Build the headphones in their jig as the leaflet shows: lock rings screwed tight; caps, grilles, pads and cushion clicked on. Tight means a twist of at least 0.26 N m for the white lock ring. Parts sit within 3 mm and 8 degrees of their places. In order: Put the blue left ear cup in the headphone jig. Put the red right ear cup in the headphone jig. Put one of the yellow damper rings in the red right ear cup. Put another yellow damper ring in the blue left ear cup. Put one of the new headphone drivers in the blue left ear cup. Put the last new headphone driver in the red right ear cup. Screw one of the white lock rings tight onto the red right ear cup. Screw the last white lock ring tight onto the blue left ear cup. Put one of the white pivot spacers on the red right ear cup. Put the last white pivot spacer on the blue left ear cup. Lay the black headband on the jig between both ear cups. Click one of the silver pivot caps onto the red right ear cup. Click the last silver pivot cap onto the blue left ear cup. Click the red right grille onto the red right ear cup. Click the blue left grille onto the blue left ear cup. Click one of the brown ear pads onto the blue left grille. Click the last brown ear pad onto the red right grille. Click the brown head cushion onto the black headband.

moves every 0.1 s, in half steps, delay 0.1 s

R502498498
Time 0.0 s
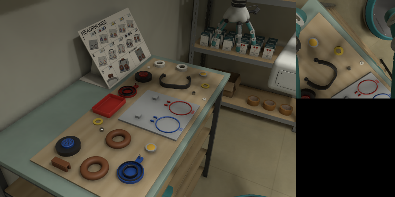C535 R590620533500600500443500418158t500410647i585472647m553573647r447573647l415472647e610477473

B504500503
B514500512
B526501521
R494502503 B533501527
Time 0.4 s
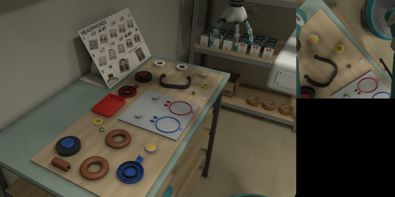C535 R585620533500600500445500416158t500410647i585472647m553573647r447573647l415472647e607477474

B534501528
B527500523
B515500513
hold
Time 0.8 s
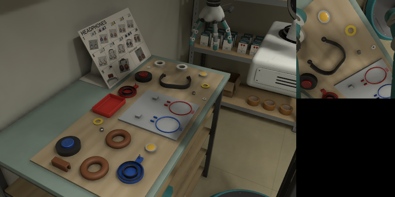C535 R564620537501600500451500413158t500410647i585472647m553573647r447573647l415472647e592477479

hold
hold
hold
hold
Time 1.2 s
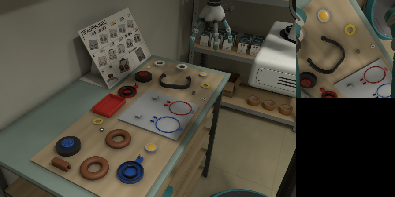C535 R565620536500600500451500413158t500410647i585472647m553573647r447573647l415472647e591477479

hold
hold
hold
R492502479500508500500t500502500i498501500m499498500r501498500l502501500
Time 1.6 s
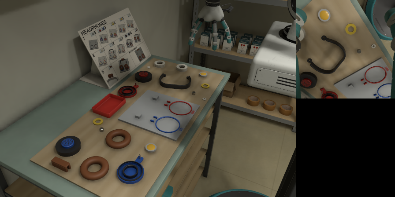C535 R565620536500600500452500413158t500410647i585472647m553573647r447573647l415472647e590477479

R480508459500516500500t500505500i495502500m497496500r503496500l505502500
R465512434502524500500t500509500i492503500m495493500r505493500l508503500
R452516414502534502500t500510500i490503500m494492500r506492500l510503500
R443520395500540502500t500510500i490503500m494491500r506491500l510503500
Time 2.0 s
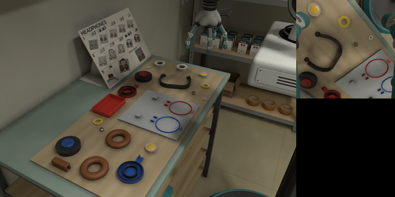C535 R559622526500600501439501420150t500417647i579475647m549567647r451567647l421475647e588476476

R439524388498542500500t500507500i490503500m494491500r506491500l510503500
R437528386498544500500t500506500i490503500m494491500r506491500l510503500
R437530388500544502500t500505500i490503500m493491500r507491500l510503500
R437530388500544502500t500506500i490503500m493492500r507492500l510503500
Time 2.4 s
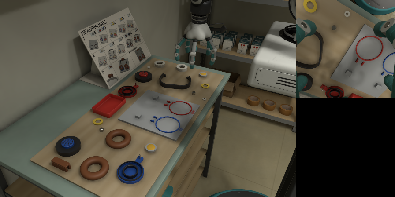C535 R545628502501600501417501444126t500427647i567478647m542556647r458556647l433478647e579475469

R435528388498544500500t500507500i490504500m493492500r507492500l510503500
R434528391498544500500t500508500i496501500m497497500r503497500l504501500
R434528393498544502500t500508500i496501500m498496500r502496500l504502500
R434526393498546502500t500508500i497501500m499498500r501498500l503501500
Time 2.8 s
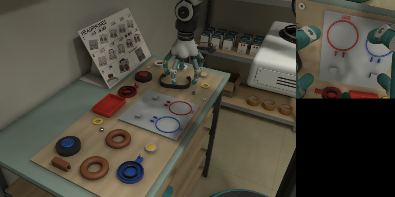C535 R531635478501600501404501474107t500435647i557481647m535549647r465549647l442481647e567478460

R434524393498546502500t500505500i487504499m492489499r508489499l513504499
R436524390498544502500t500497500i499500500m499499500r501499500l501500500
R437524388498544502500t500499500i501500500l499500500
R437526386498544502500t500503500i501500500m501501500r499501500l499500500
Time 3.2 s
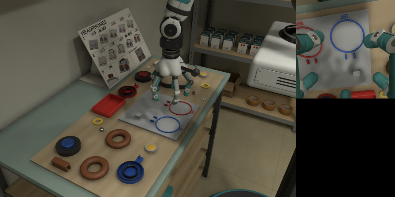C535 R517640455501600501400501507096t500439647i551483647m531543647r469543647l449483647e555483448

R435528386498544502500t500504500i502500500m502502500r498502500l498499500
R435526388496544501500
R436522390496544501500
R436524392498544502500l499500500
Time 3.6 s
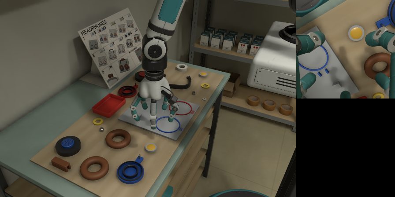C535 R502646430501600501408501540098t500442647i554483647m534546647r466546647l446482647e546490433

R438530392498544502500
R443540397498544500500
R447550406498542500500
R460558430498536502500
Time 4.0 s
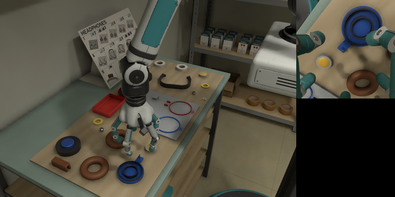C535 R489654407501600501426500567099t500442647i554483647m534546647r466546647l446482647e539501419

R475558456498528502500
R489546478498520502500
R498530492498512502500
R502514498
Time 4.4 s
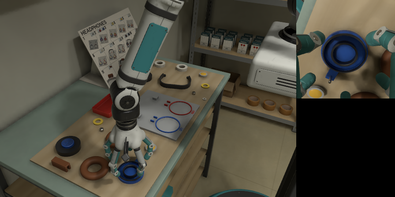C535 R484666398501600500440500580099t500442647i554483647m534546647r466546647l446482647e533513412

hold
R502498500500500500500
hold
R502498502
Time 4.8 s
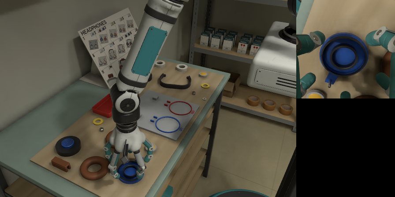C535 R484667398500600500441500581099t500442647i554483647m534546647r466546647l446482647e532515412

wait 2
R502496502
R504496501
R504496501
hold
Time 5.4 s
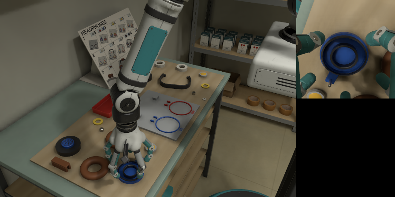C535 R484667398500600500441500581099t500442647i554483647m534546647r466546647l446482647e532515412

hold
R502498502
R505506503
R507520505
R507532507500498500500
R505538505
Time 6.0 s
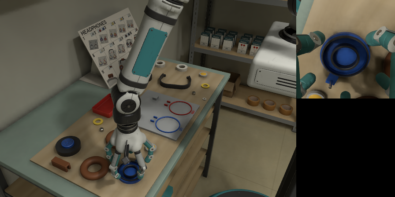C535 R485669399501600500441500581099t500442647i554483647m534546647r466546647l446482647e532516412

R502536502
R500524500
R502512500
hold
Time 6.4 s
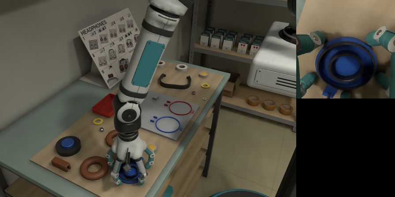C535 R485676399501600500440500580098t500442647i554482647m533546647r466546647l446482647e530522412

hold
R504502501t500502500i499501500m499499500r501499500l502500500
R504498501t500505500i495502500m497496500r503496500l505501500
R504496501
Rt500505500m497496500r503496500l505502500
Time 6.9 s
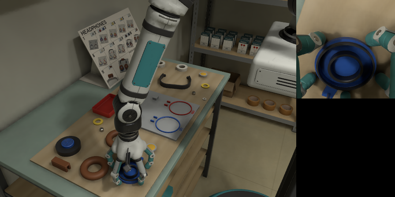C535 R485676399500600500440500580096t500444647i553483647m533546647r466546647l447483647e530522412

Rt500505500i495502500m497496500r503496500l505502500
Rt500505500i495502500m497496500r503496500l505502500
Rt500506500m497496500r503496500l505502500
Rt500502500i499500500m500499500r501499500l501500500
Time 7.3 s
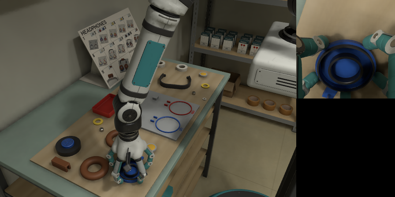C535 R485676399501600500440500580085t500450647i548485647m529541647r470541647l452485647e530522412

Rt500505499i494501499m497495499r504495499l506502499
Rt500508498i489503498m493490498r507491498l511503498
Rt500510497i486504497m491488497r509488497l514504497
hold
Rm492489497r508489497
R502494502
R500480502
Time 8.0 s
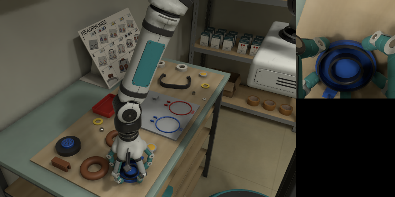C535 R485676399501600500440500580082t500452646i547485647m529540647r471540647l453485647e530522412

R501464504500498500500
R511458514500486500500
R523462532500472500500
R533472553500460500500
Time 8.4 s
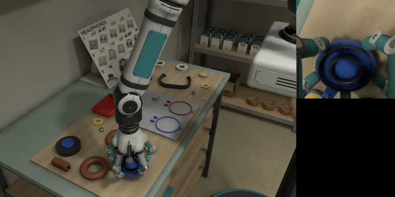C535 R486670400501600500437500578082t500451646i547485647m529540647r471540647l453485647e531517413

R539484566500450500500
R543494573500446500500
R543498573500446500500
R543498571500446500500
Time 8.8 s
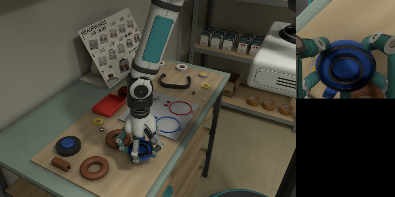C535 R494666416500600500412500547082t500451646i547485647m529540647r471540647l454485647e533510421

R543496571500446500500
R541496573500446500500
R541498575502446500500
R543500575502444500500
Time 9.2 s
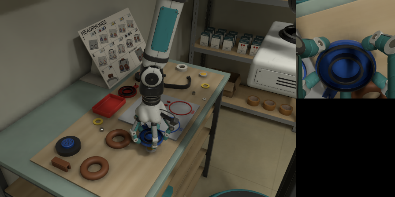C535 R503666431500600500400500508082t500451646i547485647m529540647r471540647l454485647e534507431

R545500575500444500500
R545498573500446500500
R540498570502448500500
R536500560502456500500
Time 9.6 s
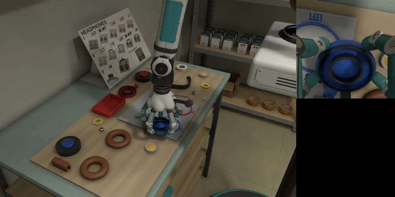C535 R512666447500600500405500468082t500451646i547485647m529540647r471540647l454485647e535505443

R532504549500464500500
R523506532500474500500
R514506520500484500500
R506502509500492500500
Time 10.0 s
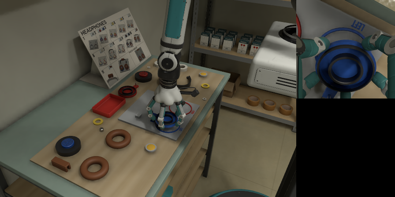C535 R517668456500600500416500446082t500451646i547485647m529540647r471540647l454485647e537505451

hold
R502498502502500500500
hold
Ri488505497r507489497
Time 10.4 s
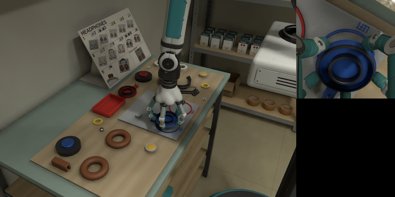C535 R517668457500600501417501444082t500451646i547485647m529540647r471540647l454485647e537505452

hold
hold
R506504501500498500500
R511510502500494500500
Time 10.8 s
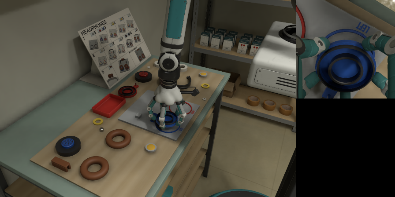C535 R517668457500600501417501444082t500452646i546486646m529540646r470540646l454485647e537505452

R509510502498492500500
R504508501498494502500
R502508500
R504508499
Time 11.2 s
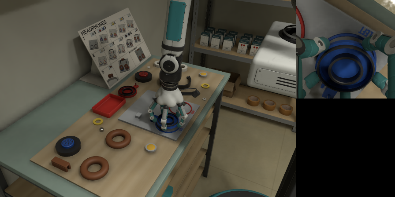C535 R518670457500600500420500440082t500452646i546486646m529540646r470540646l454485647e536507453

R502504500500502500500
R502500502500506500500
R502500502500510500500
R502500502500512500500
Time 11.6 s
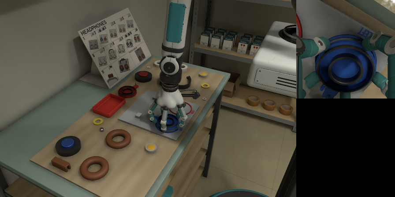C535 R518672457500600500418500443082t500452646i547486646m529540646r470540646l454485647e535508453

R502500502500510500500
R502498502500508500500
R503500504500502500500
R502500502500496500500
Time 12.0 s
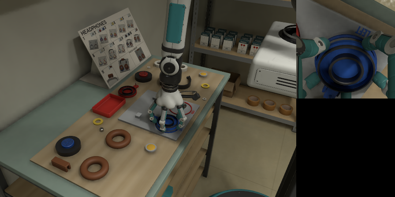C535 R518672457500600500415500448082t500452646i547485646m530540646r472541646l454486646e535509453

R502502502500494500500
R504502501500494500500
hold
hold
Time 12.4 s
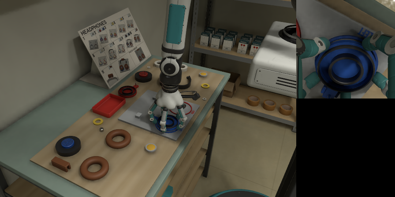C535 R518672457500600500417500444082t500452646i547486646m529541646r471540646l454485646e535509453

Rt500506499i490503498m494492498r506492498l509503498
Rt500502500i497501500m498497500r502497500l503501500
Rt500499500i501500500m500501500r500501500l499500500
hold
Rt500499500i501500500m501501500r500501500
Rt500499500i501500500r499500500l499500500
Rt500497500i503499500m502502500r498502500l497499500
Rt500496500i504499500m502503500r497503500l496498500
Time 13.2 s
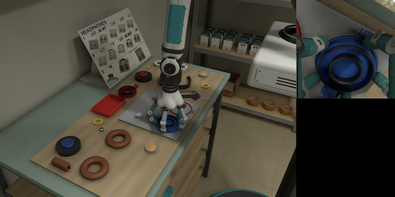C535 R518673457500600500417500444086t500450647i549485647m530542647r470542647l452485647e535509453

Ri503499500r498502500
Rm501501500r499501500l498499500
Ri500499500
Ri500499500
R502498502
hold
R502494502
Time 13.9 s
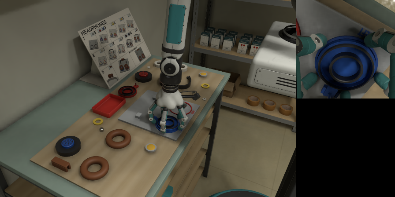C535 R518672457500600500417500444093t500446647i552483647m532544647r468544647l448483647e535509453

R502480502
R501464504
R493456514500510500500
R481456528500526500500
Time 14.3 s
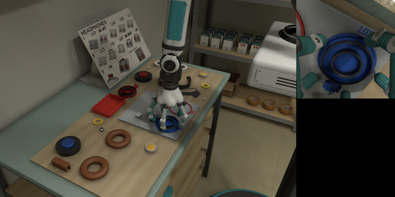C535 R518669458500600500417500444093t500446647i551483647m532544647r468544647l448483647e537506453

R460472555500544500500
R442488577500560500500
R434496590500570500500
R431496595500576500500
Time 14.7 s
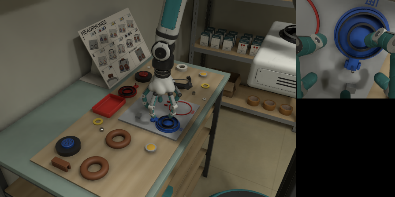C535 R510663468500600500404500472093t500446647i552483647m532544647r468544647l448483647e540503458

R431496595500578500500
R433496593500576500500
R433496595500576502500
R433496597502576502500
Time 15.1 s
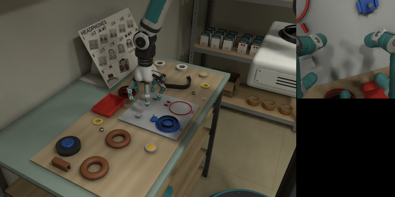C535 R495662489501600500404501528093t500446647i552483647m532544647r468544647l448483647e539510468

R437496594502572500500
R441498585500568500500
R451504573500558502500
R462510556502544502500
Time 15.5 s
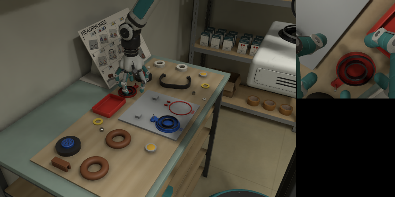C535 R480662509501600499433501574093t500446647i552483647m532544647r468544647l448483647e538522476

R478514535502530502500
R489514514500518502500
R497508505500508502500
hold
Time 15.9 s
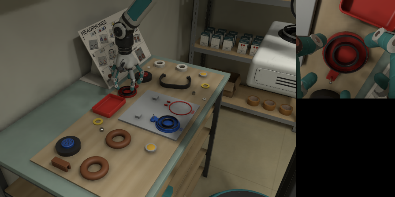C535 R474665517501600500454501589093t500446647i552483647m532544647r468544647l448483647e537531479

hold
hold
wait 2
R500498500
hold
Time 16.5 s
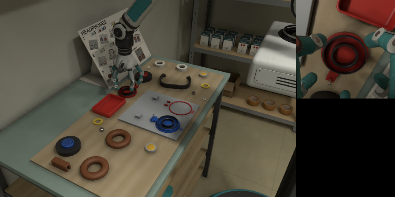C535 R474665517500600500454500589093t500446647i552483647m532544647r468544647l448483647e537532479

hold
hold
R504512499500502500500
R504528501
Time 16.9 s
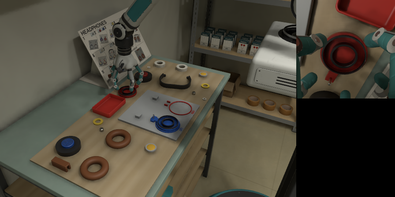C535 R474666517500600500454500589093t500446647i552483647m532544647r468544647l448483647e537532479

R504538501
R502540502
R502532500
R502518500
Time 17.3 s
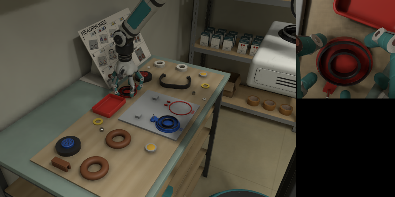C535 R474674517501600500455500589093t500446647i552483647m532544647r468544647l448483647e536539480

R504506499
hold
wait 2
Rt500504500i497501500m498497500r502497500l503501500
Rt500505500i495502500m497496500r503496500l505502500
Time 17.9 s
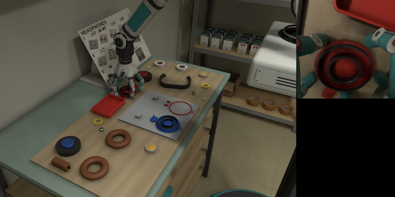C535 R474676517500600500455500589093t500446647i551483647m532544647r468544647l448483647e536541480

Rt500505500m497496500r503496500
Rt500505500i495501500m497496500r503496500l505502500
Rt500501500i495501500m497496500r501500500l501500500
Rt500503499i496501499m498497499r503497499l504501499
Rt500506498i492503498m495493498r506492498l509503498
Rt500510498i488504497m492489497r509488497l514504497
hold
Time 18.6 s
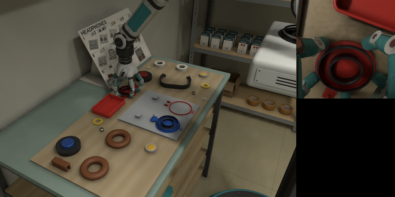C535 R474676517500600500455500589082t500451646i546485646m529540646r471540646l453485646e536541480

hold
R502478502i488504498r507489498
R504458499500498500500
R517450493500488500500
R537456481500472500500
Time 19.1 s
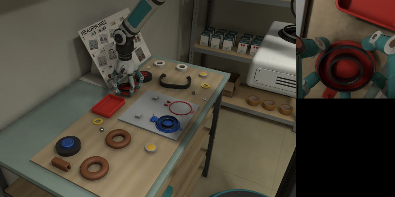C535 R475670517500600500454500589082t500451646i546485646m529540646r471540646l453485646e536537480

R561470468500452500500
R581488456500436500500
R590496452500430500500
R590496452500430498500
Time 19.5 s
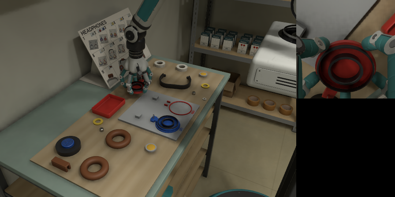C535 R488666509500600501423499564082t500451646i546485646m529540646r471540646l453485646e539522478

R592496451500428498500
R594498449500428498500
R592498449498428498500
R590498450498428500500
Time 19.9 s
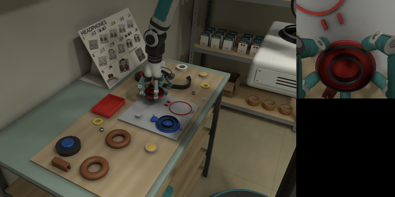C535 R508665498500600501401500516082t500451646i546485646m529540646r470540646l453485646e544511476

R588500450500430500500
R584500453500432498500
R573502459500440498500
R559504468500452500500
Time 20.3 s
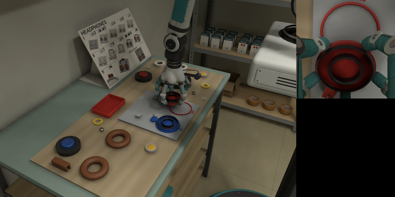C535 R526665488500600500406500465082t500451646i546485646m529540646r470540646l453485646e547504475

R539508480500466500500
R520510490500478498500
R509508496
R504502499500498500500
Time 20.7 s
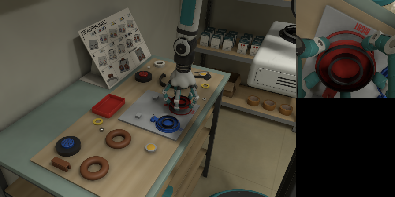C535 R533668484501600500417501444082t500451646i546485646m529540646r470540646l453485646e547504475

hold
Rl512505497
hold
R502504500500496500500
R504510499500494500500
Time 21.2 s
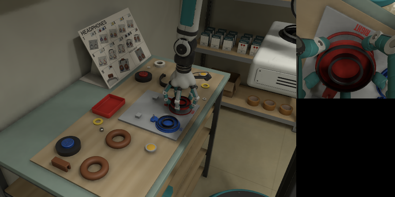C535 R533668484500600500417501444082t500452646i546485646m529540646r470540646l453485646e547505475

R504512499500494500500
R504510501500494502500
R502508502
R502506502
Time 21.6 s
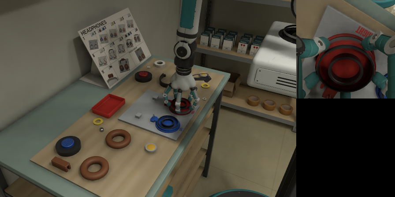C535 R533670484500600501420500441082t500452646i546485646m529540646r470540646l453485646e546507476

R502504500500504500500
R502500500500508500500
R502500500500510500500
R502500500500510500500
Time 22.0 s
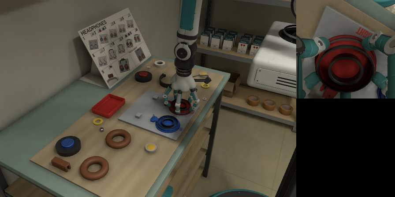C535 R533672484500600500419500442082t500452646i546485646m529540646r471540646l453485646e545508476

R502500502500510500500
R502498502500508500500
R502500502500502500500
R502500502500496500500i488505497r506487497l512502498
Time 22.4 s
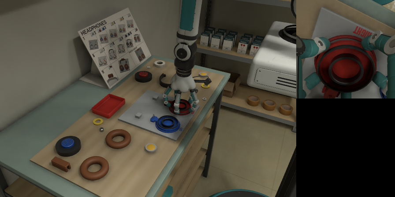C535 R533672484500600500415500448082t500452646i546485646m530540646r472541646l453486646e545508476

R502502502500492500500
R502502502500492500500
hold
hold
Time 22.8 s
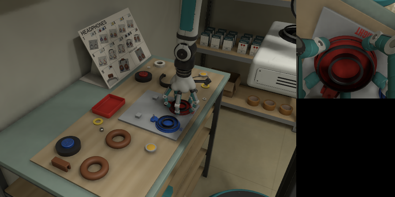C535 R533672484500600500417500444082t500452646i546485646m529540646r470540646l453485646e545509476

Rt500506498i491503498m494492498r505492498l509503498
Rt500502500i497501500m498497500r502497500l503501500
Rt500499500i501500500m500501500r500501500l499500500
hold
Ri501500500m501501500r500501500
Rt500499500i501500500r499500500l499500500
Rt500497500i503499500m502502500r498502500l497499500
Rt500496500i504499500m502503500r497503500l496498500
Ri503499500r498503500l497499500
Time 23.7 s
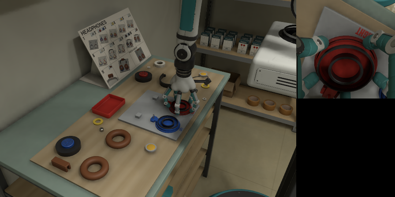C535 R533672484500600500417500444087t500449647i549485647m530542647r469542647l451484646e545509476

Rm501501500r500501500
hold
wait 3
R502494500
R502484500
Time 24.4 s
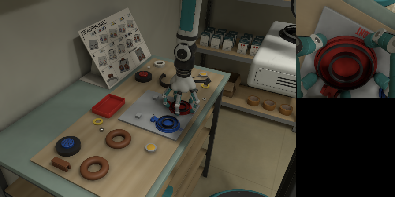C535 R533672484500600500417500444092t500446647i551484647m532544647r468544647l448483646e545509476

R502476500
R502476500
R504482499
hold
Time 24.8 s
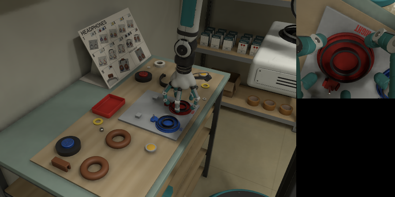C535 R533668484500600501417500444092t500446647i551484647m532544647r468544647l448483646e547505475

hold
R502498500
hold
Rt500499500i501499500
Rt500494501i509497501m503504501r497504501l492497501
Rt500484503i525491501m510513503r490514503l475492501
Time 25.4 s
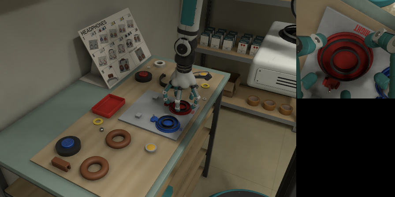C535 R534667484500600500417501444093t500446647i552483647m532544647r468544647l448483646e547504475

Rt500473502i541486495m514519502r486520502l458487495
Rt500469499i545485487m518524499r483524499l454485487
Rt500480497i535489485m513518497r488517497l465489485
Rt500490497i519494489l482494490
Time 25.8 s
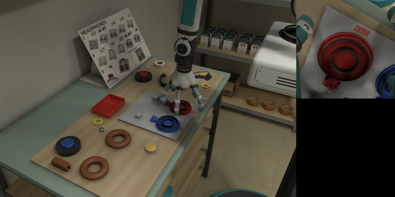C535 R534667484500600500417501444150t500415648i595469641m548566649r452566649l404469641e547504475

Ri509497493l490497492
Rt500499500i507498494l493498494
R502496502t500506500m499499500r501499500
R508482509500502500500t500510500m497496500r503496500
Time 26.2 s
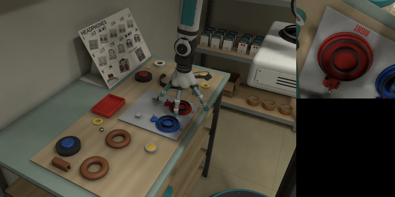C535 R534667484500600500417501444158t500410646i610464631m553573647r448572647l389464631e547504475

R514470520500508500500t500512500m495493500r505493500
R532472547500520500500t500510500m494492500r506492500
R552482575500532500500t500508500m494491500r506491500
R568492597500540500500t500506500m494491500r506491500
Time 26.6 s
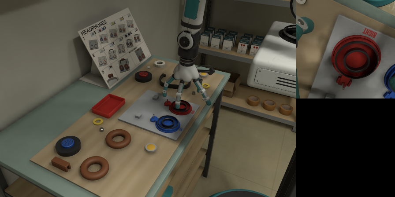C535 R538662491500600501412501453141t500424647i612464629m547564647r454564647l387464629e552500477

R576498605500544500500t500504500m494491500r506491500
R580500609500544500500t500504500m493491500r506491500
R580500607500544500500t500505500m493491500r507491500
R577502601500542500500t500507500m493491500r507491500
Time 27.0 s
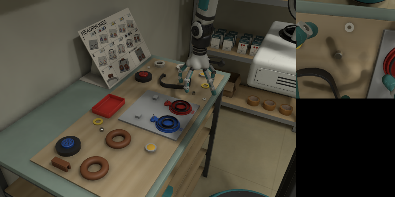C535 R554662514500600500401500483119t500430647i612464629m539554647r461553647l387464629e566500492

R569506592502538500500t500508500m493491500r507491500
R550518570502530500500t500508500m493491500r507491500
R531532543502520498500t500508500m493491500r507491500
R514534520502510498500t500508500m493490499r507490499
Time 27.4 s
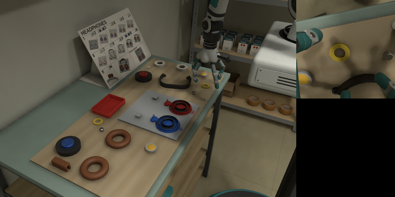C535 R567665531500600499400500509096t500439647i612464629m531543647r469543647l387464629e579504503

R505526503t500508500m493490495r507490495
R500514498t500509500m493490491r507490491
Rt500510500m494491489r507491488
Rt500511497m497496494r503497494
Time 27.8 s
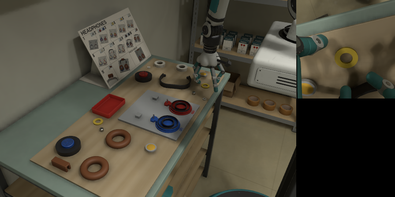C535 R568670533500600500401500511069t500449647i612464629m523531641r478531641l387464629e579510506

Rt500511492m497497494r502497494
R502498498t500511489m498497496r501498497
Rt500510489m500500499r500500499
Rt500506498i499500501m499498498r502497498l501500501
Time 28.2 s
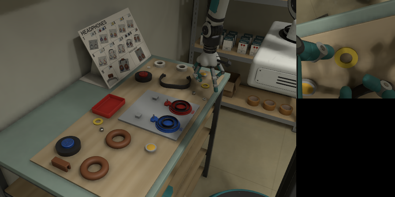C535 R568670533501600500401501511051t500463638i612464629m519526633r481526633l387464629e579510506

R501498496t500498502i501500500m500499499r501499499l500499500
Rt500500499
Rt500501497m499499499
Rt500504497i497501502m498498499r501498499l501501501
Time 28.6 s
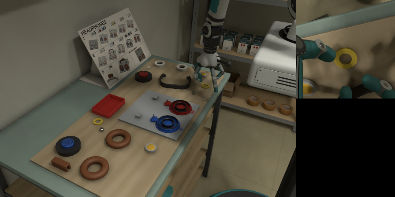C535 R568670532501600500401501511047t500468634i612464630m518525632r482525632l388463629e579510506

Rt500502497i499500500m500500501r499500500l500501500
R502506500t500501498i500500499
R504518497t500500499i502499498m501501501l499500499
R506528497i501500500
R504534499i500500501r500501500
R502532500i500500501
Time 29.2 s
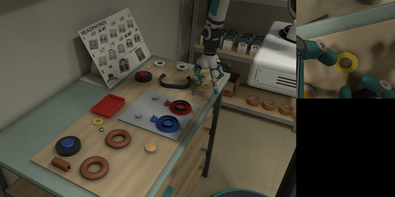C535 R568674532501600500401501511047t500468633i613463629m518525633r481525632l387464629e579513508

R500522498
R502512498
R502504498i501499499
hold
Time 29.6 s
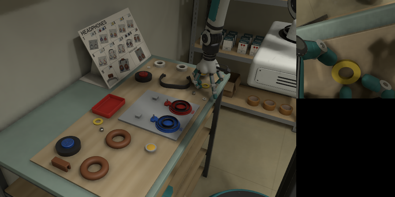C535 R568679532501600500401501511047t500468633i611464631m519525633r481526632l387464629e578518510

hold
Rt500502500i501500499m498497500r502497500
Rt500504500m497496500r503496500
Rm497496500
Rm497496500r503496500
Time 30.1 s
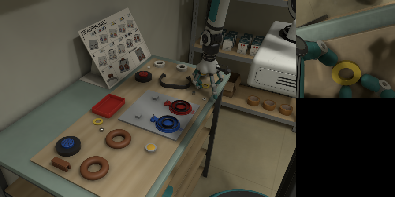C535 R568680532501600500401501511043t500470633i613463629m517523633r483524632l387464629e578518510

Rt500503500m497496500r503496500
Rt500506500m497496500r503496500
Rm497496500r503496500
Rt500501499i499500501m499499499r501499499l501500501
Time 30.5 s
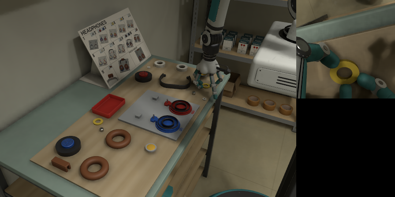C535 R568679532501600500401501511034t500474633i613463629m514519633r485520633l387464629e578518510

Rt500503497i496501504m498497497r502497498l505501505
R500502498i494502505r502497497l506502505
Rt500505497i494502506m497496497l506502505
R502500498i494502505m497497498r502497498l506502505
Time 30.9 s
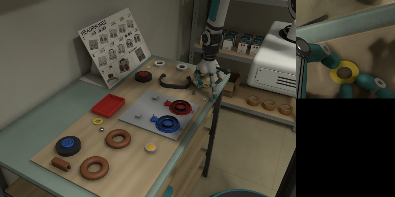C535 R568679532501600500401501511033t500474633i610464632m514519633r486520633l391465632e578518510

Ri494502505l506502505
Ri494502505l506502505
hold
R502492498i499500501l504501503
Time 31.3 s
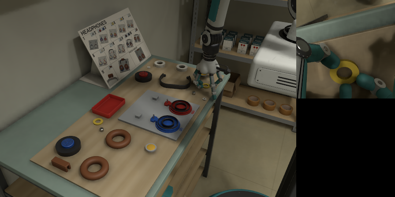C535 R568679532501600500401501511033t500474633i603466638m514519633r486520633l395466636e578518509

R502478498
R500458498
R499440494
R488442478500494500500
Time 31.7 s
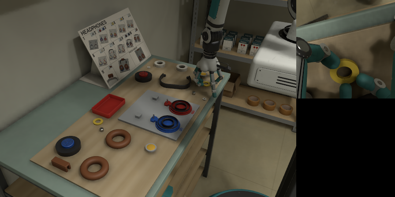C535 R568675532501600500401501511033t500474633i601467639m513519633r486520633l398467639e578514508

R471460455500484500500
R454478434500476500500
R444492421500472500500
R439498416498472500500
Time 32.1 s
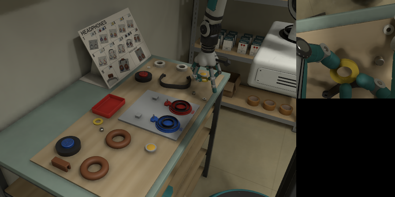C535 R562666524500600501400500501033t500474633i601467639m513519633r486520633l398467639e574505501

R438498414498472500500
R440496414500470502500
R440496412500470502500
R443496415498472500500m499496499r503496498
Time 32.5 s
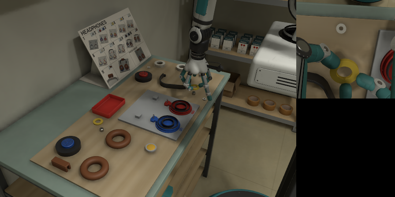C535 R549666506500600501402501479033t500474633i601467639m513519633r486520633l398467639e561503490

R448498421498474500500
R456506433500478500500
R465514448500482500500
R477518466500486502500
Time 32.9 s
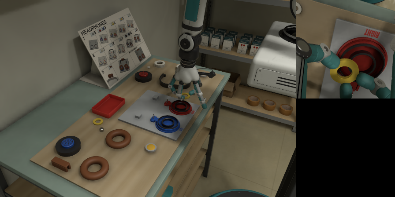C535 R537666489501600501408501461033t500474633i601467639m514519633r486520633l398467639e551503478

R488518482
R497512494498498500500
hold
R502500500
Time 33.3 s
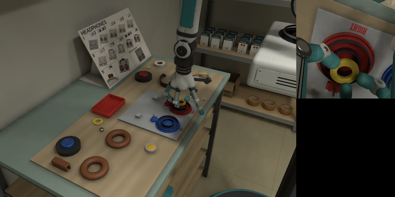C535 R533670484500600500411500455033t500474633i601467639m514519633r486520633l398467639e546506475

R504500499
hold
hold
R502500500
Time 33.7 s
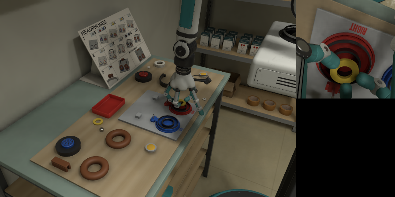C535 R533670484500600500411500455033t500474633i601467639m514519633r486520633l398467639e546506476

R502504500
R502508500
R504510499
R502510500
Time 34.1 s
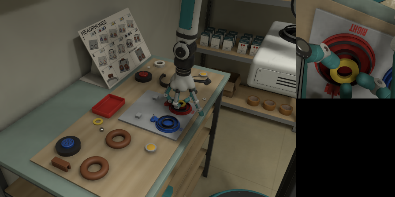C535 R533671484500600500411500455033t500474633i601467639m514519633r486520633l398467639e546507476

R500510502t500504498m498497497r502495497
R500506502
R502502500
hold
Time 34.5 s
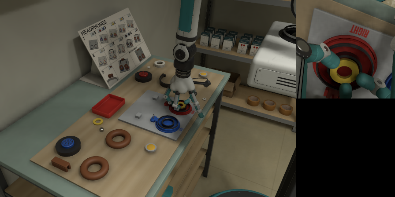C535 R533673484500600500411500455033t500474633i601467639m514519633r486519633l398467639e545510476

hold
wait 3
R505498503
hold
hold
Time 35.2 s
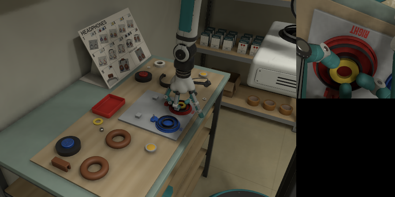C535 R533673484500600500411500455033t500474633i601467639m514519633r486519633l398467639e545510477

Rm498497499
Rt500502499m499499500r501498499
Rt500499500i501500500m500501500r500501500
hold
Rm501501500r499501500
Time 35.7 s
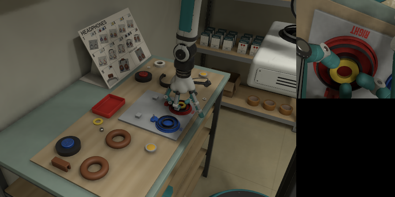C535 R533673484500600500411500455033t500474633i601467639m514519633r486520633l398467639e545510477

Rt500497500i504499497m503503500r498503500l497499498
Rt500495500i507498494m505506500r496505500l493498494
R502500500t500496500i509497493m504505500
Ri508497493l494498494
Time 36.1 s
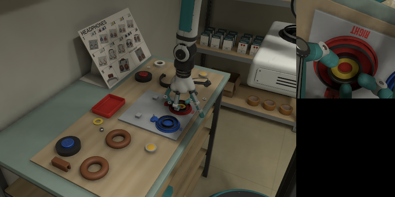C535 R533673484500600500411500455039t500471633i604466637m516521633r484522633l396466637e545510477

Rt500500499l494498495
Ri503499497l495498496
R502484500
R502464500
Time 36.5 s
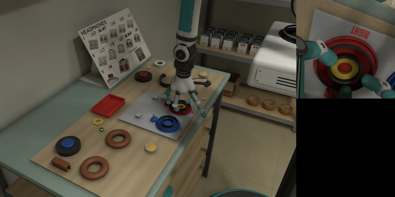C535 R533673484500600500411500455046t500469633i611464630m518525633r482525633l388464630e545510477

R504458499
R504464501
R502478502
hold
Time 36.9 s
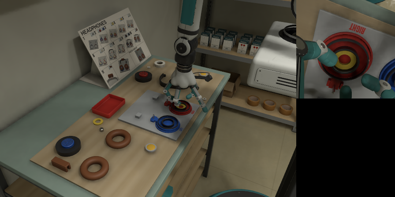C535 R534666484500600500411500455046t500469632i612463629m518525633r482525633l387463629e548503475

hold
R485498495500504500500m500501500
R464498491500508500500
R436498484500512500500
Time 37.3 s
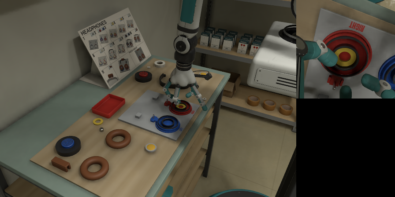C535 R532665484500600500410500456046t500469632i612463629m518525633r482525633l387463629e548502474

R413498480500516500500
R396498478500520500500
R387500475500522502500
R382500472500524502500
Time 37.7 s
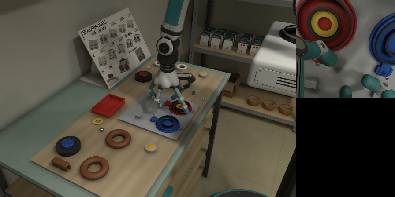C535 R517665480501600500406501465046t500469632i612463629m518526633r482525633l387463629e542505466

R380500473500524502500
R382498470500522502500
R382498470498522500500
R380498473498524500500
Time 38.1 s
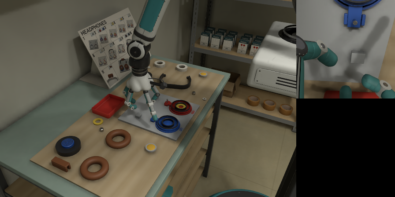C535 R488665474501600501401501484046t500469632i612463629m518526633r482525633l387463629e534513458

R383500476500524502500
R388500479500522502500
R396502480498520502500
R417510482498516502500
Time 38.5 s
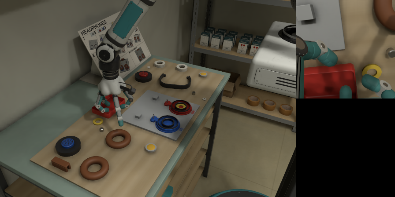C535 R462666468501600501400501501046t500469632i612463629m518526633r482525633l387463629e528526453

R442518485500514502500
R467522490500510502500
R487520494500506502500
hold
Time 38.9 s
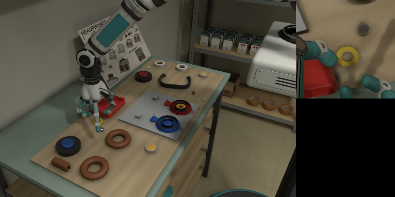C535 R448670464501600500401501512046t500469632i612463629m518526633r482525633l387463629e524541450

hold
R502498502
hold
hold
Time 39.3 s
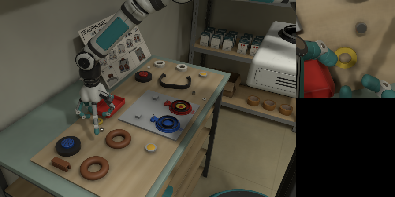C535 R447671464501600500401501513046t500469632i612463629m518526633r482525633l387463629e524542450

R506508499
R510520498
R508530500
R504532501
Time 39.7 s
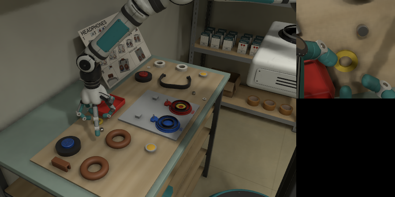C535 R448674464501600500401501513046t500469632i612463629m518526633r482525633l387463629e524544450

R504526501
R502514500
R502504500
hold
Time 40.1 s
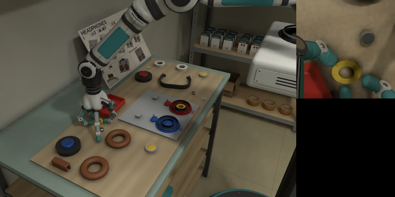C535 R448679464501600500401501513046t500469632i612463629m518526633r482525633l387463629e524549450

hold
Rt500502501m498497500r502497500
Rt500503501m497495500r503496500
Rt500503500r503496500
Rt500503500m497495500r503496500
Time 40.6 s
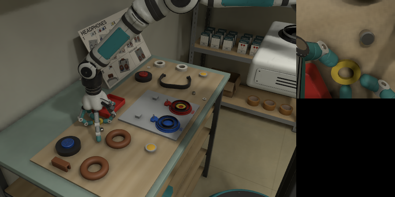C535 R448680464501600500401501513040t500471633i612463629m516523633r484523633l387463629e524549450

Rt500505500m497496500r503496500
Rt500506500m497496500r503496500
R504500501t500501499m499499499r501499499
Rt500503497i497501503m498497497r502497497l502501502
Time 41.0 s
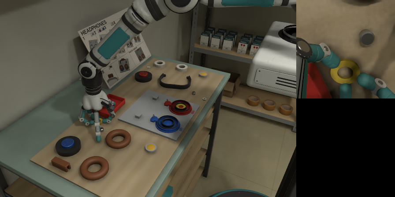C535 R448679464501600500401501513034t500474634i612463629m514520634r486520634l387463629e524549450

Ri494502505l505502505
Rl507503506
Ri494502505l507502506
Ri494502505
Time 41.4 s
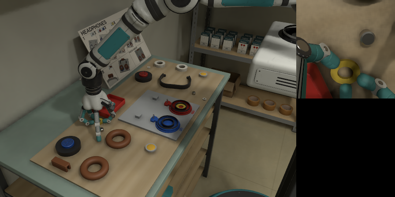C535 R448679464501600500401501513033t500474632i607465634m514520632r486520632l390464632e524549450

hold
R502500500i494502505l506502505
R502488500i494502505r501498499l507502506
R502470500
R502448500i497501502
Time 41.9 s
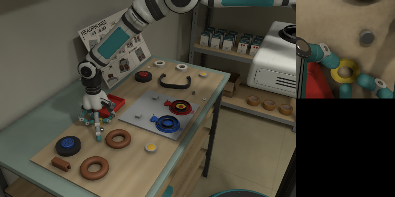C535 R448679464501600500401501513033t500474633i604466637m514519632r486520632l393465635e524549450

R506432501i501500500
R518434498500508500500
R534448497500516500500
R560468496500528500500i500500499
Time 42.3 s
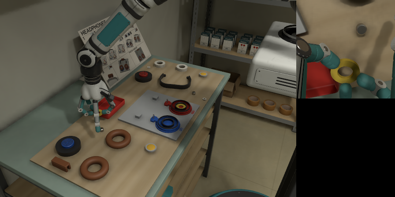C535 R450667464500600500401500515033t500474632i600467640m514519632r486520632l399467639e525536450

R582484494500540500500i497501502
R597494493500546500500
R602498492500548500500i495502503
R604498492498548498500
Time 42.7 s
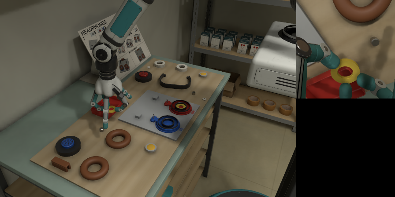C535 R465662462500600501409500541033t500474632i599468640m514519632r486519632l399467639e529520450

R606496491498548498500
R606496491500548500500i498501501
R604498492500548500500
R604498492500548498500
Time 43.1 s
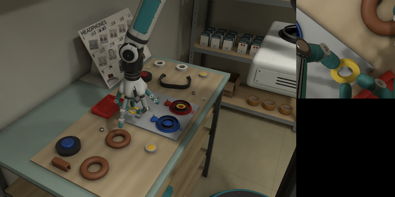C535 R488662460500600500430500571033t500474632i595469642m514519632r486519632l399467639e534509450

R605498494500548498500
R597502493500544500500
R586510493500538500500
R560522496500528498500
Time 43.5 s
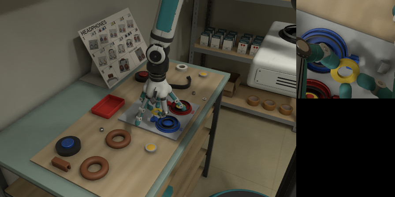C535 R509662459500600500459500591033t500474632i594470643m514519632r486519632l399467639e538502452

R534532497500516498500
R514530499500508498500
R506520499500502500500
R502510500
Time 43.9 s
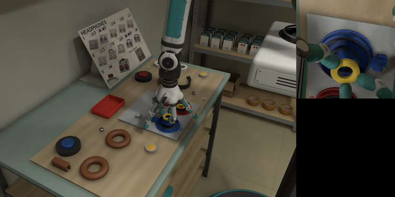C535 R518668458501600500473500596033t500474632i594470643m514519632r486519632l399467639e537506453

hold
R502498502
hold
hold
R504502499
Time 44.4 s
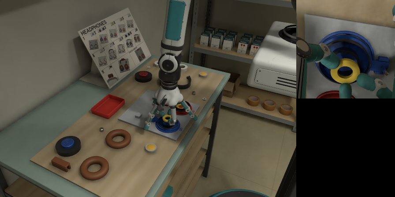C535 R518670458501600500473500596033t500474632i594470643m514519632r486519632l399467639e536507453

R504508499
R504510499
R504510499
R504508499
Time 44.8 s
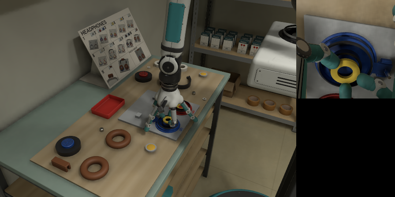C535 R518672457501600500473500596033t500474632i594470643m514519632r486519632l399467639e535508453

R502506500
R502504502i499500500m499498499r502498499
hold
hold
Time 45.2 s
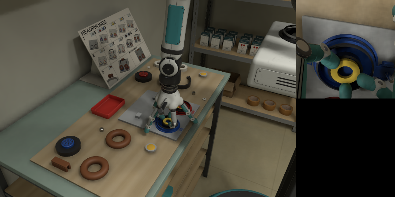C535 R518673457501600500473500596033t500474632i594470643m514519632r486519633l399467639e534510453

R502498500
Rt500501499m500499499r501499499l499500500
Rt500499500m500501500r499500500
Rr499501500
Rt500499500m501501500
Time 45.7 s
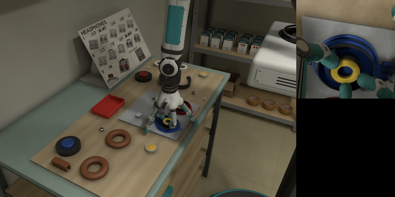C535 R518673457501600500473500596034t500474632i593470643m514520632r486519633l399467639e534510453

Rt500497500i507498496m503503500r497504500l496498497
Rt500495500i513496492m504505500r497505500l492497494
Rt500496500i515495490l491497493
Rt500498500i512496491l493498494
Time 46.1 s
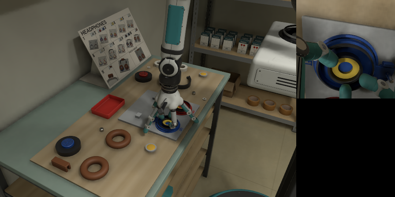C535 R518673457501600500473500596042t500470632i601467638m517523632r483523633l394465636e534510453

Ri508497494r499501500l495499495
Ri505498496
R502484502l496499496
R504464501l496499496
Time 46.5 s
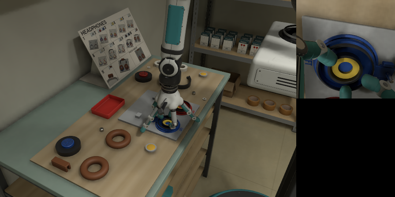C535 R518673457501600500473500596046t500469632i612464630m518525632r482525633l391465633e534510453

R504456501l496499496
R504464499
R502478500
hold
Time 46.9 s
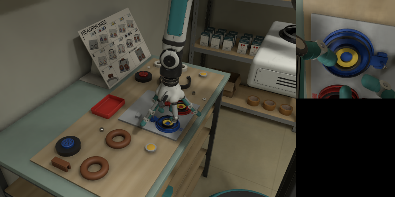C535 R519665457500600500473500596046t500469632i612463630m518525632r482525633l391465633e538503453

hold
R493500483500496500500r500501500
R482498463500492500500
R470498441500488500500i500500499
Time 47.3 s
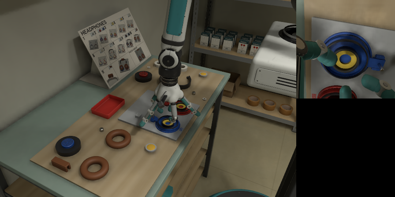C535 R517665455501600500471500596046t500469632i612463630m518525632r482525633l391465633e538503451

R460498422500484502500
R452498412500480502500i501500499
R452500410498480500500i504499496
R458506421498482500500i504499496
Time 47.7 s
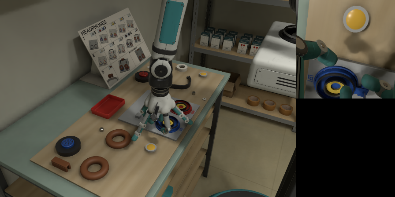C535 R508665438500600501459499591046t500469632i610464632m518525632r482526633l391465633e535504438

R470514439498486500500
R483518465500490500500i503499497
R495518485i502499498
R499510494498498500500
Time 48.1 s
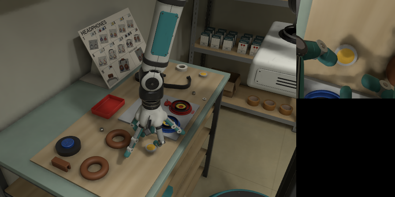C535 R501668426501600501450500587046t500469632i611464631m518525632r482526633l391465633e533508429

Ri503499497
R502498502
Ri502499498
R502500502
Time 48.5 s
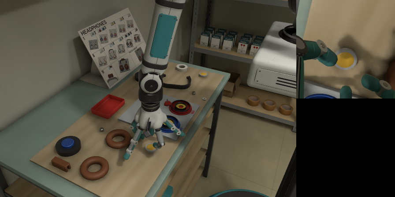C535 R501669426501600500450500587046t500469632i612464630m518525632r482526633l391465633e532510428

R502510502
R504520501
R502528502
R502528500
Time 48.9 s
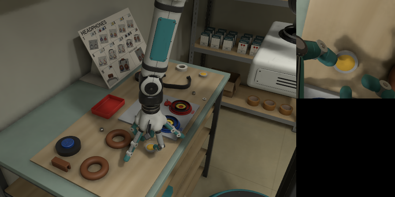C535 R501673426501600500450501587046t500469632i613463629m518525632r482526633l391465633e531512428

R502522500
R502514500
hold
hold
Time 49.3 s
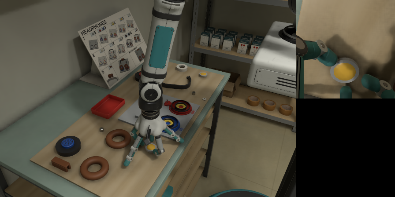C535 R501677426501600500450501587046t500469632i613463629m518525632r482526633l391465633e529516428

hold
Rt500502500m498497500r502497500l496498496
Rt500504500m497496500r503496500
Rr503496500
Rt500502500m497496500r503495500
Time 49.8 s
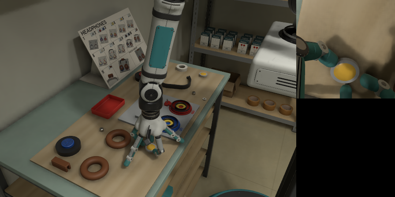C535 R501677426501600500450501587040t500471632i613463629m516522632r484523633l391464632e529517428

Rt500504500m497496500r503495500
Rt500505500m497496500
Rt500505500m497496500r503496500
Rt500501499m499499499r501498499
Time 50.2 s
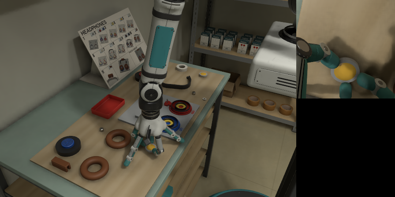C535 R501677426501600500450500587033t500474633i613463629m514519633r486519633l390464632e529516428

Rt500503497i498501502m498497497r502497497l499500499
Ri494502505l503501502
Ri493503507l505502504
Ri494502505l504502504
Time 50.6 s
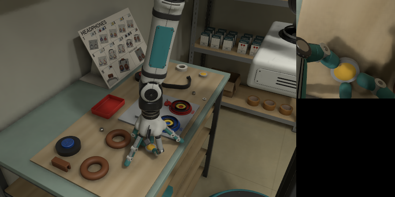C535 R501677426501600500450501587033t500474633i609464632m514519633r486519633l393465635e529517428

Ri494502505l502501501
Ri494502505
Ri494502504l501500500
R502492502i497501502l505501503
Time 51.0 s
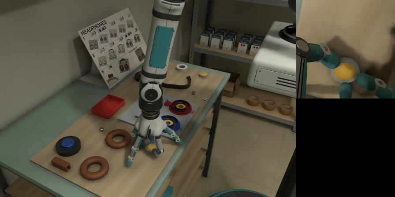C535 R501677426501600500450501587033t500474633i603467638m514519633r486519633l398467638e529517428

R502478502l507502504
R505460503i498501501
R510448508500502502500l505502503
R517454525500508502500
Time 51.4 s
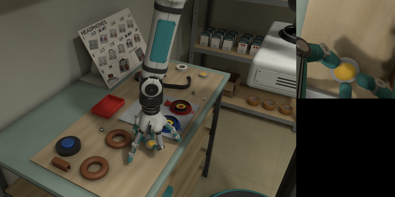C535 R502672426500600500450500587033t500474633i599468640m514519633r486519633l404469641e531513428

R528470550500516500500i497501502
R536486570500520498500
R543494585500522500500
R545498585500524500500
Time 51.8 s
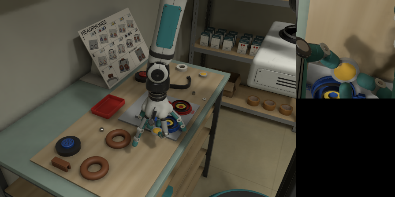C535 R508666438500600500461500592033t500474633i596469642m514519633r486519633l406470643e534506435

R543500575500522500500
R539502562502518500500
R530504551502514500500
R523508536500510500500
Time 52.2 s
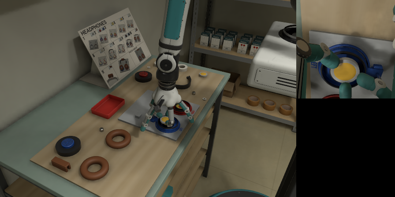C535 R515667452500600500474500597033t500474633i595469642m514519633r486519633l406470643e536504448

R514510522500506500500
R508506511500504500500
R503502506
hold
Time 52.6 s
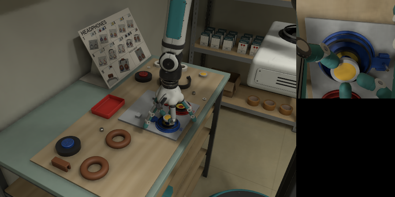C535 R518669457500600500480500598033t500474633i595469642m514519633r486519633l406470643e537506453

hold
hold
R502500500
R502504500
R502508500
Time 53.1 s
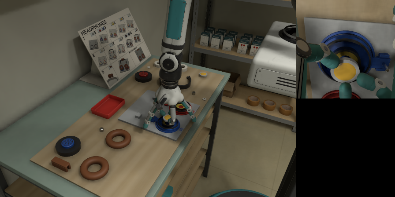C535 R518669457500600500480500598033t500474633i595469642m514519633r486519633l406470643e536506453

R502508500
R502508500
R502510500
R502510502
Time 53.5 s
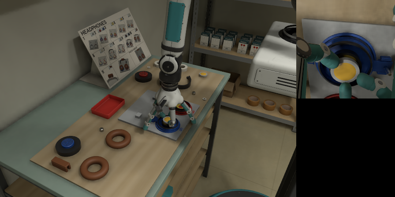C535 R518671457500600500480500598033t500474633i595469642m514519633r486519633l406470643e535508453

R500510502
hold
Rt500504497r502498499
hold
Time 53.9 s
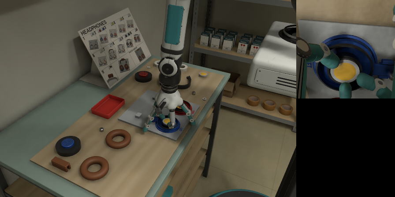C535 R518673457500600500480500598033t500474633i595469642m514519633r486519633l406470643e534510454

hold
Rt500502498m499498499r501499499
Rt500501500m500499500r500499500
Rt500499501m501500500r499500500
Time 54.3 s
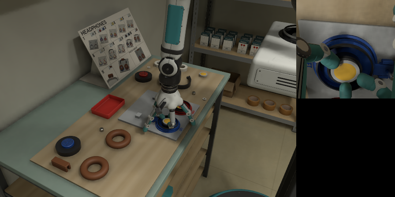C535 R518673457500600500480500598033t500474632i595469642m514520633r486519633l406470643e534510453

Rm501501500r499501500
Rt500498500
Rt500496500i508497495m503504500r497505500l491497495
Rt500495500i511496492m504505500r496506500l487496492
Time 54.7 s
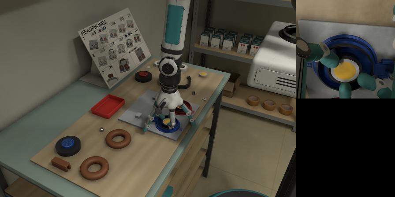C535 R518673457500600500480500598036t500472633i596469642m515520633r485520633l406470643e534510453

Ri513495490m503505500l487496491
Ri508497493l490497492
Ri508497493l493498494
Ri507498494l494498494
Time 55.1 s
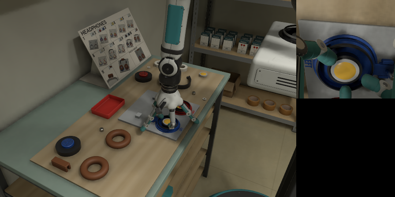C535 R518673457500600500480500598047t500468633i606465635m518525633r481525633l392465634e534510453

Ri506498494
Ri503499497
Ri502500498l496498496
R502490500l496498496
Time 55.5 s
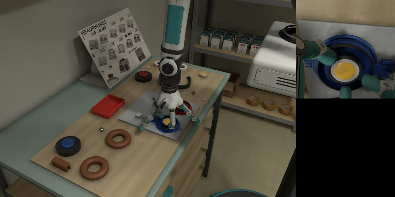C535 R518673457500600500480500598047t500468633i610464632m518525633r481526633l391465633e534510453

R502472502i504499496
R505458507500502500500
R512450520500504500500
R524456538500508500500
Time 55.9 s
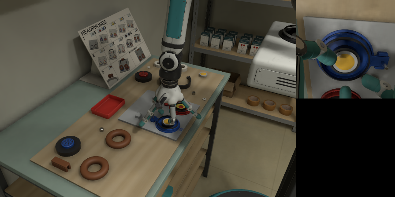C535 R519667458500600500481500598047t500468633i611464631m518525633r481526633l389464631e537505453

R536472568500514500500i503499497
R549488592500518500500
R557494605500522500500
R560496606500522500500
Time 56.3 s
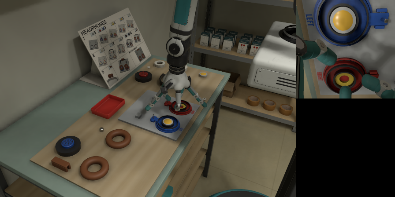C535 R527662474500600499492501600047t500468633i612464630m518525633r481526633l389464631e544500463

R560498608502522500500i502499498
R560498610502522500500
R559500613500524500500
R560500617500524500500i500500499
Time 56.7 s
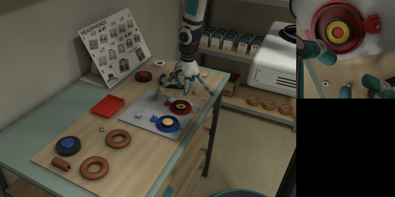C535 R539662497500600499509501600048t500468633i613463629m518525633r481526633l389464631e555499481

R560500617502522500500
R557500613502522498500
R557500611502522498500i503499497
R557498611502522500500i504499496
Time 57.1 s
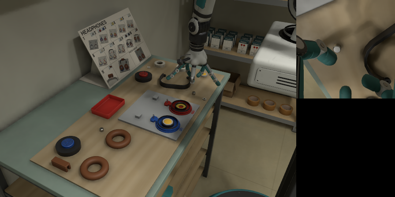C535 R552662522500600499526501597048t500468633i609465632m518526633r481526633l389464631e568502495

R557498611502522500500i504499496
R556498607502522500500i504499496
R554500599502522500500
R548506586502518500500
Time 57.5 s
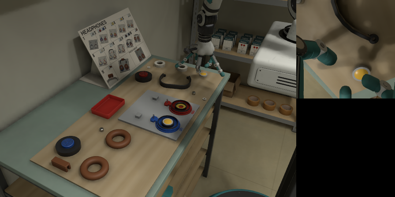C535 R564662546500600499541501591048t500468633i610464632m518526633r481526633l389464631e580507505

R533522563502514498500
R519532537502508498500
R507530513502504500500
R500522500
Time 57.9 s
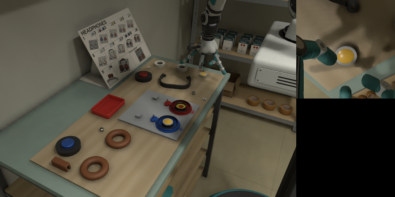C535 R570667559500600499549500587048t500468633i611464631m518526633r481526633l389464631e585515511

hold
hold
hold
hold
hold
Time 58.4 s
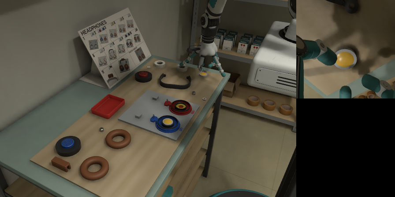C535 R570669558500600500550500587048t500468633i611464631m518526633r481526633l389464631e585517512

hold
hold
R499498496
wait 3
R502508498
R504520497
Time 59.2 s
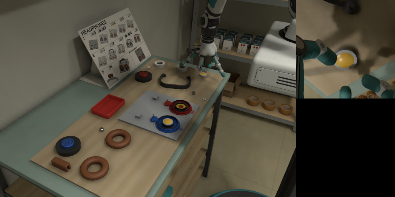C535 R569669558500600500550500587048t500468633i611464631m518526633r481526633l389464631e585517512

R504530497
R502532500
R502526498
R500514500
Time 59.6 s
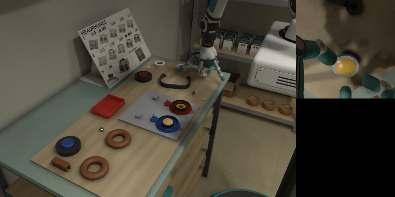C535 R570675558500600500550500587048t500468633i611464631m518526633r481526633l389464631e584522514

hold
hold
hold
Rt500503500i502499498m498497500r502498500
Rt500504500m497496500r503497500
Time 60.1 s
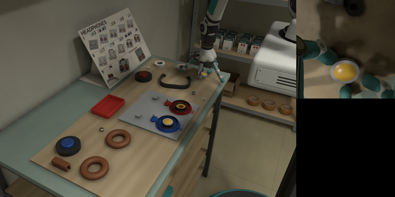C535 R570678558500600500550500587047t500468633i611464631m518525633r481526633l389464631e584524514

Rm497496500
Rm497496500r503495500
Rt500502500m497496500r503495500
Rt500505500m497496500r503495500
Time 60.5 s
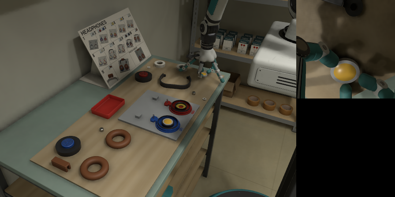C535 R570678558500600500550500587038t500472633i612464630m515521633r484522633l389464631e584524514

Rt500506499m497496499r504495499
Rt500501499m499499499r501499499
Rt500503497i499500500m498497497r502497497l500501500
Ri496501504l504501503
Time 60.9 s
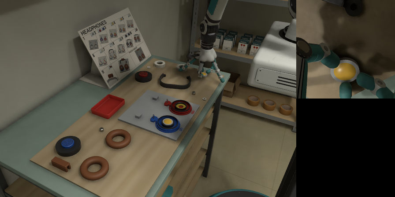C535 R570677558500600500550500587033t500474633i612464630m514519633r486519634l389464631e584524514

Ri494502505l506502505
Ri495502504l505501504
Ri496502503l502501502
Ri494502504
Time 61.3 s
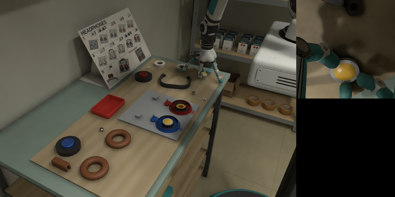C535 R570677558500600500550500587033t500473633i604466636m514519632r486519633l398467638e584524514

Ri494502504l500500499
R502490498t500504498i494502504
R500474498i494502503l501500500
R499456496500498500500i495501503l505502503
R498442490500492500500i496501502l506502504
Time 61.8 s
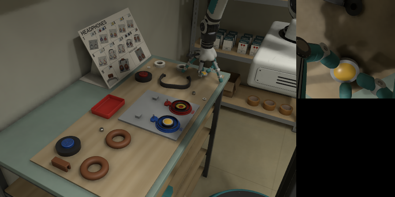C535 R570675558500600500550500587033t500473633i598468641m514519632r486519633l399467638e584522514

R489444474500476500500
R473464448500452500500l505502503
R461484426500432500500
R457494415498420500500
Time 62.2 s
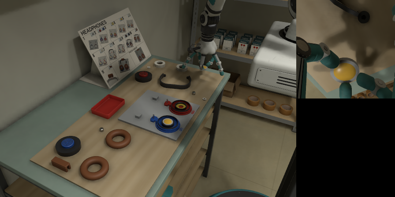C535 R567665553500600500532500595033t500473633i594469643m514519632r486519633l404469642e583512509

R454498409498414500500
R457500407500412500500
R457498405500412500500
R454500403500414500500
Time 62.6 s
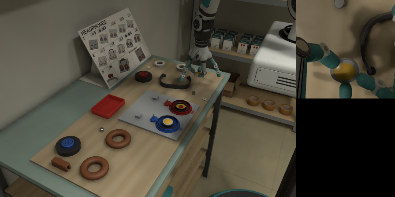C535 R557665534500600500470500595033t500473633i594469643m514519632r486519633l406470643e574507502

R452498403500414500500
R454496403498414500500
R455496405498414500500
R456498409498412500500
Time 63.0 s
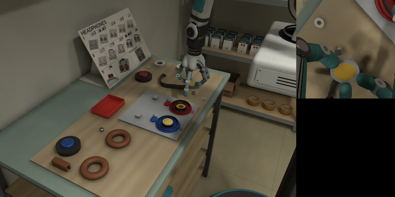C535 R547665513501600500418500557033t500473633i594469643m514519632r486519633l406470643e563503492

R458500410498416500500
R461502416500424500500
R467504427500434502500
R476510441498446502500
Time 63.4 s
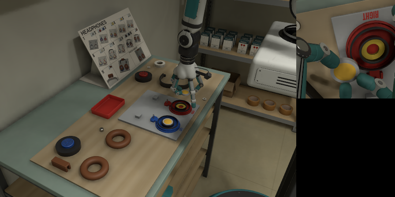C535 R537665494501600501400501498033t500473633i594469643m514519632r486519633l406470643e553502481

R486514460498464500500
R494516479500480500500
R498512492500492500500
hold
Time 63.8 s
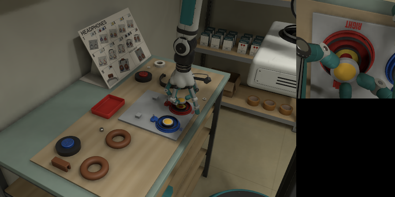C535 R533668484500600500405500469033t500473633i594469643m514519632r486519633l406470643e547505475

hold
hold
hold
R502498502
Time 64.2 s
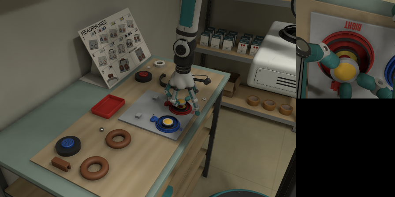C535 R533669484500600500405500468033t500473633i594469643m514519632r486519633l406470643e547505475

R503498504
hold
hold
hold
R504502499
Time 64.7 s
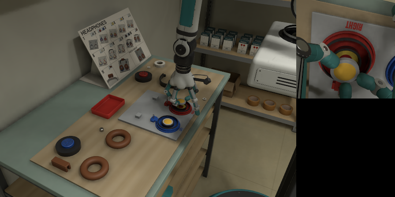C535 R533668484500600500405500468033t500473633i594469643m514519632r486519633l406470643e547505475

R504506499
R502510500t500504497r502498499
R502510500
R502510500
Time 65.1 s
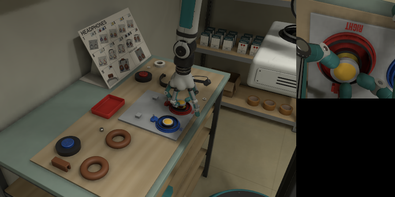C535 R533670484500600500405500468033t500474633i594469643m514519632r486519633l406470643e546507476

R502510500t500503499r502497498
R502510500m499499500
R502498500t500499503i519494486m501501502r500500501l481493486
Rt500502502m499498502r502497501
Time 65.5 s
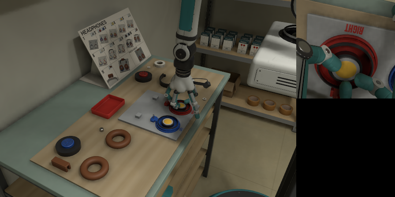C535 R533673484501600500405501468026t500477631i594469643m512516631r488517631l406470643e545509476

Rt500504501m498498501
Rt500505500m497497500r503496500
Rt500505500m497496500r503496500
Rt500505500m497496500r503496500l499500499
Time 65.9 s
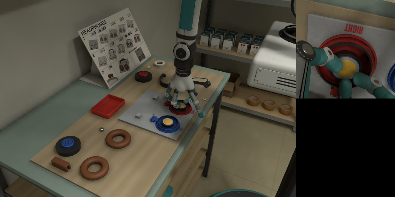C535 R533672484500600500405500468020t500481632i612464629m510515632r490514632l388463630e545508476

Rt500505500m497496500r503496500
Rt500501500m501500500r499500500
Rt500495500m504505500r496506500
Rt500490500m506508500r493509500
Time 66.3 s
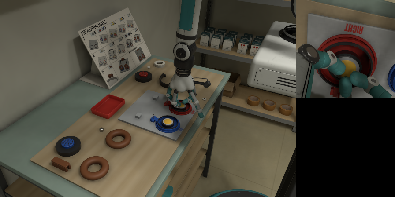C535 R533672484500600500405500468012t500485633i612463629m509511632r492511633l387463629e545508476

Rt500488500m507510500r493511500
Rt500488500m507510500r493510500
Rm505508500r495508500
hold
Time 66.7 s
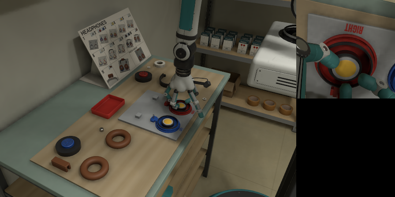C535 R533672484500600500405500468039t500471633i612463629m516522632r484522632l387463629e545508476

Rr498502500
hold
hold
R502488502
R502476502
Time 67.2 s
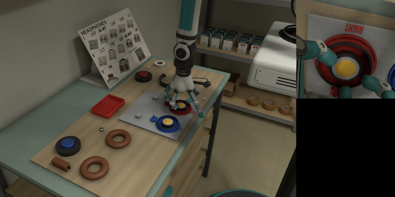C535 R533672484500600500405500468047t500469633i612463629m518526632r482525632l387463629e545508476

R502466502
R502466500
R502472500
R502482500
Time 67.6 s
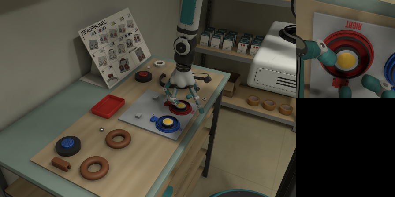C535 R533666484500600500405500468047t500469633i612463629m518526632r481525632l387463629e548503475

R502490500
R502496500
hold
hold
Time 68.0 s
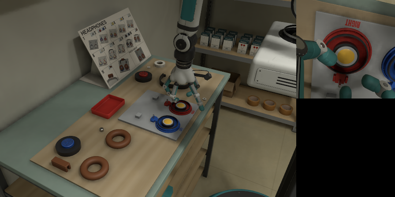C535 R533663484500600500405500468047t500469633i612463629m518526632r481525632l387463629e549501474

B500499500
B500490500
B501475500
B501462500
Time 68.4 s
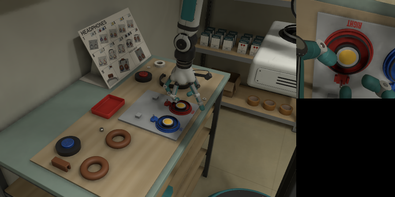C535 R534663486501600501405501468047t500469633i612463629m518526632r481525632l387463629e550501475

B501456499
B501460499
B501473500
hold
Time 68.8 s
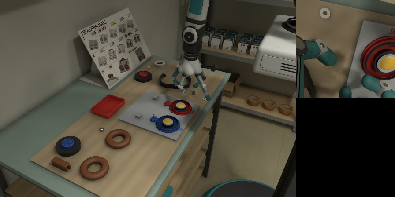C535 R543664503500600500405500469047t500469633i612463629m518526632r481525632l387463629e558501491

hold
hold
hold
hold
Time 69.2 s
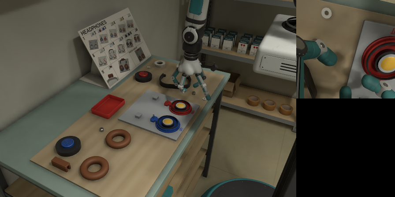C535 R542663502501600500405501468047t500469633i612463629m518526632r481525632l387463629e559501492

hold
hold
hold
hold
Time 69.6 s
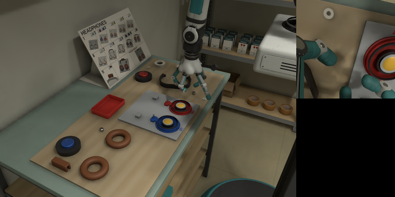C535 R543663503500600500405500469047t500469633i612463629m518526632r481525632l387463629e559501492

Rt500496504i498501502m503503504r498503504l502501502
Rt500482512i491503508m511515513r489515513l509503508
Rt500461516i481506514m524532516r477533516l519506514
Rt500450510i476508515m529540510r471540510l524508515
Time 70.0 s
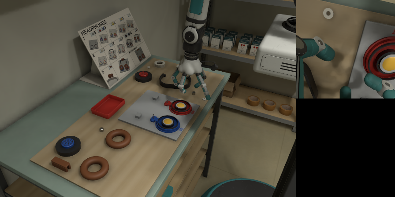C535 R543663503500600500405500469066t500459641i608465633m524533641r476533641l391465633e559501492

Rt500463503i480506511m525534502r475534502l520507511
Rt500477498
hold
hold
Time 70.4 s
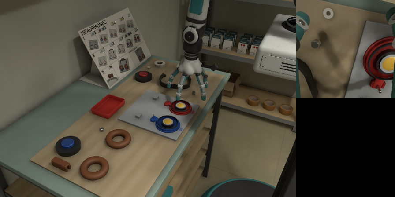C535 R543663503500600500405500469158t500413647i586472646m552572647r448571647l413472646e559501492

hold
R503498518500496500500t500502500i499501501l502500501
R503498538500490502500t500507500i495502501m498497500r502497500l505501501
R503500565500482502500t500510500i492503500m496494500r505494500l508502500
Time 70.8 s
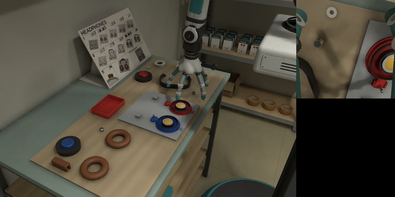C535 R543663505500600500406500466158t500411647i585472647m553573647r447572647l415472647e559501493

R502498585500476500500t500510500i490503500m494492500r506492500l510503500
R504498603500472500500t500508499i490503499m493491499r506492499l510503499
R504498613500470500500t500506499i490503499m494491499r506492499l510503499
R503498618500468500500t500505500i490503500m494491500r506491500l510503500
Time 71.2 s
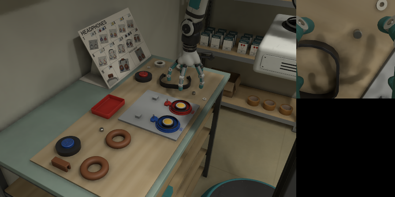C535 R543663525500600500414500450138t500424647i573476647m545563647r454563647l427476647e565503502

R501498618500468500500t500505500i490503500m494492500r507491500l510504500
R503498618502468500500t500506500i489504500m493491500r507491500l511504500
R502498616502468500500t500507500i489504500m493491500r507491500l511504500
R503500609502470500500t500508500i489504500m493490500r507491500l511504500
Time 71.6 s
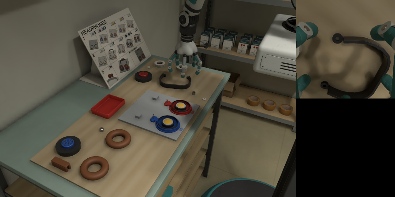C535 R543663550500600500428500430116t500430647i561480647m538552646r462552647l439480646e571509513

R504502601502474500500t500508500i489504500m493490500r507490500l511504500
R502502585500478500500t500508500i489504500m493490500r507490500l512504500
R503504567500482500500t500508500i489504500m493490500r507490500l511503500
R502506542502488502500t500509500i494502500m494492500r506492500l506501500
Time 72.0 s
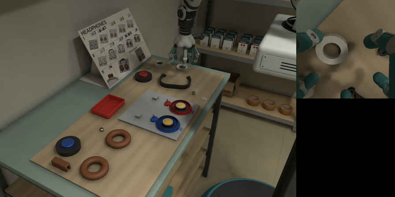C535 R543664571500600499443499418092t500440647i548485647m530541647r470541647l452485647e575517521

R502508522502492502500t500510500i495501500m497496500r503496500l505501500
R501506506t500510500i496501500m498497500r502497500l504501500
Rt500510500
Rt500503499i494502499m496495499r504494499l506502499
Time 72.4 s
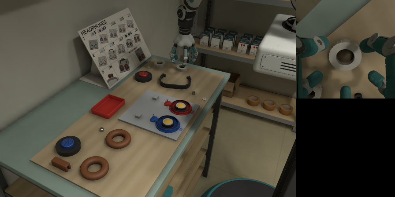C535 R544666576500600499447499415074t500452647i542486647m526535647r474536647l458486647e576522524

Rt500501500i499500500m499499500r500499500l501501500
Rt500502500
Rt500505499i497501499m498498499r502498499l503501499
R500498498t500501500i501500500m501501500r499501500l499500500
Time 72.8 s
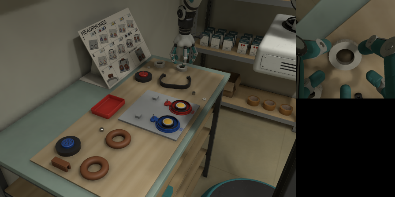C535 R544666576500600500447500415069t500455647i539487646m524533646r476533646l461487646e576522524

Rt500501500i499500500m500501500r501500500l501500500
Ri502499501m502502501r499502501l497499501
hold
Rr499501500
hold
R502504498
R502516500
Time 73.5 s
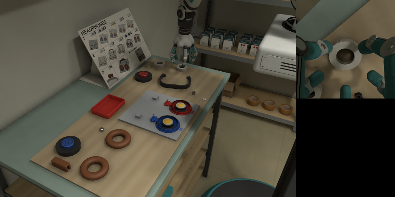C535 R543666575500600500447500415069t500457646i540487647m525534647r475534647l460487647e576522524

R502526500
R504534499
R502530500
R502522498
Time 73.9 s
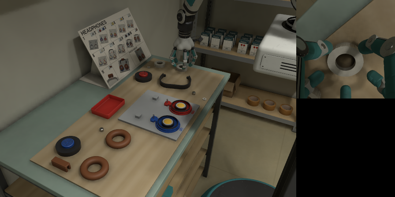C535 R544671576500600500447500415069t500457646i540487647m525534647r475534646l459487647e576526525

R500510498
hold
hold
hold
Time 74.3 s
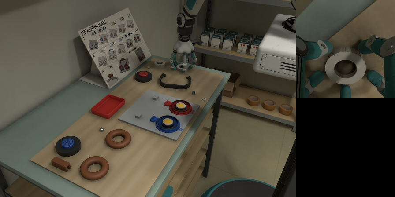C535 R543675576500600500447500415069t500457646i540487647m525534647r475534646l459487647e575529525

Rt500503500i496501500m497497500r502497500l504501500
Rt500505500i495502500m497496500r503496500l505502500
Ri495502500m497496500l505502500
Rt500505500i495502500m497496500r503496500l505502500
Rt500504500i495502500m497496500r503496500l505502500
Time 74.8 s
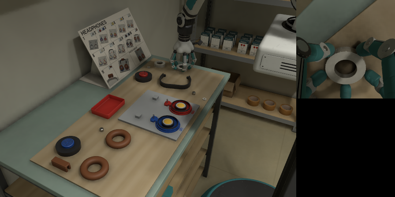C535 R543675576500600500447500415060t500462646i536488647m522531647r478531646l464489647e575529525

Rt500504500i495502500m497496500r503496500l505501500
Rt500499500i499500500m499499500r501499500l501500500
Rt500503499i494502498m497496498r503496499l505501498
Rt500506498i490503496m494492496r505492497l510503496
Rt500510496i486505494m492489494r508490495l514504494
Rt500509497m493490495
Rl513504495
Rm493490496r507491496
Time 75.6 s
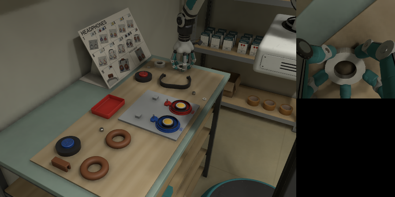C535 R543675576500600500447500415053t500465646i532489647m520528646r480528646l467489646e575529525

Rl512504496
hold
R502488498
R502470498
R500454492500496500500
R500446478500490500500
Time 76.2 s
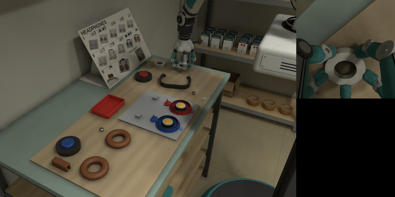C535 R543672576500600500447500415053t500465646i532489646m520528646r480528646l467489646e576526525

R497454454500478500500
R494474426500464500500
R491490404500454500500
R489496394500450500500
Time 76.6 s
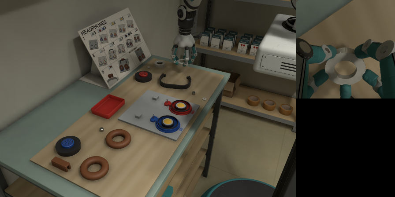C535 R543663566500600500462500408053t500465646i532489646m520528646r480528646l467489646e575515520

R491496392500450500500
R493496393500450498500
R491496394498450498500
R490498396498450500500
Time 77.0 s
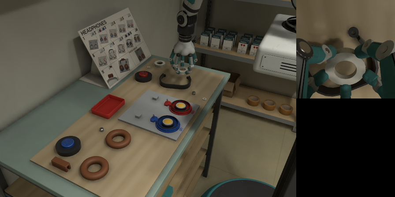C535 R540663543500600501498501400053t500465646i532489646m520528646r480528646l467489646e569508511

R488498396498452500500
R486496397500452500500
R488496396500450500500
R490498396498450500500
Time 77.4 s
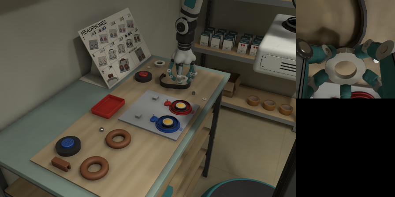C535 R537662521501600500535500406053t500465646i532489646m520528646r480528646l467489646e562503500

R492500396498452500500
R492500396498452500500
R491500404498454500500
R492504420498462502500
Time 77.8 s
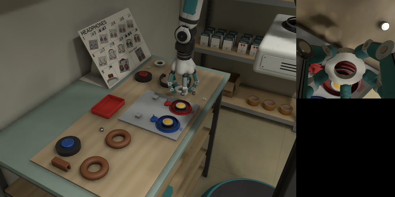C535 R535663498501600500567500426053t500466646i532489646m520528646r480528646l467489646e556501487

R495510444498472502500
R498514468500482500500m494489496
R501512485500490500500
R501504496498496500500
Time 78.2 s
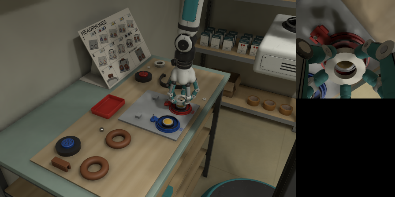C535 R533665485500600500582500442053t500466646i532489646m520528646r480528646l467489646e551502478

hold
R502498500
hold
R504502499
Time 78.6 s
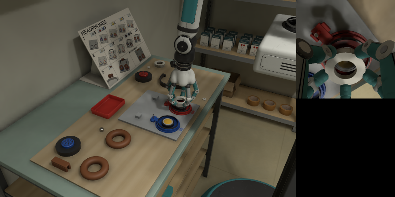C535 R533665484500600500583500444053t500465646i532489646m521527646r480528646l467489646e550503478

R504506501
R502508502
R502508502
R502510500
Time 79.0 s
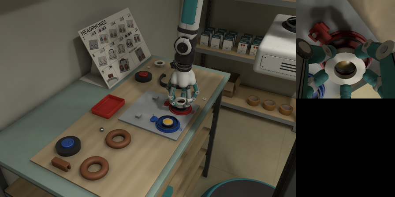C535 R533667484500600499583499444053t500465646i532489646m521527646r480528646l467489646e550504479

R502510500
hold
hold
hold
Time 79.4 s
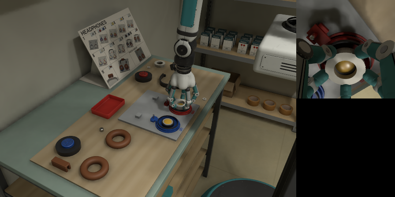C535 R533669484500600499583500444053t500465646i532489646m521527646r480528646l467489646e549506479

hold
Rm493490496r506490495
R505498503
hold
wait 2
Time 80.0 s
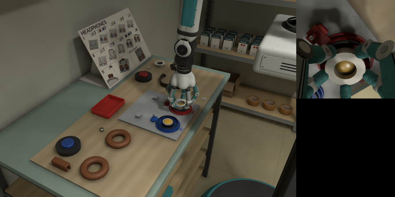C535 R533669484500600499583500444053t500465646i532489646m520528646r480528646l467489646e549506479

R502498500500514500500
R502500502500542500500
R502502502500562500500
R502502502500570500500
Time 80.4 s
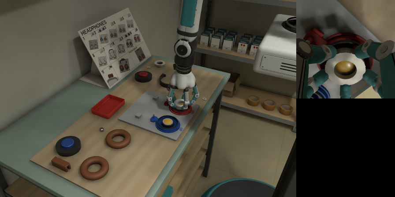C535 R533669484500600499570500429053t500466646i532489646m520528646r480528646l467490646e549506479

R502502502500572500500
R502502502500572500500
R502500500500572500500
R502500500500570500500
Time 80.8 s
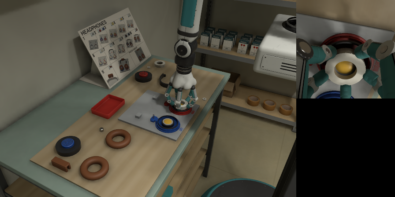C535 R533669484500600499524500403053t500466646i532489646m520528646r480528646l467490646e549506479

R502500502500570500500
R502502502500572498500
R502500502500572498500
R502500502502570500500
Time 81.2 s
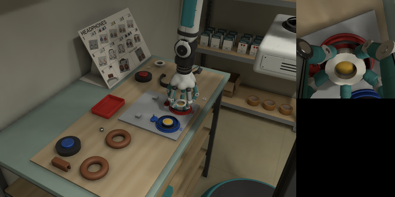C535 R533669484500600499471499404053t500466646i532490646m521528646r480528646l467490646e549506479

R502502502502570500500
R502500502500572500500
R502500502500572500500
R502500502500572500500i488504496m492490496r506489496
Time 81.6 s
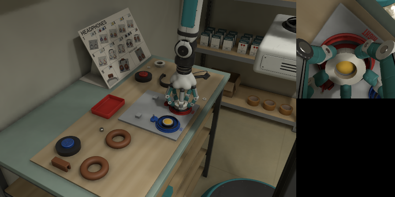C535 R533669484500600500426500433053t500466646i532490646m521528646r480528646l467490646e548506479

R502500502500570500500
R502502502500570500500
R502500502500572500500
R502500502500572500500
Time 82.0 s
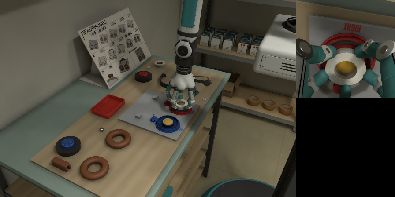C535 R533669484500600500402500479053t500466646i533489647m520528646r480528646l467490646e548506479

R502502502500572500500
R502500502500572500500
R502500502500570500500
R502500502500570500500
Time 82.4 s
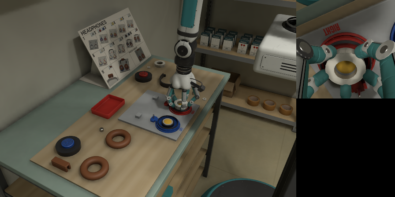C535 R533669484500600500405500532053t500466646i533489647m520528646r480528646l467490646e548506479

R502500502500572500500i487505495r506490496
R502502502502572500500
R504500501502570500500
R504500501500570500500
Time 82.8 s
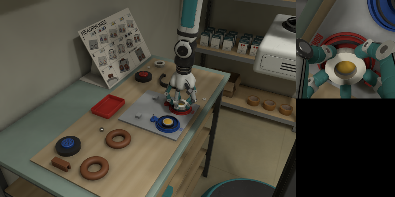C535 R533670484500600500435500576053t500466646i533489647m520528646r480528646l467490646e548506479

R502502502500572500500
R502500502500572500500
R504500501500572500500
R504502501500570500500
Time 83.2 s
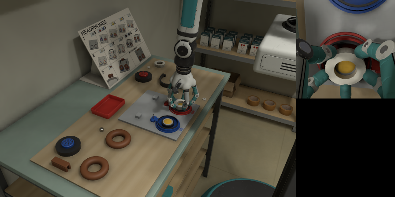C535 R533670484500600500483500599053t500466646i533489647m520528646r480528646l467490646e548506479

R504500501500570500500
R504500501502572500500
R504502501502572500500
R504500501500570500500
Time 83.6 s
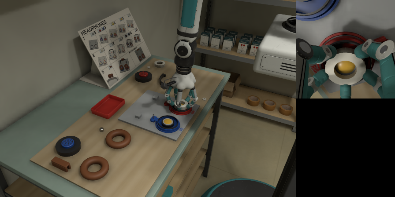C535 R533670484500600500535500594053t500466646i533489647m520528646r480528646l467490646e548506479

R504500501500570500500
R504502501500572500500
R502500500500572500500
R502500500500570500500
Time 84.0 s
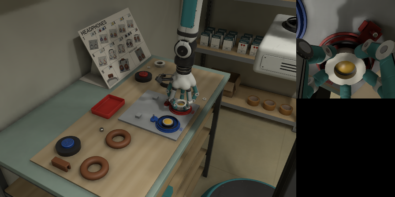C535 R533670484500600500578500562053t500466646i533489647m520528646r480528646l467490646e548506479

R504502501500570500500
R504500501500572500500
R502500500502572500500t500508497i488506495m493490496r506491497
R502502500502566500500
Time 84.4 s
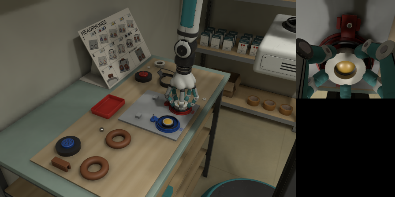C535 R533670484500600500599500514053t500466646i532489646m520528646r480528646l467490646e548506479

R502500502500540500500
R504500501500514500500
hold
hold
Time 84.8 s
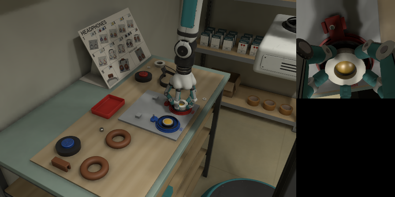C535 R533670484500600500599500489053t500466646i532490646m520528646r479528646l467490646e548506479

Rt500506498i491504497m495492497r505493497l509503497
Rt500502499i497501499m498497499r502497499l503501499
Rt500499500i501500500m500501500r500501500l499500500
hold
Rt500499500i501500500m501501500r499501500
Rt500499500i501500500l499500500
Rt500497500i503499500m502502500r498502500l497499500
Rt500495500i504499500m503504500r498503500l496499500
Rt500494500i505499500l496499500
Ri505499500m504505500l496499500
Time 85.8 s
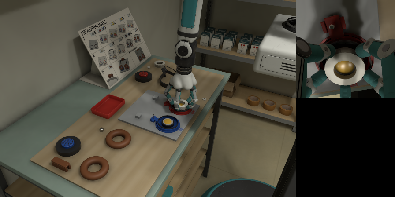C535 R534670484500600500599500489059t500462646i535489646m521530646r478530646l464489646e548506479

Rt500498500i505499500r498503500
R502498500t500501500m503505501l496498500
R502494500500498500500
R502490500500486500500m501501501r499501501l497499501
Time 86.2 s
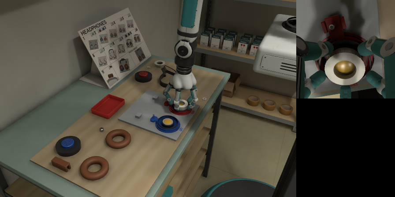C535 R533670484500600500599500489066t500459646i539488646m524534646r476533646l461488646e548506479

R502488500500470500500i500500501m500499500r500500501l499500500
R502492502500442500500t500500501m499498500l501500501
R502496502500418500500l502500500
R502498502500408500500t500499501i499500500
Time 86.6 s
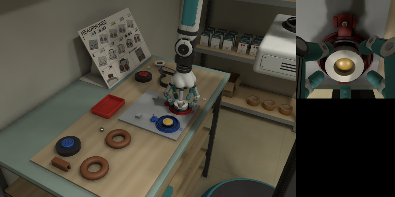C535 R534668484500600500598500521066t500460646i540488647m524534647r476533647l460487647e549505479

R502498500500406500500
R502500500500406500500
R502500502500406500500
R502498502498406500500
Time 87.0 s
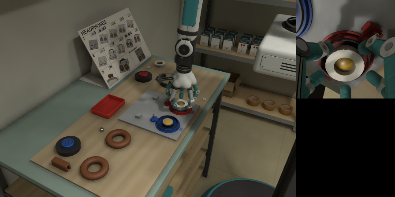C535 R533668484500600501561499579066t500459647i539488647m524533647r476533647l461487647e549505478

R502498502498408500500
R502498502500404500500
R504498499500404500500
R504498499500406500500
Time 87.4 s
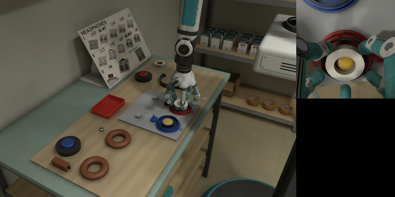C535 R533668484500600501495499600066t500459647i539488647m524533647r476533647l461487647e549505479

R502500500500406500500
R502500502498406500500
R502500502498410500500
R502502502500430500500
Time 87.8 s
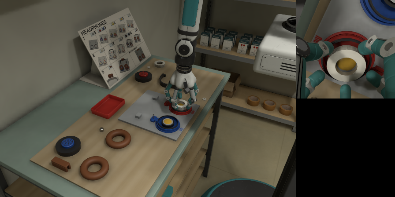C535 R534668484500600500432500574066t500459647i539488647m524533647r476533647l461487647e549505478

R502504500500456500500
R502502500500478500500
hold
hold
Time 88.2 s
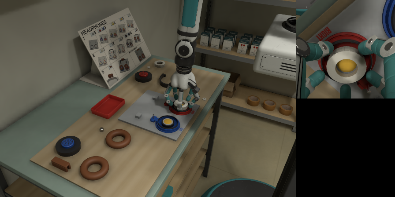C535 R533669484500600500414500550066t500459647i539488647m524533647r476533647l461487647e549506479

Rt500502500i498500500m499499500r501499500l501501500
Rt500506500i495501500m497496500r503496500l505502500
hold
Rt500506500i495502500m497496500r503496500l505502500
Rt500506500i495502500m497496500r503496500l505502500
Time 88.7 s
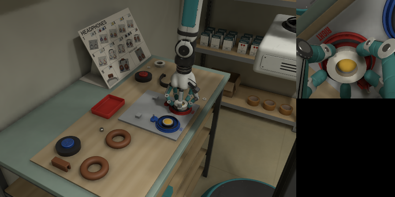C535 R534669484500600500414500551057t500464647i536488647m522530647r478530647l465489647e549506479

Rt500501500i500500499m500499500r503496500l505502500
Rm501500500r501500500l505501500
Rt500504499i495501499m498496499r502497499l503501499
Rt500509497i490503497m494492497r505494497l506502497
Rt500512496i485505496m491488495r507489495l510504495
Ri486505495m491488495r508489495l512504495
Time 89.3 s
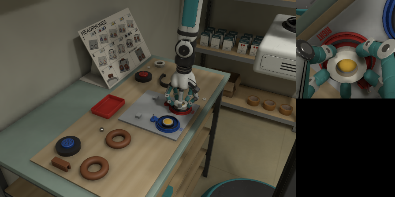C535 R534669484500600500414500551053t500466647i534489647m521530647r480528647l468490646e549506479

R502500502500506500500l511503496
R502500502500530500500m492488495
R502500502500556500500
R502502502500568500500
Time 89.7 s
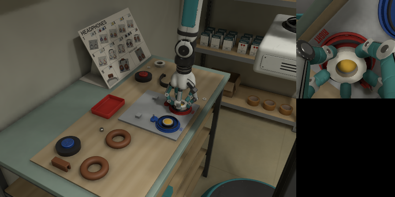C535 R534669484500600500422500563053t500467647i534489646m520529647r480528646l469490646e549506479

R502502502500572500500
R502500502500572500500
R502502502500572502500
R502502502500572502500
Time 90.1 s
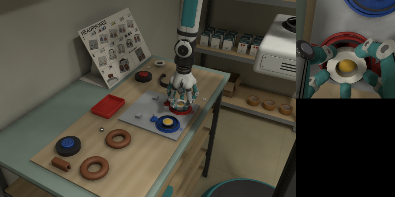C535 R534669484500600500465500594052t500467647i534489646m520529647r480527646l469490646e549506479

R502500502500572500500
R502502502500572500500
R503502504500572500500
R503500504500572500500
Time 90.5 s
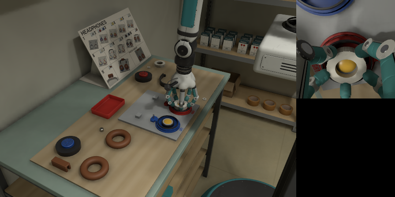C535 R533669484500600500512500599052t500467647i533489646m520529646r480527646l469490646e549506479

R502500502502570500500i488506496m493488496
R502502502502570500500
R502502502500572500500
R502502502500572500500
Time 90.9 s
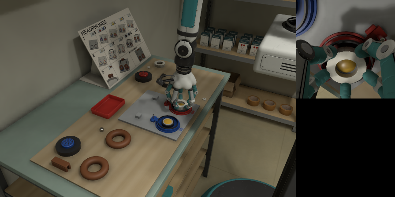C535 R533669484500600500566500576052t500467647i534489646m520529647r480527646l469490646e548506479

R503502504500572500500
R504500501500572500500
R504502501500572500500
R504502501500572500500
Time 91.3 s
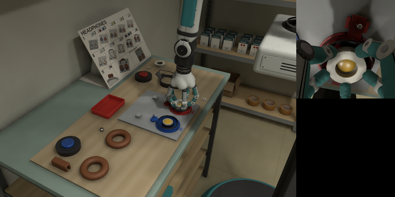C535 R533669484500600500595500531052t500467647i534489647m520529647r480527646l469490646e549506479

R504500501500570500500
R504502501500550500500
hold
hold
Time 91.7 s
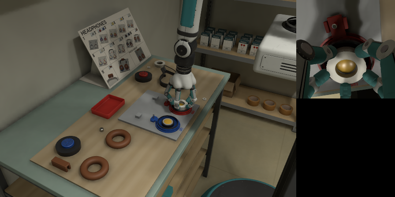C535 R533669484500600500599500489052t500467647i533489647m520529647r480527646l469490646e549506479

R502498502500500500500
hold
hold
Rt500511496i488506496m494487495
hold
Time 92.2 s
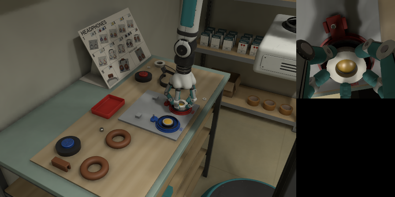C535 R533669484500600500599500489052t500467647i533489647m520529647r480527646l469490646e549506479

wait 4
Rt500507498i493504498m496492497r505494498l507502498
R504500501t500501500i499501500m499499500r501499500l501500500
R504502501t500499500i501500500m500501500r500501500l499500500
Rm501501500
Rt500499500i501500500r500501500l499500500
R504500501i501500500m501501500r499501500
Rt500496500i504499500m503503500r498503500l496499500
Rt500492500i506498500m503504500r496505500l493498500
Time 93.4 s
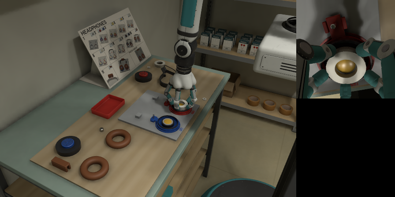C535 R533669484500600500599500489057t500464647i536488647m521531647r478529647l466489647e549506479

Rt500492499i504499500m503502500r497504500
Rt500496499i503499500m502502500r499502500l497499500
Rt500500499m502501500
Rt500502500i499500500m500500499
hold
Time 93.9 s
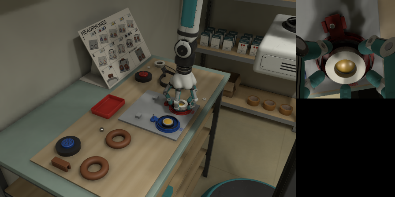C535 R533669484500600500599500489067t500458646i540487647m524533646r476533647l461487647e548506479

R504496499
R504494501500494500500
R502492502500482500500m500500501
R502492502500462500500
R502496500500430500500
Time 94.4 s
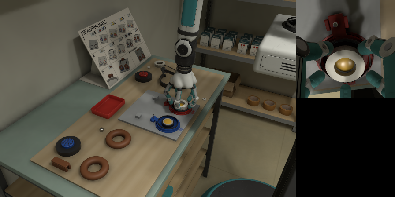C535 R533668484500600500600500499066t500459647i539487647m524533646r476533647l461487647e549505479

R502498500500404500500
R502500502500394500500
R502498502500394500500
R504498499500396500500
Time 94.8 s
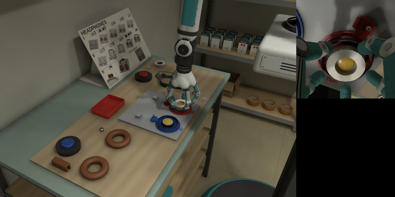C535 R534668484500600500577500564066t500459647i539487647m524533647r476533647l461487647e549505479

R504498499500396500500
R502500502500394500500
R502498502498394500500
R502498502498394500500
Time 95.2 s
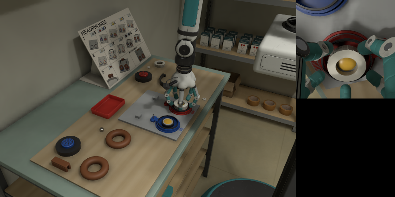C535 R534668484500600501509499600066t500459647i539487647m524533647r476533647l461487647e549505478

R502498502500392500500
R502498500500392500500
R502498500500394500500
R502498500498398500500
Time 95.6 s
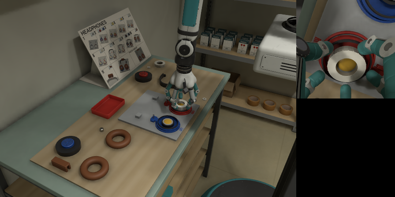C535 R534668484500600501435500576066t500459647i539487647m524533647r476533647l461487647e549505478

R502498502498400500500
R502498502500398500500
R502498502500398500500
R502498500500398500500
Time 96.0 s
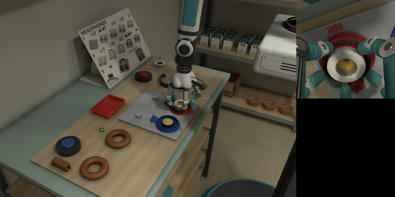C535 R534668484500600501401500511066t500459647i539487647m524533647r476533647l461487647e549505479

R502498502498400500500
R502498502498400500500
R502498502500398500500
R502500500500398500500
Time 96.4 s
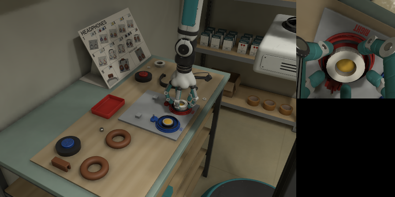C535 R534668484500600500420500440066t500459647i539487647m524533647r476533647l461487647e549505479

R502500500500398500500
R502498500498398500500
R502498502498396500500
R502498502500392500500
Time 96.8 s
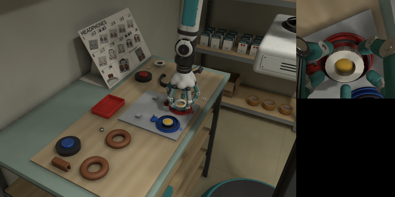C535 R534668484500600500482500402066t500459647i539487647m524533647r476533647l461487647e549505479

R502498500500392500500
R502498500500394500500
R502498502498396500500
R502502502498420500500
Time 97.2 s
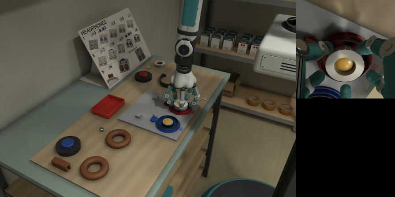C535 R533668484500600500559500419066t500459647i539487647m524533647r476533647l461487647e549505478

R502504502498446500500
R502504500500472502500
hold
hold
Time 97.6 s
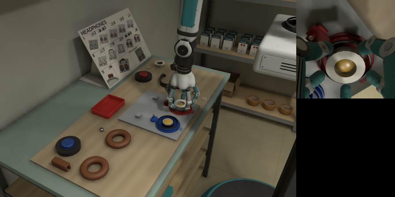C535 R533669484500600500583500444066t500459647i539487647m524533647r476533647l461487647e549506479

hold
Rt500503500i497501500m498497500r502497500l503501500
Rt500505500i495502500m497495500r503495500l505501500
Rt500505500i495502500m497495500
Rt500505500i495502500m496495500r503495500l505501500
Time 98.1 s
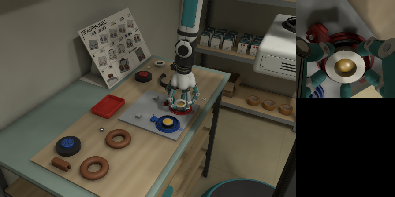C535 R533669484500600500583500444059t500462647i536488647m522530647r478530647l464488647e549506479

Rt500501500i495502500m496495500r503496500l505502500
Ri499500500m499499500r504496500l505502500
Rt500503499i496501499m498497499r502497499l502501499
Rt500507498i492502497m495493497r505494497l507502498
Rt500510497i487504495m492489495r507490495l511504496
Rt500510496i486505494m491488494r508489494l512504495
Ri486504495
R502498502500512500500
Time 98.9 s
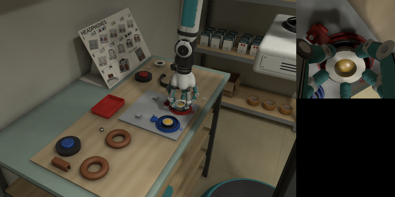C535 R533669484500600500583500444052t500465647i533490647m520527647r480527647l467489647e549506479

R502500502500540500500
R502502502500562500500t500509497i487504495
R504502501500572500500
R504502501500574500500
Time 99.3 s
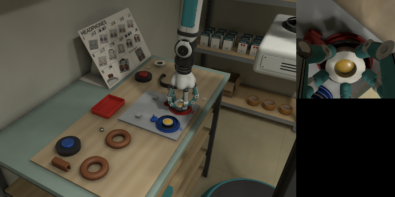C535 R533669484500600500570500429052t500465646i533489647m520527647r480527646l467489646e548506479

R502502502500574500500
R502502502500572500500
R504502501500572500500
R504500501500574500500
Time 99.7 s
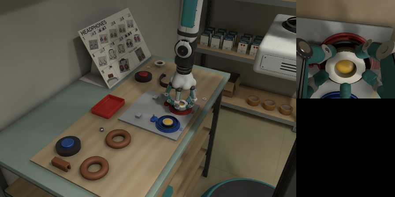C535 R533669484500600500517500401052t500465646i533490646m520527647r480527646l467490646e548506479

R504502501500574500500
R504502501500574498500
R504500501500574498500
R504502501500574500500m493488495l512502495
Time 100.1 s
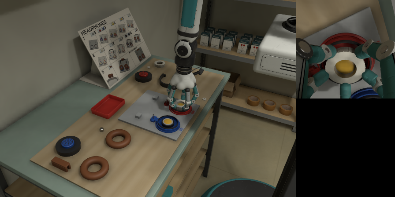C535 R533669484500600500462500407052t500465646i533490646m520527647r480527646l467490646e548506479

R504502501500574500500
R504502501500572500500
R504502501500572500500
R504500501500574500500
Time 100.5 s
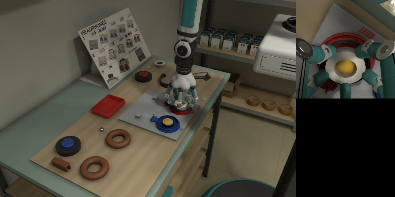C535 R533670484500600500420500440052t500465646i533490646m520527647r480527646l467489646e548506479

R504502499500574500500
R504502499500574500500
R504500501500574498500
R504502501500574498500
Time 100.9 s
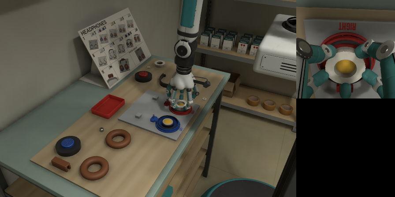C535 R533670484499600500400499491052t500465646i533490646m520527647r480527646l467489646e548506479

R504502499502572500500
R504502499502572500500
R504502499500574500500
R504500499500574500500
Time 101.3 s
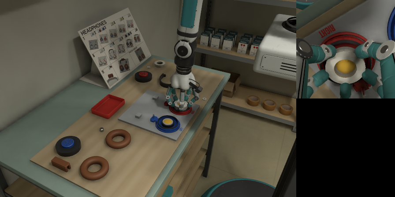C535 R533670484500600500410500544052t500465646i533490646m520527647r480527646l467489646e548506479

R504502499500572500500
R504502499500572500500
R504502499500568500500
R504502499502554500500
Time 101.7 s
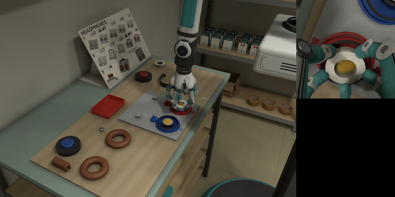C535 R533670484500600500446500584052t500465646i533490646m520527647r480527646l467489646e548506479

R504500499502542500500
R504502499500538500500
R504502499500536500500
R504500499500536500500
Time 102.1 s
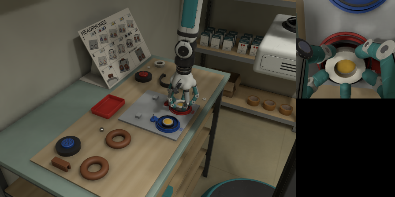C535 R533670484500600500479500598052t500465646i533490646m520527647r480527646l467489646e548506479

R504502499500538498500m492489495r507490496l511502497
R504502499500538498500
R504502499500536500500
R504502499500536500500
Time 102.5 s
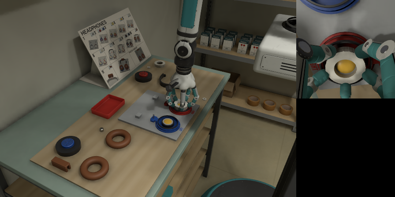C535 R533670484500600500507500600052t500465646i533490646m520527647r480527646l467489646e548506479

R504502499500536500500
R502502500500538500500
R502502502500538500500
R502502502500536500500m491489495r506489496l512501496
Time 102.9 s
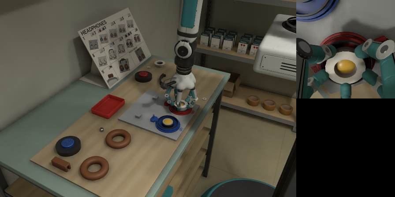C535 R533670484500600500534500594052t500465646i533489646m521527647r481527646l467490646e548506479

R502500500500536500500
R502502500500538500500
R504502501500536500500t500510497i488507495m490491495r504489496l513500496
R504502501500526500500
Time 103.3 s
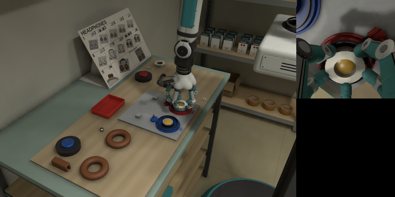C535 R533670484500600500558500581052t500464646i532488646m521526646r481528646l467490646e548507479

R504502501500516500500i489508496m489493496r503488496l513498496
R502498502500500500500
hold
Ri489509496r503488496l514498496
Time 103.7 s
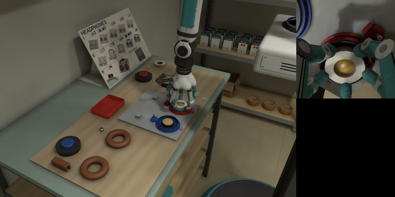C535 R533670484500600500566500575052t500464647i532487646m521525646r481527646l467490646e548506479

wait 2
Rt500509497i490507496m491493496r504490496l512500496
Rt500504499i496504499m496497499r502495499l506499499
Rt500499500i501500500m501500500r500500501l501500500
Rr500501500l499500500
Rt500499500m500501500r499500500
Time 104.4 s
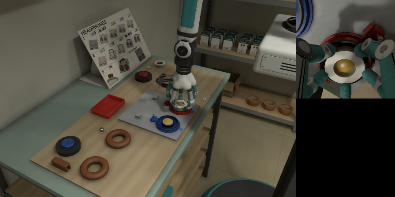C535 R533670484500600500565500576054t500463647i533488647m522526647r480528647l466489647e548506479

Rt500499500i500500499m500501500r499501499l499499500
Rt500498500i501500500m500502500r498501500l498499500
Rt500493500i506498500m503506500r496505500l494497500
Rt500492500i508499500m503507500r496505500l495498500
Rt500491500i506499500m504507500r496506500l495498500
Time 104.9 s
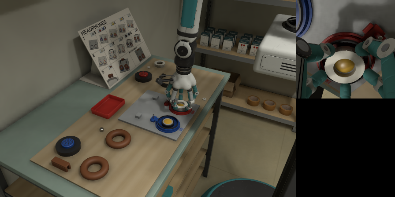C535 R533670484500600500566500575058t500461646i536487646m522528646r478529646l463488646e548506479

Rt500496500i506500500m503507500r496506500l495498500
Rt500501500i505500500m504507500
Rt500503500i501500500m503506500r499501500l499500500
Ri499500500m503507501r501499500l501500500
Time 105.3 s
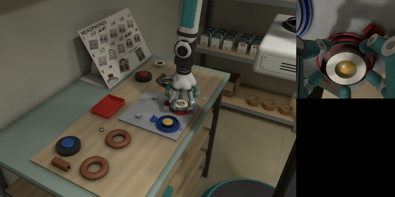C535 R533670484500600500566500575070t500455646i542487646m524532646r474535646l458486646e548506479

hold
R503484504m503507502
R503464506500498500500
R500460529500488500500m501502501
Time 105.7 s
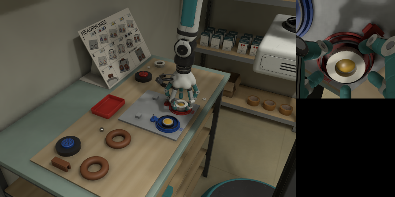C535 R533668484500600500566500575071t500457646i541487646m526537647r475534646l459486646e549506479

R491468559500474500500m499497500
R484482593500462500500
R478490616500454500500
R478498629500450500500
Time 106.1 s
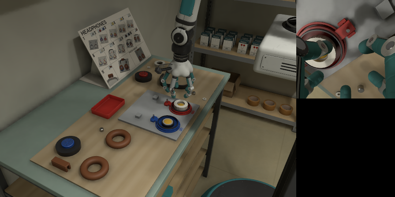C535 R531662499500600500548500588070t500457646i541487646m526536647r475534646l459486646e554501485

R477500633500448500500
R479500631500448500500
R478498629500448500500
R478498627502448502500
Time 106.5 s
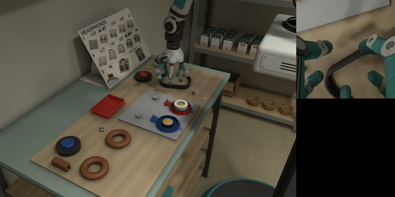C535 R525662528500600499511501599070t500457646i541487646m526535647r475534646l459486646e559507499

R478498627502448502500
R478498627502448500500
R478498629502448500500
R478500629502450502500
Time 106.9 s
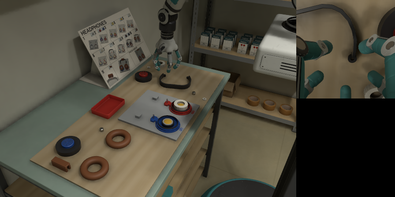C535 R520662555501600499472501596070t500457646i541487646m526535647r475534646l459486646e563517510

R477500623500452502500
R480504606500458500500
R484508585502464500500
R491512557502474502500
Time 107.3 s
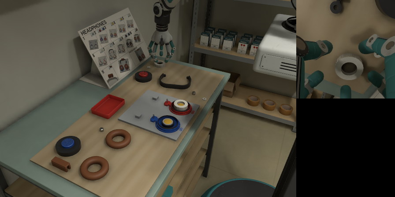C535 R515663580501600499442502581070t500457646i541487646m526535647r475534646l459486646e565533519

R496514531502484502500
R498510513502492502500
hold
hold
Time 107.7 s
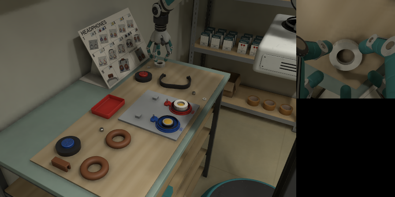C535 R514666587500600499433501574070t500457646i541487646m526535647r475534646l459486646e566544522

hold
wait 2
R498498498
hold
hold
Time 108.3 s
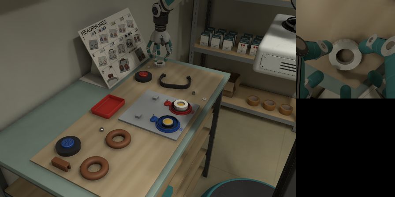C535 R514666587500600500433500574070t500457646i541487646m526535647r475534646l459486646e566544522

hold
R504510497
R506522499
R506532499
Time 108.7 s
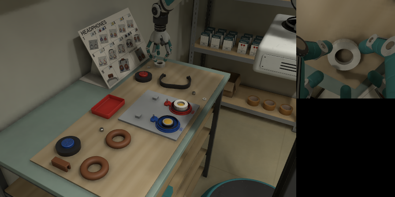C535 R514667587500600500433500574070t500457646i541487646m526535647r475534646l459486646e566545522

R504534497
R503528495
R502514498
R502504500
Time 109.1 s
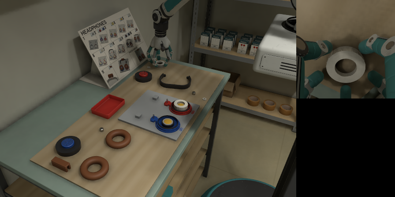C535 R514674586500600500433500574070t500457646i541487646m526535647r475534646l459486646e566551522

R502500500
hold
hold
Rt500503500i497501500m497497499r502498500l503501500
Rt500504500i496501500m497495499r502497500l504502500
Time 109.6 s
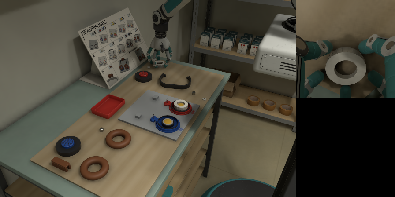C535 R515675587500600500433500574069t500457646i541487646m526535647r475534646l459486646e566552522

Rt500504500m497496500r502497500
Rt500504500i496501500m498496500r502497500l504501500
R502498498t500504500i496502500m497497500r502497500l504501500
Rt500504500m497496500r502497500l504501500
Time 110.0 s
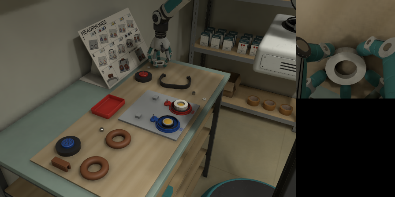C535 R515675587500600500433500574059t500462646i536488646m522530646r478531646l463488646e566552522

Rt500504500i496502500r502497500l504501500
Rt500499500i496501500m501500500r502497500l504501500
Rt500501500i499500500m499498500r501499500l501501500
Rt500505498i494502498m496494497r503495498l506502498
Rt500509497i490503496m493490496r506491496l510503496
Rt500509497i488504495m492489495r507490495l512504495
hold
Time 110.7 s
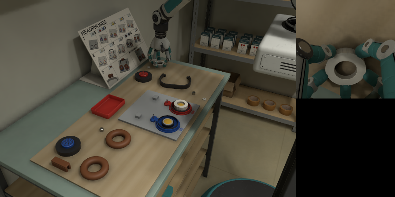C535 R514675586500600500433500574054t500465646i533489646m520528646r479528646l467489646e566552522

R502488498r507491496
R502470498
R501452496500498500500
R502440491500492500500
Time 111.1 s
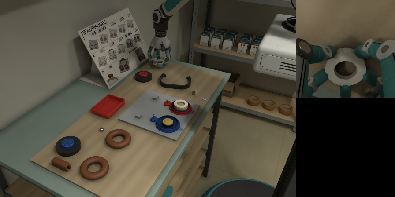C535 R514672586500600500433500574053t500465646i533490646m520528646r480528646l467489646e566549522

R502444469500474500500
R502460438500448500500
R503478412500430498500
R505490401500422498500
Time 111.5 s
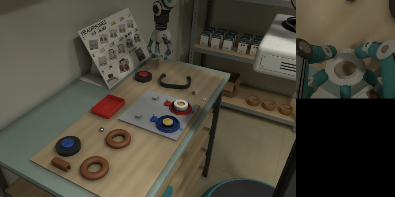C535 R515662580500600500419500559053t500465646i533490646m520528646r480528646l467489646e565534519

R504496397500418500500
R504498395500416500500
R503498393498416500500
R508500395498416498500
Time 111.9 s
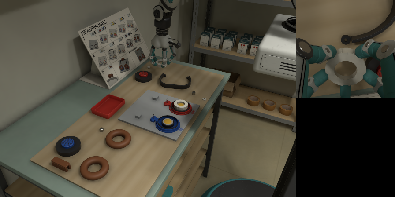C535 R515661558500600501400500502053t500465646i533490646m520528646r480528646l467489646e562520511

R508500396500416498500
R505498399500418500500
R503498400498418500500
R504500397498416500500
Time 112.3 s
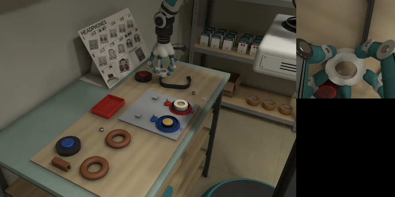C535 R516661536500600501418501443053t500465646i533490646m520528646r480528646l467489646e558511502

R504498397500416500500
R504496395500418500500
R506496395498418500500
R506498397498416500500i488502496m493490496r506492497
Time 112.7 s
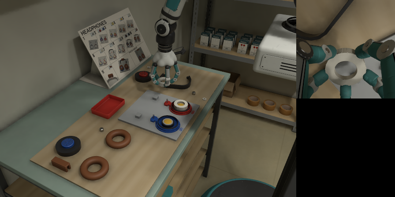C535 R516661513500600501467501406053t500465646i533490646m520528646r480528646l467489646e554506491

R507500399500416500500
R507498399500418500500
R507496399498418500500
R509498398498416498500
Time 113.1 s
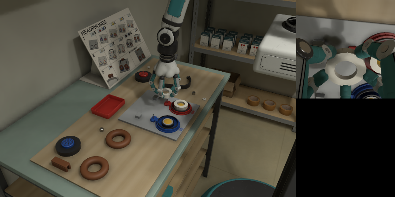C535 R517661491500600501529501404053t500465646i533489646m520528646r480528646l467489646e550502478

R507500399500418500500
R503500400500420500500
R503502410498426500500
R504510426498436500500
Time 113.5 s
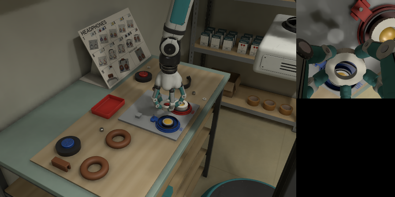C535 R518661468500600501579501439053t500465646i533489646m520528646r480528646l467489646e548501463

R504516450498456500500
R503520475498478500500
R502516491498492500500
hold
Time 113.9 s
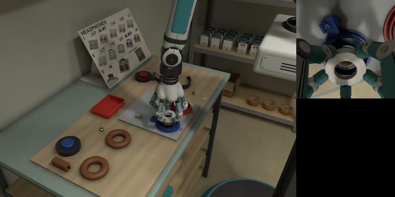C535 R518665457500600500595500470053t500465646i533489646m520528646r480528646l467489646e545503456

Ri489504496
hold
hold
hold
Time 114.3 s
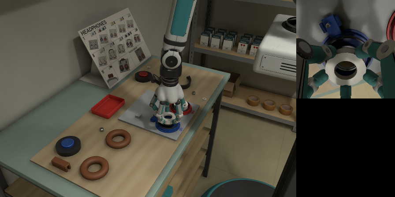C535 R518665456500600500596500471053t500466646i533490646m520528646r480528646l467489646e545504455

R502498502
R505498503
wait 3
R502500502
R501506504
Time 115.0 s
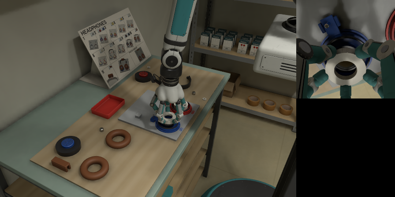C535 R518665457500600500596500470053t500466646i533490646m520528646r480528646l467489646e545504456

R501508504
R501510504
R503510504
R504510501
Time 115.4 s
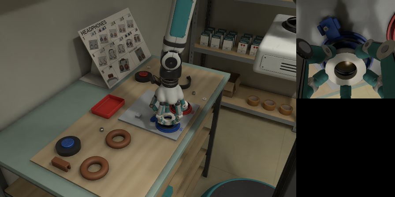C535 R518667457500600500596500470053t500466646i533490646m520528646r480528646l467489646e544506456

hold
R502502502
Rt500509497i489503496r506491497l510503497
R502498502
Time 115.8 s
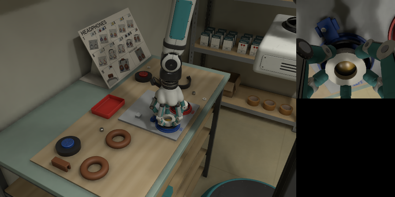C535 R518669457500600500596500470053t500466646i533490646m520528646r480528646l467489646e543507456

hold
R502498500500520500500
R502500500500550500500
R502500502500568500500
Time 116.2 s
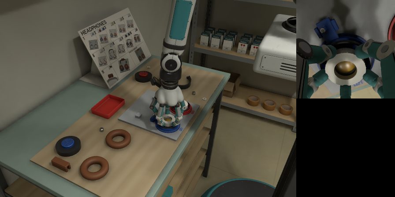C535 R518669457500600500594500465053t500466646i533490646m520528646r480528646l467489646e543508456

R502500502500570500500
R502502502500570500500
R502502502500572500500
R502502502500572500500
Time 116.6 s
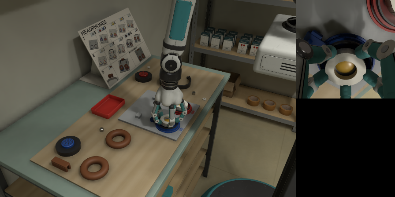C535 R518670457500600500564500424053t500466646i533490646m520528646r480528646l467489646e543508456

R502502502500572500500
R502500500500572500500
R502500500500570500500
R502500502500570500500
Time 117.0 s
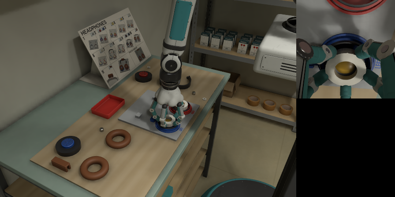C535 R518670457500600500516500401053t500466646i533490646m520528646r480528646l467490646e543508456

R502500502500572500500
R502500502500572500500
R502502502500570500500
R502500502500570500500
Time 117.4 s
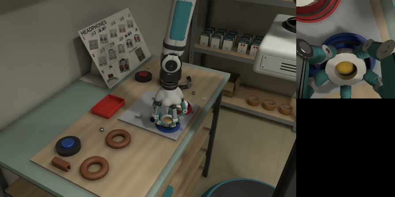C535 R518670457500600500464500407053t500466646i533490646m520528646r480528646l467490646e543508456

R502500502500572500500
R502500502500572500500
R502500502500572500500i489502497m492491496l511502496
R502500502500570500500
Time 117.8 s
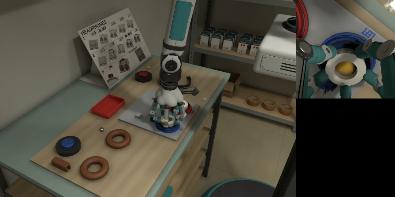C535 R518670457500600500421500438053t500466646i533490646m521528646r480528646l467490646e543508456

R502500502500570500500
R502502502500572500500
R502500502500572500500
R502500502500572500500
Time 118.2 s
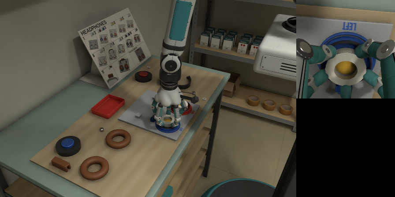C535 R518670457500600500401500487053t500466646i533489646m520528646r480528646l468489646e543508456

R502500502500572500500
R502500502500570500500
R502500502500570500500
R502500502500572500500
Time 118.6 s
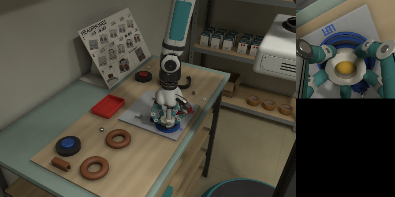C535 R518670457501600500408501539053t500466646i533489646m520528646r480528646l468489646e543508456

R502500502500572502500
R502500502500572502500
R502500502500570500500
R502500502500570500500
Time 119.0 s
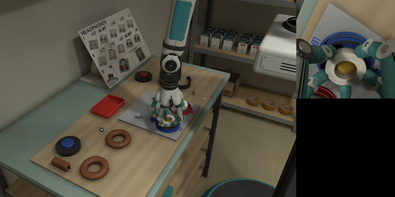C535 R518670457500600500441500581053t500466646i533489646m520528646r480528646l468489646e543508456

R502502502500572500500
R502500502500572500500
R502500502500572500500
R502500502500572500500
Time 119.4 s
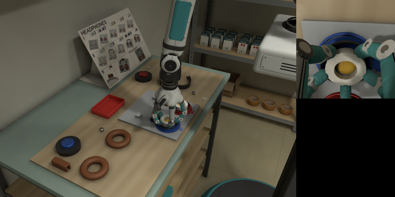C535 R518670457500600500490500600053t500465646i533489646m520528646r480528646l468489646e543508456

R502500502500570500500
R502500502500570500500
R502500502500572500500
R502500502500572500500
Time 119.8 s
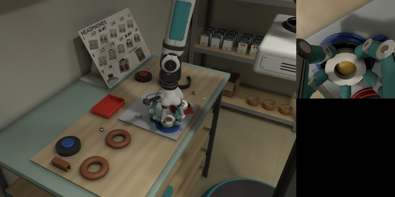C535 R518670457500600500542500591053t500465646i533489646m520528646r480528646l467489646e543508457

R502500502500572500500
R502500502500570500500
R502500502500570500500t500509496i489504496l510504496
R502500502500572500500
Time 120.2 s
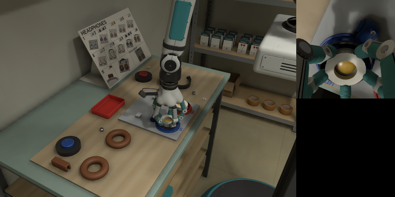C535 R518670457500600499582500557053t500466646i533489646m520528646r480528646l467489646e543508457

R502500502500560500500
R502500502500532500500
hold
hold
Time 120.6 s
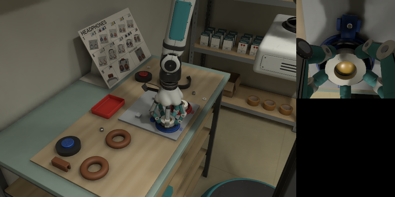C535 R518670457500600500598500519053t500466646i533490646m520528646r480528646l467489646e543508457

Rt500508497i491502497m494492496r505492496l509503497
Rt500503499i496501499m498496499r502497499l504501499
Rt500499500i501500500m500501500r500500501l499500500
Rr500501500
Rt500499500i501500500m500501500
Rt500498500i501500500m501501500r499501500l499500500
Rt500497500i502499500m502502500r499502500l498499500
Rt500495500i504499500m503503500r498503500l497499500
Rt500495501i505499500m503504500r497504500l496499500
Rt500494501l496499500
Ri505499501m503504501r497504501l496499500
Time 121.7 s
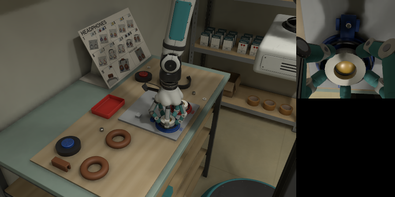C535 R518670457500600500598500519057t500464645i535489645m521530645r478530646l464488646e543508457

R504496499500500500500t500494501m503504501
R504492499t500501500i504498501r498503501
R504490499500488502500m501502501
R502490500500474502500t500502500i500499500l500500501
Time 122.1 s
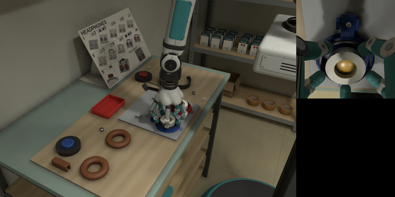C535 R518669457500600500598500518067t500458646i539488646m524534646r476533647l461488646e543508456

R502492500500446500500m500499500r501500500
R502496502500420500500t500499501
R502498502500406500500
R502498502500404500500
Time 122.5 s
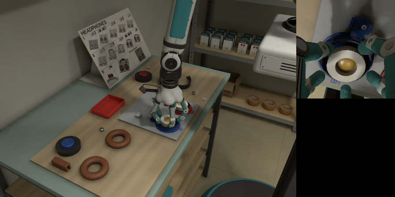C535 R518668457500600500589500546066t500460646i539487646m524534647r476534647l461488647e543506456

R502498500500404500500
R502498502500402500500
R502498502500402500500
R502498502500404500500
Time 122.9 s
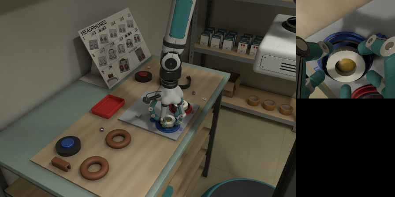C535 R518668457500600500527500596066t500459647i539487646m524533646r476533647l461488647e543507456

R502496500500404500500
R502496500500402500500
R502498502500402500500
R502500502500404500500
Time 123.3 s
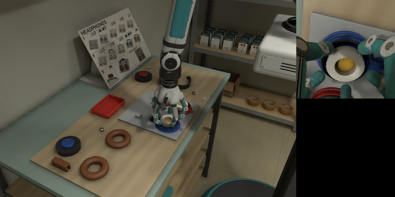C535 R518668457500600500456500590066t500459647i539487646m524533646r476533647l461488647e544506456

R502500502500404500500
R504498499500404500500
R504500499500424500500
R502504502500452500500
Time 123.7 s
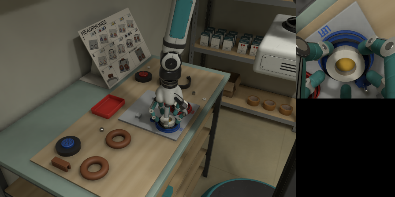C535 R518668457500600500408500539066t500459647i539487646m524533646r476533647l461488647e543506456

R502504502500476500500
hold
hold
Rt500502500r500499500l501500500
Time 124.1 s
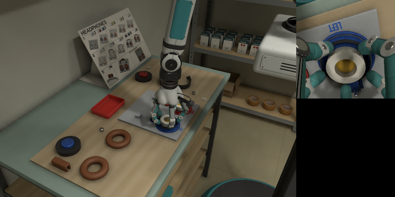C535 R518669457500600500401500516066t500459647i539487646m524533646r476533647l461488647e543507456

Rt500505500i496501500m498497500r502496500l504501500
Rt500506500m497496500l505501500
Rt500505500r503496500l505501500
Rt500505500i496501500m497496500r503496500l505502500
Rt500501500i496501500m497496500r503496500l505502500
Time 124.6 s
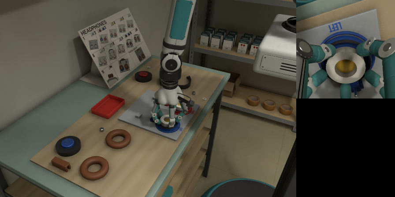C535 R518669457500600500401500517057t500464647i536488646m522530646r478530647l465489647e543507456

Rm499499500r500499500l502501500
Rt500502499i501500500r501499499
Rt500506498i496502499m497496498r504495498l506502498
Rt500509497i491503497m494491496r507491496l511504496
Rt500511496i488504495m492489495r508488495l514504494
Ri489504496l513504495
R502500500500524500500
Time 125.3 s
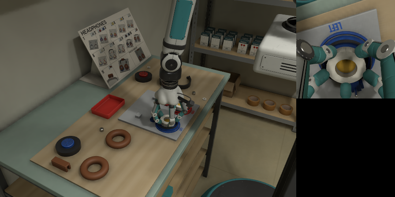C535 R518669457500600500401500517053t500466647i533489646m521529646r480528646l468490647e543507456

R502502502500554500500
R502502502498570500500
R502502502498574500500
R502502502500574500500
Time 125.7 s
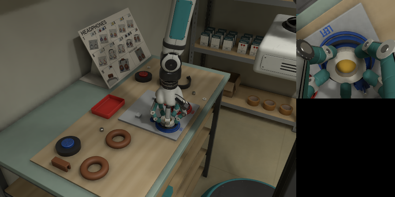C535 R518669457500600500412500547052t500467646i533489646m521528646r480528646l468490646e543507456

R502502502500574500500
R502500502500574500500
R502500502500574500500
R502502502500574500500
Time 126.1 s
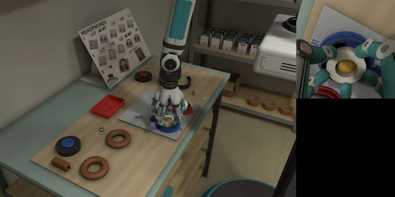C535 R518669457500600500449501586052t500467646i533489646m521528646r480528646l468490646e543507456

R502502502500574500500
R502502502500574500500
R502502502500574500500
R502500502500576500500
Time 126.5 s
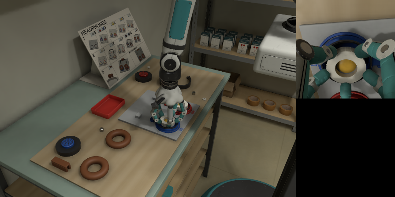C535 R518669457500600499502501600052t500467646i533489646m521528646r480528646l468490646e543507456

R502500502500576500500
R503502504500574500500
R505502503500572500500
R504502501502572500500
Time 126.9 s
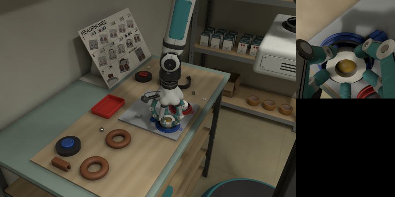C535 R518669457500600499554501584052t500466647i533489646m521528646r480528646l468490646e543507457

R504502501502572500500
R505500503500574500500
R505502503500574500500
R504502501500560500500
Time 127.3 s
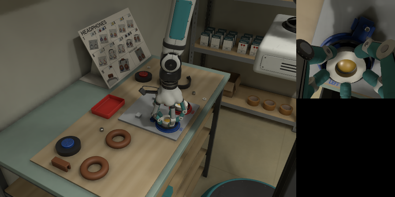C535 R518669457500600500589500545052t500466646i533489646m521528646r480528646l468490646e543507456

R504502501500532500500
hold
hold
R502498502
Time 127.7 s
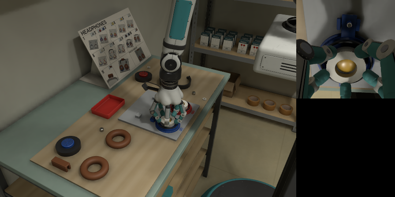C535 R518669457500600500598500518052t500467646i533489646m521528646r480528646l468490646e543507456

Ri489505496r507490496
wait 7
Rt500505498i495503498m496495498r504495498l506502498
R502500502t500501500i499500500m500499500r500499500l501500500
R502502502t500499500i501500500m500501500r500501500l499500500
Rm500501500
Rt500499500i501500500m501501500r500501500l499500500
Rt500499500i501500500r499501500
Rt500495500i505499500m503504500r497504500l495498500
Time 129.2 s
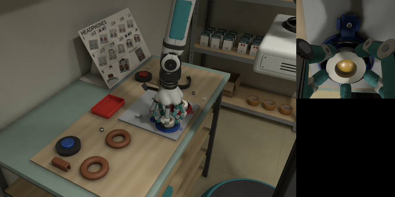C535 R518669457500600500598500518056t500465647i534488646m522530646r479530647l466489647e543508456

Rt500493500i507498500m503504500r496505500l494498500
Rt500495500i505499500m502503500r498503500
Rt500498500i501500500m501501500
R502496502l499500500
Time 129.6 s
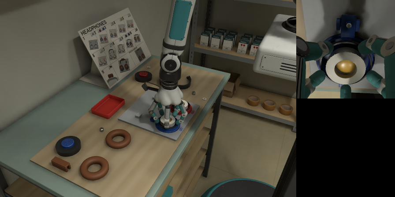C535 R518669457500600500598500518067t500458647i540487646m524534646r476534647l461487647e543508456

hold
R502494502500492500500l501500500
R504494501500480500500
R504494501500456500500
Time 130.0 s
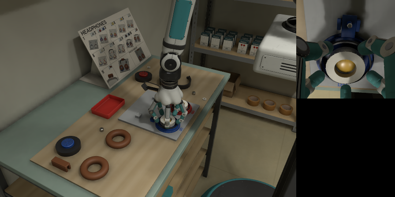C535 R518669457500600500597500523067t500459647i539487646m524534646r476534647l461487647e543507456

R502496500500426500500
R502498500500404500500
R502498502500396500500
R502498502498396500500
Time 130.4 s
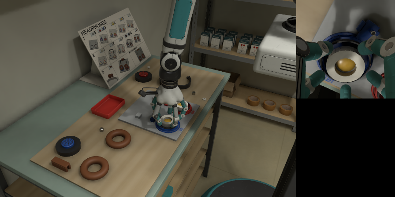C535 R518668457500600500569500572067t500459647i539488646m524534646r476534647l461487647e543507456

R502498502498396500500
R502498502500394500500
R504498499500394502500
R504498499500394500500
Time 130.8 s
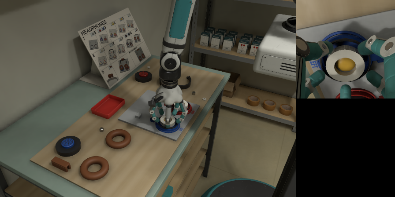C535 R518668457500600500497500600067t500459647i539488646m524534646r476534647l461487647e543507456

R502498502500394500500
R502498502500394500500
R502498502500394500500
R502498502500394500500
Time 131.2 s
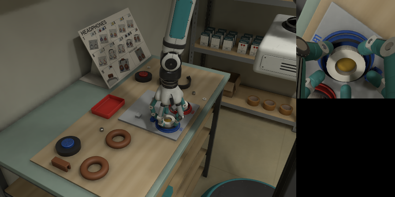C535 R518668457500600500427500568067t500459647i539488646m524534646r476534647l461487647e543507456

R502498502500394500500
R502498502500394500500
R502498500500394500500
R502498500500394500500
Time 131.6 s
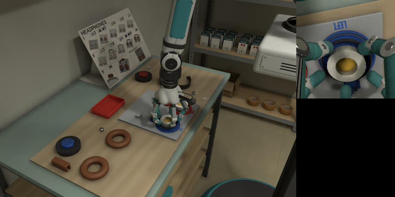C535 R518668458500600500400500496067t500459647i539488646m524534646r476534647l461487647e543507456

R504498499500394500500
R504498499500394500500
R502498502500394500500
R502500502500396500500
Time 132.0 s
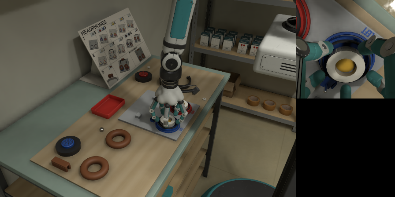C535 R518668457500600500433500426067t500459647i539488646m524534646r476534647l461487647e543507456

R502500502500396500500
R502498500500394500500
R502498500500394500500
R502498502500396500500
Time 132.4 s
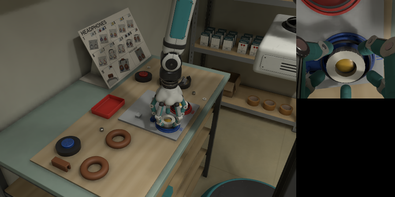C535 R518668457500600500506500400067t500459647i539488646m524534646r476534647l461487647e543507456

R502498502500396500500
R502498500500398500500
R502498500500400500500
R502500502500408500500
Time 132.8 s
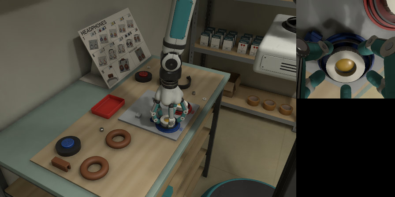C535 R518668457500600500574500432067t500459647i539488646m524534646r476534647l461487647e543507456

R502504502500434500500
R502506502498460500500
hold
R502498502500496502500
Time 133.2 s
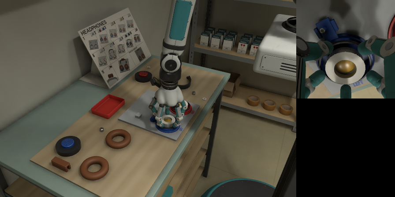C535 R518670457500600500595500470067t500459647i539488646m524534646r476534647l461487647e543508456

hold
R502498500
hold
Rt500503500i499500500m499498500r501498500l503501500
Rt500506500i496501500m497496500r503496500l505502500
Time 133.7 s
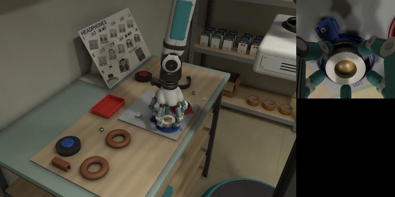C535 R518669457500600500595500470067t500459647i539488646m524533646r476534647l461487647e543508456

Rr503496500l505502500
Rt500506500m497496501r500499500l500500499
Rt500506499i496501500m497496500r499500499l500500499
Rt500501499m497496500
Ri496501500m499499499
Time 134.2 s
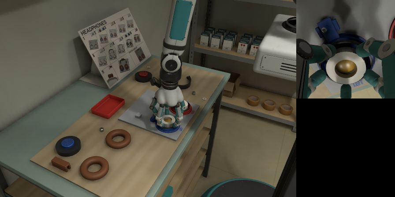C535 R518669457500600500595500470059t500465647i535489646m521529647r476533647l463488647e543508456

Rt500501499i501500500m499498499
Rt500506499i497501499m497495498r503496499l505502499
Rt500509497i492503497m494491496r506492497l510503497
Rt500511497i488504496m492488495r508489496l512504496
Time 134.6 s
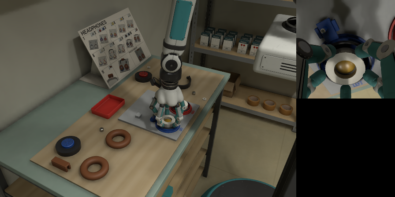C535 R518669457500600500595500470058t500465646i534489646m520529647r476533646l463488646e543508456

Rt500509497i490503496r506492497
R502498502500516500500
R502500502500546500500
R502502502500566500500
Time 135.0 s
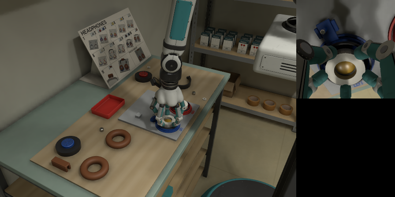C535 R518669457500600500594500466053t500467646i531490645m519528646r479530645l466489646e543508456

R502502500500572500500
R502502500500572500500
R502502502500574500500
R502502500500574500500
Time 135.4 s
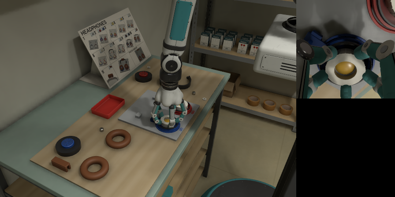C535 R518670457500600500565500424053t500467646i531490645m520528646r479530645l466489645e543508456

R500500500500574500500
R500500502500574500500
R500502502500574502500
R502502502500574502500
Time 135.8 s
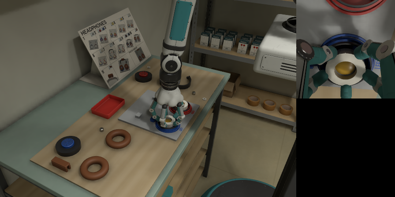C535 R518670457500600501516500401053t500467646i531490645m520528646r479530645l466489645e543508456

R500500502500572500500m493489496r503492498l509501498
R500500502500572500500
R500500502500574500500
R500502502500574500500
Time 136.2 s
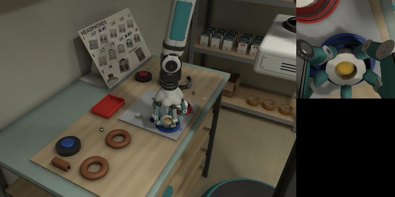C535 R518670457500600501462501407053t500467646i531490645m520528646r479530645l466489645e543508456

R500502502500574502500
R500500502500574502500
R500500502500574500500
R501500504500574500500i491504497
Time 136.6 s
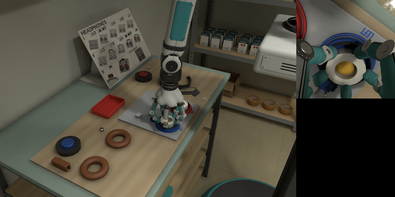C535 R518670457500600501419501441053t500467646i532489645m521528646r479530645l467489646e543508456

R501502504500574500500
R500502502500574500500
R500500502500574502500
R501500504500572502500
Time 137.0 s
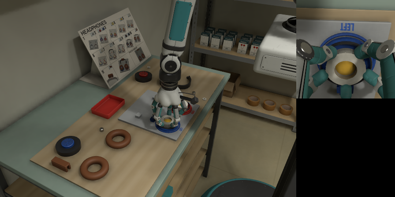C535 R518670457501600500400501492053t500467646i532489645m521528646r480529645l467489646e542508456

R501500504500572500500
R501502504500574500500
R503502504500574500500
R503500504500574500500
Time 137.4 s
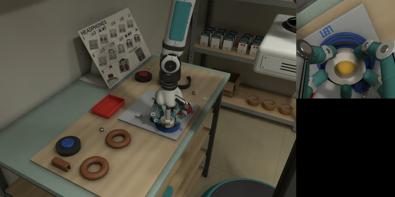C535 R518670457501600500410501545053t500466646i532489646m521527646r480529645l467488646e542508456

R503500504500566500500
R503502504500552502500
R503502504500540502500
R503500504500538500500
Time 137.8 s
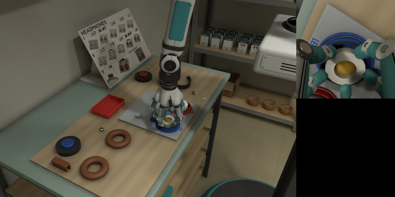C535 R518670457500600500441500581053t500466646i532489646m521527646r479529645l467488646e542508456

R503500504500538500500
R505502503500538500500
R505502503500536500500
R505500503500536500500
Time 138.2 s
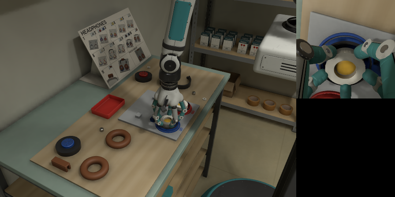C535 R518670457500600499466501594053t500466646i532489646m521527646r479529645l467488646e542508457

R505500503500538500500
R505502503500538500500
R504502501500538500500
R504502501500538500500
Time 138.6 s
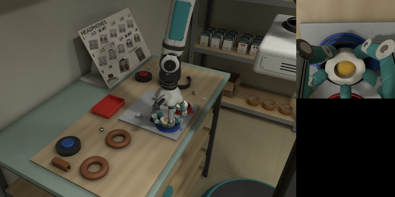C535 R518670457500600499492501600053t500466646i532489646m521527646r479529645l467488646e542508457

R505502503502538500500i491506497m492491496r502492498l509502497
R505500503502538500500
R504502501500538500500
R504502501500538500500
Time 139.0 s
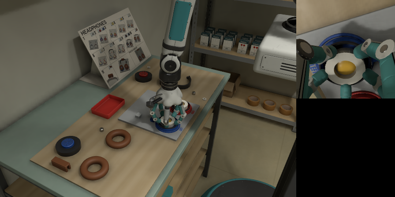C535 R518670457500600500520500598053t500466646i532488646m521527646r480529645l466489646e542508456

R505502503500534500500m491492496r501492498l510500497
R505500503500524500500
R502498500500496500500
hold
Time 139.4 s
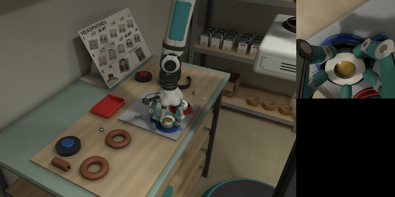C535 R518670457500600500541500591053t500466646i531488646m522526646r480529645l466489646e542508456

hold
hold
hold
R504498501500504500500
R504500501500516500500
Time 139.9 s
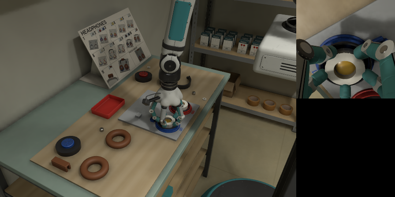C535 R518670457500600500536500593053t500466646i531489646m520527646r479529646l466488646e542508456

R504502501500530500500
R504502501500538500500
R502498502500492500500t501509497i493508497m489494496r501490497l510501496
hold
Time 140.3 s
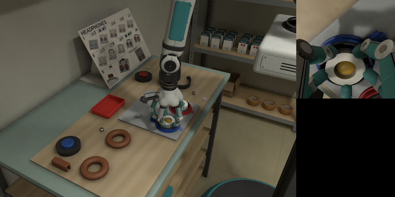C535 R518670457500600500551500586053t500467646i531488646m522526646r480530646l467488646e542508456

hold
Rt501508497i493504497m492492496l510504496
hold
R504498501500506500500t501508497r505491496
R504500501500518500500
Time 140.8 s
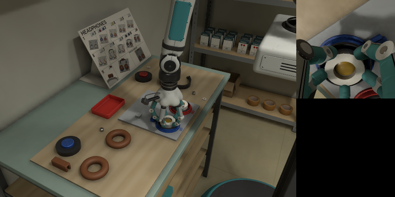C535 R517670457500600500542500591053t500467646i531490646m519528646r477529646l467487646e542508456

R502502502500532500500
R502502502500538500500t501508497m491493497r503491497l509504497
R502498502500500500500
Rt501508497i493507497m488495497r500489497l510501497
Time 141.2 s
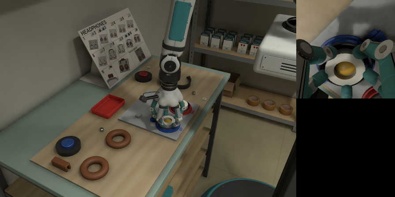C535 R517670457500600500557500582053t500467646i530488646m522526646r480531645l466489645e542509456

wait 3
Rt501508497i494505497m491494496r503490497l510503496
Rt500504499i497502499m495497499r501495499l505502499
Rt500499500i500500501m500500501r500500501l500500501
R505496503i501500500m500501500r500501500l499500500
R507494503500500500500t500499500m500501500r499501500
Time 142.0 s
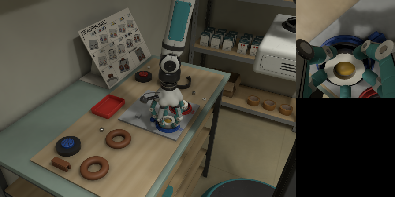C535 R517670457500600500551500586053t500467646i531489646m520527647r478530646l465488646e542508456

R505492503500494500500t500499500i501500499m500502499l499500499
R502490502500486500500t500498500i501500500r498501500
R502492502500482500500t500495500i504499500m502504500r498503500l496499500
R502498502500482500500t500495500r498502500l497499500
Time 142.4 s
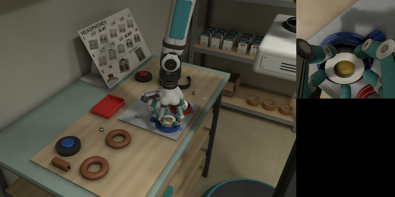C535 R518669457500600500547500588057t500465646i532489646m521528646r477531646l464487646e543507456

R502502502500484502500t500496500i505499500m503504500r499502500
R502506500500484502500
R504504499500490500500t500499500i503499501r500500501l500501501
R502500500
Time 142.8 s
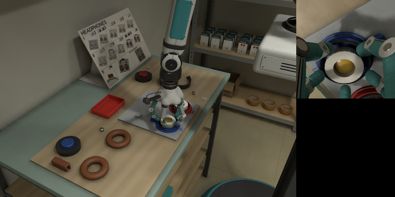C535 R518669457500600500535500594065t500460646i537488646m524532646r475533646l461486646e543508456

hold
hold
R502498502
R500496502
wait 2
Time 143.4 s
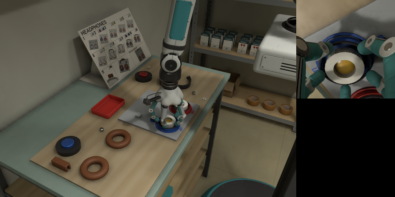C535 R518669457500600500534500594066t500459646i539487647m524533646r476533647l461487647e543508456

hold
hold
R504500501
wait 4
R502496500
hold
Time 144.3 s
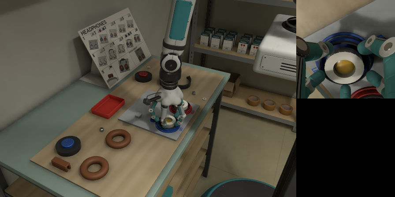C535 R518669457500600500534500594066t500459646i539487647m524533646r476533647l461487647e543508456

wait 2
Rt500503500i496502500m498498500r503497500l504501500
Rt500505500i495502500m497497500r503496500l505502500
Ri495502500m497497500r503496500l505502500
Rt500504500i495502500m497497500r503495500l505502500
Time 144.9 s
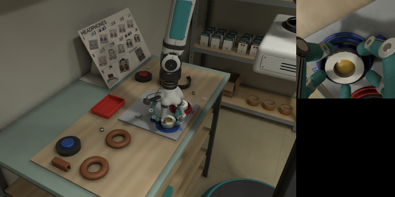C535 R518669457500600500534500594061t500462646i536488647m523532646r477531647l464488647e543507456

R502498502t500504500i495502500m498496500r503496500l500500499
Rt500505500i495502499m498496500r500499499
Rt500499500i499500499m498496500r500500499
Rt500502499i496501498m499499499r503496498l503501499
Rt500505498i492503497m496495498r507491497l508503498
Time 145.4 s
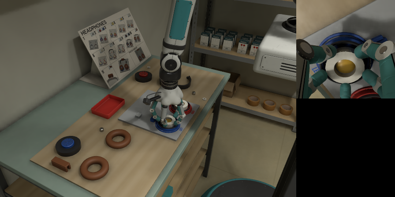C535 R518669457500600500534500594055t500465647i532489647m520528647r478529647l465489646e543507456

Rt500510497i488504496m494492496r509488496l513504497
Rt500510497i487504496m493490496l513504496
R502500502500508500500t500507498i491503498m496494498r506492498l508502498
R502502502500522500500t500505498i493502498m497496499l506502498
R502502502500532500500r504493497l506501498
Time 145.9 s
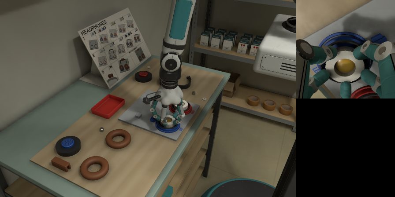C535 R518669457500600500538500593049t500467646i530490646m519525645r481528647l468490646e543507456

R502502500500538500500i494504497m497498499r503492497
R502504500500540500500r503493497l506500498
R504504499500538500500t500503499i494504497m496497498r503492497l507501498
R504502499500532500500i493506498m495496498r503490497l509500498
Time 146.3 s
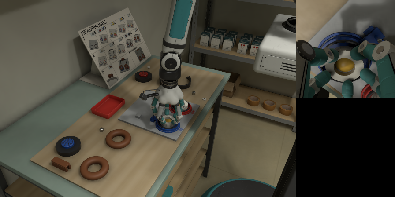C535 R518668458500600500561500579044t500471645i527487645m519523645r485528646l468493645e543507456

R504502499500524502500t500503499i492507497m495495497r503489497l510500497
R502502500498518502500t500504499i491508496m494494497r503488496l511500497
R502502502498516500500i491508496
R502502502500516500500
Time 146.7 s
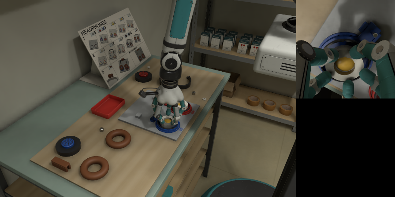C535 R518668457500600500572500569043t500471645i527486646m518522645r486527645l468494645e543507456

R502498500500498500500t500505498
hold
hold
hold
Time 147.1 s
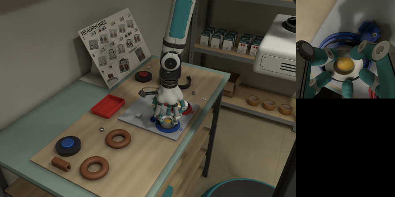C535 R518668457500600500572500569043t500471645i527487646m517522645r485526646l468494646e543507456

hold
R502498502
Rt500501499i495505498m498498499r501493498l507499498
Rt500494501i505502500m503506501r495501500l499496500
R502496502t500488501i512499501m507511502r491507501l492494501
R502490502t500488502i514499501m508512502r490509501l491493501
R502486502t500492501
R502486502i505500500r497504500
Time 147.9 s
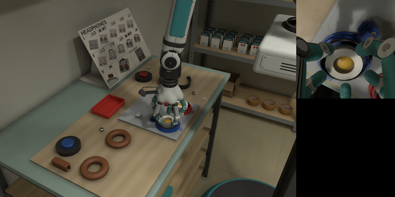C535 R518667457500600500572500569064t500460647i537487646m524532647r477532646l462488647e544506456

R502488500
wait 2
R502498502
hold
Rt500499500
Rt500493502i511496503m504505502r496506502l490497502
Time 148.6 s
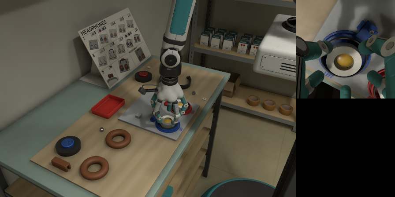C535 R518665457500600500573500569069t500458647i540487646m525534647r475534646l459487647e545504456

Rt500479504i534489502m513518504r487518504l470490503
Rt500464502i552483495m521529502r478530502l441481491
Rt500461498i559481483m521529499r477531499l445482486
Ri537488485m517523496r483523496l462488485
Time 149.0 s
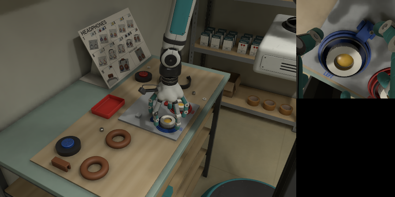C535 R518665457500600500573500569121t500431651i578475648m540555651r460555650l420474648e545504456

Rt500485496i519494489l483495490
Ri511496491l490497492
Rt500498499l491497493
hold
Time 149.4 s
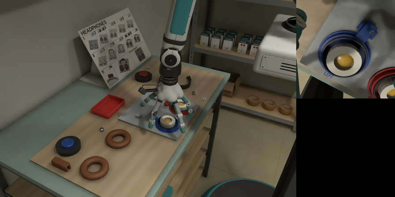C535 R518665457500600500573500569158t500410646i609465632m553572647r448572647l393465634e545504456

Rt500504501m499500500r501499500
R510494508t500510500m497497499r503496500
R520488518500502500500t500512500m495494500r505493500
R536486536t500511500m495492500r506492500
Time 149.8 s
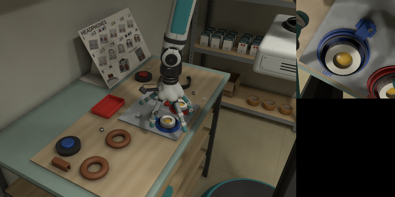C535 R519664459500600500573500569154t500416647i613463629m551570647r449569647l387463629e545504457

R553490553500504500500t500508500m494492500r506492500
R566494568t500506500m494491500r506492500
R573496579500504500500t500505500m494491500r507491500
R577498583500504500500t500504500m494491500r507491500
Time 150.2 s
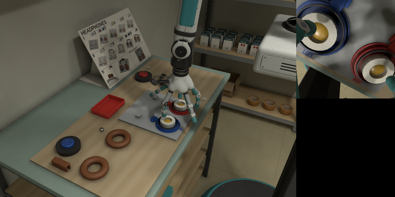C535 R530663471500600500574500567131t500427647i613463629m544560647r457560647l387463629e548500466

R579498580500504500500t500505500m493491500r507491500
R579498578500504500500t500506500m493491500r507491500
R579500578500506500500t500507500m493491500r507490500
R576502575t500508500m493491500r507490500
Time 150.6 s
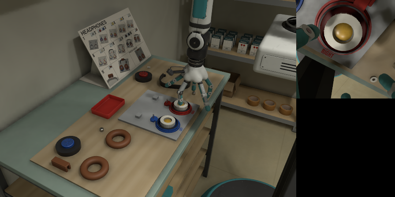C535 R547663488500600500577500564109t500433647i613463629m536549647r465549647l387463629e555499482

R571504570500504500500t500508500m493491500r507490500
R556512556t500508500m493490500r507490499
R540524539500502500500t500508500m493490496r507490495
R520526520t500509500m493490492r507490491
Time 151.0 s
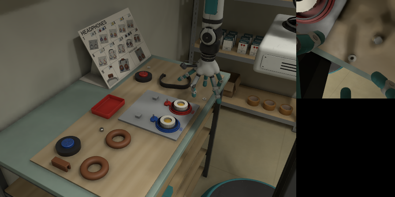C535 R560665502500600500578500562084t500443647i613463629m528539647r473537646l387463629e563500498

R507522507t500510500m493491489r506491488
R502512502t500511498m494492489r506492490
R502504500t500511494m494492493r506492494
Rt500511490m494491496r506491498
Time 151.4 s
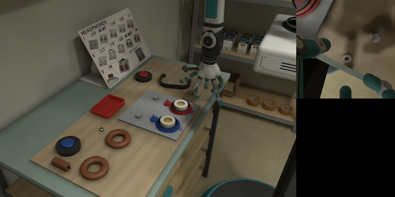C535 R562669504500600500578500562057t500455646i613463629m519527635r481526634l387463629e564505503

Rt500511488m494491499r504495499
Rt500511491m497495499r503496499
Rt500510495m497496500r502497500
Rt500508499
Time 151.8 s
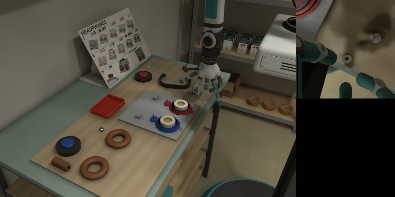C535 R562669504500600500578500562035t500469633i613463629m514519633r486519632l387463629e563505503

Rt500506500
Rt500505500r501499500
R502504502t500503499m499499499r501499499l501500501
R502516502t500504498i498501502m498498498r502497498l503501503
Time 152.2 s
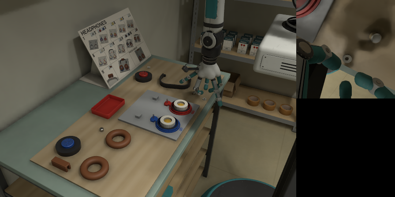C535 R562669504500600500578500562027t500477633i613463629m512517633r487517633l387463629e563505503

R503528504t500501500i500501500m500501500r501500500l501500500
R501538504i500500499m501501500r500501500
R502538502i501500499m501501501r499501501l498500498
R502528500l496499496
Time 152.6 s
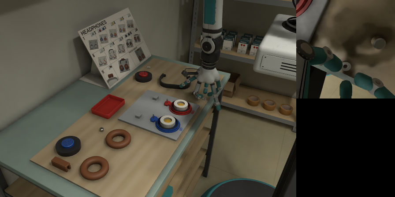C535 R562676504500600500579500562025t500479632i612464630m512517632r488517632l391464632e561510505

R502516500l496499496
R502506500
Rl496499496
Rl496499496
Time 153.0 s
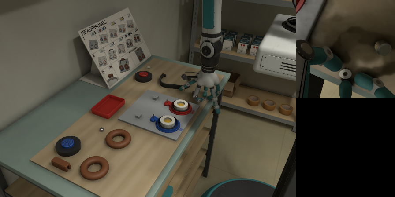C535 R562679504500600500578500562026t500479633i613464629m512517633r488517633l390465632e560515506

hold
Rt500503500m498498500r502498500l497499497
Rt500505500m497496500r503496500
Rt500505500m497496500
Rt500505500m497496500r503496500
Rt500505500m497496500r503496500
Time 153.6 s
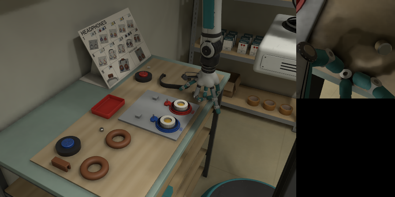C535 R562679504500600500578500562018t500483633i613464629m510514633r490514633l390465632e560515506

Rt500505500m497496500r503496500
Rt500505500m497495500r503496500
Rt500501499m499499499r501499499l498499498
R502502500t500503497i497501503m498497497r502497497l499499499
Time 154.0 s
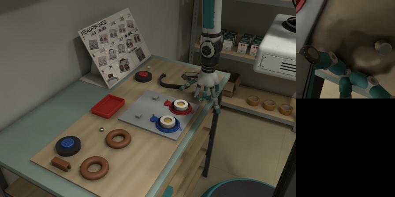C535 R562679504500600500578500562011t500487633i613464629m508511634r492511633l389464631e560515506

Rt500504496i494502505m498497496r502497496l503501502
Rt500504497l505502504
R502500500i494502505l506502505
Ri494502505r502497498l506502505
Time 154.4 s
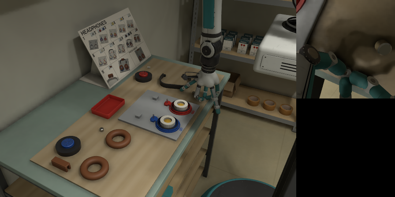C535 R562679504500600500578500562011t500487633i608465633m508511633r492511633l392465634e560515506

Ri494502505l506502505
Ri494502505l506502504
R502494500t500505496i494502504m497496497r503496497l503501502
R502476500t500507495i495501503m496495496r504495496l502500501
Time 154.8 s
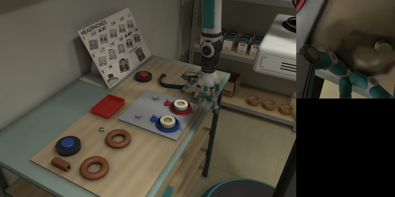C535 R562679504500600500578500562011t500487633i605466636m508511633r492511633l399467639e560515506

R502456500l504501502
R502438502i495501503
R494434499500492500500i494502504m496494495r505494495l505502503
R472442493500470500500i493502504l505502503
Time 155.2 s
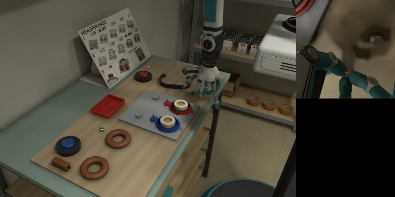C535 R562671504500600500578500562011t500487633i599468640m508511633r492511633l403469641e563506504

R453460489500450500500
R444480486500446500500
R446492484500448500500t500507494i498501501l502500501
R447498482498450500500
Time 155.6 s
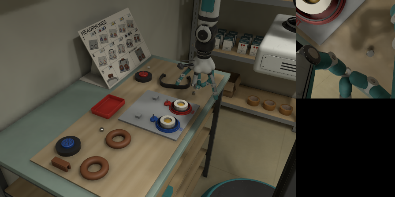C535 R553662502500600500556500583010t500487633i592470644m508511633r492511633l408470644e563498495

R441498479498442500500
R420498477498422500500i498501501
R407500473500408500500
R409504471500408500500
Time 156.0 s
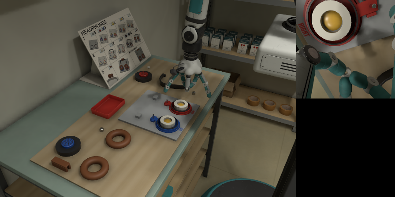C535 R539662498500600500512500599011t500487633i591470645m508511633r492511633l408470644e557499488

R424512476498420500500
R444518485498438502500
R466522492498460502500
R487520496500482502500
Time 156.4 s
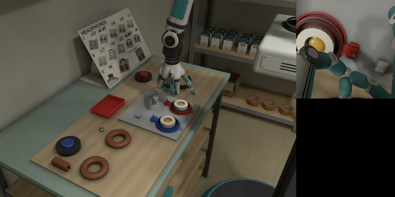C535 R522664493501600500454500589011t500487633i590471645m508511633r492511633l409470644e550505481

R500516498
hold
R502500502
hold
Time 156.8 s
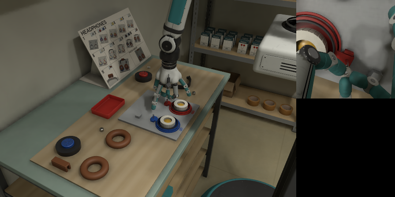C535 R520668492500600500447500585011t500487633i590471645m508511633r492511633l409470644e548508481

hold
hold
R502502502
R500504500
R502506500
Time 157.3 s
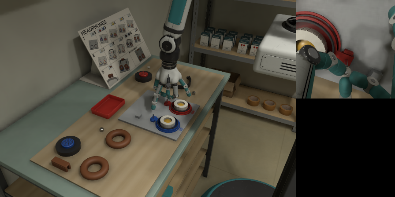C535 R520669492500600500447500585011t500487633i590471645m508511633r492511633l409470644e548508481

R502506502
R504506501
hold
R502502500
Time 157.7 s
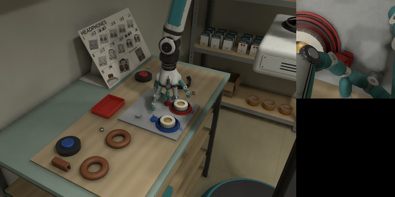C535 R519670492500600500447500585011t500487633i590471645m508511633r492511633l409470644e547510482

hold
R502500500
hold
R504502501
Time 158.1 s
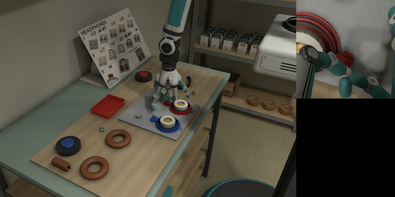C535 R519670492500600500447500585011t500487633i590471645m508511633r492511633l409470644e547510481

R505502503
R502498502
R502500502
hold
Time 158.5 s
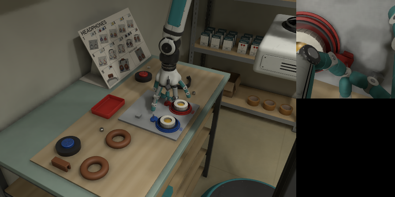C535 R519670492500600500447500585011t500487632i590471645m508511633r492511633l409470644e547510482

hold
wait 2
R504492501
R504486501
R502488502
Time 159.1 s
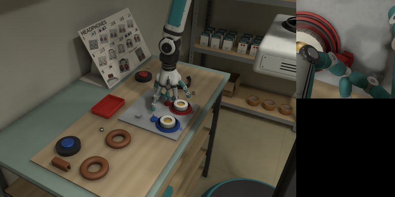C535 R519670493500600500447500585011t500487632i590471645m508511633r492511633l409470644e547510482

hold
hold
hold
R500500498
R499504496
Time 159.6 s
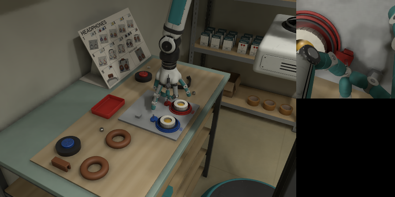C535 R520669493500600500447500585011t500487632i590471645m508511633r492511633l409470644e548509481

R499506496
R502504498t500506496i499500500m497494496r506494494
R502502502
R502502502
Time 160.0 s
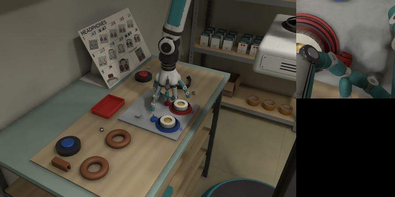C535 R519670492500600500447500585011t500487632i590471645m508511633r492511633l409470644e547510481

hold
R502500500
R504500499
R504500501
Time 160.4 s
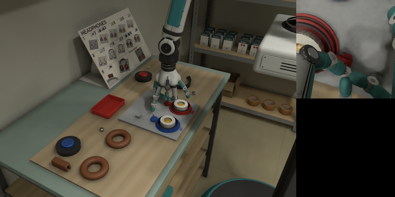C535 R519670492500600500447500585010t500487633i589471645m508511633r492511633l409470644e547510481

R503500504
R501500504
R502500502
R502502500
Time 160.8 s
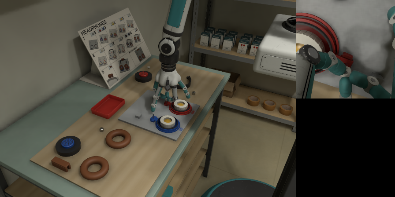C535 R519671492500600500447500585010t500487633i589471645m508511633r492511633l409470644e547511481

R502504500
R502506500
R502506500
R502506500
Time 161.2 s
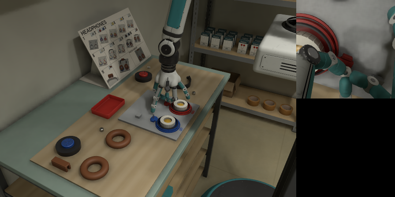C535 R519672492500600500447500585010t500487633i589471645m508511633r492511633l409470644e546512481

Rt500507494m496495496
hold
hold
Rt500504497m498498498r503497497
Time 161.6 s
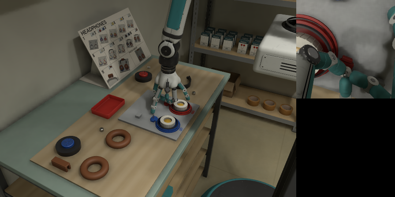C535 R519673492500600500447500585010t500487633i589471645m508511633r492511633l409470644e546512482

Rt500500501m500499500r500499500
Rt500499500m500501500r500501500
Rm501501500r499501500
Rt500498500m501502500r499502500
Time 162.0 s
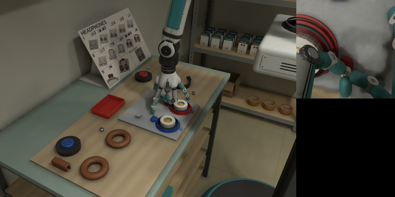C535 R519673492500600500447500585011t500486633i589471645m508511633r492511633l409470644e546512482

Rt500496500i510497495m502503500r497503500l491497495
Rt500493500i516495491m504506500r496506500l487496492
Ri518494489l484495489
Ri512496491r498503500l488496490
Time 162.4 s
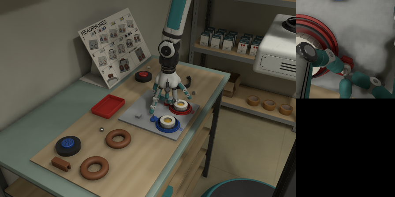C535 R519673492500600500447500585021t500481633i600468640m511515633r489515633l400467639e546512482

Ri508497493
R504490501i506498495l494498495
R504472501
R500460512i503499497l497499498
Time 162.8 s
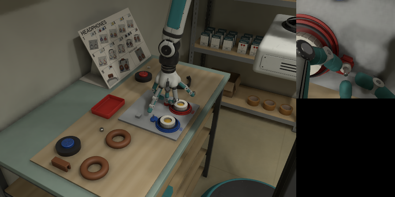C535 R519672492500600500447500585026t500479633i611464631m513517633r488517633l389464631e546512481

R494460534500502500500
R490470561
R483484591500504500500l499500499
R479494610500506500500
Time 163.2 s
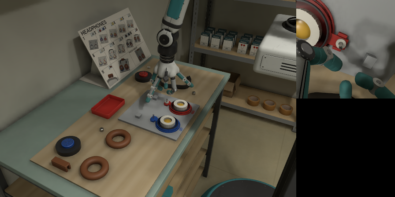C535 R517664501500600500448500586026t500479633i612463629m513517633r488517633l388463630e550507484

R478496618500506500500
R476496619500506500500
R475498619500506500500
R473498620500506500500
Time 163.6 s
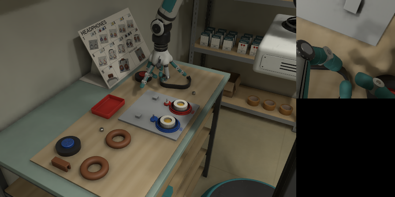C535 R512664527500600499453501588026t500479633i612463629m513517633r488517633l389464631e554512497

R473500620502506500500
R475500619502506502500
R476498617502506502500
R477496612
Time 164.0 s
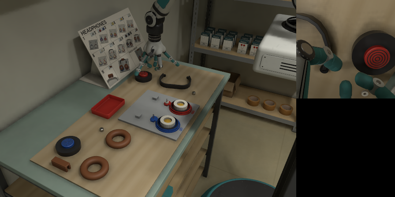C535 R506664553500600499457501590026t500479633i613463629m513517633r488517633l389464631e556524507

R478496606500504500500
R480502594500506500500
R482512575
R488520551502502502500
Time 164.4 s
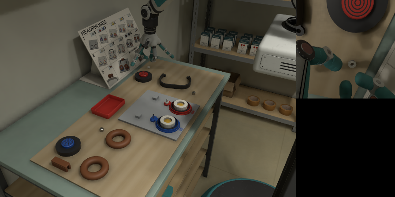C535 R501665575501600498460502592026t500479633i613463629m513517633r488517633l389464631e559541515

R495522525
R500514508
hold
R502500498
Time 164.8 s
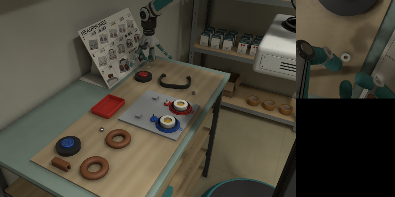C535 R499669580500600499460501592026t500479633i613463629m513517633r488517633l389464631e560554517

R502498498
hold
hold
hold
R502498498
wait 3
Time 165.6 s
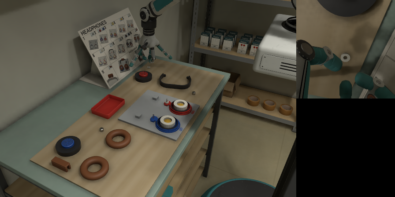C535 R499669580500600499460501592026t500479633i613463629m513517633r488517633l389464631e560554517

R502512498
R504528497
R504538497
R504538497
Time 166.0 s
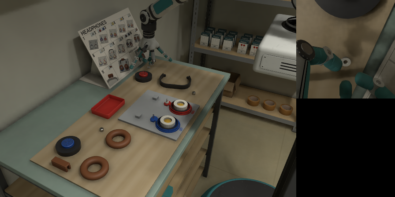C535 R499673580500600499460501592026t500479633i613463629m513517633r488517633l389464631e560557516

R504530497
R502518498
R502508498
hold
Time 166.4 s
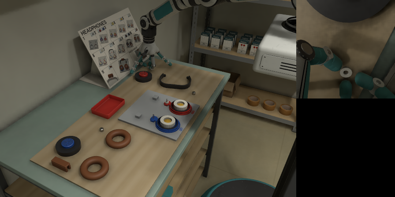C535 R500679579500600499460501592026t500479633i613463629m513517633r488517633l389464631e560565516

hold
hold
Rt500504500m498497500r502497500
Rt500506500m497495500r503496500
Rr503496500
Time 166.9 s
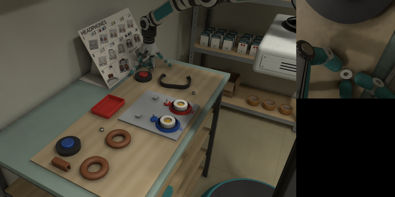C535 R500679579500600499460501592023t500481633i613463629m512516633r489516633l389464631e561565516

Rt500506499m496495499r503495499
Rt500506499m496495499r503495499
Rt500505500r503496500
Rt500501500m500500499r501500500
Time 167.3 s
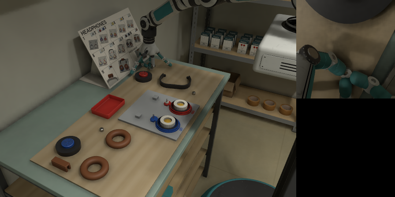C535 R499679579500600499460500592011t500487633i613463629m508511633r492511633l389464631e561565516

Rt500502498i498501502m499498498r502498498l500500499
Rt500503496i495502504m498497496r502497496l503501503
R502500500i494502505m498497498r502497497l505502504
Ri494502505l505502504
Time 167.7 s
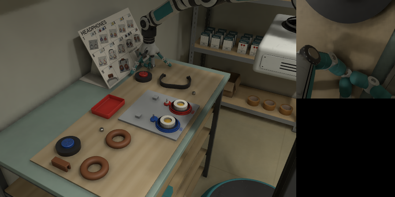C535 R499679579500600499460501592011t500487633i610464631m508511632r492511633l392465633e561565516

Rt500503498i494502504r502498498l504501503
R504500497i494502504l506502505
Ri494502504m498498498
hold
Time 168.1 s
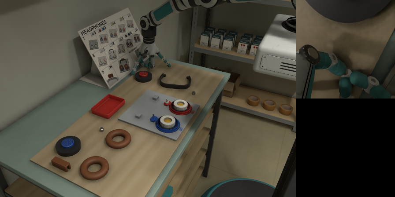C535 R499679579500600500460501592011t500487632i604466636m508511633r492511633l395466636e561566516

Rl503501502
R502502498
hold
hold
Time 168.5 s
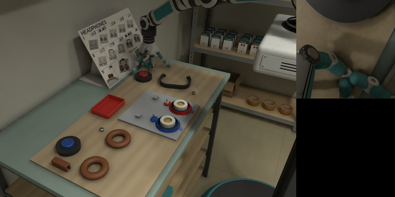C535 R499679579500600499460501592011t500487632i603467637m508511632r492511633l396467637e561566515

R504486497t500505496i496501503m497497497r503496496
R503466495t500506495i495501503m496496496r504495495l502500502
R502440498i495501503
R501426494t500507495i495502503m496495496l500500499
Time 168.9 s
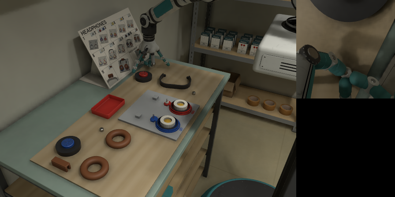C535 R500675579500600499460501592011t500487632i599468639m508511632r492511632l400468640e560561516

R502432477500494500500i496502503
R503450455500486500500i496502503r505495495l503501502
R506472427500480500500i496501503l506502504
R506488405500474500500i495501503l507502504
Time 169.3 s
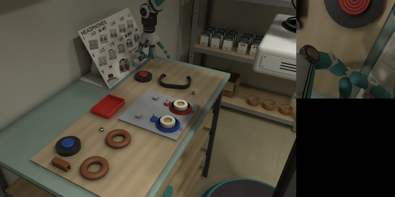C535 R500662573500600500454500589011t500487632i594470642m508511632r492511632l401468640e559541515

R508496395500470498500i495501502l504501502
R509496392500470498500
R507496391498470500500i498501501l502501501
R505498389498470500500
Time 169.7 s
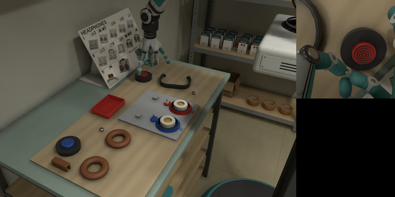C535 R501662550500600500436500577011t500487632i589471645m508511633r492511632l407470643e555526507

R505498389500470500500
R507498389500470500500
R507498391498470500500
R507500391498470498500
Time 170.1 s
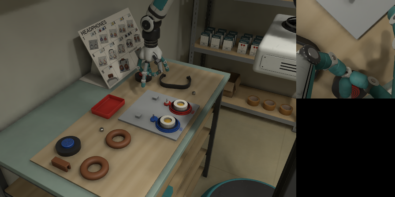C535 R502662526500600501420500560011t500487632i589471645m508511633r492511632l409471644e552516496

R507502393498470498500
R507502393500468500500
R507502393500470500500
R505498391498470500500
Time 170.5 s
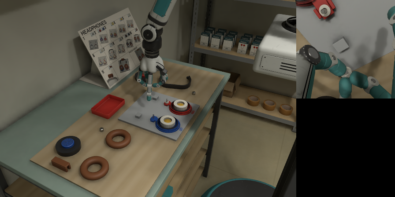C535 R503662502500600501408500540011t500487632i589471645m508511633r492511632l409471644e548511485

R505498393498470500500
R504498395498470500500
R505498399498472500500
R507500409498474500500
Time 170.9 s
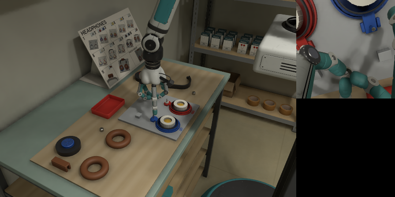C535 R503662479500600500402500519011t500487632i589471645m508511633r492511632l409471644e545507471

R507512429500480500500
R503524453500486500500
R504526477498492500500
R503518493
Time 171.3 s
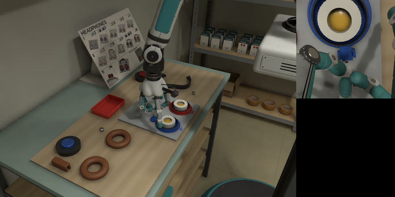C535 R504666465501600501400501505011t500488632i589471645m508511633r492511632l409471645e543508461

R504510501
hold
R502498500
hold
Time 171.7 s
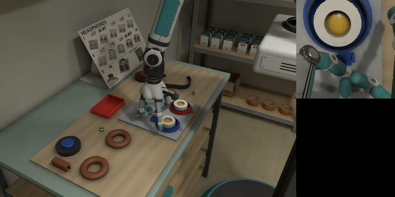C535 R504668465500600500400500505011t500488632i589471645m508511633r492511632l409471645e542511461

hold
R502500502
hold
R502504502
R502506502
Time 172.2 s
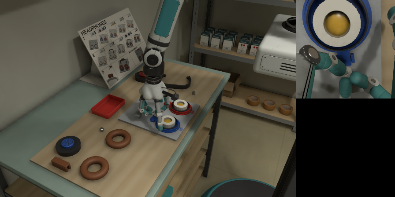C535 R504668465500600500400500505011t500488632i589471645m508511633r492511632l409471645e541511461

R502506502
hold
R502502500
hold
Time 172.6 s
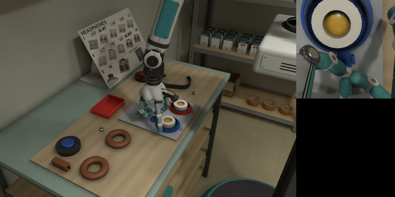C535 R504670465500600500400500505011t500488632i589471645m508511633r492511632l409471645e541512461

R504500499
hold
R504500501
R505500503
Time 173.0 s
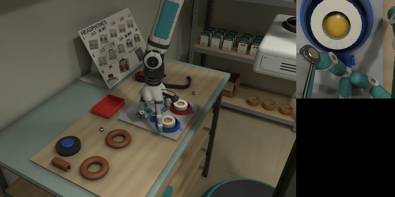C535 R504670465500600500400500505011t500488632i589471645m508511633r492511632l409471645e541512461

hold
R500498502
R498500500
R500502500
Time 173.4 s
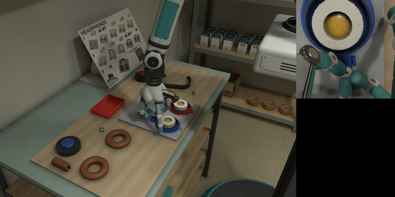C535 R504671465500600500400500505011t500488632i589471645m508511633r492511632l409471645e541513461

R502504500
R502498500
hold
hold
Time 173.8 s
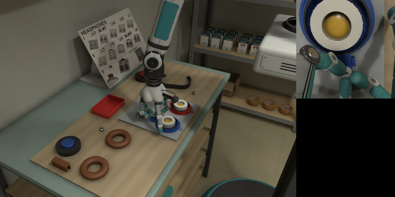C535 R504671465500600500400500505011t500488632i589471645m508511633r492511632l409471645e540513461

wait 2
R502498502
R502494502
R502486500
R502484500
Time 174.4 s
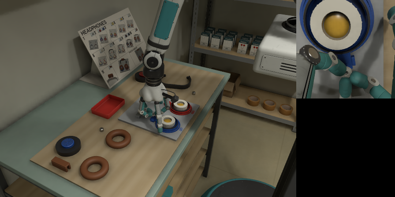C535 R504670465500600500400500505011t500488632i589471645m508511633r492511632l409471645e541513461

hold
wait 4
R504498501
Rt500506496r506495495l502500500
hold
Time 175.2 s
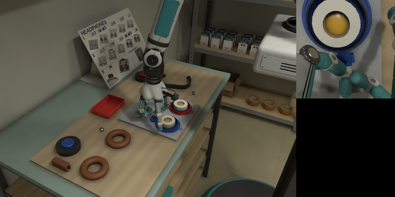C535 R504669465500600500400500505011t500488632i589471645m508511633r492511632l409471645e541511461

R502498502
hold
hold
R502500502
R502504502
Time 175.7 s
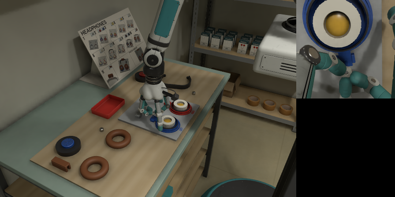C535 R504669465500600500400500505011t500487633i589471645m508511633r492511632l411471645e541511461

R502504500
R502504500
R500504500
hold
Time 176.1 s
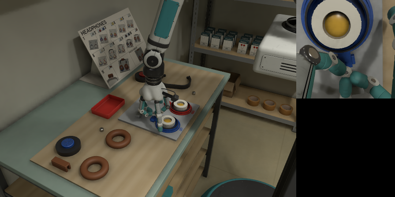C535 R504670465500600500400500505011t500487633i589471645m508511633r492511632l411471645e541512461

R502500500
hold
R504500501
hold
R503500504
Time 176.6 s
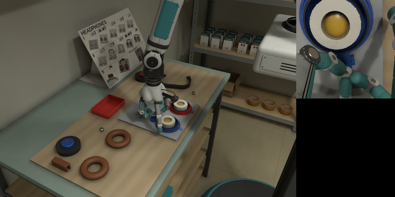C535 R504671465500600500400500505011t500487633i589471645m508511633r492511632l411471645e541513461

R501500504
R500500502
R500500500
R500504500
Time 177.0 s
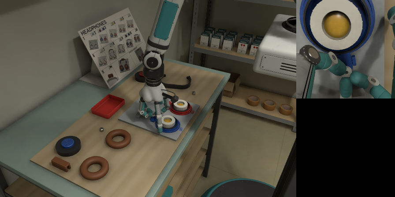C535 R504671465500600500400500505010t500487633i589471645m508511633r492511632l411471645e540513461

R502506502
R502506502
R502506502
hold
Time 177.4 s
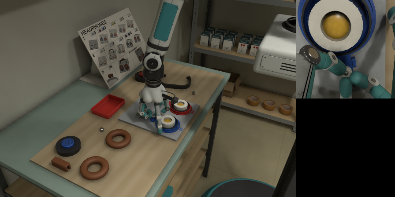C535 R504672465500600500400500505010t500487633i589471645m508511633r492511632l411471645e540514461

hold
hold
Rt500504497m498497498r503497497
Rt500501500m500499500r500499500
Rt500499500m500501500r500501500
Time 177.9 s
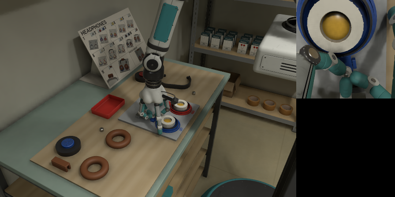C535 R504673465500600500400500505010t500487633i589471645m508511633r492511632l411471645e540515461

Rm501501500r499501500
Rt500498500m501502500r499502500
Rt500497500i506498497m502503500r498503500l494498497
Rt500495500i513496492m503504500r497504500l486496492
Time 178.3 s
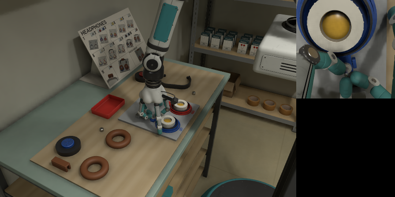C535 R504673465500600500400500505012t500486633i589471645m509512633r492512632l411471645e540515461

Ri513496492m502503500l486496492
Ri513496492l484495489
Ri510497493l488496491
R502490500i509497493l492497494
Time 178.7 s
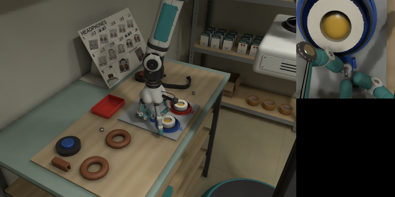C535 R504673465500600500400500505021t500482633i602467638m511515633r489515632l397466637e540515461

R504472499t500499499i507498494l495498496
R504462499
R504464501
R504474501i501499499
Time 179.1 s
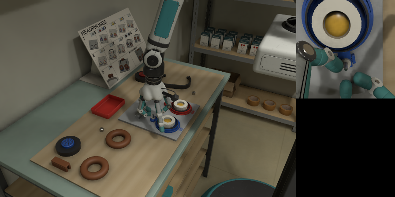C535 R504669465500600500400500505022t500481633i611464631m511515633r489516632l388463630e542511461

hold
hold
hold
Rt500498502i499501501m501502502r498501502l501501501
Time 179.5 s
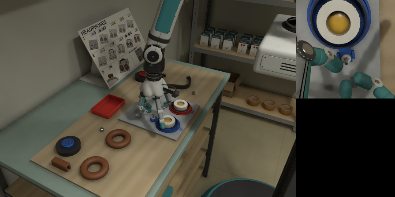C535 R504665465500600500400500505022t500481632i613463629m511515633r489516632l387463629e543508461

Rt500485511i493502505m509513510r491512511l507502505
Rt500460518i484505512m524533517r476533518l516505512
Rt500444514i478507515m532545514r467545514l522507515
Rt500446504i479507512m531542505r469543505l521507512
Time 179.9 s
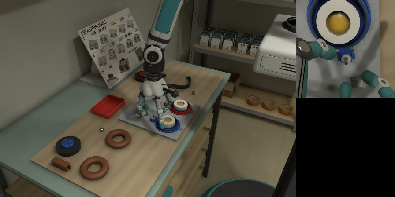C535 R504665465500600500400500505069t500456647i603466637m525534647r475534647l397466637e543508461

Rt500465496m522531497r478531496
Rt500483496r488516496
Ri498501501l502501501
hold
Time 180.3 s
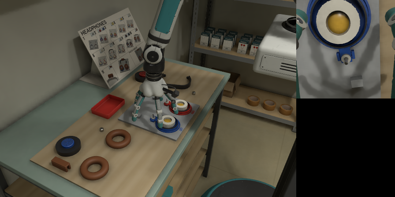C535 R504665465500600500400500505158t500411647i586472646m552572647r448572647l414472646e543508461

hold
R507490513500504500500
R512482528500512500500
R521482557500524500500
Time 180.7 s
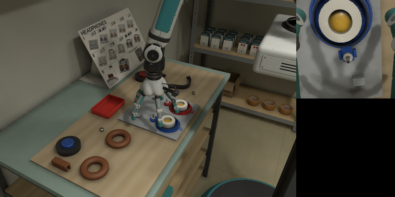C535 R505664467500600500400500507158t500410646i586472647m553573647r447573647l414472647e543508462

R535490583500536500500
R541494606500542500500
R546496617500546500500
R546496621500548500500
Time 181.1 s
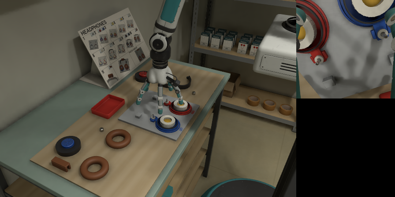C535 R511662486500600499406500534158t500410646i586472647m553573647r447573647l414472647e547505473

R547496623502550500500
R545494626502550500500
R547494623502548500500
R546496617502548500500
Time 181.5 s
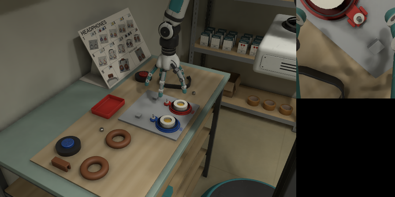C535 R521662513500600499425500566158t500410646i586472647m553573647r447573647l414472647e554505490

R542500612500546500500
R536504599500540500500
R530510582502534500500
R521516555502522500500
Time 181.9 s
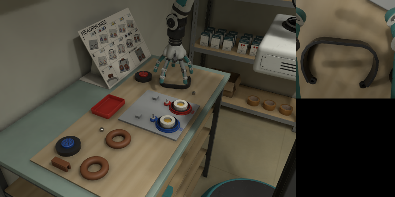C535 R529662535500600499450501586158t500410646i586472647m553573647r447573647l414472647e562508504

R514520528502512500500
R506514509
R502504502
R502500500500500500500
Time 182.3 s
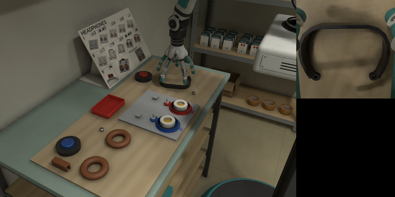C535 R531666541500600500457500590158t500410646i586472647m553573647r447573647l414472647e564512509

hold
hold
R502506500
R504520499
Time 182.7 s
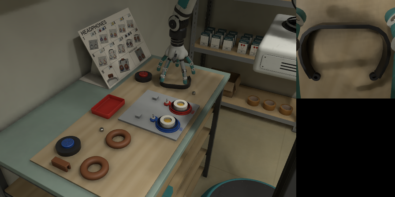C535 R532666541500600500457500590158t500410646i586472647m553573647r447573647l414472647e564512509

R504530501
R504534501
R504528499
R502518500
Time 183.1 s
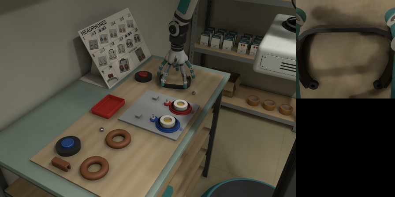C535 R532673542500600499457501590158t500410646i586472647m553573647r447573647l414472647e563517511

R502508500
hold
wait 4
R500498498
hold
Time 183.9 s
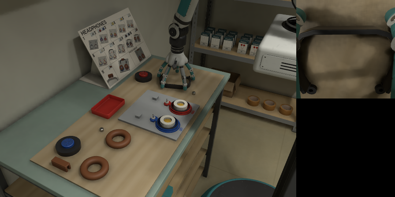C535 R532675542500600500457500590158t500410646i586472647m553573647r447573647l414472647e562520512

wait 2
Rt500503500i498501500m499498500r502498500l502501500
Rt500507500i494502500m497495500r504495500l506502500
Rt500510500i491503500m495493500r505493500l509503500
Rt500506500i495501500m497496500r503496500l505501500
Rt500501502i497501502m497496502r502498502l504501502
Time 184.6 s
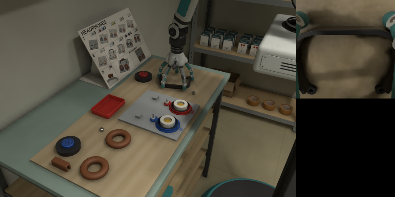C535 R532675541500600500457500590152t500416647i580474647m550569647r451568647l419474647e562520511

Rt500503502i493502503m494492504r504494503l509503504
Rt500506503i490503504m492489505r506491504l513505505
hold
Rm492490503
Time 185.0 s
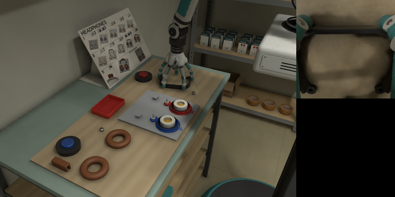C535 R532675541500600500457500590145t500420648i576475649m550568648r455562650l420473648e562519511

R502500500t500504501i492503502m492489503r502498500l513504503
hold
R502496500
R502482500
R502464500
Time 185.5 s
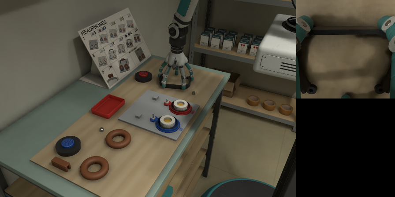C535 R532675541500600499457501590140t500420649i576475649m549568648r458557651l420474648e562519511

R502446500500502500500
R498440492500508500500
R489452474500526500500
R479470457500542500500
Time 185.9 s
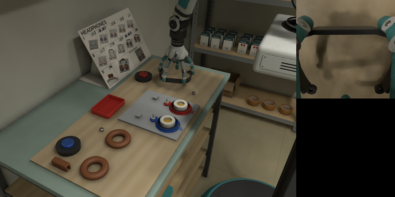C535 R532665541500600500460500591140t500420649i575476649m549568648r458557651l420474648e564511509

R473484446500550500500i493503501
R470492443500552500500
R470496443500552500500l514503503
R471498445500552500500
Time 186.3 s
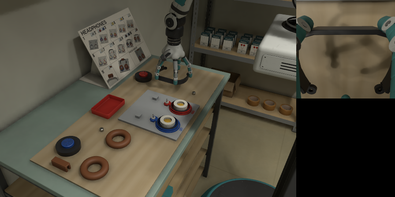C535 R526661530500600500493500600140t500420649i575476649m549568648r458557651l420474648e561507502

R469498445498552500500
R469498445498552500500
R469498445500552502500l513504503
R471498445500552502500
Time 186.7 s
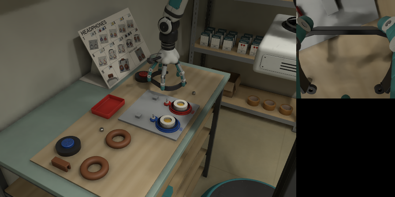C535 R519661518500600500532500595140t500420649i575476649m549568648r458557651l420474648e556506494

R473498444500552500500l514504503
R475500446498552500500
R473500444498552500500
R471500445500552500500t499503500l513504503
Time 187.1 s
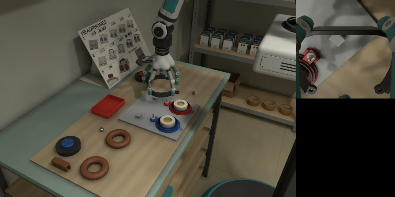C535 R512661506500600500566500575140t500420649i575476649m549568648r458557651l420474648e552506487

R469498445500552502500t499503500m493488503
R469498447498552502500
R472500449498550500500t499503501l514504504
R476502452500546500500t499503501
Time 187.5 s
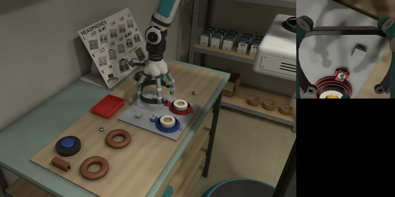C535 R505661494500600500590500544140t500420648i575476649m549568648r458557651l420474647e548507479

R482506461500538500500t499503501m493489503
R486508470500530500500t499504501i494503502
R493508483498520502500t499504501l514505503
R499508494498512502500t499503501
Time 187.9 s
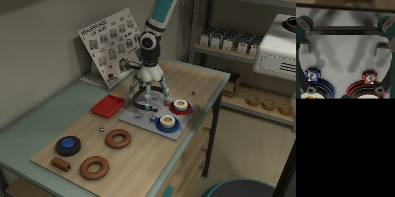C535 R500663485500600500599500516140t500420649i575476649m549568648r458557651l420474648e545509473

Rt499503501
Rt499503500
Rt499503500
Rt499503500
Rt499503501
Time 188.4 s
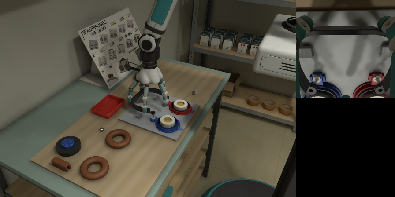C535 R500664484499600500599501511140t500420648i575476649m549568648r458557651l420474648e544510473

Rt499503501i494504501
Rt499503501
Rt499503501l514504503
Rt499503500
R502498502502500500500t499503500
Rt499503500
R502498502500500500500t499503501
R504500501t499503501
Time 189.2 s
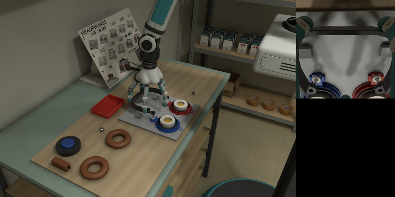C535 R500664484500600500599500511140t500421648i575476649m549568648r458557651l420474648e544510473

R505504503t499503501
R503506504t499503501
R503504504500502500500t499503501
R502502502t499503501
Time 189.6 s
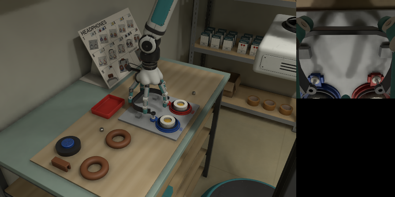C535 R500665485500600500599500511140t500421649i575476649m549568648r458557651l420474648e544511473

R500502500t499503500
R500502500t499503500
R504500497t499503500
R506500499t499503501
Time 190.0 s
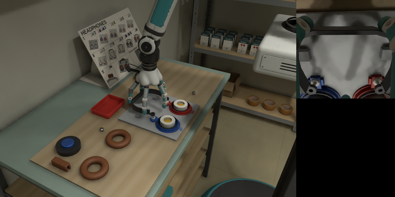C535 R500666485500600500600500510140t500421648i575476649m549568648r458557651l420474648e543512473

R506500501t499503501
R505500503t499503501
Rt499503501
R502500502t499503501
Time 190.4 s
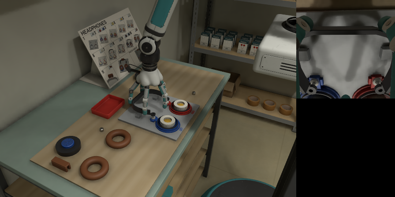C535 R500666485500600500599500510140t500420648i575476649m549568648r458557651l420474648e543512473

Rt499504501
R502504500t498504501
R502506500t498503500
R504506501t498503500
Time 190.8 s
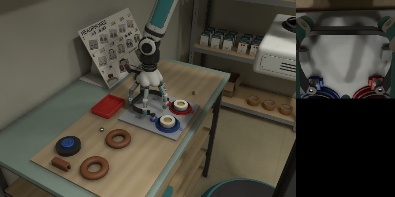C535 R500667485500600500600500510140t500421649i575476649m549568648r458557651l420474648e543512473

R504506501t498503500
R502506502t498503501
R502504500t498503501
R502502500t498503501
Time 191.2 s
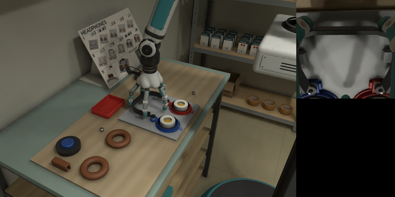C535 R500669485500600500600500510140t500420648i575476649m549568648r458557651l420474648e543514474

Rt498503501
Rt498503501
Rt498503501
Rt498503501i496503501l513504504
Rt498502501i499502501m494490503r499501500l510503503
Rt499498500i508498498m497495502r496506499l499499500
Rt499495499i526492489m501500500r492511497l485495495
Rt500490498i531489484m503504499r490513496l477493490
Rt500492498i527490484m503505499r492511497l472491483
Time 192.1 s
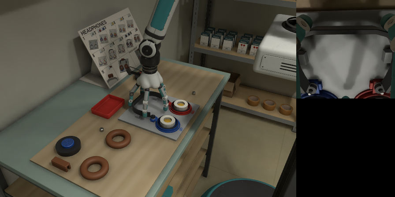C535 R500669485500600500600500510145t500418649i584474647m550567648r455562650l416472647e542514474

hold
Ri508497493l489496491
Rl493498493
hold
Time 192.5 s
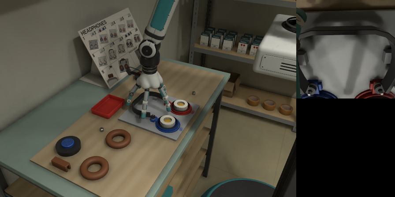C535 R500669485500600500600500510158t500410647i610464631m553572647r447573647l392465634e542514474

R502488502l497499497
R502472502
R502466502
R504472501
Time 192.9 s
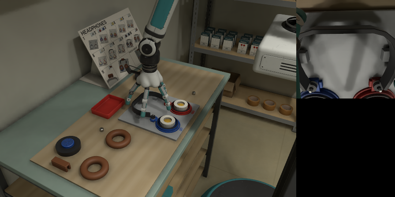C535 R500667485500600500600500510158t500410647i612463629m553573647r447573647l387463628e543512473

R502484502
hold
R502498500
hold
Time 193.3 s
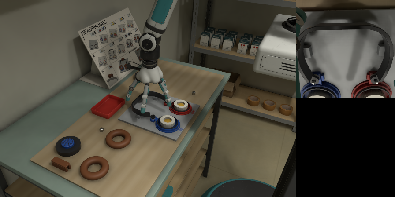C535 R500663485500600500600500510158t500410647i612463629m553573647r447573647l387463629e545509473

Rt500501500r501499500
R509492504500496500500t500505500m498497500r503496500
R516484511500494500500t500508500m496494500r505494500
R532484520500490500500t500510500m494492500r506492500
R549488529500486500500t500510500m494492499r506492499
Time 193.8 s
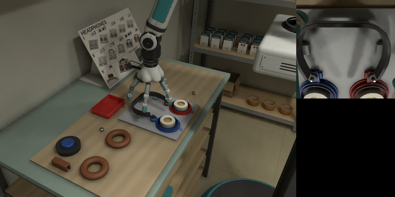C535 R502662486500600500599500512155t500415647i612463629m551569647r450569647l387463629e546508474

R567494538500480500500t500508500m494492499r506492499
R578496546500476500500t500506500m494492500r506492500
R587500548500476500500t500505500m494491500r506492500
R587500550500476500500t500506500m493491500r506491500
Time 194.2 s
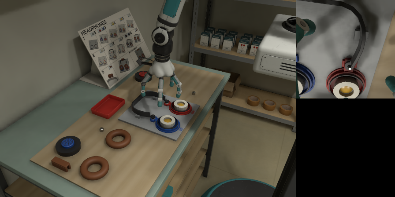C535 R515661494500600500596500526131t500426647i612463629m543559647r457559647l387463629e551503480

R590500552500474500500t500507500m493491500r506491500
R590498552500474500500t500507500m493491500r506491500
R585496550500474500500t500508500m493491500r507491500
R579498548500476500500t500508500m493490500r507490500
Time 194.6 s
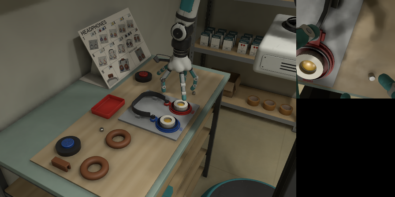C535 R533661505499600500590501544109t500433647i612463629m535549647r464549647l387463629e558500490

R569502541500478500500t500508500m493490500r507490500
R560510535502482498500t500508499m493490497r507490497
R540522525502488498500t500508500m493490493r507490493
R521532512500494500500t500510500m493491490r507491490
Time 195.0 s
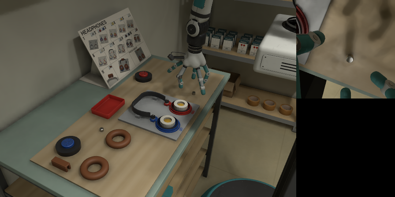C535 R548662514500600500581500558084t500443647i612463629m527538646r472538646l387463629e565499500

R509530504t500511500m494491489r506492489
R504522499t500511496m494492492r506492492
R502512498t500511492m494492496r506492496
Rt500511488m494491498r507491498
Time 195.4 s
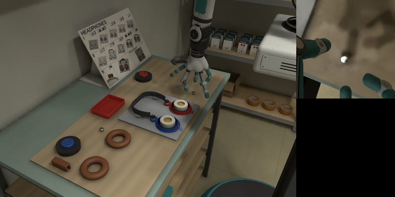C535 R551668515500600500580500560057t500456646i612463629m519526634r481527634l387463629e564505504

Rt500511489m496495499r504495499
Rt500511493m497495499r503495499
Rt500509498m498498500
Rt500507500r501498500
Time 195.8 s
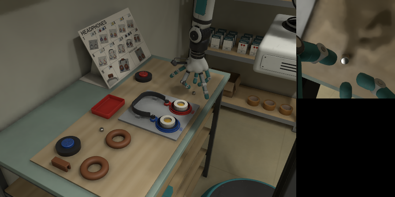C535 R551668515500600500580500560035t500470633i612463629m514519632r486519633l387463629e564505504

Rt500505500
hold
R504502499t500503498i499500501m499498499r501499499l502501502
R506514499t500502500i501500500m500499500r501500500l500500501
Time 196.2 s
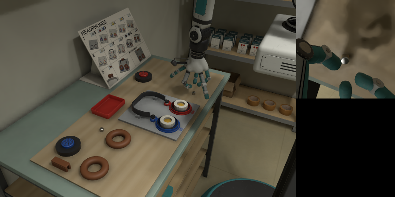C535 R551668515500600500580500560027t500477633i612463629m512517633r487517633l387463629e564505504

R508524498
R506532499
R504534499m500501500
R504528497
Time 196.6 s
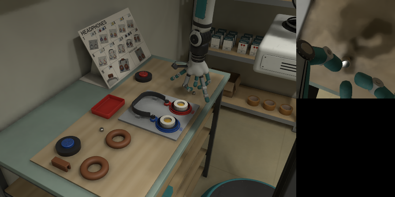C535 R552673515500600500580500560025t500479633i612463630m512516633r488517632l388463630e562510506

R502516498
hold
R502500500
hold
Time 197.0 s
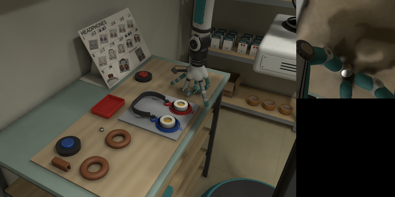C535 R552678515500600500580500560026t500479633i612464630m512517632r488517632l388463630e561514507

hold
Rt500503500m499498500r501498500
Rt500505500m497496500r502496500
Rt500505500
Rt500505500m497496500r503496500
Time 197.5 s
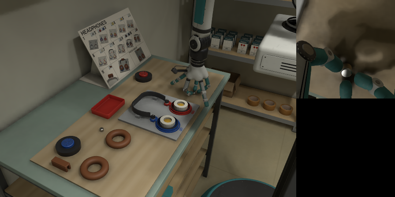C535 R552678515500600500580500560022t500481633i612464630m511516633r489516633l388463630e561514507

Rt500505500m497496500r503496500
Rt500505500m497496500r503496500
Rt500505500m497496500r503496500
Rt500500499m500500499r503496500
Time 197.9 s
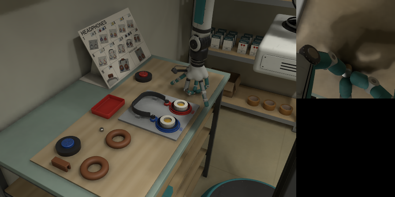C535 R552678515500600500580500560011t500487633i612464630m508512633r492511633l388463630e561514507

Rt500502498m499498498r501499499
Rt500504497i500500499m498497497r501498497l500501500
Rt500505497i498501502m497496498r501498497l502501502
Ri496501504m497496497r502497497l504501504
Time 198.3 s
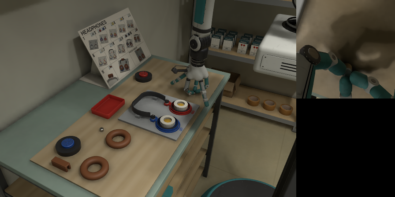C535 R552677515500600500580500560010t500487633i611464631m508512633r493510633l388464630e561514507

Rt500506496i495501504m497495497l505501504
R502496500i495502504m497495496r503496497l506502505
R502480502i495502504r503496496l506502505
R502462502i494502505m496494496l506502505
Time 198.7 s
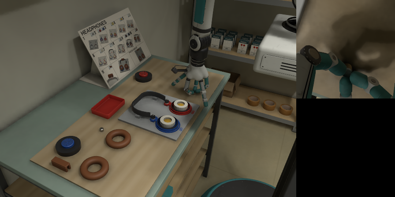C535 R552677515500600500580500560010t500488633i605466636m508512633r493510633l395466636e561513507

R502440502i494502504l504501503
R499430496
R485438487500502500500i499500501
R466456474500506500500
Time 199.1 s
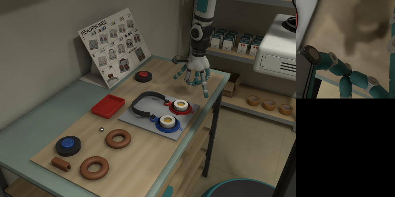C535 R551664514499600500580501560010t500488633i596469643m508512634r493510633l399467639e565503503

R442478456500508498500
R424492446500510500500
R417498439500512500500
R415498441500514500500
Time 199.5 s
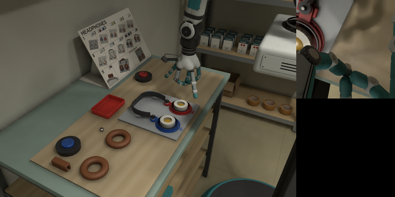C535 R538660505500600500584500554010t500488633i598468641m508512634r493510632l399467639e561499493

R424502446498512500500
R438510453498510502500
R457522468498508502500
R474528481
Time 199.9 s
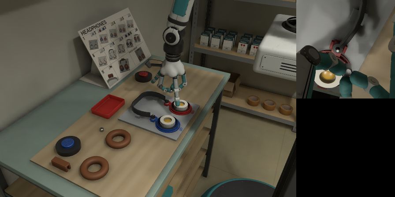C535 R522662494500600500588500547010t500488633i598468641m508512634r493510632l399467639e552502482

R488526492500502500500
R498516498
R502506500
hold
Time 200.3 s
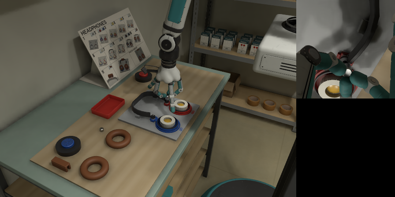C535 R519667492500600500589500546010t500488633i598468641m508512634r493510632l399467639e548507480

hold
hold
R502502502
R504506499
R504508499
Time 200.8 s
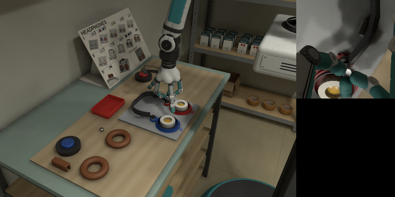C535 R519667492500600500589500546010t500488633i598468641m508512634r493510632l399467639e548507481

R502508500
R502508500
R502510500i501500499m496494494r502496497l501501501
R502510500
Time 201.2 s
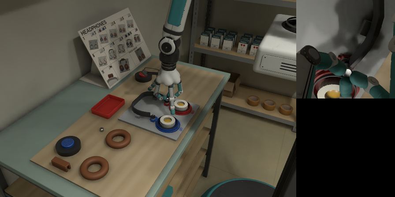C535 R519670491500600500589500546010t500488633i598468641m508512634r493510632l399467639e547509481

R502506502
R502506502
hold
R502498502
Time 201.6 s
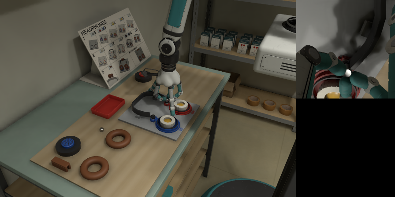C535 R519670491500600500589500546010t500488633i595469643m508512633r493510632l400468640e547510481

hold
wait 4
Rt500504497i503499498m497495497r502497498
R504496499t500501499i501500499m499499499r501499499
Rt500499500i501500500m500501500r500501500
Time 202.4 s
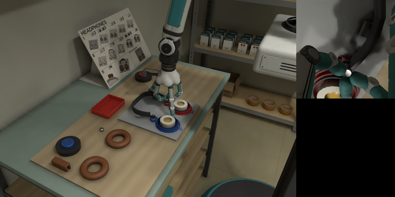C535 R519670492500600500589500546010t500488633i595469643m508512633r493510633l400468640e547510481

Rm501501500r499501500
Rt500498500i502499499
Rt500496500i507498495m502503500r498503500l496498497
Rt500493500i512496492m504505500r496505500l494498496
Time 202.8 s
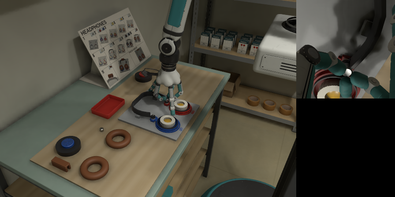C535 R519670491500600500589500546012t500487633i595469643m509513633r492511633l400468640e547510481

Rt500493500i509497493r496505500
Ri513495489r497504500l492497493
Rm501501500
Ri509497492l494498495
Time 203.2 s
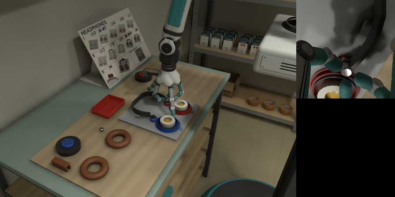C535 R519670491500600500589500546025t500479633i602467638m512517633r488516632l396466637e547510481

Ri506498495l495499496
R502494502i504499497
R502478502l496499496
R500462498500496500500i504499496l497499496
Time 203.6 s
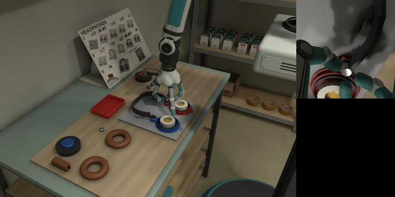C535 R519670491500600500589500546026t500479633i608465633m512517633r488517632l391465633e547510481

R488454490500482500500
R474460481500464500500i503499497
R451474467500442500500
R433486458498424500500
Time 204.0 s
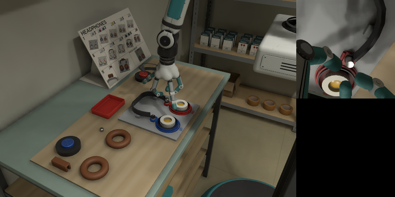C535 R516662489500600500582500558026t500479633i612464630m512517633r488517632l391465633e550503477

R421494452498416500500l496498496
R419496451500416500500
R419498451500416500500
R419498449498414500500
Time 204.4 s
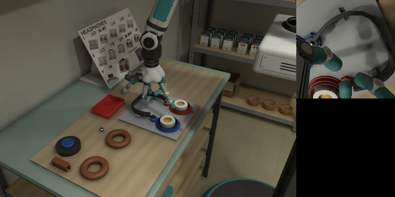C535 R500660479500600500535500594026t500479633i612463629m512517633r488517632l391464633e545507469

R423496448498414500500l496499496
R423494450498416502500
R421496450498416502500
R421498450500414502500
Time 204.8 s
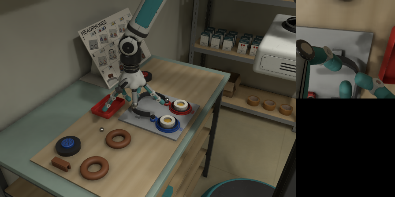C535 R482660468501600500472500596026t500479633i612463629m512517633r488517632l390464632e540514462

R421498452500414500500
R424500454498416500500
R430504457498420502500
R439510459500428502500
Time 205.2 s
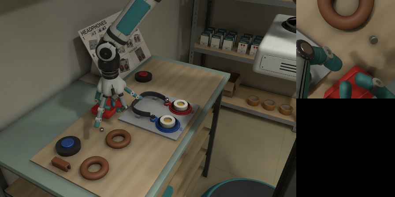C535 R464660458501600500420501560026t500479633i612463629m512517633r488517632l390464632e536525455

R456522472500446502500
R474534483498466500500
R491532494498484500500
R498524498500496502500
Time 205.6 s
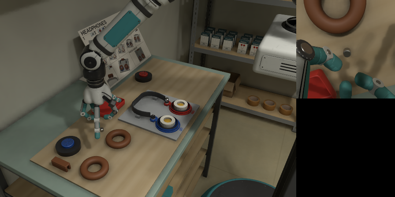C535 R454665451501600500403501522026t500479633i612463629m512517633r488517632l390464632e533538452

R502510500
hold
hold
hold
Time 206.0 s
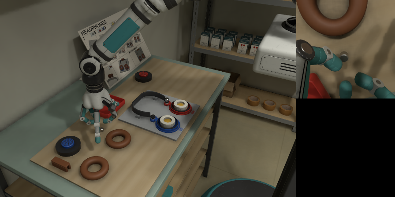C535 R453668450501600500402500520026t500479633i612463629m512517633r488517632l390464632e532541451

R505512503
R507524503
R507534503
R504532501
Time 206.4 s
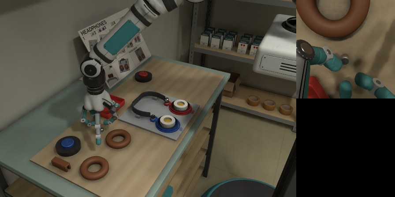C535 R453670451500600500402500521026t500479633i612463629m512517633r488517632l390464632e532543452

R504526501
R504514499
R502506500
hold
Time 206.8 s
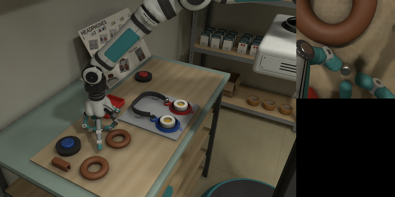C535 R454677451501600500402500521026t500479633i612463629m512517633r488517632l390464632e532549451

hold
hold
Rt500504500m498497500r502497500l497499497
Rt500505500m497495500r503496500
Rt500505500
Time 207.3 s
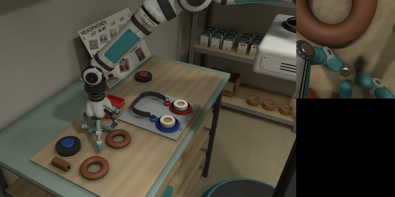C535 R454678451500600500402500521023t500480633i612463629m512516633r489516633l390464632e532549451

Rt500505500m497495500r503496500
Rt500505500m497495500r503496500
Rt500505500m497496500r503496500
Rt500505500m496495500r503496500
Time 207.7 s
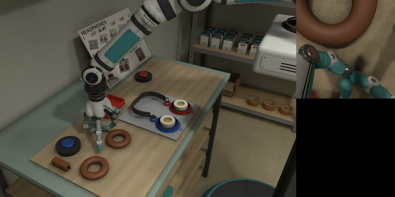C535 R454678451500600500402500521011t500487633i612463629m508511633r492511633l390464632e532549451

R504498501t500501499m499499499r500499500
Rt500503497i499500501m498497497r501498498l498499498
Rt500504495i495502504m497496495r502497496l501500500
Ri494502505l502501502
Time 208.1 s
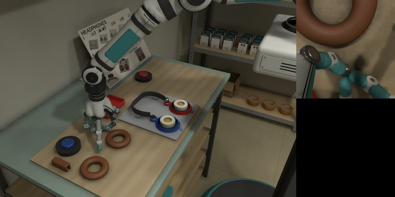C535 R454677451500600500402500521010t500487633i612463630m508510634r492510633l390464632e532549451

Ri494502505r503497497l503501503
Rt500506497i494502505r503496497l503501502
Rt500506496i494502505r503496496l504501503
Ri494502504m496496496l505502504
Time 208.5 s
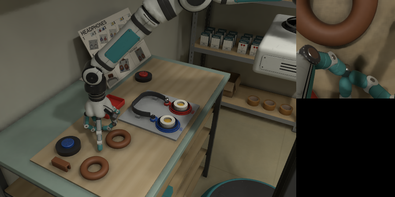C535 R454677451500600500402500521010t500487633i605466636m508510633r492511633l395466636e532549451

R502488500i494502504l506502504
R502472500i494502504l506502504
R502450500i493502504m497496497
R502432502i493502504l505502503
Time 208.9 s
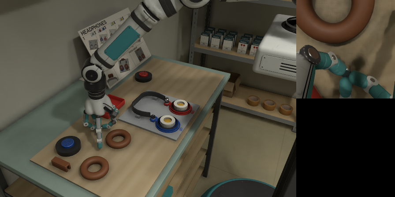C535 R454674451500600500402500521010t500487633i598468641m508510633r492511633l401468640e532546451

R511428504500490500500l505502503
R528444509500472500500t500505496i495502502m497497497r503496497
R545464513500452500500l503501502
R558480517500438498500
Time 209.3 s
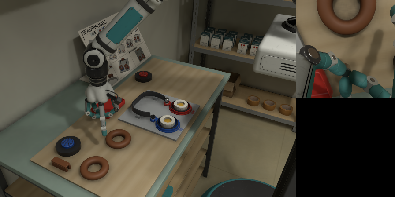C535 R457661452500600500400500506010t500487633i591470644m508510633r492511633l406470643e534532452

R567490519500432498500m497496497l502500501
R571496521500430500500t500506495m496496496r503495496l501500500
R572498523500428500500
R570498523500428500500l501500500
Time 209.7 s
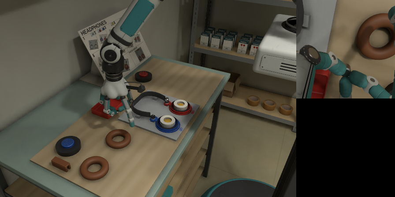C535 R471660456500600500410500457010t500487633i589471645m508510633r492511633l408470644e537520454

R569498521500430500500i500500501r504495496l502501501
R571498519500430498500l503501501
R573498518502430498500
R573500520502430500500
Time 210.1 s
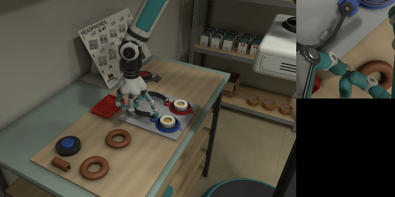C535 R486660460500600500444500417010t500487633i590471645m508510633r492511633l410471645e541512457

R569502519500432500500
R562506516500436500500
R552512514500446500500
R538520509500460498500
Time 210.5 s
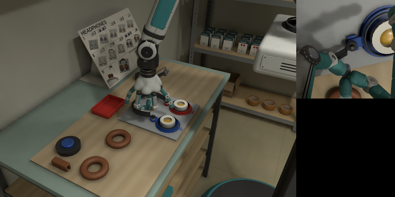C535 R500661464500600500490500400010t500487633i590471645m508510633r492511633l411471645e544506459

R523524504500476498500
R511524502500490500500
R504516501
hold
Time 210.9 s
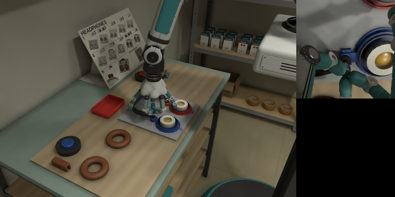C535 R504666465501600500506500400010t500487633i590471645m508510633r492511633l411471645e543509461

hold
R502498502
hold
R502500502
R502504502
R504508501
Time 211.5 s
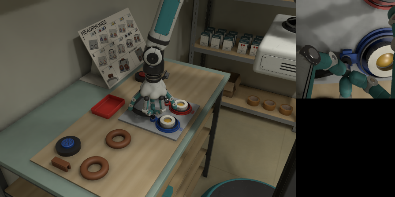C535 R504667465500600500506500400010t500487633i590471645m507510633r492511633l411471645e542510461

R504510501
R502510502
R502508502
R502510502
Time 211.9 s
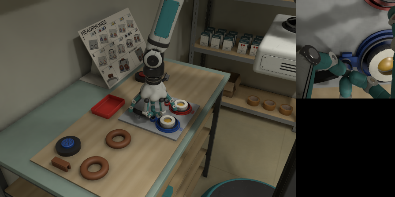C535 R504670465500600500506500400010t500487633i590471645m508510633r492511633l411471645e541512461

R502508502
R502498502
hold
hold
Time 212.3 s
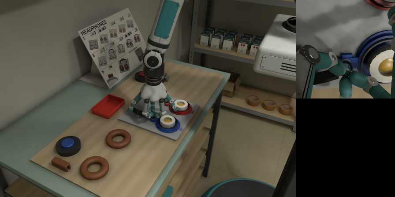C535 R504670465500600500506500400010t500487633i590471645m508510633r492511633l411471645e541512461

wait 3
Rt500506496m497496497r504494495
R502502502
R502506502
hold
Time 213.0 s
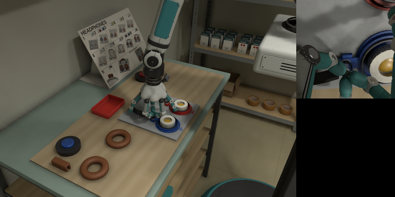C535 R504670465500600500506500400010t500487633i590471645m508510633r492511633l411471645e541512461

hold
hold
R504506499
R504508499
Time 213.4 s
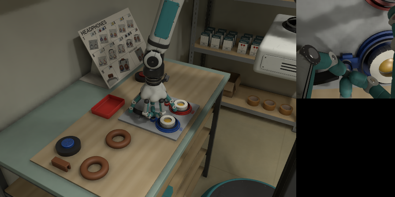C535 R504670465500600500506500400010t500487633i590471645m508510633r492511632l411471645e541513461

hold
R502508502
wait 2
R504502501t500503498m498498499r502496497
R504498501t500501500m500499500r500499500
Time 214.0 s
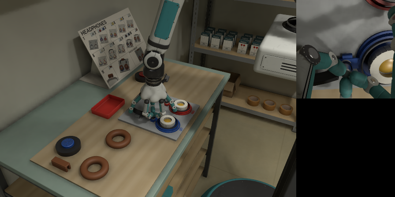C535 R504670465500600500506500400010t500487632i590471645m508510633r492511632l411471645e541513461

Rt500499500m500501500r500501500
R504496501m501501500
R504480501t500498500r499501500
R502462502t500498500m501502500r499501500
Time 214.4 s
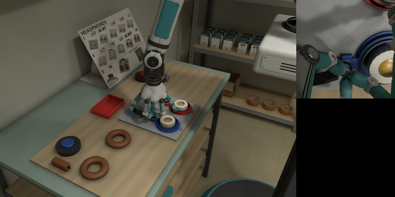C535 R504670465500600500506500400011t500487633i590471645m508511633r492512632l411471645e541512461

R504460499t500495500i508497496m503504500r497503500l492497496
R504470499t500496500i513496492l487496492
R502484500i516495489l487496492
Ri514496490l487496491
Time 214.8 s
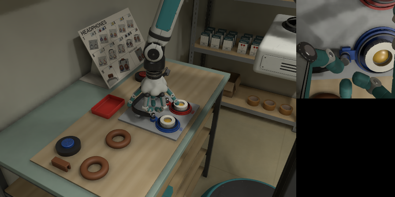C535 R504663465500600500506500400019t500482633i598468641m511514633r490514632l403468641e544507461

Ri512496491l490497493
hold
Rl494498495
Rt500491507i498500502m505507507r495507507l499500500
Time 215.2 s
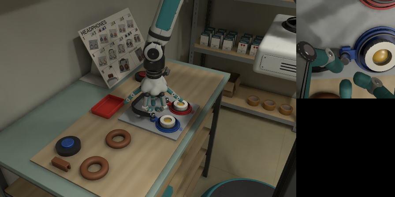C535 R504663465500600500506500400021t500482633i611464631m511515633r489515632l392465633e544506461

Rt500473515i490503508m518524516r482525517l509503507
Rt500449516i480506513m532545516r467545516l519506513
Rt500440508i478507513m534547508r466547508l523507514
Rt500455500i483506509m525535499r474536499
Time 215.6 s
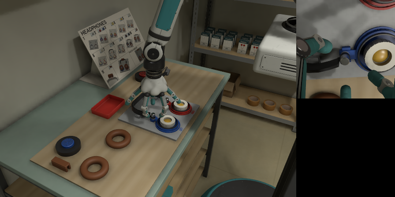C535 R504663465500600500506500400094t500446650i598468641m533545651r468545650l401468640e544506461

Rt500475496m514520495r485520496
hold
hold
hold
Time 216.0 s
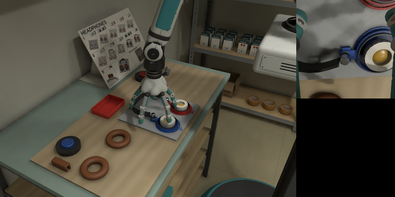C535 R504663465500600500506500400158t500411647i586472647m552572647r448572647l413472647e544506461

R503496504t500501500m500499500l501501500
R499490516500506500500t500509500i496501500m498496500r502497499l504502500
R497482535500512500500t500512500i493502500m496493500r504494500l507503500
R494482564500520502500t500511500i490503500m494492500r506492500l509503500
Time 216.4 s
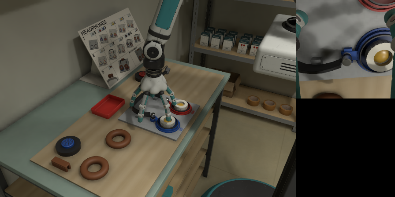C535 R504662467501600500503500400156t500415647i583473647m551570647r449571647l416473647e544506461

R491488589500526502500t500508500i490503500m494492500r506492500l510503500
R487496611500532500500t500506500i490503500m493492500r506492500l510503500
R483500622500534500500t500505500i490503500m493491500r506492500l510503500
R485498623500536500500t500504500i490503500m493491500r506492500l510503500
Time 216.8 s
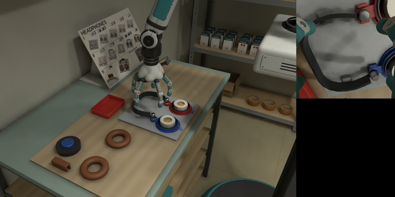C535 R502660484500600500485500401135t500426647i573476647m545561647r455562647l427477647e546506472

R491498620502536500500t500505500i490503500m493490500r506492500l510503500
R489500620502536500500t500506500i490503500m494491500r506492500l510503500
R487502623500536500500t500507500i491503500m497496500r506492500l509503500
R486500625500536500500t500508500i496501500m498496500r502497500l504501500
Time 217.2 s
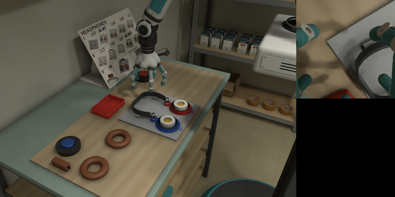C535 R498660514501600500456500410111t500433647i560481647m536549647r463551647l440481647e548512487

R484500625502534502500t500508500i497501500r503497500l504501500
R483500620502534502500t500498500i497501500m497496500r502497500l504501500
R484502607502532500500t500501500i490503499m494492499r506492499l510503499
R489508588502528500500t500499500i499501500m499500500r501499500l501500500
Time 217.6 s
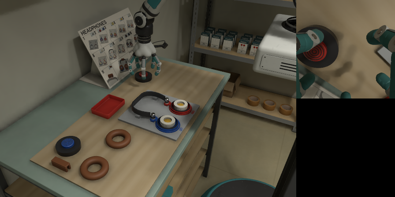C535 R494661540500600500434500425102t500438647i555482647m534546647r466547647l445482647e551522499

R492516565502520502500t500504500m501502500
R497520535500512502500t500500499
R500518510t500504500
R500510500
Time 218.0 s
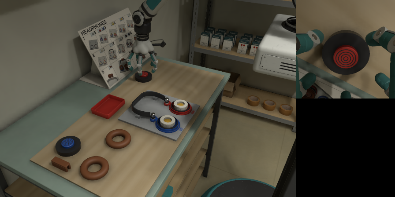C535 R492665552500600499425500434100t500440647i554483647m533546646r467546647l446482647e552532506

hold
Rt500501500
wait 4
R502498498
hold
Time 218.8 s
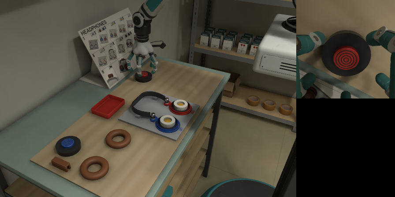C535 R492666552500600500425500434098t500443647i554483647m533546646r467546647l446482647e552534506

hold
hold
R504512501
R504526501
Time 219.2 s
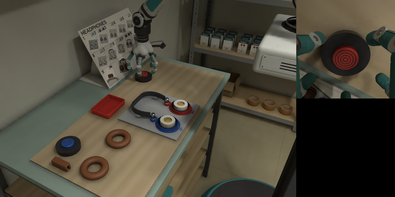C535 R492666552500600500425500434098t500443647i554483647m533546646r467546647l446482647e552534506

R504534501
R502534502
R502528500
R502518500
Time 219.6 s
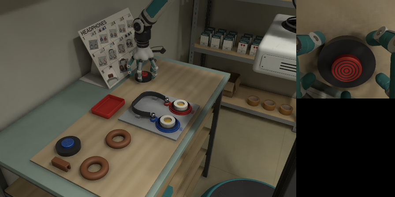C535 R492673552500600500425500434098t500443647i554483647m533546646r467546647l446482647e551540506

R502506500
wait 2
Rt500502500i498500500m499498501r501499500l501501500
Rt500505500i495501500m497496501r503496500l505502500
Rm497496500
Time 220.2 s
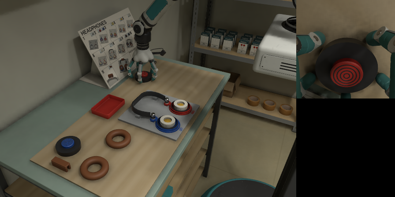C535 R492675552500600500425500434098t500443647i554483647m533546647r467546647l446482647e551542507

Rt500505500i495502500m497496500r503496500
Rt500505500i495502500m497496500r503496500l505502500
Rt500505500i495502500m497496500r503496500l505502500
Rt500505500i495502500m497496500r503495500l505502500
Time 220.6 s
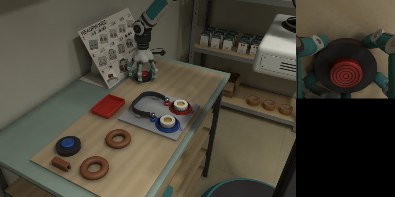C535 R492675552500600500425500434087t500449647i549484647m530542647r470542647l451484647e551542507

Rt500502499i497501499m498497499r502497499l503501499
Rt500505498i492502498m495493498r505493498l507502498
Rt500509498i487504497m492489497r508489497l512504497
Rt500510498i486504497m492488497r508489497l513504497
Rm492489497
Rr508489497
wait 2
R502480500
R502460500
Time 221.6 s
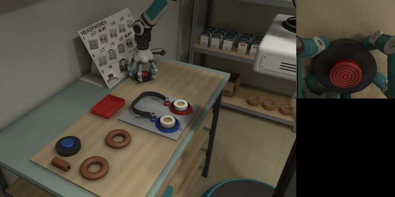C535 R492675552500600500425500434082t500451646i547485647m529540646r471540646l453485646e551542507

R502440500
R505434495
R515444475500496500500
R529464451500492500500
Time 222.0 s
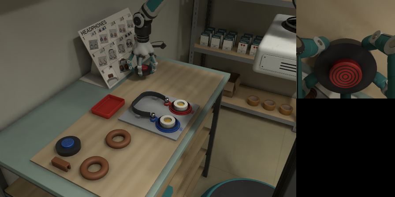C535 R493664552500600500425500434082t500451646i547485647m529540646r471540646l453485646e552532506

R541482431500490498500
R549492419500490498500
R552496414500490500500
R555496416500490500500
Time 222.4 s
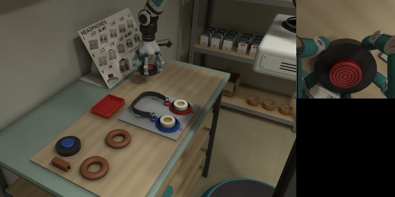C535 R500660538500600500430501429082t500451646i547485647m529540646r471540646l453485646e553518500

R554498414500488500500
R552500412498488500500
R552500412498488498500
R556500413500490498500
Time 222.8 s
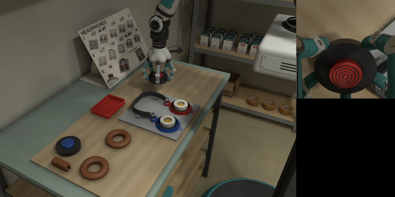C535 R511659519500600501436500423082t500451646i547485647m529540646r471540646l453485646e554508493

R556498413500490500500
R555496416498488500500
R553498418498488500500
R554500420500490500500
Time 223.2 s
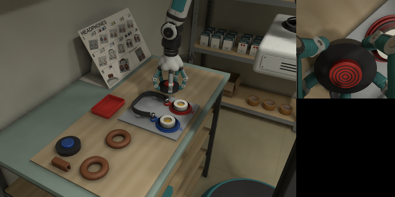C535 R523659500500600501443500418082t500451646i547485647m529540646r471540646l453485646e554501485

R546508432500492498500
R533516451498494498500
R521522471498496500500
R510520490
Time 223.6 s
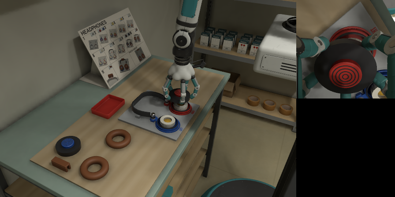C535 R532661486501600500448501415082t500451646i547485647m529540646r471540646l453485646e553499478

R506512499
hold
hold
hold
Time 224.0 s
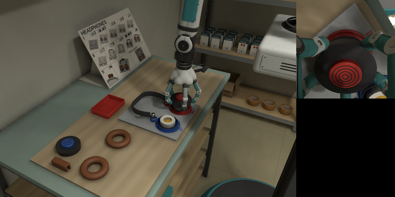C535 R533664484500600500449500414082t500451646i547485647m529540646r471540646l453485646e551502478

R502500500
R502506500
R502510500
R502510502
R500510502
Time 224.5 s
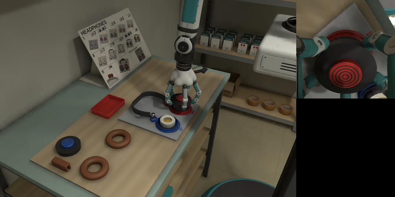C535 R533666484500600500449500414082t500451646i547485647m529540646r471540646l453485646e550503478

R500510502
R502510500
R504510499
R504510499
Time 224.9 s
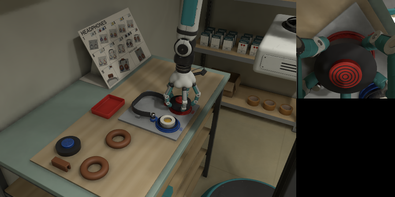C535 R533668484500600500449500414082t500451646i547485647m529540646r471540646l453485646e549505479

R502508502
R502504502
hold
hold
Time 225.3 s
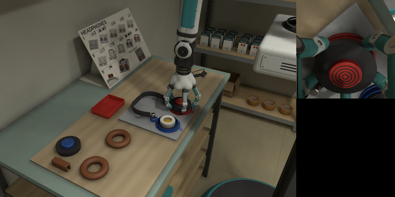C535 R533670484500600500449500414082t500451646i547485647m529540646r471540646l453485646e548507479

hold
R502498502
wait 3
Rt500506499i492503499m496493499r505494499l508503499
Rt500501500i499501500m499499500r501499500l501500500
Rt500499500i501500500m500501500r500501500l499500500
hold
Rt500499500i501500500m500501500r499500500l499500500
Rt500499500i501499500m501501500r499500500
Rt500496500i504498500m503503500r497503500l496498500
Rt500493500i507498500m504505500r496506500l494498500
Rt500495500i506498500
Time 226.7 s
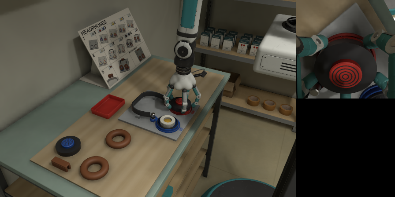C535 R533670484500600500449500414090t500447647i550483647m531543647r469543647l450484647e548507479

Rt500497500r498503500
Ri501500500
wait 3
R502492500
R502482500
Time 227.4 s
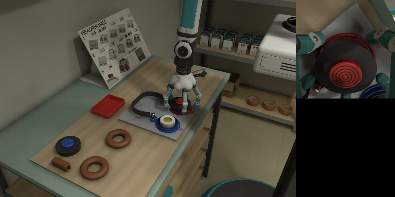C535 R533670484500600500449500414098t500443647i555482647m534546647r466546647l446482647e548507479

R502470500
R502462502
R502462502
R504472499
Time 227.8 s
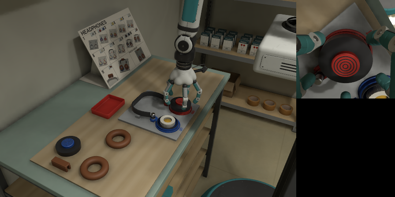C535 R533663484500600500449500414098t500443647i555482647m534546647r466546647l445482647e551502478

R502482500
hold
R502496502
hold
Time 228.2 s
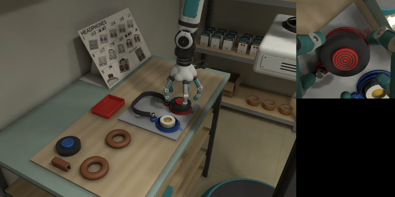C535 R533660484500600500449500414098t500443647i555482647m534546647r466546647l445482647e553498477

hold
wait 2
B500505500
B500515500
B499528500
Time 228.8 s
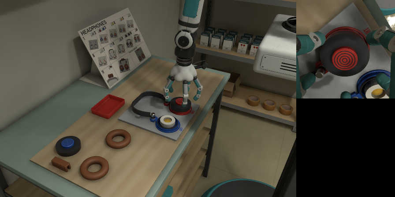C535 R533660483500600500449500414098t500443647i555482647m534546647r466546647l445482647e553498476

B498540500
B498548500
B499553499
B499555499
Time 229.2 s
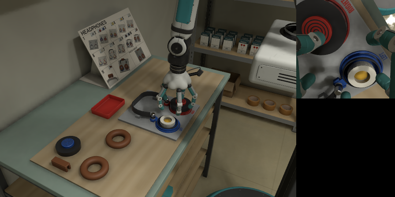C535 R524660467500600500449500414098t500443647i555482647m534546647r466546647l445482647e546498462

B498553500
B498547500
B499539500
B500529500
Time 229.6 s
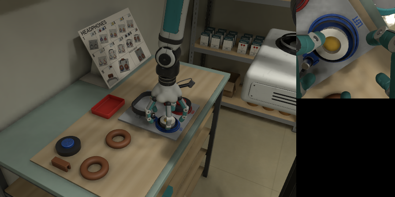C535 R514660448500600500449500414098t500443647i555482647m534546647r466546647l445482647e535498443

B500516500
hold
hold
hold
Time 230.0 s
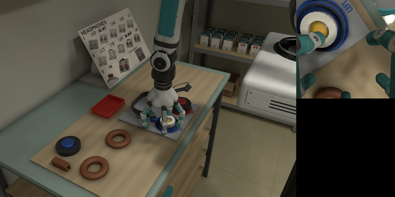C535 R511660443500600500448500414098t500443647i555482647m534546647r466546647l445482647e532498436

hold
hold
hold
hold
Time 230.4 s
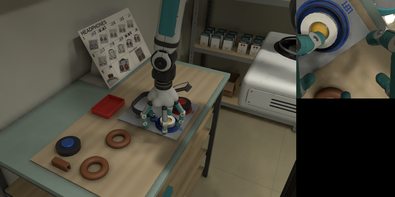C535 R511660443500600500448500414098t500443647i555482647m534546647r466546647l445482647e532498436

hold
R485498497500504500500
R462498493500510500500
R436498488500516500500
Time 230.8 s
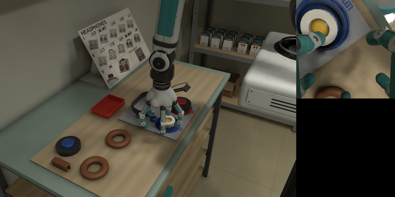C535 R509660442500600500447500415098t500443647i555482647m534546647r466546647l445482647e531498435

R415500484500522500500
R397500482500526500500
R388500479500528502500
R384496478498530502500
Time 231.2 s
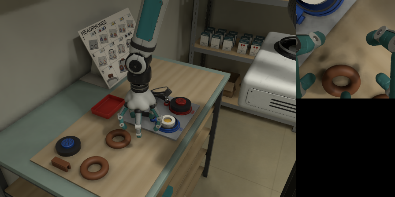C535 R489661439501600500433501426098t500443647i555482647m534546647r466546647l445482647e527502430

R384494480498530502500
R382496480500530502500
R384500478500530500500
R384500478498530500500
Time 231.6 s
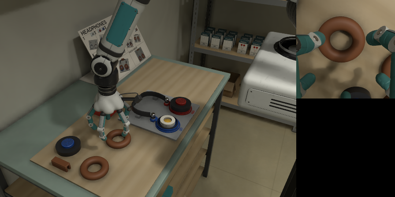C535 R463660434500600500418501443098t500443647i555482647m534546647r466546647l445482647e520511425

R386498478498530502500
R392498478500530502500
R400500481500526502500
R417508484500522502500
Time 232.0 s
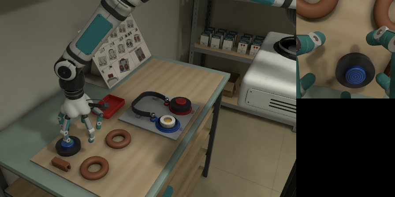C535 R438661429501600500407501463098t500443647i555482647m534546647r466546647l445482647e514527421

R438518488500518502500
R464522493501512504500
R485518499499508504500
R498508502
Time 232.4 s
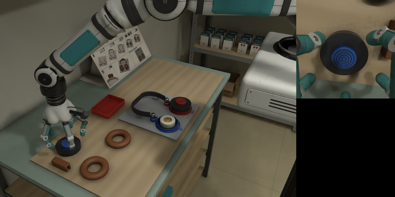C535 R427665427501600500403501474098t500443647i555482647m534546647r466546647l445482647e511544419

hold
R502498502
hold
R504500499
R506510501
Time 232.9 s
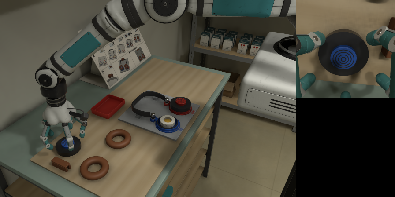C535 R426666427500600500403500475098t500443647i555482647m534546647r466546647l445482646e511546419

R509524502
R509532504
R507534503
R502526502
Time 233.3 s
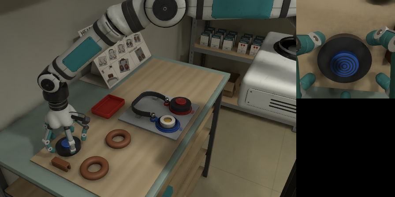C535 R427671427500600500403500475098t500443647i555482647m534546647r466546647l445482647e511549419

R502518502
R502506502
hold
hold
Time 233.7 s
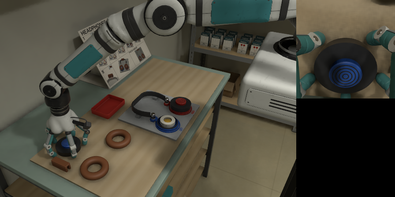C535 R427676427500600500403500475098t500443647i555482647m534546647r466546647l445482647e511554420

hold
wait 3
R504496501
hold
hold
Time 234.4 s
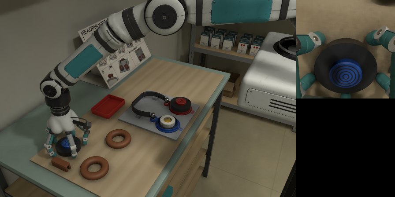C535 R427675427500600500403499475098t500443647i555482647m534546647r466546647l445482647e511553420

hold
Rt500504500i497501500m498497500r502497500l503501500
Rt500505500i495501500m497496500r503496500l505502500
Rt500505500
Rt500505500i495501500m497496500r503496500l505502500
Rt500505500i495502500m497496500r503496500l505501500
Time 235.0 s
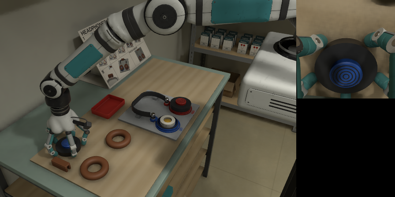C535 R427675428500600500403500475090t500448647i551483647m531543647r469543647l450484647e511553420

Rt500505500i495502500m497496500r503496500l505501500
Rt500501500i495502500m499499500r503496500l505501500
Rt500502500i497501500m498498500r502498500l502501500
Rt500505499i493502499m495493499r504494499l507502499
Rt500509498i488504497m492489497r507490497l511504497
Rt500510498i486504497m492488497r508489497l513504497
Ri487504497
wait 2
R502478500
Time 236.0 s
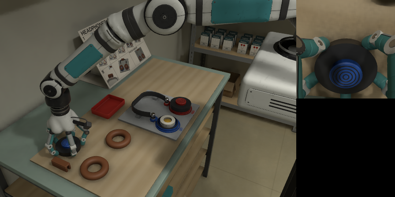C535 R427675428500600500403500475082t500451647i547484647m529540646r471540646l454485646e511553420

R502456502
R502436502
R509430506
R535444513500504498500
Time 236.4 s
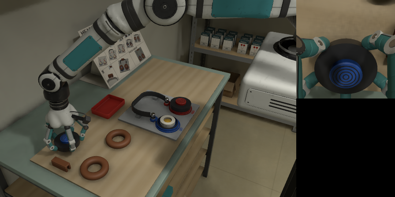C535 R427668428499600500403499475082t500451647i547484647m529540646r471540646l454485646e511545420

R565466520500510498500
R589484525500512500500
R598492530500512500500
R602498531500514500500
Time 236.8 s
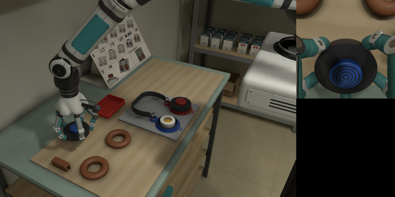C535 R436660431500600500402500480082t500451647i547484647m529540646r471540646l454485646e514527422

R602500531500514498500
R602500533500514498500
R603498535502512500500
R603496535502512500500
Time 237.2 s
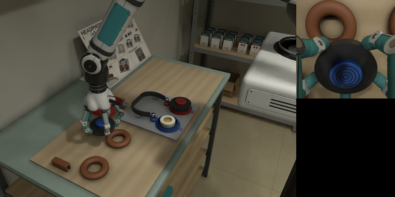C535 R461660438499600500400499491082t500451647i547484647m529540646r471540646l454485646e520514427

R603496535500514498500
R601496535500514498500
R599496536500514500500
R600496533500514500500
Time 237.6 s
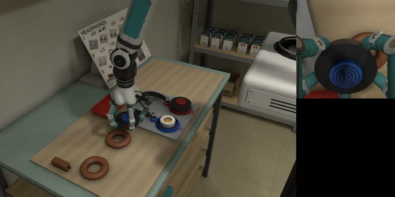C535 R483660446500600500400500501082t500451647i547484647m529540646r471540646l454485646e526505433

R604498531500514498500
R602498533500512498500
R596500534500512500500
R583506529500512500500
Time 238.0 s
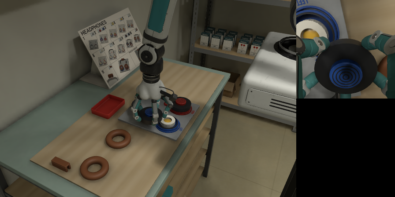C535 R504659453500600500401500511082t500451647i547484647m529540646r471540646l454485646e533499440

R565514522500510498500
R537520513
R517520505
R506512501502500500500
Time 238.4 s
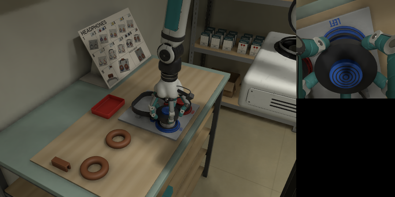C535 R518662457500600499402500517082t500451647i547484647m529540646r471540646l454485646e536500447

hold
hold
hold
R502500500
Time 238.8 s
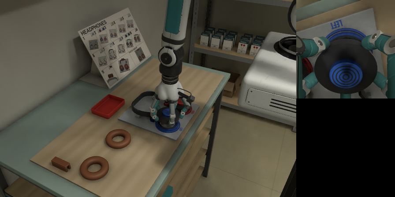C535 R518664458500600500402500517082t500451647i547484647m529540646r471540646l454485646e535501448

R502504500
R502508500
R502510500
R502510500
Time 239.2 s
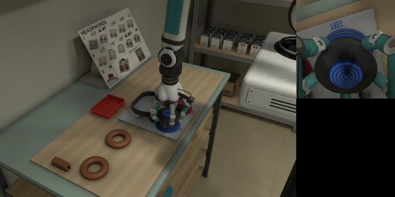C535 R518665457500600500402500517082t500451647i547484647m529540646r471540646l454485646e534502448

R504510499
R504510497
R502510500i488505497m492490497
R502510500
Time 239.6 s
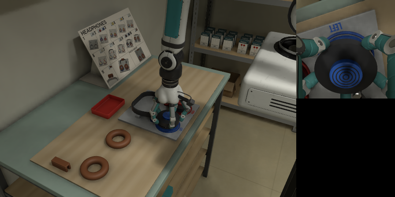C535 R518668457500600500402500517082t500451647i547484647m529540646r471540646l454485646e533504449

R502510500
R502508500
R504504499
hold
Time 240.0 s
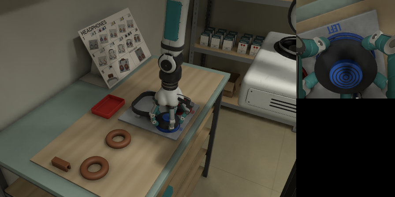C535 R518670457500600500402500517082t500451647i547485647m529540646r471540646l454485646e532507449

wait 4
R502500500
hold
hold
Rt500506499i492503499m495492499r506492499l508503499
Rt500502500i498501500m498498500r502498500l503501500
Rt500499500i501500500m500501500r500501500l499500500
hold
Rt500499500i501500500m501501500r500501500l499500500
Rt500499500r500501500
Rt500496500i503499500m502502500r498502500l497499500
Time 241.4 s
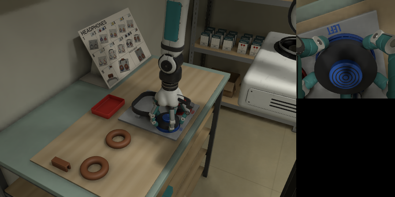C535 R518670457500600500402500517086t500449647i548484647m530542646r470542647l452484647e532507449

Rt500493500i506498500m504505500r495506500l493498500
Rt500491500i509497500m506507500r494508500l490497500
Rm504505500r496506500l493498500
hold
Rm501501500
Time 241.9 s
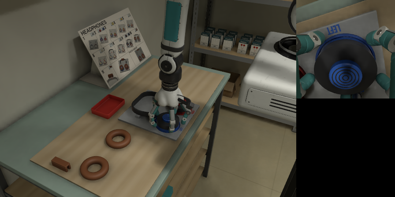C535 R518670457500600500402500517102t500441647i556482647m535548646r465548647l444482647e532507449

hold
R502498502
R502494502
R504478501
R504462499
R494452491500498500500
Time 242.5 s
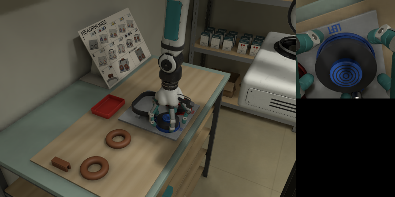C535 R518669457500600500402500517104t500440647i557481647m535548646r464549647l443482647e533505449

R478452480500492500500
R453466458500486500500
R431484440500482500500
R419494428498478500500
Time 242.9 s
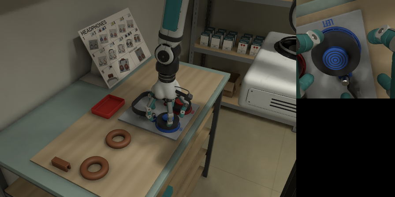C535 R513659452500600500401500512104t500440647i557481647m535548646r464549647l443482647e534498442

R414498423498476500500
R411500422500476500500
R409502422500476502500
R409502422498478502500
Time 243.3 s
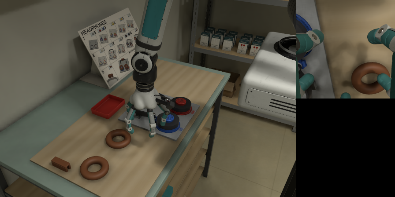C535 R494659436501600501400501495104t500440647i557481647m535548646r464549647l443482647e527500428

R409500422498476500500
R409498422498476500500
R411496422498476502500
R416498427498478502500
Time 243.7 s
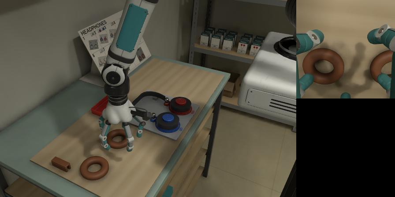C535 R474660419501600500403501477104t500440647i557481647m535548646r464549647l443482647e522507416

R424502435498480500500
R441512448498482500500
R460520463500488502500
R482524481500494502500
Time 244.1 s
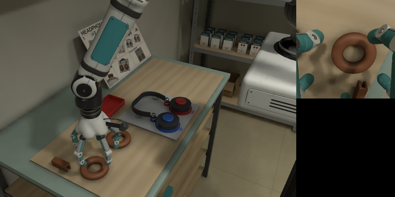C535 R457661404501600500407501462104t500440647i557481647m535548646r464549647l443482647e517516407

R496520493
hold
R502500502
hold
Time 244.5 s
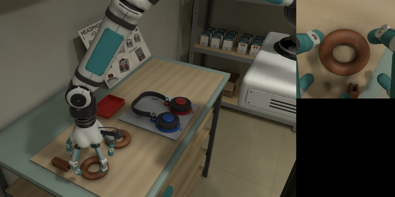C535 R454665402500600500408501460104t500440647i557481647m535548646r464549647l443482647e515521406

R502498502
R502502502
R502514502
R503528504
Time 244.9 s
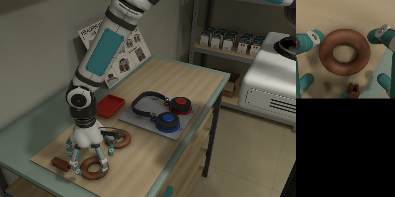C535 R454666402500600500408500460104t500440647i557481647m535548646r464549647l443482647e515521406

R503536504
R502538502
R502528502
R504518501
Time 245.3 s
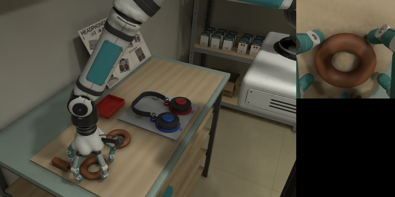C535 R454674402500600500408500460104t500440647i557481647m535548646r464549647l443482647e513527406

hold
hold
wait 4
R500496502
hold
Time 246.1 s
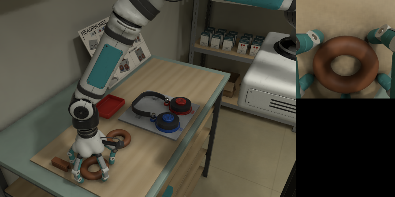C535 R454676402500600500408500460104t500440647i557481647m535548646r464549647l443482647e513529406

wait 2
Rt500504500i496501500m498497500r502497500l504501500
Rt500505500i495501500m497496500r503496500l505501500
Rt500505500
Rt500505500i495502500m497496500r503496500l505502500
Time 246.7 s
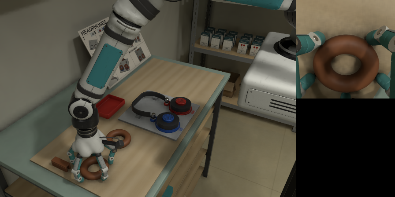C535 R454675403500600500408500460098t500444647i554482647m534546646r466547647l446482647e513529406

Rt500505500i495502500m497496500r503496500l505502500
Rt500505500i495502500m497496500r503496500l505502500
Rt500501500i495502500m499500500r503496500l505502500
Rt500502499i497501499m498497499l503501499
Rt500506499i492503499m495493499r505493499l508503499
Rt500510498i487504498m492488498r508489498l513504498
Ri487504498l513504498
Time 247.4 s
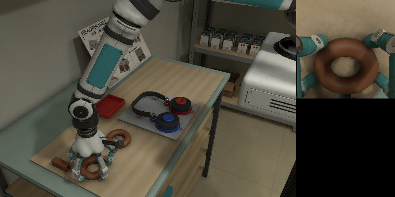C535 R454675403500600500408500460089t500448646i550484647m531543646r469543647l450484647e513529406

R504486499m492489498
R504468499
R502446500
R504428501
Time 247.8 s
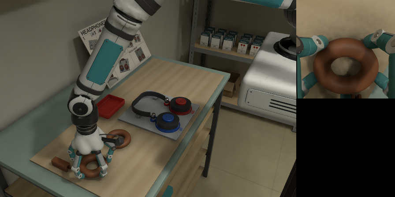C535 R454671402500600500408500460088t500449646i549484647m531542646r469543647l451484647e514526406

R516432511500504500500
R534450530500510500500
R554474548500514500500
R572490563500518498500
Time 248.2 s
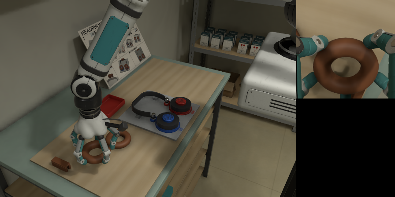C535 R459659406499600500407500464088t500449646i549484647m531542646r469543647l451484647e518514408

R581496570500520498500
R581494570500520500500
R583496567500520500500
R583500567500522500500
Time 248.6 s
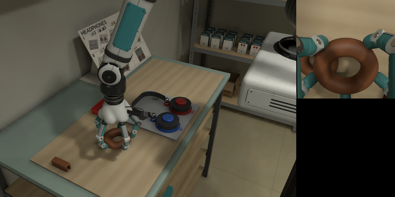C535 R475658421500600500402500479088t500449646i549484647m531542646r469543647l451484647e522506416

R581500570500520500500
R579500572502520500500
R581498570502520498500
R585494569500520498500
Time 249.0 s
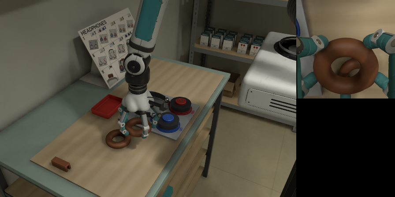C535 R493659436500600500400500494088t500449646i549484647m531542646r469543647l451484647e527501427

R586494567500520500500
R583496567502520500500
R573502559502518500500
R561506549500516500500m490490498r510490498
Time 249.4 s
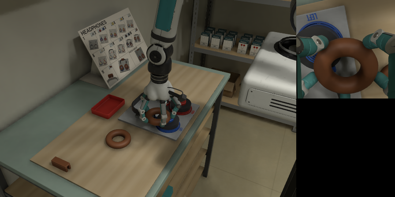C535 R510658450500600500400500509086t500450646i548484647m531541646r469541647l452484647e533497438

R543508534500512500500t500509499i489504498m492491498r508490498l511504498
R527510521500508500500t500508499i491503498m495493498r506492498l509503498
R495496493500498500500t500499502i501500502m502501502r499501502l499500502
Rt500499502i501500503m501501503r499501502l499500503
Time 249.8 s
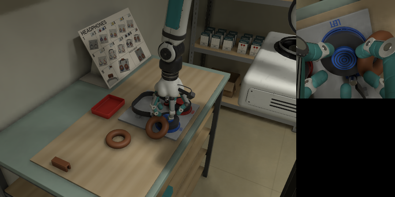C535 R518660457500600499401500516056t500462644i533489644m520529644r480529644l467489644e537498446

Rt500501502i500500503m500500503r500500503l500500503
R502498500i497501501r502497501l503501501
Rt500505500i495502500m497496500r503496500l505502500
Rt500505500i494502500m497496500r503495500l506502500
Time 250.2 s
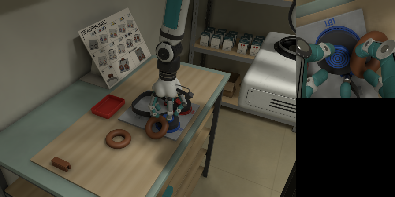C535 R516659455500600500401500515057t500462647i534489647m521529647r479529647l466489647e536497444

Rt500505500i495502500m497496500r503495500l505502500
Rt500498500i504499500m502502500r498503500l496499500
Rt500493500i509497500m505506500r495507500l491497500
Rt500489500i512496500m507509500r493510500l488496500
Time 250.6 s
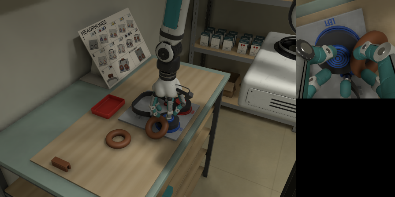C535 R516659455500600500401500515051t500465647i531490647m520527647r481527647l469490647e536497444

Rt500489500i512496500m507510500r492510500l488496500
Rt500489500i512496500m507510500r492510500l488496500
Rt500489500i512496500m507510500r493510500l488496500
Rt500489500i512496500m507510500r493510500l488496500
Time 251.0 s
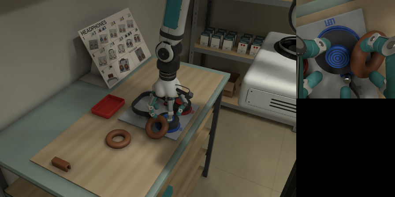C535 R515659455500600500401500515079t500452647i545486647m528538647r472538647l455485647e536497444

Rt500490500i511496500m507509500r494509500l489496500
Rt500493500
hold
hold
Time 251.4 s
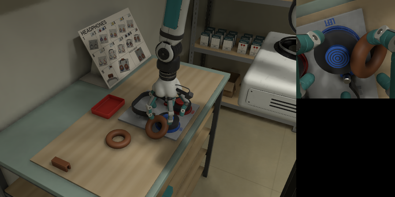C535 R515659455500600500401500515102t500440647i557482647m535548647r465548647l443481647e536497444

Rm500501500
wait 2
R493496485500498500500
R482494469500496500500
R468494449500492500500
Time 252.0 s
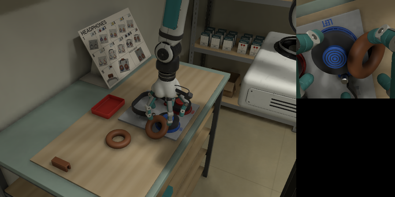C535 R514658453500600500401500513104t500440647i557481647m535549647r465548647l443481647e536497443

R457498437500492500500
R452500430500492500500
R454500432500492500500
R464510444498494500500
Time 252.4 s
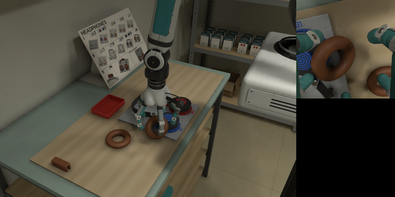C535 R504658439500600500400500508104t500440647i557481647m535549647r465548647l443481647e531497433

R478522460498496500500
R490526480
R499520494
R502510502
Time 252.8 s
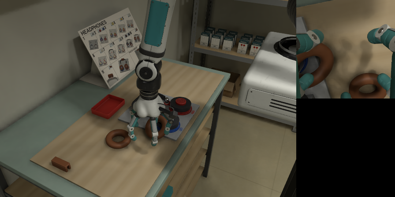C535 R500663431500600500400500505104t500440647i557481647m535549647r465548647l443481647e526501426

hold
hold
hold
R506508501
R508520500
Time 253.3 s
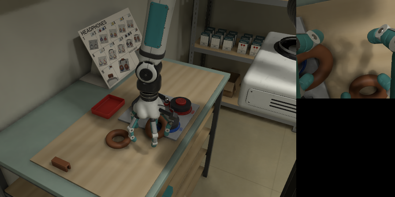C535 R500664432500600500400500505104t500440647i557481647m535549647r465548647l443481647e526503426

R506526501
R504528499
R502528498
R501526494
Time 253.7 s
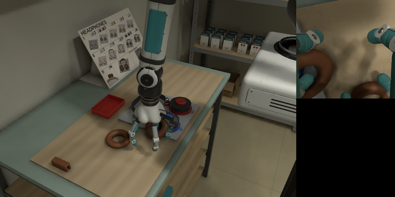C535 R501669432500600500400500505104t500440647i557481647m535549647r465548647l443481647e523507427

R501520485
R500514478
R497506472
R496502470
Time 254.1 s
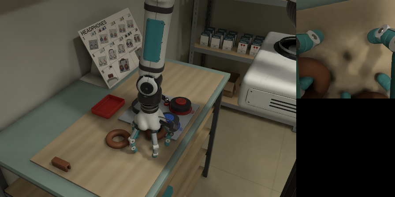C535 R500674428500600500400500505104t500440647i557481647m535549647r465548647l442481647e520512425

R496500470
R496500470
R497498472
R497496472
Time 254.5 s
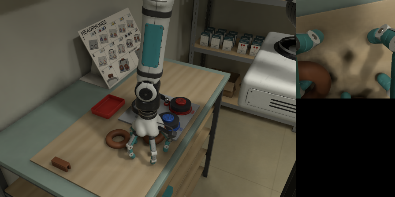C535 R499675422500600500400500505104t500440647i557481647m535549647r465548647l442481647e519512420

R495496473
R495498473
R495498473
R495500474
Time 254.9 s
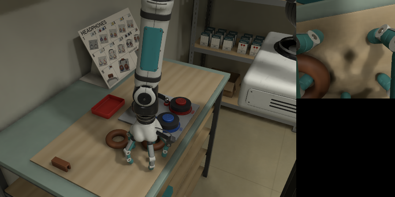C535 R497675416500600500400500505104t500440647i557481647m535549647r465548647l442481647e519512415

R496500480
R498498488
R501498494
hold
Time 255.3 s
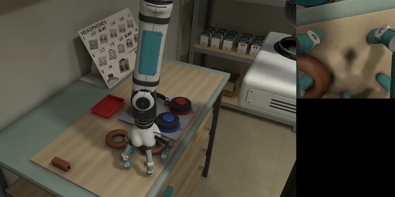C535 R496675411500600500400500505104t500440647i557481647m535549647r465548647l442481647e519513412

hold
hold
R502480502
R503462504500502500500
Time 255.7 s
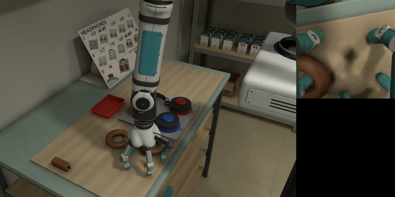C535 R496675411500600500400500505104t500440647i557481647m535549647r465548647l442481647e519513411

R507450513500520500500
R511450526500540500500
R517464548500556500500
R525482562500566500500
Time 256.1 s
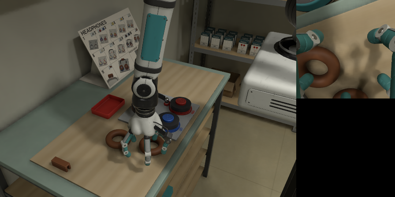C535 R497665415500600500403500525104t500440647i557481647m535549647r465548647l442481647e523504413

R524494560500562500500
R520500549500550500500
R514504532500534500500
R512506518500520500500
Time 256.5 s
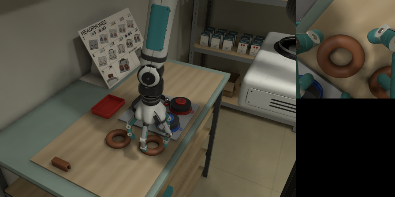C535 R501664427500600499422500563104t500440647i557481647m535549647r465548647l442481647e525502422

hold
R505500503502502500500
hold
hold
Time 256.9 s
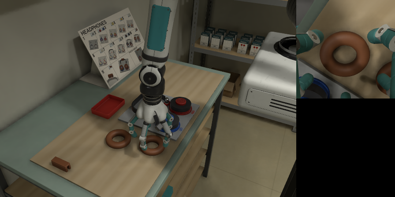C535 R502665428500600500426500567104t500440647i557481647m535549647r465548647l442481647e525503424

hold
R502512502
R501530504
R501542506
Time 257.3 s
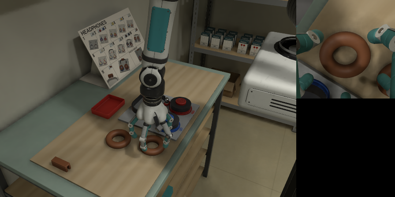C535 R502667428500600500426500567104t500440647i557481647m535549647r465548647l442481647e525504424

R503542504
R504532501
R502518502
R502506502
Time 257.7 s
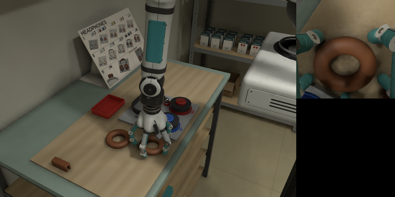C535 R502675429500600500426500567104t500440647i557481647m535549647r465548647l442481647e520512425

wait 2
Rt500502500i499500500m499499500r501499500l501501500
Rt500505500i496501500m497496500r502496500l504502500
hold
Rt500505500i496502500m497496500r503496500l504501500
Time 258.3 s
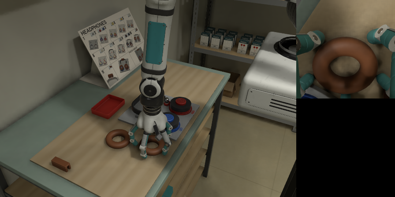C535 R502676429500600500426500567099t500443647i556482647m534547647r466547647l444482647e520513426

Rt500505500i496502500m497496500r503496500l505501500
Rt500505500i495502500m497496500r503496500l505501500
Rt500505500i495501500m497496500r503496500l505501500
Rt500500499i495501500m500500499r500500499l505502500
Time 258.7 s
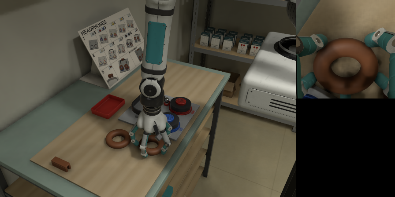C535 R502676429500600500426500567090t500447647i551484647m531543647r469543647l449483647e520513426

Rt500501499i498500499m499498499r501498499l502501499
Rt500506499i493502499m496493499r505494499l507502499
Rt500510499i488504498m492488498r509489498l512504498
Rt500512498i485505497m490487497r510487497l515505497
hold
R504496501
R502482502
R502464500
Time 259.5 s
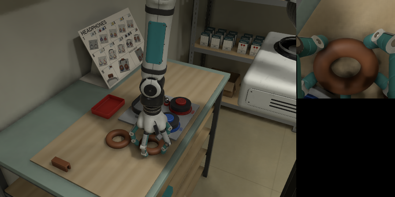C535 R502675429500600500426500567088t500448646i550484647m531542646r470542646l451484647e520512426

R502444500
R505432503
R512440518500502500500
R523456536500506500500
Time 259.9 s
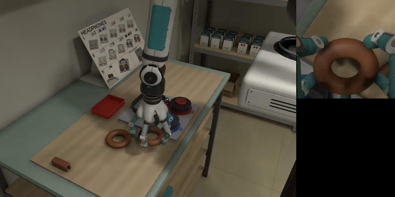C535 R503663429500600500426500567088t500448646i550484647m531542646r470542646l451484647e525503425

R534474559498508500500
R543486575500510500500
R548496580500510500500
R544500577500510500500
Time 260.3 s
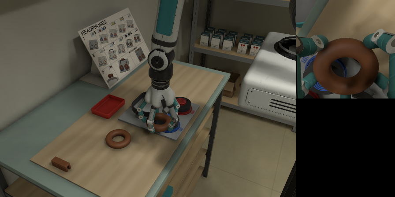C535 R510658443500600500430500572088t500448646i550484647m531542646r470542646l451484647e532497433

R537502566500510500500
R532504551
R523508532502504500500
R514510518
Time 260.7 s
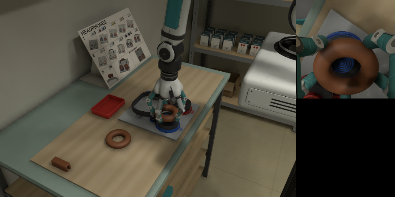C535 R517659456500600499435500576088t500448646i550484647m531542646r470542646l451484647e537497445

R507506507500502500500
hold
R502500502
hold
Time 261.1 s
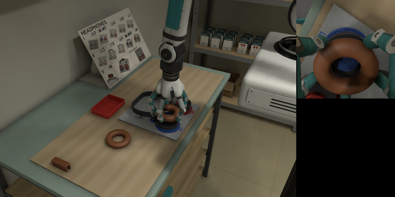C535 R518661457500600500436500577088t500448646i550484647m531542646r470542646l451484647e537498447

hold
R502502500
R502508500
R500510500
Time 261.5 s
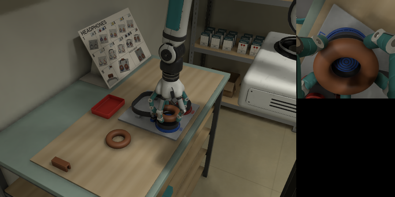C535 R518661457500600500436500577088t500448646i550484647m531542646r470542646l451484647e536499447

R500510500
R502510500
R504510499
R502510500
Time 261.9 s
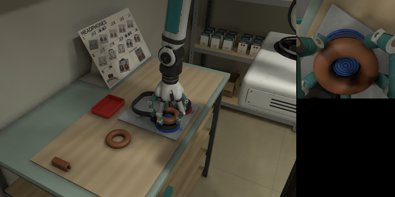C535 R518664457500600500436500576088t500448646i550484647m531542646r470542646l451484647e535501448

R502512500
R502510500
hold
hold
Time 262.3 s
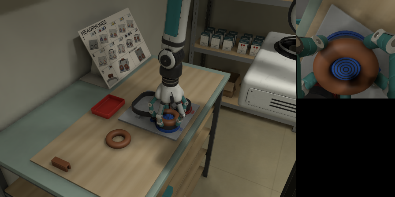C535 R518666457500600500436500577088t500448646i550484646m530542646r469542646l451484646e534503448

R502500500t500509499i488504498m492489498r507489498l512503498
Rt500504499i495502499m497495499r503496499l505501499
R502498500t500499500i501500500m501500500r500501500l499500500
R502494500m500501500
R502478500t500499500m500501500r500501500
R498460498i501500500m500501500l499500500
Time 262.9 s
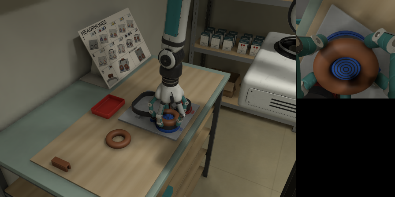C535 R518666457500600500436500576091t500447646i551484647m532544646r469543646l450484647e534503448

R480454490500494500500t500498500i502499500m501501500r499501500l498499500
R455460478500490500500t500494500i505498500m504504500r496504500l494498500
R420474467500484500500t500493500i506498500m504505500r496505500l493498500
R394488460500480500500l495498500
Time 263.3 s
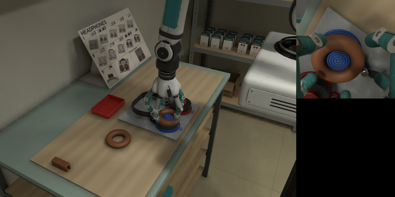C535 R513657454500600500433500574094t500445646i553483647m532545646r468545646l448483647e536496443

R382496452500476500500
R382498448500476500500i501499500
R388500451500478500500
R398504457498480502500
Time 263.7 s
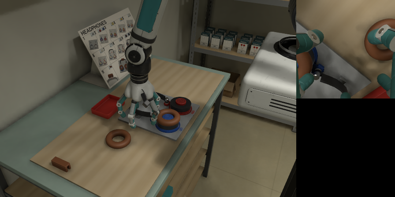C535 R488656444500600500421500562104t500440646i557482647m535549646r465548646l443481647e529500432

R424518468498484502500
R455532478498490502500
R482536489
R497528496
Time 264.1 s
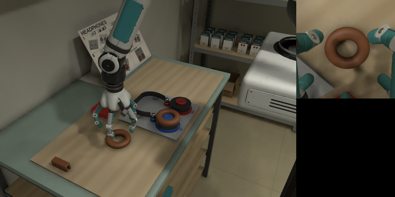C535 R471660437500600500415500552104t500440646i557481647m535549646r465548646l443481647e522509427

R502514502
hold
hold
hold
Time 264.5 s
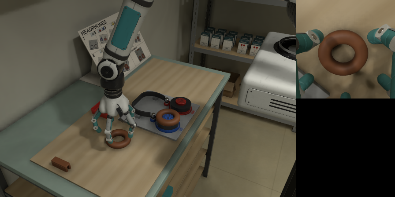C535 R470664437500600500415500552104t500440646i557481647m535549646r465548646l443481647e520513427

R505512503
R507528505
R507540505
R507542503
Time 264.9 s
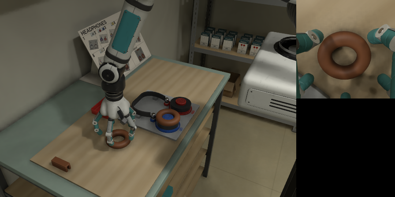C535 R471669437500600500415500552104t500440646i557481647m535549646r465548646l443481647e519515427

R504532501
R502520502
hold
hold
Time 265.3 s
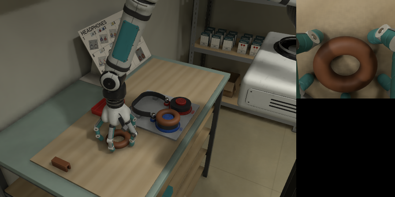C535 R471675437500600500415500552104t500440646i557481647m535549646r465548646l443481647e517521428

R502498500
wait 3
Rt500504500i497501500m498497500r502497500l503501500
Rt500505500i495502500m497496500r503496500l505502500
Rt500505500m497496500
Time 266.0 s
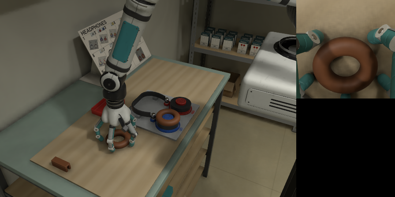C535 R471675437500600500415500552102t500441646i556482647m535548646r465547646l444482647e517522428

Rt500505500i495502500m497496500r503496500l505502500
Rt500505500i495501500m497496500r503496500l505502500
Rt500505500i495501500m497496500r503496500l505501500
Rt500501500i499500500m497496500r503496500l505501500
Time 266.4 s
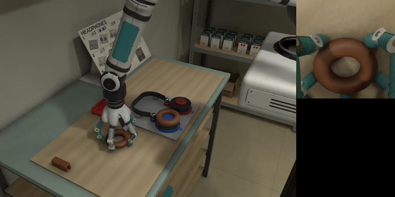C535 R471675437500600500415500552092t500446646i551483647m532544646r468544646l449484647e517522428

Rt500502500i496501500
Rt500507499i490503499m494492499r506492499l509503499
Rt500511498i484505497m491488497r509488497l514505497
hold
Rl514505497
Ri486505497
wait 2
R504480501
R504460501
R502436502
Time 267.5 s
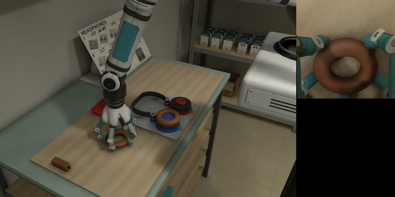C535 R471674437500600500415500552088t500448646i550484647m530542646r470542646l451484647e517520428

R505424503
R516432511500502500500
R535450522500504498500
R557472540500506498500
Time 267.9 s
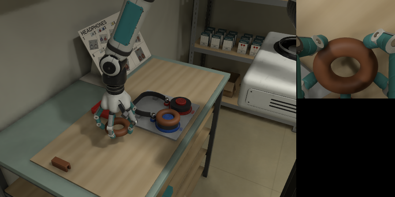C535 R473660438499600500415499552088t500448646i550484647m530542646r470542646l451484647e522509428

R574488553500510500500
R585496561500512500500
R586496563500510500500
R586496563500510500500
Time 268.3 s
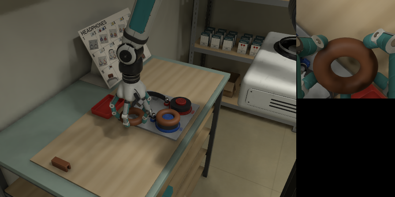C535 R487657448499600500418500558088t500448646i550484647m530542646r470542646l451484647e529502435

R583496561502512500500
R584498563502512498500m493488497
R584498565500512498500
R584498565500512500500
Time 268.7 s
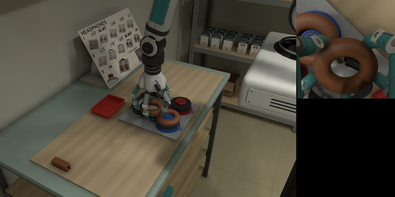C535 R505656462500600500423500564088t500448646i550484647m530542646r470542646l451484647e536498445

R580498564500510500500
R577500562502510500500
R577502558502510500500
R567508548500510500500
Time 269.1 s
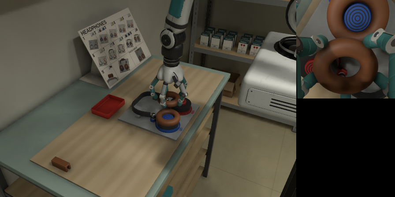C535 R522656476499600499429500570088t500448646i550483647m531542646r470542646l451484646e545496457

R552516537500508498500
R531522522
R512520508
R504512501
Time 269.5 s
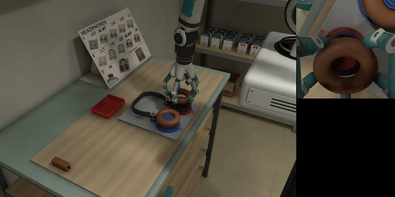C535 R533660484500600499433500574088t500448646i550483647m531542646r470542646l451484646e551499465

R502502500
hold
hold
Ri486506497m492488498r507488497l514504497
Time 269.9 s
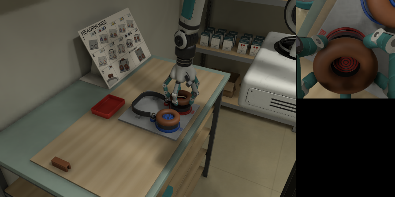C535 R533661484500600500433500574088t500448646i550483647m531542646r470542646l451484646e550500465

R500504500
R500508500
R500510500
R502510500
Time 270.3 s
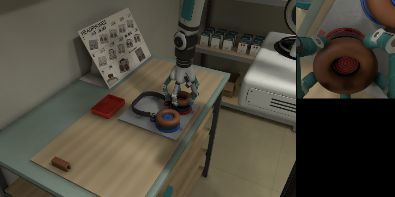C535 R533663484500600500433500574088t500448646i550484647m530542646r469542646l451484646e550501466

R502510500
R502510500
R502510500
R502510500
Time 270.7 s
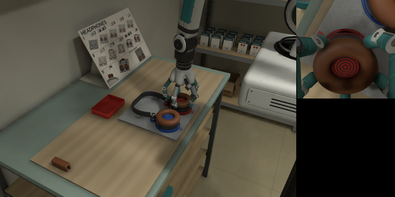C535 R533665484500600499433500574088t500448646i550484647m530542646r469542646l451484646e549503467

R502506500
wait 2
R502500500t500506499i492503499m496493499r505493499l508503499
R502498502t500501500i499501500m499499500r501499500l501501500
Rt500499500i501500500m500501500r500501500l499500500
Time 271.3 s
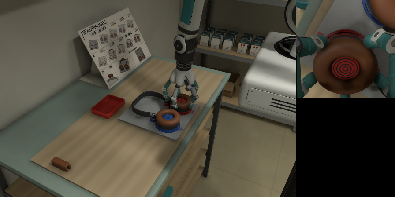C535 R533666484500600500433500574088t500448646i550484646m531542646r469542646l451483646e549504467

R502496500m500501500r499501500
R502482500t500499500m500501500l499500500
R502468500t500499500i501500500m501501500r499501500
R504468499t500496500i504499500m503503500r498503500l496498500
R504476497t500493500i506498500m504505500r496505500l493498500
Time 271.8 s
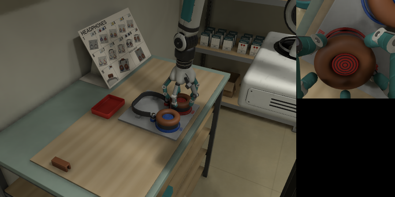C535 R533662485500600500433500574092t500446646i551483647m531544646r468543646l449483647e550501466

R502486500t500494500r497505500l494498500
hold
hold
hold
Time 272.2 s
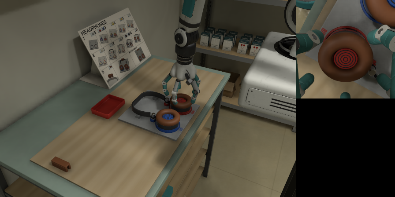C535 R533659485500600500433500574104t500440646i557482647m535548646r465548646l443481647e551498465

hold
hold
hold
R502500498
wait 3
Rt500498501i504499501m501502501r499502501l496499501
Rt500491502i513496500m506507502r495508502l487496500
Rt500481502i533489497m511515502r489515502l467489497
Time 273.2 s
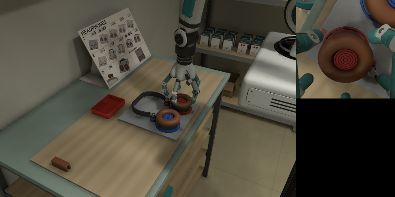C535 R533659484500600500433500574107t500438647i559481647m536550647r464550647l441481647e551498465

Rt500477500i546485487m514519500r488517501l454485487
Rt500479498m512516498r487517498
Rt500488498i523492487m508511498l477493487
Ri513496490l487496490
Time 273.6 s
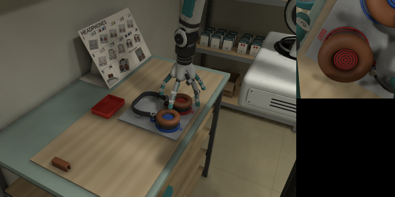C535 R533659484500600500433500574156t500413647i603467637m550569647r450569648l397466637e551498465

hold
hold
R487490488500492500500t500508500m497497500r503497500
R471482475500482500500t500512500m495494500r505494500
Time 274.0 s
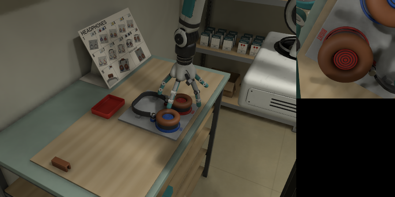C535 R533659484500600500432500574158t500410647i612464630m553573646r447572646l387463629e551498465

R444482456500470500500t500512500m494492500r506492500
R423488438500458500500t500509500m494491500r506491500
R404492427500450502500t500506500m494491500r506491500
R397494420500448502500t500505500m494491500r507491500
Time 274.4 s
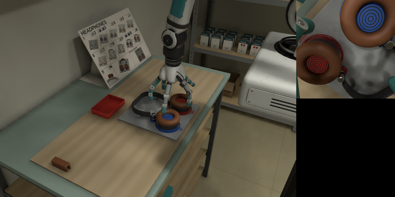C535 R519656474500600500416500554138t500424647i613464629m546563647r455563647l387463629e545496456

R396496417498448500500t500505500m493491500r507491500
R396500418498446500500t500505500m493491500r507491500
R397502420498446502500t500506500m493491500r507490500
R397502424498446502500t500507500m493491500r507490500
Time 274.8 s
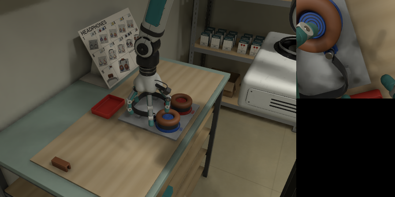C535 R496656456501600500401501516116t500431647i613464629m538552647r463552647l387463629e533499442

R398500426498446500500t500508500m493490500r507490500
R398500426500446500500t500508500m493490500r507490500
R397502424500446502500t500508500m493490500r507490500
R395502423498446502500t500508500m493490500r507490500
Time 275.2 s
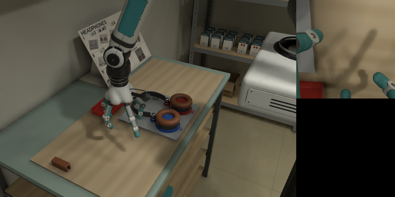C535 R473657440501600500403501476091t500440647i613464629m530542647r471541647l387463629e525505429

R397500422498448502500t500509500m493490500r507490500
R399498424498448500500t500510500m493490500r507490500
R399496424498446500500t500511500m493490500r507490500
R397496424498446502500t500511500m497495500r503496500
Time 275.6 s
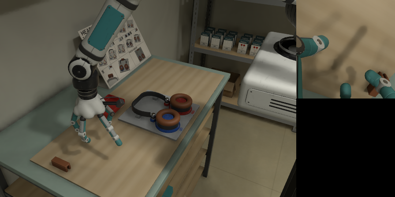C535 R450657423501600500420501440066t500451647i613464629m522530647r479529647l387463629e518516419

R402498428498450502500t500511500m497495500r503496500
R412502436500456502500t500511500m498497500
R436518454500466502500t500511500
R460532471498478502500t500503499i499500501m497496499r503497499l501500500
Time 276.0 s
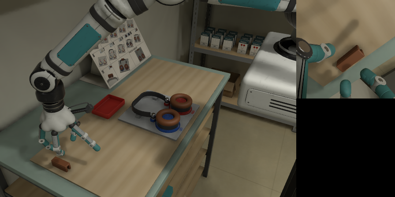C535 R429658408501600500447501415048t500465647i613464629m518525647r482524647l387463629e512532410

R483536487498488502500t500502500i500499500m499499500r501499500l500501500
R497528496t500503500l500500499
Rt500505499i499500500m498498499r501498499l500500501
R504502501t500501500i500501500m500501500r499500500l499500500
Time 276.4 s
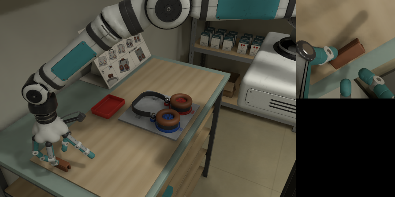C535 R426665405501600500454500411042t500469647i613463629m517523647r483523647l388464629e511545408

Rt500501500l499500500
R502498502i501500499
Rr500501500
R504500501
R506510501
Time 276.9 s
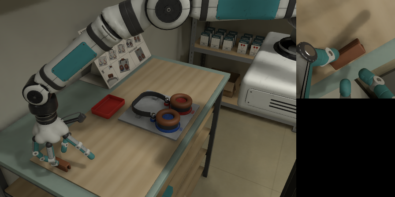C535 R426665405500600500454500411041t500471647i612464629m517523647r483523646l387464629e511545408

R508524500
R506534501
R504536501
R504528501
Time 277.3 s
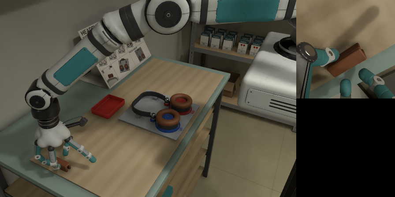C535 R426670405501600500453500411041t500471647i612464629m517523647r483523646l387464629e510549408

R504516499
hold
hold
hold
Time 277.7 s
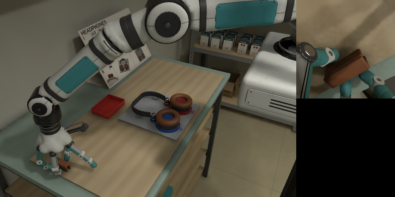C535 R427675405501600500453500411041t500471647i612464629m517523647r483523646l387464629e510554408

R502498502
Rt500502500m499498500r501499500
Rt500505500m497496500r503496500
Rt500505500
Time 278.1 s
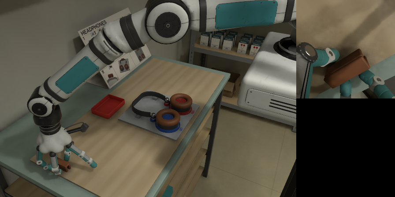C535 R426675405500600500453500411040t500472647i612464629m516523647r483523646l387464629e510554408

Rt500505500m497496500r503496500
Rt500505500m497495500r503496500
Rt500505500r503496500
Rt500505500m497495500r503496500
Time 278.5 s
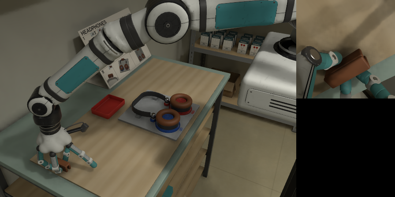C535 R426675405500600500453500411028t500479647i612464629m513518647r487518647l387464629e510554408

Rt500505500m497495500r503496500
Rt500500499m499499500r501498500
Rt500505497i499500501m497496497r502497498l501500500
Rt500509495i496501503m495493495r504494496l503501503
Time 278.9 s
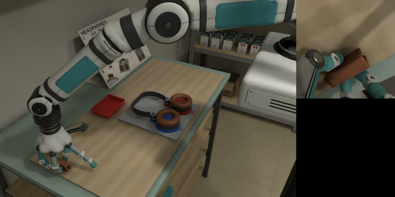C535 R426675405500600500453500411023t500480647i612464629m511516648r489516647l387464629e510554408

Rt500512494i494502505m494491494r505492495l506502505
Ri494502505m495492495l506502505
Ri494502505l506502505
Ri494502505m496492496l506502505
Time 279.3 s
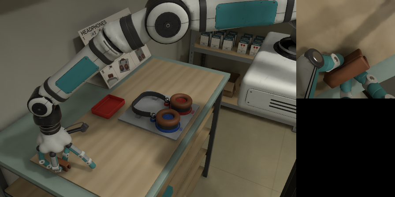C535 R426675405500600500453500411020t500482646i607465634m510515646r490515646l393466634e510554408

R504496501i494502504l506502505
R504494501i494502504l506502504
Ri494502504m497492496l506502504
Ri493502504
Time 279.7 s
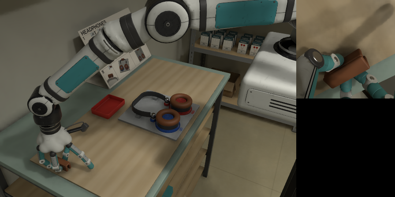C535 R427674405500600500453500411020t500482646i600467639m510515646r490515646l400468640e510553408

Rt500511494i493502504l505501503
Ri493502504r503492496
R504488501
R504470501i496502502l503501501
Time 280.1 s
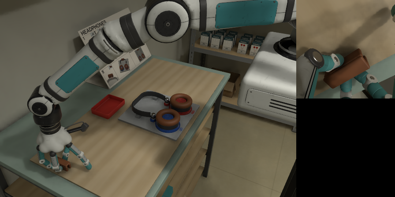C535 R427674405501600500453500411020t500482646i592470643m510515646r490515646l405469643e510553408

R506448501
R506430501
R515434513500508500500m497491496l503501502
R529454535500522500500
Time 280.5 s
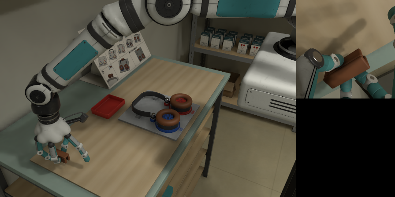C535 R427665405500600500453500411020t500482646i589471645m510515646r490515646l407470643e511543408

R545476561500534500500
R554490579500540500500
R560498588500544498500l500500499
R562498588500544498500
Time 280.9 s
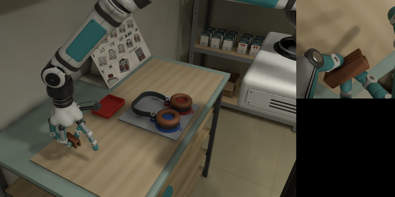C535 R437659419500600500432500427020t500482646i589471645m510515646r490515646l410471645e513529414

R562498588500544500500
R562498588500544500500r502491496l501500500
R560498588500544500500
R560496588502542500500
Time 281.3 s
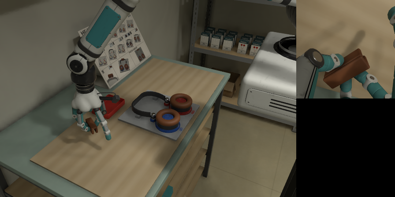C535 R450659438500600499411499453020t500482646i589471645m510515646r489515646l410471644e516521425

R562498586502542498500
R559498584500544500500
R559498584500544500500
R562496586500544500500
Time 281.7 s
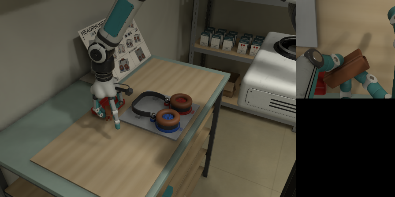C535 R462659456499600499401499485020t500482646i589471645m510515646r489515646l411471645e521516436

R562498586500544500500
R560498586502544500500m498491496
R557498585502542498500
R559498584500542500500
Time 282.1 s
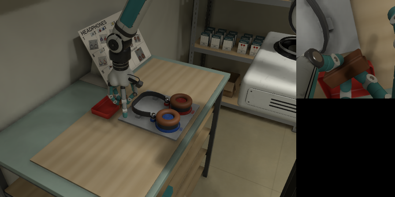C535 R475659475500600500402500518020t500482646i589471645m510515646r489515646l411471645e527513447

R556502577500538500500
R547504564500532500500
R535510544502526500500
R521514524502518500500
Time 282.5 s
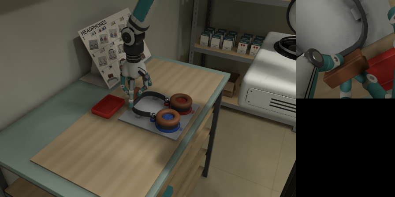C535 R486660490499600499410500543020t500482646i589471645m510515646r489515646l411471645e533513457

R510512510
R505504503500502500500
Rm499490496
hold
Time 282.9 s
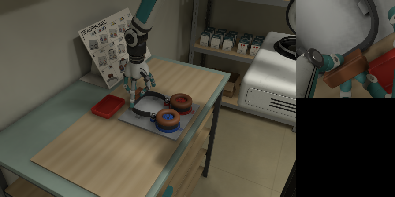C535 R487662492500600500412500548020t500482646i589471645m510515646r489515646l411471645e534515459

hold
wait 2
R500500500
hold
hold
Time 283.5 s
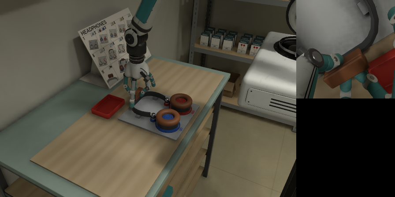C535 R487662492500600500412500548020t500481646i589471645m511514646r490515646l411471645e533515459

hold
R502500498
R504504497500502500500
R504508497500504500500
R504510499r501491496
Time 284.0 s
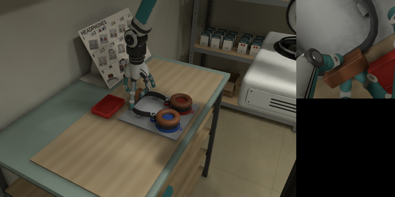C535 R487663492500600500413500549020t500481646i589471645m511514646r490515646l411471645e533515459

R502508500500502500500
R502498500500500500500
hold
hold
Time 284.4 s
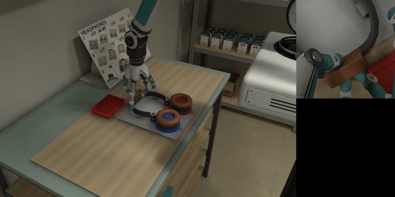C535 R487664492500600500413500550020t500481646i589471645m511514646r489514646l411471645e533516459

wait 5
R500498502
hold
R500500502
R500500500
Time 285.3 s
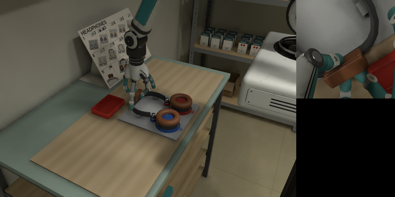C535 R487664492500600500413500550020t500481646i589471645m511514646r489514646l411471645e533516459

R500500500
hold
R504498499m499491496r500491497
hold
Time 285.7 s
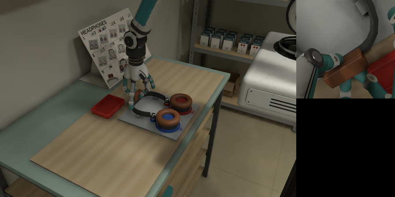C535 R487664492500600500413500550020t500481646i589471645m511514646r489514646l411471645e533517459

hold
hold
R502502500
R502506500
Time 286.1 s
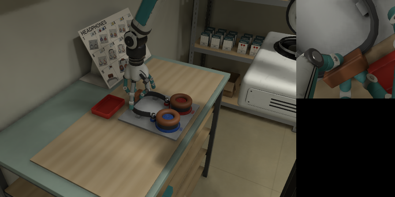C535 R487664492500600500413500550020t500481646i589471645m511514646r489514646l411471645e533516459

R502510500
R502510500
R504510499
R502508500
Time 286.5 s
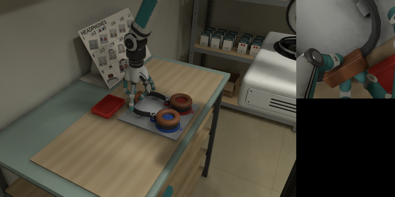C535 R487667492500600500413500550020t500481646i589471645m511514646r489514646l411471645e532518460

R502508500
R502508500
R502506500
hold
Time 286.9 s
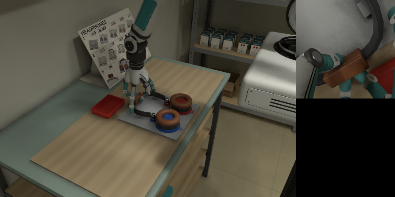C535 R487669492500600500413500550020t500481646i589471645m511514646r489514646l411471645e532520460

hold
hold
R502500500
R502502500
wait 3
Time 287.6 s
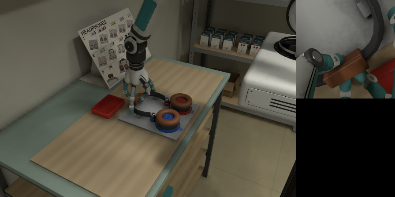C535 R487669492500600500413500550020t500481646i589471645m511514646r489514646l411471645e531520460

Rt500506497m500495498r500496498
Rt500501500m500499500r501500500
Rt500499500m500501500r500501500
Rm501501500r499501500
Rt500499500
Ri502499499m502501500r498501500l498500499
R502498502t500495500i503499499m504505500r496504500l497499499
Rt500490499i512496494m506508500r494507500l487496493
Rt500488499i513496492m507509500r494509500l484495491
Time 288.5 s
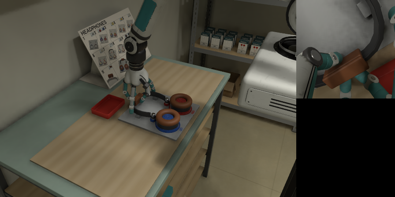C535 R487670492500600500413500550026t500478647i590471644m512517647r488517646l410471644e531521460

Rt500489499i513496492m507510500r493510500l485495490
Rt500490500i512496491m507510500r493510500l488496491
Rt500490500i510496492m507510500r493510500l492498493
Rr495508500l495498495
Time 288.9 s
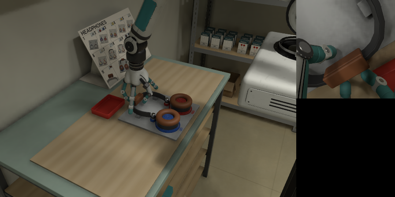C535 R487670492500600500413500550052t500464646i606466636m520527646r480527646l393465634e531521460

Ri504498496l498499498
Rl496499496
Rl496499496
Ri501500499
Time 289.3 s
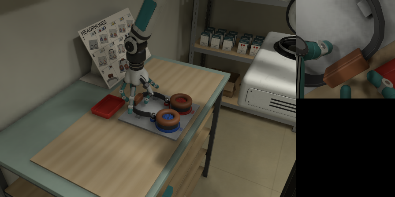C535 R487670492500600500413500550069t500457646i612463630m525534646r475535646l389464631e531521460

Rl497499497
R502490500l498499498
R502472500
R502448500l497499497
R502426500
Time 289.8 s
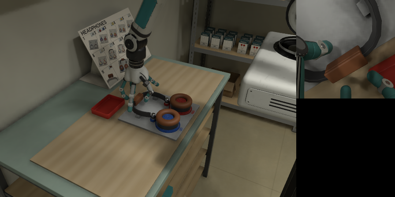C535 R487666492500600500413500550069t500457646i613463629m525534646r475535646l389464631e532519460

R511412492l498499498
R521408482500502500500
R533412469
R543420459l499500499
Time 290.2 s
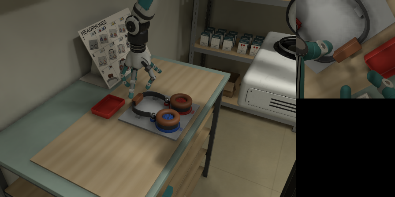C535 R490647489499600500414499550069t500457646i613463629m525534646r475535646l388463630e538504455

R554430451
R563442445
R568454440
R574462439
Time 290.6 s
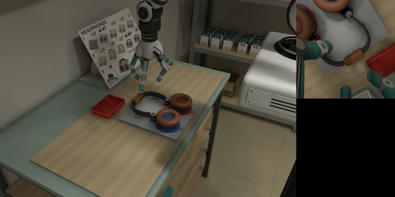C535 R502633478499600500414499551069t500457646i613463629m525534646r475535646l388464630e547487447

R575468436
R574472432
R567478436
R555484448
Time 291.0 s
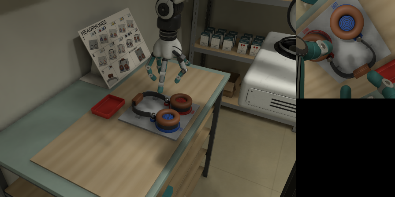C535 R517627464499600500414499551069t500457646i613463629m525534646r475535646l389464631e558476438

R540490464
R528494478
R518498488
R509498496
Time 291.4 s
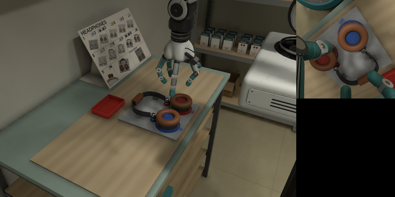C535 R525625457500600500414499551069t500457646i613463629m525534646r475535646l389464631e564472433

hold
hold
hold
hold
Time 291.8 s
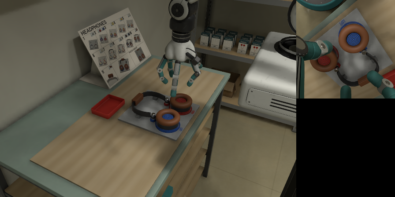C535 R525625457500600500414500551069t500457646i613463629m525534646r475535646l389464631e564471432

hold
hold
hold
hold
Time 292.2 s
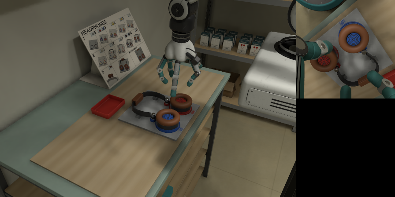C535 R525625457500600500414500551069t500457646i613463629m525534646r475535646l389464631e564471432

done
